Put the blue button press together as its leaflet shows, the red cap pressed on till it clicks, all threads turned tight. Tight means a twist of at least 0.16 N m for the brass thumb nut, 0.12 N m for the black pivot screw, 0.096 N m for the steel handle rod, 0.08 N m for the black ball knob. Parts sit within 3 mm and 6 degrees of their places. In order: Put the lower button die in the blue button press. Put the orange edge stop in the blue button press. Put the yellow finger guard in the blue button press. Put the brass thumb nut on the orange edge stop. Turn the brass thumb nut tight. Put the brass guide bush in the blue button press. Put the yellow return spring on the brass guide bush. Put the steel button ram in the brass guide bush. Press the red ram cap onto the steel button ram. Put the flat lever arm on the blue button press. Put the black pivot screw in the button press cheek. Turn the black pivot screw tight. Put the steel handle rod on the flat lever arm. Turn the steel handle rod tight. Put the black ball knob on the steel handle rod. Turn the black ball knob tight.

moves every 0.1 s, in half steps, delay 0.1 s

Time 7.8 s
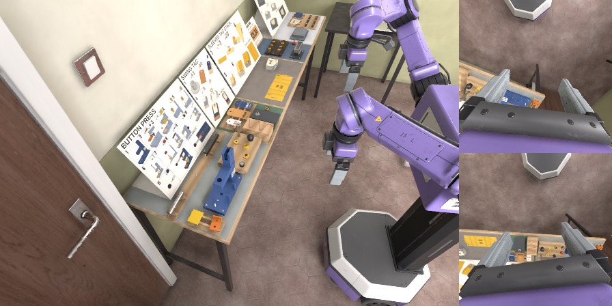C550 R588646450500600500486500401094e645616507 L562660369500600499486499401094e613609303

hold
R500496500 L500496500
R500486500e500486500 L500486500e500486500
R500472500e500472500 L500472500e500472500
R500454500e500456500 L500454500e500456500
R500440500e500444497 L500440500e501446501
R500432500e501438496 L500432500e503440503
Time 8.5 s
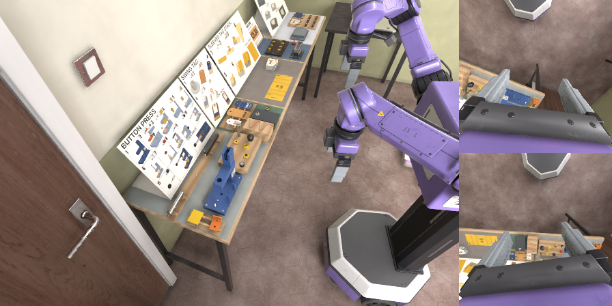C550 R588641450500600500486500401094e645612507 L562655369500600499486499401094e614606303

R500434500e501438499 L500434500e503438503
R500438500e500440500 L501438499e501440501
R500442500e500442500 L500442500e500440500
R500442500e500442500 L500442500e500442500
R501444499e500442500 L500442500e500442500
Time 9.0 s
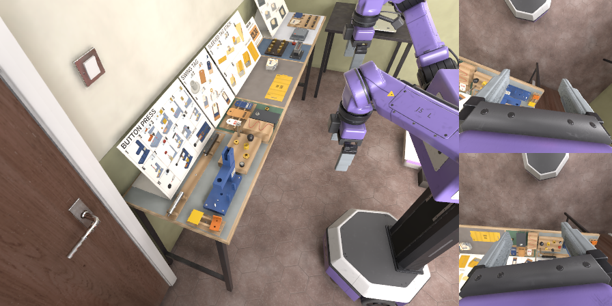C550 R588627450500600500486500401094e645598507 L562641369500600499486499401094e614592304

R501442499e500442500 L500440500e500442500
R501442499e500442500 L500442500e500442500
R500440500e500442500 L500442500e500442500
R500442500e500442500 L500444500e500442500
R500444500e501442501 L500444500e500442500
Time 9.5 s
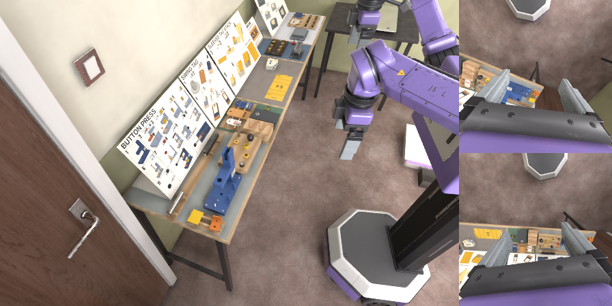C550 R588616450500600500486500401094e645587506 L562630369500600499486499401094e614580304

R500450500e500446503 L501450501e497444497
R500462500e500456506 L501462501e496454496
Le497470497
L500490500
hold
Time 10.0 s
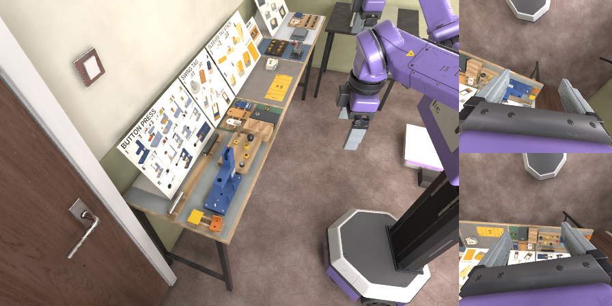C550 R588609450500600500486500401094e645580507 L562624369500600499486499401094e613573303

hold
hold
L501498499
hold
B500500501
B503500508
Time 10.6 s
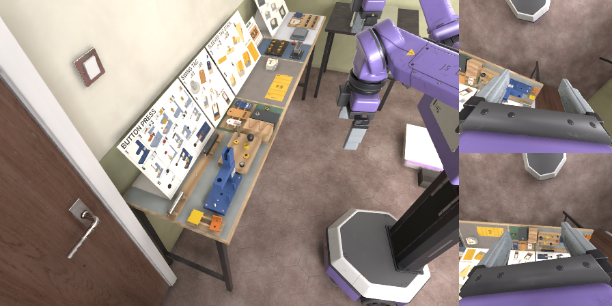C550 R588609450500600500486500401094e645579507 L562623369500600499486499401094e614572303

B508500521
B514500536
B519501548
L494502495 B523501559
R496500496 L497502494 B526502568
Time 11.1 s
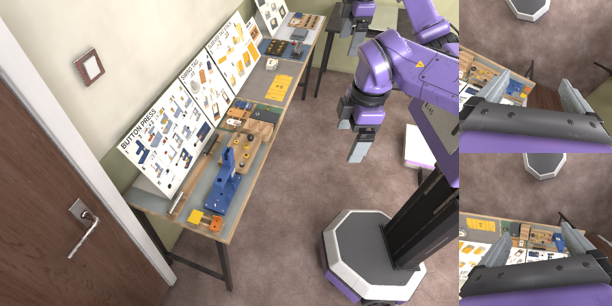C550 R574609438500600500500500400094e622579502 L559623354500600499500499400094e619572296

B528502574
R501498496 B530502576
B530502576
B529502575
B527502570
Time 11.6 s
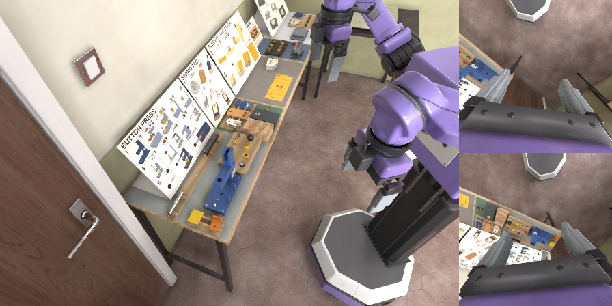C550 R552609411500600500524500403094e587579488 L558623326500600499524499403094e630572286

B524502561
B520501551
R504498504 B515501538
B510501525
L500498506 B505500512
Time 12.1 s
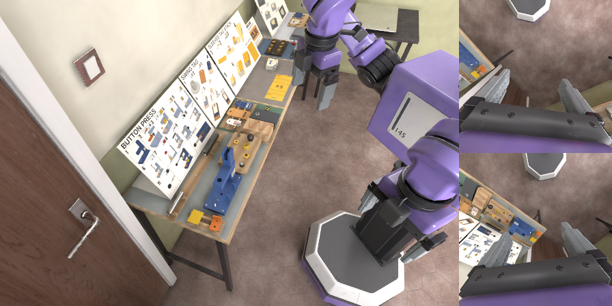C550 R540609387500600500543500409094e558579467 L562623304500600500542500409094e642572278

R502500507 B507500500
B516500493
B529500488
B541500483
B552499479
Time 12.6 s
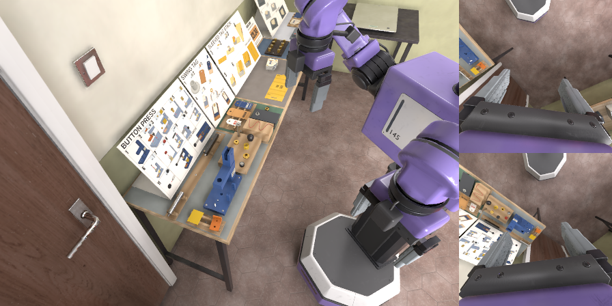C550 R531609385499600500541500409094e547579463 L552623302500600499541499409094e630572273

B559499476
B564499475
L499498504 B566499474
R503498503 B565498474
B561499475
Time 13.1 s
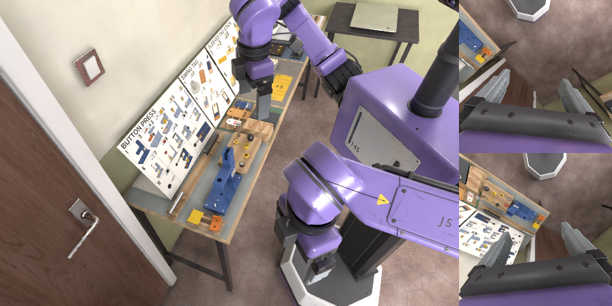C550 R500609382500600500533500405094e524579458 L513623297500600499532499405094e589572262

B555499480
B546499483
L508498500 B535499486
B523500492
B510500497
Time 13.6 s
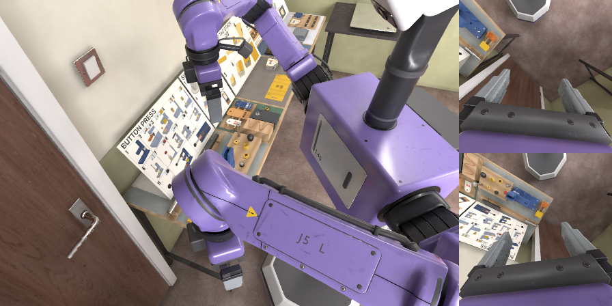C550 R479610381501600500527500404094e510579456 L487624296501600500527499404094e564572257

L510496501 B502500494
B499500485
B499500471
L496500504 B500500459
B500500448
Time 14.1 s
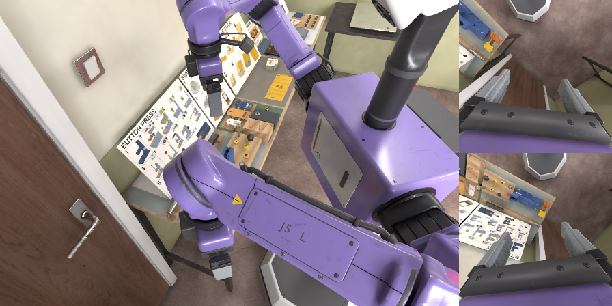C550 R481609387500600500521500402094e512579459 L484623302500600500521500402094e557572258

R496502504 B500500439
B500500431
R506498503 L503498503 B500500426
B500500422
B500500420
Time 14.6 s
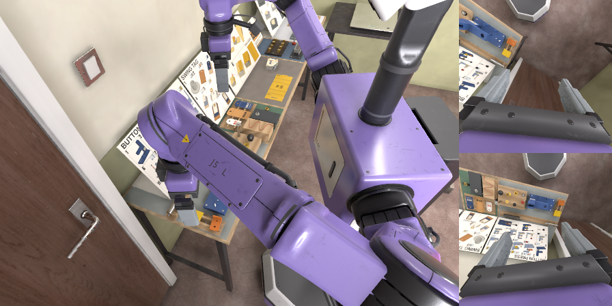C550 R489609412500600500497500400094e536579473 L471623328500600499497499400094e533572267

B500500420
B500500423
B500500427
B500500433
B500500442
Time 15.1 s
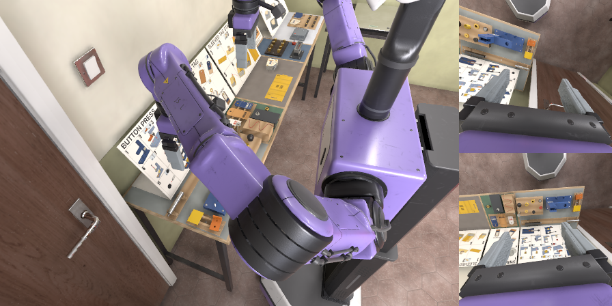C550 R506609437500600500470500405094e568579482 L465623361500600499470499405094e508572285

L500500497 B500500452
B500500462
B500500474
L501500496 B500500487
R498500496 L500500494
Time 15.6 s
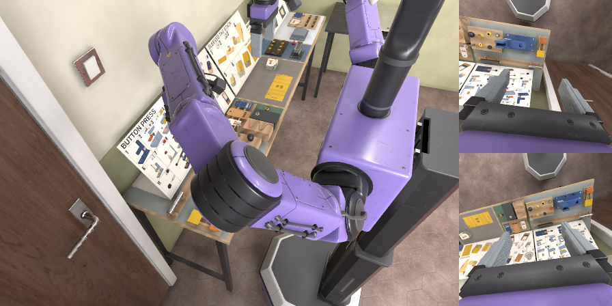C550 R517609447500600500456500410094e588579483 L466623378500600499456499410094e496572299

hold
hold
hold
hold
hold
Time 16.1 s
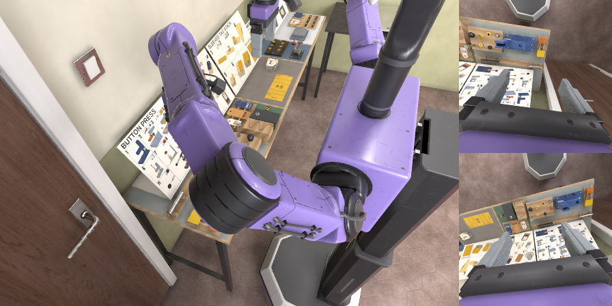C550 R517609447500600500456500410094e588579483 L466623378500600499456499410094e495572299

hold
hold
L502502510507500501497
L504502525516500504490
L507504551534498507500
L511504573551496510490
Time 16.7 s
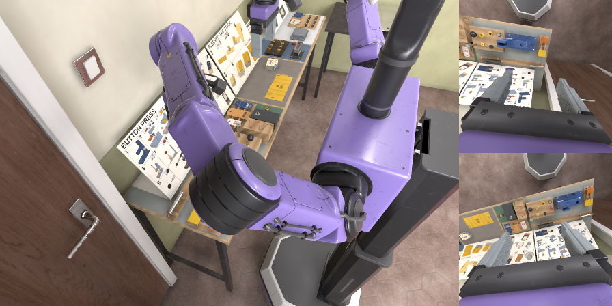C550 R517609447500600500456500410094e588579483 L466624380499600504456503410084e495573298

L516504594565496509500e479540455
L518502610577496506490e472550454
L522500620585496500500
L524498624590498494491
L527496624590502489500
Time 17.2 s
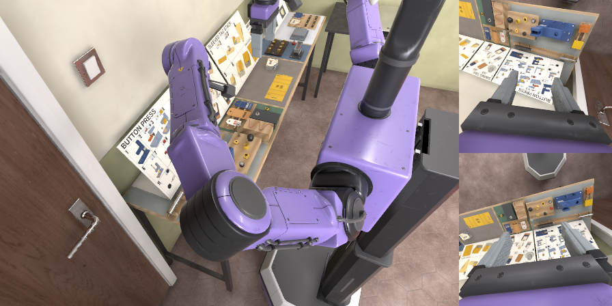C550 R517609447500600500456500410094e588579483 L470625399494588546458540419055e490581291

L526494621590504483490
L529492618588510476500e443588499
L530494611587512469494e434606512
L534508595579508456500e433622519
L538528574566500444500e440634520
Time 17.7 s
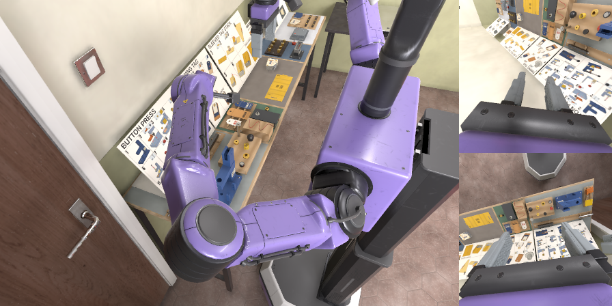C550 R517609447500600500456500410094e588579483 L475624420506554584463579452039e482593290

L547562544549490425500e455628510
L557590518531480408500e469626501
L566614496518476393500e481626491
Re501502501 L573630484509476385500e495640485
L574636479506478382500
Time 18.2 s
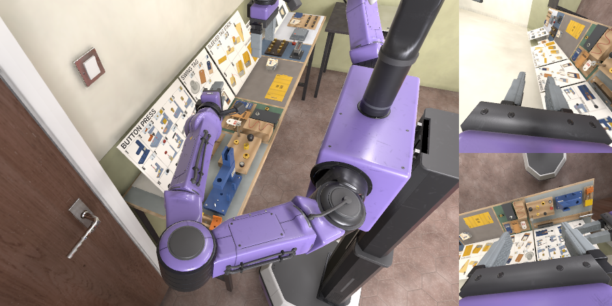C550 R517609447500600500456500410094e588579483 L485636429516519597510597480039e473616292

L571638477503480382500
L569630477502486390500e549684474
L564622478502490395500e571682471
L559616478501488402500e584662475
L552620486498480405500e580634482
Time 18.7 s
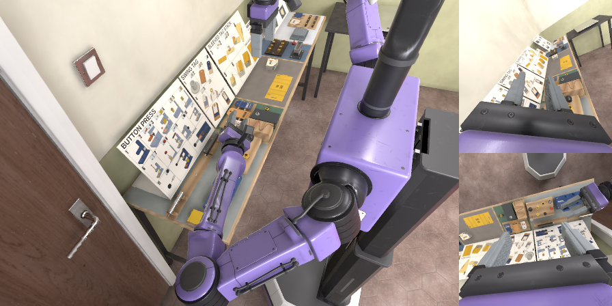C550 R517609447500600500456500410094e588579483 L499663425513503599581558487039e481655287

L539622493490468411500e555590500
L519620504479450423500
L498616511467436436500
L482618516453424448500
L475620515445418456500
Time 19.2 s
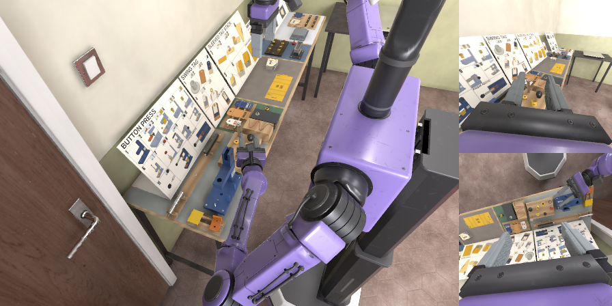C550 R517609447500600500456500410094e588579483 L504683425492508599599510507039e487666290

L475618512442414462500
L479614508444416466500
L485608505450424472500e538558629
L489600503460436479500e542548608
L493590502471456487500e539538575
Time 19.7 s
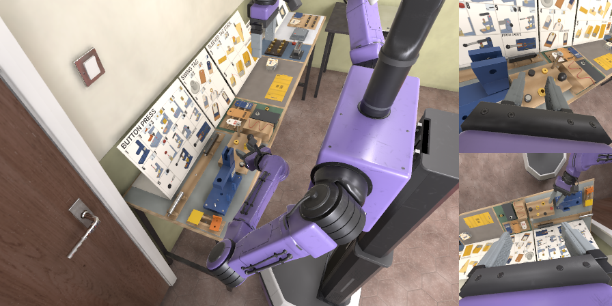C550 R517609447500600500456500410094e588579483 L499707428448548570579497561039e490678316

L497576500483472492500
L499558499
L499540499
L499522499
hold
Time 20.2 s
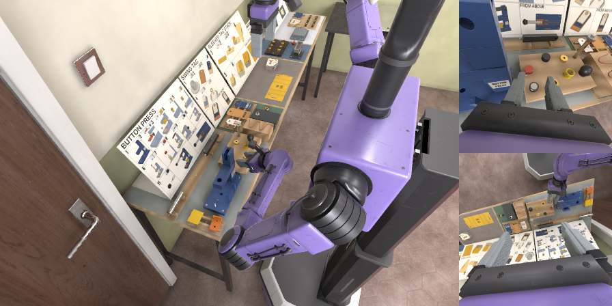C550 R517609447500600500456500410094e588579483 L498719428440557556568500573039e494681322

hold
hold
L499508501
L496518504
L495530509
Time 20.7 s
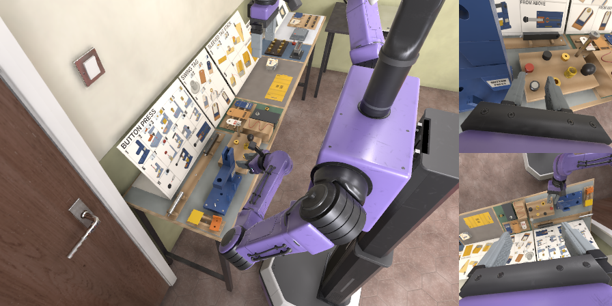C550 R517609447500600500456500410094e588579483 L498720428440557556568500573039e495681322

L493536510
L495532509
L496522507
L497512503
hold
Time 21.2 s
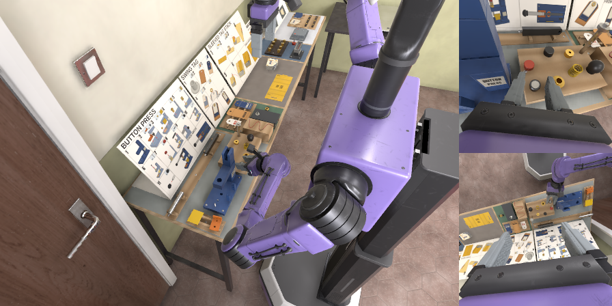C550 R517609447500600500456500410094e588579483 L497726430440557556568500574039e496682323

hold
L500500500500500500461
hold
hold
L500500500
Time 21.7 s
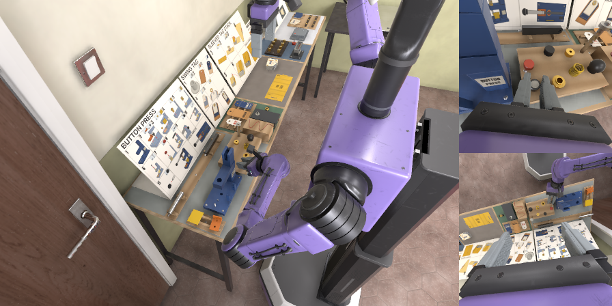C550 R517609447500600500456500410094e588579483 L497727430440557556568500573020e496683323

hold
hold
L500494500
L500486500
L500470500
L501462496499504499500
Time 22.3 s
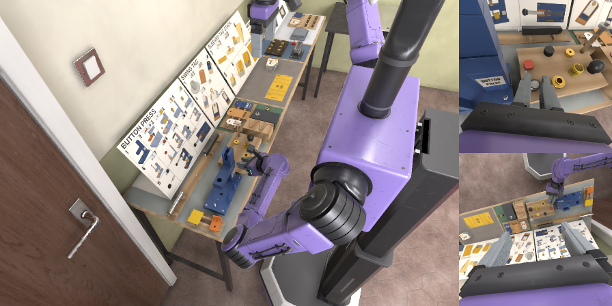C550 R517609447500600500456500410094e588579483 L497726430440558556568500573020e495682323

L508470471493518493500
L515488443487536485500e466470416
L518512407487550476500e466458367
L520530379491554472500
L517534357502546472500
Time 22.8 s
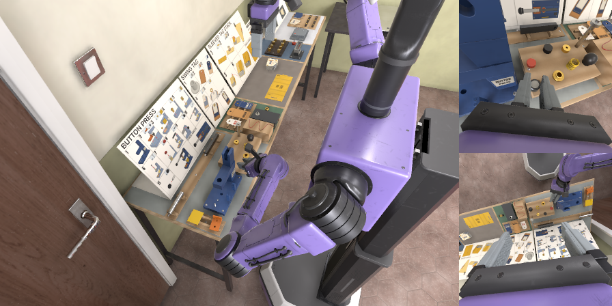C550 R517609447500600500456500410094e588579483 L498722423452564560578499563020e491678314

L509528347509536473500
L492516345512526473500
L473508351508518471500
L448498369499512469500
L426490386490506466500
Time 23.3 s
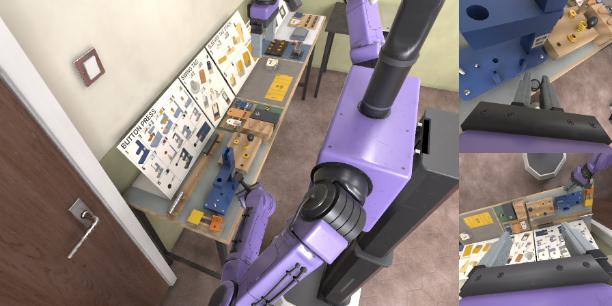C550 R517609447500600500456500410094e588579483 L497727393482568571589481541020e491657275

L414484411488506469500
L413482432488508472500
L418480450491514478500
L433480478500526489500
L446482505510540501500
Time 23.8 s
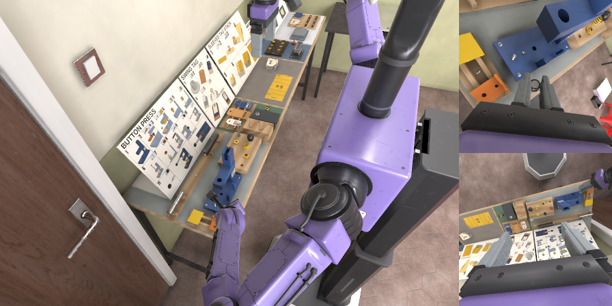C550 R517609447500600500456500410094e588579483 L484726378498575566587469538020e489641269

L458486527520550511500
L470490546528562520500e485532527
L484490561536572529500e490560534
L494492571541580536500
L499498571542580537500
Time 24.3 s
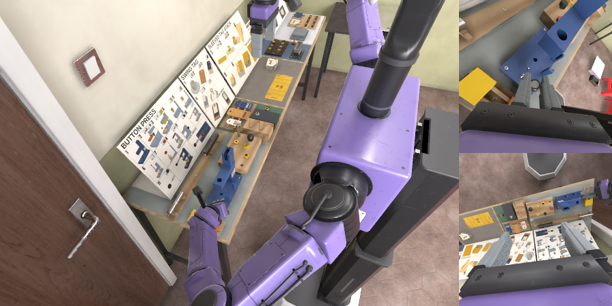C550 R517609447500600500456500410094e588579483 L476724382517569570596473504020e484641274

L501504566539576537500
L502510551529558527500
L501512534520538519500
L501510517510520510500
hold
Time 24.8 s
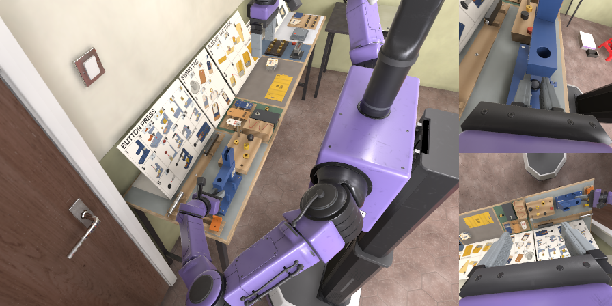C550 R517609447500600500456500410094e588579483 L476725393537558573590497457020e482652284

hold
hold
hold
L506504514
L511506524499500501500
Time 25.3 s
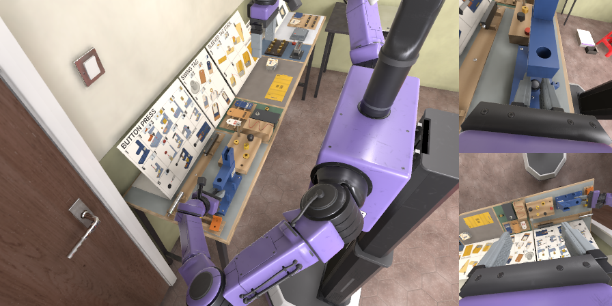C550 R517609447500600500456500410094e588579483 L476725395539557573588500453020e481653286

L511508524
L506506517
L502506507
L501506501
L500506500
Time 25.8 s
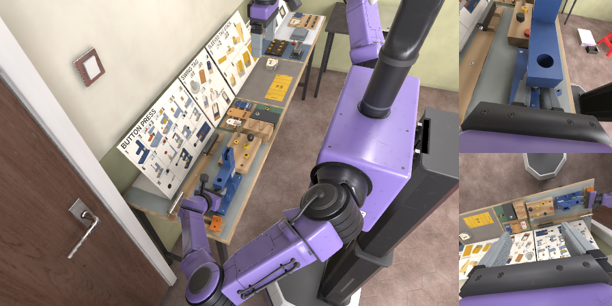C550 R517609447500600500456500410094e588579483 L477727398538558572588500453020e480654289

hold
L500504500
hold
hold
hold
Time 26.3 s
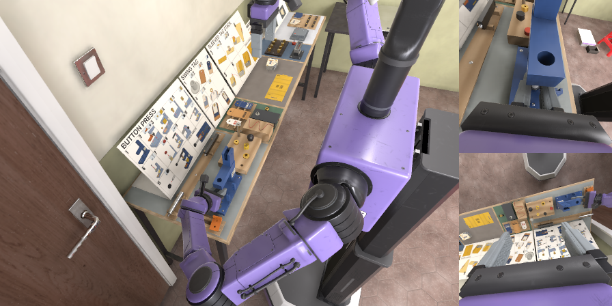C550 R517609447500600500456500410094e588579483 L477728398538558572588500453020e481654289

hold
L500504500
L500510500
L500512500
L500512500
L500508500
hold
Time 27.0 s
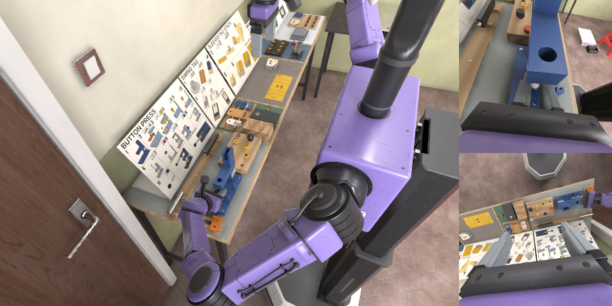C550 R517609447500600500456500410094e588579483 L477729398538558572588500453020e481656289

L500502500
hold
hold
L500500500500500500510
hold
hold
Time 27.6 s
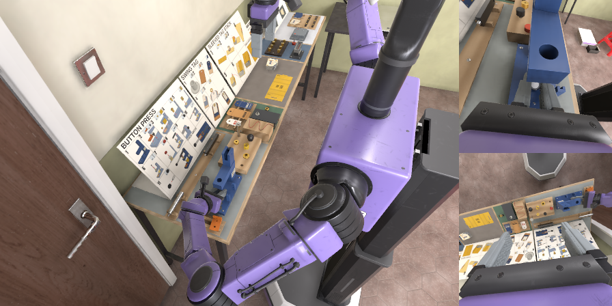C550 R517609447500600500456500410094e588579483 L477730398538558572588500453030e481656290

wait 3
L497496494
L494490486
L488484472493498502500
L483480457483498506507
L480480443465496511500
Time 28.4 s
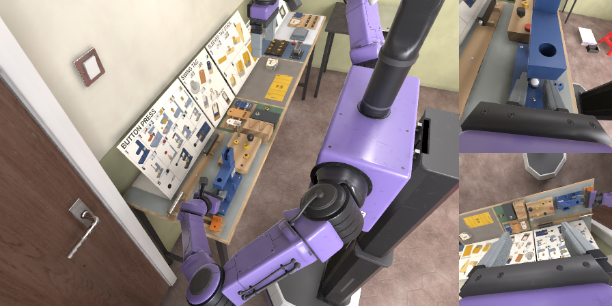C550 R517609447500600500456500410094e588579483 L476728395538559571589500454033e481655288

L479484431447492519506
L481488424430488525500
L486492410417486529506
L483490404413482534500
L483492399413480537500
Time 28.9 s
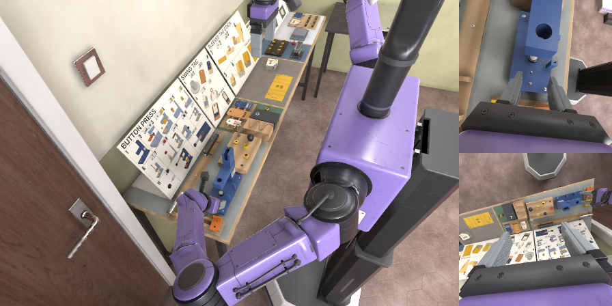C550 R517609446500600500456500410094e588579483 L473726380522589540592495461048e476636286

L484492403425480536500e482444527
L492494413436484533500
L498500432455488524500
L501504452469494515503
hold
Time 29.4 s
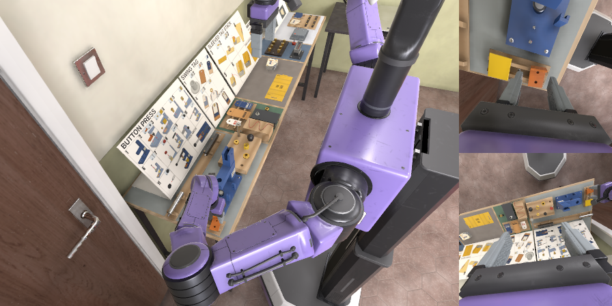C550 R517609447500600500456500410094e588579483 L472725365502600505596499472050e474629289

hold
hold
hold
hold
hold
hold
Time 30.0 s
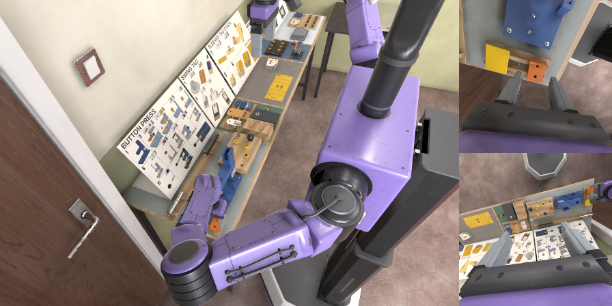C550 R517609447500600500456500410094e588579483 L472726363500600500596500472051e473628291

hold
L500510500
L500520500
L500534500500502500500
L500542500
L500538500
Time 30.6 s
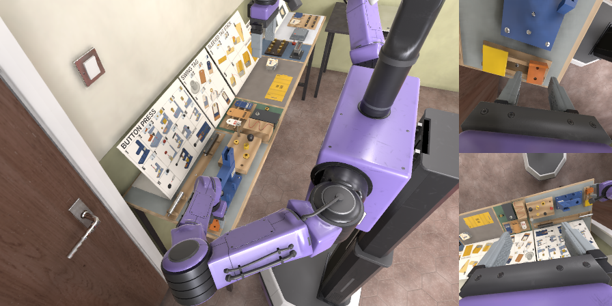C550 R517609447500600500456500410094e588579483 L472730363500600500596500471051e473630292

L499528501501502501500
hold
L501508501
hold
L500502500500500500460
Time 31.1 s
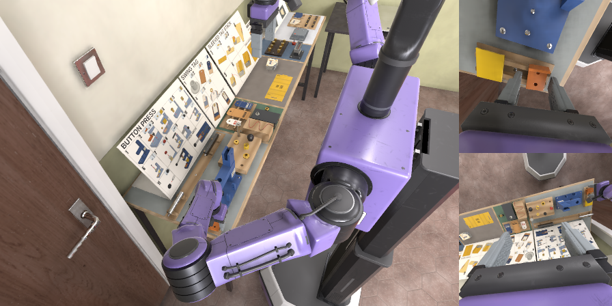C550 R517609447500600500456500410094e588579483 L472733363500600500596500471051e473631293

L500500500500500500460
L500500500500500500461
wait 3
L500490500
L500482503
L496470519500504500500
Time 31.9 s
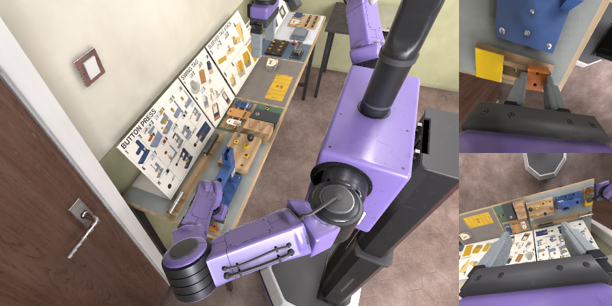C550 R517609447500600500456500410094e588579483 L472733363500600500596500471034e473631293

L494464538500508500500
L494462568500512500500
L496466592499514499500
L502478600500514500500
L506488593500510500500
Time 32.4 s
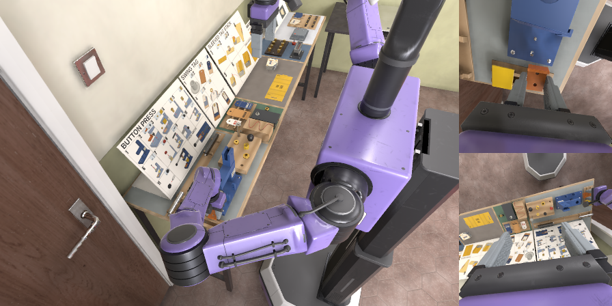C550 R517609447500600500456500410094e588579483 L471726375500600500593500464034e470629303

L508500568
L506506541501504501500
L505506518
L502504507
hold
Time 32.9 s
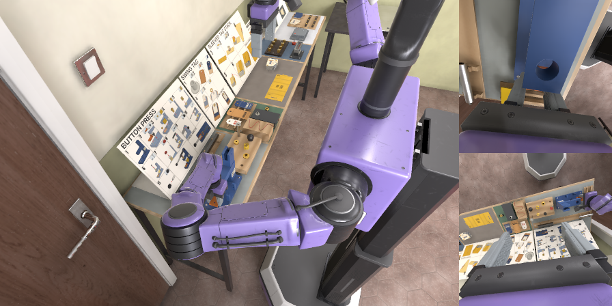C550 R517609447500600500456500410094e588579483 L472727384500600500592500461034e469630311

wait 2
L500500500
L501502501
L501504501
L501508501
L500512500
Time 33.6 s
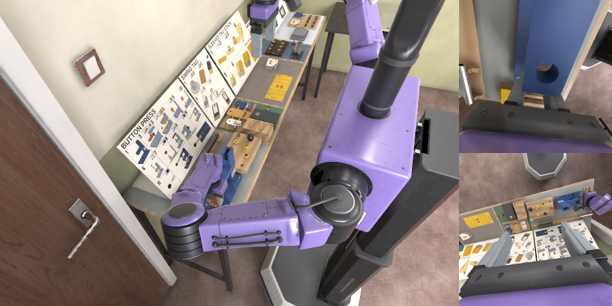C550 R517609447500600500456500410094e588579483 L472727385500600500592500461034e469630312

L500514500
L500514500
L500500500
hold
L500492500
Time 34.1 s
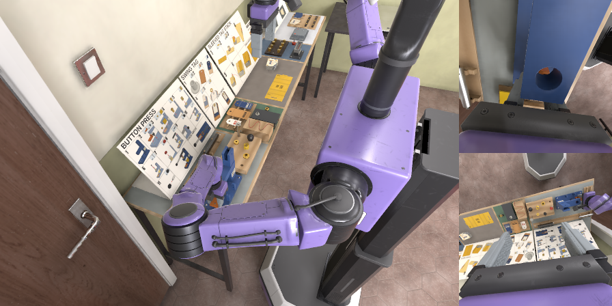C550 R517609447500600500456500410094e588579483 L472729385500600500592501461034e469631313

hold
hold
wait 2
L503500500501500501500
L503502500504500504500
L503502497507500501500
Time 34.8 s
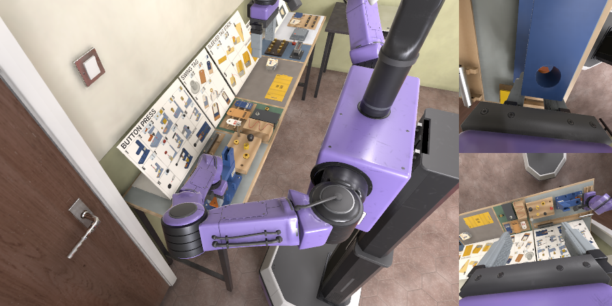C550 R517609447500600500456500410094e588579483 L472729385499600500592501461034e469631312

L500502497510500498500
L499502499505500491500
L499500499500500489500
L497500500493500488500
L499498504487500493500
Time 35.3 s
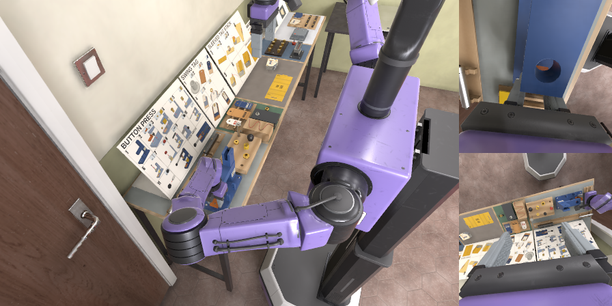C550 R517609447500600500456500410094e588579483 L472729384501600504592500461034e469631310

L499498504486500500500
L502498504488500507500
L503498503493500513500
L504498501499500516500
L504498501506500511500
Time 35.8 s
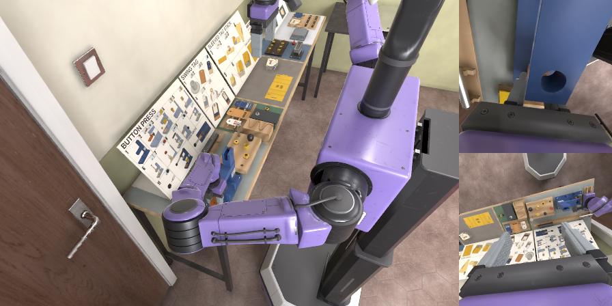C550 R517609447500600500456500410094e588579483 L472729385500600496592498461034e468630315

L503498500511500505500
L501500499510500498500
L500500500507500493500
L500500500501500493500
hold
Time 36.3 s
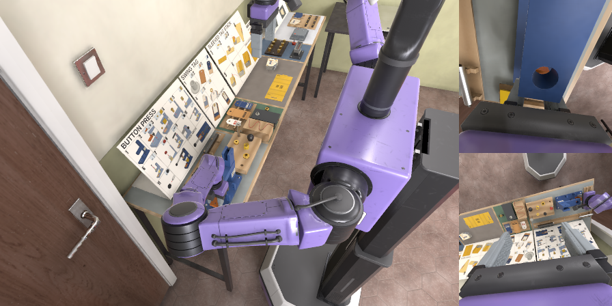C550 R517609447500600500456500410094e588579483 L472729384499600501592501461034e469631312

hold
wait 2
L500500500
L500502500
L500506500
L500510500
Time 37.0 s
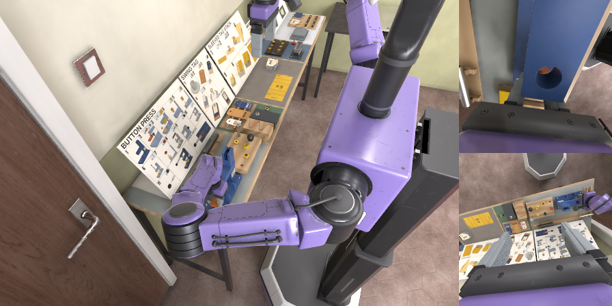C550 R517609447500600500456500410094e588579483 L472729385500600500592500461034e469631312

L500512500
L500514500
L500514500
L501514501
L500512500
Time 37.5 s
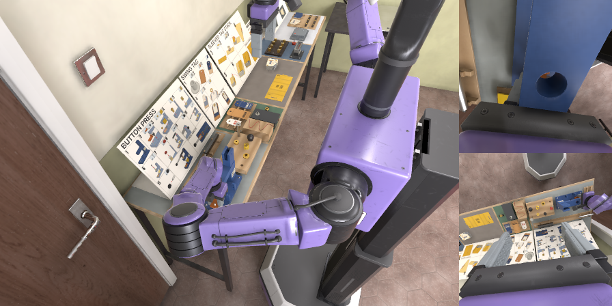C550 R517609447500600500456500410094e588579483 L472732384500600500592500461034e469632313

hold
hold
hold
L500500500500500500510
L500500500500500500508
hold
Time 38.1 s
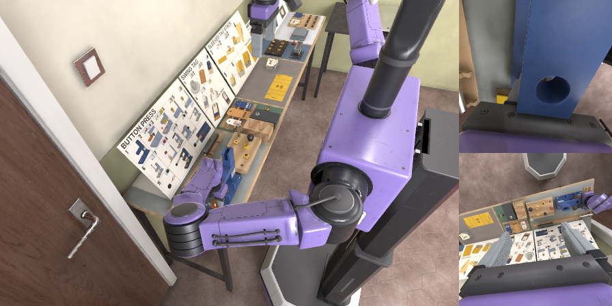C550 R517609447500600500456500410094e588579483 L472733384500600500592500461034e469633314

hold
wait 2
L500490500
L500480500500502500505
L496466496500516500500
L490460490500534500510
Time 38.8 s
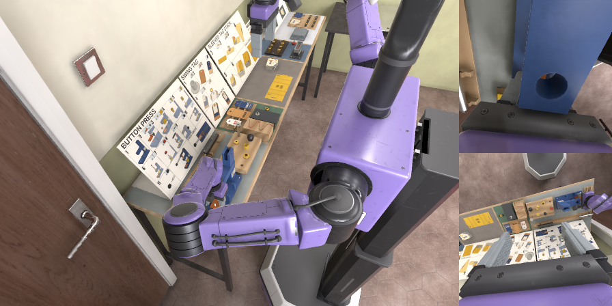C550 R517609447500600500456500410094e588579483 L472731384500600500592500461047e469632313

L481464479500564500500
L471472473500592500509
L463482463499618499500
L456490459499634499504
L452494455499644499500
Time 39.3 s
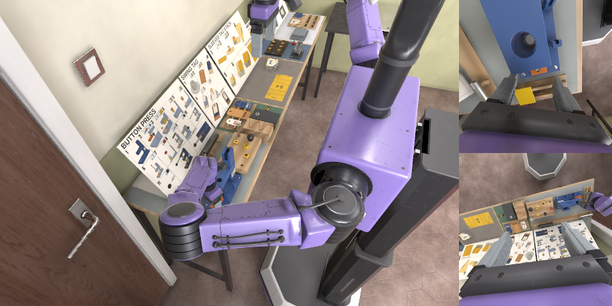C550 R517609447500600500456500410094e588579483 L467726380500600500560500420070e469626310

L450498453500644500500
L455502458500632500500e505484474
L461508463500612500500
L469512474500582500500
L481514482500554500500
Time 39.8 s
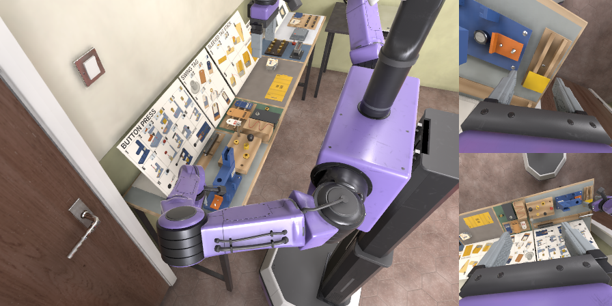C550 R517609447500600500456500410094e588579483 L458726372500600500477500403070e469621305

hold
hold
hold
hold
hold
L500510500
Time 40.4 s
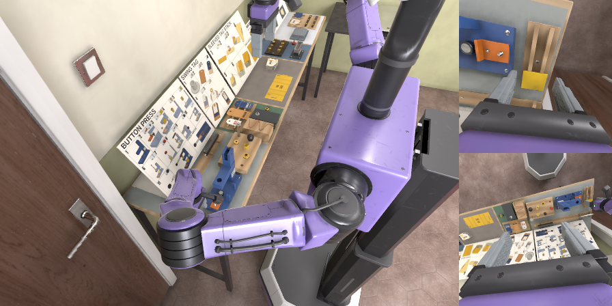C550 R517609447500600500456500410094e588579483 L457727370500600500461500408070e470621304

L500520500
L501534501
L501542501
L501538501499500501500
L501528501
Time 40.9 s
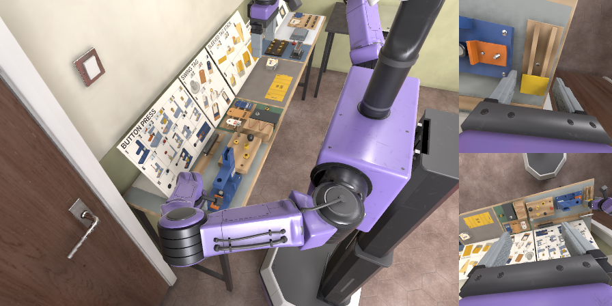C550 R517609447500600500456500410094e588579483 L457732371500600500461500408070e469624306

hold
hold
L500502500
L500502500500500500460
L500502500500500500460
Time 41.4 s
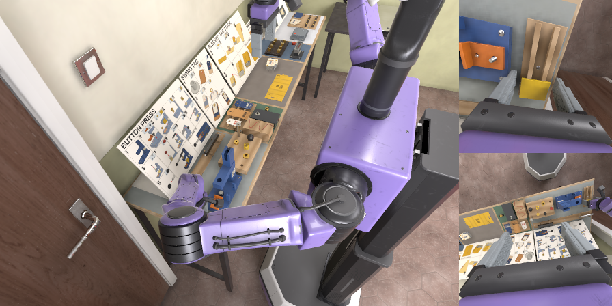C550 R517609447500600500456500410094e588579483 L457735371500600500461499408070e469626308

L500500500500500500460
L500500500500500500490
L500500500500500500490
L500500500500500500490
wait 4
R497510509508500500495 L500490500
R495524520518500498483 L501480501501496501500
R490548537537500499500 L506468503506482508500
R485570554555498500484 L510462504510464515500
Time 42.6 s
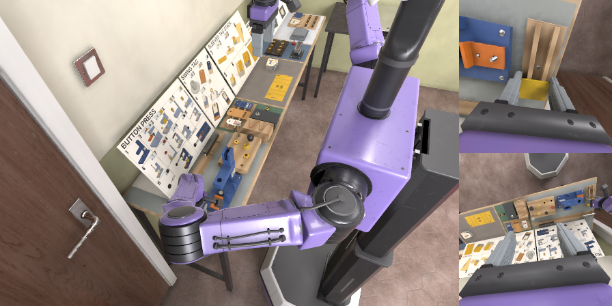C550 R516610448500600503456503410077e588579483 L457734371499600500461499408051e469625307

R480588571572498502500 L514464508519440526500e507486463
R476600581582498506486 L519468512529418536500e509500459
R472606586588498511500 L525474518541404541500e510524452
R467606582587500516492 L528478520551396542500
R457606564574514529500 L528478520561394541500
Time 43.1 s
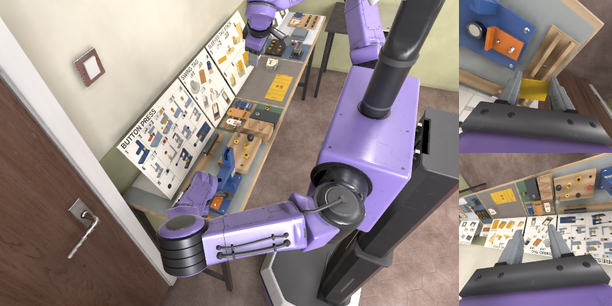C550 R513627461499589546456541420047e584576480 L460728372480598508499508400051e470623300

R445606539559534545500 L528476520571394539500
R427608505536558567500 L528476520579398536500
R412612477518578586500 L529476519587404533500e514578488
R402614458505594600500 L529474519594410531500e516586498
R398616448498602608500 L532474519600416528500
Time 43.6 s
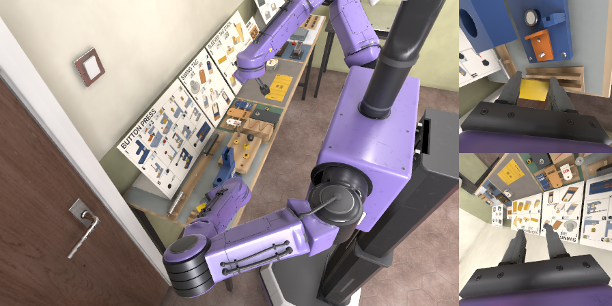C550 R500650467495563577420544460039e558582473 L466723376443579525555559441051e473638295

R403618445492604611500e372624470 L536472520607424524500
R415620447488602607500e398634481 L540468521611430519500
R439626459473596593500 L545466523615438515500
R467630474457586578500 L549462524618444512500
R500636492438574563500 L553462525619454510500
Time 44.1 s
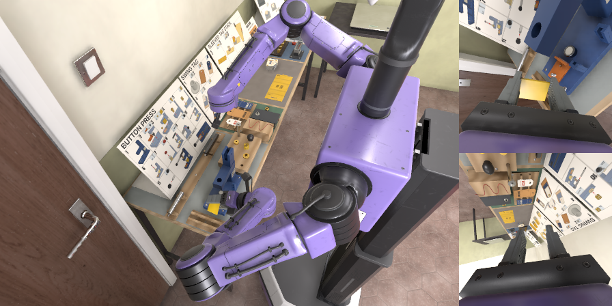C550 R483672458503568573405480523039e540606471 L473717380419547536556579523051e476654299

R527640506424564549500 L555462529621462509500
R544640514415558538500 L552468541625472510500e544590547
R550636517412556530500 L547476555625482513500e553594555
R546628516419552520500 L539488564614490516500
R540620513430546514500 L530502564595498518500
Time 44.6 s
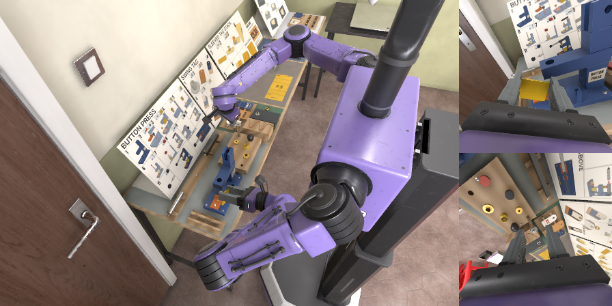C550 R487696458502594534429477567039e553629487 L481711386409514540542541581051e482667307

R529606508449532507500 L521510550567502516500
R519592506468522505500 L512514534541502511500
R510568504 L506510517
R504548501
R503528500
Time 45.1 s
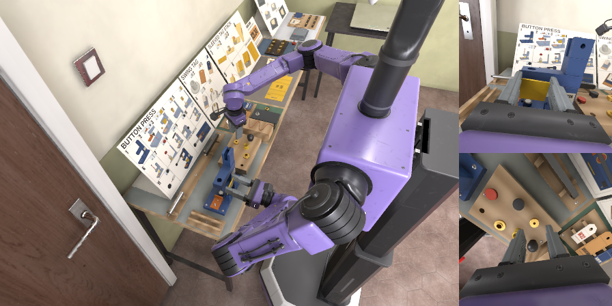C550 R493717460500600501447499585039e568646492 L485712395409487539539504592051e490678317

hold
hold
hold
hold
L500502500
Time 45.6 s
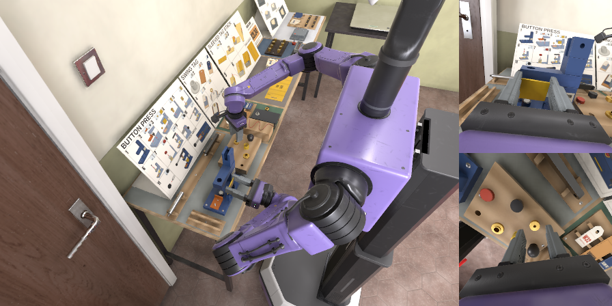C550 R493720460500600500447500585039e568646492 L485712396409486539539504592051e490678317

L501504501
L501506501
L501506501501500499500
L501506501
hold
L501504501501500499500
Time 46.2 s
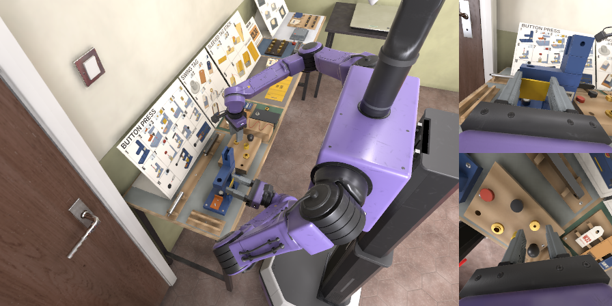C550 R493720460500600500447500585039e568646492 L486713396409487539539503592051e491678318

L501504501504500498500
L501504501504500496500
L503504500
L503504500500502492500
L503504500498502490500
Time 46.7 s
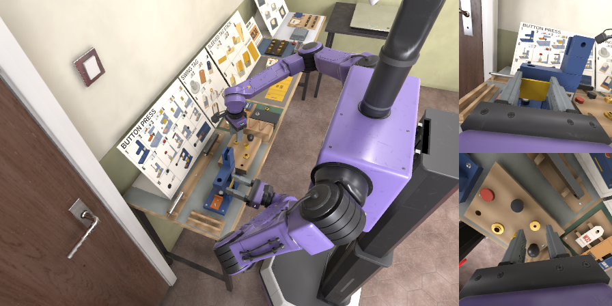C550 R493720460500600501447499585039e568646492 L486713396409487538538500592051e491678318

L500506500494502486500
L499508501492500485500
L496510502492500482500
L494512500492500482500
hold
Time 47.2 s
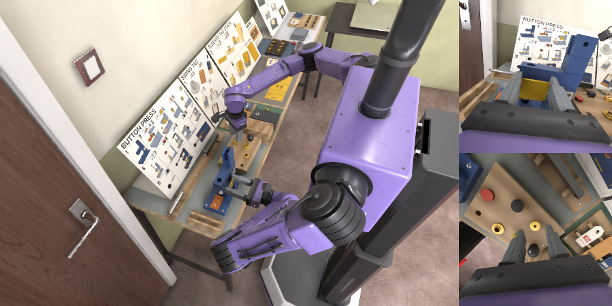C550 R493720459500600501447499585039e568646492 L485714396408494539539499592051e489676318

hold
hold
hold
hold
L500502500
L499494501
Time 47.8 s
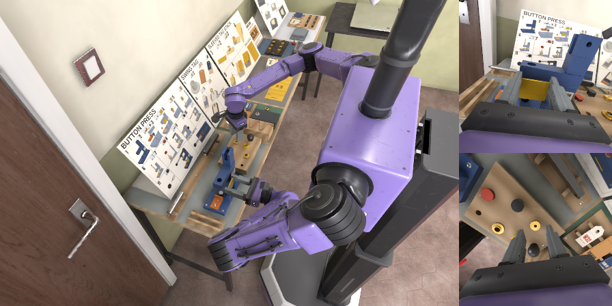C550 R493720459500600501447499585039e568646492 L485714396408499539539498592051e487674319

L497494500494500492500
L497496500495500487500
L497498500498500484500
L499500501499500483500
L499502501
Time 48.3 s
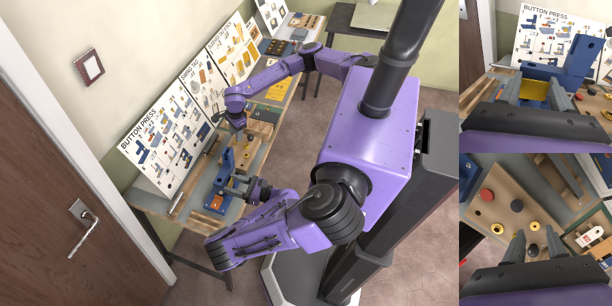C550 R493720460500600500447499585039e568646492 L484713396408507539539498592051e485672318

L499506501500500492500
L499506499
L497504497
L498502496497500500500
L497504497496500502500
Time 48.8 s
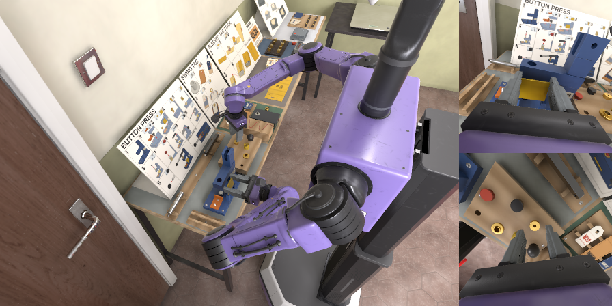C550 R493720460500600500447500585039e568646492 L484714396409510539539497592051e484671318

L496504499494500503500
R499500499
L496504502499500504500
L496504502500500506500
L497504500503500508500
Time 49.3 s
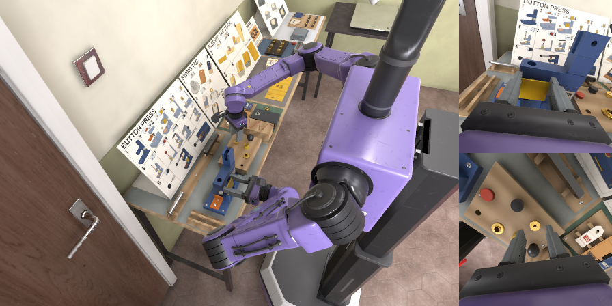C550 R493720460500600500447499585039e568646492 L484714396408509539539499592051e484671319

L499506499503500511500
L500508500505498513500
L501508499505498510500
hold
L500506500503498503500
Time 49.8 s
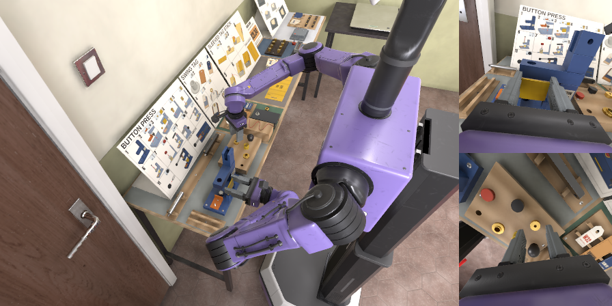C550 R493720459500600500447499585039e568646492 L485715396408502540540500592051e486673319

hold
hold
hold
hold
L497506500
L497512500
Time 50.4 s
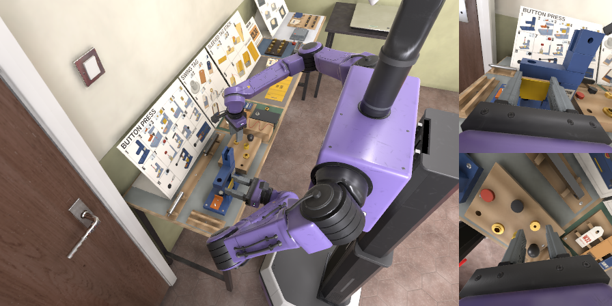C550 R493720459500600500447499585039e568646492 L485715396408501540540500592051e487674319

L497518500
L499524499
L497522500
L497518500
L497512500
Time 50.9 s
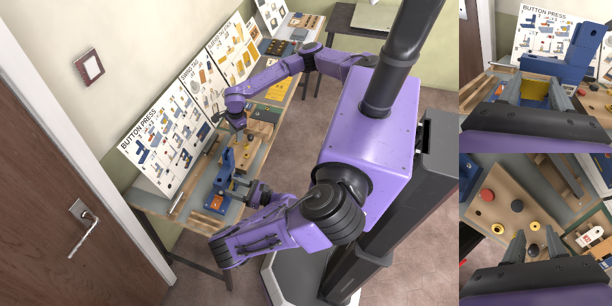C550 R493720460500600500447499585039e568646492 L485718396408500540540500592051e487675320

hold
hold
hold
hold
L499502499500498500510
hold
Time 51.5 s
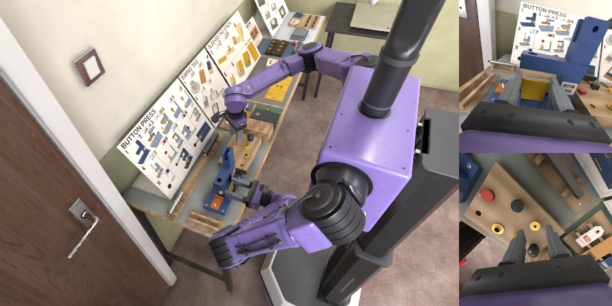C550 R493720460500600500447499585039e568646492 L485719396408500540540500592056e488675321

hold
hold
hold
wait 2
R500510500e503512497
R501520499
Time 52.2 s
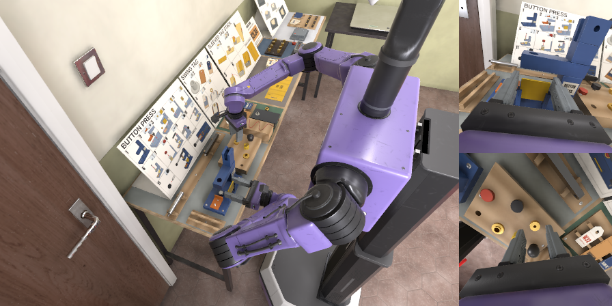C550 R493720460500600500447500585039e568646492 L485719396408500539539499592061e488675321

R500536497
R498544496
R499540499
R499530499
hold
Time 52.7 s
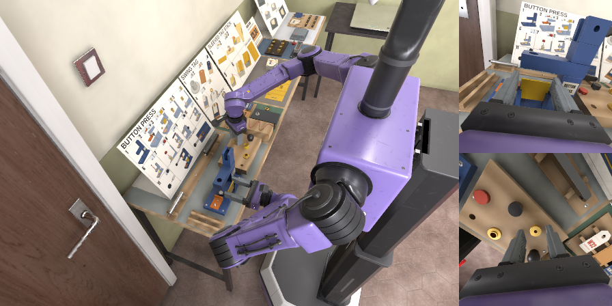C550 R493726459500600500447500585039e567650491 L485719396408500539539499592061e488675321

hold
hold
R500500500500500500461
hold
hold
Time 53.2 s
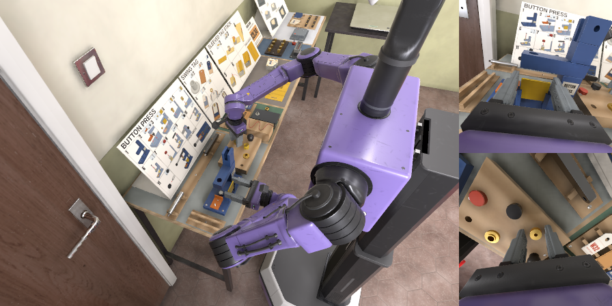C550 R492728459500600500447500585022e567651490 L485719396408500539539499592061e488675321

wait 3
L510500495
R500498500 L518500492499500499497
R500490500500498500500 L529500484494504497500
R498478496500494500500 L536500476490512496494
R490456482500480500500 L527502468478526491500
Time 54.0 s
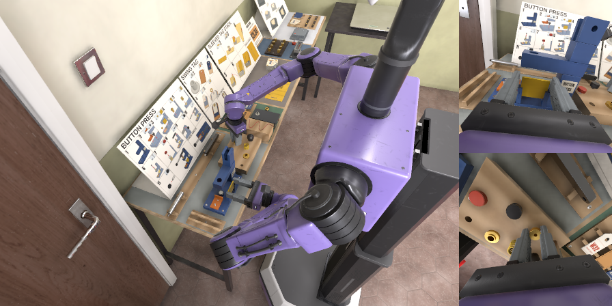C550 R492727459500600500447500585021e567650490 L487719395408502540540501592052e488676319

R478436465500460500500 L512502461468540484491
R458418439500430500500 L486506454454556479500
R442408418499402499500e426450474 L467508450445568473493
R432404400500382500500e411448460 L453510448441576472500
R427408391500370500500e401446445 L445510448442578471496
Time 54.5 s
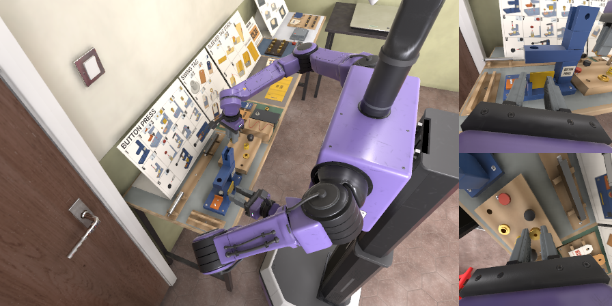C550 R487716452500600500423500564021e561644489 L488720388423520561564515576036e477660312

R430428379500366500500e403454434 L429506456447574469500
R434452372500362500500 L413502467451568470500e498304438
R439490363500362500500 L389496481455560472500
R446516362499366501500 L374492491460552476500
R458528381499390501500 L387492495467542480500
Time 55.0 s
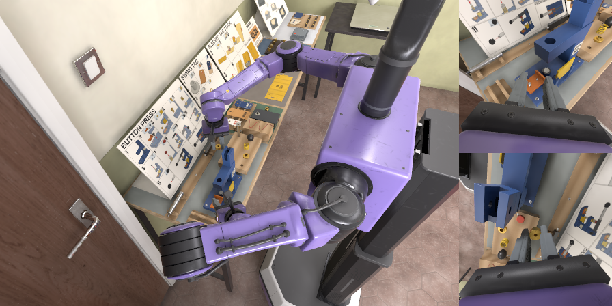C550 R473704426501600500404501472021e538636472 L472721382469556577595519525032e472617297

R469528408499418501500 L408492496475530485500
R478522433500440503500 L436494501483522489500
R484520444500450503500 L448496503486518492500
R484518450500454503500 L448498500487516493500
R483520448500452500500 L439498492487516493500
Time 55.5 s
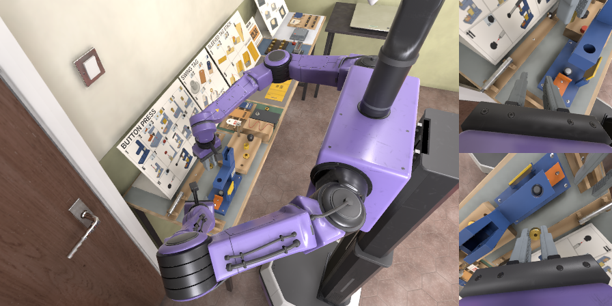C550 R467708410500600500429500430021e532636462 L457719383488568573599512505032e474618289

R479526431500440500500 L423502491490524490500
R473534412500422500500 L414504498495538487500
R477540399500410500500 L413510514505548483500
R495548397500408500500 L416514525514554483500
R518550407499418501500 L432520529519552482500
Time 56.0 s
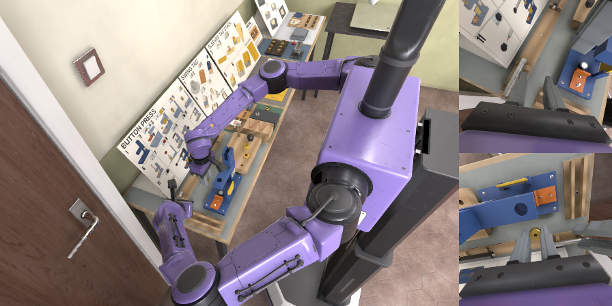C550 R463715394500600500471500404021e525639444 L441721383510572568598504482032e476640288

R543550431499438501500 L453520524519540488500
R554546454499460501500e504528496 L474516516514526494500
R547538476500478500500
R532526489 L496504504
hold
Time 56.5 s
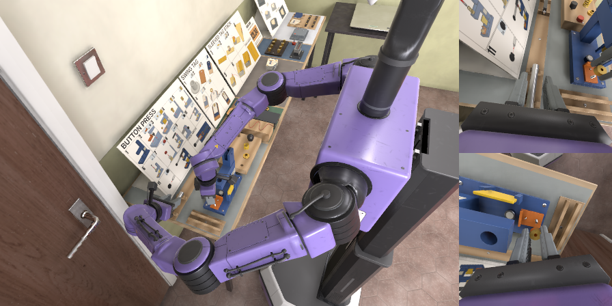C550 R470724383500600500506500400021e526643441 L434724387530565570592500461032e474648301

hold
hold
hold
hold
R500500500
R500502500
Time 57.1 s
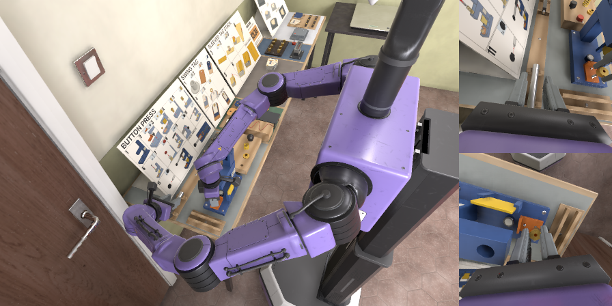C550 R471725383500600500506500400021e526644441 L433725387530564570592500461032e474649301

R499504499
R500508500
R500512500
R500514500
R500514500
R500514500
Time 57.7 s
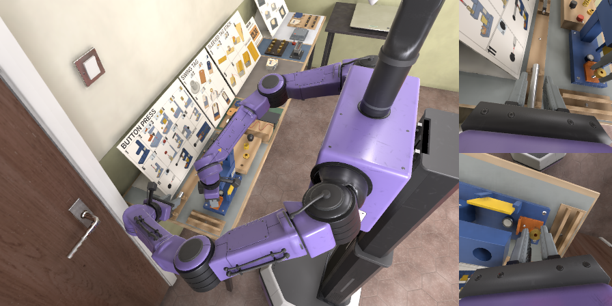C550 R471727383500600500506500400021e526645440 L433725387530565570592500461032e474649301

R500512500
L500500500
R500504500
R500502500
hold
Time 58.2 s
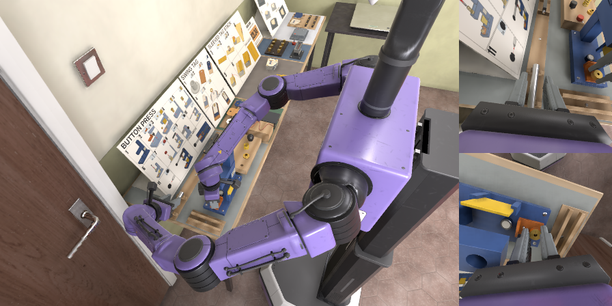C550 R471729383500600500506500400021e526646439 L433725387530565570592500461032e474649301

hold
R500502500500548500500
R500502500500596500500
R500502500500636500500
R500502500500652500500e509528503
R500502500500658500500
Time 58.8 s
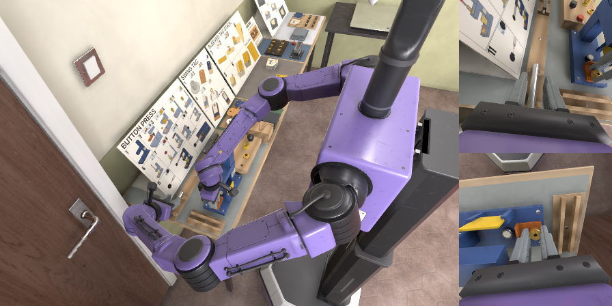C550 R471729383500600500461500408021e527647440 L433725387530565570592500461032e474649301

R500502500500660500500
R500502500500662500500
R500502500500662500500
R500502500500662500500
R500502500500662500500e515536495
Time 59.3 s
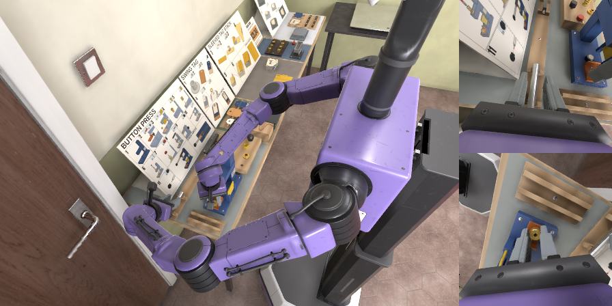C550 R471729383500600500400500500021e529653440 L433725387530565570592500461032e474649301

R500502500499662501500
R500502500499664501500
R499502501499662501500
R499502501500662500500
R499502501500662500500
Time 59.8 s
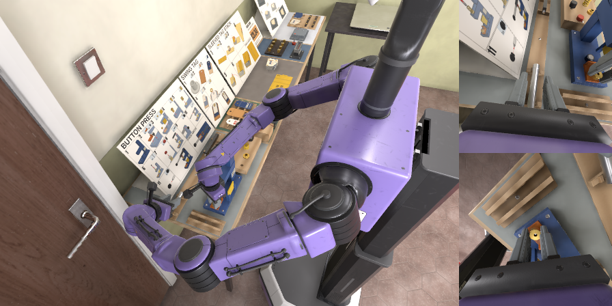C550 R471729383500600500444500583021e531658439 L433725387530565570592500461032e474649301

R499502501500662500500
R499502501500662500500
R500502500500662500500e519536485
R500502500500660500500
R500502500500660500500
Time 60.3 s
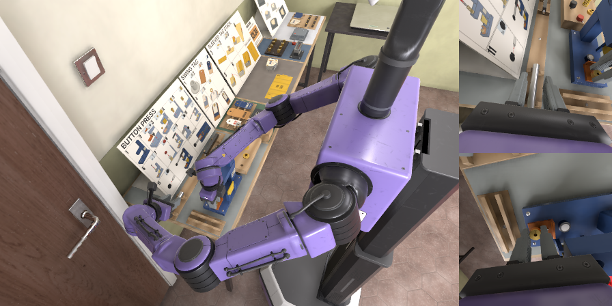C550 R471729383500600500556500583021e534665437 L433725387530564570592500461032e474649301

R500502500500660500500
R500502500500662500500
R500502500499662501500e523534475
R500502500499662501500
R500502500499660501500
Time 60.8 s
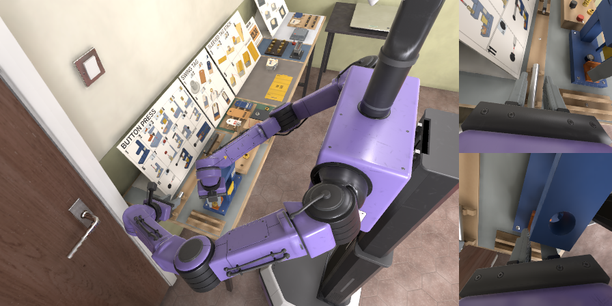C550 R471729383500600500600500501021e537669434 L433725387530565570592500461032e474649301

R500502500500660500500
R500502500500660500500
R500502500500654500510
R500502500500614500509e511512486
hold
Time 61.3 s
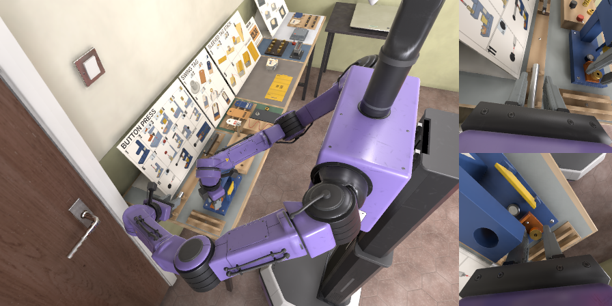C550 R471729383500600500544500410031e542675428 L433725387530564570592500461032e474649301

R500500500500528500500
hold
hold
hold
hold
R500500500500452500500
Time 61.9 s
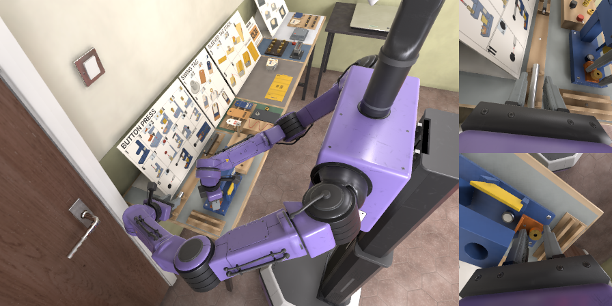C550 R471729383500600500532500405030e542675428 L433725387530564570592500461032e474649301

R500500500500404500500
R501500501500364500500
R500500503500346500500
R500500500500340500500
R500500500500340500500
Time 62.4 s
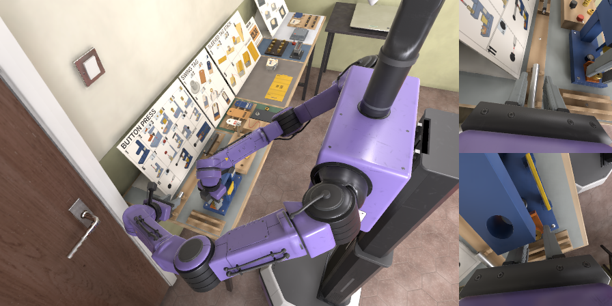C550 R471729383500600500590500457030e539671432 L433725387530565570592500461032e474649301

R500500500500340500500
R500500500500338500500e482472519
R501500501500338500500
R501500501500338500500
R501498501500338500500
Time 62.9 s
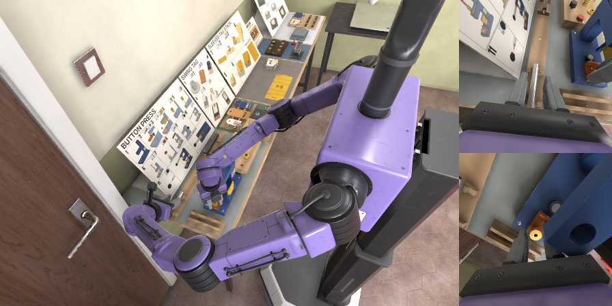C550 R471729383500600500586500551030e536667436 L433725387530564570592500461032e474649301

R500498500500338500500
R500498500500338500500e483470512
R500500500500338500500
R500500500500338500500
R501500501500338500500
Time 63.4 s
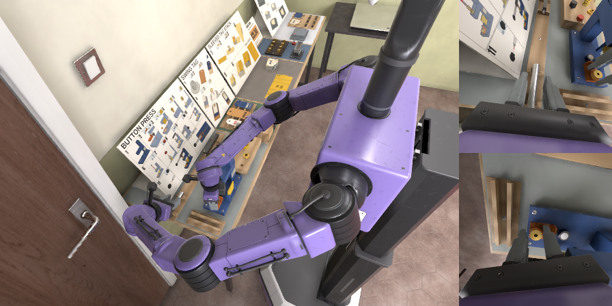C550 R471729382500600500495500600030e532661439 L433725387530564570592500461032e474649301

R500500503500340500500
R500500503500340500500e487474505
R499500501500338500500
R500500500501338499500
R500498500500338500500
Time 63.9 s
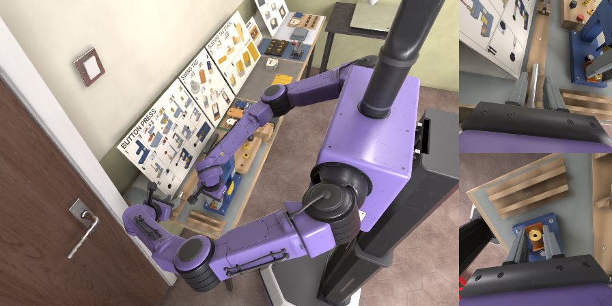C550 R471729383500600500410500543030e530655440 L433725387530565570592500461032e474649301

R501498499500338500500
R500498500500338500500
R500498500500346500500e491480497
R500500500501386499500
hold
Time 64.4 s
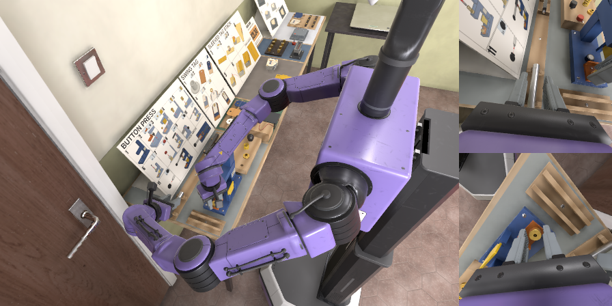C550 R471729383500600500423500436030e527649440 L433725387530565570592500461032e474649301

R500500500500472500500
hold
hold
hold
R501500501500500500470
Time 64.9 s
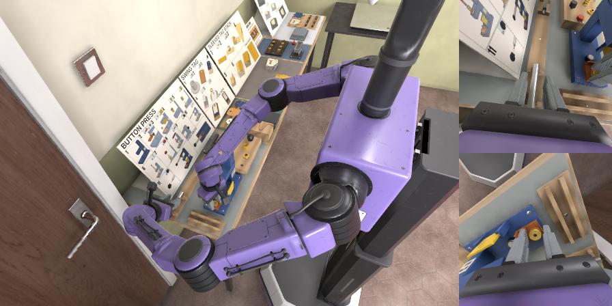C550 R471729383500600500432500427030e527648440 L433725387530565570592500461032e474649301

hold
hold
R500500500
R500500500500508500500
R500500500500548500500
R500500500500596500500
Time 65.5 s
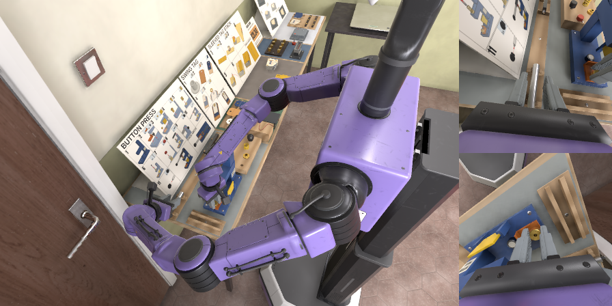C550 R471729383500600500430500428020e527649440 L433725387530565570592500461032e474649301

R500500500500636500500
R500500500500656500500
R500500500500662500500e511530500
R500500500500664500500
R500500500500666500500
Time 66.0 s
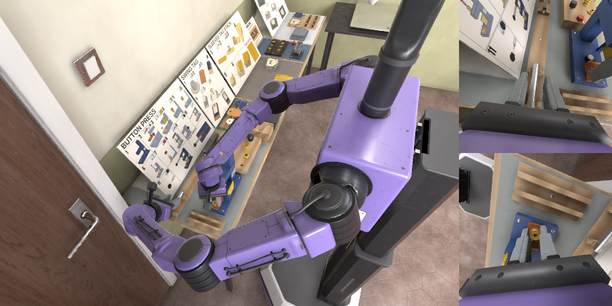C550 R471729383500600500401500510020e529653440 L433725387530564570592500461032e474649301

R500500500499666501500
R499500499499666501500
R499500499499666501500
R499500499500666500500e518536490
R499500499500666500500
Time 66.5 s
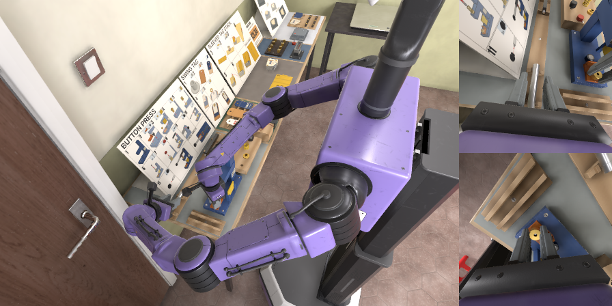C550 R471729383500600500455500589020e531657439 L433725387530565570592500461032e474649301

R499500499500666500500
R499500499499666501500
R499500501499666501500
R499500501500666500500
R499500501500666500500
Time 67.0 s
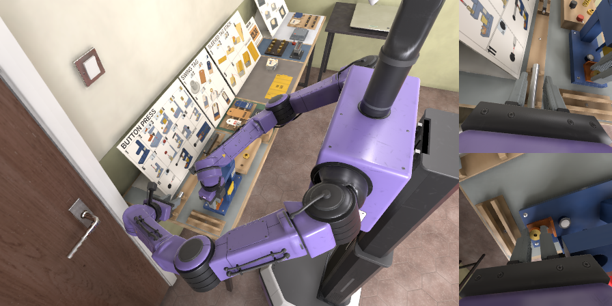C550 R471729383500600500568500573020e535665437 L433725387530564570592500461032e474649301

R499500501500666500500e521534478
R499500501500666500500
R499500501500666500500
R499500501500666500500
R500500500500666500500
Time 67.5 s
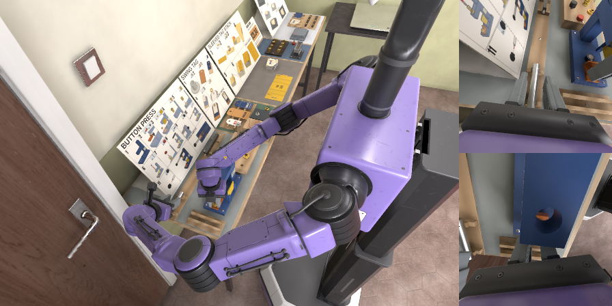C550 R471729383500600500598500482020e538670433 L433725387530564570592500461032e474649301

R500500500500666500500
R500500500500656500510
R500500500500616500500
R500500500500568500500
hold
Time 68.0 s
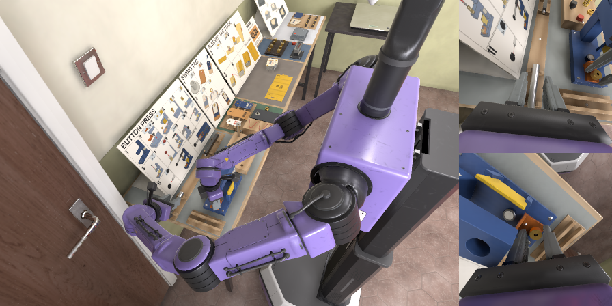C550 R471729383500600500533500406030e541675428 L433725387530564570592500461032e474649301

hold
hold
hold
hold
R500500500500454500500e497498506
R500500500500408500500
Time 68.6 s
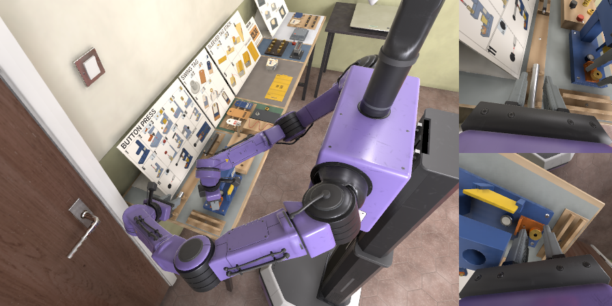C550 R471729383500600500521500402030e542675428 L433725387530565570592500461032e474649301

R500500500500370500500
R501500501500354500500
R501498501500348500500
R501498501500346500500
R500498500500344500500
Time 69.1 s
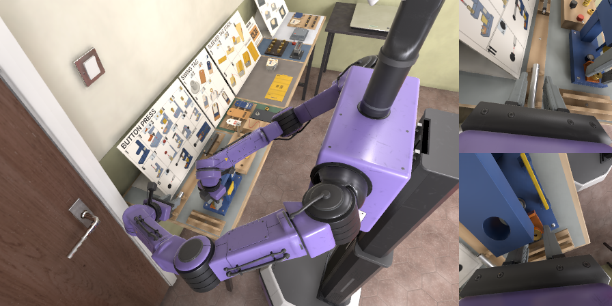C550 R471729383500600500588500453030e538671433 L433725387530565570592500461032e474649301

R500500500500344500500e484474520
R500500500500344500500
R501500501500346500500
R500500503500346500500
R500500500500346500500
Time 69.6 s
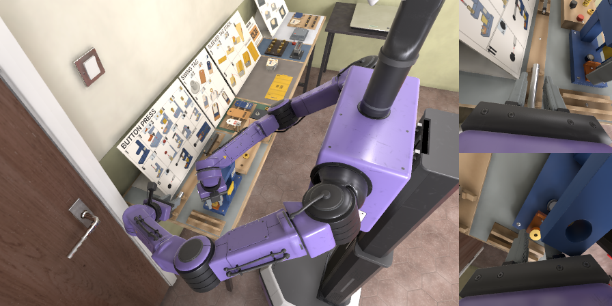C550 R471729382500600500590500543030e535667436 L433725387530564570592500461032e474649301

R500500500500346500500
R500500500500346500500e486472509
R500498500500346500500
R500498500499344499500
R501500501500344500500
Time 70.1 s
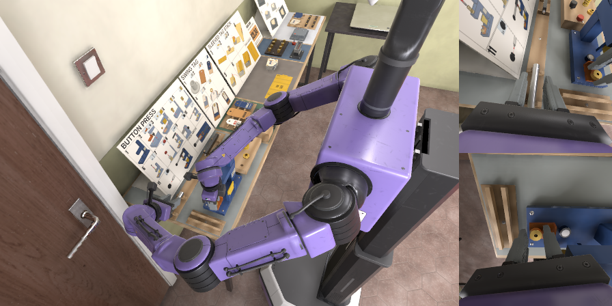C550 R471730382500600500499500600030e532659439 L433725387530564570592500461032e474649302

R501500501500344500500
R501500501500346500500e487476505
R500500500500346500500
R500498500500346500500
R500498500500346500500
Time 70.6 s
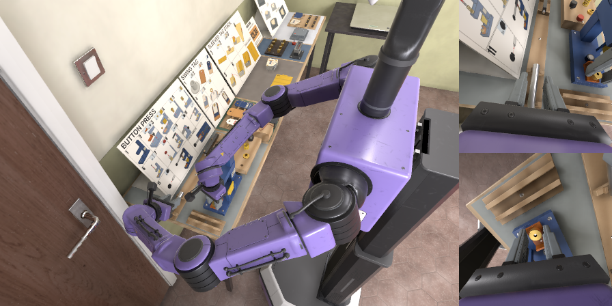C550 R471730383500600500413500550030e529654440 L433725387530564570592500461032e474649301

R500498500500344500500
R500500500501344499500
R500500500501344499500e493480496
R500500500500354500500
R499500501500392500500
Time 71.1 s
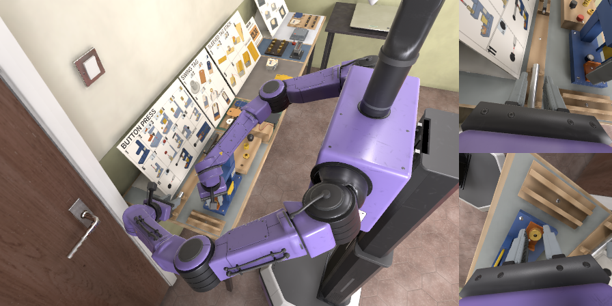C550 R471729382500600500413500450030e527649439 L433725387530565570592500461032e474649301

R500500503500436500500
hold
hold
hold
hold
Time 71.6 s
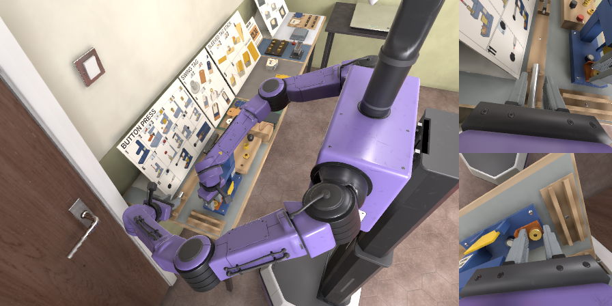C550 R471730383500600500438500422030e527648439 L433725387530565570592500461032e474649301

R500500500500500500470
hold
hold
hold
R501500499500508500500
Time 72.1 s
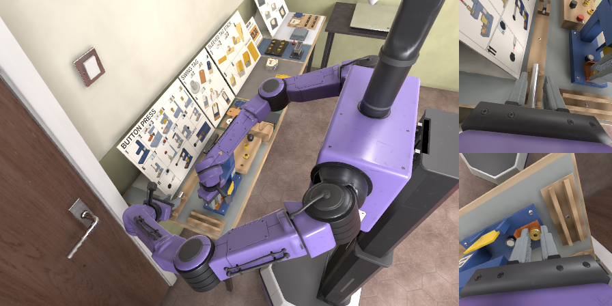C550 R471730383500600500438500422022e527648439 L433725387530565570592500461032e474649301

R501500499500546500500
R501500499500592500500
R501500499500628500500
R501500499500646500500
R501500499500652500500
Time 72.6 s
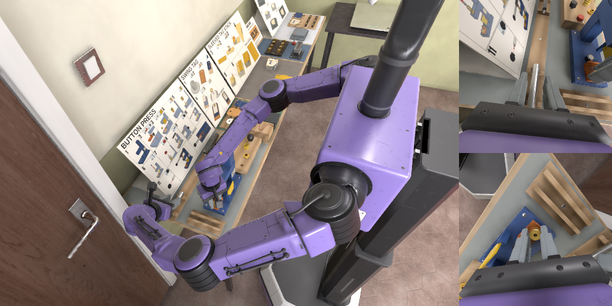C550 R471730383500600501406500467022e528650439 L433725387530565570592500461032e474649301

R501500499497654500500
R499500499499656501500e513532501
R499500499499656501500
R499500499499656501500
R499500499499656501500
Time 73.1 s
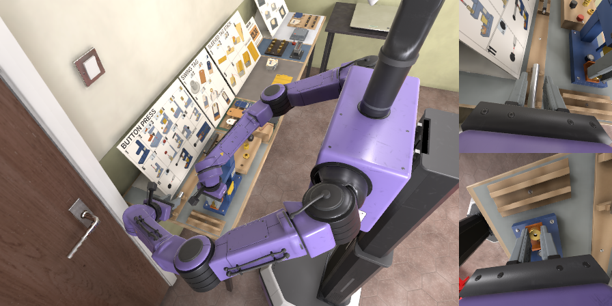C550 R471730383500600500423500564022e530655439 L433725387530565570592500461032e474649301

R499500499499656501500
R499500499499656501500
R499500499499656501500e517532491
R497500500499656501500
R497500500500656500500
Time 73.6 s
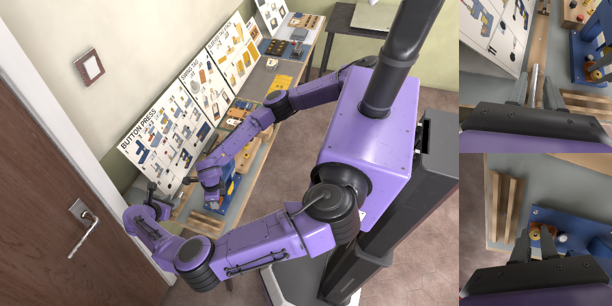C550 R471730383500600500507500600022e532660439 L433725387530565570592500461032e474649301

R497500500500656500500
R497500500500656500500
R499500501500656500500e519534485
R499500501500656500500
R499500501500656500500
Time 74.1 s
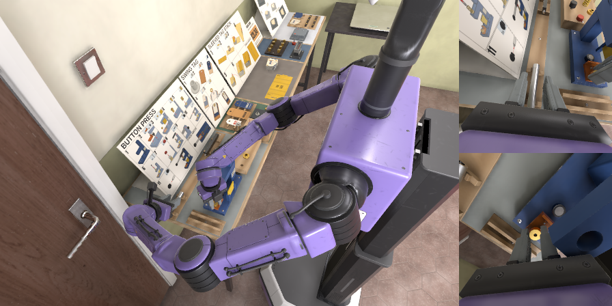C550 R471730382500600500594500535022e536667436 L433725387530564570592500461032e474649301

R499500501500656500500
R499500501500654500500
R499500501500654500500
R499500501500656500500e523530472
R500500503500656500500
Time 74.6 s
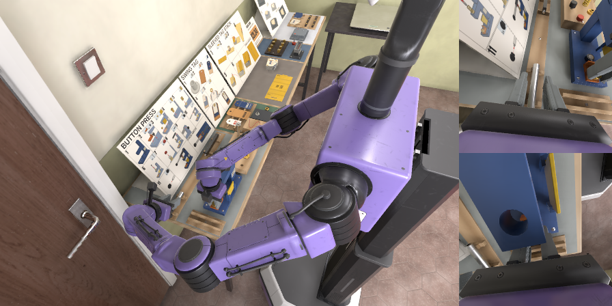C550 R471730382500600500584500446022e538671432 L433725387530564570592500461032e474649301

R501500501500648500510
R501500501500610500509
hold
R500500500
hold
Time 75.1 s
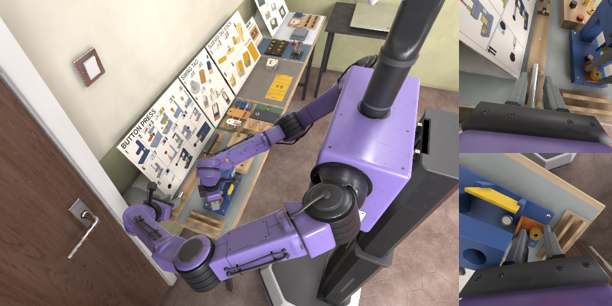C550 R471730383500600500521500402031e542675428 L433725387530565570592500461032e474649301

hold
hold
hold
R500500500500454500500
R500500500501408501500
R500500500500370500500
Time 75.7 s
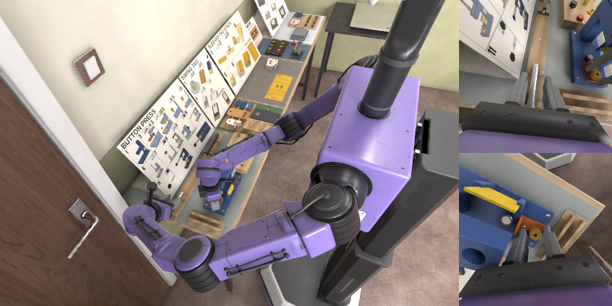C550 R471730383500600500530500404031e542675428 L433725387530565570592500461032e474649301

R501500501500354500500
R501498501500348500500
R501498501500346500500
R500500500500346500500e484476520
R501500499500346500500
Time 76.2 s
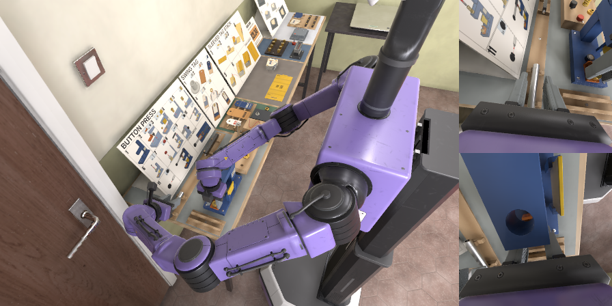C550 R471730383500600500596500471031e538671433 L433725387530565570592500461032e474649301

R500500500500346500500
R500500500500346500500
R501498501500346500500
R501500501500344500500
R500498500500344500500
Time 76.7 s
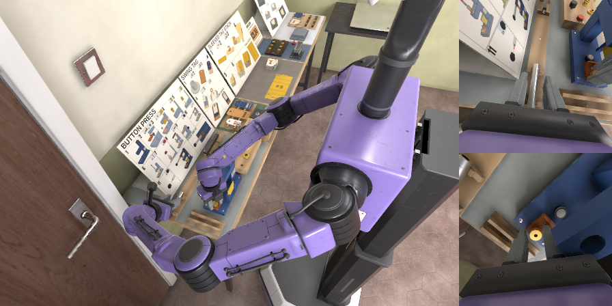C550 R471730383500600500574500567031e535665437 L433725387530565570592500461032e474649301

R500500500500344500500e486472509
R500500500500346500500
R501500501500346500500
R501500501500346500500
R499498501500346500500
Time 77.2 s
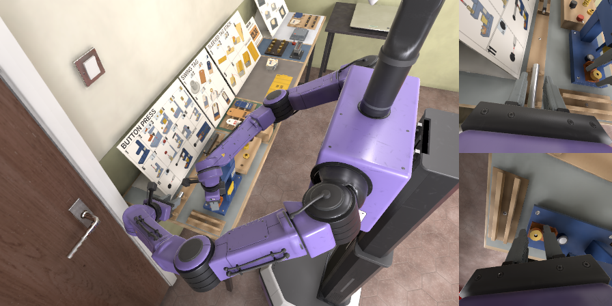C550 R471730383500600500469500595031e531658439 L433725387530564570592500461032e474649301

R500498500501346499500e487474502
R500498500501346499500
R500500500500346500500
R500500500500344500500
R500500500500344500500
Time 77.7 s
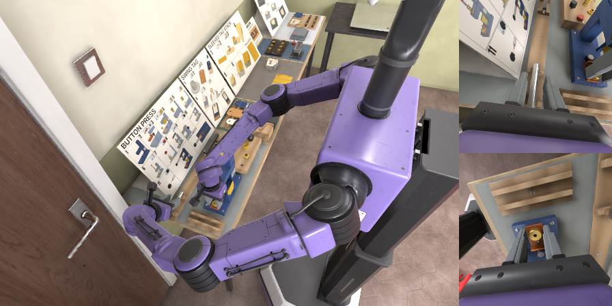C550 R471730383500600500403500522031e529653440 L433725387530565570592500461032e474649301

R500498500500344500500
R500500500500346500500
R500500500501354499500e496480499
R501500501501392499500
R501500501501436499500
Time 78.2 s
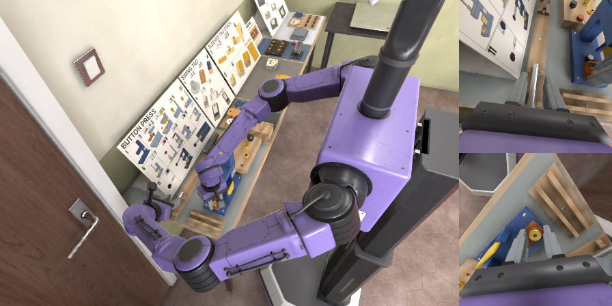C550 R471730383500600500427500431031e527648439 L433725387530564570592500461032e474649301

hold
hold
hold
hold
R500498500500500500469
hold
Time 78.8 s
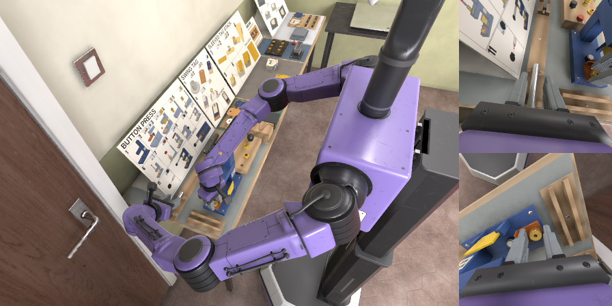C550 R471730383500600501436500423031e527648439 L433725387530564570592500461032e474649301

hold
hold
R500498500500508500500
R500500500500546500500
R500500500499592501500
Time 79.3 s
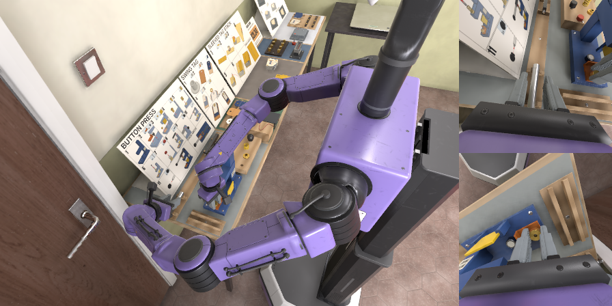C550 R471730383500600501432500426020e527648439 L433725387530565570592500461032e474649301

R500500500499628501500
R500500500499646501500
R500500500499652501500
R500500500499654501500e511528502
R500500500500654500500
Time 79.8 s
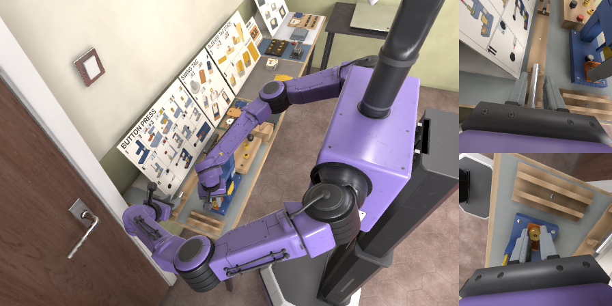C550 R471730383500600500400500509020e528652439 L433725387530564570592500461032e474649301

R500500500500656500500
R500500500500656500500
R500500500499656501500e514532497
R500500500499656501500
R500500500499656501500
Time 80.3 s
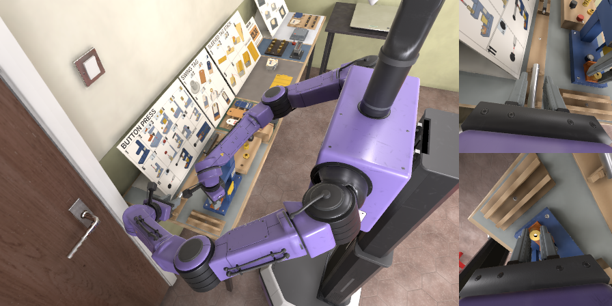C550 R471730383500600500458500591020e531657439 L433725387530564570592500461032e474649301

R500500500500656500500
R500500500500654500500
R500500500500654500500e517534488
R500498500500654500500
R500498500500656500500
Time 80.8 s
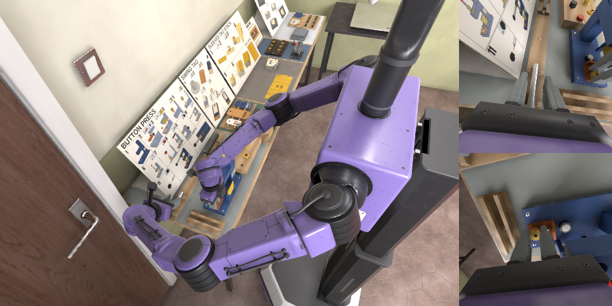C550 R471730383500600500556500583020e534663437 L433725387530564570592500461032e474649301

R500500500499656501500
R500500500499656501500
R500500500499656501500
R500500500500656500500
R500498500500656500500
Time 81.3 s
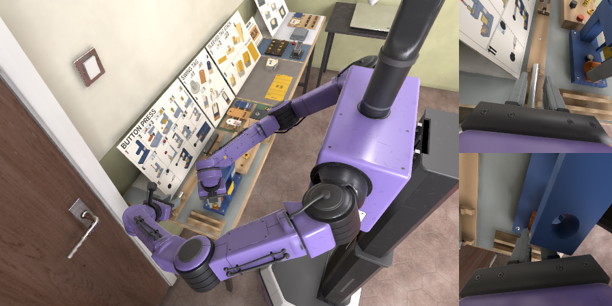C550 R471730383500600500600500493020e537669434 L433725387530564570592500461032e474649301

R500498500500656500500e522530474
R500498500500656500500
R500498500499654501500
R500500500499648501510
R500500500499608501500
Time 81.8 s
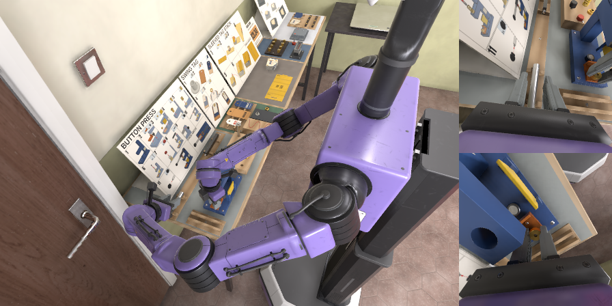C550 R471730383500600500553500415020e540673430 L433725387530564570592500461032e474649301

R500500500500564500500
hold
R500500500500510500500
hold
hold
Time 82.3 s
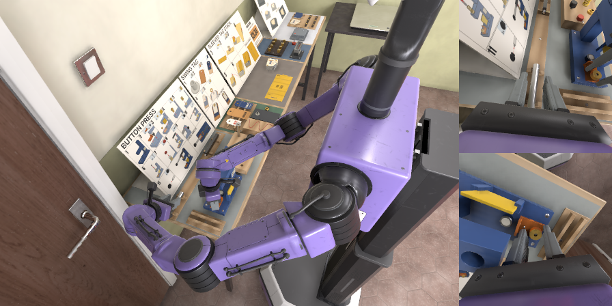C550 R471730383500600500518500402030e542675428 L433725387530564570592500461032e474649301

hold
R500500500500454500500
R500500500500408500500
R500500500500370500500
R501500501500354500500
R501500501500348500500
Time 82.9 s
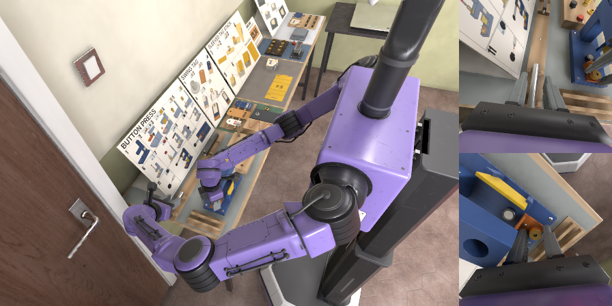C550 R471730383500600500551500414030e540674430 L433725387530564570592500461032e474649301

R501500501500346500500e482476522
R500500500500346500500
R500498500500346500500
R500500500500346500500
R499500501500346500500
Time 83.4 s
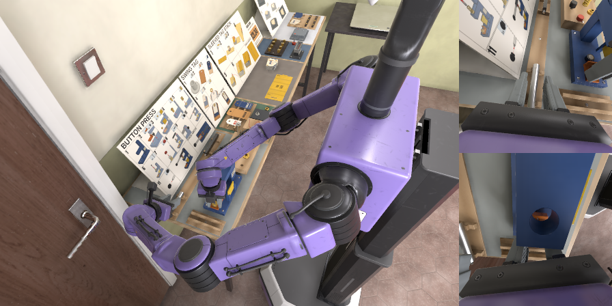C550 R471730382500600500600500499030e537669434 L433725387530564570592500461032e474649301

R499500501500346500500
R501498501500346500500
R501498501500346500500e486474512
R501498501500346500500
R500500500500346500500
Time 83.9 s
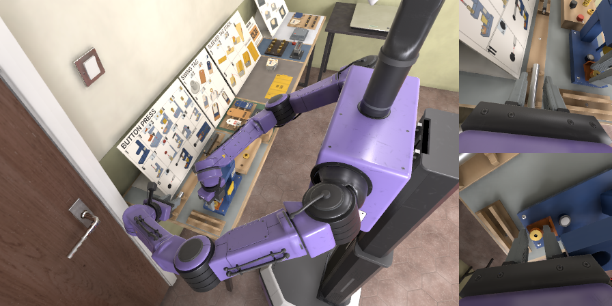C550 R471730383500600500543500590030e533662438 L433725387530564570592500461032e474649301

R500500500500346500500
R500500500500346500500
R500500500500346500500
R500500500500346500500
R500500500500346500500e489478503
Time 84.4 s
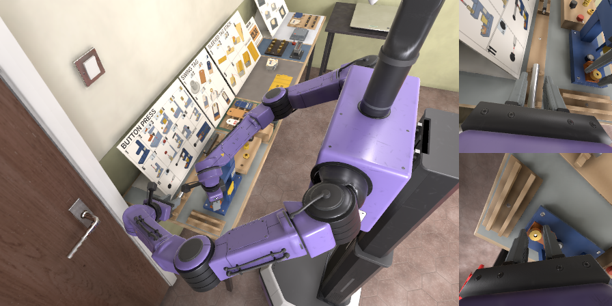C550 R471730383500600500453500588030e530657439 L433725387530564570592500461032e474649302

R500498500500346500500
R501498501500346500500
R500498500500346500500
R500500500501346499500
R500500500501346499500
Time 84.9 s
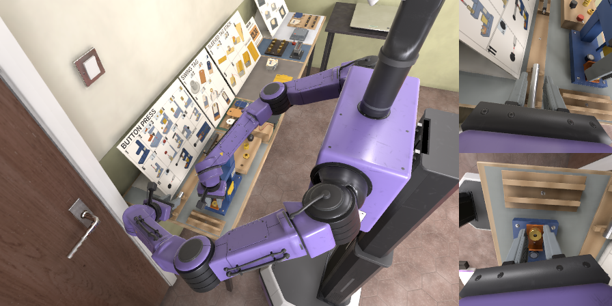C550 R471730383499600500400499505030e528652440 L433725387530565570592500461032e474649301

R500500500501352499500
R501498501500392500500
R501500501500436500500
hold
hold
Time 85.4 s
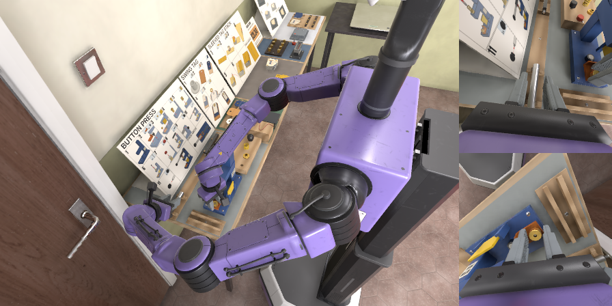C550 R471730383500600500431500428030e527647439 L433725387530564570592500461032e474649301

hold
hold
R500500500499500499470
hold
hold
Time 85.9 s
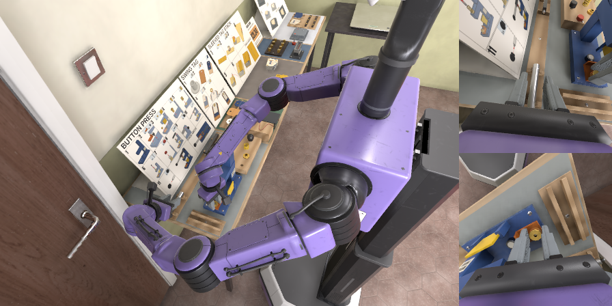C550 R471730383500600500434500425022e527647439 L433725387530564570592500461032e474649301

R500500500500500500500
R500500500500508500500
R500500500500546500500e506512503
R500500500500590500500
R500500500500626500500
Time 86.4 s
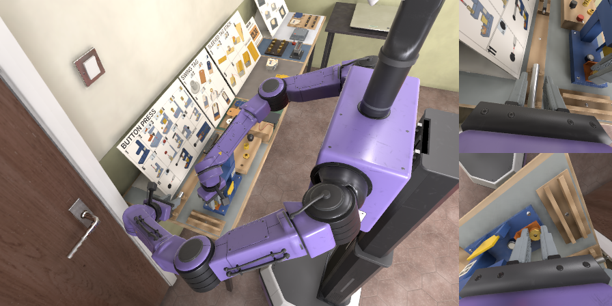C550 R471730383500600500426500433022e527648439 L433725387530565570592500461032e474649301

R500500500500644500500
R500500500500650500500
R500500500500646500500e511528500
R500500500500622500500
R500500500500594500500
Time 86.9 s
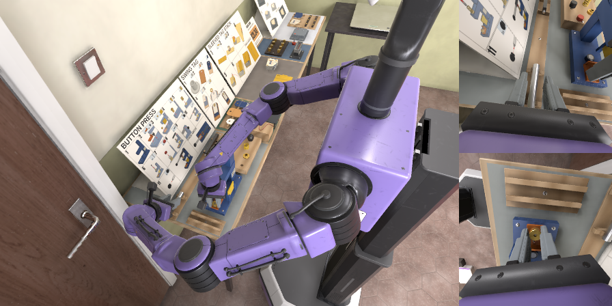C550 R471730383500600500404500528022e529653439 L433725387530565570592500461032e474649301

R500500500500570500500
R500500500500558500500
R500500500500552500500
R500500500500556500500
R500500500500580500500
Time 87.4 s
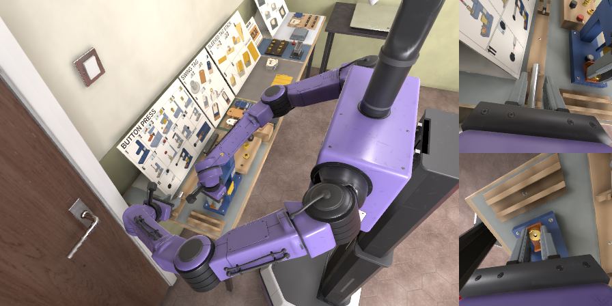C550 R471730383500600500422500562022e530655439 L433725387530565570592500461032e474649301

R500500500500610500500
R499500499500634500500
R499500499500642500500e515530492
R500500500500620500500
R500500500500592500500
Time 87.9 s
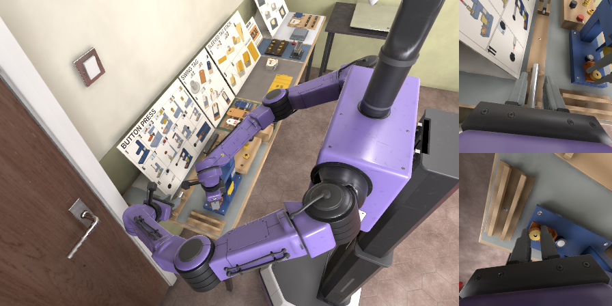C550 R471730383501600500486500599022e531658439 L433725387530565570592500461032e474649301

R500500500500570500500
R500500500500558500500
R499500501500554500500
R499500501500556500500
R499500501500580500500
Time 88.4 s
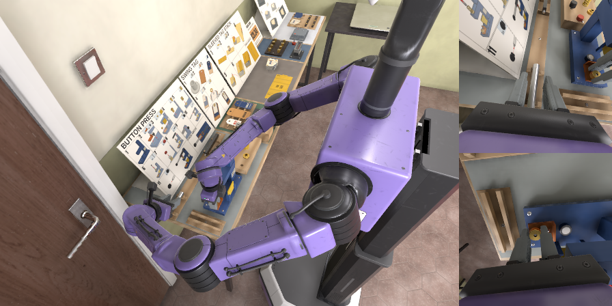C550 R471730383501600500533500594022e533662438 L433725387530565570592500461032e474649301

R499498501500606500500
R499500501501612501500
R499500501501600501500
R499500501501574501500
R499500501500552500500
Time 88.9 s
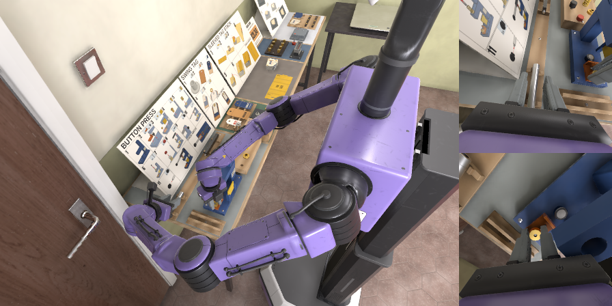C550 R471730383500600500585500553022e535665436 L433725387530564570592500461032e474649301

R499498501500536500500
R499498501500530500500
R499498501500526500500
R499498501500528500500
R499498501500540500500
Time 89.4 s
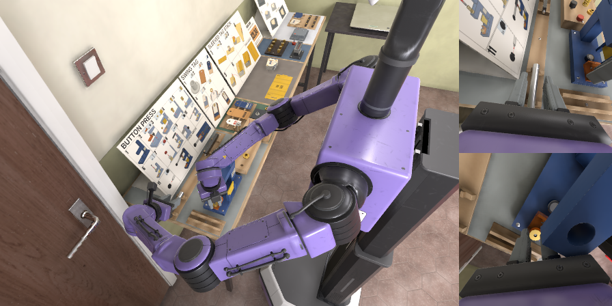C550 R471730383500600500595500532022e535666436 L433725387530564570592500461032e474649301

R499498501500556500500e510516490
R499498501500568500500
R499498501500574500500
R499498501500576500500
R499498501500574500500
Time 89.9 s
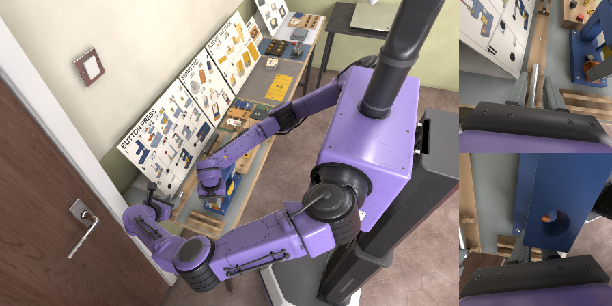C550 R471730383500600500599500490022e537669434 L433725387530564570592500461032e474649301

R500500500500492500500
R500500500500470500500
hold
hold
hold
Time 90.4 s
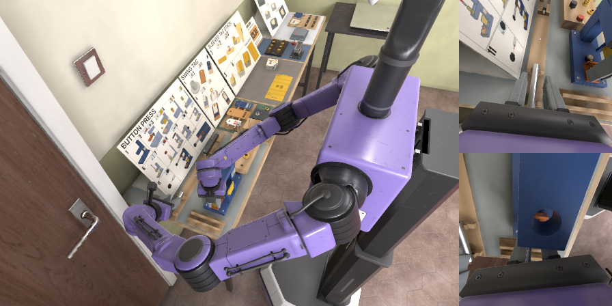C550 R471730383500600500600500492022e537669434 L433725387530565570592500461032e474649301

R500500500500524500500
R500500500500552500500
R500500500500574500500
R500500500500578500500
R500500500500560500500
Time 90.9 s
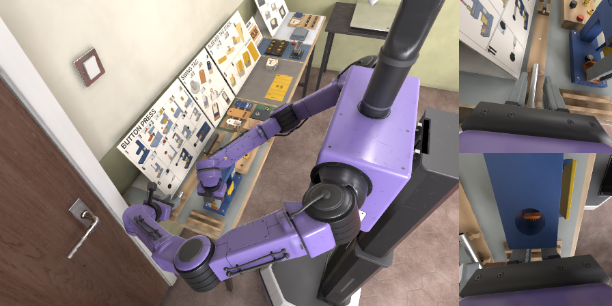C550 R471730383500600500593500463022e538670433 L433725387530564570592500461032e474649301

R500500500500536500500
hold
hold
hold
hold
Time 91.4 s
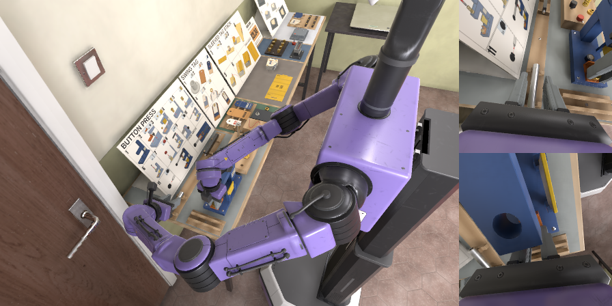C550 R471730383500600500586500448021e538671432 L433725387530564570592500461032e474649301

R500500500500514500500
R500500500500528500500
R500500500500542500500
R500500500500544500500
R500500500500534500500
hold
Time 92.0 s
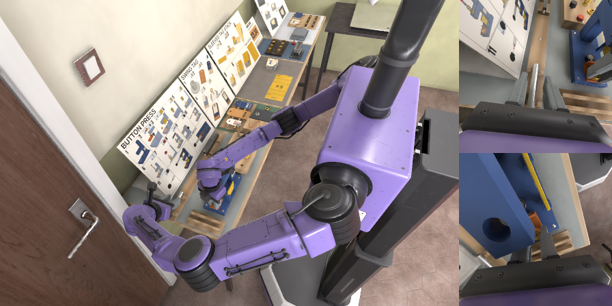C550 R471730383500600500574500433020e539672431 L433725387530564570592500461032e474649301

hold
hold
hold
hold
R500500500500516500500
R500500500500532500500
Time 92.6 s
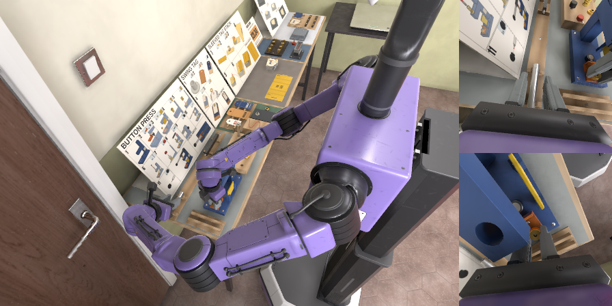C550 R471730383500600500570500429020e539672431 L433725387530565570592500461032e474649301

R500500500500544500500
R500500500500546500500
R500500500500536500500
hold
hold
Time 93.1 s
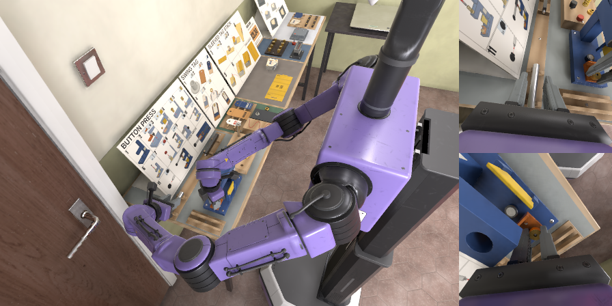C550 R471730383500600500553500415020e540673430 L433725387530564570592500461032e474649301

hold
hold
hold
R500500500499502501510
hold
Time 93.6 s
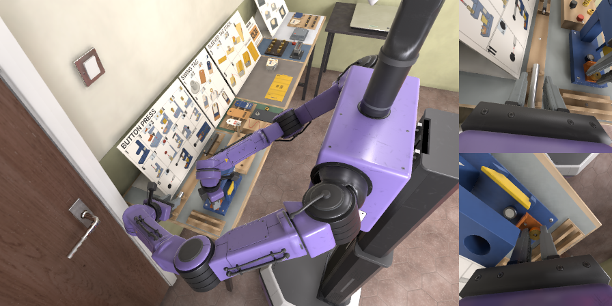C550 R471730383500600500549500413029e540673430 L433725387530565570592500461032e474649301

hold
hold
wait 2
R501490501e501502499
R503478500501498499503
R514460494506488500500
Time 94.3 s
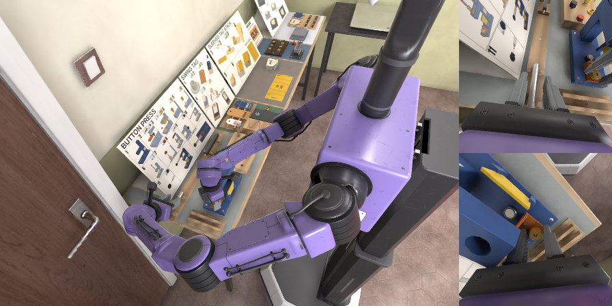C550 R471730383500600500549500413032e540674430 L433725387530564570592500461032e474649301

R532446486511472500506
R559438484521446498500
R585438489528422496503
R604448512534400493500
R612460545534388490500
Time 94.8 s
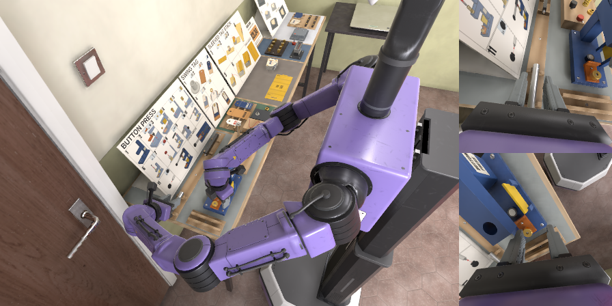C550 R481718380497599512576510436043e537669437 L433725387530564570592500461032e474649301

R613474584534382488500
R610482614531380485500
R603488633528384482500
R589492642522392479500
R565502647509410478500
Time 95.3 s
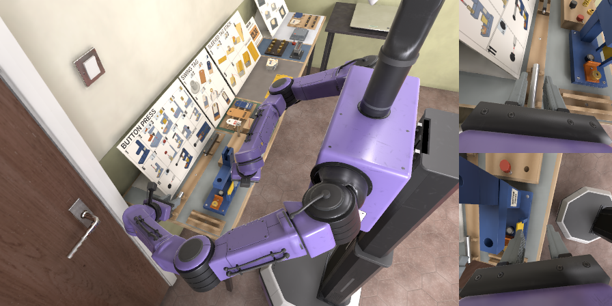C550 R501714400489596526599509510043e540658463 L433725387530564570592500461032e474649301

R539510649495428476500
R513520652481444477500
R496526650470458477500
R487532639467468480500
R484532619468476484500
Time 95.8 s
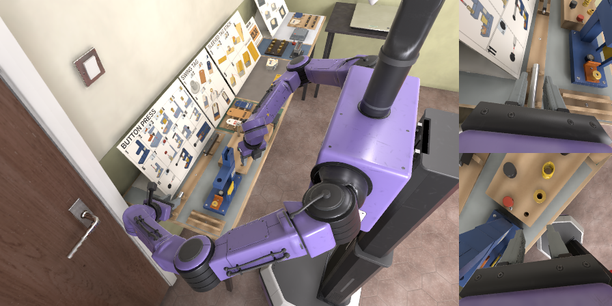C550 R505718429495599512588499547043e562654486 L433725387530565570592500461032e474649301

R487530587477484489500
R492524555484490493500
R495516528
hold
hold
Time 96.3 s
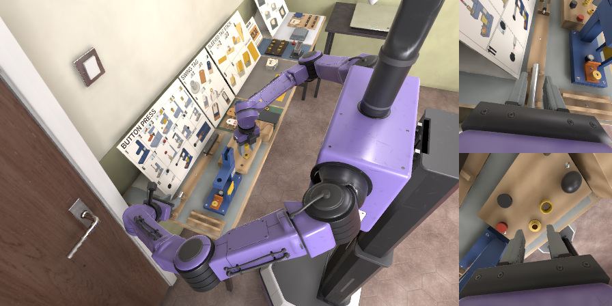C550 R503722440500600500584500554043e570654490 L433725387530565570592500461032e474649301

hold
hold
R500510500
R499520499
R499534499e501522490
R497542500
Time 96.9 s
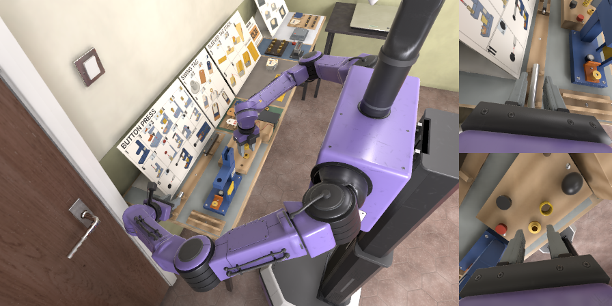C550 R503723440500600500584500554043e570655489 L433725387530565570592500461032e474649301

R497538500
R497528500
R500516500
hold
hold
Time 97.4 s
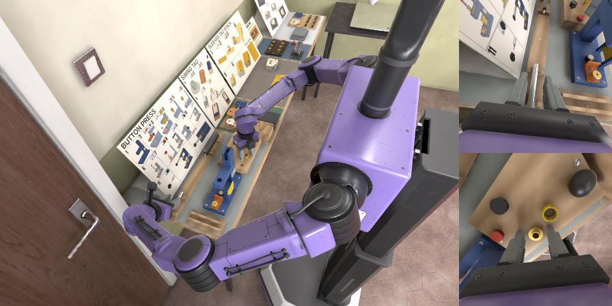C550 R502730440500600500584500554043e570658488 L433725387530565570592500461032e474649301

R500500500500500500460
R500500500500500500460
R500500500500500500472
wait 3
R500494500
R500486500
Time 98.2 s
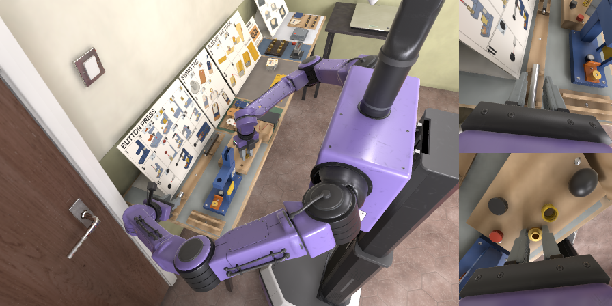C550 R503730440500600500584500554026e570658488 L433725387530565570592500461032e474649301

R500472500
R500458500
R500442500
R501430493500496500500
R506424453497468503500
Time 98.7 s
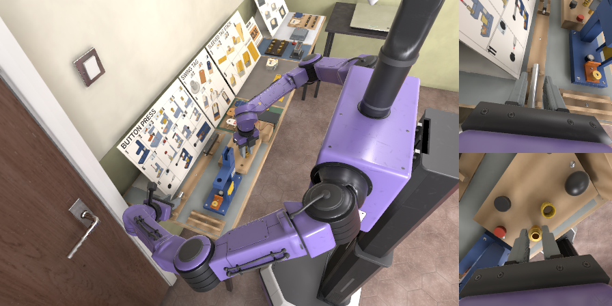C550 R503725440500600500584500554026e570656489 L433725387530564570592500461032e474649301

R511424409496438504500
R512426377506420508500
R508428365517420511500
R497430368532434513500e378458435
R482434379539448514500
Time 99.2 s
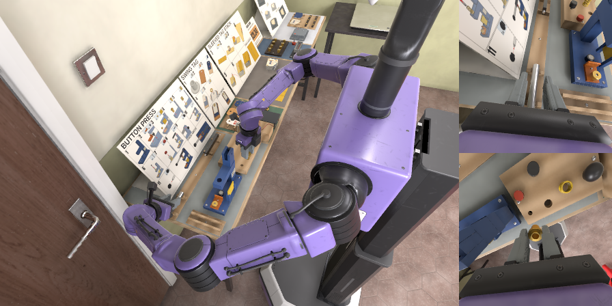C550 R504710425495600501560502580026e561650487 L433725387530565570592500461032e474649301

R456444392529460510500
R428456407511466502500
R401474424486470492500
R385486436467472485500
R388500450460476484500
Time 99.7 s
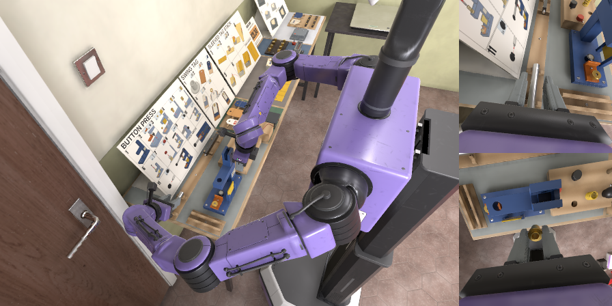C550 R495700404489598514534491593026e539642471 L433725387530564570592500461032e474649301

R404508462463480487500
R433514475471486492500
R459514486481492496500
hold
hold
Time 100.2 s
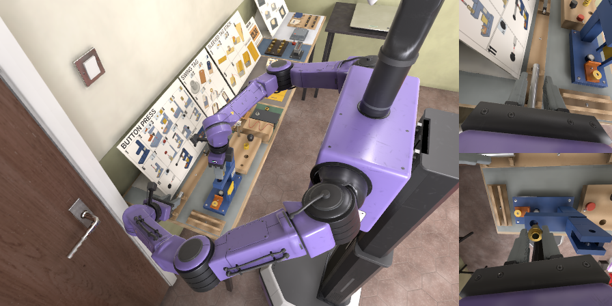C550 R477701396497600491521509597026e535647463 L433725387530565570592500461032e474649301

hold
hold
hold
R500504500
R500506500
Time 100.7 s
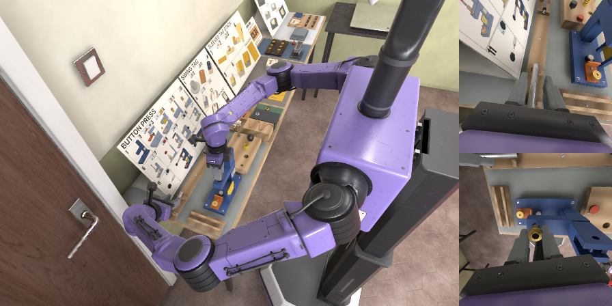C550 R477702396497599490521511597026e535647463 L433725387530564570592500461032e474649301

R500508500
R500508500
R500506500500498500500
R501504501
R500502503503500500500
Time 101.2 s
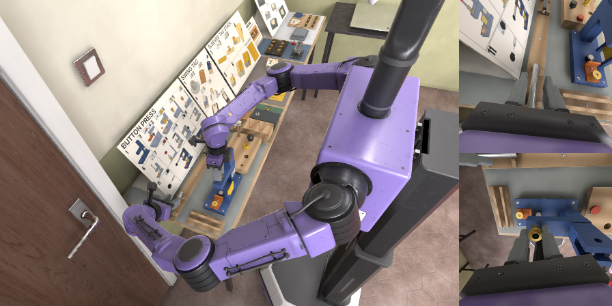C550 R476703396497599490521510597026e535648463 L433725387530564570592500461032e474649301

R500502503507500498500
R500502500510500498500
R499502499514500497500
R500502497514500497500
R500502497513500498500
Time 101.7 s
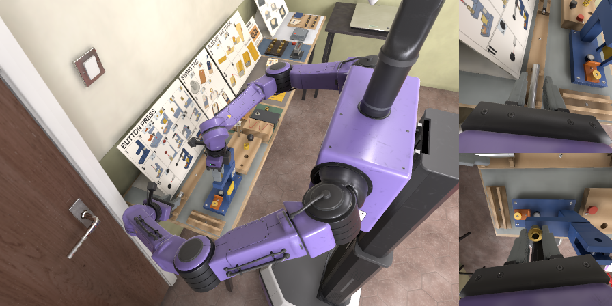C550 R476704396499600495521505598026e534647461 L433725387530564570592500461032e474649301

R500500497510500498500
hold
hold
hold
hold
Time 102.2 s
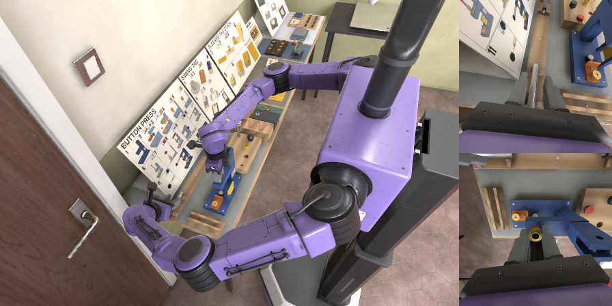C550 R476704396500600501521499598026e532645458 L433725387530565570592500461032e474649301

R500504500
R500512500
R500520500
R501526499
R501524499
R500518500
hold
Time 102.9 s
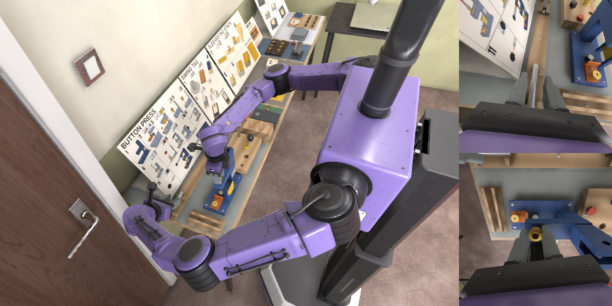C550 R476708396500600501521499598026e532647458 L433725387530565570592500461032e474649301

hold
hold
hold
R501500501500500500510
hold
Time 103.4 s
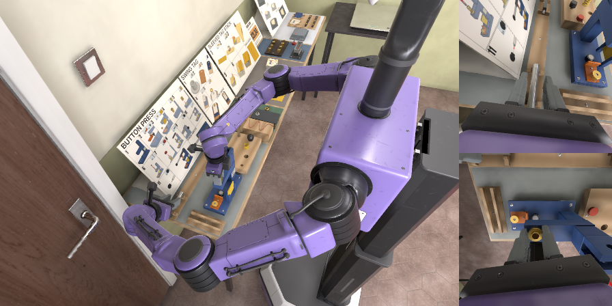C550 R476709396500600501521500598037e532647458 L433725387530565570592500461032e474649301

hold
hold
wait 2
R503492500500500500505
R511484502500500500508
R536476509
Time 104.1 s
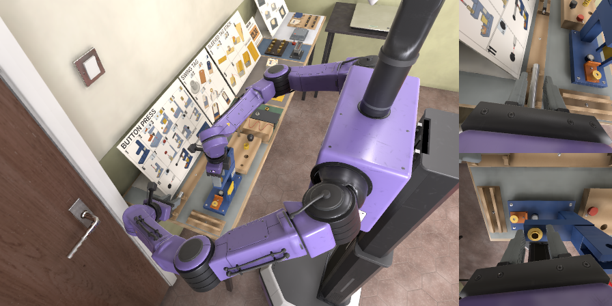C550 R477708396500600501521499598044e532647458 L433725387530564570592500461032e474649301

R563476518500500500495
R593486535
R611500555e565514589
R607514584
R587524612
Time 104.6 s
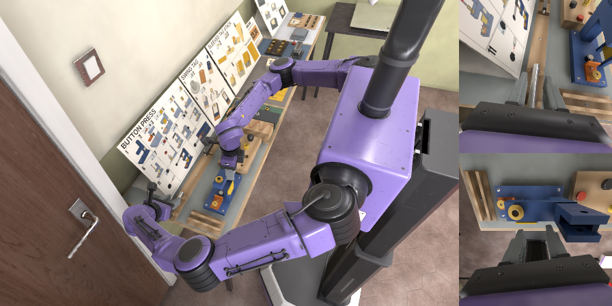C550 R490706402499600500521500598039e538646468 L433725387530564570592500461032e474649301

R561532640500502497500
R540536659
R528538669
R524540670
R520540656
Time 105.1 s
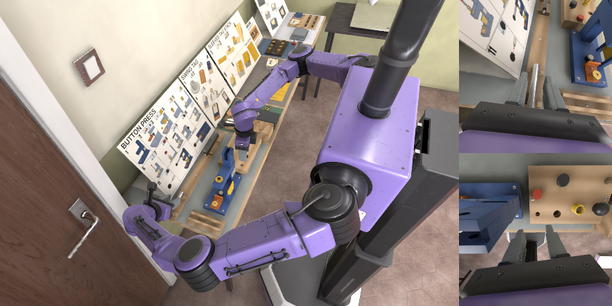C550 R501712432500600500522500598039e562646489 L433725387530564570592500461032e474649301

R517540637e585498538
R513536600
R508528565
R505518535
hold
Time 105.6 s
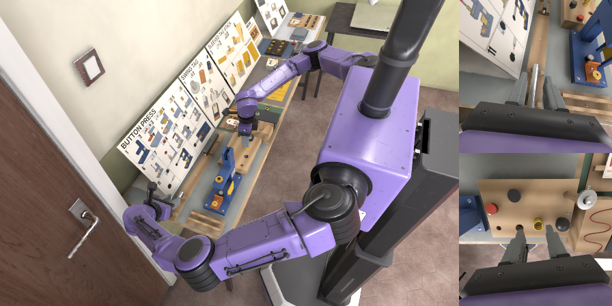C550 R504719452500600500522500598039e574646494 L433725387530565570592500461032e474649301

R500504506
hold
hold
hold
R500510500
R499520499
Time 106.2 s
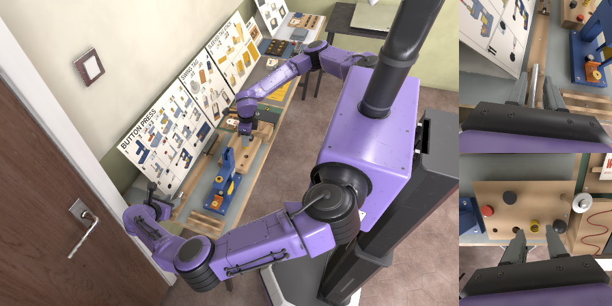C550 R504720452500600500522500598039e574646494 L433725387530565570592500461032e474649301

R499534499
R499542499
R499538499
R499528499
hold
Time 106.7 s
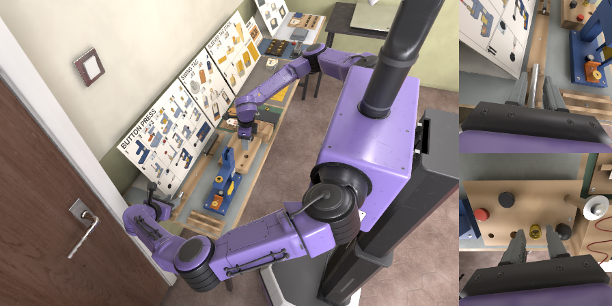C550 R503726452500600500522500598039e573649493 L433725387530565570592500461032e474649301

hold
hold
R500500500500500500479
hold
hold
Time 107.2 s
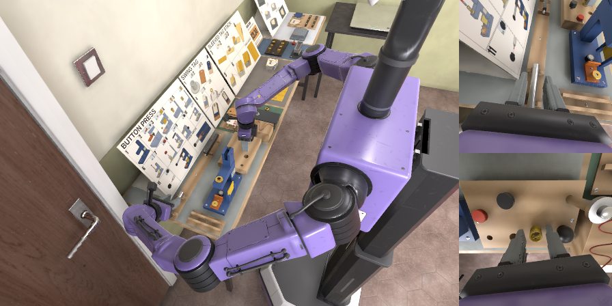C550 R503727452500600500522500598025e573649493 L433725387530565570592500461032e474649301

hold
hold
R501500501500500500495
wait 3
R500490497
R500476494
R498450479
R494428459
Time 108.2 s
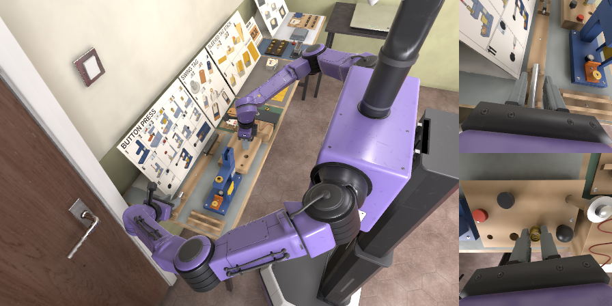C550 R503726452500600500522500598022e573649493 L433725387530565570592500461032e474649301

R489406430
R486392404
R485384384
R485386373e415470464
R482400365e406480451
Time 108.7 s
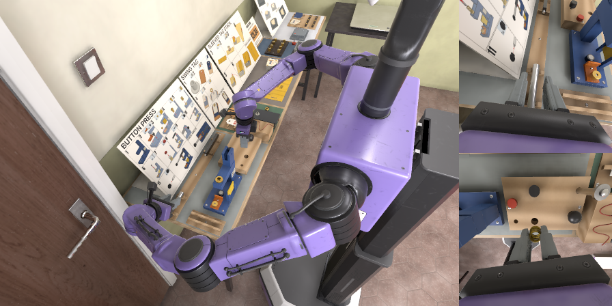C550 R501709439500600500522500598022e565643492 L433725387530565570592500461032e474649301

R480422358
R471452352
R461480351
R438504368
R416520391
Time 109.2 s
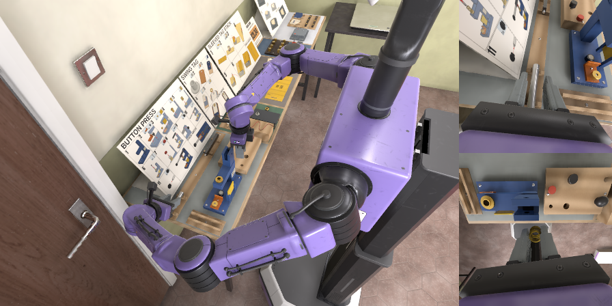C550 R495695409501600501522499598022e542641475 L433725387530565570592500461032e474649301

R403530425
R402536452
R424534476
R450530489
R474520498
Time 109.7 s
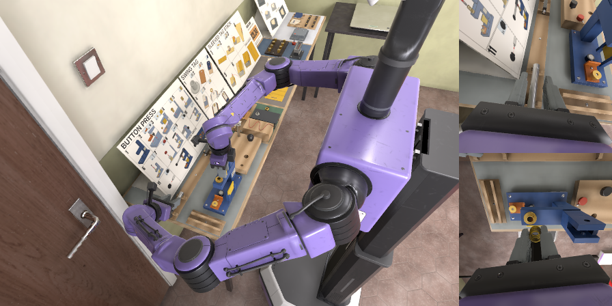C550 R480700396502600501522499598022e532642461 L433725387530565570592500461032e474649301

hold
hold
hold
hold
hold
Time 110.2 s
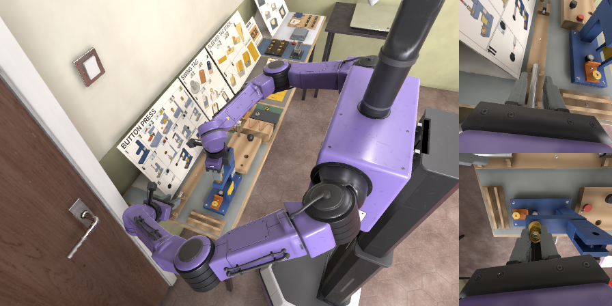C550 R477702396500600500522500598022e532643459 L433725387530565570592500461032e474649301

hold
R500502500
R500506500
R500512500
R500514500
R500514500
R500510500
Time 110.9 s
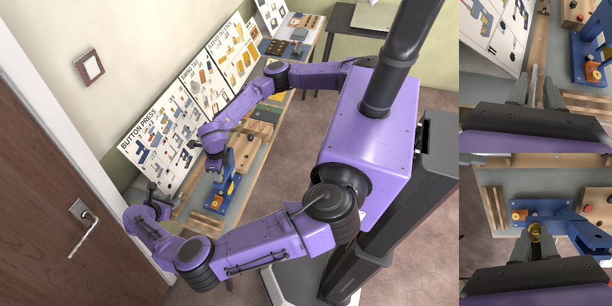C550 R477704396500600500522500598022e532644459 L433725387530565570592500461032e474649301

R500500500
hold
hold
hold
hold
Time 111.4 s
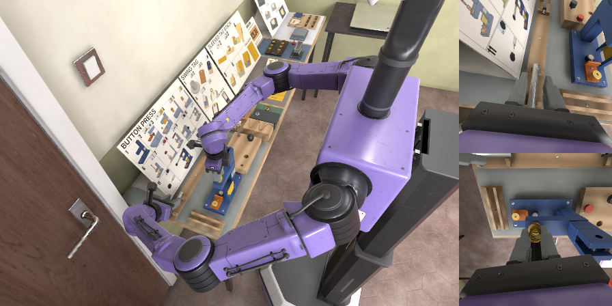C550 R476704396501600500522500598022e532644459 L433725387530564570592500461032e474649301

hold
R501500501496500502500
R500502503494500503500
R501502501495500506500
R503500500499500510500
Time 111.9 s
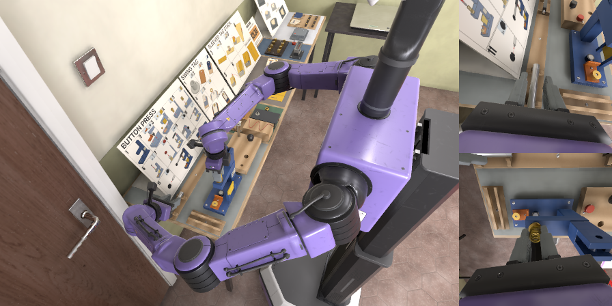C550 R477704396500600499522502598022e532645459 L433725387530564570592500461032e474649301

R504500498506500508500
R501500496511500502500
R498500496514500494500
R496500496511500488500
R496500499502500486500
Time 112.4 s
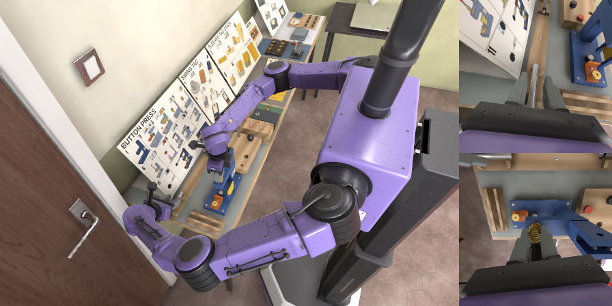C550 R477704395499600504522496598022e531643458 L433725387530565570592500461032e474649301

R496500502494500486500
R496498504488500492500
R499498504486500498500
R502500504489500506500
R503500503493500510500
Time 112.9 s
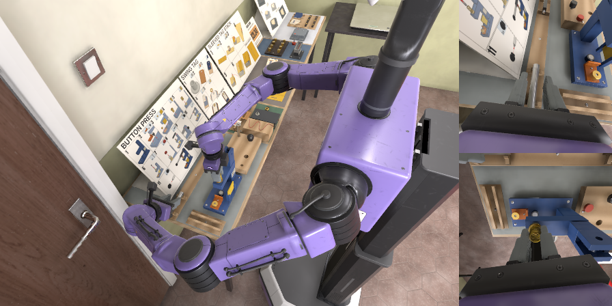C550 R476704396504600498521501598022e532644458 L433725387530565570592500461032e474649301

R504502501500500508500
R501502499504500504500
R501502499507500501500
hold
hold
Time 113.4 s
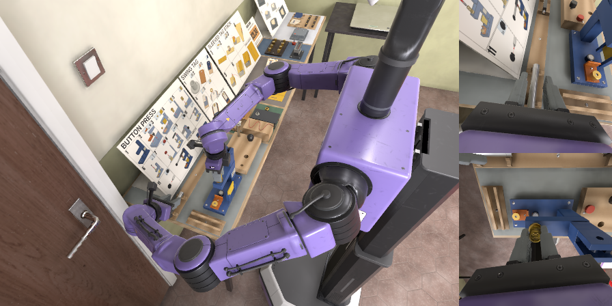C550 R476704396500600500521500598022e532644459 L433725387530564570592500461032e474649301

hold
hold
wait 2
R500502500
hold
R500502500
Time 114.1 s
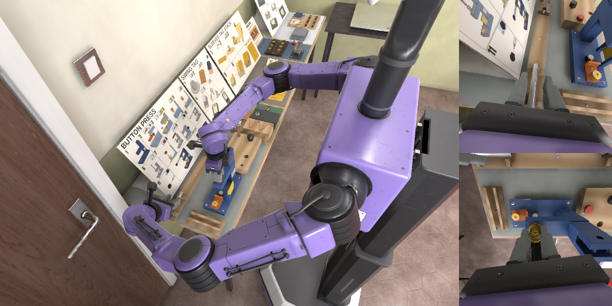C550 R476704396500600500521500598022e532644459 L433725387530564570592500461032e474649301

hold
hold
R501500499500500500510
R500498500500500500509
hold
hold
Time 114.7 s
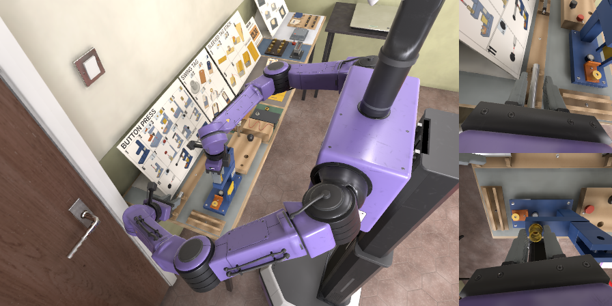C550 R476704396500600500521500598031e532644458 L433725387530565570592500461032e474649301

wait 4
R501490499500500500504
R500482500500500500509
R492470509
R481466523
R470470546
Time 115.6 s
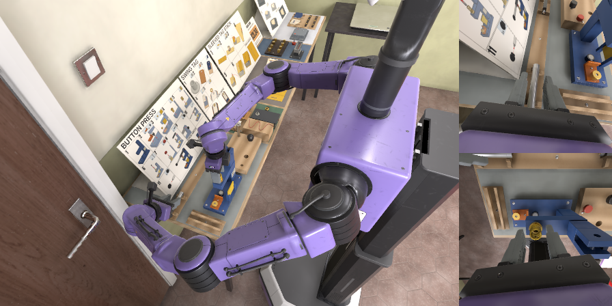C550 R476702396500600500521500598040e532643459 L433725387530564570592500461032e474649301

R467480570
R480494600
R498504622500502500497
R524508638
R544508646
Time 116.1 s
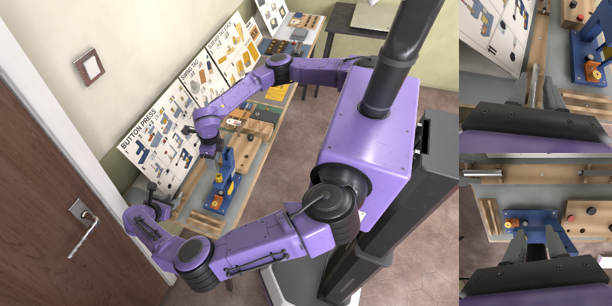C550 R472699410500600500522500598037e534640465 L433725387530564570592500461032e474649301

R557508647e592504600
R563508649e598498595
R563508649e603498586
R564508651
R564508648
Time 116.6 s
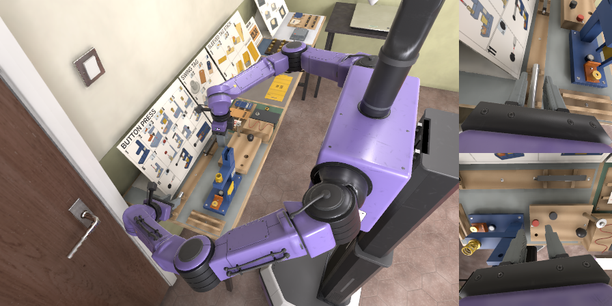C550 R481700438500600500522500597037e551639484 L433725387530564570592500461032e474649301

R564510645
R556512630
R547516610
R534516578
R523516549
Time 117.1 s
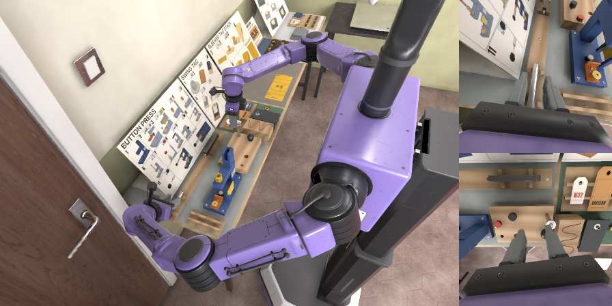C550 R493702465500600500522500598037e570637495 L433725387530564570592500461032e474649301

R512510525500500500500
hold
R502502504
hold
hold
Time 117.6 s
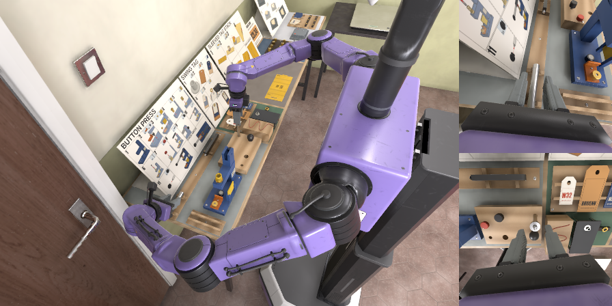C550 R496705471500600500522500598037e575637497 L433725387530565570592500461032e474649301

R500510500
R499522499
R499536499
R499544499
R499540499
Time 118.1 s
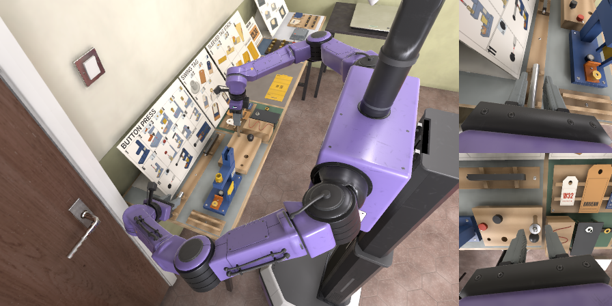C550 R495709471500600500522500598037e574639496 L433725387530565570592500461032e474649301

R500530497
hold
hold
R500502500
R500500500500500500463
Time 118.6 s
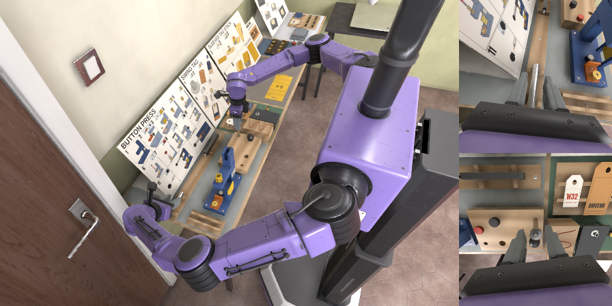C550 R495713471500600500522500598037e574640496 L433725387530565570592500461032e474649301

hold
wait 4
R500494500
R500486500
R500472500e501496501
R500458500
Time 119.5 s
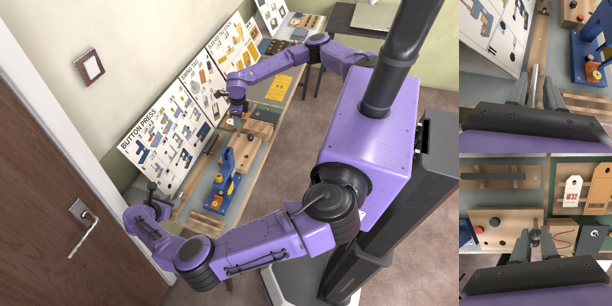C550 R495711471500600500522500598022e574640496 L433725387530565570592500461032e474649301

R500442500
R498430493
R486424459
R471426417
R455434381
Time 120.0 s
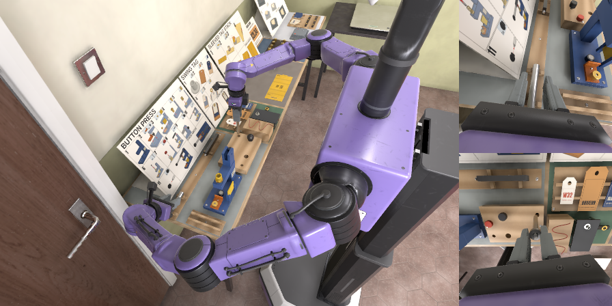C550 R494700468500600500522500597022e574637496 L433725387530565570592500461032e474649301

R448442363
R446446353e398492448
R447448352
R449450350
R449450350
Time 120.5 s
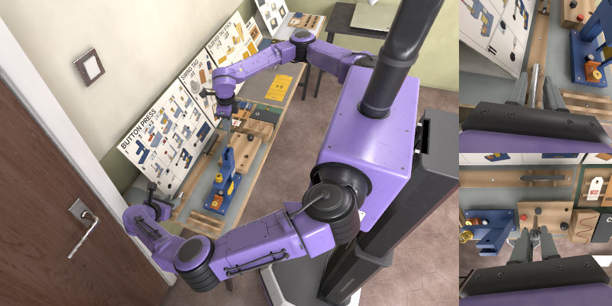C550 R484689442500600500522500598022e556634489 L433725387530565570592500461032e474649301

R450452349
R454452347
R467452348
R483454355
R497462374
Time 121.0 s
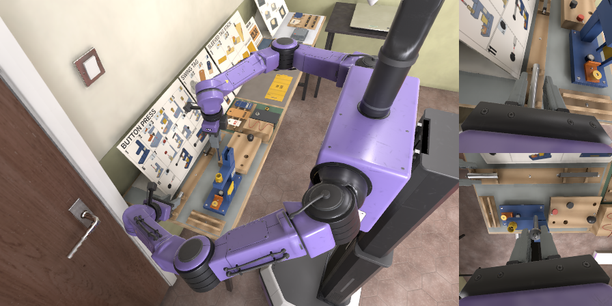C550 R475680413500600500522499598022e538630472 L433725387530565570592500461032e474649301

R510472399
R512486432
R510498460
hold
hold
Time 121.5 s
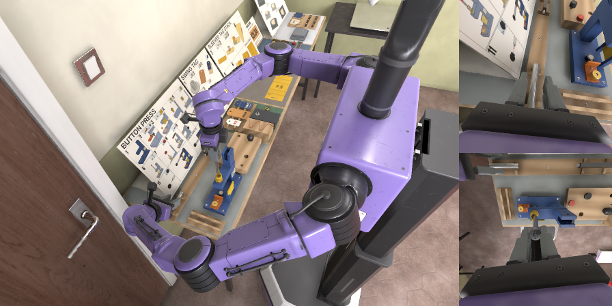C550 R476676396500600500522500598022e530628460 L433725387530565570592500461032e474649301

hold
hold
R501510499
R500520497e500522497
R500530497e501526499
R499532499
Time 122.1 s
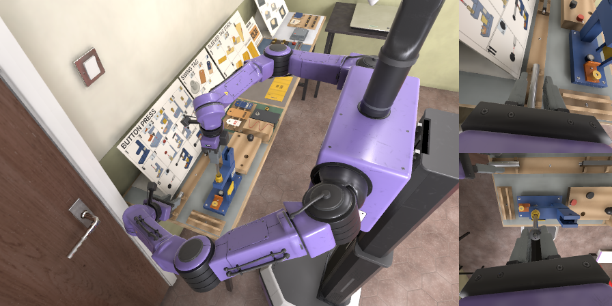C550 R476678396500600500522500598022e530629460 L433725387530565570592500461032e474649301

R500526500
R500518500
R500510500
R500506500
R500504500
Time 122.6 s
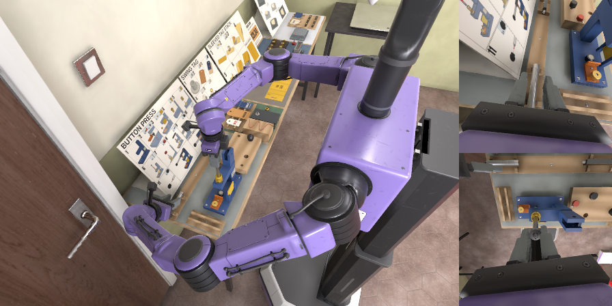C550 R476683396500600500522500598022e530632460 L433725387530565570592500461032e474649301

R501504501
hold
hold
R500500500
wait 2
R501514499
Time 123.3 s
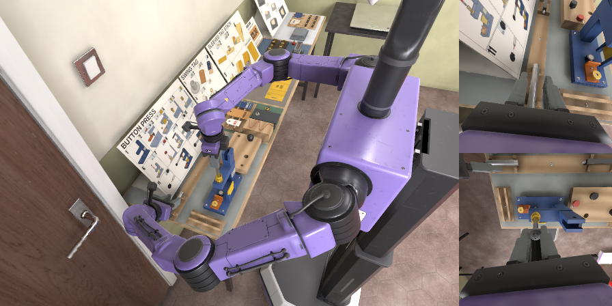C550 R476683396500600500522500598022e530633460 L433725387530565570592500461032e474649301

R500530500
R500554500499500501500
R500570500
R501578501
R501576501
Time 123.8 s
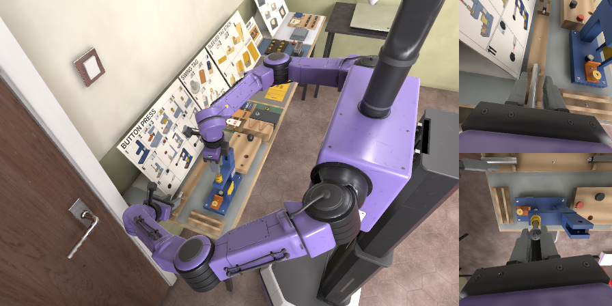C550 R476691396500600500522500598022e531636460 L433725387530565570592500461032e474649301

R500560500
R501540499
hold
hold
R500502500
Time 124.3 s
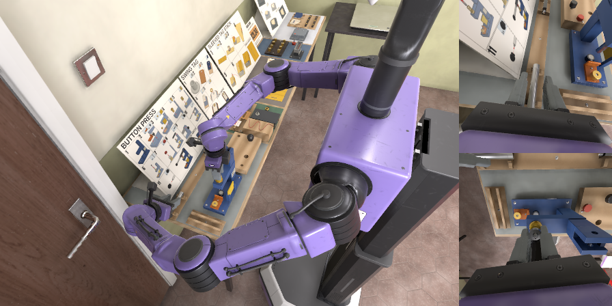C550 R476701396500600500522500598022e532642459 L433725387530565570592500461032e474649301

hold
hold
R500500500500500500510
hold
hold
hold
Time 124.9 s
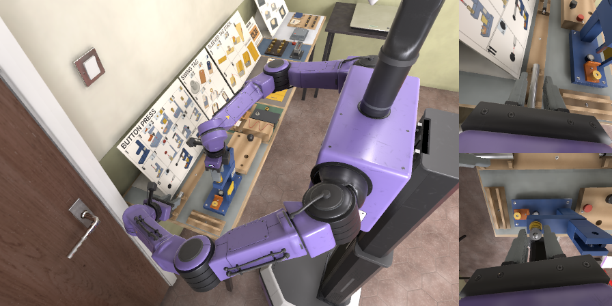C550 R476701396500600500522500598032e532643459 L433725387530565570592500461032e474649301

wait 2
R501492501500500500503
R500482503500498500509
R492474512503492500500
R482472525506480500500
R468482549510462498500
R456494574513446498500
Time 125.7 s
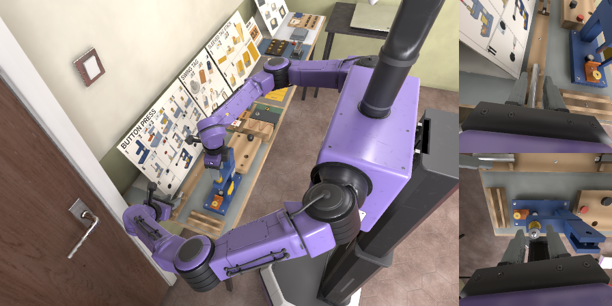C550 R475698398500600501516499599041e531639460 L433725387530564570592500461032e474649301

R458506600510432498500
R473514620506424497497
R499516633498420496500
R524516638493420496500
R544522626489422495500e571500594
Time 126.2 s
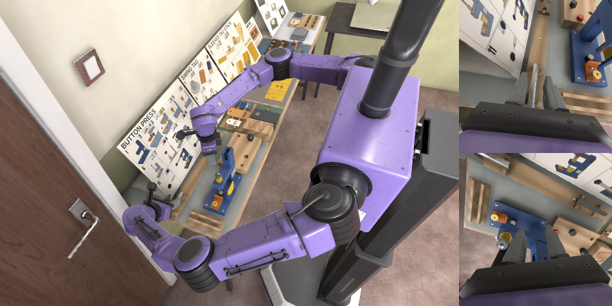C550 R469699415499600506476494597038e534634466 L433725387530564570592500461032e474649301

R554534606489422495500e576510585
R562560572493420496500
R563582538496420499500
R563596509499428499500
R554594493500440500500
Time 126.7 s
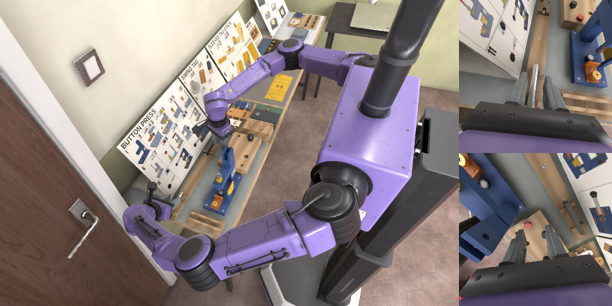C550 R479707434501600500430501571038e547636481 L433725387530565570592500461032e474648302

R541578489501458501500
R527556489501472501500
hold
R506516497
hold
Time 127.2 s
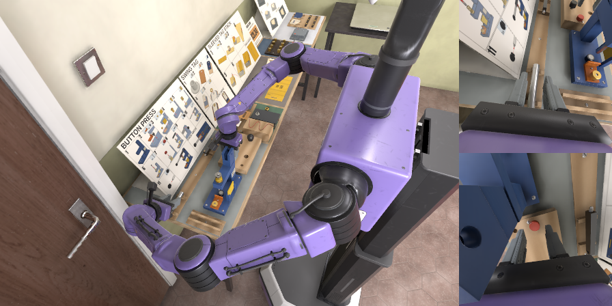C550 R486722433500600500412500547038e549641482 L433725387530565570592500461032e474648302

hold
hold
hold
R500508500
R500518500
R499534499
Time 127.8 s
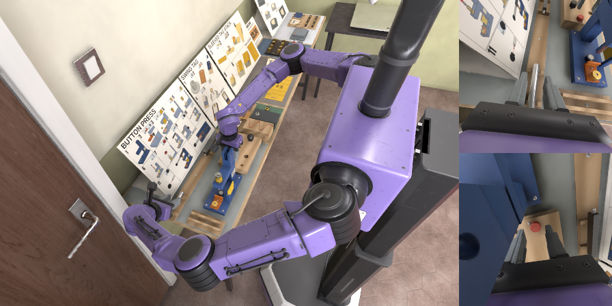C550 R487723433500600500412500547038e549642482 L433725387530565570592500461032e474648302

R499542499
R499538499
R501528499
R500514500499500501500
hold
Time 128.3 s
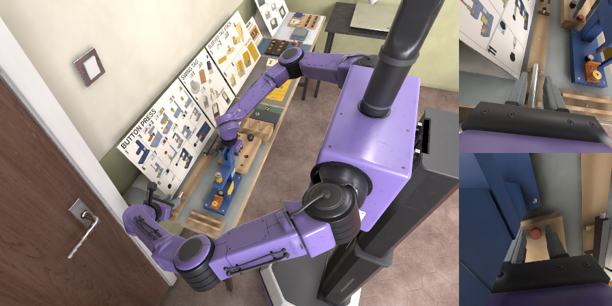C550 R486729433500600500412500547038e549645480 L433725387530565570592500461032e474648302

hold
R500500500499500499462
hold
R500500500
R500500500500500500500
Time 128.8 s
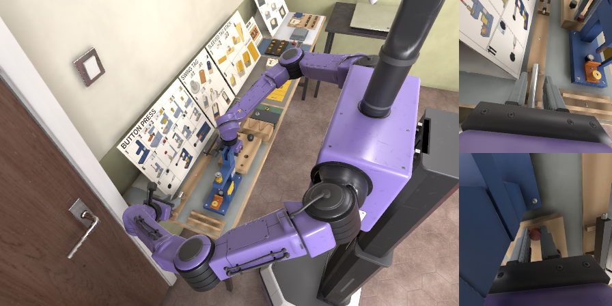C550 R486730433500600500412501547022e549645480 L433725387530565570592500461032e474648302

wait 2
R500492500
R500480500500502500500
R493456502496510502500
R486430503490520502500
R472400507482538502500e519478523
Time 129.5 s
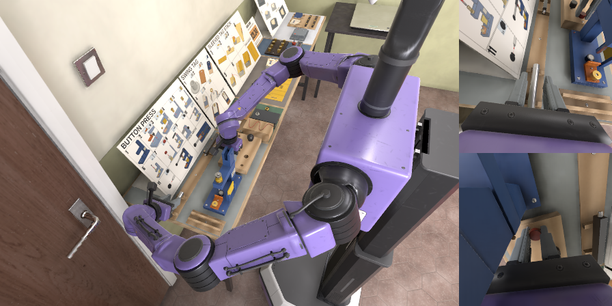C550 R485725433500600498414501550022e550643482 L433725387530564570592500461032e474648302

R462382505477552501500
R455376496483564498500
R450384480494572495500
R449402452517574491500
R451422427536576488500
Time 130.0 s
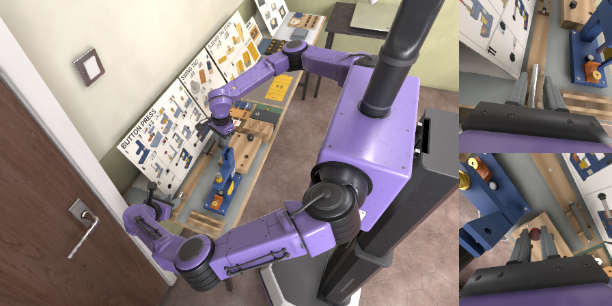C550 R477703431498600491441506580022e548637482 L433725387530565570592500461032e474649301

R462442401546578489500
R474456385544582494500
R496472373524584501500
R513484369502584510500
R523498382485576513500
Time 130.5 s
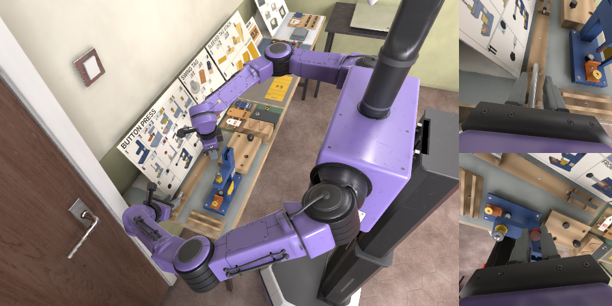C550 R472695412505599512485489598022e532630464 L433725386530564570592500461032e474649301

R527508402476564513500
R519512433480544509500
R513514460486526506500
R506510479
R503506491496506502500
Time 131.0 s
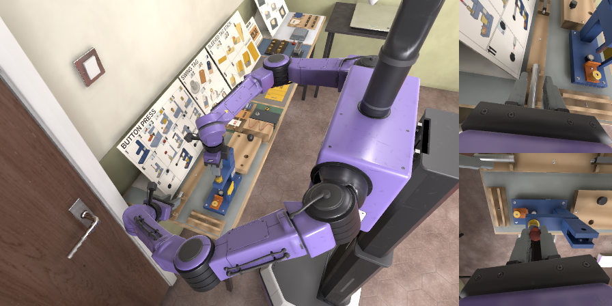C550 R476696396500600500521500598022e531639460 L433725387530564570592500461032e474649301

hold
hold
hold
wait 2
R501502499
R501506499
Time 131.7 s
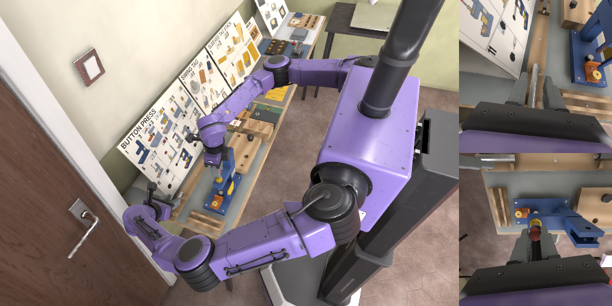C550 R476697396500600499522501597022e531639460 L433725387530564570592500461032e474649301

R501510499e503512500
R500512500e503512500
R500512500e503512500
R500512500e501510499
R500512500
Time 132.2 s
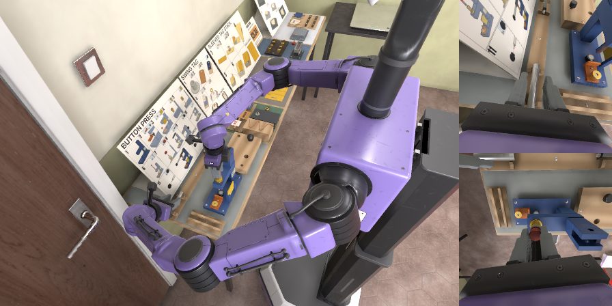C550 R476699396500600499522501597022e531641459 L433725387530565570592500461032e474649301

R500512500
R500512500
R500516500
R501520501
R500520500
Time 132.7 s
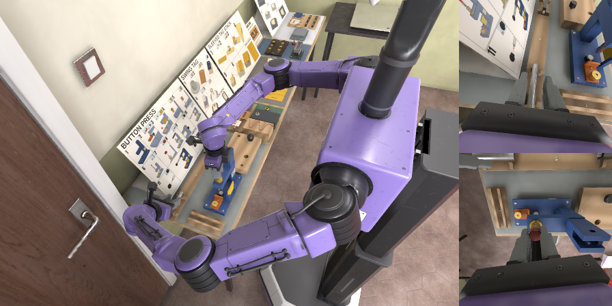C550 R476700396499600499522501597022e531642459 L433724387530565570592500461032e474649301

hold
R500500500
hold
hold
hold
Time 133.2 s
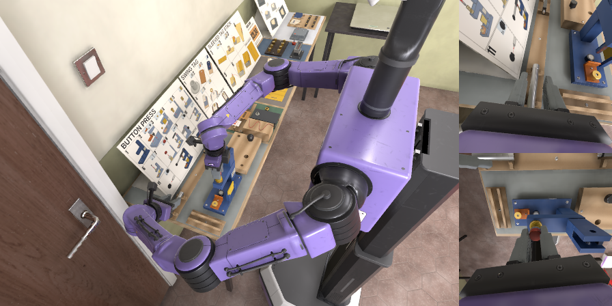C550 R476700396500600499522501597022e531642459 L433725387530565570592500461032e474649301

R500500500
hold
R500500500500500500510
R500500500500500500509
hold
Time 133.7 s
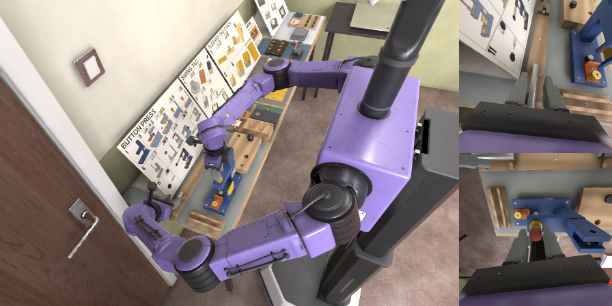C550 R476700396500600499522501598031e531642459 L433725387530565570592500461032e474649301

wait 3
R500492500500500500504
R499482501500502500505
R489474512500514500500
R478476523500530500496
R465490549500554500500
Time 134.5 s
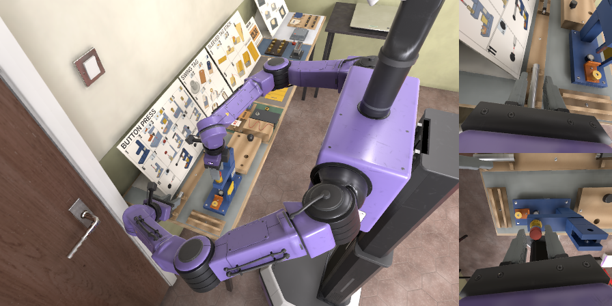C550 R475697396500600499525501597036e531640460 L433725387530564570592500461032e474649301

R457508575500574500500
R461532603499590499500
R470550625500600500500
R479562639500604500500
R485566645501606499500
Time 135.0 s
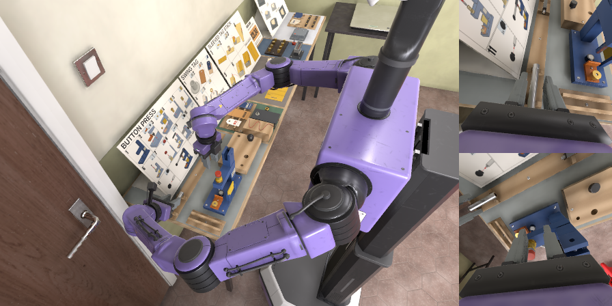C550 R468701413500600499571501571032e536645466 L433725387530564570592500461032e474649301

R485568648500606500500
R488568648501606499500
R488570648500606500500
R490570645503604500500e534542516
R491566629503594500500
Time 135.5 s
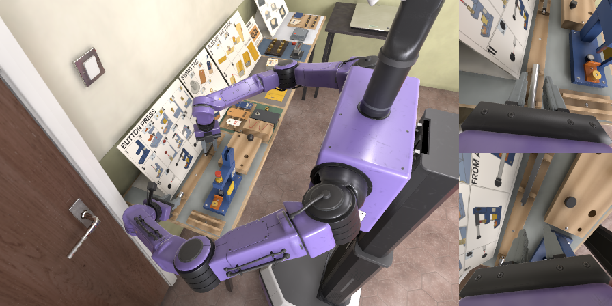C550 R466713438500600499599500514032e543651471 L433725387530565570592500461032e474649301

R494560609503578500500
R495550578500556500500
R497536550501534501500
R498522526500518500500
R499510510501508501500
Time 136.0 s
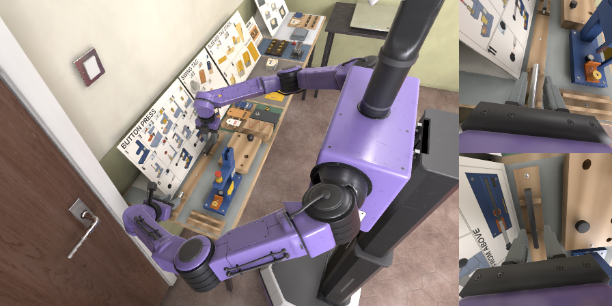C550 R464724458500600500594500465032e546657472 L433725387530565570592500461032e474649301

hold
hold
R500500500
hold
R500502500
R500508500
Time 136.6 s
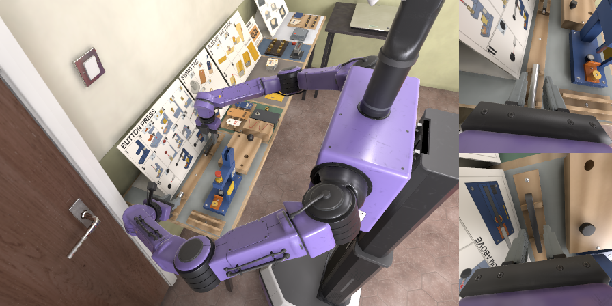C550 R464725460500600500592500461032e546657472 L433725387530565570592500461032e474649301

R499520499
R499532499500502500500
R497542500
R499538501
R499528501
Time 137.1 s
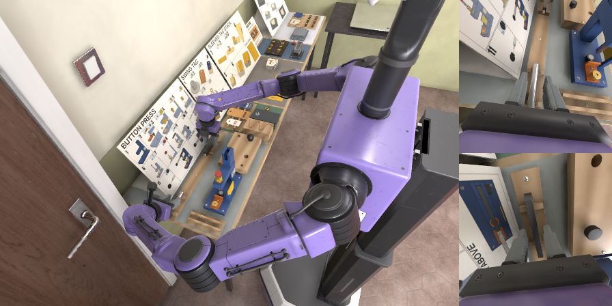C550 R464731460500600500592500461032e546660469 L433725387530565570592500461032e474649301

hold
hold
hold
R500500500500500500468
hold
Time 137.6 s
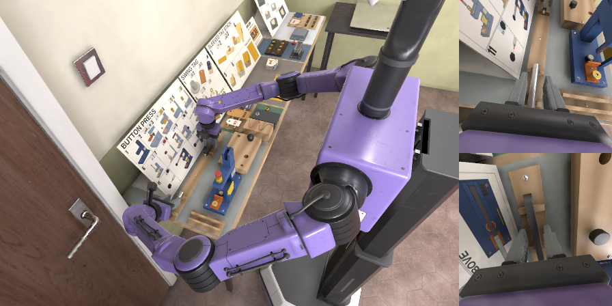C550 R464733460500600500592500461020e545660468 L433725387530565570592500461032e474649301

hold
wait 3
R500492500
R501482499
R501462490
R504442479
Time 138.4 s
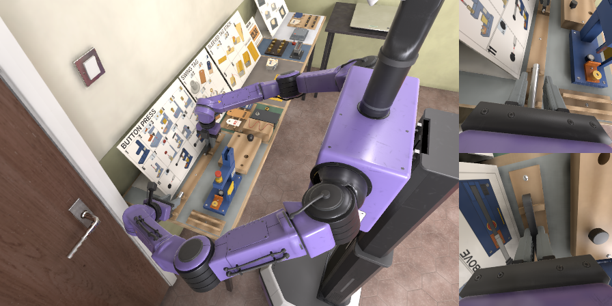C550 R464732460500600500592500461012e545660469 L433725387530565570592500461032e474649301

R507422457
R511412436500500503500
R514406415
R517406400502500504500
R518404393
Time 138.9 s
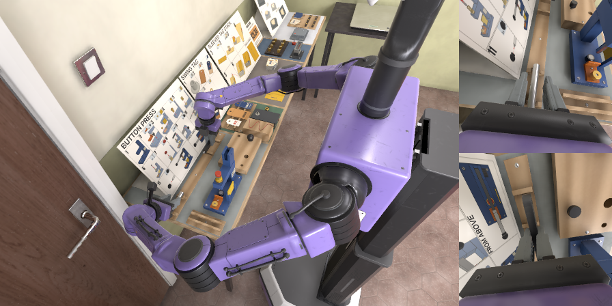C550 R465717450498600500592502460012e546656473 L433725387530564570592500461032e474649301

R518406390503500503500
R519406389e474476484
R519406389502498504500e470474480
R523410387
R528416389502500504500
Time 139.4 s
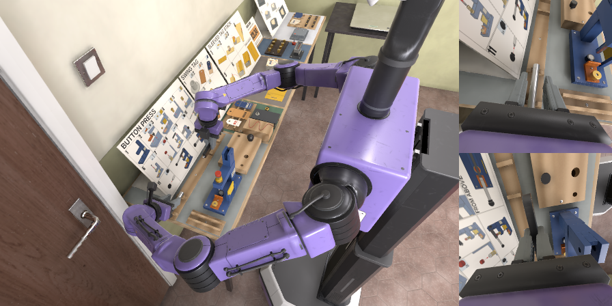C550 R468699429496600502592505461012e543651472 L433725387530564570592500461032e474649301

R539432388502500504500
R546448392502500507500
R549468404502498507500
R546484422502498507500
R534498447
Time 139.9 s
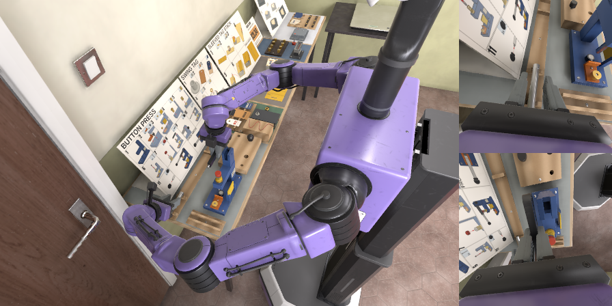C550 R476688408492600503592509461012e538647467 L433725387530564570592500461032e474649301

R522506468
hold
hold
hold
hold
R500502500
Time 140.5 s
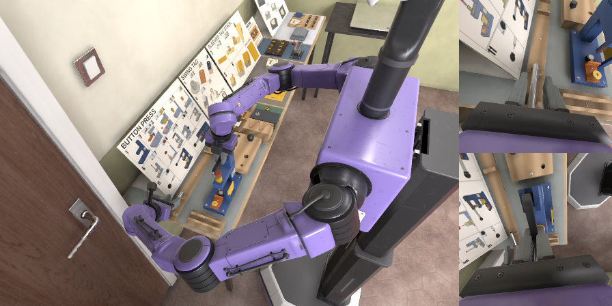C550 R479689403490599504592510462012e537648465 L433725387530565570592500461032e474649301

R500504500
R500506500
R500506500
R503506500
hold
R504502498500500497500
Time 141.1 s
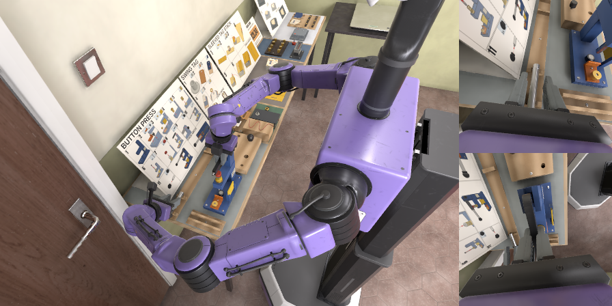C550 R479690403491599504592510462012e537649465 L433725387530565570592500461032e474649301

R504502498498500496500
R503502497495500490500
R501500499494502489500
R500500500494502486500
R500500500495502487500
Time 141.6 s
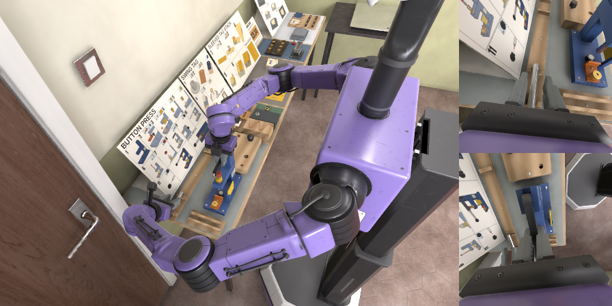C550 R479691403494600502592506462012e537649464 L433725387530565570592500461032e474649301

R500500500497500492500
hold
hold
hold
R500504500
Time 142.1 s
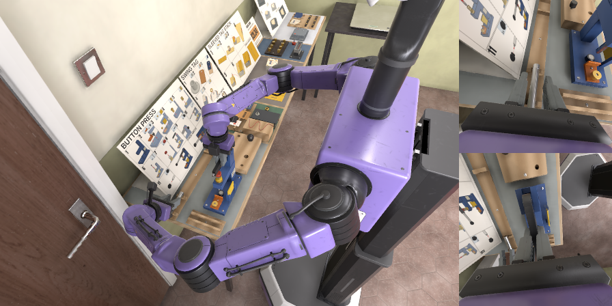C550 R479691403500600500592500461012e536649463 L433725387530565570592500461032e474649301

R500512500
R500522500
R501526501
R501524501
R501518501
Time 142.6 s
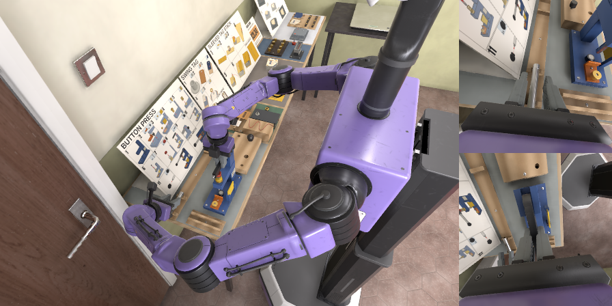C550 R479695403500600500592500461012e536650463 L433725387530565570592500461032e474649301

hold
hold
hold
R500500500500500500510
R500500500500500500509
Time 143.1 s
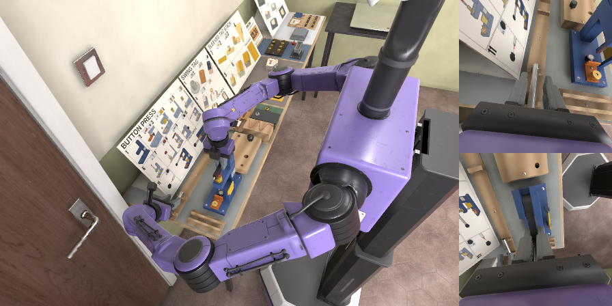C550 R479697403500600500592500461022e537652463 L433725387530564570592500461032e474649301

hold
hold
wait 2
R501490501500500500504
R503478503500498500512
R505462515500490500500
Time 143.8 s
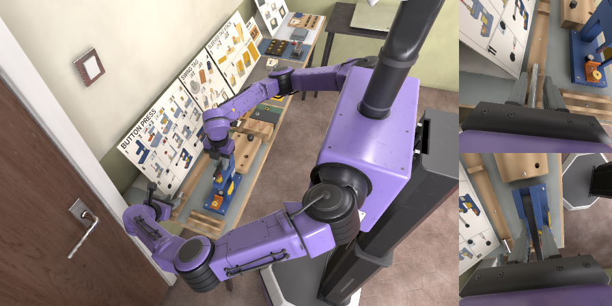C550 R479696403500600500592500461033e537652463 L433725387530565570592500461032e474649301

R510450534500478500505
R519446567500456500500
R526450598500434500500
R529476618500412500500
R527508627501394499500
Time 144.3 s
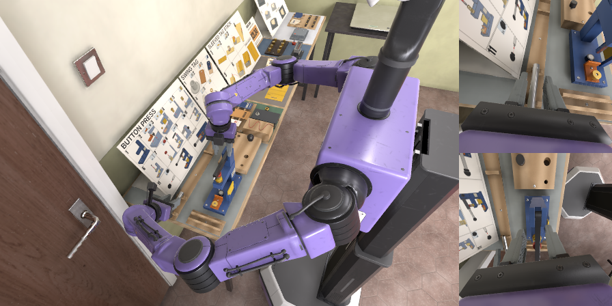C550 R482687413499600500599501485038e540645471 L433725387530564570592500461032e474649301

R521552621501378499500
R513588611501368499503
R507616603501360499500e558518541
R504630597500358500500
R503628588500368500500
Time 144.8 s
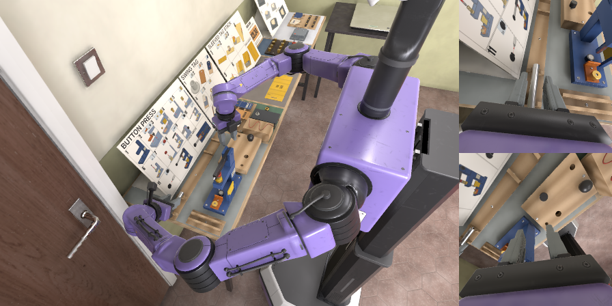C550 R485700435500600500578500563041e552642484 L433725387530564570592500461032e474649301

R502618574500388500500
R502590554500418500500
R502564532500448500500
R501536517501472501500
hold
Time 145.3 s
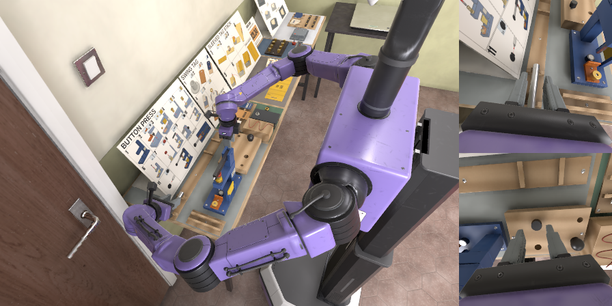C550 R485719447501600500526500597041e557646486 L433725387530565570592500461032e474649301

hold
hold
hold
R500510500
R499520499
R499534499
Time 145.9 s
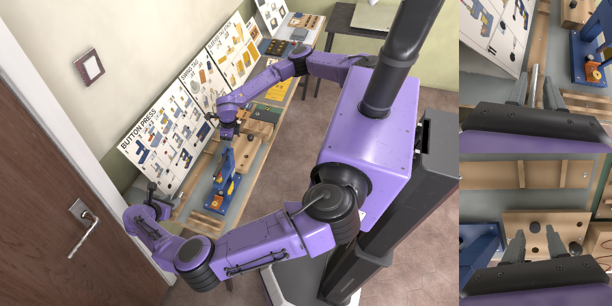C550 R486721448500600500522500597041e557647486 L433725387530565570592500461032e474649301

R500542497
R501538499
R500528500499500501500
hold
hold
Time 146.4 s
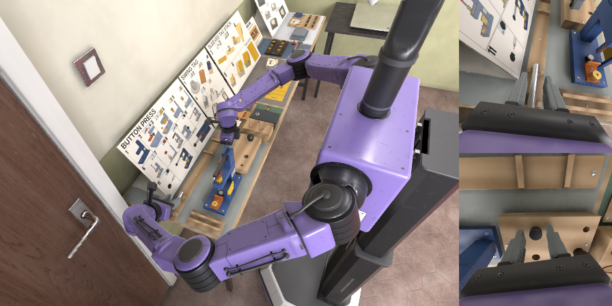C550 R485727447500600500522500597041e557650485 L433725387530565570592500461032e474649301

R500502500
R500500500500500500460
hold
hold
hold
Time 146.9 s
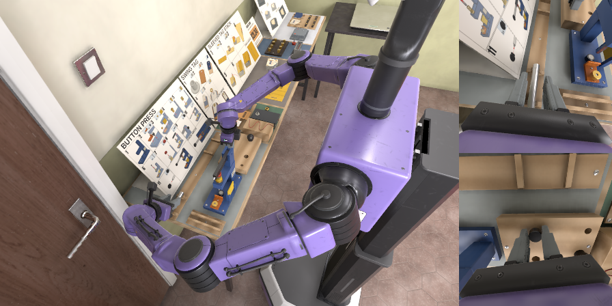C550 R485728447500600500522500597022e557650485 L433725387530565570592500461032e474649301

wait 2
R500494500
R500486500
R500470500
R501454499
R501442499
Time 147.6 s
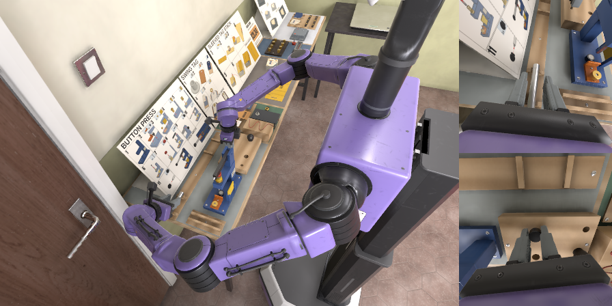C550 R485725447499600500522500597022e557649486 L433725387530565570592500461032e474649301

R501438499500496503500
R500446497505474521500
R501460493511448541500e552490532
R504476490520428555500
R505486486526420563500
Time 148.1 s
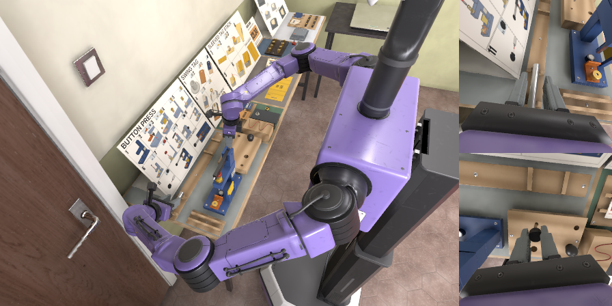C550 R485716447487599502507499600022e561645489 L433725387530564570592500461032e474649301

R505492486535418565500
R505494483542420567500
R505494483550426566500
R506492481557432565500e558520511
R509490481564438560500e545526504
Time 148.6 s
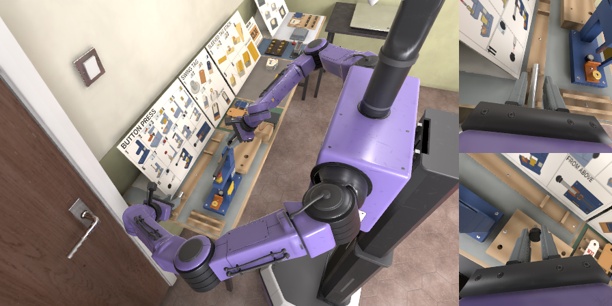C550 R486715445444582509463466586022e574645495 L433725387530564570592500461032e474649301

R512488478573442557500e528530496
R518484473585448550500e505530491
R521478463598452542500e483534484
R527472451610458532500e458536474
R532468445620464522500e442540465
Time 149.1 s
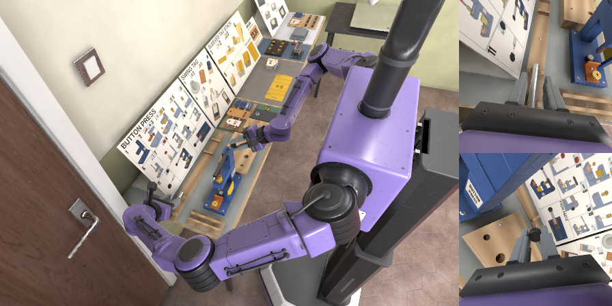C550 R489712440416551517458417537022e579650494 L433725387530565570592500461032e474649301

R536464441626470514500e432544455
R536464438632476509500e430550448
R538464437635482506500e436560440
R538464437637488500500e451568435
R535464434640492491500e470574433
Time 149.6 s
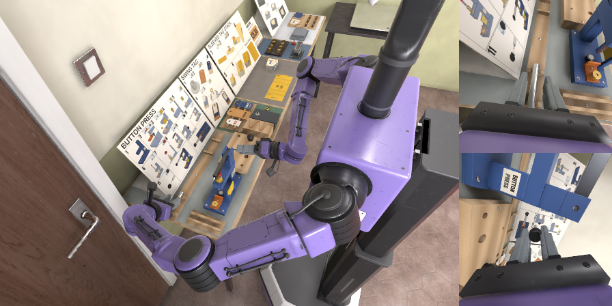C550 R496704427407519532466423446022e566661484 L433725387530565570592500461032e474649301

R529462434641496481500e489576435
R520462431643500470500e504576438
R512462435640500462500e512572440
R501466443628502461500e513558449
R493472455608500464500
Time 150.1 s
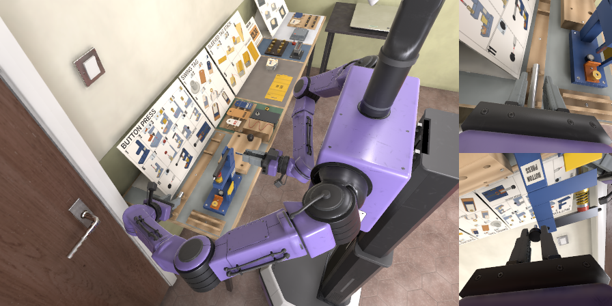C550 R500697414408502539461504408022e566675473 L433725387530565570592500461032e474649301

R488480472576500475500
R487486485546498483500
hold
hold
hold
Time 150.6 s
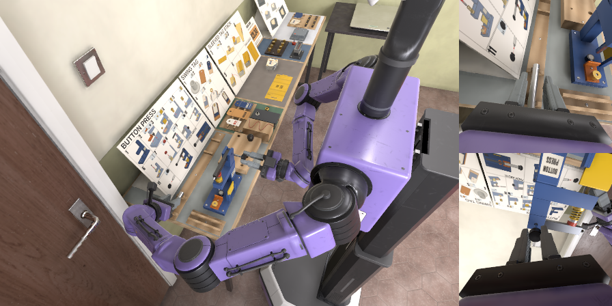C550 R498695411408500539464540415022e566677470 L433725387530565570592500461032e474649301

R499500499
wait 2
R497500500
R494500503
R494500503
R493500504
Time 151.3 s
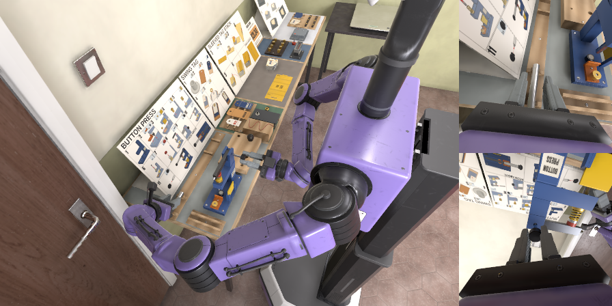C550 R497695411408500539465540415022e565677470 L433725387530565570592500461032e474649301

R494500503
R494500503
R496500502
R496500502
hold
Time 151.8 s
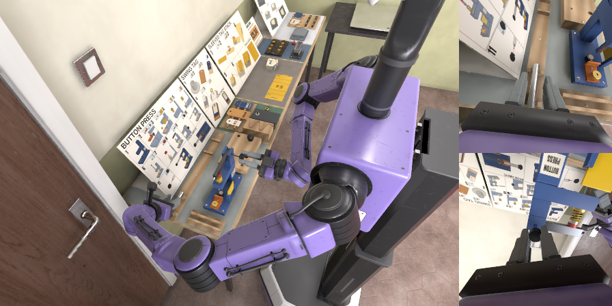C550 R496695411408500539465540415022e565677470 L433725387530565570592500461032e474649301

hold
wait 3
R499500501
R494500503
R490500505
R487500505
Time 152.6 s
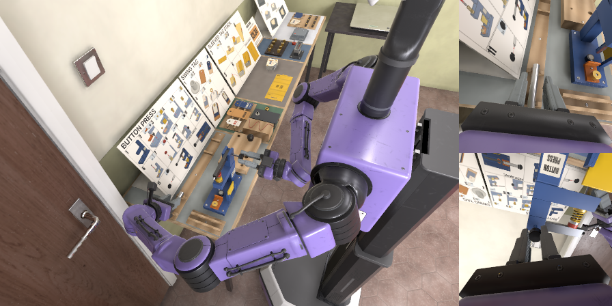C550 R496695412408500539465540415022e564676470 L433725387530565570592500461032e474649301

R487500505
R486500506
R486500506
R486500506
R486500506
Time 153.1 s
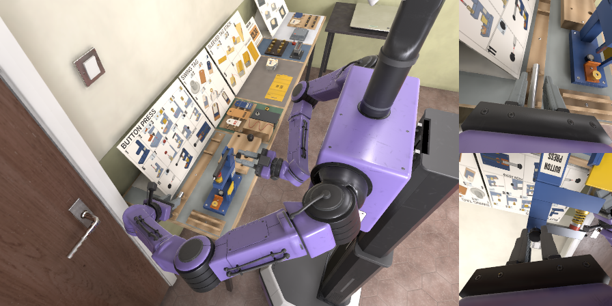C550 R493695413408500539464540415022e563675471 L433725387530565570592500461032e474649301

R486500506
R486500506
R487500505
hold
R496500502
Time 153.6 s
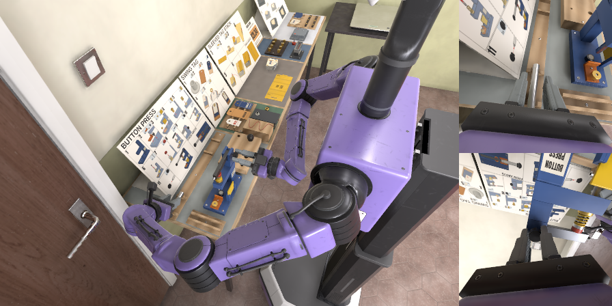C550 R491695414408500539464540415022e561673471 L433725387530565570592500461032e474649301

hold
hold
R499500501457500517500
R499500501413500537500
R499500501377500552500
R499500501362500557500
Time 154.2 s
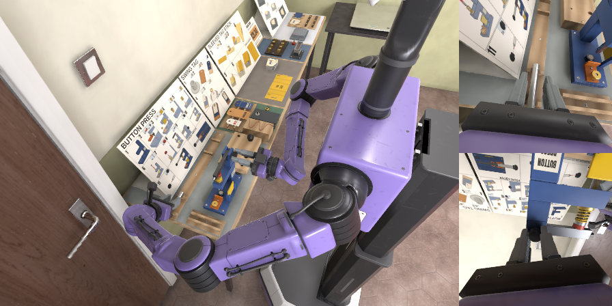C550 R490695414408500539462523410022e561673471 L433725387530565570592500461032e474649301

R497500500358500558500
R497500500356500560500e494494500
R497500500355500561500
R497500500353500560500
R499500501353500560500
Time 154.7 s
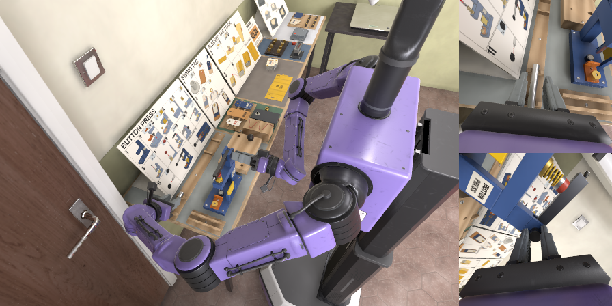C550 R490695414408500539475422442022e559671471 L433724387530565570592500461032e474649301

R499500501353500560500
R499500501353500560500
R499500501353500560500
R499500501353500560500
R499500501355500561500e494496500
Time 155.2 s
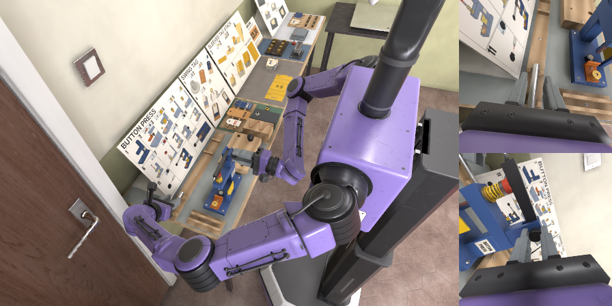C550 R490695414408500539510404525022e557670471 L433725387530564570592500461032e474649301

R499500501355500561500
R499500501352500561500
R499500501352500561500
R499500501352500561500
R499500501355500561500e494496500
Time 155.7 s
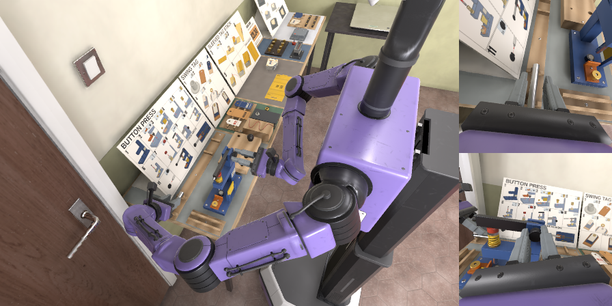C550 R490695414408500539538487591022e555668471 L433725387530564570592500461032e474649301

R499500501355500561500
R499500501355500561500
R499500501355500561500
R499500501355500561500
R499500501355500561500
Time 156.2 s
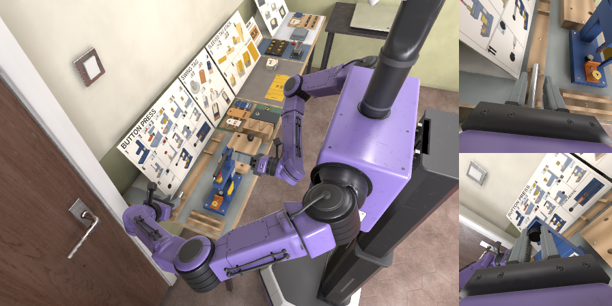C550 R490695414408500539523580556022e554667471 L433725387530564570592500461032e474649301

R499500501355500561500e493494499
R499500501360500558510
R499500501397500543509
hold
R500500500473500511500
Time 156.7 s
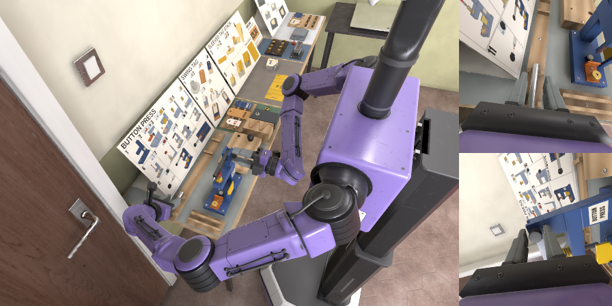C550 R490695414408500539488596473031e552666471 L433725387530565570592500461032e474649301

hold
hold
hold
hold
R500500500543500483500
R500500500587500463500
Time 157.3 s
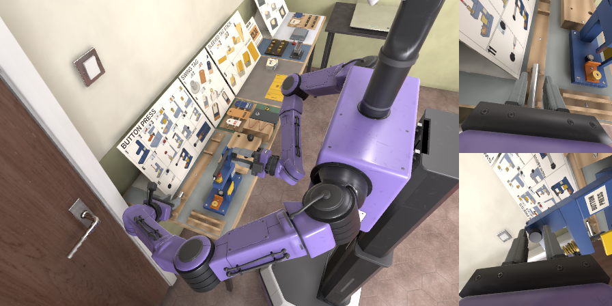C550 R490695414408500539486593467031e552666471 L433725387530565570592500461032e474649301

R500500500623500448500
R500500500638500443500e511508502
R500500500644500440500
R500500500645500439500
R501500499645500439500
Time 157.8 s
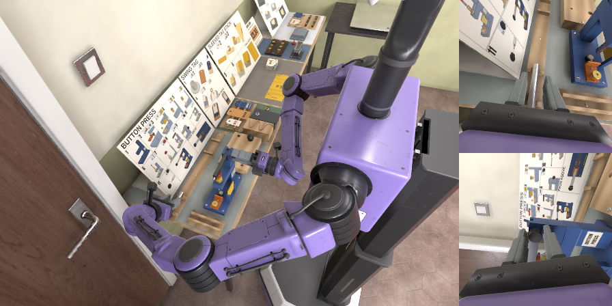C550 R490695414408500539515592536031e554667471 L433725387530565570592500461032e474649301

R501500499645500439500
R500500500647500440500
R500500500647500440500
R500500500648500439500e511508502
R500500500647500437500
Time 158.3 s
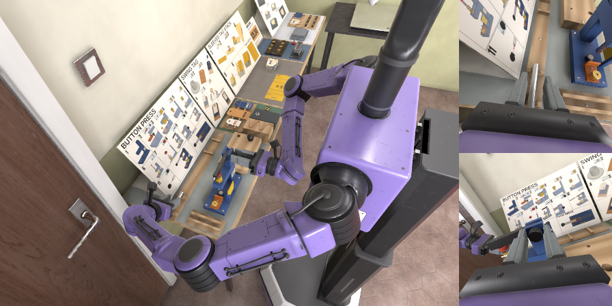C550 R490695414408500539539500592031e555668471 L433725387530565570592500461032e474649301

R501500501647500437500
R501500501645500439500
R500498500645500439500
R500498500645500439500e510508501
R500500500645500439500
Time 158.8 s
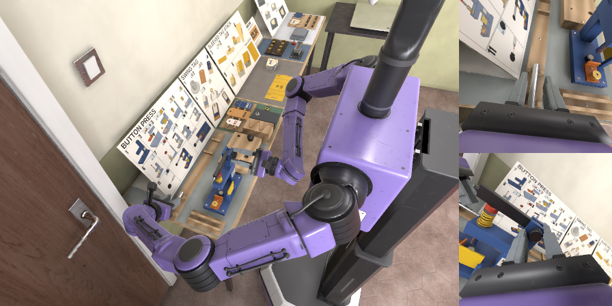C550 R490695414408500539519413545031e557670471 L433725387530565570592500461032e474649301

R500500500645498439500
R501500499645498439500
R501500499648500439500
R500500500648500439500e511512500
R500500500647500440500
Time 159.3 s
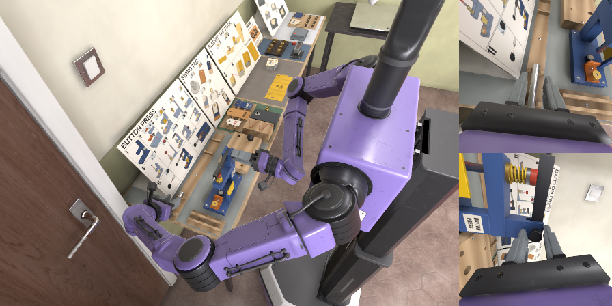C550 R490695414408500539480415452031e558671471 L433725387530565570592500461032e474649301

R500500500645500439500
R501500501645500439500
R501500501645500439500
R500500500640500442500
R500498500603500457500
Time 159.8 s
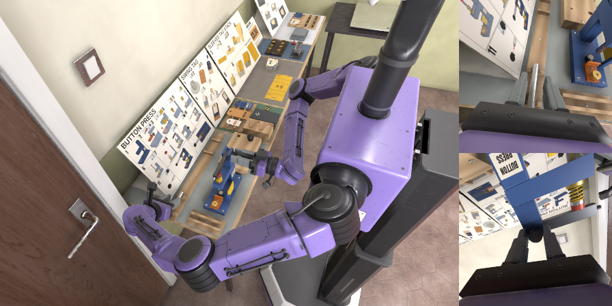C550 R490695414408500539461493408031e560672471 L433725387530565570592500461032e474649301

hold
R500498500527500489500
R500500500
hold
hold
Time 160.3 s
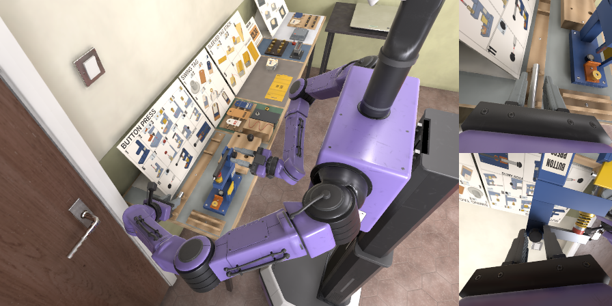C550 R490695414408500539465541416031e560672471 L433725387530565570592500461032e474649301

R500500500500500500469
hold
hold
hold
R500500500492500503500
R500500500455500518500
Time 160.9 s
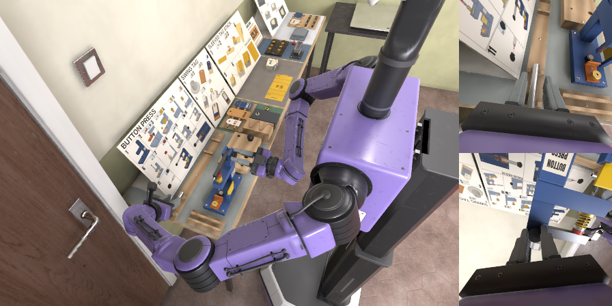C550 R490695414408500539465541416022e560672471 L433725387530565570592500461032e474649301

R500500500415500535500e500500500
R500500500381500550500
R500500500365500557500
R500500500358500558500
R500500500355500561500
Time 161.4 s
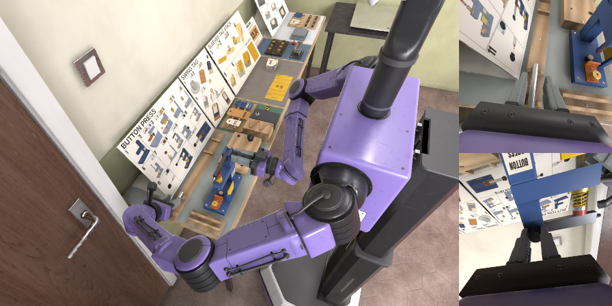C550 R490695414408500539462486409022e560672471 L433725387530565570592500461032e474649301

R500500500355500561500
R500500500353500560500e494494500
R500500500353500560500
R500500500353500560500
R500500500353500560500
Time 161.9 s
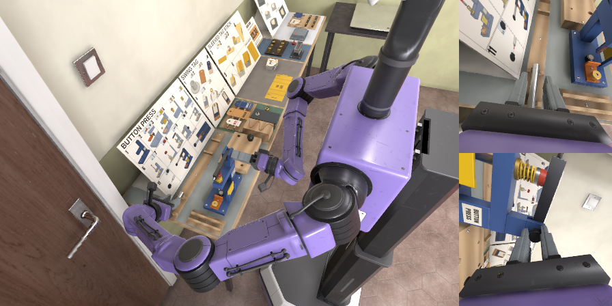C550 R490695414408500539486407466022e558671471 L433725387530565570592500461032e474649301

R500500500355500561500
R500500500355500561500
R500500500355500561500
R500500500355500561500e496496502
R500500500355500561500
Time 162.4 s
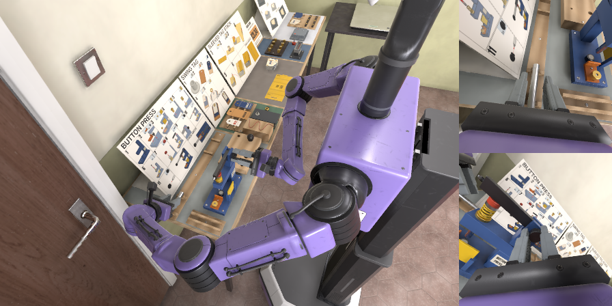C550 R490695414408500539528429565022e556669471 L433725387530565570592500461032e474649301

R500500500352500561500
R500500500352500561500
R500500500353500563500
R500500500355500561500
R500500500355500561500e497496500
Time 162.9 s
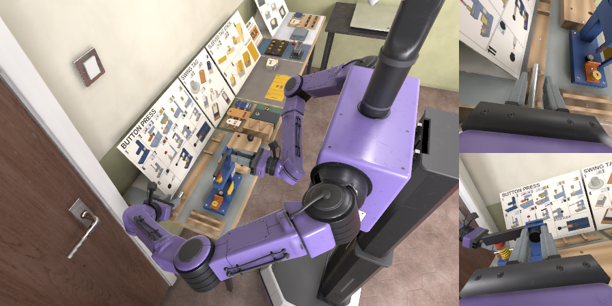C550 R490695414408500539538517591022e555668471 L433725387530565570592500461032e474649301

R500500500355500561500
R500500500355500561500
R500500500355500561500
R500500500355500561500
R500500500360500558510
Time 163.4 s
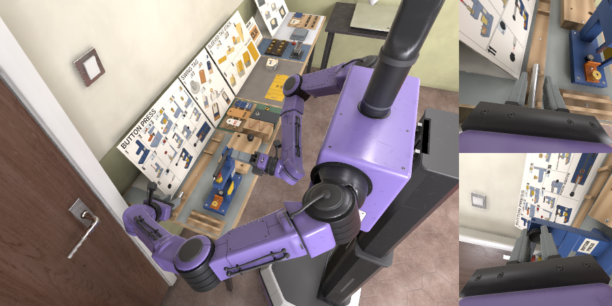C550 R489695414408500539509597522022e553667471 L433725387530565570592500461032e474649301

R500500500397500543509
R500500500440500526500
hold
hold
hold
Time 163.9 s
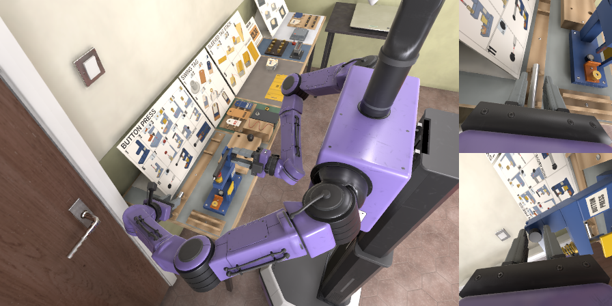C550 R489695414408500539486594468031e552666471 L433725387530565570592500461032e474649301

hold
hold
R500500500542500482500
R500500500587500463500e509508503
R500500500623500448500
R500500500638500443500
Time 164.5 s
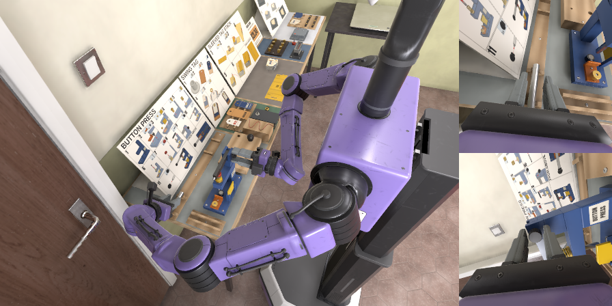C550 R489695414408500539501600501031e553667471 L433725387530564570592500461032e474649301

R501498499644500440500
R500500500647500440500
R500500500645500439500
R500500500645500439500
R500500500645500439500e511508502
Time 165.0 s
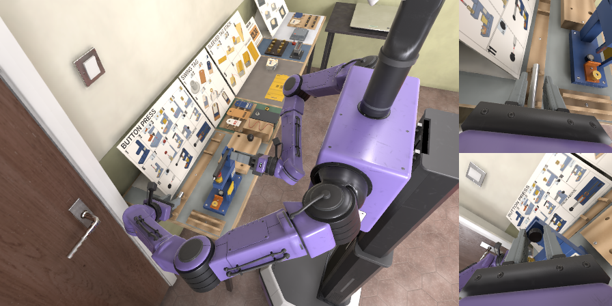C550 R489695414408500539532558575031e554667471 L433725387530565570592500461032e474649301

R500500500647500440500
R501500501647500440500
R501500501648500439500
R501500501647500437500
R501500499647500437500
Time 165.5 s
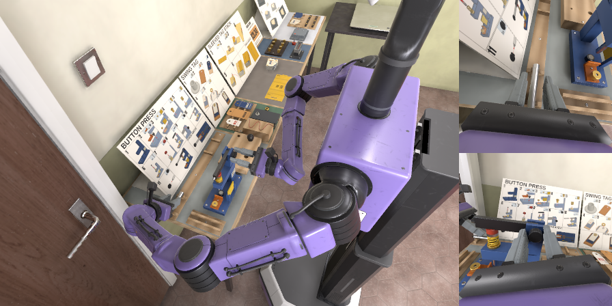C550 R489695414408500539533448579031e556669471 L433725387530565570592500461032e474649301

R501500499645500439500
R500500500645500439500e510508501
R500498500645500439500
R500500500645500439500
R500500500647500437500
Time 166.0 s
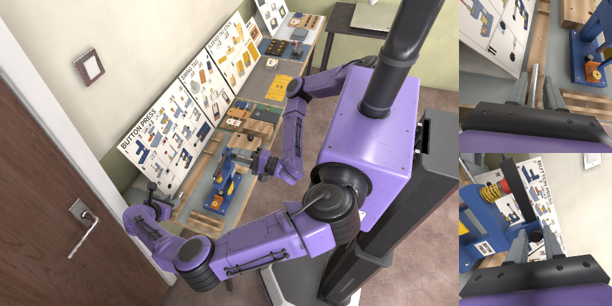C550 R489695414408500539503400507031e557670471 L433725387530565570592500461032e474649301

R500500500647500437500
R500500500647500437500
R500500500645498439500e510508501
R500500500645498439500
R500500500647500440500
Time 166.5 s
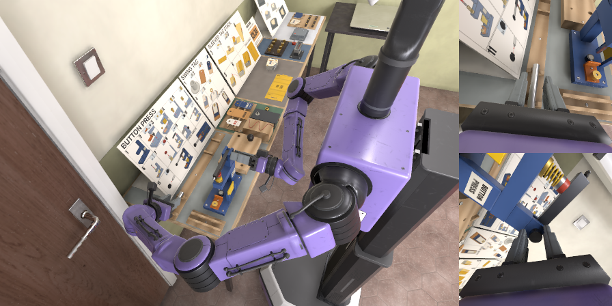C550 R489695414408500539465454418031e559671471 L433725387530564570592500461032e474649301

R501498499647500440500
R501500499640500442500
R500500500603500457500
R501500501560500474500
R501500501527500489500
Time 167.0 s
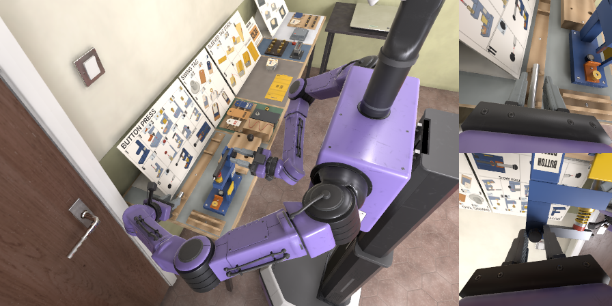C550 R489695414408500539464536414031e560672471 L433725387530565570592500461032e474649301

hold
hold
hold
R500500500500500500469
hold
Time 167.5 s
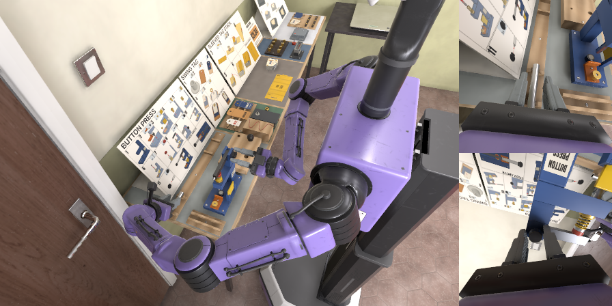C550 R490695414408500539465543417031e560672471 L433725387530565570592500461032e474649301

hold
hold
R500498500492500503500
R500498500457500517500
R500500500415500535500e500500500
R500500500380500549500
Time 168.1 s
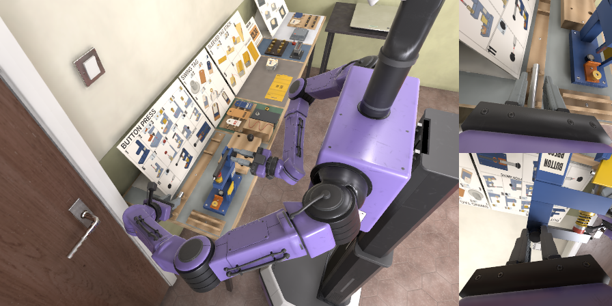C550 R490695414408500539462525411022e560672471 L433725387530564570592500461032e474649301

R500498500363500558500
R500498500356500560500
R499498501355500561500
R499500501355500561500
R499500501355500561500e494494500
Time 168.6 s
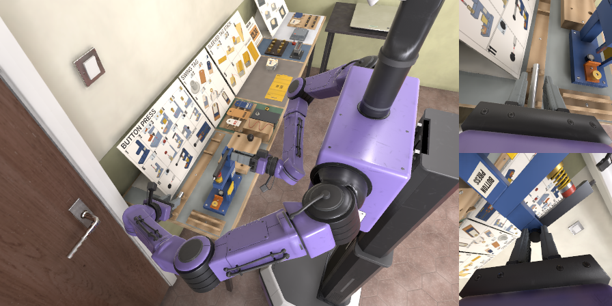C550 R490695414408500539472431433022e558671471 L433725387530564570592500461032e474649301

R499500501355500561500
R499500501355500561500
R499500501353500560500
R499500501353500560500
R499500501355500561500e496496502
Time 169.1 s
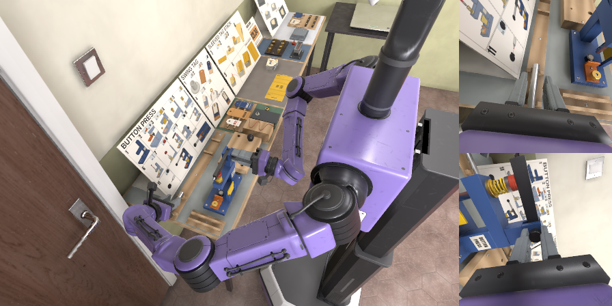C550 R489695414408500539509403522022e557670471 L433725387530564570592500461032e474649301

R499500501355500561500
R499500501355500561500
R499500501353500560500
R499502501355500561500
R499502501355500561500
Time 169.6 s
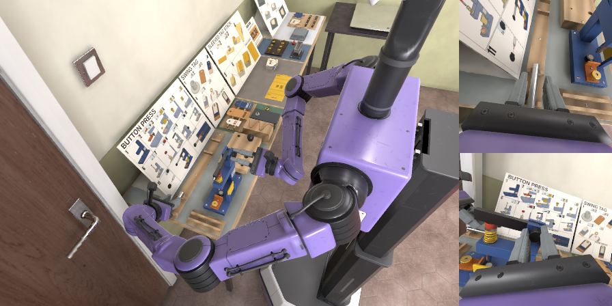C550 R489694414408500539537473589022e555669471 L433725387530565570592500461032e474649301

R499502501355500561500e497498500
R500502500355500561500
R500502500355500561500
R500502500352500561500
R500502500352498561500
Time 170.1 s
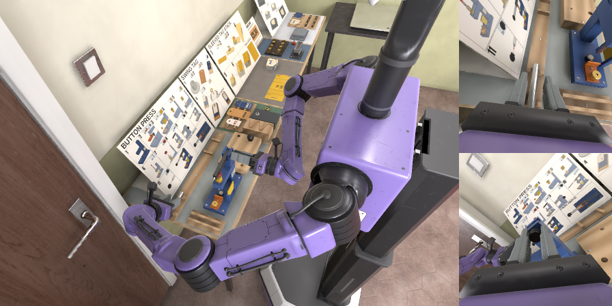C550 R489694414408500539528571565022e554668471 L433725387530565570592500461032e474649301

R500500500355498561500
R499500499355500561500e496496499
R499500499360500558510
R499500499397500543509
R500500500440500526500
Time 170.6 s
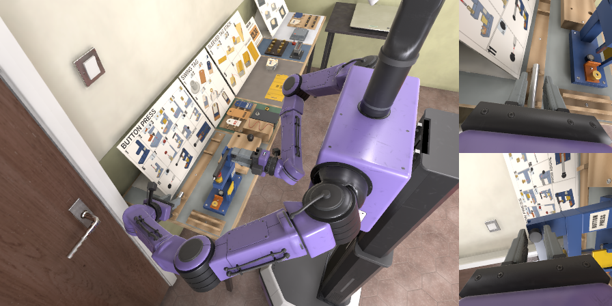C550 R489695414408500539494599486032e553667471 L433725387530565570592500461032e474649301

R500500500
hold
hold
hold
hold
R500500500543498483500
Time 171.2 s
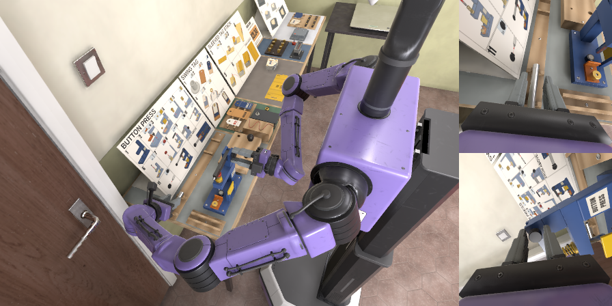C550 R489695414408500539487594469031e553667471 L433725387530565570592500461032e474649301

R500500500587500463500
R500500500623500448500
R500500500638500440500
R500500500644500440500e509508503
R500500500645500439500
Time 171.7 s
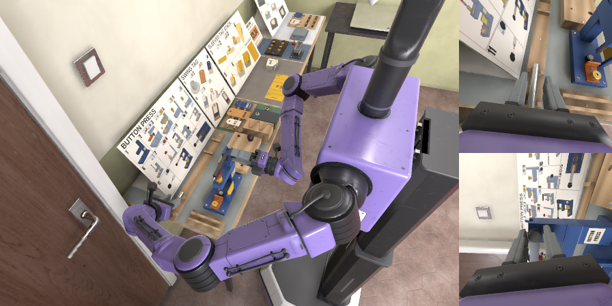C550 R489695414408500539513595530031e553667471 L433725387530565570592500461032e474649301

R500500500647500440500
R500498500647500440500
R501500501647500440500
R501500501648500439500
R501500501647500437500
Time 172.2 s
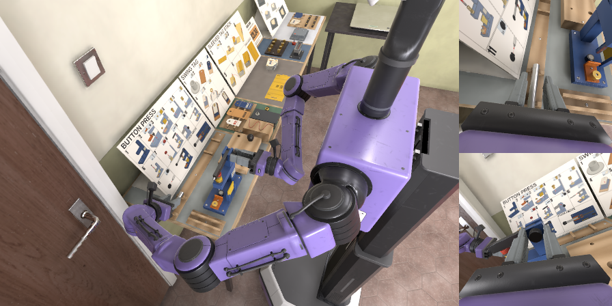C550 R489695414408500539538518591031e555668471 L433725387530565570592500461032e474649301

R500500500647500437500e510508501
R500500500645500439500
R500500500647500440500
R500498500647500440500
R500500500648500439500
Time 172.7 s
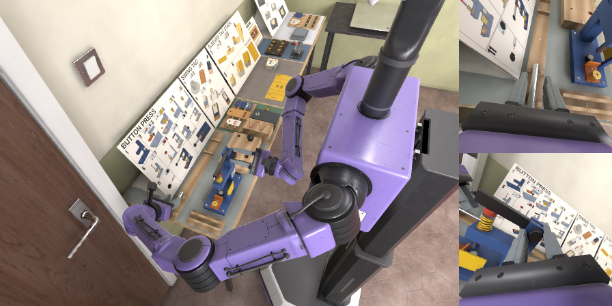C550 R489695414408500539521416551031e556669471 L433725387530565570592500461032e474649301

R500500500647500437500
R500500500647500437500e510508501
R501500499645500439500
R501500499645500439500
R501500499645500439500
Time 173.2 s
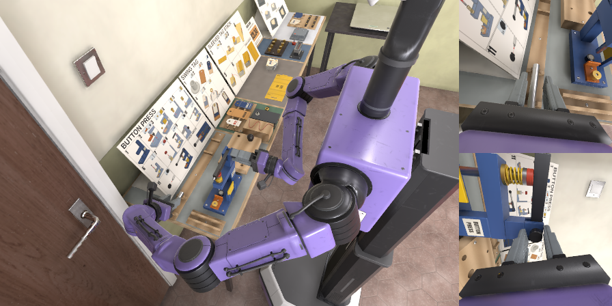C550 R489695414408500539485407466031e557670471 L433725387530565570592500461032e474649301

R500500500647500437500
R500500500647500437500
R500500500648500439500
R501500501647500440500e510508501
R501500501640500442500
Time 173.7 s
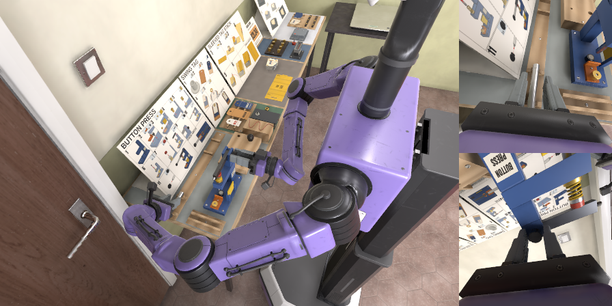C550 R489695414408500539461498408031e559671471 L433725387530565570592500461032e474649301

R501500501603500457500
R500498500
hold
hold
R500500500
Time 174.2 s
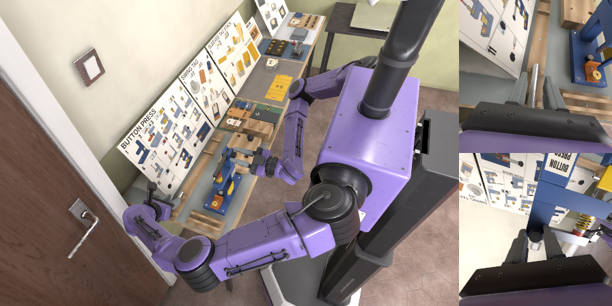C550 R489695414408500539465545418031e560672471 L433725387530565570592500461032e474649301

hold
R500500500500500500469
hold
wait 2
R500500500493500502500
R500500500457500517500
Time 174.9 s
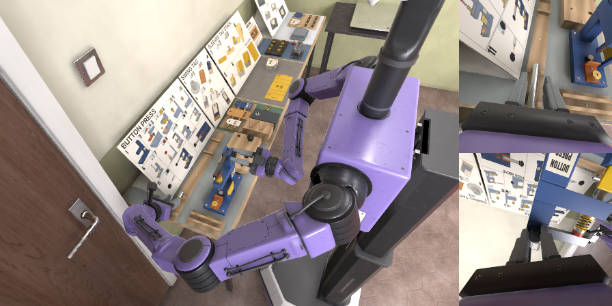C550 R489695414408500539465545418022e560672471 L433725387530565570592500461032e474649301

R500500500415500535500
R500500500380500549500
R500500500365500557500
R500500500358500558500e497496500
R500500500355500561500
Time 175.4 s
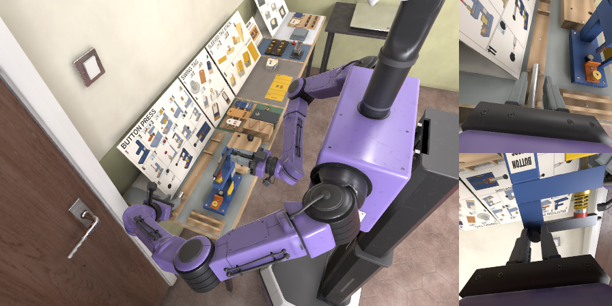C550 R489695414408500539462480410022e558671471 L433725387530565570592500461032e474649301

R500500500355500561500
R500500500355500561500
R500500500355500561500
R500500500355500561500
R500500500355500561500e496496502
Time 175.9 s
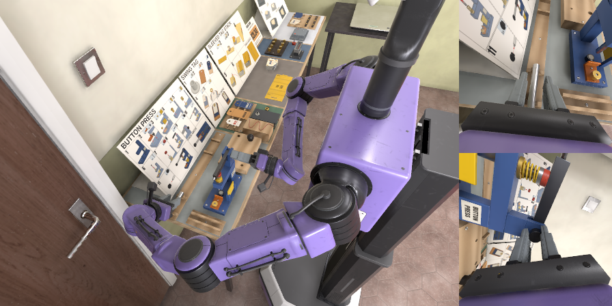C550 R489695414408500539488405472022e557670471 L433725387530564570592500461032e474649301

R500500500353500563500
R500500500353500563500
R500500500353500563500
R500500500355500561500e496494502
R500500500355500561500
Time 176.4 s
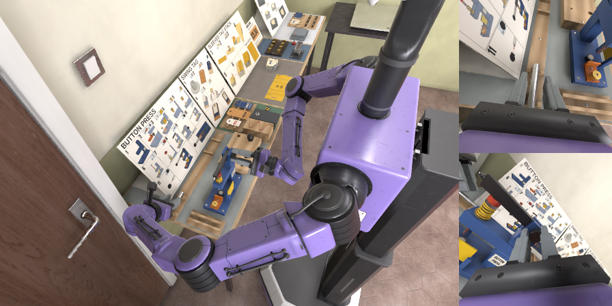C550 R489695414408500539526427563022e556669471 L433725387530565570592500461032e474649301

R500500500355500561500
R500500500355500561500
R500500500355500561500
R500500500353500563500e497498500
R500500500353500563500
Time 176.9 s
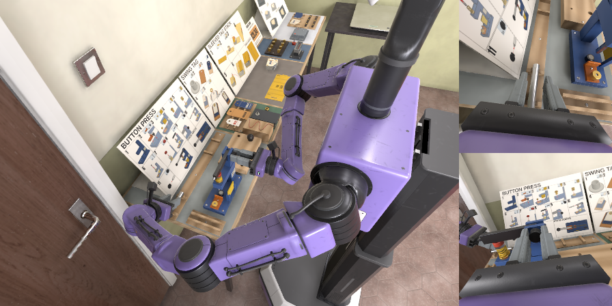C550 R489695414408500539538523590022e554668471 L433725387530565570592500461032e474649301

R500500500353500563500
R500500500355500561500
R500500500355500561500
R500500500355500561500e497498500
R500500500360500558510
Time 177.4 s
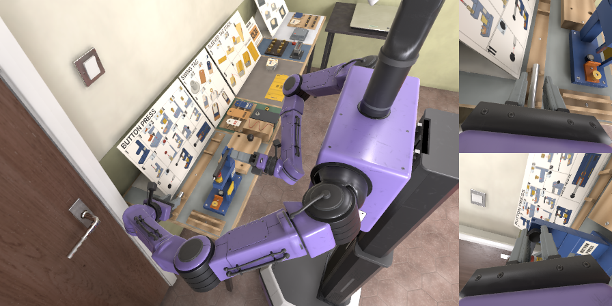C550 R489695414408500539515593535022e554667471 L433725387530565570592500461032e474649301

R500500500397500543509
hold
R500500500473500511500
hold
hold
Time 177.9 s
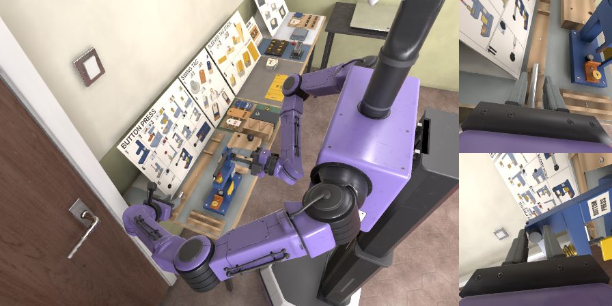C550 R489695414408500539488595472031e553667471 L433725387530565570592500461032e474649301

hold
hold
R500500500545500482500
R500500500588500465500
R500500500624500449500
R500500500640500442500
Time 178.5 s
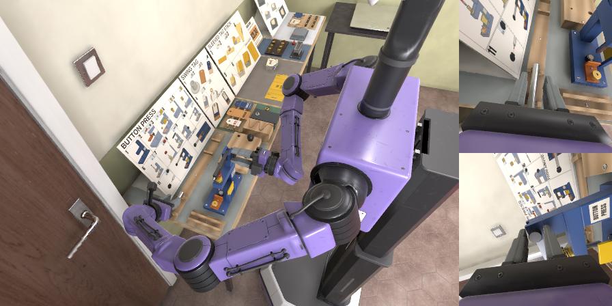C550 R489695414408500539498600496031e553667471 L433725387530565570592500461032e474649301

R500500500645500439500e509506503
R500500500647500437500
R500498500648500439500
R500498500647500440500
R501500501647500440500
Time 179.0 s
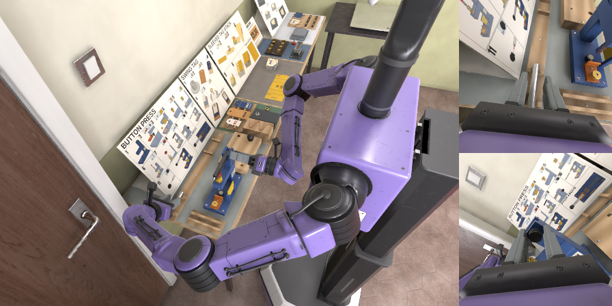C550 R489695414408500539533554578031e554668471 L433725387530565570592500461032e474649301

R501500501648500439500
R501500501648500439500e510508501
R500500500648500439500
R500500500647500437500
R500500500647500437500
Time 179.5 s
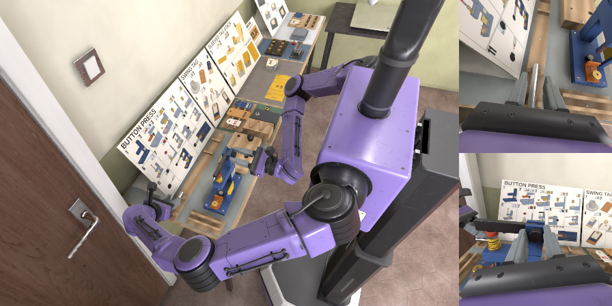C550 R489695414408500539534452581031e556669471 L433725387530565570592500461032e474649301

R500500500647500437500
R501500499647500440500e508508500
R501500499647500440500
R501500499648500439500
R500500500648500439500
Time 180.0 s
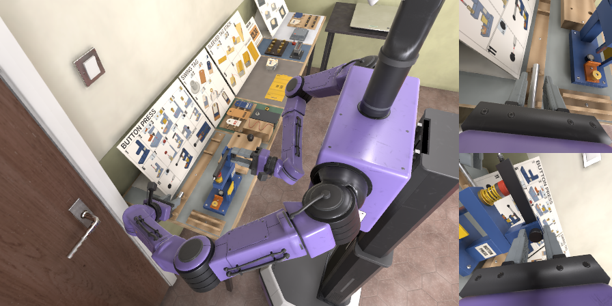C550 R489695414408500539500400501031e557670471 L433725387530565570592500461032e474649301

R500500500647500437500
R500500500647500437500
R500500500647500437500e510508501
R500500500648500439500
R501500501648500439500
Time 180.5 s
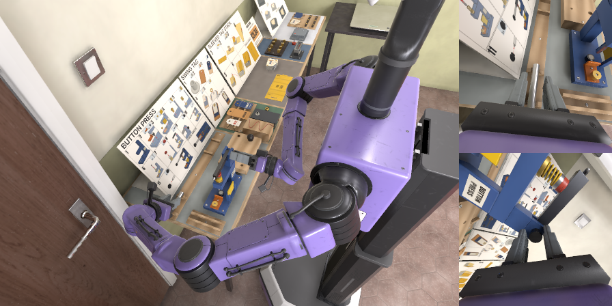C550 R489695414408500539468442425031e558670471 L433725387530565570592500461032e474649301

R501498501648500439500
R500498500640500442500
R500500500603500457500
hold
R500500500527500489500
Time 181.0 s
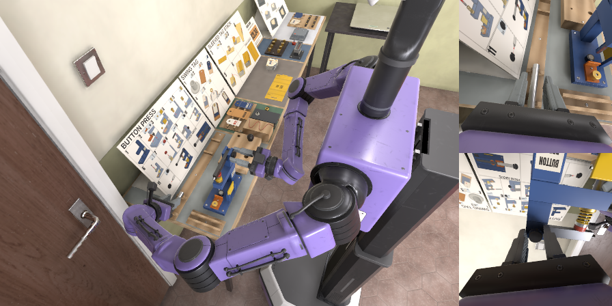C550 R489695414408500539465543417031e559671471 L433725387530565570592500461032e474649301

hold
hold
hold
hold
R500500500500500500469
hold
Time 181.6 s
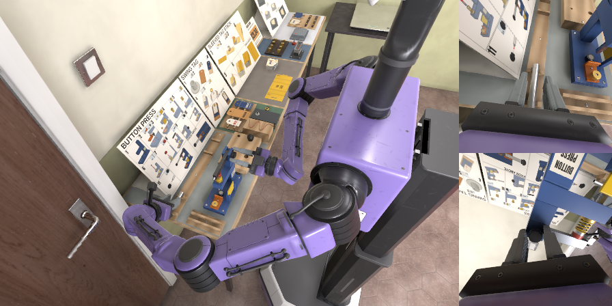C550 R489695414408500539466550420031e559671471 L433725387530565570592500461032e474649301

hold
hold
R500500500493500502500
R500500500459500517500
R500500500422500531500
R500500500391500546500
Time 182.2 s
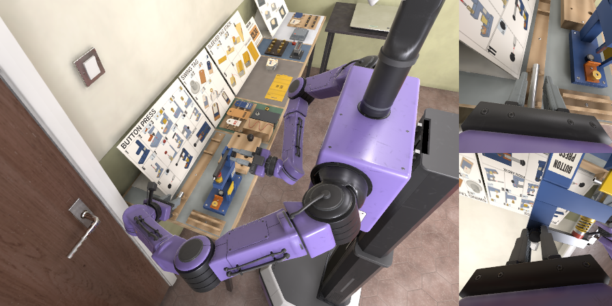C550 R489695414408500539465545418022e559671471 L433725387530565570592500461032e474649301

R500500500376500551500e500500500
R500500500370500554500
R500500500369500555500
R500500500369500555500
R500500500369500555500
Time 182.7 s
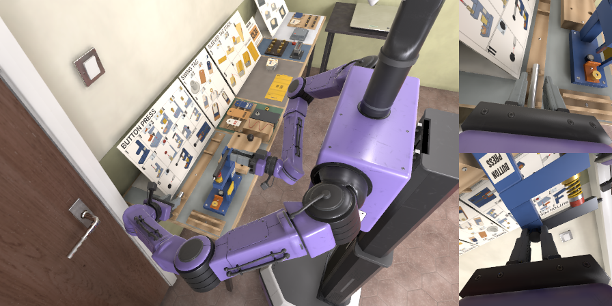C550 R489695414408500539465454418022e558671471 L433725387530565570592500461032e474649301

R500500500367500554500
R500500500366500555500
R500500500366500555500
R500500500373500554500e499498501
R500500500395500544500
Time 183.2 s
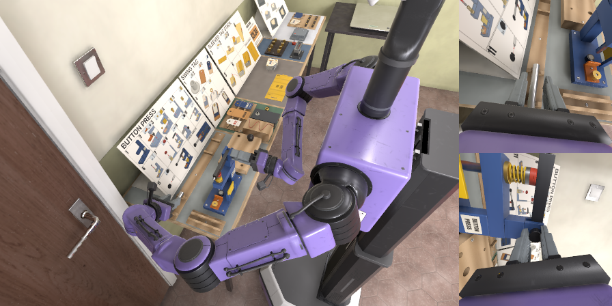C550 R489695414408500539491403479022e557670471 L433725387530565570592500461032e474649301

R500500500419500534500
R500500500440500526500
R500500500450500521500
R500500500454498520500
R500500500455498518500
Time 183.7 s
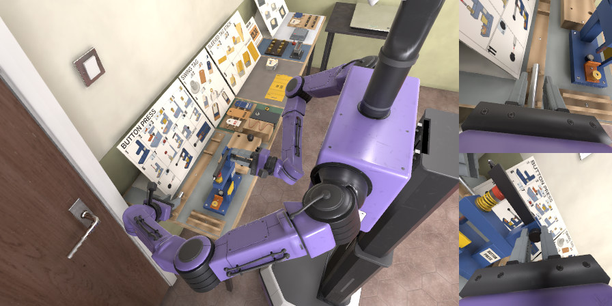C550 R489695415408500539515407534022e556669471 L433725387530565570592500461032e474649301

R500500500457500517500
R500500500457500517500
R500500500457500517500
R500500500455500518500
R500500500455500518500
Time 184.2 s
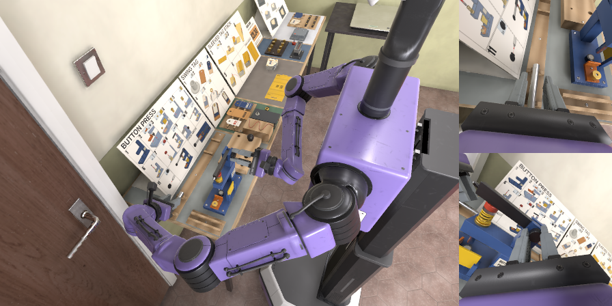C550 R489695415408500539525424560022e556669471 L433725387530565570592500461032e474649301

R500500500451500520500
R500500500432500529500
R500500500409500538500
R500500500402500540500e500500500
R500500500411500537500
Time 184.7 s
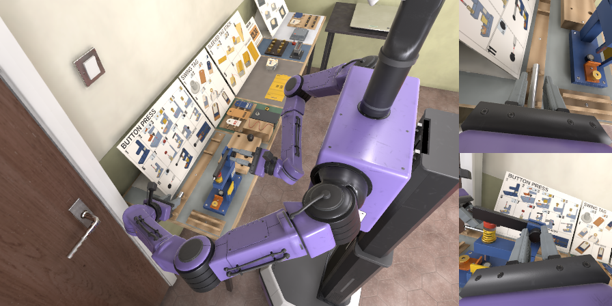C550 R489695414408500539535458584022e555668471 L433725387530565570592500461032e474649301

R500500500433500528500
R500500500453500521500
R500500500467500515500
R500500500472500512500
R500500500476500511500
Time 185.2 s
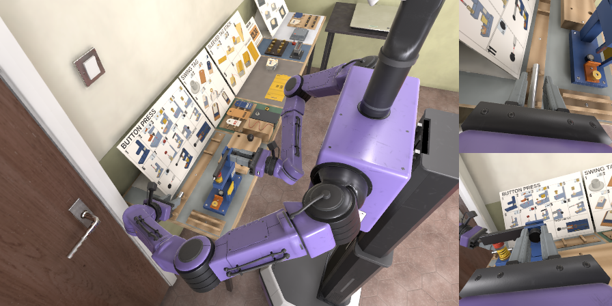C550 R489695414408500539539506592022e555668471 L433725387530565570592500461032e474649301

R500500500473500511500
R500500500462500517500
R500500500450500521500
R500500500451500520500
R500500500459500517500
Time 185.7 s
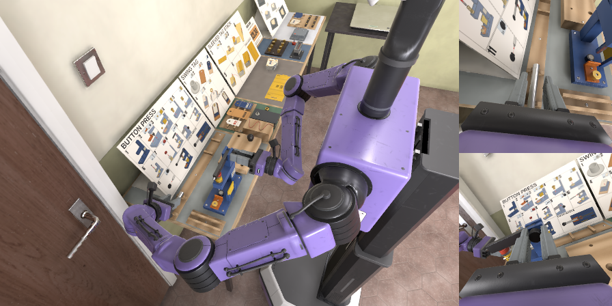C550 R489695414408500539537534587022e555668471 L433725387530565570592500461032e474649301

R500500500469500512500
R500500500473500511500
R500500500501500499500
hold
hold
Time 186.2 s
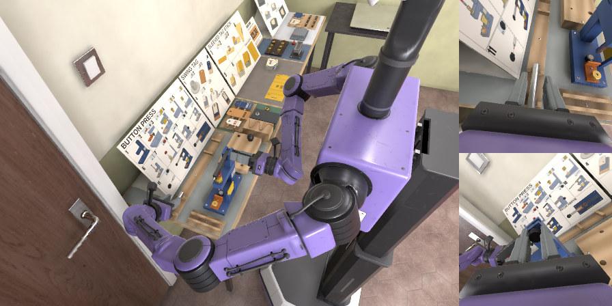C550 R489695414408500539534550580022e554668471 L433725387530565570592500461032e474649301

hold
hold
R500500500478500509500
R500500500453500521500
R500500500432500529500
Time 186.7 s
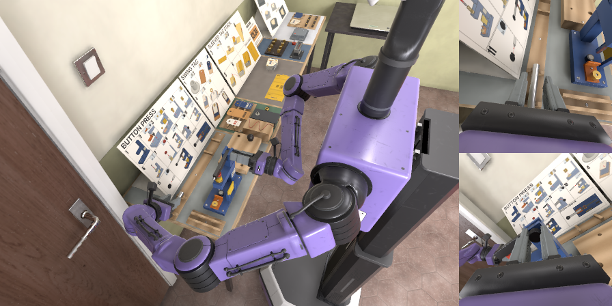C550 R489695414408500539534547581022e554668471 L433725387530565570592500461032e474649301

R500500500427500531500
R500500500443500523500
hold
hold
hold
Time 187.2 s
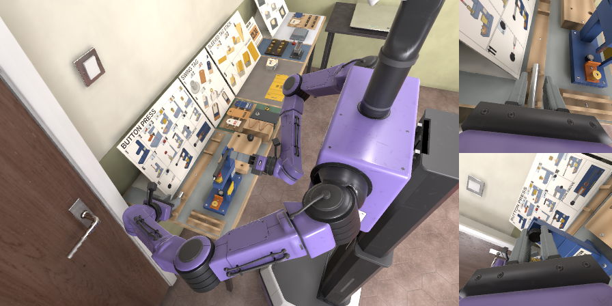C550 R489695414408500539524579556023e553667471 L433725387530564570592500461032e474649301

hold
hold
R500500500499500501510
R500500500499500501509
hold
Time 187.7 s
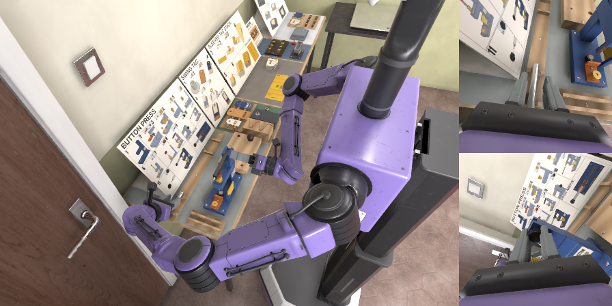C550 R489695414408500539523580555032e553667471 L433725387530564570592500461032e474649301

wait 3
L501510501
L501520501
L503534503
L500542503
L503538503
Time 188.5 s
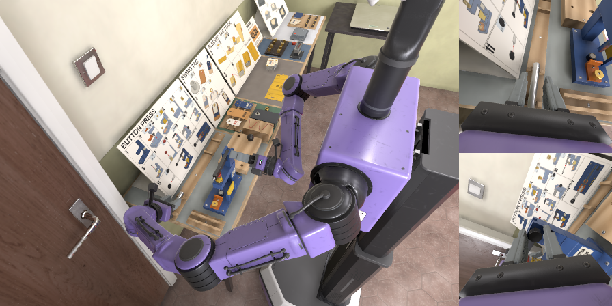C550 R489695414408500539523581554031e553667471 L433727387530564570592500461032e474650303

L501528501
hold
L500508500
hold
L500502500500500500468
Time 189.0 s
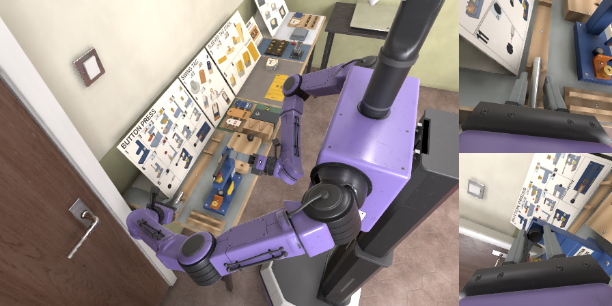C550 R489695414408500539523581554031e553667471 L434732387530564570592500461032e475653305

L500500500
hold
hold
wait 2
R508498497500500500504 L500492500
R518498495500500500511 L500482500
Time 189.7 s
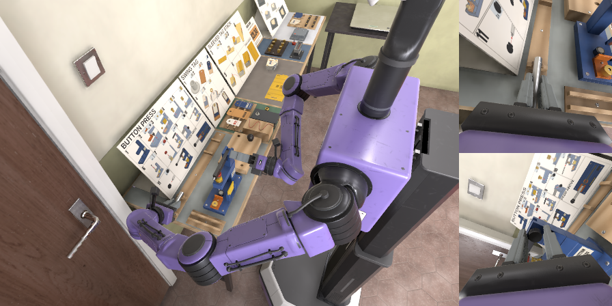C550 R489695414408500539523581554035e554667471 L434732387530564570592500461015e475653306

R534494502501500501500 L500462500
R549492515503500506503 L506444497
R559490545504500507500 L541424483497500492500
R566492576506500508500 L577410465494500483500e511442403
R568502605 L606400451492500476500
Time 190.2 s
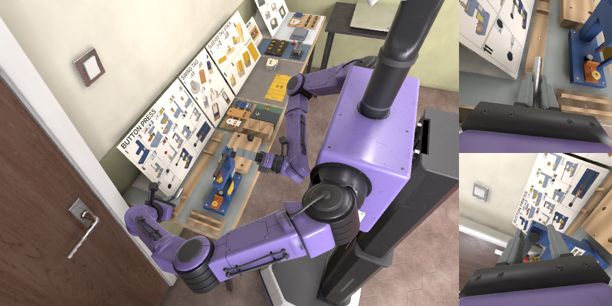C550 R497693419408497538521580556045e560667476 L437722385531565569592497461015e474645297

R568510624 L619394447492500473500
R568520635500502500500e585428585 L621392447491502475500
R567526642499502499500e590420579 L619396452491502475500
R568532646496502496500e596416571 L606408463491502478500
R568532644496502496500 L590424475492502482500
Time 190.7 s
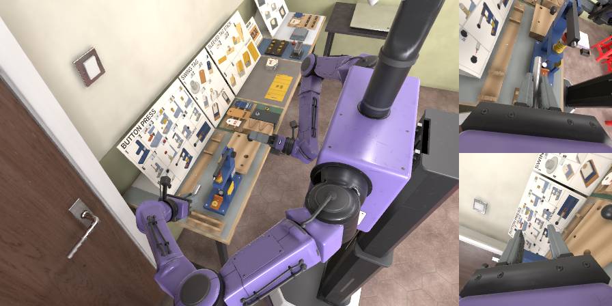C550 R509696441408496538520580557045e572657490 L457704376540564566591482462015e480635279

R565532635496502496500 L565448489495502487500
R559528621496502496500 L541468500497502492500
R545522595
R533516570497502497500
R520510540
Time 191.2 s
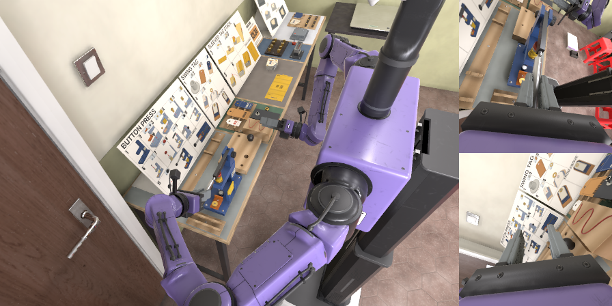C550 R521702465408499539522581554045e589642498 L468696375545563564589474462015e484631272

hold
hold
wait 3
L501498501
L503500503501500499500
L504500504
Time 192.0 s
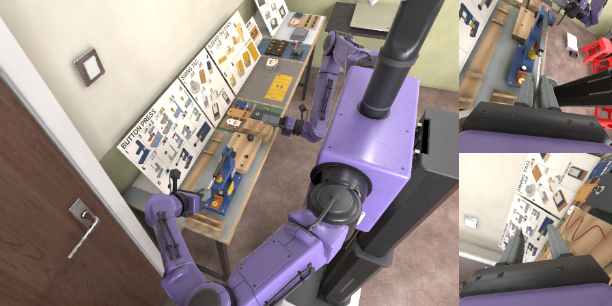C550 R522703469408500539523581554045e593640499 L468696375545563564589474462015e484631272

L504500507
L505498510
L505498510
L505498510
L505500510
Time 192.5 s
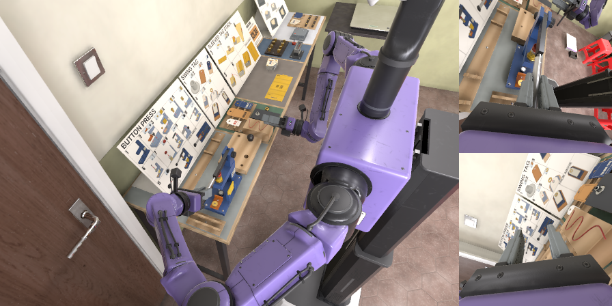C550 R522703469408500539523581554045e593640499 L469695376546562564589474462015e483631273

hold
hold
L501500501
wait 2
L501500501509500522500
L500500503518500545500
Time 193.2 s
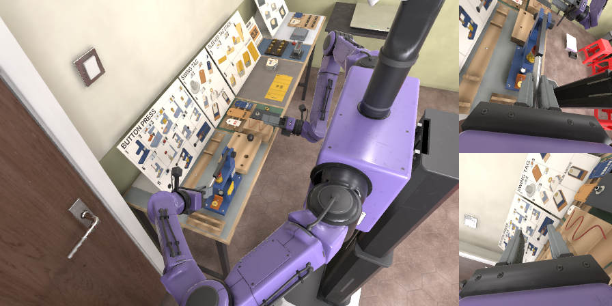C550 R522703469408500539523581554045e593640499 L469695377546562564589474462015e483631274

L499500501526500566500
L499500501529500571500
L499500501529500574500
L499500501529500574500
L499500501531500575500
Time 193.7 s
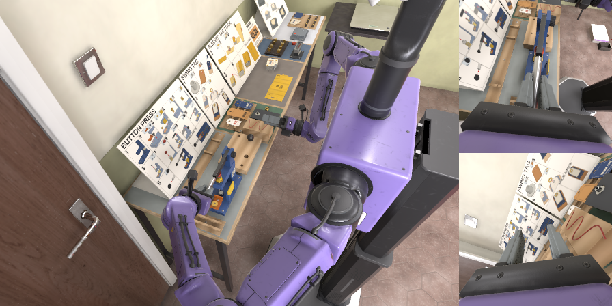C550 R522703469408500539523581554045e593640499 L469696377521564574591514462015e490631265

L499500501529500571510
L499500501520500552508
hold
L500498500505500513500
hold
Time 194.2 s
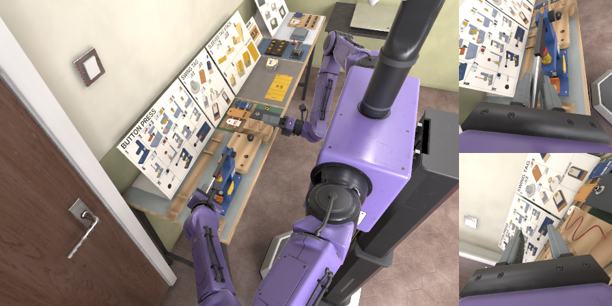C550 R522703469408500539523581554045e593640499 L469696378497554584577555468023e497631259

hold
hold
hold
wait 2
L498502496502506486500
L498502493506510470500
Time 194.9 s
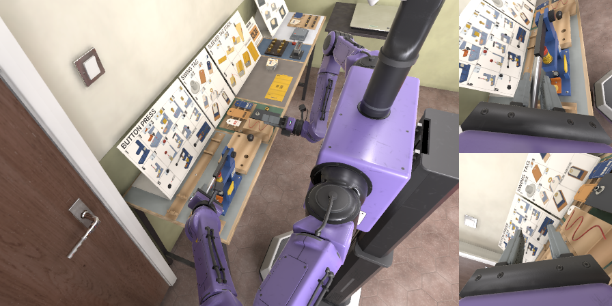C550 R522703469408500539523581554045e593640499 L469695377496553585576557468023e497631259

L497502492510514457500
L497498489515516443500e482522519
L495496487519518433500
L495494485523516426500
L494494483524512424500
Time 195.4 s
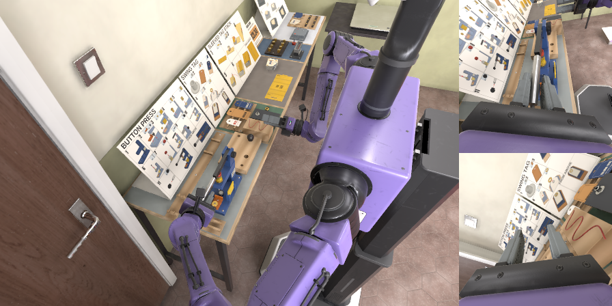C550 R522703469408500539523581554045e593640499 L468696375521544587587532463023e495634261

L492494482526508423500
L491494480526504423500
L489494479526500420500
L491496480520494417500
L492498485498492400500
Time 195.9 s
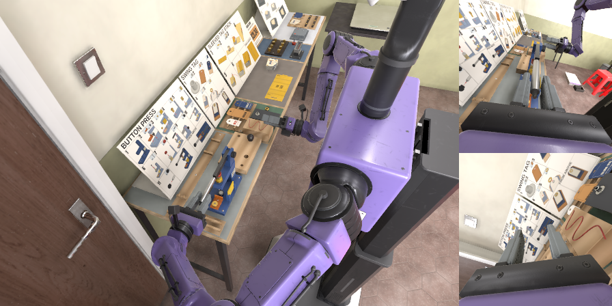C550 R522703469408500539523581554045e593640499 L467695371540509591591486461023e489641269

L496498493474492382500
L497498497455496364500e492500509
L500500500446498364500
L500500500457500397500
hold
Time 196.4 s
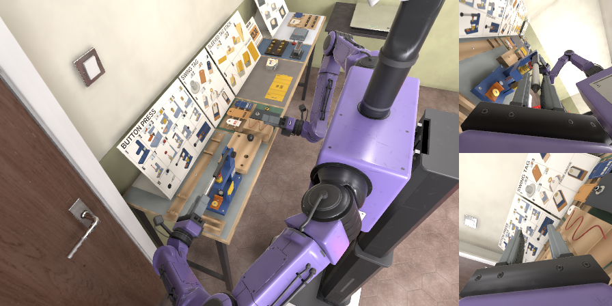C550 R522703469408500539523581554045e593640499 L466695370539500592550416478023e487642271

L500500500489500473500
hold
hold
hold
L500498500500500500477
hold
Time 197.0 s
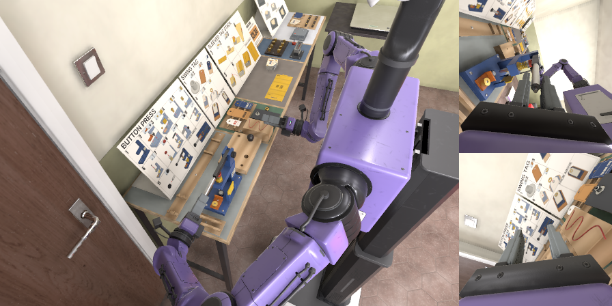C550 R522703469408500539523581554045e593640499 L466695370539499592540410482023e487641271

hold
L500500500
L500500500503500508500
L500500500517500543500
L500500500535500585500e507508496
L500500500549500617500
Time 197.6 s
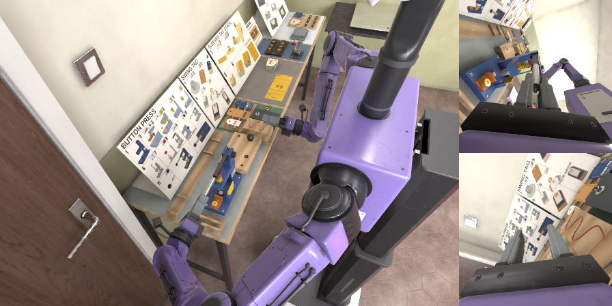C550 R522703469408500539523581554045e593640499 L466695370540500592549416479015e487642271

L500500500557500633500
L500500500558500640500
L500500500558500642500e512516493
L500500500560500644500
L501502499560500644500
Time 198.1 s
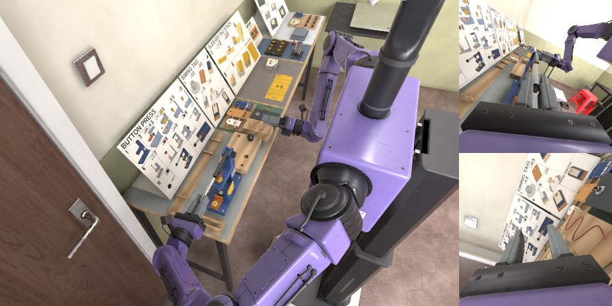C550 R522703469408500539523581554045e593640499 L466695370539500592591486461015e488643270

L500502500560500644500
L500500500560500644500
L500500500560500644500
L500500500558500642500
L500500500558498642500
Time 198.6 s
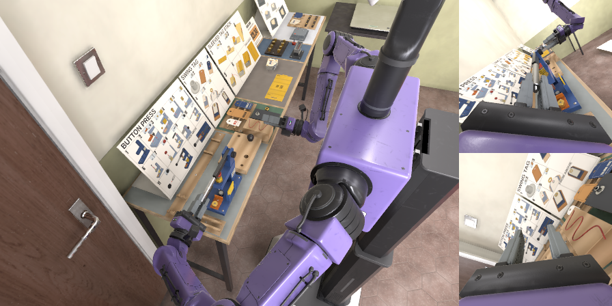C550 R522703469408500539523581554045e593640499 L466695370539499592550584480015e490646269

L500500500558498642500e511512494
L500500500558498645500
L500500500558500645500
L500500500558500645500
L500500500558500645500e510514495
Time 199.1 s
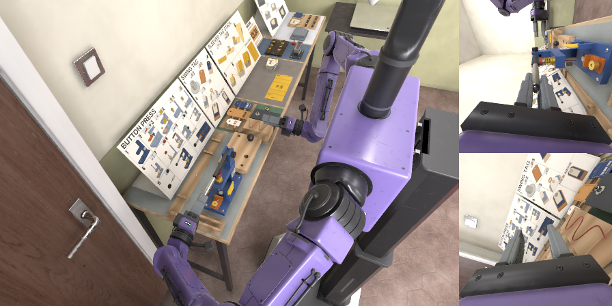C550 R522703469408500539523581554045e592640499 L466695370539499592458589518015e492648268

L500500500560500644500
L500500500560498644500
L500500500558498642500
L500500500558498642500
L500500500558498645500e513514495
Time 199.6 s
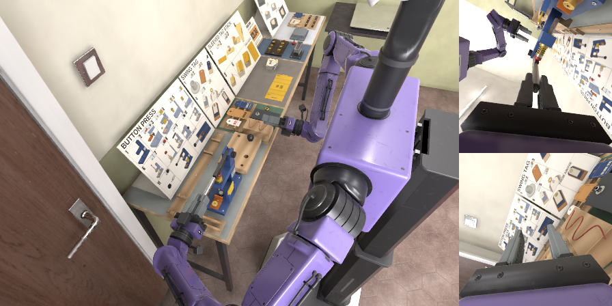C550 R522703469408500539523581554045e593640499 L466695370539499592409516539015e493650268

L500500500558498645500
L500500500558498645500
L500500500555498637510
L500500500540500601508
L500500500524500559500
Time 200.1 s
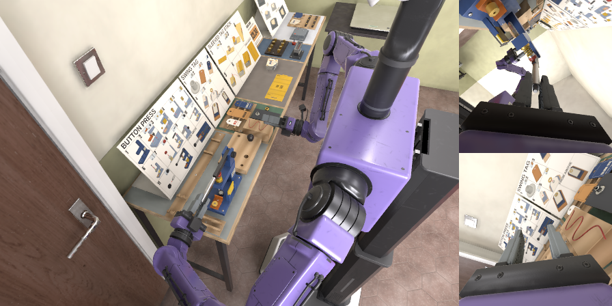C550 R522703469408500539523581554045e593640499 L466695370539499592447418522025e495653267

hold
hold
L500500500
hold
hold
hold
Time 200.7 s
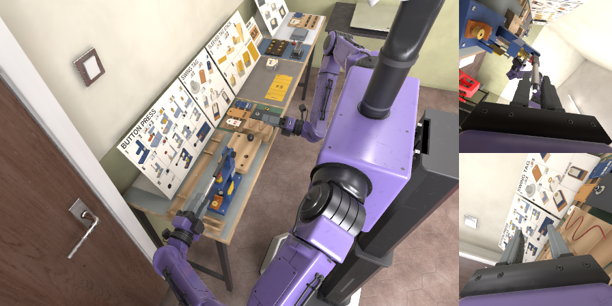C550 R522703469408500539523581554045e593640499 L466695370539499592462409515023e496654267

hold
L500500500482500458500e500500500
L500500500465500415500
L500500500451500380500
L500500500443500365500
L500500500442500360500
L500500500440500359500
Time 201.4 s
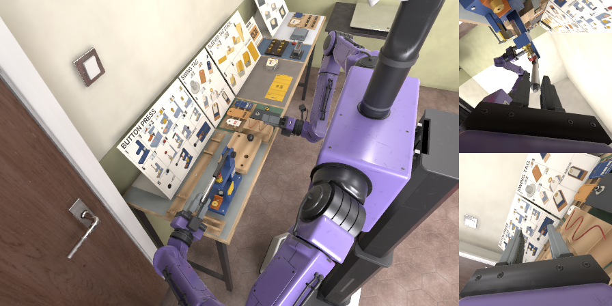C550 R522703469408500539523581554045e593640499 L466695370539499592424444532023e495652267

L500500500442500358500e493488502
L500500500440500356500
L500500500440502356500
L500500500442502358500
L500500500442500358500
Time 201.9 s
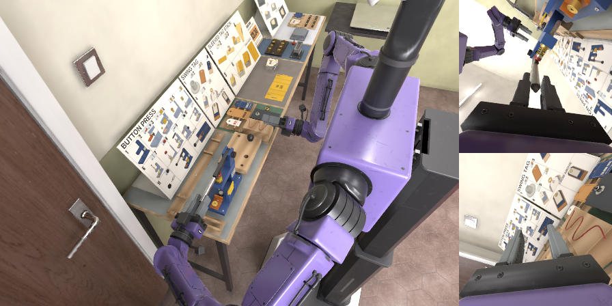C550 R522703469408500539523581554045e593640499 L466695370539500592417542535023e493649268

L500500500442500358500e493490502
L500500500440500356500
L501500499440500356500
L500500500440502356500
L500498500442500358500
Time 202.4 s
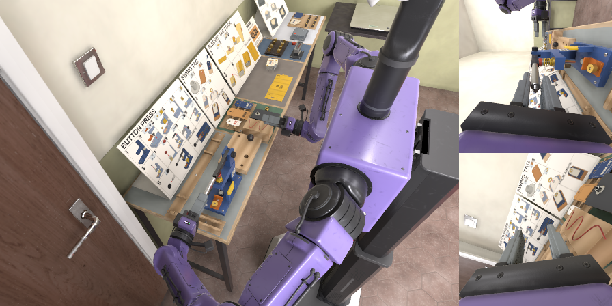C550 R522703469408500539523581554045e593640499 L466695370539500592491600504023e491647268

L500500500442500358500e493492504
L500500500442500358500
L500500500442500358500
L500500500442500358500
L500500500440500356500e494492503
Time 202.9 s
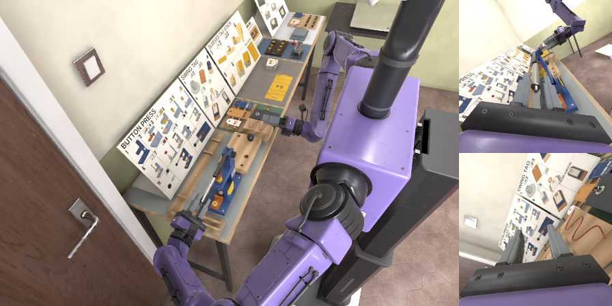C550 R522703469408500539523581554045e593640499 L466695370539500592574559469023e490645269

L500500500440500356500
L500500500440500356500
L500498500442500358500
L500498500442500358500
L500500500443500365500e494490503
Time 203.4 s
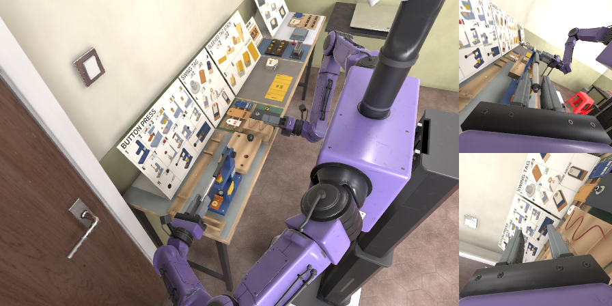C550 R522703469408500539523581554045e593640499 L466695370539500592585460464023e488643270

L500500500457500399500
L500500500476500441500
hold
L500500500497500492500
hold
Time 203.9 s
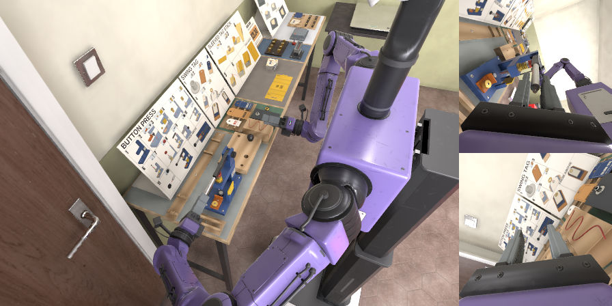C550 R522703469408500539523581554045e593640499 L466695370539500592543412481023e487642271

hold
hold
L501500499500500500477
hold
hold
hold
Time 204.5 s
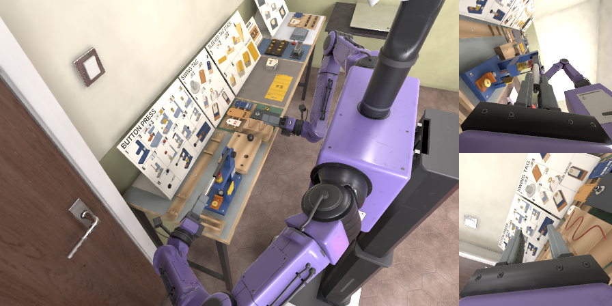C550 R522703469408500539523581554045e593640499 L466695370539500592542411482015e487642271

L500500500502500507500
L500500500517500543500
L500500500534500584500
L500500500549500617500
L500500500555500634500e511516494
L500500500557500641500
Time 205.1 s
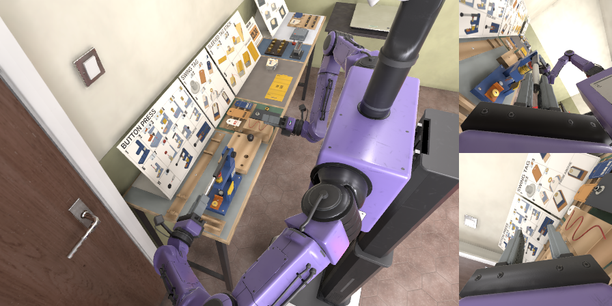C550 R522703469408500539523581554045e593640499 L466695370539500592568433471015e488642270

L500500500558500642500
L500500500560500644500
L500502500560500644500
L500502500560500644500
L500500500558500645500
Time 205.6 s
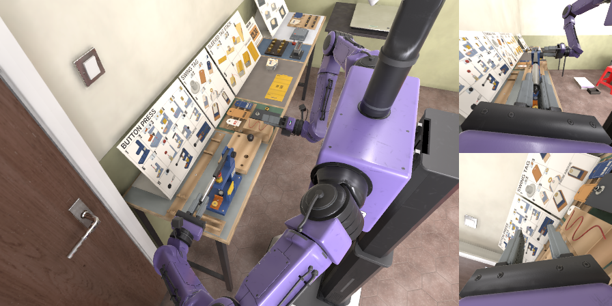C550 R522703469408500539523581554045e593640499 L466695370539499592585539464015e489645270

L500500500558500645500e511514494
L500500500557500644500
L500502500558500642500
L500500500558500642500
L500500500560500644500
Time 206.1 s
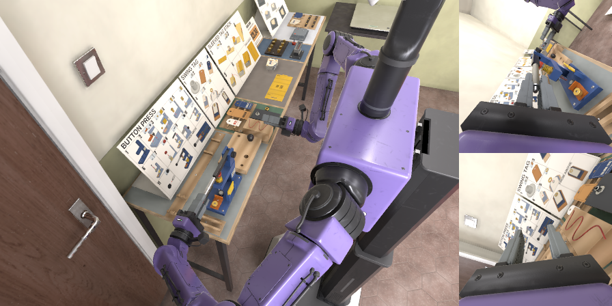C550 R522703469408500539523581554045e593640499 L466695371539499592522597491015e491647269

L500500500558498645500
L500500500558498645500
L500500500558498645500e510514495
L500500500558500645500
L500500500558500642500
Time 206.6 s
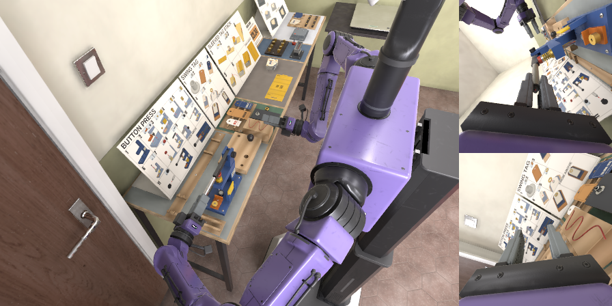C550 R522703469408500539523581554045e593640499 L466695371539499592427561531015e493649268

L500500500558500642500
L500500500558498642500e511516497
L500500500560498644500
L500500500560498644500
L500500500558498645500
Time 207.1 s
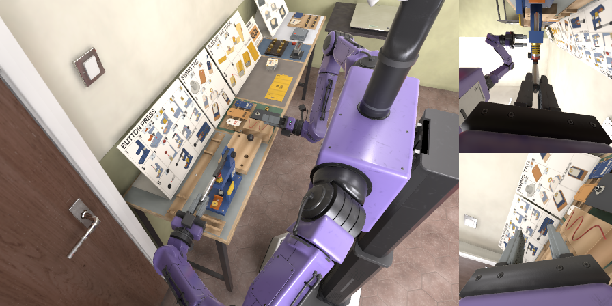C550 R522703469408500539523581554045e593640499 L466695371539499592414463536015e494652268

L500500500555498637510e513516498
L500500500541500602508
hold
L500500500511500527500
hold
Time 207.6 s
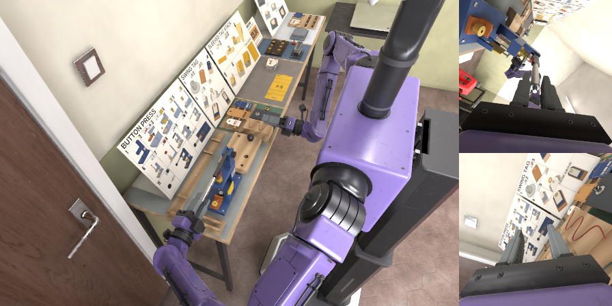C550 R522703469408500539523581554045e593640499 L466695371539499592461409516023e496654268

hold
hold
hold
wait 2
L500500500483500457500
L500500500465500415500
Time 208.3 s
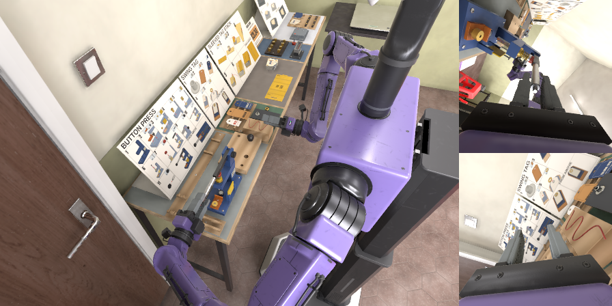C550 R522703469408500539523581554045e592640499 L466695371539499592464408515023e496654267

L500500500449500378500
L500500500443500365500
L500500500442500360500e492486500
L500500500440500359500
L501500499442500358500
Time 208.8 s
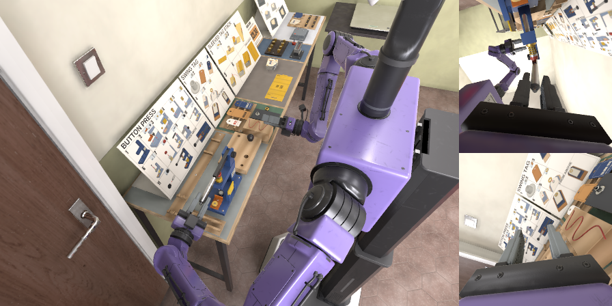C550 R522703469408500539523581554045e593640499 L466695371539499592410479538023e494651268

L500500500442500358500
L499500499442500358500
L499500499440502356500e492490503
L499500499440502356500
L500500500442502358500
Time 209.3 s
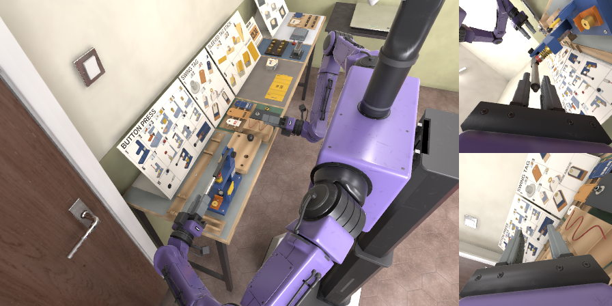C550 R522703469408500539523581554045e593640499 L466695371539500592438574526023e492649268

L500500500442500358500
L500500500442500358500
L500500500440500356500e496492502
L500500500440500356500
L500500500442500358500
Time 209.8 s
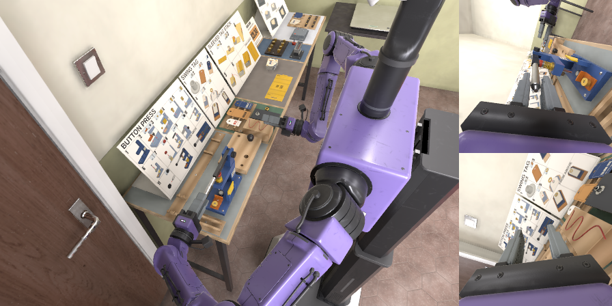C550 R522703469408500539523581554045e593640499 L466695371539500592527596489023e491646269

L500500500442500358500
L500500500442500358500
L501500501442500358500
L501500501442500358500
L500498500442500358500e494492503
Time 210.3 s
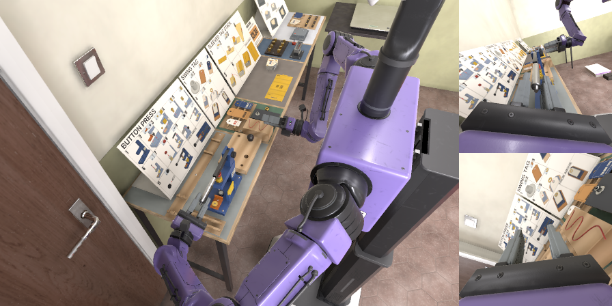C550 R522703469408500539523581554045e593640499 L466695371539500592587534464023e489644270

L501500499440502356500
L501500499440502356500
L500500500440500356500
L500500500443500365500
L500498500459500401500
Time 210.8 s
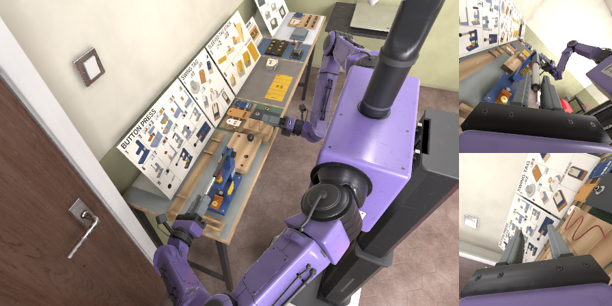C550 R522703469408500539523581554045e593640499 L466695371539500592565429472023e487642271

L500498500476500441500
hold
hold
hold
hold
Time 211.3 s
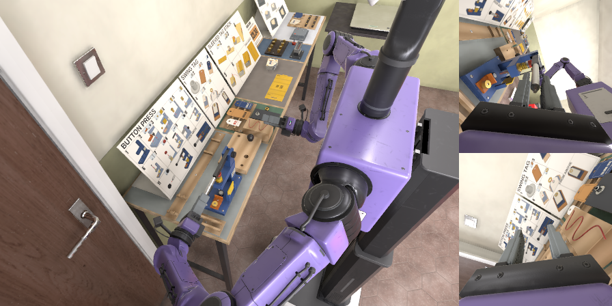C550 R522703469408500539523581554045e593640499 L466695371539500592544412481023e487641271

L500500500500500500477
hold
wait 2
L500500500503500508500
L500500500520500546500e507510496
L500500500537500589500
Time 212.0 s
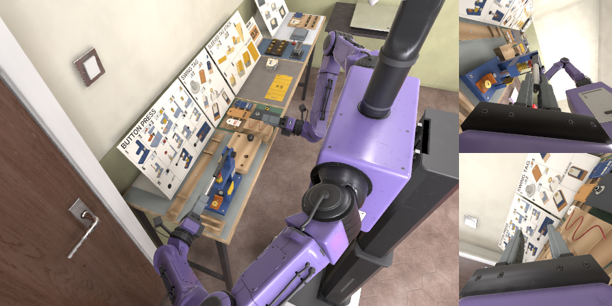C550 R522703469408500539523581554045e593640499 L466695371539499592546414480015e487641271

L500500500552500626500
L500500500558500642500
L500500500563500649500
L500502500563500652500e511516494
L500502500564500654500
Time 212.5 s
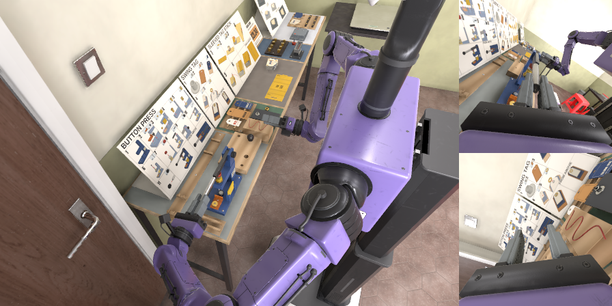C550 R522703469408500539523581554045e593640499 L466695371539500592589475462015e488643270

L500502500563500652500
L500500500563498652500
L500500500561498654500
L500500500563498655500
L500500500563500655500e510512495
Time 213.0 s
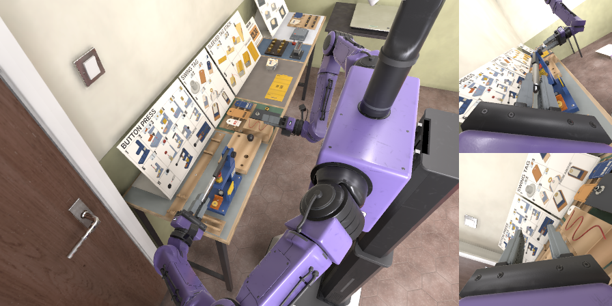C550 R522703469408500539523581554045e593640499 L466695371539499592552582478015e490646269

L500500500561500654500
L500500500561500654500
L500502500563500652500
L500500500561500654500e510516495
L500500500561500654500
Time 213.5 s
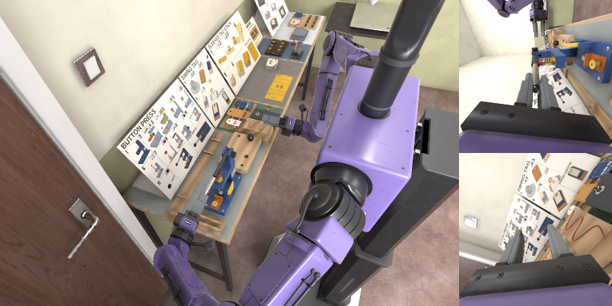C550 R522703469408500539523581554045e592640499 L466695371539499592465592516015e492648269

L500500500561498654500
L500500500563498655500
L500500500564498654500
L500500500563500655500e513518498
L500500500563500652500
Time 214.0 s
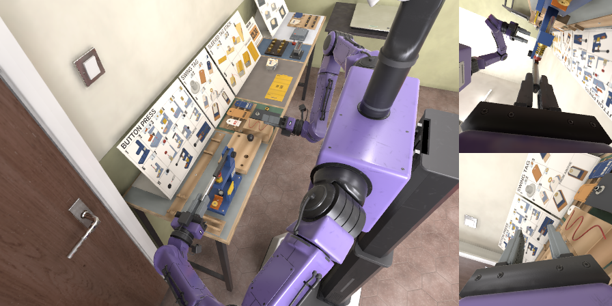C550 R522703469408500539523581554045e593640499 L466695371539499592408506539015e493651268

L500500500563498652500
L500500500561498645510
L500500500544498608508
L500500500525500564500
hold
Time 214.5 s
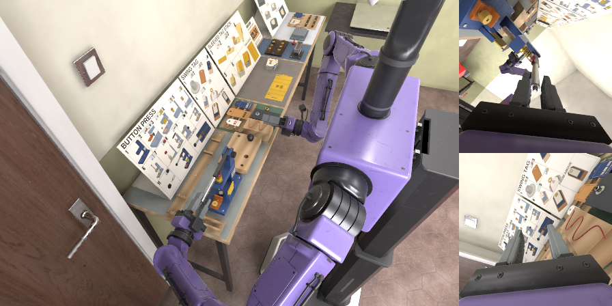C550 R522703469408500539523581554045e593640499 L466695371539499592449417521023e496654268

hold
hold
hold
hold
L500500500483500457500
L500500500465500415500
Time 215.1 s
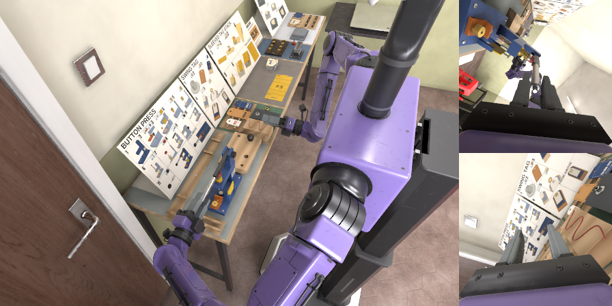C550 R522703469408500539523581554045e593640499 L466695371539500592460410517023e496654268

L500500500449500378500e493490502
L500500500443500365500
L500500500442500360500
L500500500442500358500
L500500500440500356500
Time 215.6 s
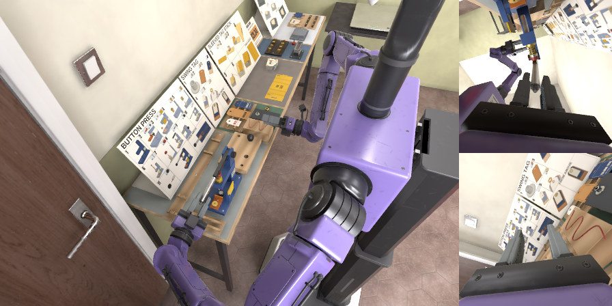C550 R522703469408500539523581554045e592640499 L466695371539500592411475538023e494651268

L500500500440500356500
L500500500440500356500e493490502
L500500500440500356500
L500500500440500356500
L500498500440500356500
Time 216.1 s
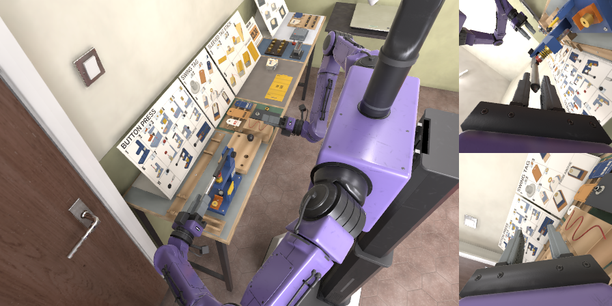C550 R522703469408500539523581554045e592640499 L466695371539500592429564530023e492649268

L500500500440500356500
L500500500440500356500e492490503
L500500500442500358500
L500500500440500356500
L500500500440500356500
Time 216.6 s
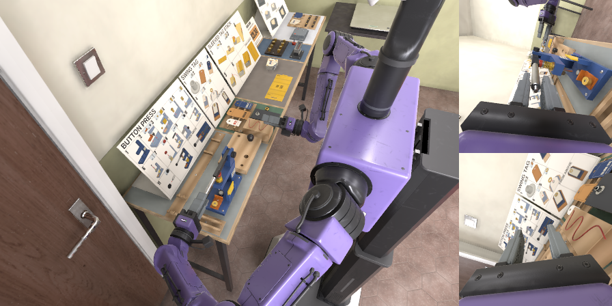C550 R522703469408500539523581554045e593640499 L466695371539500592515599494023e491646269

L500500500440500356500
L500500500442500358500e493492504
L500500500442500358500
L500500500442500358500
L500500500440500356500
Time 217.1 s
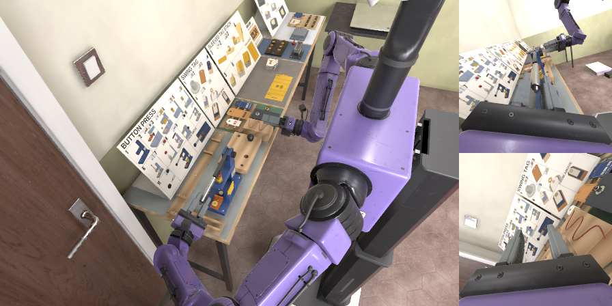C550 R522703469408500539523581554045e593640499 L466695371539500592586537464023e489644270

L500500500440500356500e493490504
L500498500440500356500
L501500499440500356500
L501500499445500363500
L500500500459500398500e499496501
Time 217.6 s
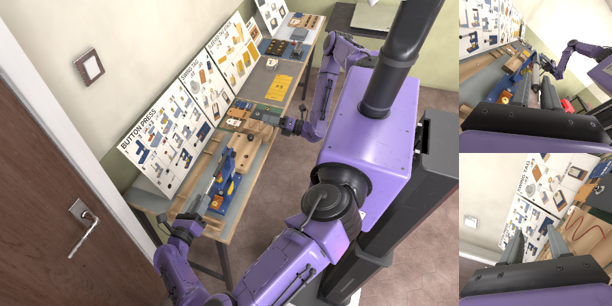C550 R522703469408500539523581554045e593640499 L466695371539500592566430472023e487642271

hold
hold
hold
hold
hold
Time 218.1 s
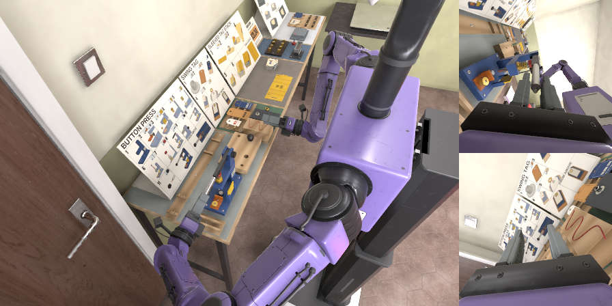C550 R522703469408500539523581554045e592640499 L466695371539499592537409483023e487642271

L500500500500500500477
hold
hold
hold
L500500500502500507500
L500500500517500543500
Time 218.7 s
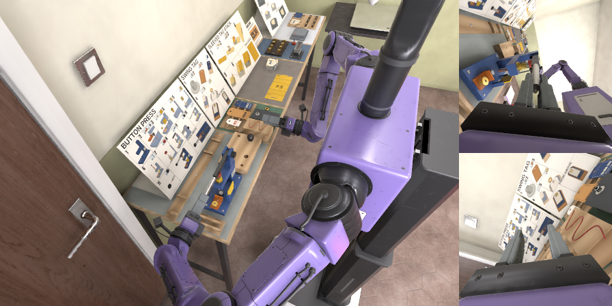C550 R522703469408500539523581554045e592640499 L466695371539499592538409483015e487642271

L500500500535500585500
L500500500549500620500
L500500500557500635500
L500500500558500642500
L501500499558500645500e511514491
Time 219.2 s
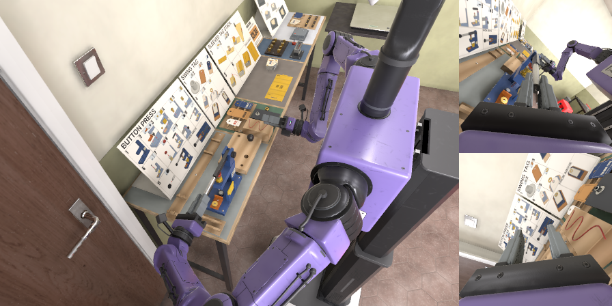C550 R522703469408500539523581554045e592640499 L466695371539499592582454465015e488642271

L500500500560500647500
L500502500560500647500
L500502500560500647500
L500502500560500647500
L500500500560500647500
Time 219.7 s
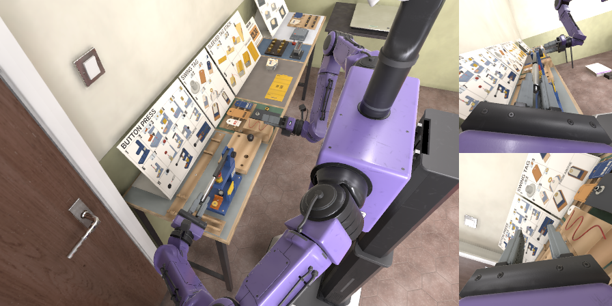C550 R522703469408500539523581554045e593640499 L466695371539499592577555468015e489645270

L500500500560500647500e511512494
L500500500558500645500
L500500500558500645500
L500500500560500647500
L500500500560500647500
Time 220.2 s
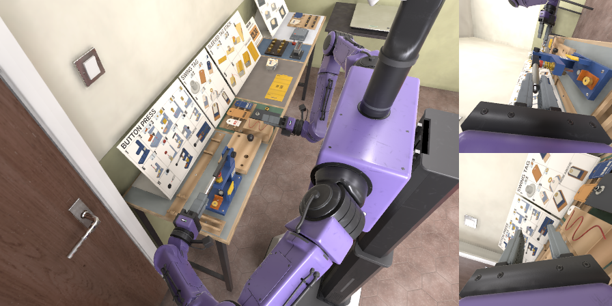C550 R522703469408500539523581554045e593640499 L466695371539500592495600503015e491647269

L500500500560500647500e513516495
L500500500560500647500
L500500500560498647500
L500500500560498647500
L500500500560498647500
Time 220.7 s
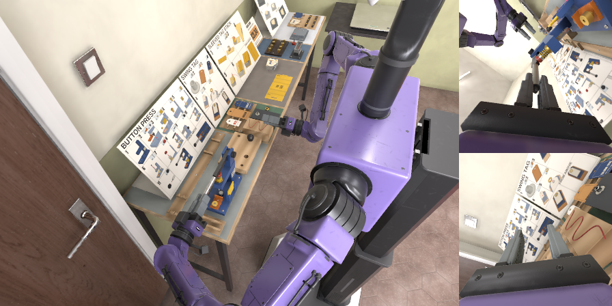C550 R522703469408500539523581554045e593640499 L466695371539499592413534537015e493650268

L500500500560498647500
L500500500560500647500e511516497
L500500500560498647500
L500500500560498647500
L500500500557498638510
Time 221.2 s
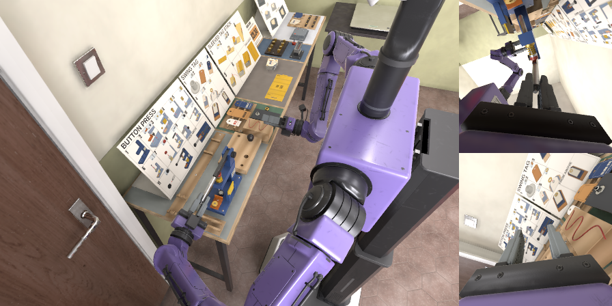C550 R522703469408500539523581554045e593640499 L466695371539499592424443532015e494652268

L500500500541500602508
L500500500523500560500
hold
hold
hold
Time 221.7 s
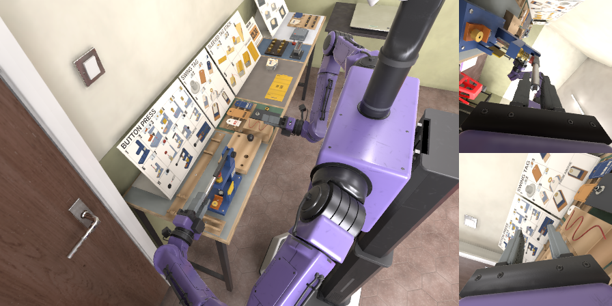C550 R522703469408500539523581554045e593640499 L466695371539500592467407514023e496654267

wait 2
L500500500483500454500
L500500500463500408500e496496502
L500500500448500371500
L500500500440500356500
L500500500437500351500
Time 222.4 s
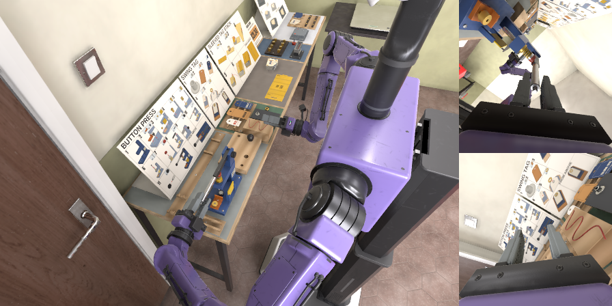C550 R522703469408500539523581554045e593640499 L466695371539499592437427526023e495653268

L500500500437500348500
L500500500436500346500
L500500500436500346500e492488503
L499500499436500346500
L500500500437500348500
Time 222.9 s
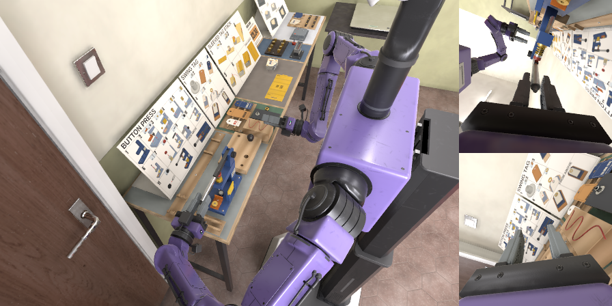C550 R522703469408500539523581554045e593640499 L467695371539500592411527537023e493650268

L500500500437500348500
L500500500437500348500
L500500500437500345500e490490505
L500500500437500345500
L500500500439500346500
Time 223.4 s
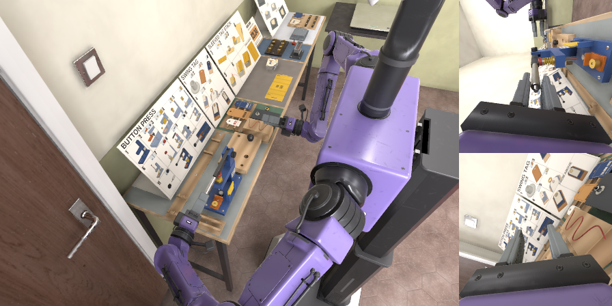C550 R522703469408500539523581554045e592640499 L466695371539500592483598507023e491647269

L500498500437500348500
L500500500437502348500e493492504
L500500500437500348500
L500500500437500348500
L500500500436500346500
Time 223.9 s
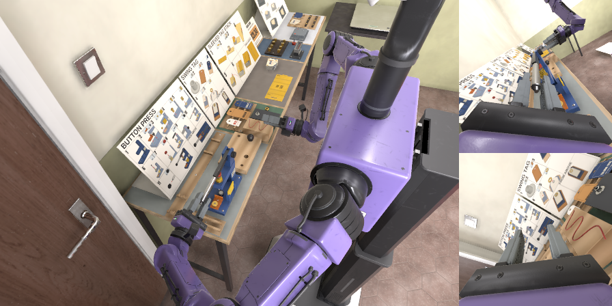C550 R522703469408500539523581554045e593640499 L466695371539500592579551467023e489645270

L500500500436500346500
L500500500437500345500e493492504
L500500500437500348500
L500500500440500353500
L500500500456500392500
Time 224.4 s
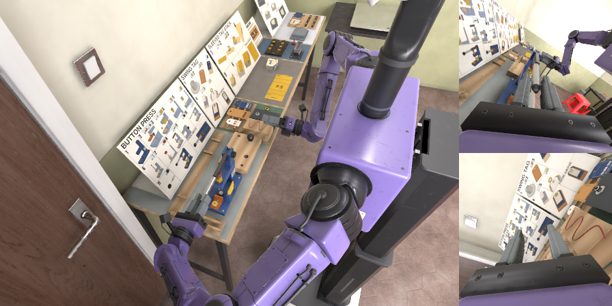C550 R522703469408500539523581554045e593640499 L466695371539500592582455465023e488643270

hold
L500500500489500473500
hold
hold
hold
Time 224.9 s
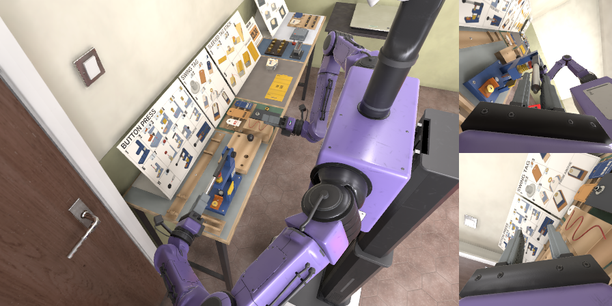C550 R522703469408500539523581554045e593640499 L466695371539499592552417477023e487642271

L501500499500500500477
hold
hold
L500500500
L500500500502500507500
L500500500517500541500
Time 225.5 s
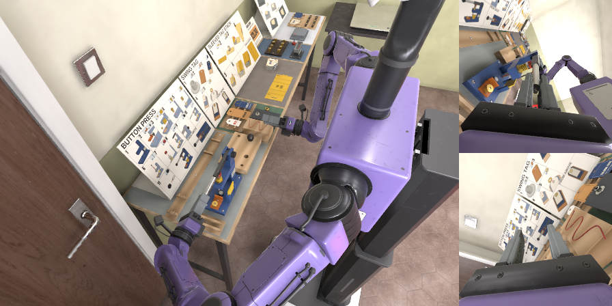C550 R522703469408500539523581554045e593640499 L466695371539499592551417477015e487642271

L500500500534500581500
L500500500546500615500e507510496
L500500500552500631500
L500500500555500637500
L500502500555500634500
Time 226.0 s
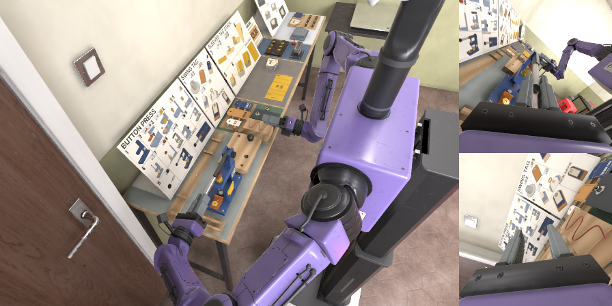C550 R522703469408500539523581554045e593640499 L467695371539499592587467463015e488643270

L500502500546500612500
L500502500534500584500e507508496
L500500500525500564500
L500500500520500552500
L500500500518500548500
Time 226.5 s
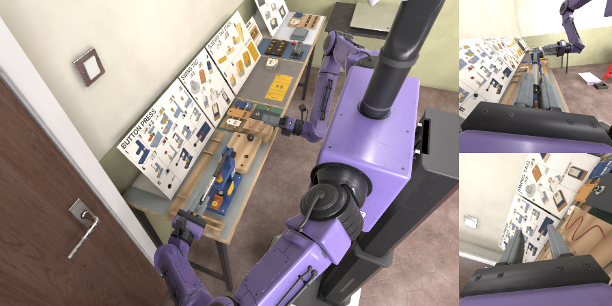C550 R522703469408500539523581554045e593640499 L467695371539499592586537464015e489644270

L500502500520500552500
L500500500529500574500
L500502500538500596500
L500502500538500594500e510512495
L499500501532500580500
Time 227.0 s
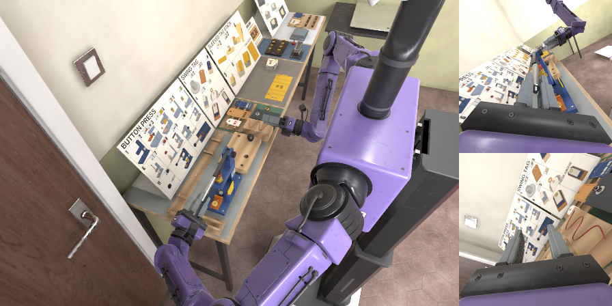C550 R522703469408500539523581554045e593640499 L467695371539499592559577476015e490645269

L499500501525500561500
L500500500520500552500
L500500500518500548500
L500500500520500552500
L500500500529500574500
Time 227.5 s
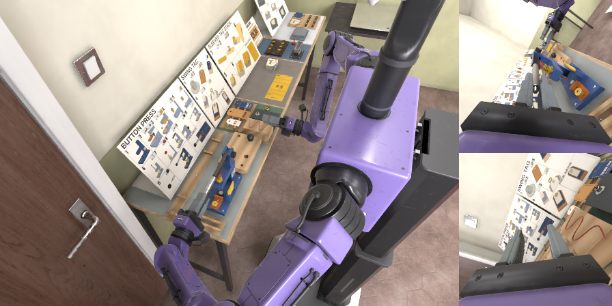C550 R522703469408500539523581554045e593640499 L467695371539499592526596490015e491647269

L500500500540500601500
L500500500549500623500
L500502500552500629500
L500500500542500605500
L500500500529500571500e507510498
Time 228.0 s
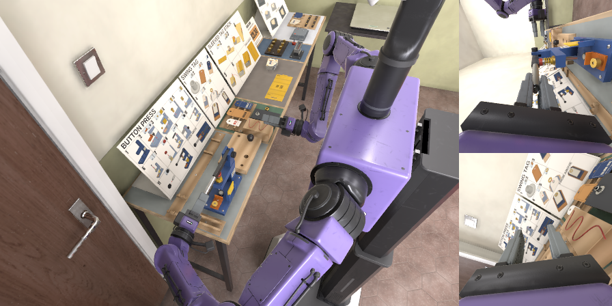C550 R522703469408500539523581554045e593640499 L467695371539499592456588519015e491648269

L500500500516500545500
L500500500512500531500
L500500500511500527500
L500500500511500527500
L500500500515500539500
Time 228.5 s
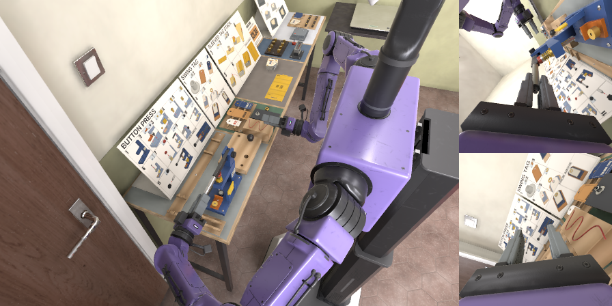C550 R522703469408500539523581554045e592640499 L467695371539499592432568529015e492649269

L500500500520500552500
L500500500525500564500
L500500500528498570500
L500500500529498571500
L500500500528498573500
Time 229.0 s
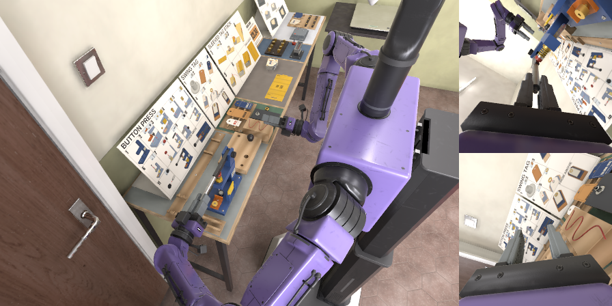C550 R522703469408500539523581554045e592640499 L466695371539499592415539537015e493650268

L500500500528500573500
L500500500528500570500e508510497
L500500500497500492500
hold
hold
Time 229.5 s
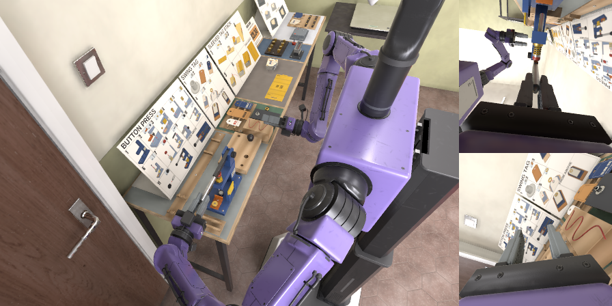C550 R522703469408500539523581554045e592640499 L466695371539499592408501539015e493651268

hold
hold
L500500500508500518500
L500500500517500541500
L500500500526500560500
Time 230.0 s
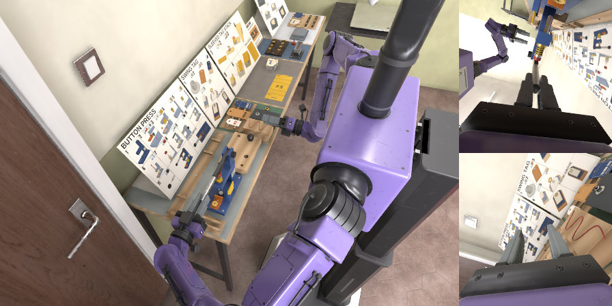C550 R522703469408500539523581554045e592640499 L467695371539499592409510539015e493651268

L500500500529500568500
L500500500531500573500
L500500500531500573500
L500498500531500573500
L500500500529500568500
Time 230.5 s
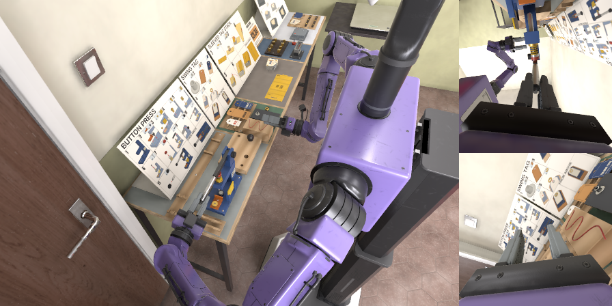C550 R522703469408500539523581554045e592640499 L466695371539499592414465537015e494652268

L500500500520500552500
L500500500512500531500
hold
hold
hold
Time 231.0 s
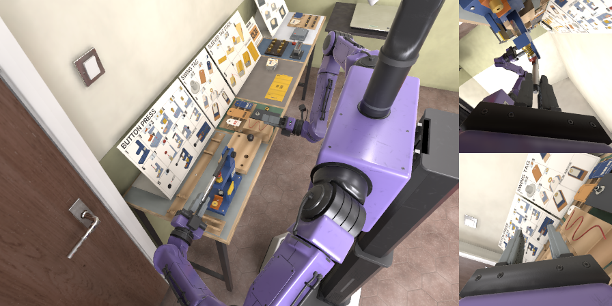C550 R522703469408500539523581554045e592640499 L466695371539499592430435530015e494652268

hold
L501500499501500501510
L501500499501500501508
hold
hold
hold
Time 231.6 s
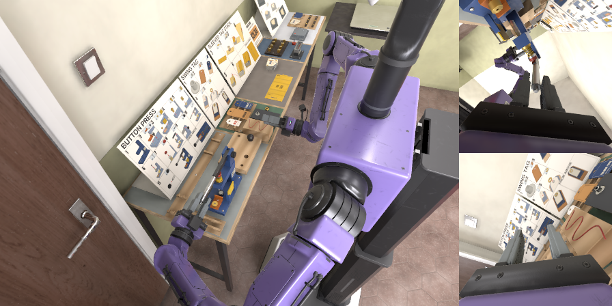C550 R522703469408500539523581554045e592640499 L466695371539499592430435529023e494652268

hold
L497500492500500500504
L491498480497500500511
L485496464491500497500
L479492453481498494503
L479484450460496487500
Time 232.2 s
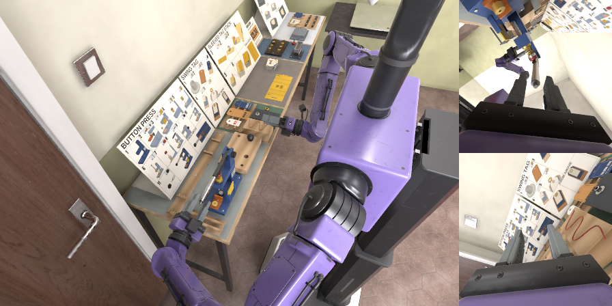C550 R522703469408500539523581554045e592640499 L465695368539501592430436531037e495651267

L482474455437492479500
L486464465413486473500
L491458475399478468500
L497456486392468469500
L498458493392458472500
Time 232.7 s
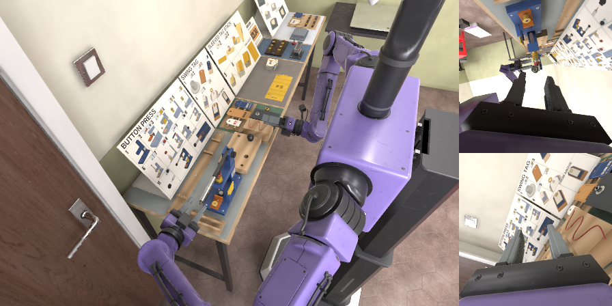C550 R522703469408500539523581554045e592640499 L462688360535544582418473550037e498634259

L503464503392448478500
L506468508395442484500
L510470512396434491500e452510540
L510468515400428499500e429518567
L509468514404424509500
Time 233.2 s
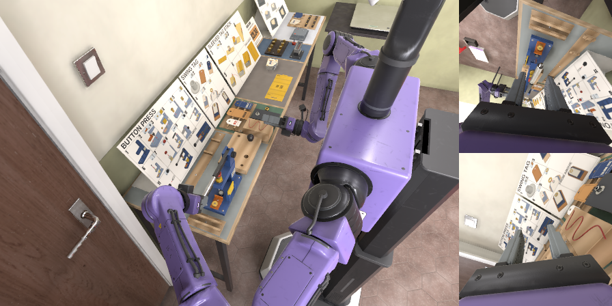C550 R522703469408500539523581554045e592640499 L465682362520588544403511521037e493632263

L506466514411426516500
L505470510428438518500
L503476508447452516500
L503484506465470511500
L501492501
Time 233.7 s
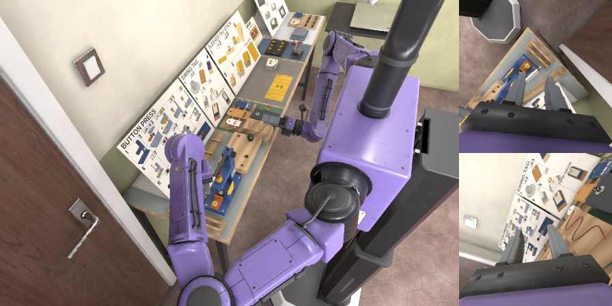C550 R522703469408500539523581554045e592640499 L466677364502600506402503480037e481632277

hold
hold
hold
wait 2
B500500493
B500500479
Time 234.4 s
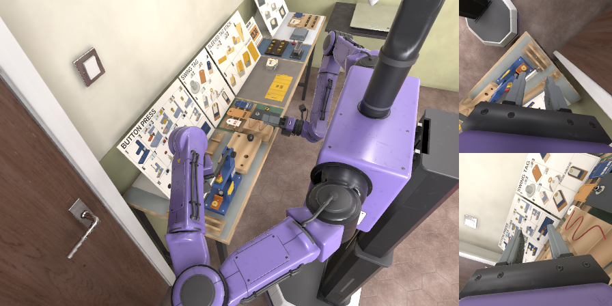C550 R522703469408500539523581554045e593640499 L466676364500600500403500475037e478630281

R501500501 L501500501 B500500461
B500500446
B500500436
R504500501 L502500504 B500500431
B500500432
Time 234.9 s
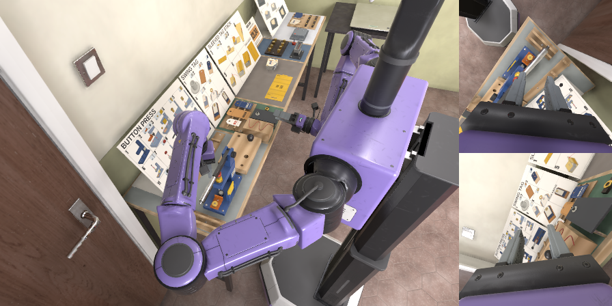C550 R541703478416500554532581549045e619640495 L467676384500600500400500492037e464630304

B500500437
B500500448
B500500463
R497500500 L500500497 B500500480
L498500496
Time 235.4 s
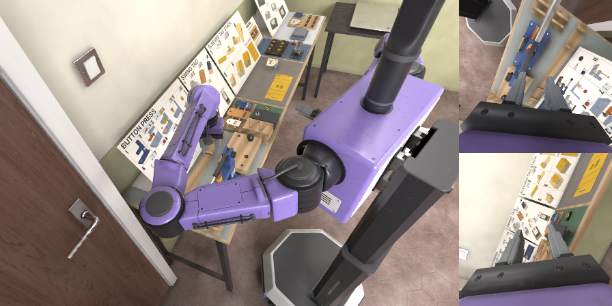C550 R564703484428500569540581542045e640640487 L473676406500600500401500511037e455630325

R496500499
hold
hold
R500500500
hold
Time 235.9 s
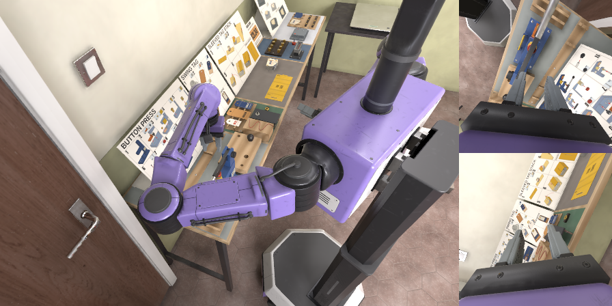C550 R564703484428500570541581542045e640640487 L473676406500600500401500511037e455630324

hold
L501500501
L506502511
L514504529500500500503
L526508557
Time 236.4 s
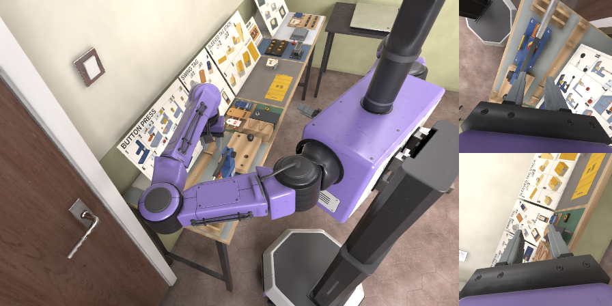C550 R563703484428500569541581542045e640640487 L474677407500600500401500512037e455630326

L539512584500500500503e496510595
L554516611500502500500e501512622
L563518628e512512643
L569526636e525518649
L571536635501502501503e536524643
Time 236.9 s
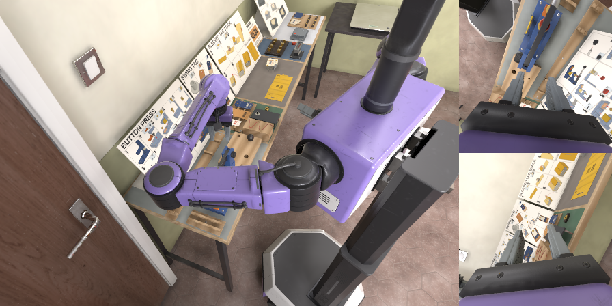C550 R563703484428500570541581542045e640640487 L481679422500600500401500512043e455632343

L570556624e544532629
L569574614e552546614
L567596601e557556600
L567610593e564564590
L566622584e569568581
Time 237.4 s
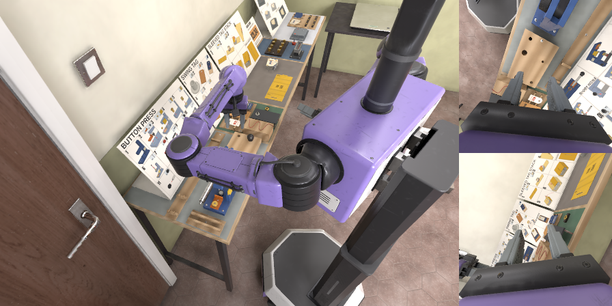C550 R564703484428500569541581542045e640640487 L495692448500600499401500513046e466640372

L565622580503502500500e575564575
L557616570e574560564
L549604559e570552552
L535580541e554540537
L522556526e536530520
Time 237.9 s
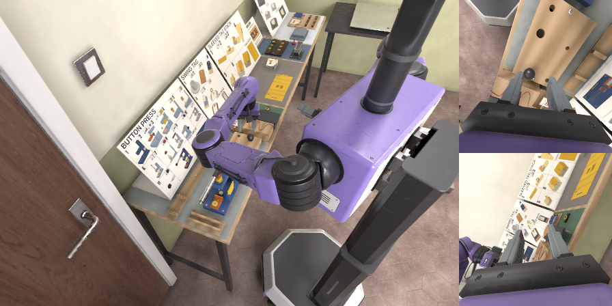C550 R564703484428500570541581542045e640640487 L506712461500600499401500514046e477650383

L512532514e520516511
hold
hold
L500502500500500500500
hold
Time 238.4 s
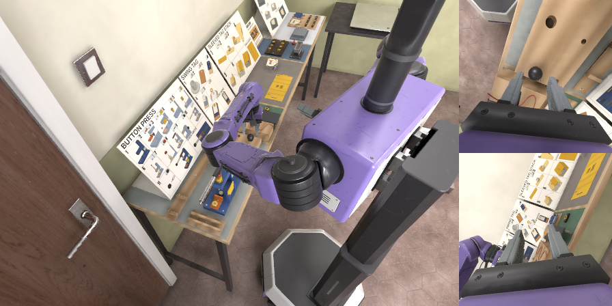C550 R564703484428500569541581542045e640640487 L509719465500600500401500514046e482653386

hold
L499512499
L499526499
L501546499
L501556499
L501550499e514524500
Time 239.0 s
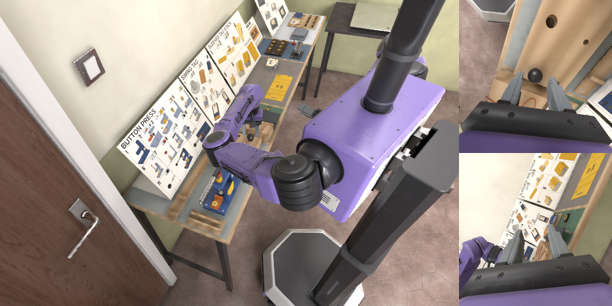C550 R564703484428500569541581542045e640640487 L509722465500600500401500514046e483654386

L500536500e511520497
hold
hold
hold
L500502500500500500460
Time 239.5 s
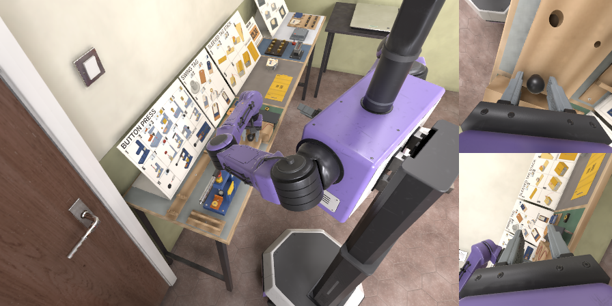C550 R564703484428500569541581542045e640640487 L509729464500600500401500514046e485657386

L500500500500500500460
L500500500500500500469
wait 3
L500490500
L499478499500498500500
L491458492503490500500
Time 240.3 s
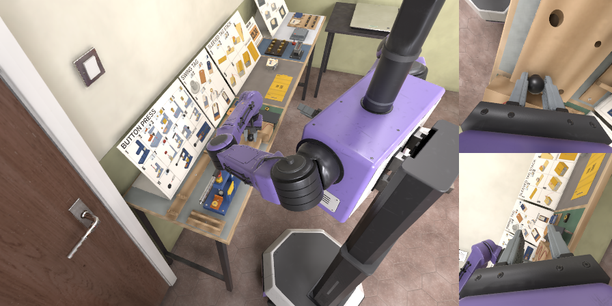C550 R564703484428500569541581542045e640640487 L509729465500600500401500514030e485657386

L481442482507480498500e455480472
L458434463514456497500e427480437
L433434443521430492500e409482404
L410438424529406486500e397482365
L397444408535392481500e401484333
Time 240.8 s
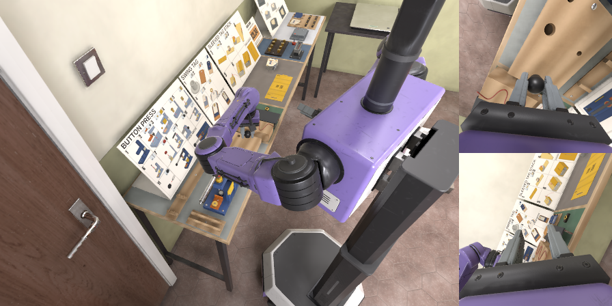C550 R564703484428500569541581542045e640640487 L502718459501600508401501489030e471653373

L392444399537384472500e415484310
L393442394538384462500e437484295
L399436394541388451500e459478286
L405432394541392442500e480464284
L416430391538396434500e502450291
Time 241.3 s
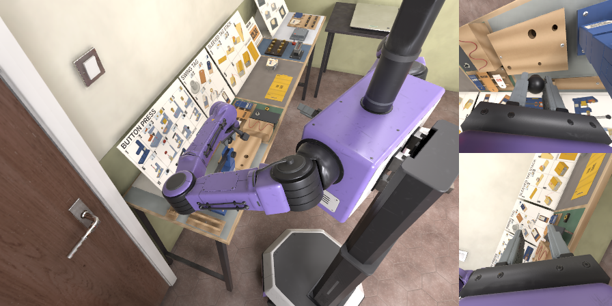C550 R564703484428500569541581542045e640640487 L482707440506593536438532428030e458650335

L426432389532396428500e519434301
L444438384524396421500e537424318
L460444382517394417500
L472450381511394412500
L479454379507394408500
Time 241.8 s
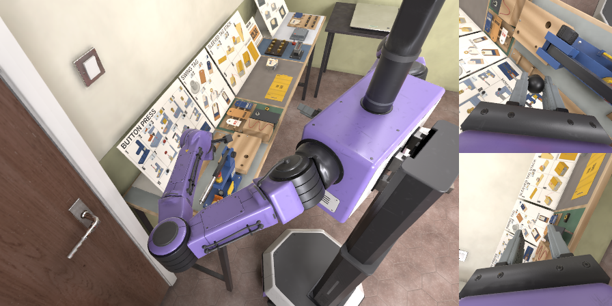C550 R563703484428500569541581542045e640640487 L470696421514580558510557419030e462639305

L483456377503398404500
L483458377501400400500
L486458377500404395500
L483456377498408394500
L483456377498412391500
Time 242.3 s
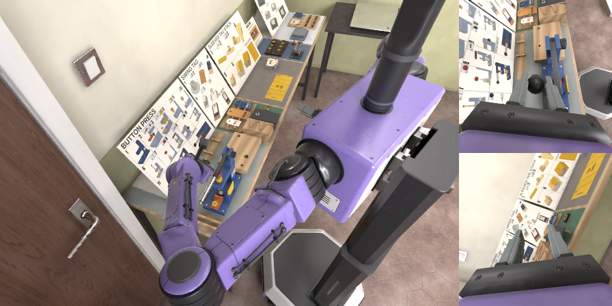C550 R564703484428500569541581542045e640640487 L467687397518569570585526454030e478619282

L485458379498416388500
L486464383498424383500
L487476391502432378500
L487502406507444372500
L485528423514454368500
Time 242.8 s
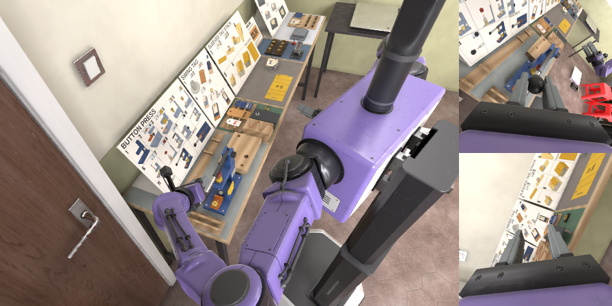C550 R564703484428500569541581542045e640640487 L465680374523556580589455505030e496608272

L484554438518466364500
L483570451523476365500
L485572467522484380500
L491564480520490403500
L497544494513494433500
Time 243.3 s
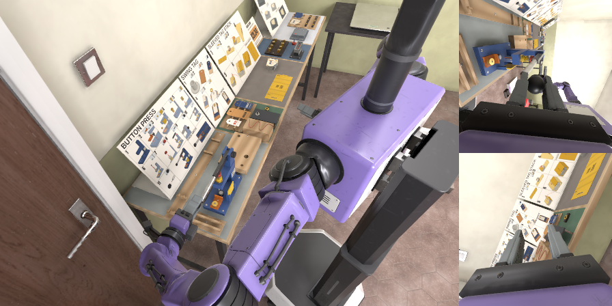C550 R563703484428500569541581542045e640640487 L462690361538513591511401510030e483620278

L503526503507498460500
L503512506
L502504504501500493500
hold
hold
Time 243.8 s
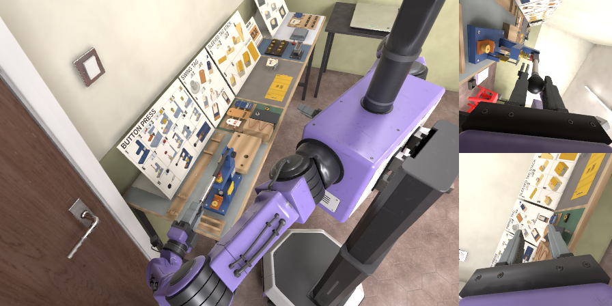C550 R564703484428500569541581542045e640640487 L462695361539500592487401506030e478625282

L500500500
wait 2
L500502503501502499500
hold
L502502507
L503500508
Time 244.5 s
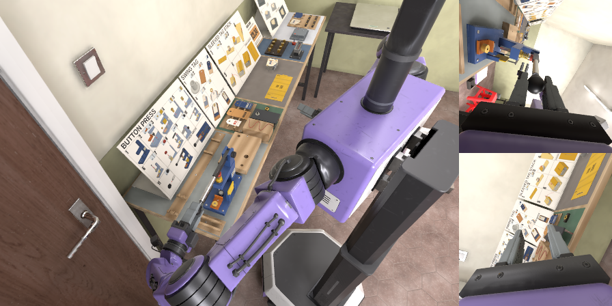C550 R564703484428500569541581542045e640640487 L462695362539499592486401505030e477626282

L505500510
L505500510
L503500511
L503500511
L503500508
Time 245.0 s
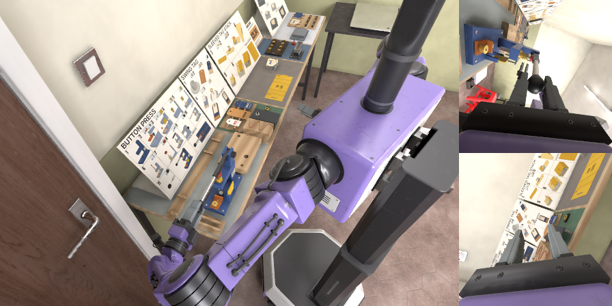C550 R564703484428500569541581542045e640640487 L463695364539499592486401505030e477626283

hold
L501500501
L501500501500500500500
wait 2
L501500501518500545500
L501500501537500589500
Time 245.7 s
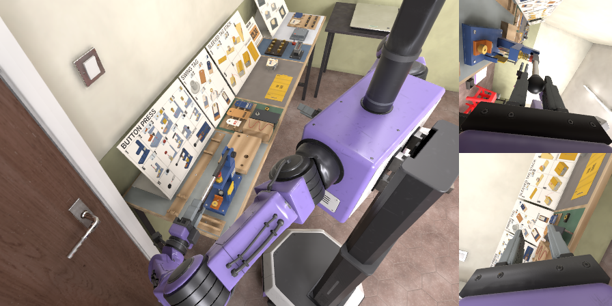C550 R563703484428500569541581542045e640640487 L463695364539499592487401504030e477626283

L501500501554500627500
L501500501560500641500
L501500501563500647500
L501500501563500649500
L501500501564500651500
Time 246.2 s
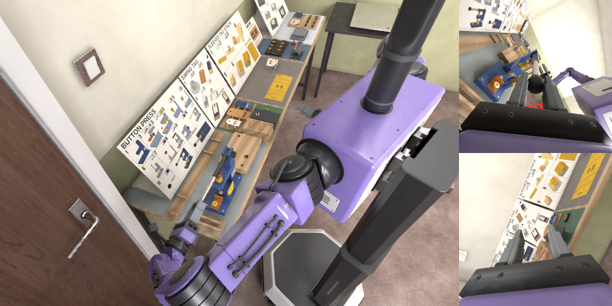C550 R563703484428500569541581542045e640640487 L463695364540499592563428472030e477627282

L501500501564500651500e497500500
L501500501564500651500
L501502501563500649500
L501502501563500649500
L501502501563500649500
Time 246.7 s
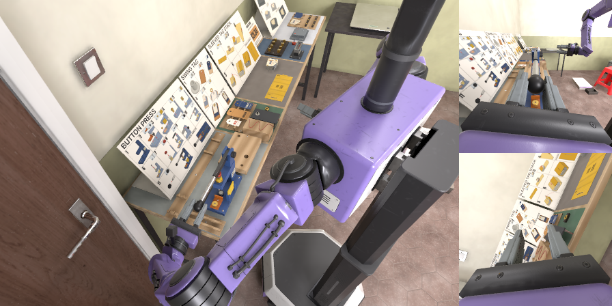C550 R563703484428500569541581542045e639640487 L463695364540498592588528462030e478627282

L501502501561500651500
L501502501563500652500
L500502500563500652500e501500496
L500502500561500651500
L500502500561500651500
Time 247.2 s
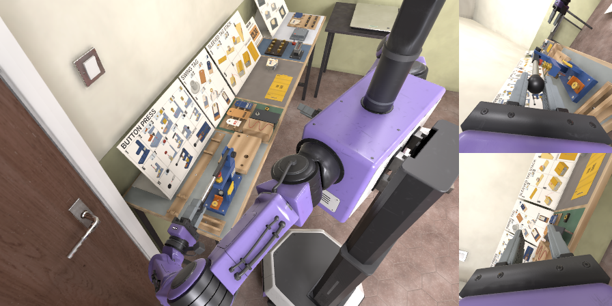C550 R564703484428500569541581542045e639640487 L463695364540498592518598494030e478628282

L500502500561498651500
L500502500561498651500
L499502501561498651500e501500496
L499502501561498651500
L499502501561498651500
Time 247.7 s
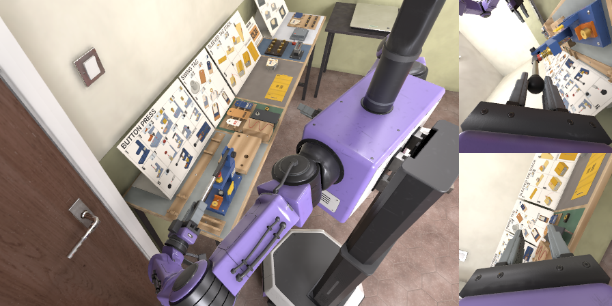C550 R564703484428500569541581542045e640640487 L463695364540499592429562532030e479628281

L499500501563498649500
L499500501564498651500
L499500501564498651500
L500500500561498642510e503502497
L500500500544498605508
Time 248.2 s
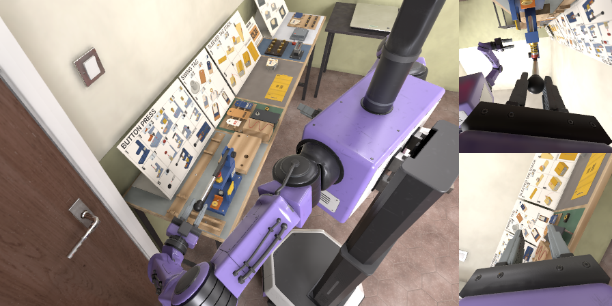C550 R564703484428500569541581542045e640640487 L463695365540499592420450534040e480629280

L500500500526498563500
hold
L500500500505500510500
hold
hold
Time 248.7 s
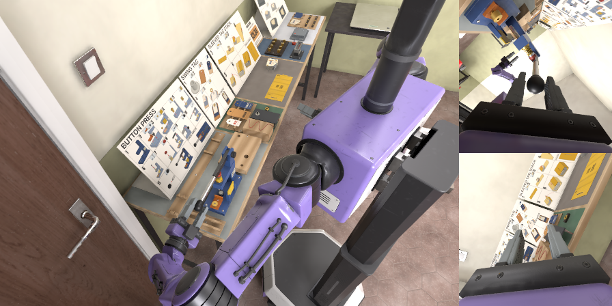C550 R564703484428500569541581542045e640640487 L463695365540499592437427527038e480629280

hold
L501500501482500455500
L503500500463500413500
L503500500448502377500
L501500499442502363500
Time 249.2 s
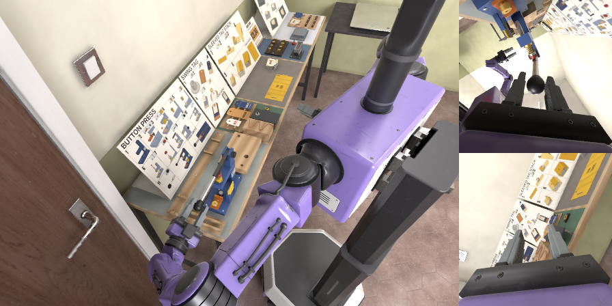C550 R564703484428500569541581542045e640640487 L463695365540499592417457535038e480629280

L501500499440502359500
L501500499439502358500
L501500499439502355500
L501498501439502355500
L500500500439500355500
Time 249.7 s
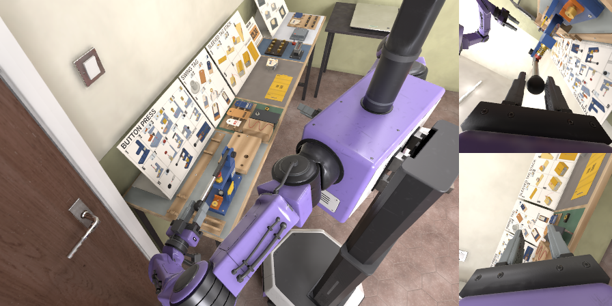C550 R564703484428500569541581542045e640640487 L464695364540499592424556534038e479628281

L500500500437500356500
L500500500437502356500
L501500499439502355500e492492503
L500500500439502355500
L500500500439500355500
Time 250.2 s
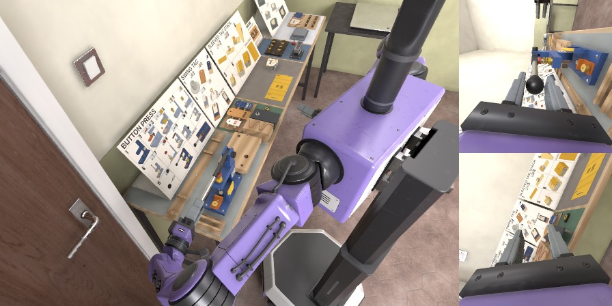C550 R564703484428500569541581542045e640640487 L464695364540499592497600502038e479628281

L501500501439500355500
L500498500439500355500
L500498500439502355500
L500500500440502356500
L500500500439502358500
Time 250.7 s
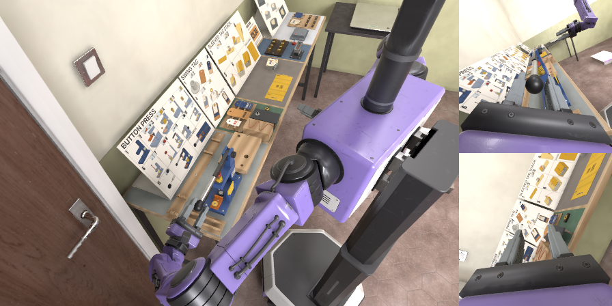C550 R564703484428500569541581542045e640640487 L464695364540499592583543464038e478627282

L500500500437500356500
L500500500437500356500
L500500500437500356500
L500500500439500355500
Re500500500 L500500500439500355500e493494507
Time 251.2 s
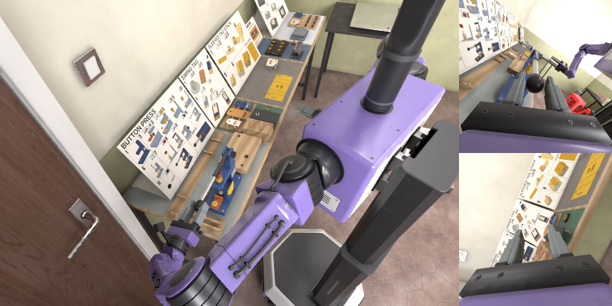C550 R564703484428500569541581542045e640640487 L464695364540499592581453465038e478627282

L500500500439500355500
L500500500442502363500
L500500500457502399500
L500498500474500440500
hold
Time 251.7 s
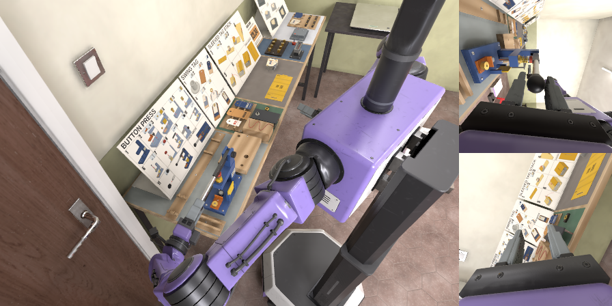C550 R564703484428500569541581542045e640640487 L464695364540499592512401494038e477626283

hold
hold
hold
L500500500500500500462
hold
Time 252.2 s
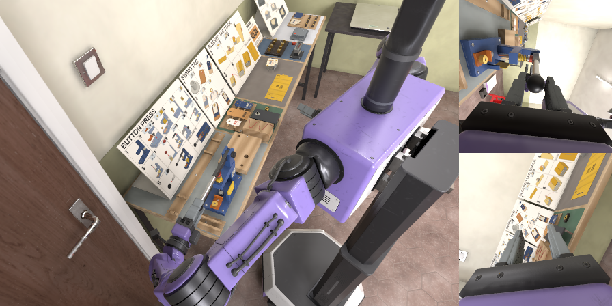C550 R564703484428500569541581542045e640640487 L464695364540499592505400497038e477626283

hold
hold
L500500500504500507500
L500500500520500543500
L500500500537500584500
L500500500549500617500
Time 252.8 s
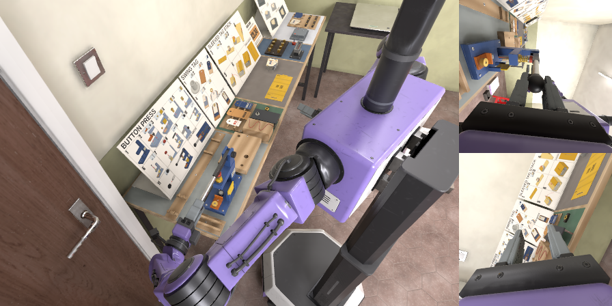C550 R564703484428500569541581542045e640640487 L464695364540499592522403490029e477626283

L501500501557500633500
L501500501561500640500
L501500501561500642500
L503500500561500642500
L503498500561500642500
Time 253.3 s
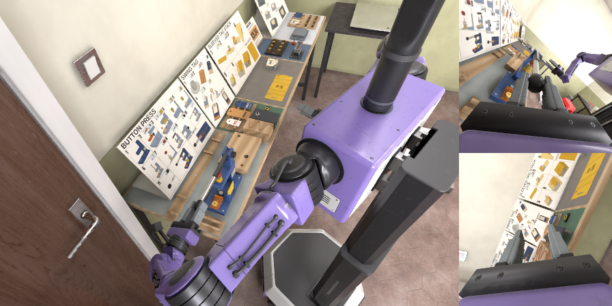C550 R563703484428500569541581542045e640640487 L463695365539499592583458464029e477627282

L503498500560502644500
L503500500560502644500e497500500
L503500500560502644500
L503500500560502644500
L503500500560502644500
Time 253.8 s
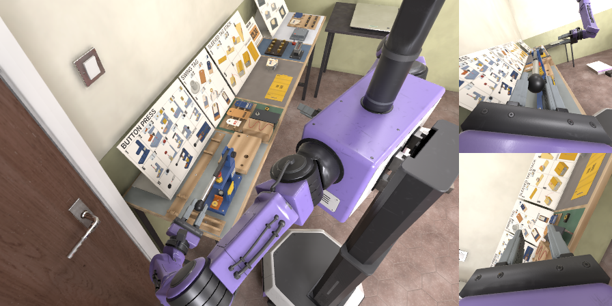C550 R563703484428500569541581542045e640640487 L463695365539499592570565471029e478627282

L503500500558502645500
L501502499558500645500
L500502500558500645500
L500502500560500644500e500500497
L500502500558500642500
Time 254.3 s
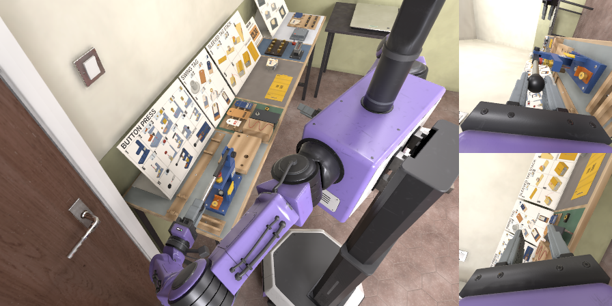C550 R564703484428500569541581542045e639640487 L464695365540498592493600505029e478628281

L500502500558498642500
L500502500560498644500
L500502500560498644500
L500502500560498644500
L500502500561498642500e499502499
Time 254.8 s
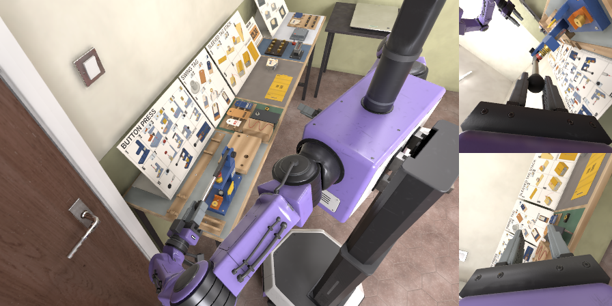C550 R564703484428500569541581542045e640640487 L464695365540499592414534538029e479628280

L500502500561500642500
L500504500561500642500
L499504501557500635510
L499504501541500602509
hold
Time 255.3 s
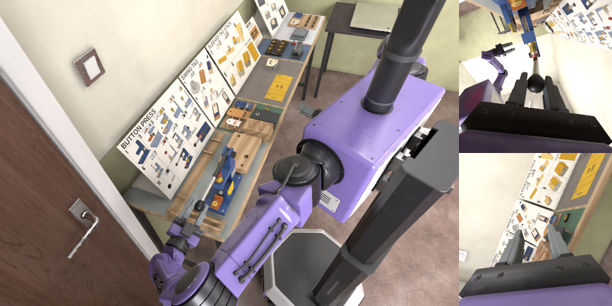C550 R564703484428500569541581542045e640640487 L464695365540499592426441532039e480629280

hold
hold
hold
L500498500
hold
hold
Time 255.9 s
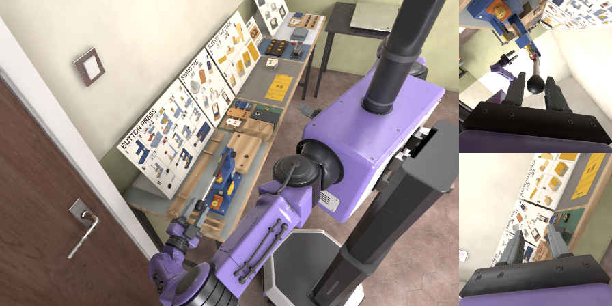C550 R564703484428500569541581542045e640640487 L464695365540499592433431529038e480629280

hold
L500500500483500457500
L500500500465500415500
L500500500448500377500
L500500500442500363500
L500500500439502358500
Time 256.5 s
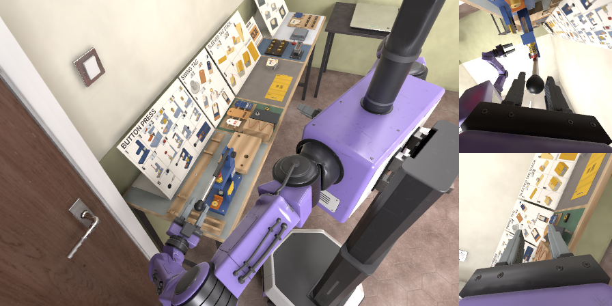C550 R564703484428500569541581542045e640640487 L464695365540499592415462537038e480629280

L500500500437502356500
L500500500439502355500
L500500500439500355500e490494505
L501500499439500355500
L500500500439502355500
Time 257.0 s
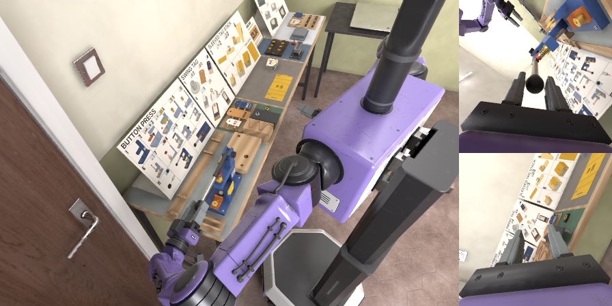C550 R564703484428500569541581542045e640640487 L464695365540499592434569529038e479628281

L501500501439502355500
L500500500439502355500
L500500500439502355500
L500500500439502355500
L500500500437502356500
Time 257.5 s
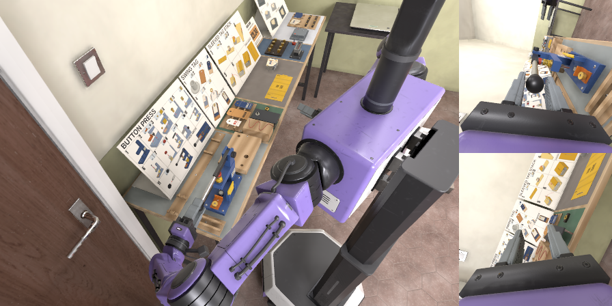C550 R564703484428500569541581542045e640640487 L464695365540499592513599495038e478627281

L500500500437500356500
L500500500437500356500
L500498500439500355500
L500498500439500355500
L500500500439500355500e493496504
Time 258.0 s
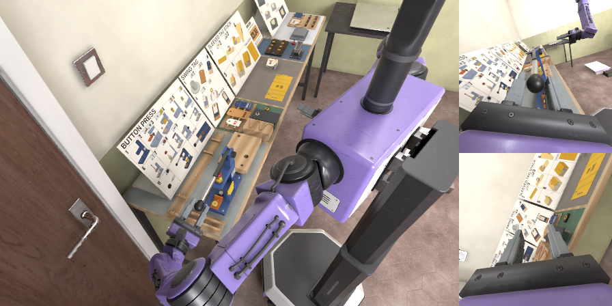C550 R564703484428500569541581542045e640640487 L464695365540499592588527462038e478627282

L500500500439502355500
L500500500439502355500
L500500500439502355500
L500500500437500356500
L500500500436500355500
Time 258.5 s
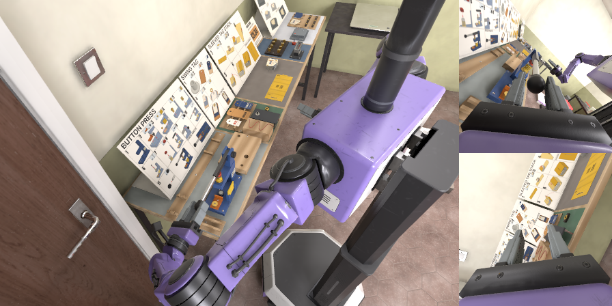C550 R564703484428500569541581542045e639640487 L464695365540499591565430470038e477627283

L500500500440500362500
L500500500456500398500
L500500500474500440500
hold
hold
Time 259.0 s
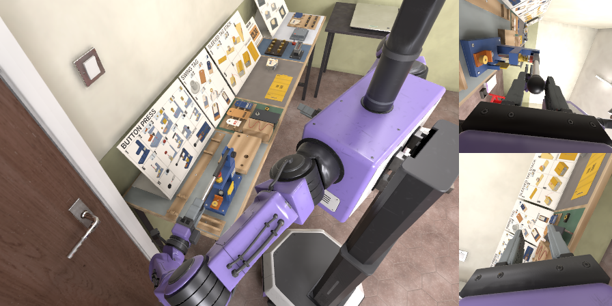C550 R564703484428500569541581542045e639640487 L464695365540499592502400498038e477626282

hold
hold
L500500500500500500462
hold
hold
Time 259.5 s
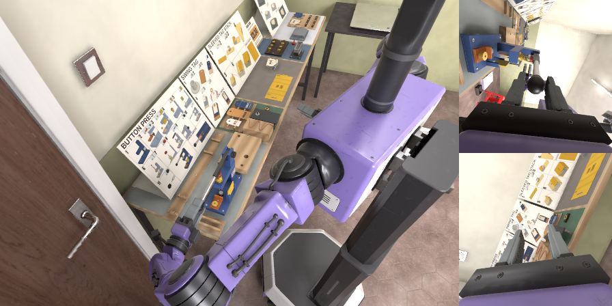C550 R564703484428500569541581542045e639640487 L464695365540499592498400500030e477626282

hold
L500500500504500507500
L500500500520500543500
L501500501537500587500
Re501500501 L501500501552500620500e497500503
L501500501560500638500
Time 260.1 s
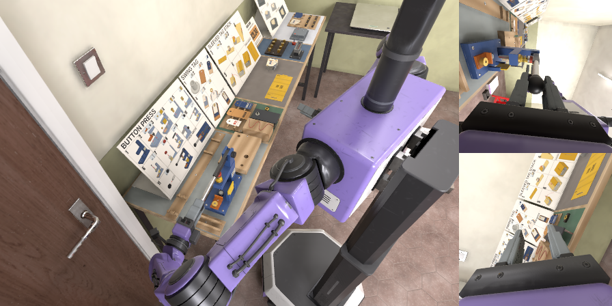C550 R564703484428500569541581542045e639640487 L464695365540500592516402493030e477626282

L503500500563500644500
L501500501563500647500
L503500500563502647500
L501502501564502648500
L501502501564502648500
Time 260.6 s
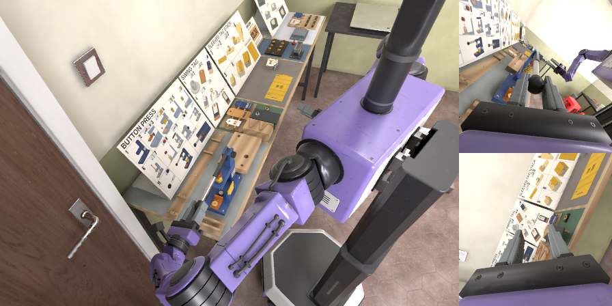C550 R564703484428500569541581542045e640640487 L464695365539500592586464464030e478626282

L501502501563502649500
L503502500561502648500
L503502500561502648500e497500500
L503502500561502648500
L503502500560502650500
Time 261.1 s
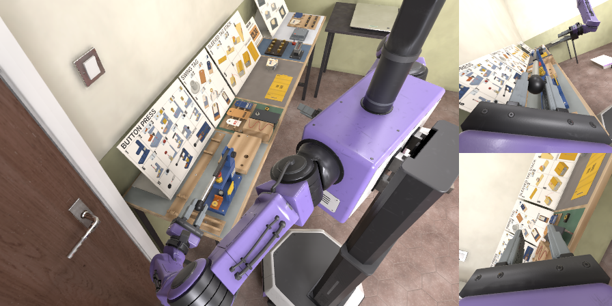C550 R564703484428500569541581542045e639640487 L464695365539498592564573475030e478627282

L503502500560502650500
L501502501560500650500
L500502500558500648500
L500502500560500650500
L500502500560498650500e501500496
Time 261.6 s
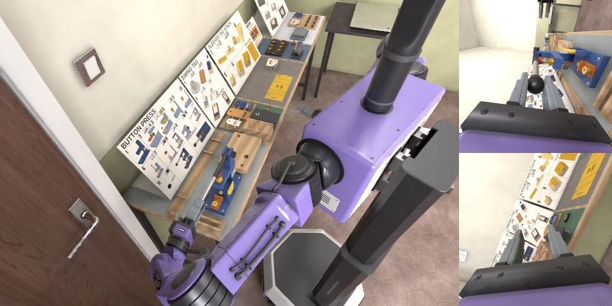C550 R564703484428500569541581542045e639640487 L464695365540498592482598510030e478628281

L500502500560498650500
L500502500561498648500
L499500501561498648500
L499500501561498648500
L500500500561498648500
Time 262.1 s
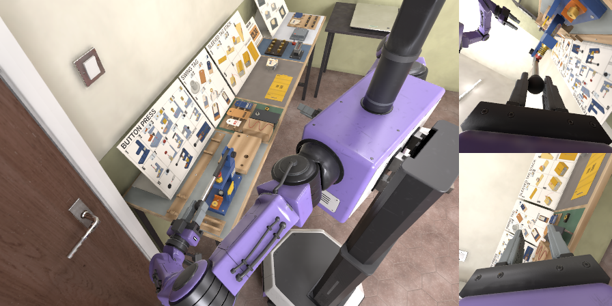C550 R564703484428500569541581542045e640640487 L464695365540499592412528539030e479628281

L500500500563498647500e504502496
L500500500560498641510
L500500500544498605508
hold
hold
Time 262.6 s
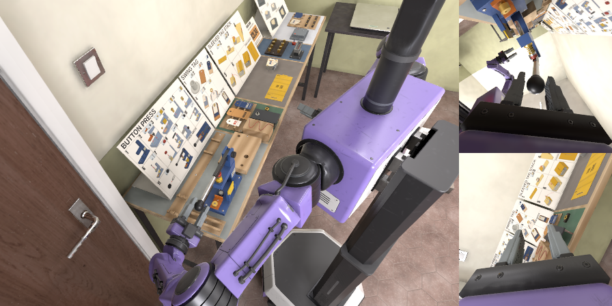C550 R564703484428500569541581542045e640640487 L464695365540499592435430528038e480629280

hold
hold
hold
hold
L500500500482502458500
L500500500465502415500
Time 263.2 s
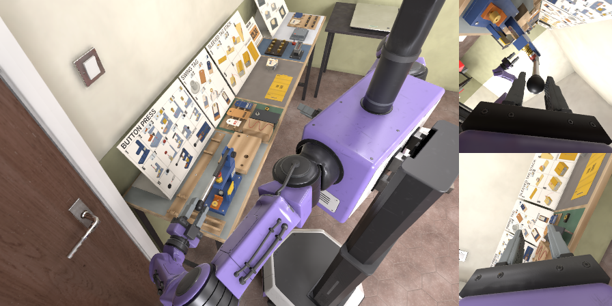C550 R564703484428500569541581542045e640640487 L464695365540499592437427527038e480629280

L500500500449502378500
L500500500442500363500
L500500500440500359500
L501500501439502358500
L500500500439502358500e490490505
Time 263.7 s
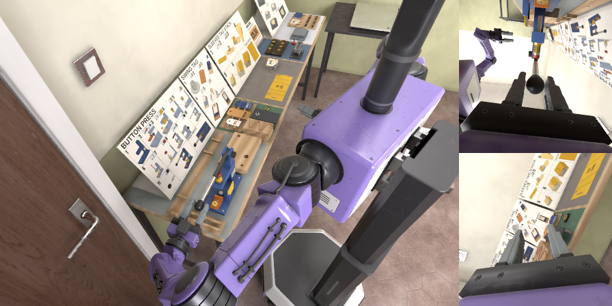C550 R564703484428500569541581542045e640640487 L464695365540499592409512540038e479629280

L500500500439502358500
L500500500437502356500
L500500500439500355500
L500500500439500355500
L501500501440500356500
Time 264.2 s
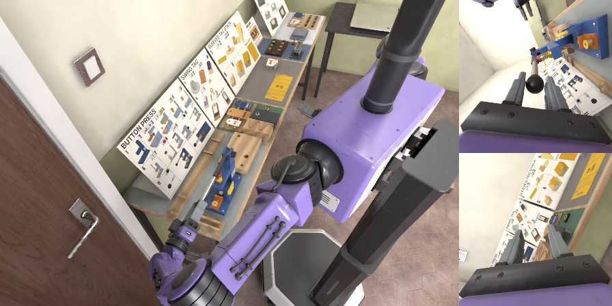C550 R563703484428500569541581542045e639640487 L464695365540499592456587520038e478628281

L501500501440502356500
L500500500440502356500
L500500500439502358500
L500498500439502358500
L500498500437500356500
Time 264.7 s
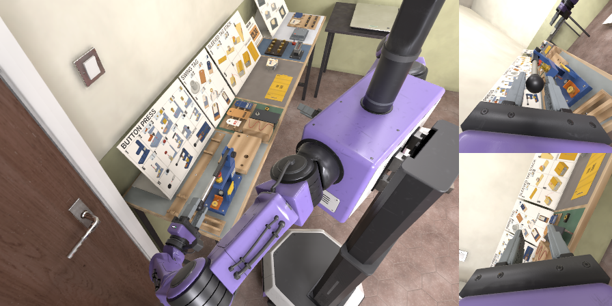C550 R563703484428500569541581542045e639640487 L464695365540499592547586480038e478627282

L500498500437500356500
L500500500439500355500
L500500500440500356500
L500500500440500356500e493496504
L500500500439502358500
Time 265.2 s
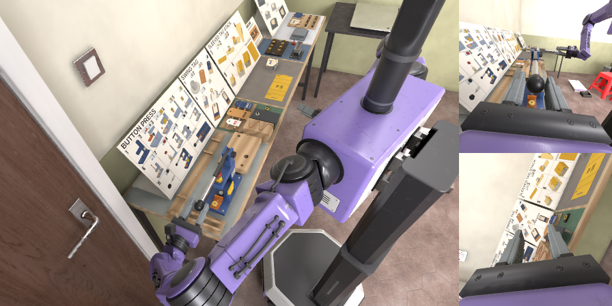C550 R564703484428500569541581542045e639640487 L464695365540499592591488460038e478627282

L501500499437502356500
L500500500437502356500
L500500500437500356500
L500500500442500363500
L501500499457500399500
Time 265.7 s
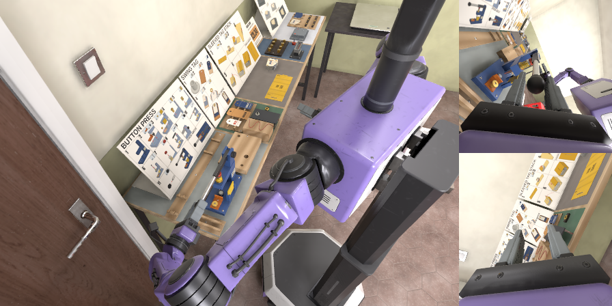C550 R564703484428500569541581542045e639639487 L464695365540499592537408483038e477626282

L500500500476500441500
hold
hold
hold
hold
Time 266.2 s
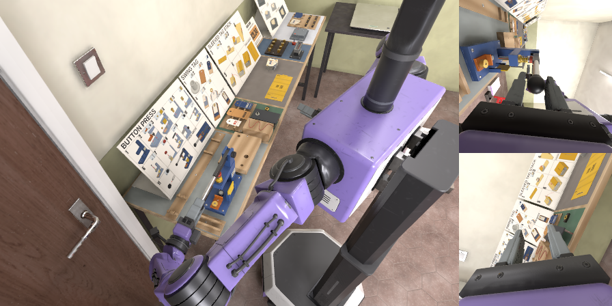C550 R564703484428500569541581542045e639639487 L464695365540499592512401494038e477626283

L500500500500500500463
hold
hold
hold
L500500500503500506500
L500500500518500542500
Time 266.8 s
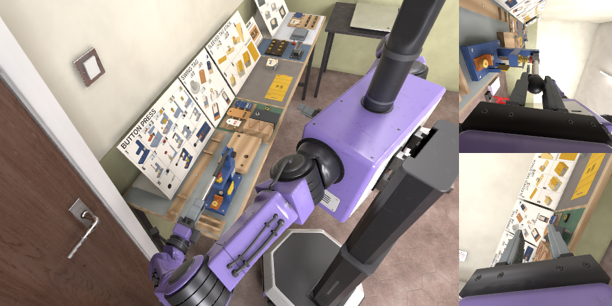C550 R564703484428500569541581542045e639639487 L464695365540499592512401494030e477626283

L500500500537500584500
L500500500549500617500
Re500502500 L500500500557500633500e499498501
L501500499560500638500
L503500500561500642500
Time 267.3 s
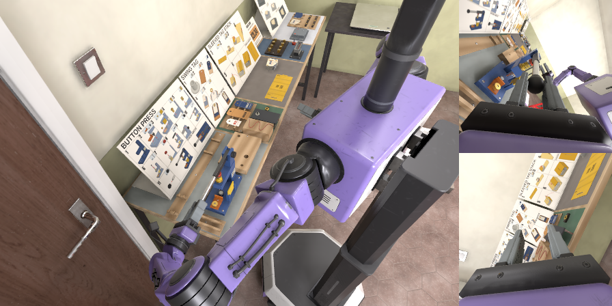C550 R564703484428500569541581542045e639640487 L464695365540500592572437469030e477626282

L503500500561500642500
L503500500563502644500
L501500501561502642500
L500500500560502644500
L503500500560502644500
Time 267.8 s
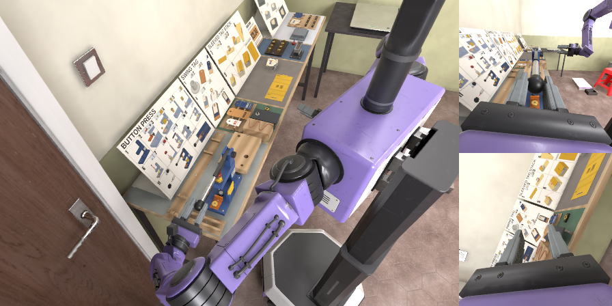C550 R564703484428500569541581542045e639640487 L464695365539499592589526463030e478627282

L503502500560502644500
L503502500560502644500e497502500
L503502500560502644500
L503502500558502645500
L500502500558500645500
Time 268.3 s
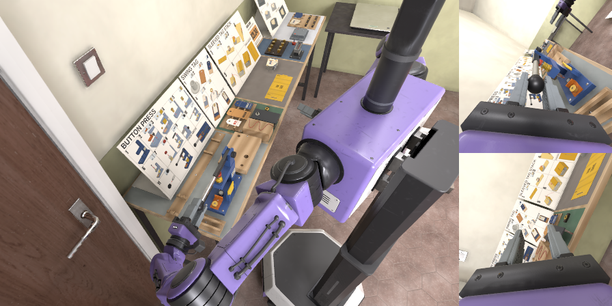C550 R564703484428500569541581542045e639640487 L464695365539498592525596491030e478627282

L500502500558500645500
L500502500557500644500
L500502500558498642500e504502496
L500500500558498642500
L500500500560498644500
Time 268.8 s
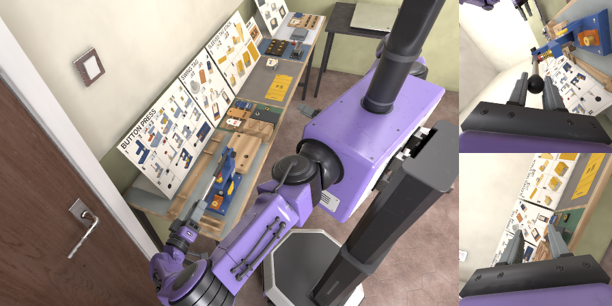C550 R564703484428500569541581542045e639640487 L464695365540498592437572529030e479628281

L500500500560498644500e503500497
L500500500560498644500
L500500500560498644500
L500500500560498644500
L500500500558500637510
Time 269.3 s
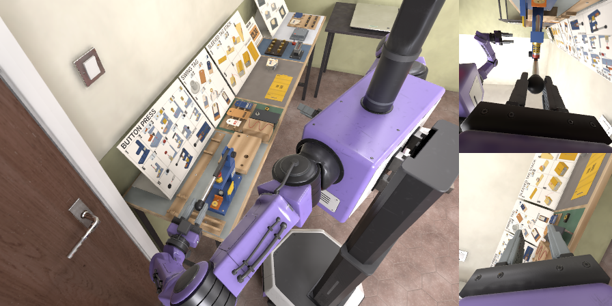C550 R564703484428500569541581542045e639639487 L464695365540499592411476538030e479629280

L500500500543500601508
L500500500526500560500
hold
hold
hold
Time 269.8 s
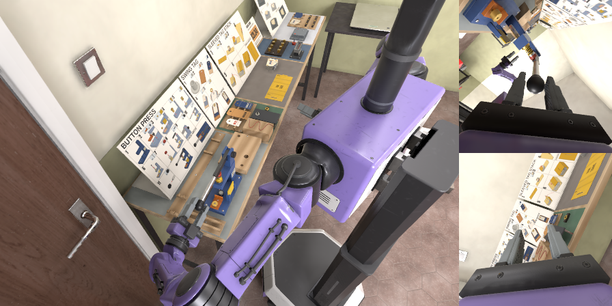C550 R564703484428500569541581542045e639639487 L464695365540499592438426526038e480629280

hold
hold
L500500500480500457500
L500500500463500413500
L500500500448500377500e490492505
L500500500442502363500
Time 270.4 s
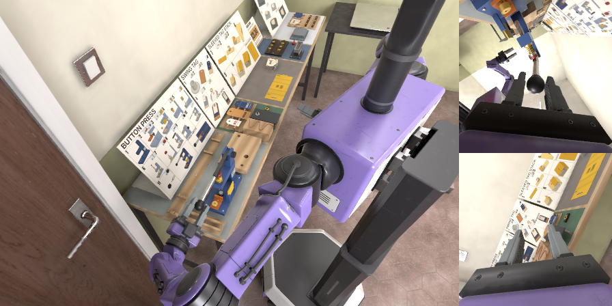C550 R564703484428500569541581542045e639640487 L464695365540499592418455535038e480629280

L500500500439502358500
L500500500439502358500
L500500500439500355500
L500500500439500355500
L500500500439500355500
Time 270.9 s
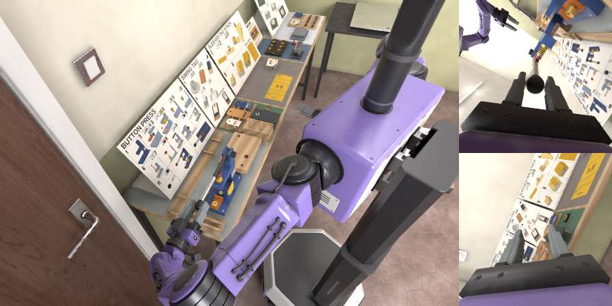C550 R564703484428500569541581542045e639640487 L464695365540499592423554534038e479628281

L500500500439502355500
L500500500440502356500
L500500500440502356500
L501500501437502356500
L501500501437502356500
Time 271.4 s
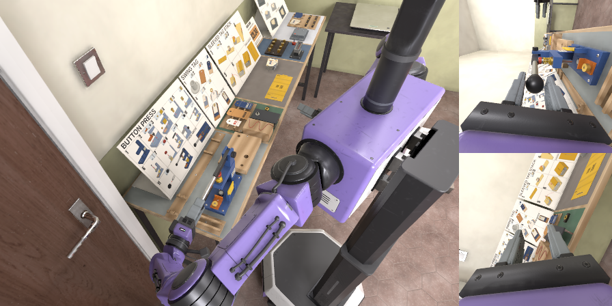C550 R564703484428500569541581542045e639640487 L464695365540499592496600503038e478628281

L501500501437502356500e494494503
Re508502497 L500500500439500355500
L500500500439500355500
L500500500439500355500
L500498500439500355500
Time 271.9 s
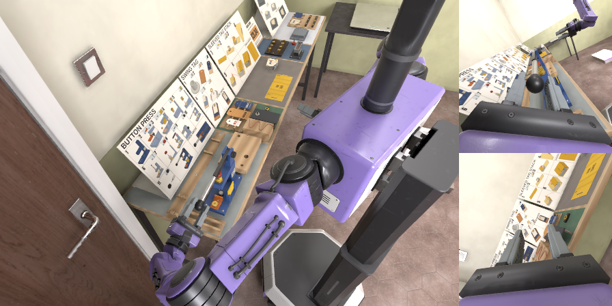C550 R563703484428500569541581542045e640640487 L464695365540499592577554467038e478627282

L500498500437500356500
L500500500437500356500
L500500500439502358500e493496504
L500500500440500356500
L500500500439500355500
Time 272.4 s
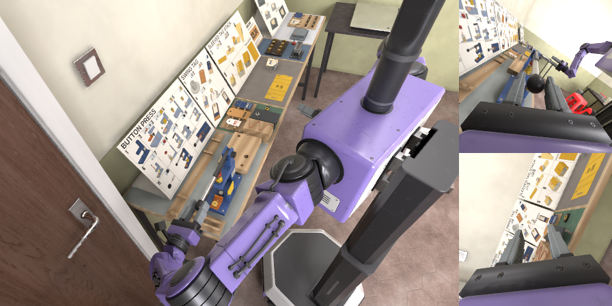C550 R564703484428500569541581542045e640640487 L464695365540499592576445466038e477627282

L500500500439500355500
L500500500440502362500
L500500500457502399500
L500500500474500440500
hold
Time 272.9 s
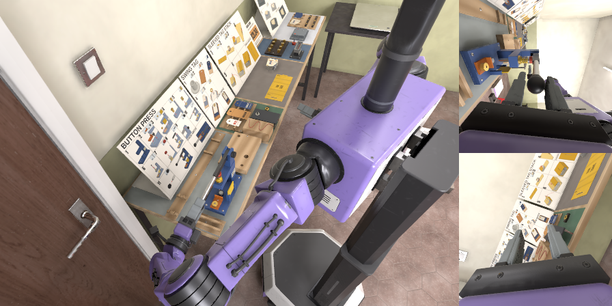C550 R564703484428500569541581542045e640640487 L464695365540499592511401494038e477626283

hold
hold
hold
L500498500500500500462
hold
hold
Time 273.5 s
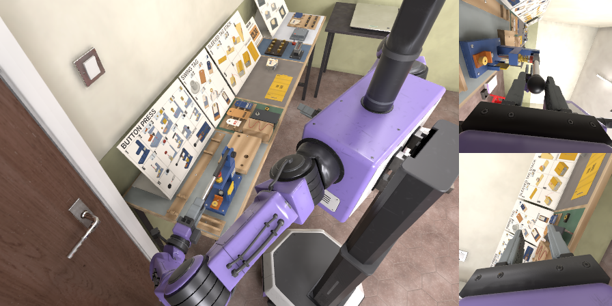C550 R564703484428500569541581542045e640640487 L464695365540499592507400496030e477626282

L500500500
L500500500504500507500
L500500500518500539500
L500500500534500575500
L500500500546500606500
L500500500552500620500
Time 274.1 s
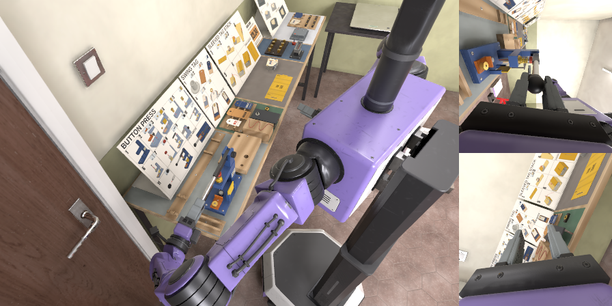C550 R564703484428500569541581542045e640640487 L464695365540499592522403490030e477626282

Re501500501 L500500500553500624500e497500503
L501500499554500627500
L503500500555500628500
L503500500555500628500
L500500500555502628500
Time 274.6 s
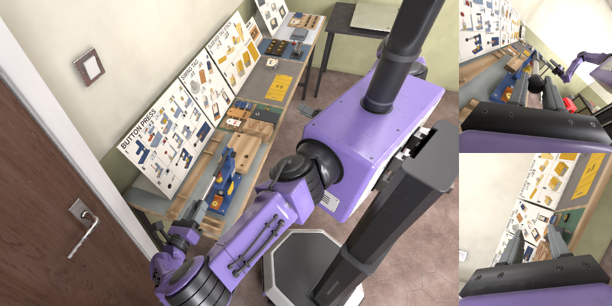C550 R563703484428500569541581542045e640640487 L464695365539499592584458464030e477626282

L500500500555502628500
L500500500554502630500
L503500500554502630500
L503500500554502630500
L503502500554502630500e497500500
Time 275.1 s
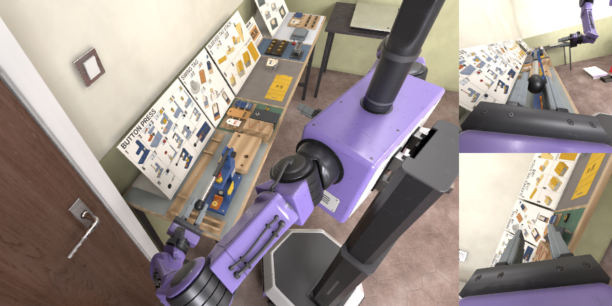C550 R564703484428500569541581542045e640640487 L464695365539499592581549467030e478627282

L503502500552502629500
L503502500552502629500
L503502500552502629500
L501502499551500627500
L500502500545500613500
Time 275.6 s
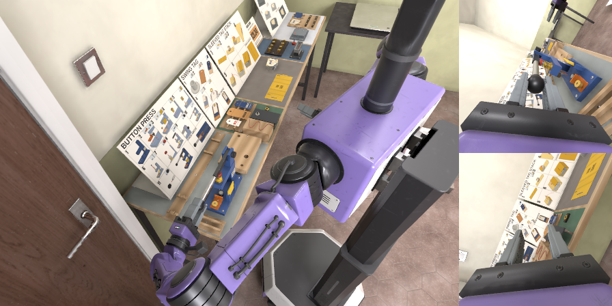C550 R564703484428500569541581542045e640640487 L464695365540498592504600501030e478628282

L500502500537500598500
L500502500531500584500
L500502500529500577500
L500502500529498574500
L500502500529498571500e499498499
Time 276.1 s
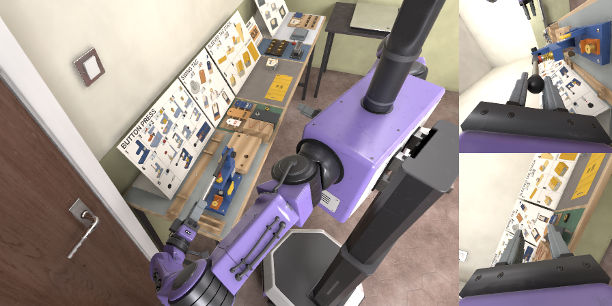C550 R564703484428500569541581542045e640640487 L464695365540498591446580525030e479628281

L500500500529498571500
L499500501529498571500
L499500501531500573500
L499500501529500571500
L500500500498500493500
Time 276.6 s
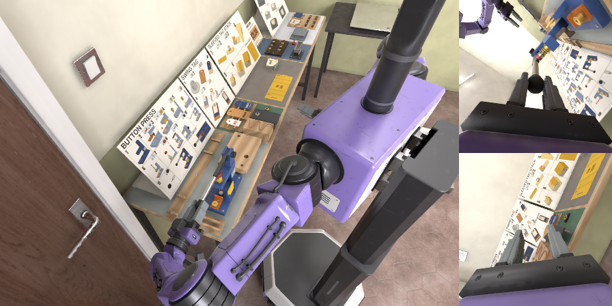C550 R564703484428500569541581542045e640640487 L464695365540499592418545536030e479628281

hold
hold
hold
L500500500497500494500
L500500500500500500500
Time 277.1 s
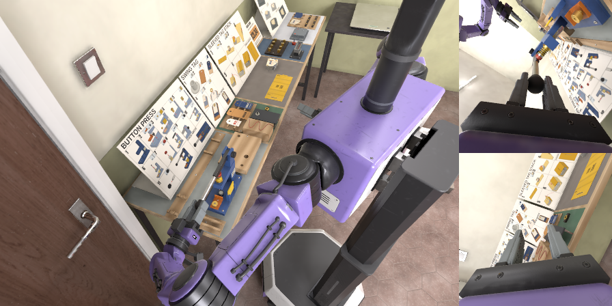C550 R564703484428500569541581542045e640640487 L464695365540499592419547536030e479628281

L500500500508500518500
L500500500515500539500
L500500500523500557500
L500500500527500564500
L500502500523500552500
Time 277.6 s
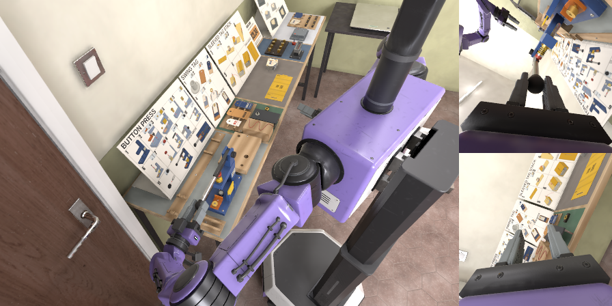C550 R564703484428500569541581542045e640640487 L464695365540499592412527539030e479628281

hold
L500500500
hold
hold
hold
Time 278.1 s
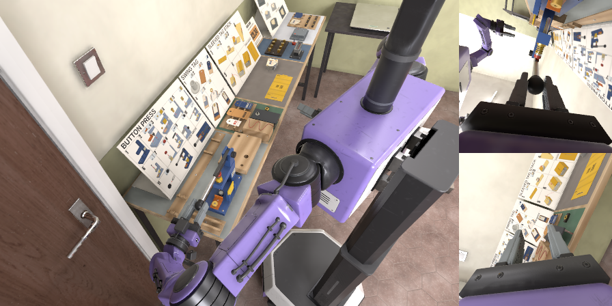C550 R563703484428500569541581542045e640640487 L464695365540499591409511540030e479629281

L500498500503500506510
L500498500503500506508
hold
hold
hold
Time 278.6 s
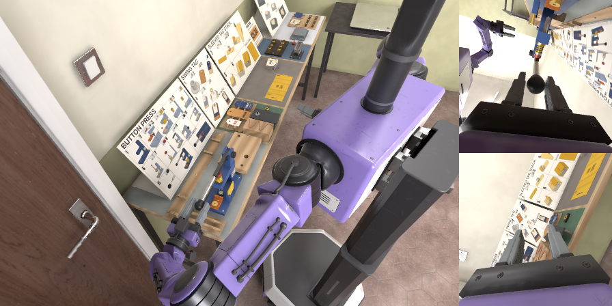C550 R564703484428500569541581542045e640640487 L464695365540499591409508540038e479629281

hold
L498500493
L494500483500500500507
L486500468
L479500453500500500505
L476502441
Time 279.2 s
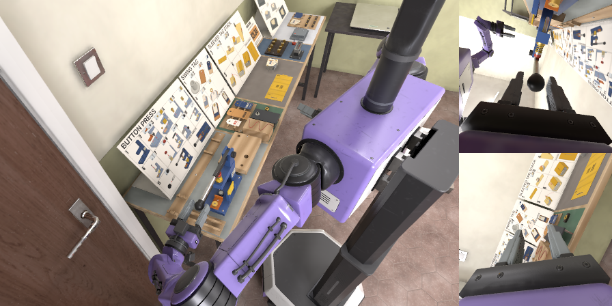C550 R564703484428500569541581542045e640640487 L463695363540499591409508540050e480628280

L474502440
L479502447
L483500462
L491500478
L495500490500500500503
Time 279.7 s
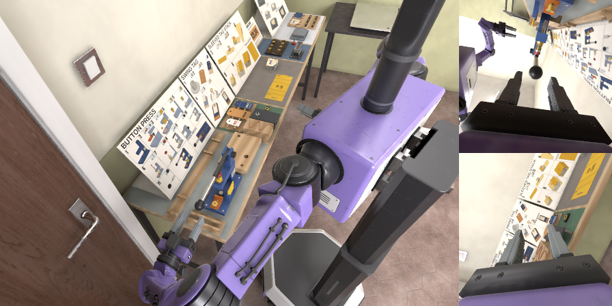C550 R564703484428500569541581542045e640640487 L459695352540499592409508540050e481628279

L498500496
hold
hold
hold
hold
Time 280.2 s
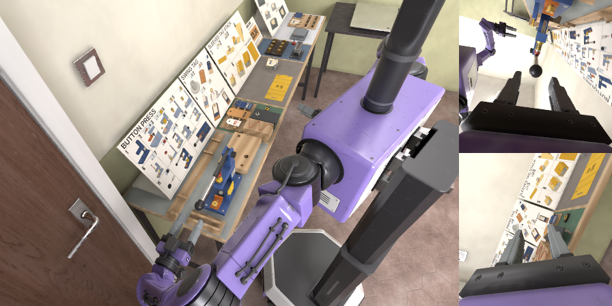C550 R564703484428500569541581542045e640640487 L458695352540499592409508540053e481628279

hold
hold
hold
hold
hold
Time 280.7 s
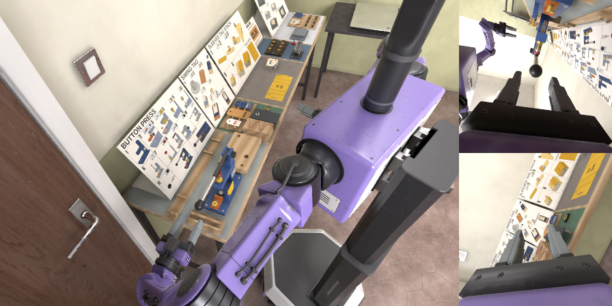C550 R564703484428500569541581542045e640640487 L458695352540499592409508540053e481628279

done
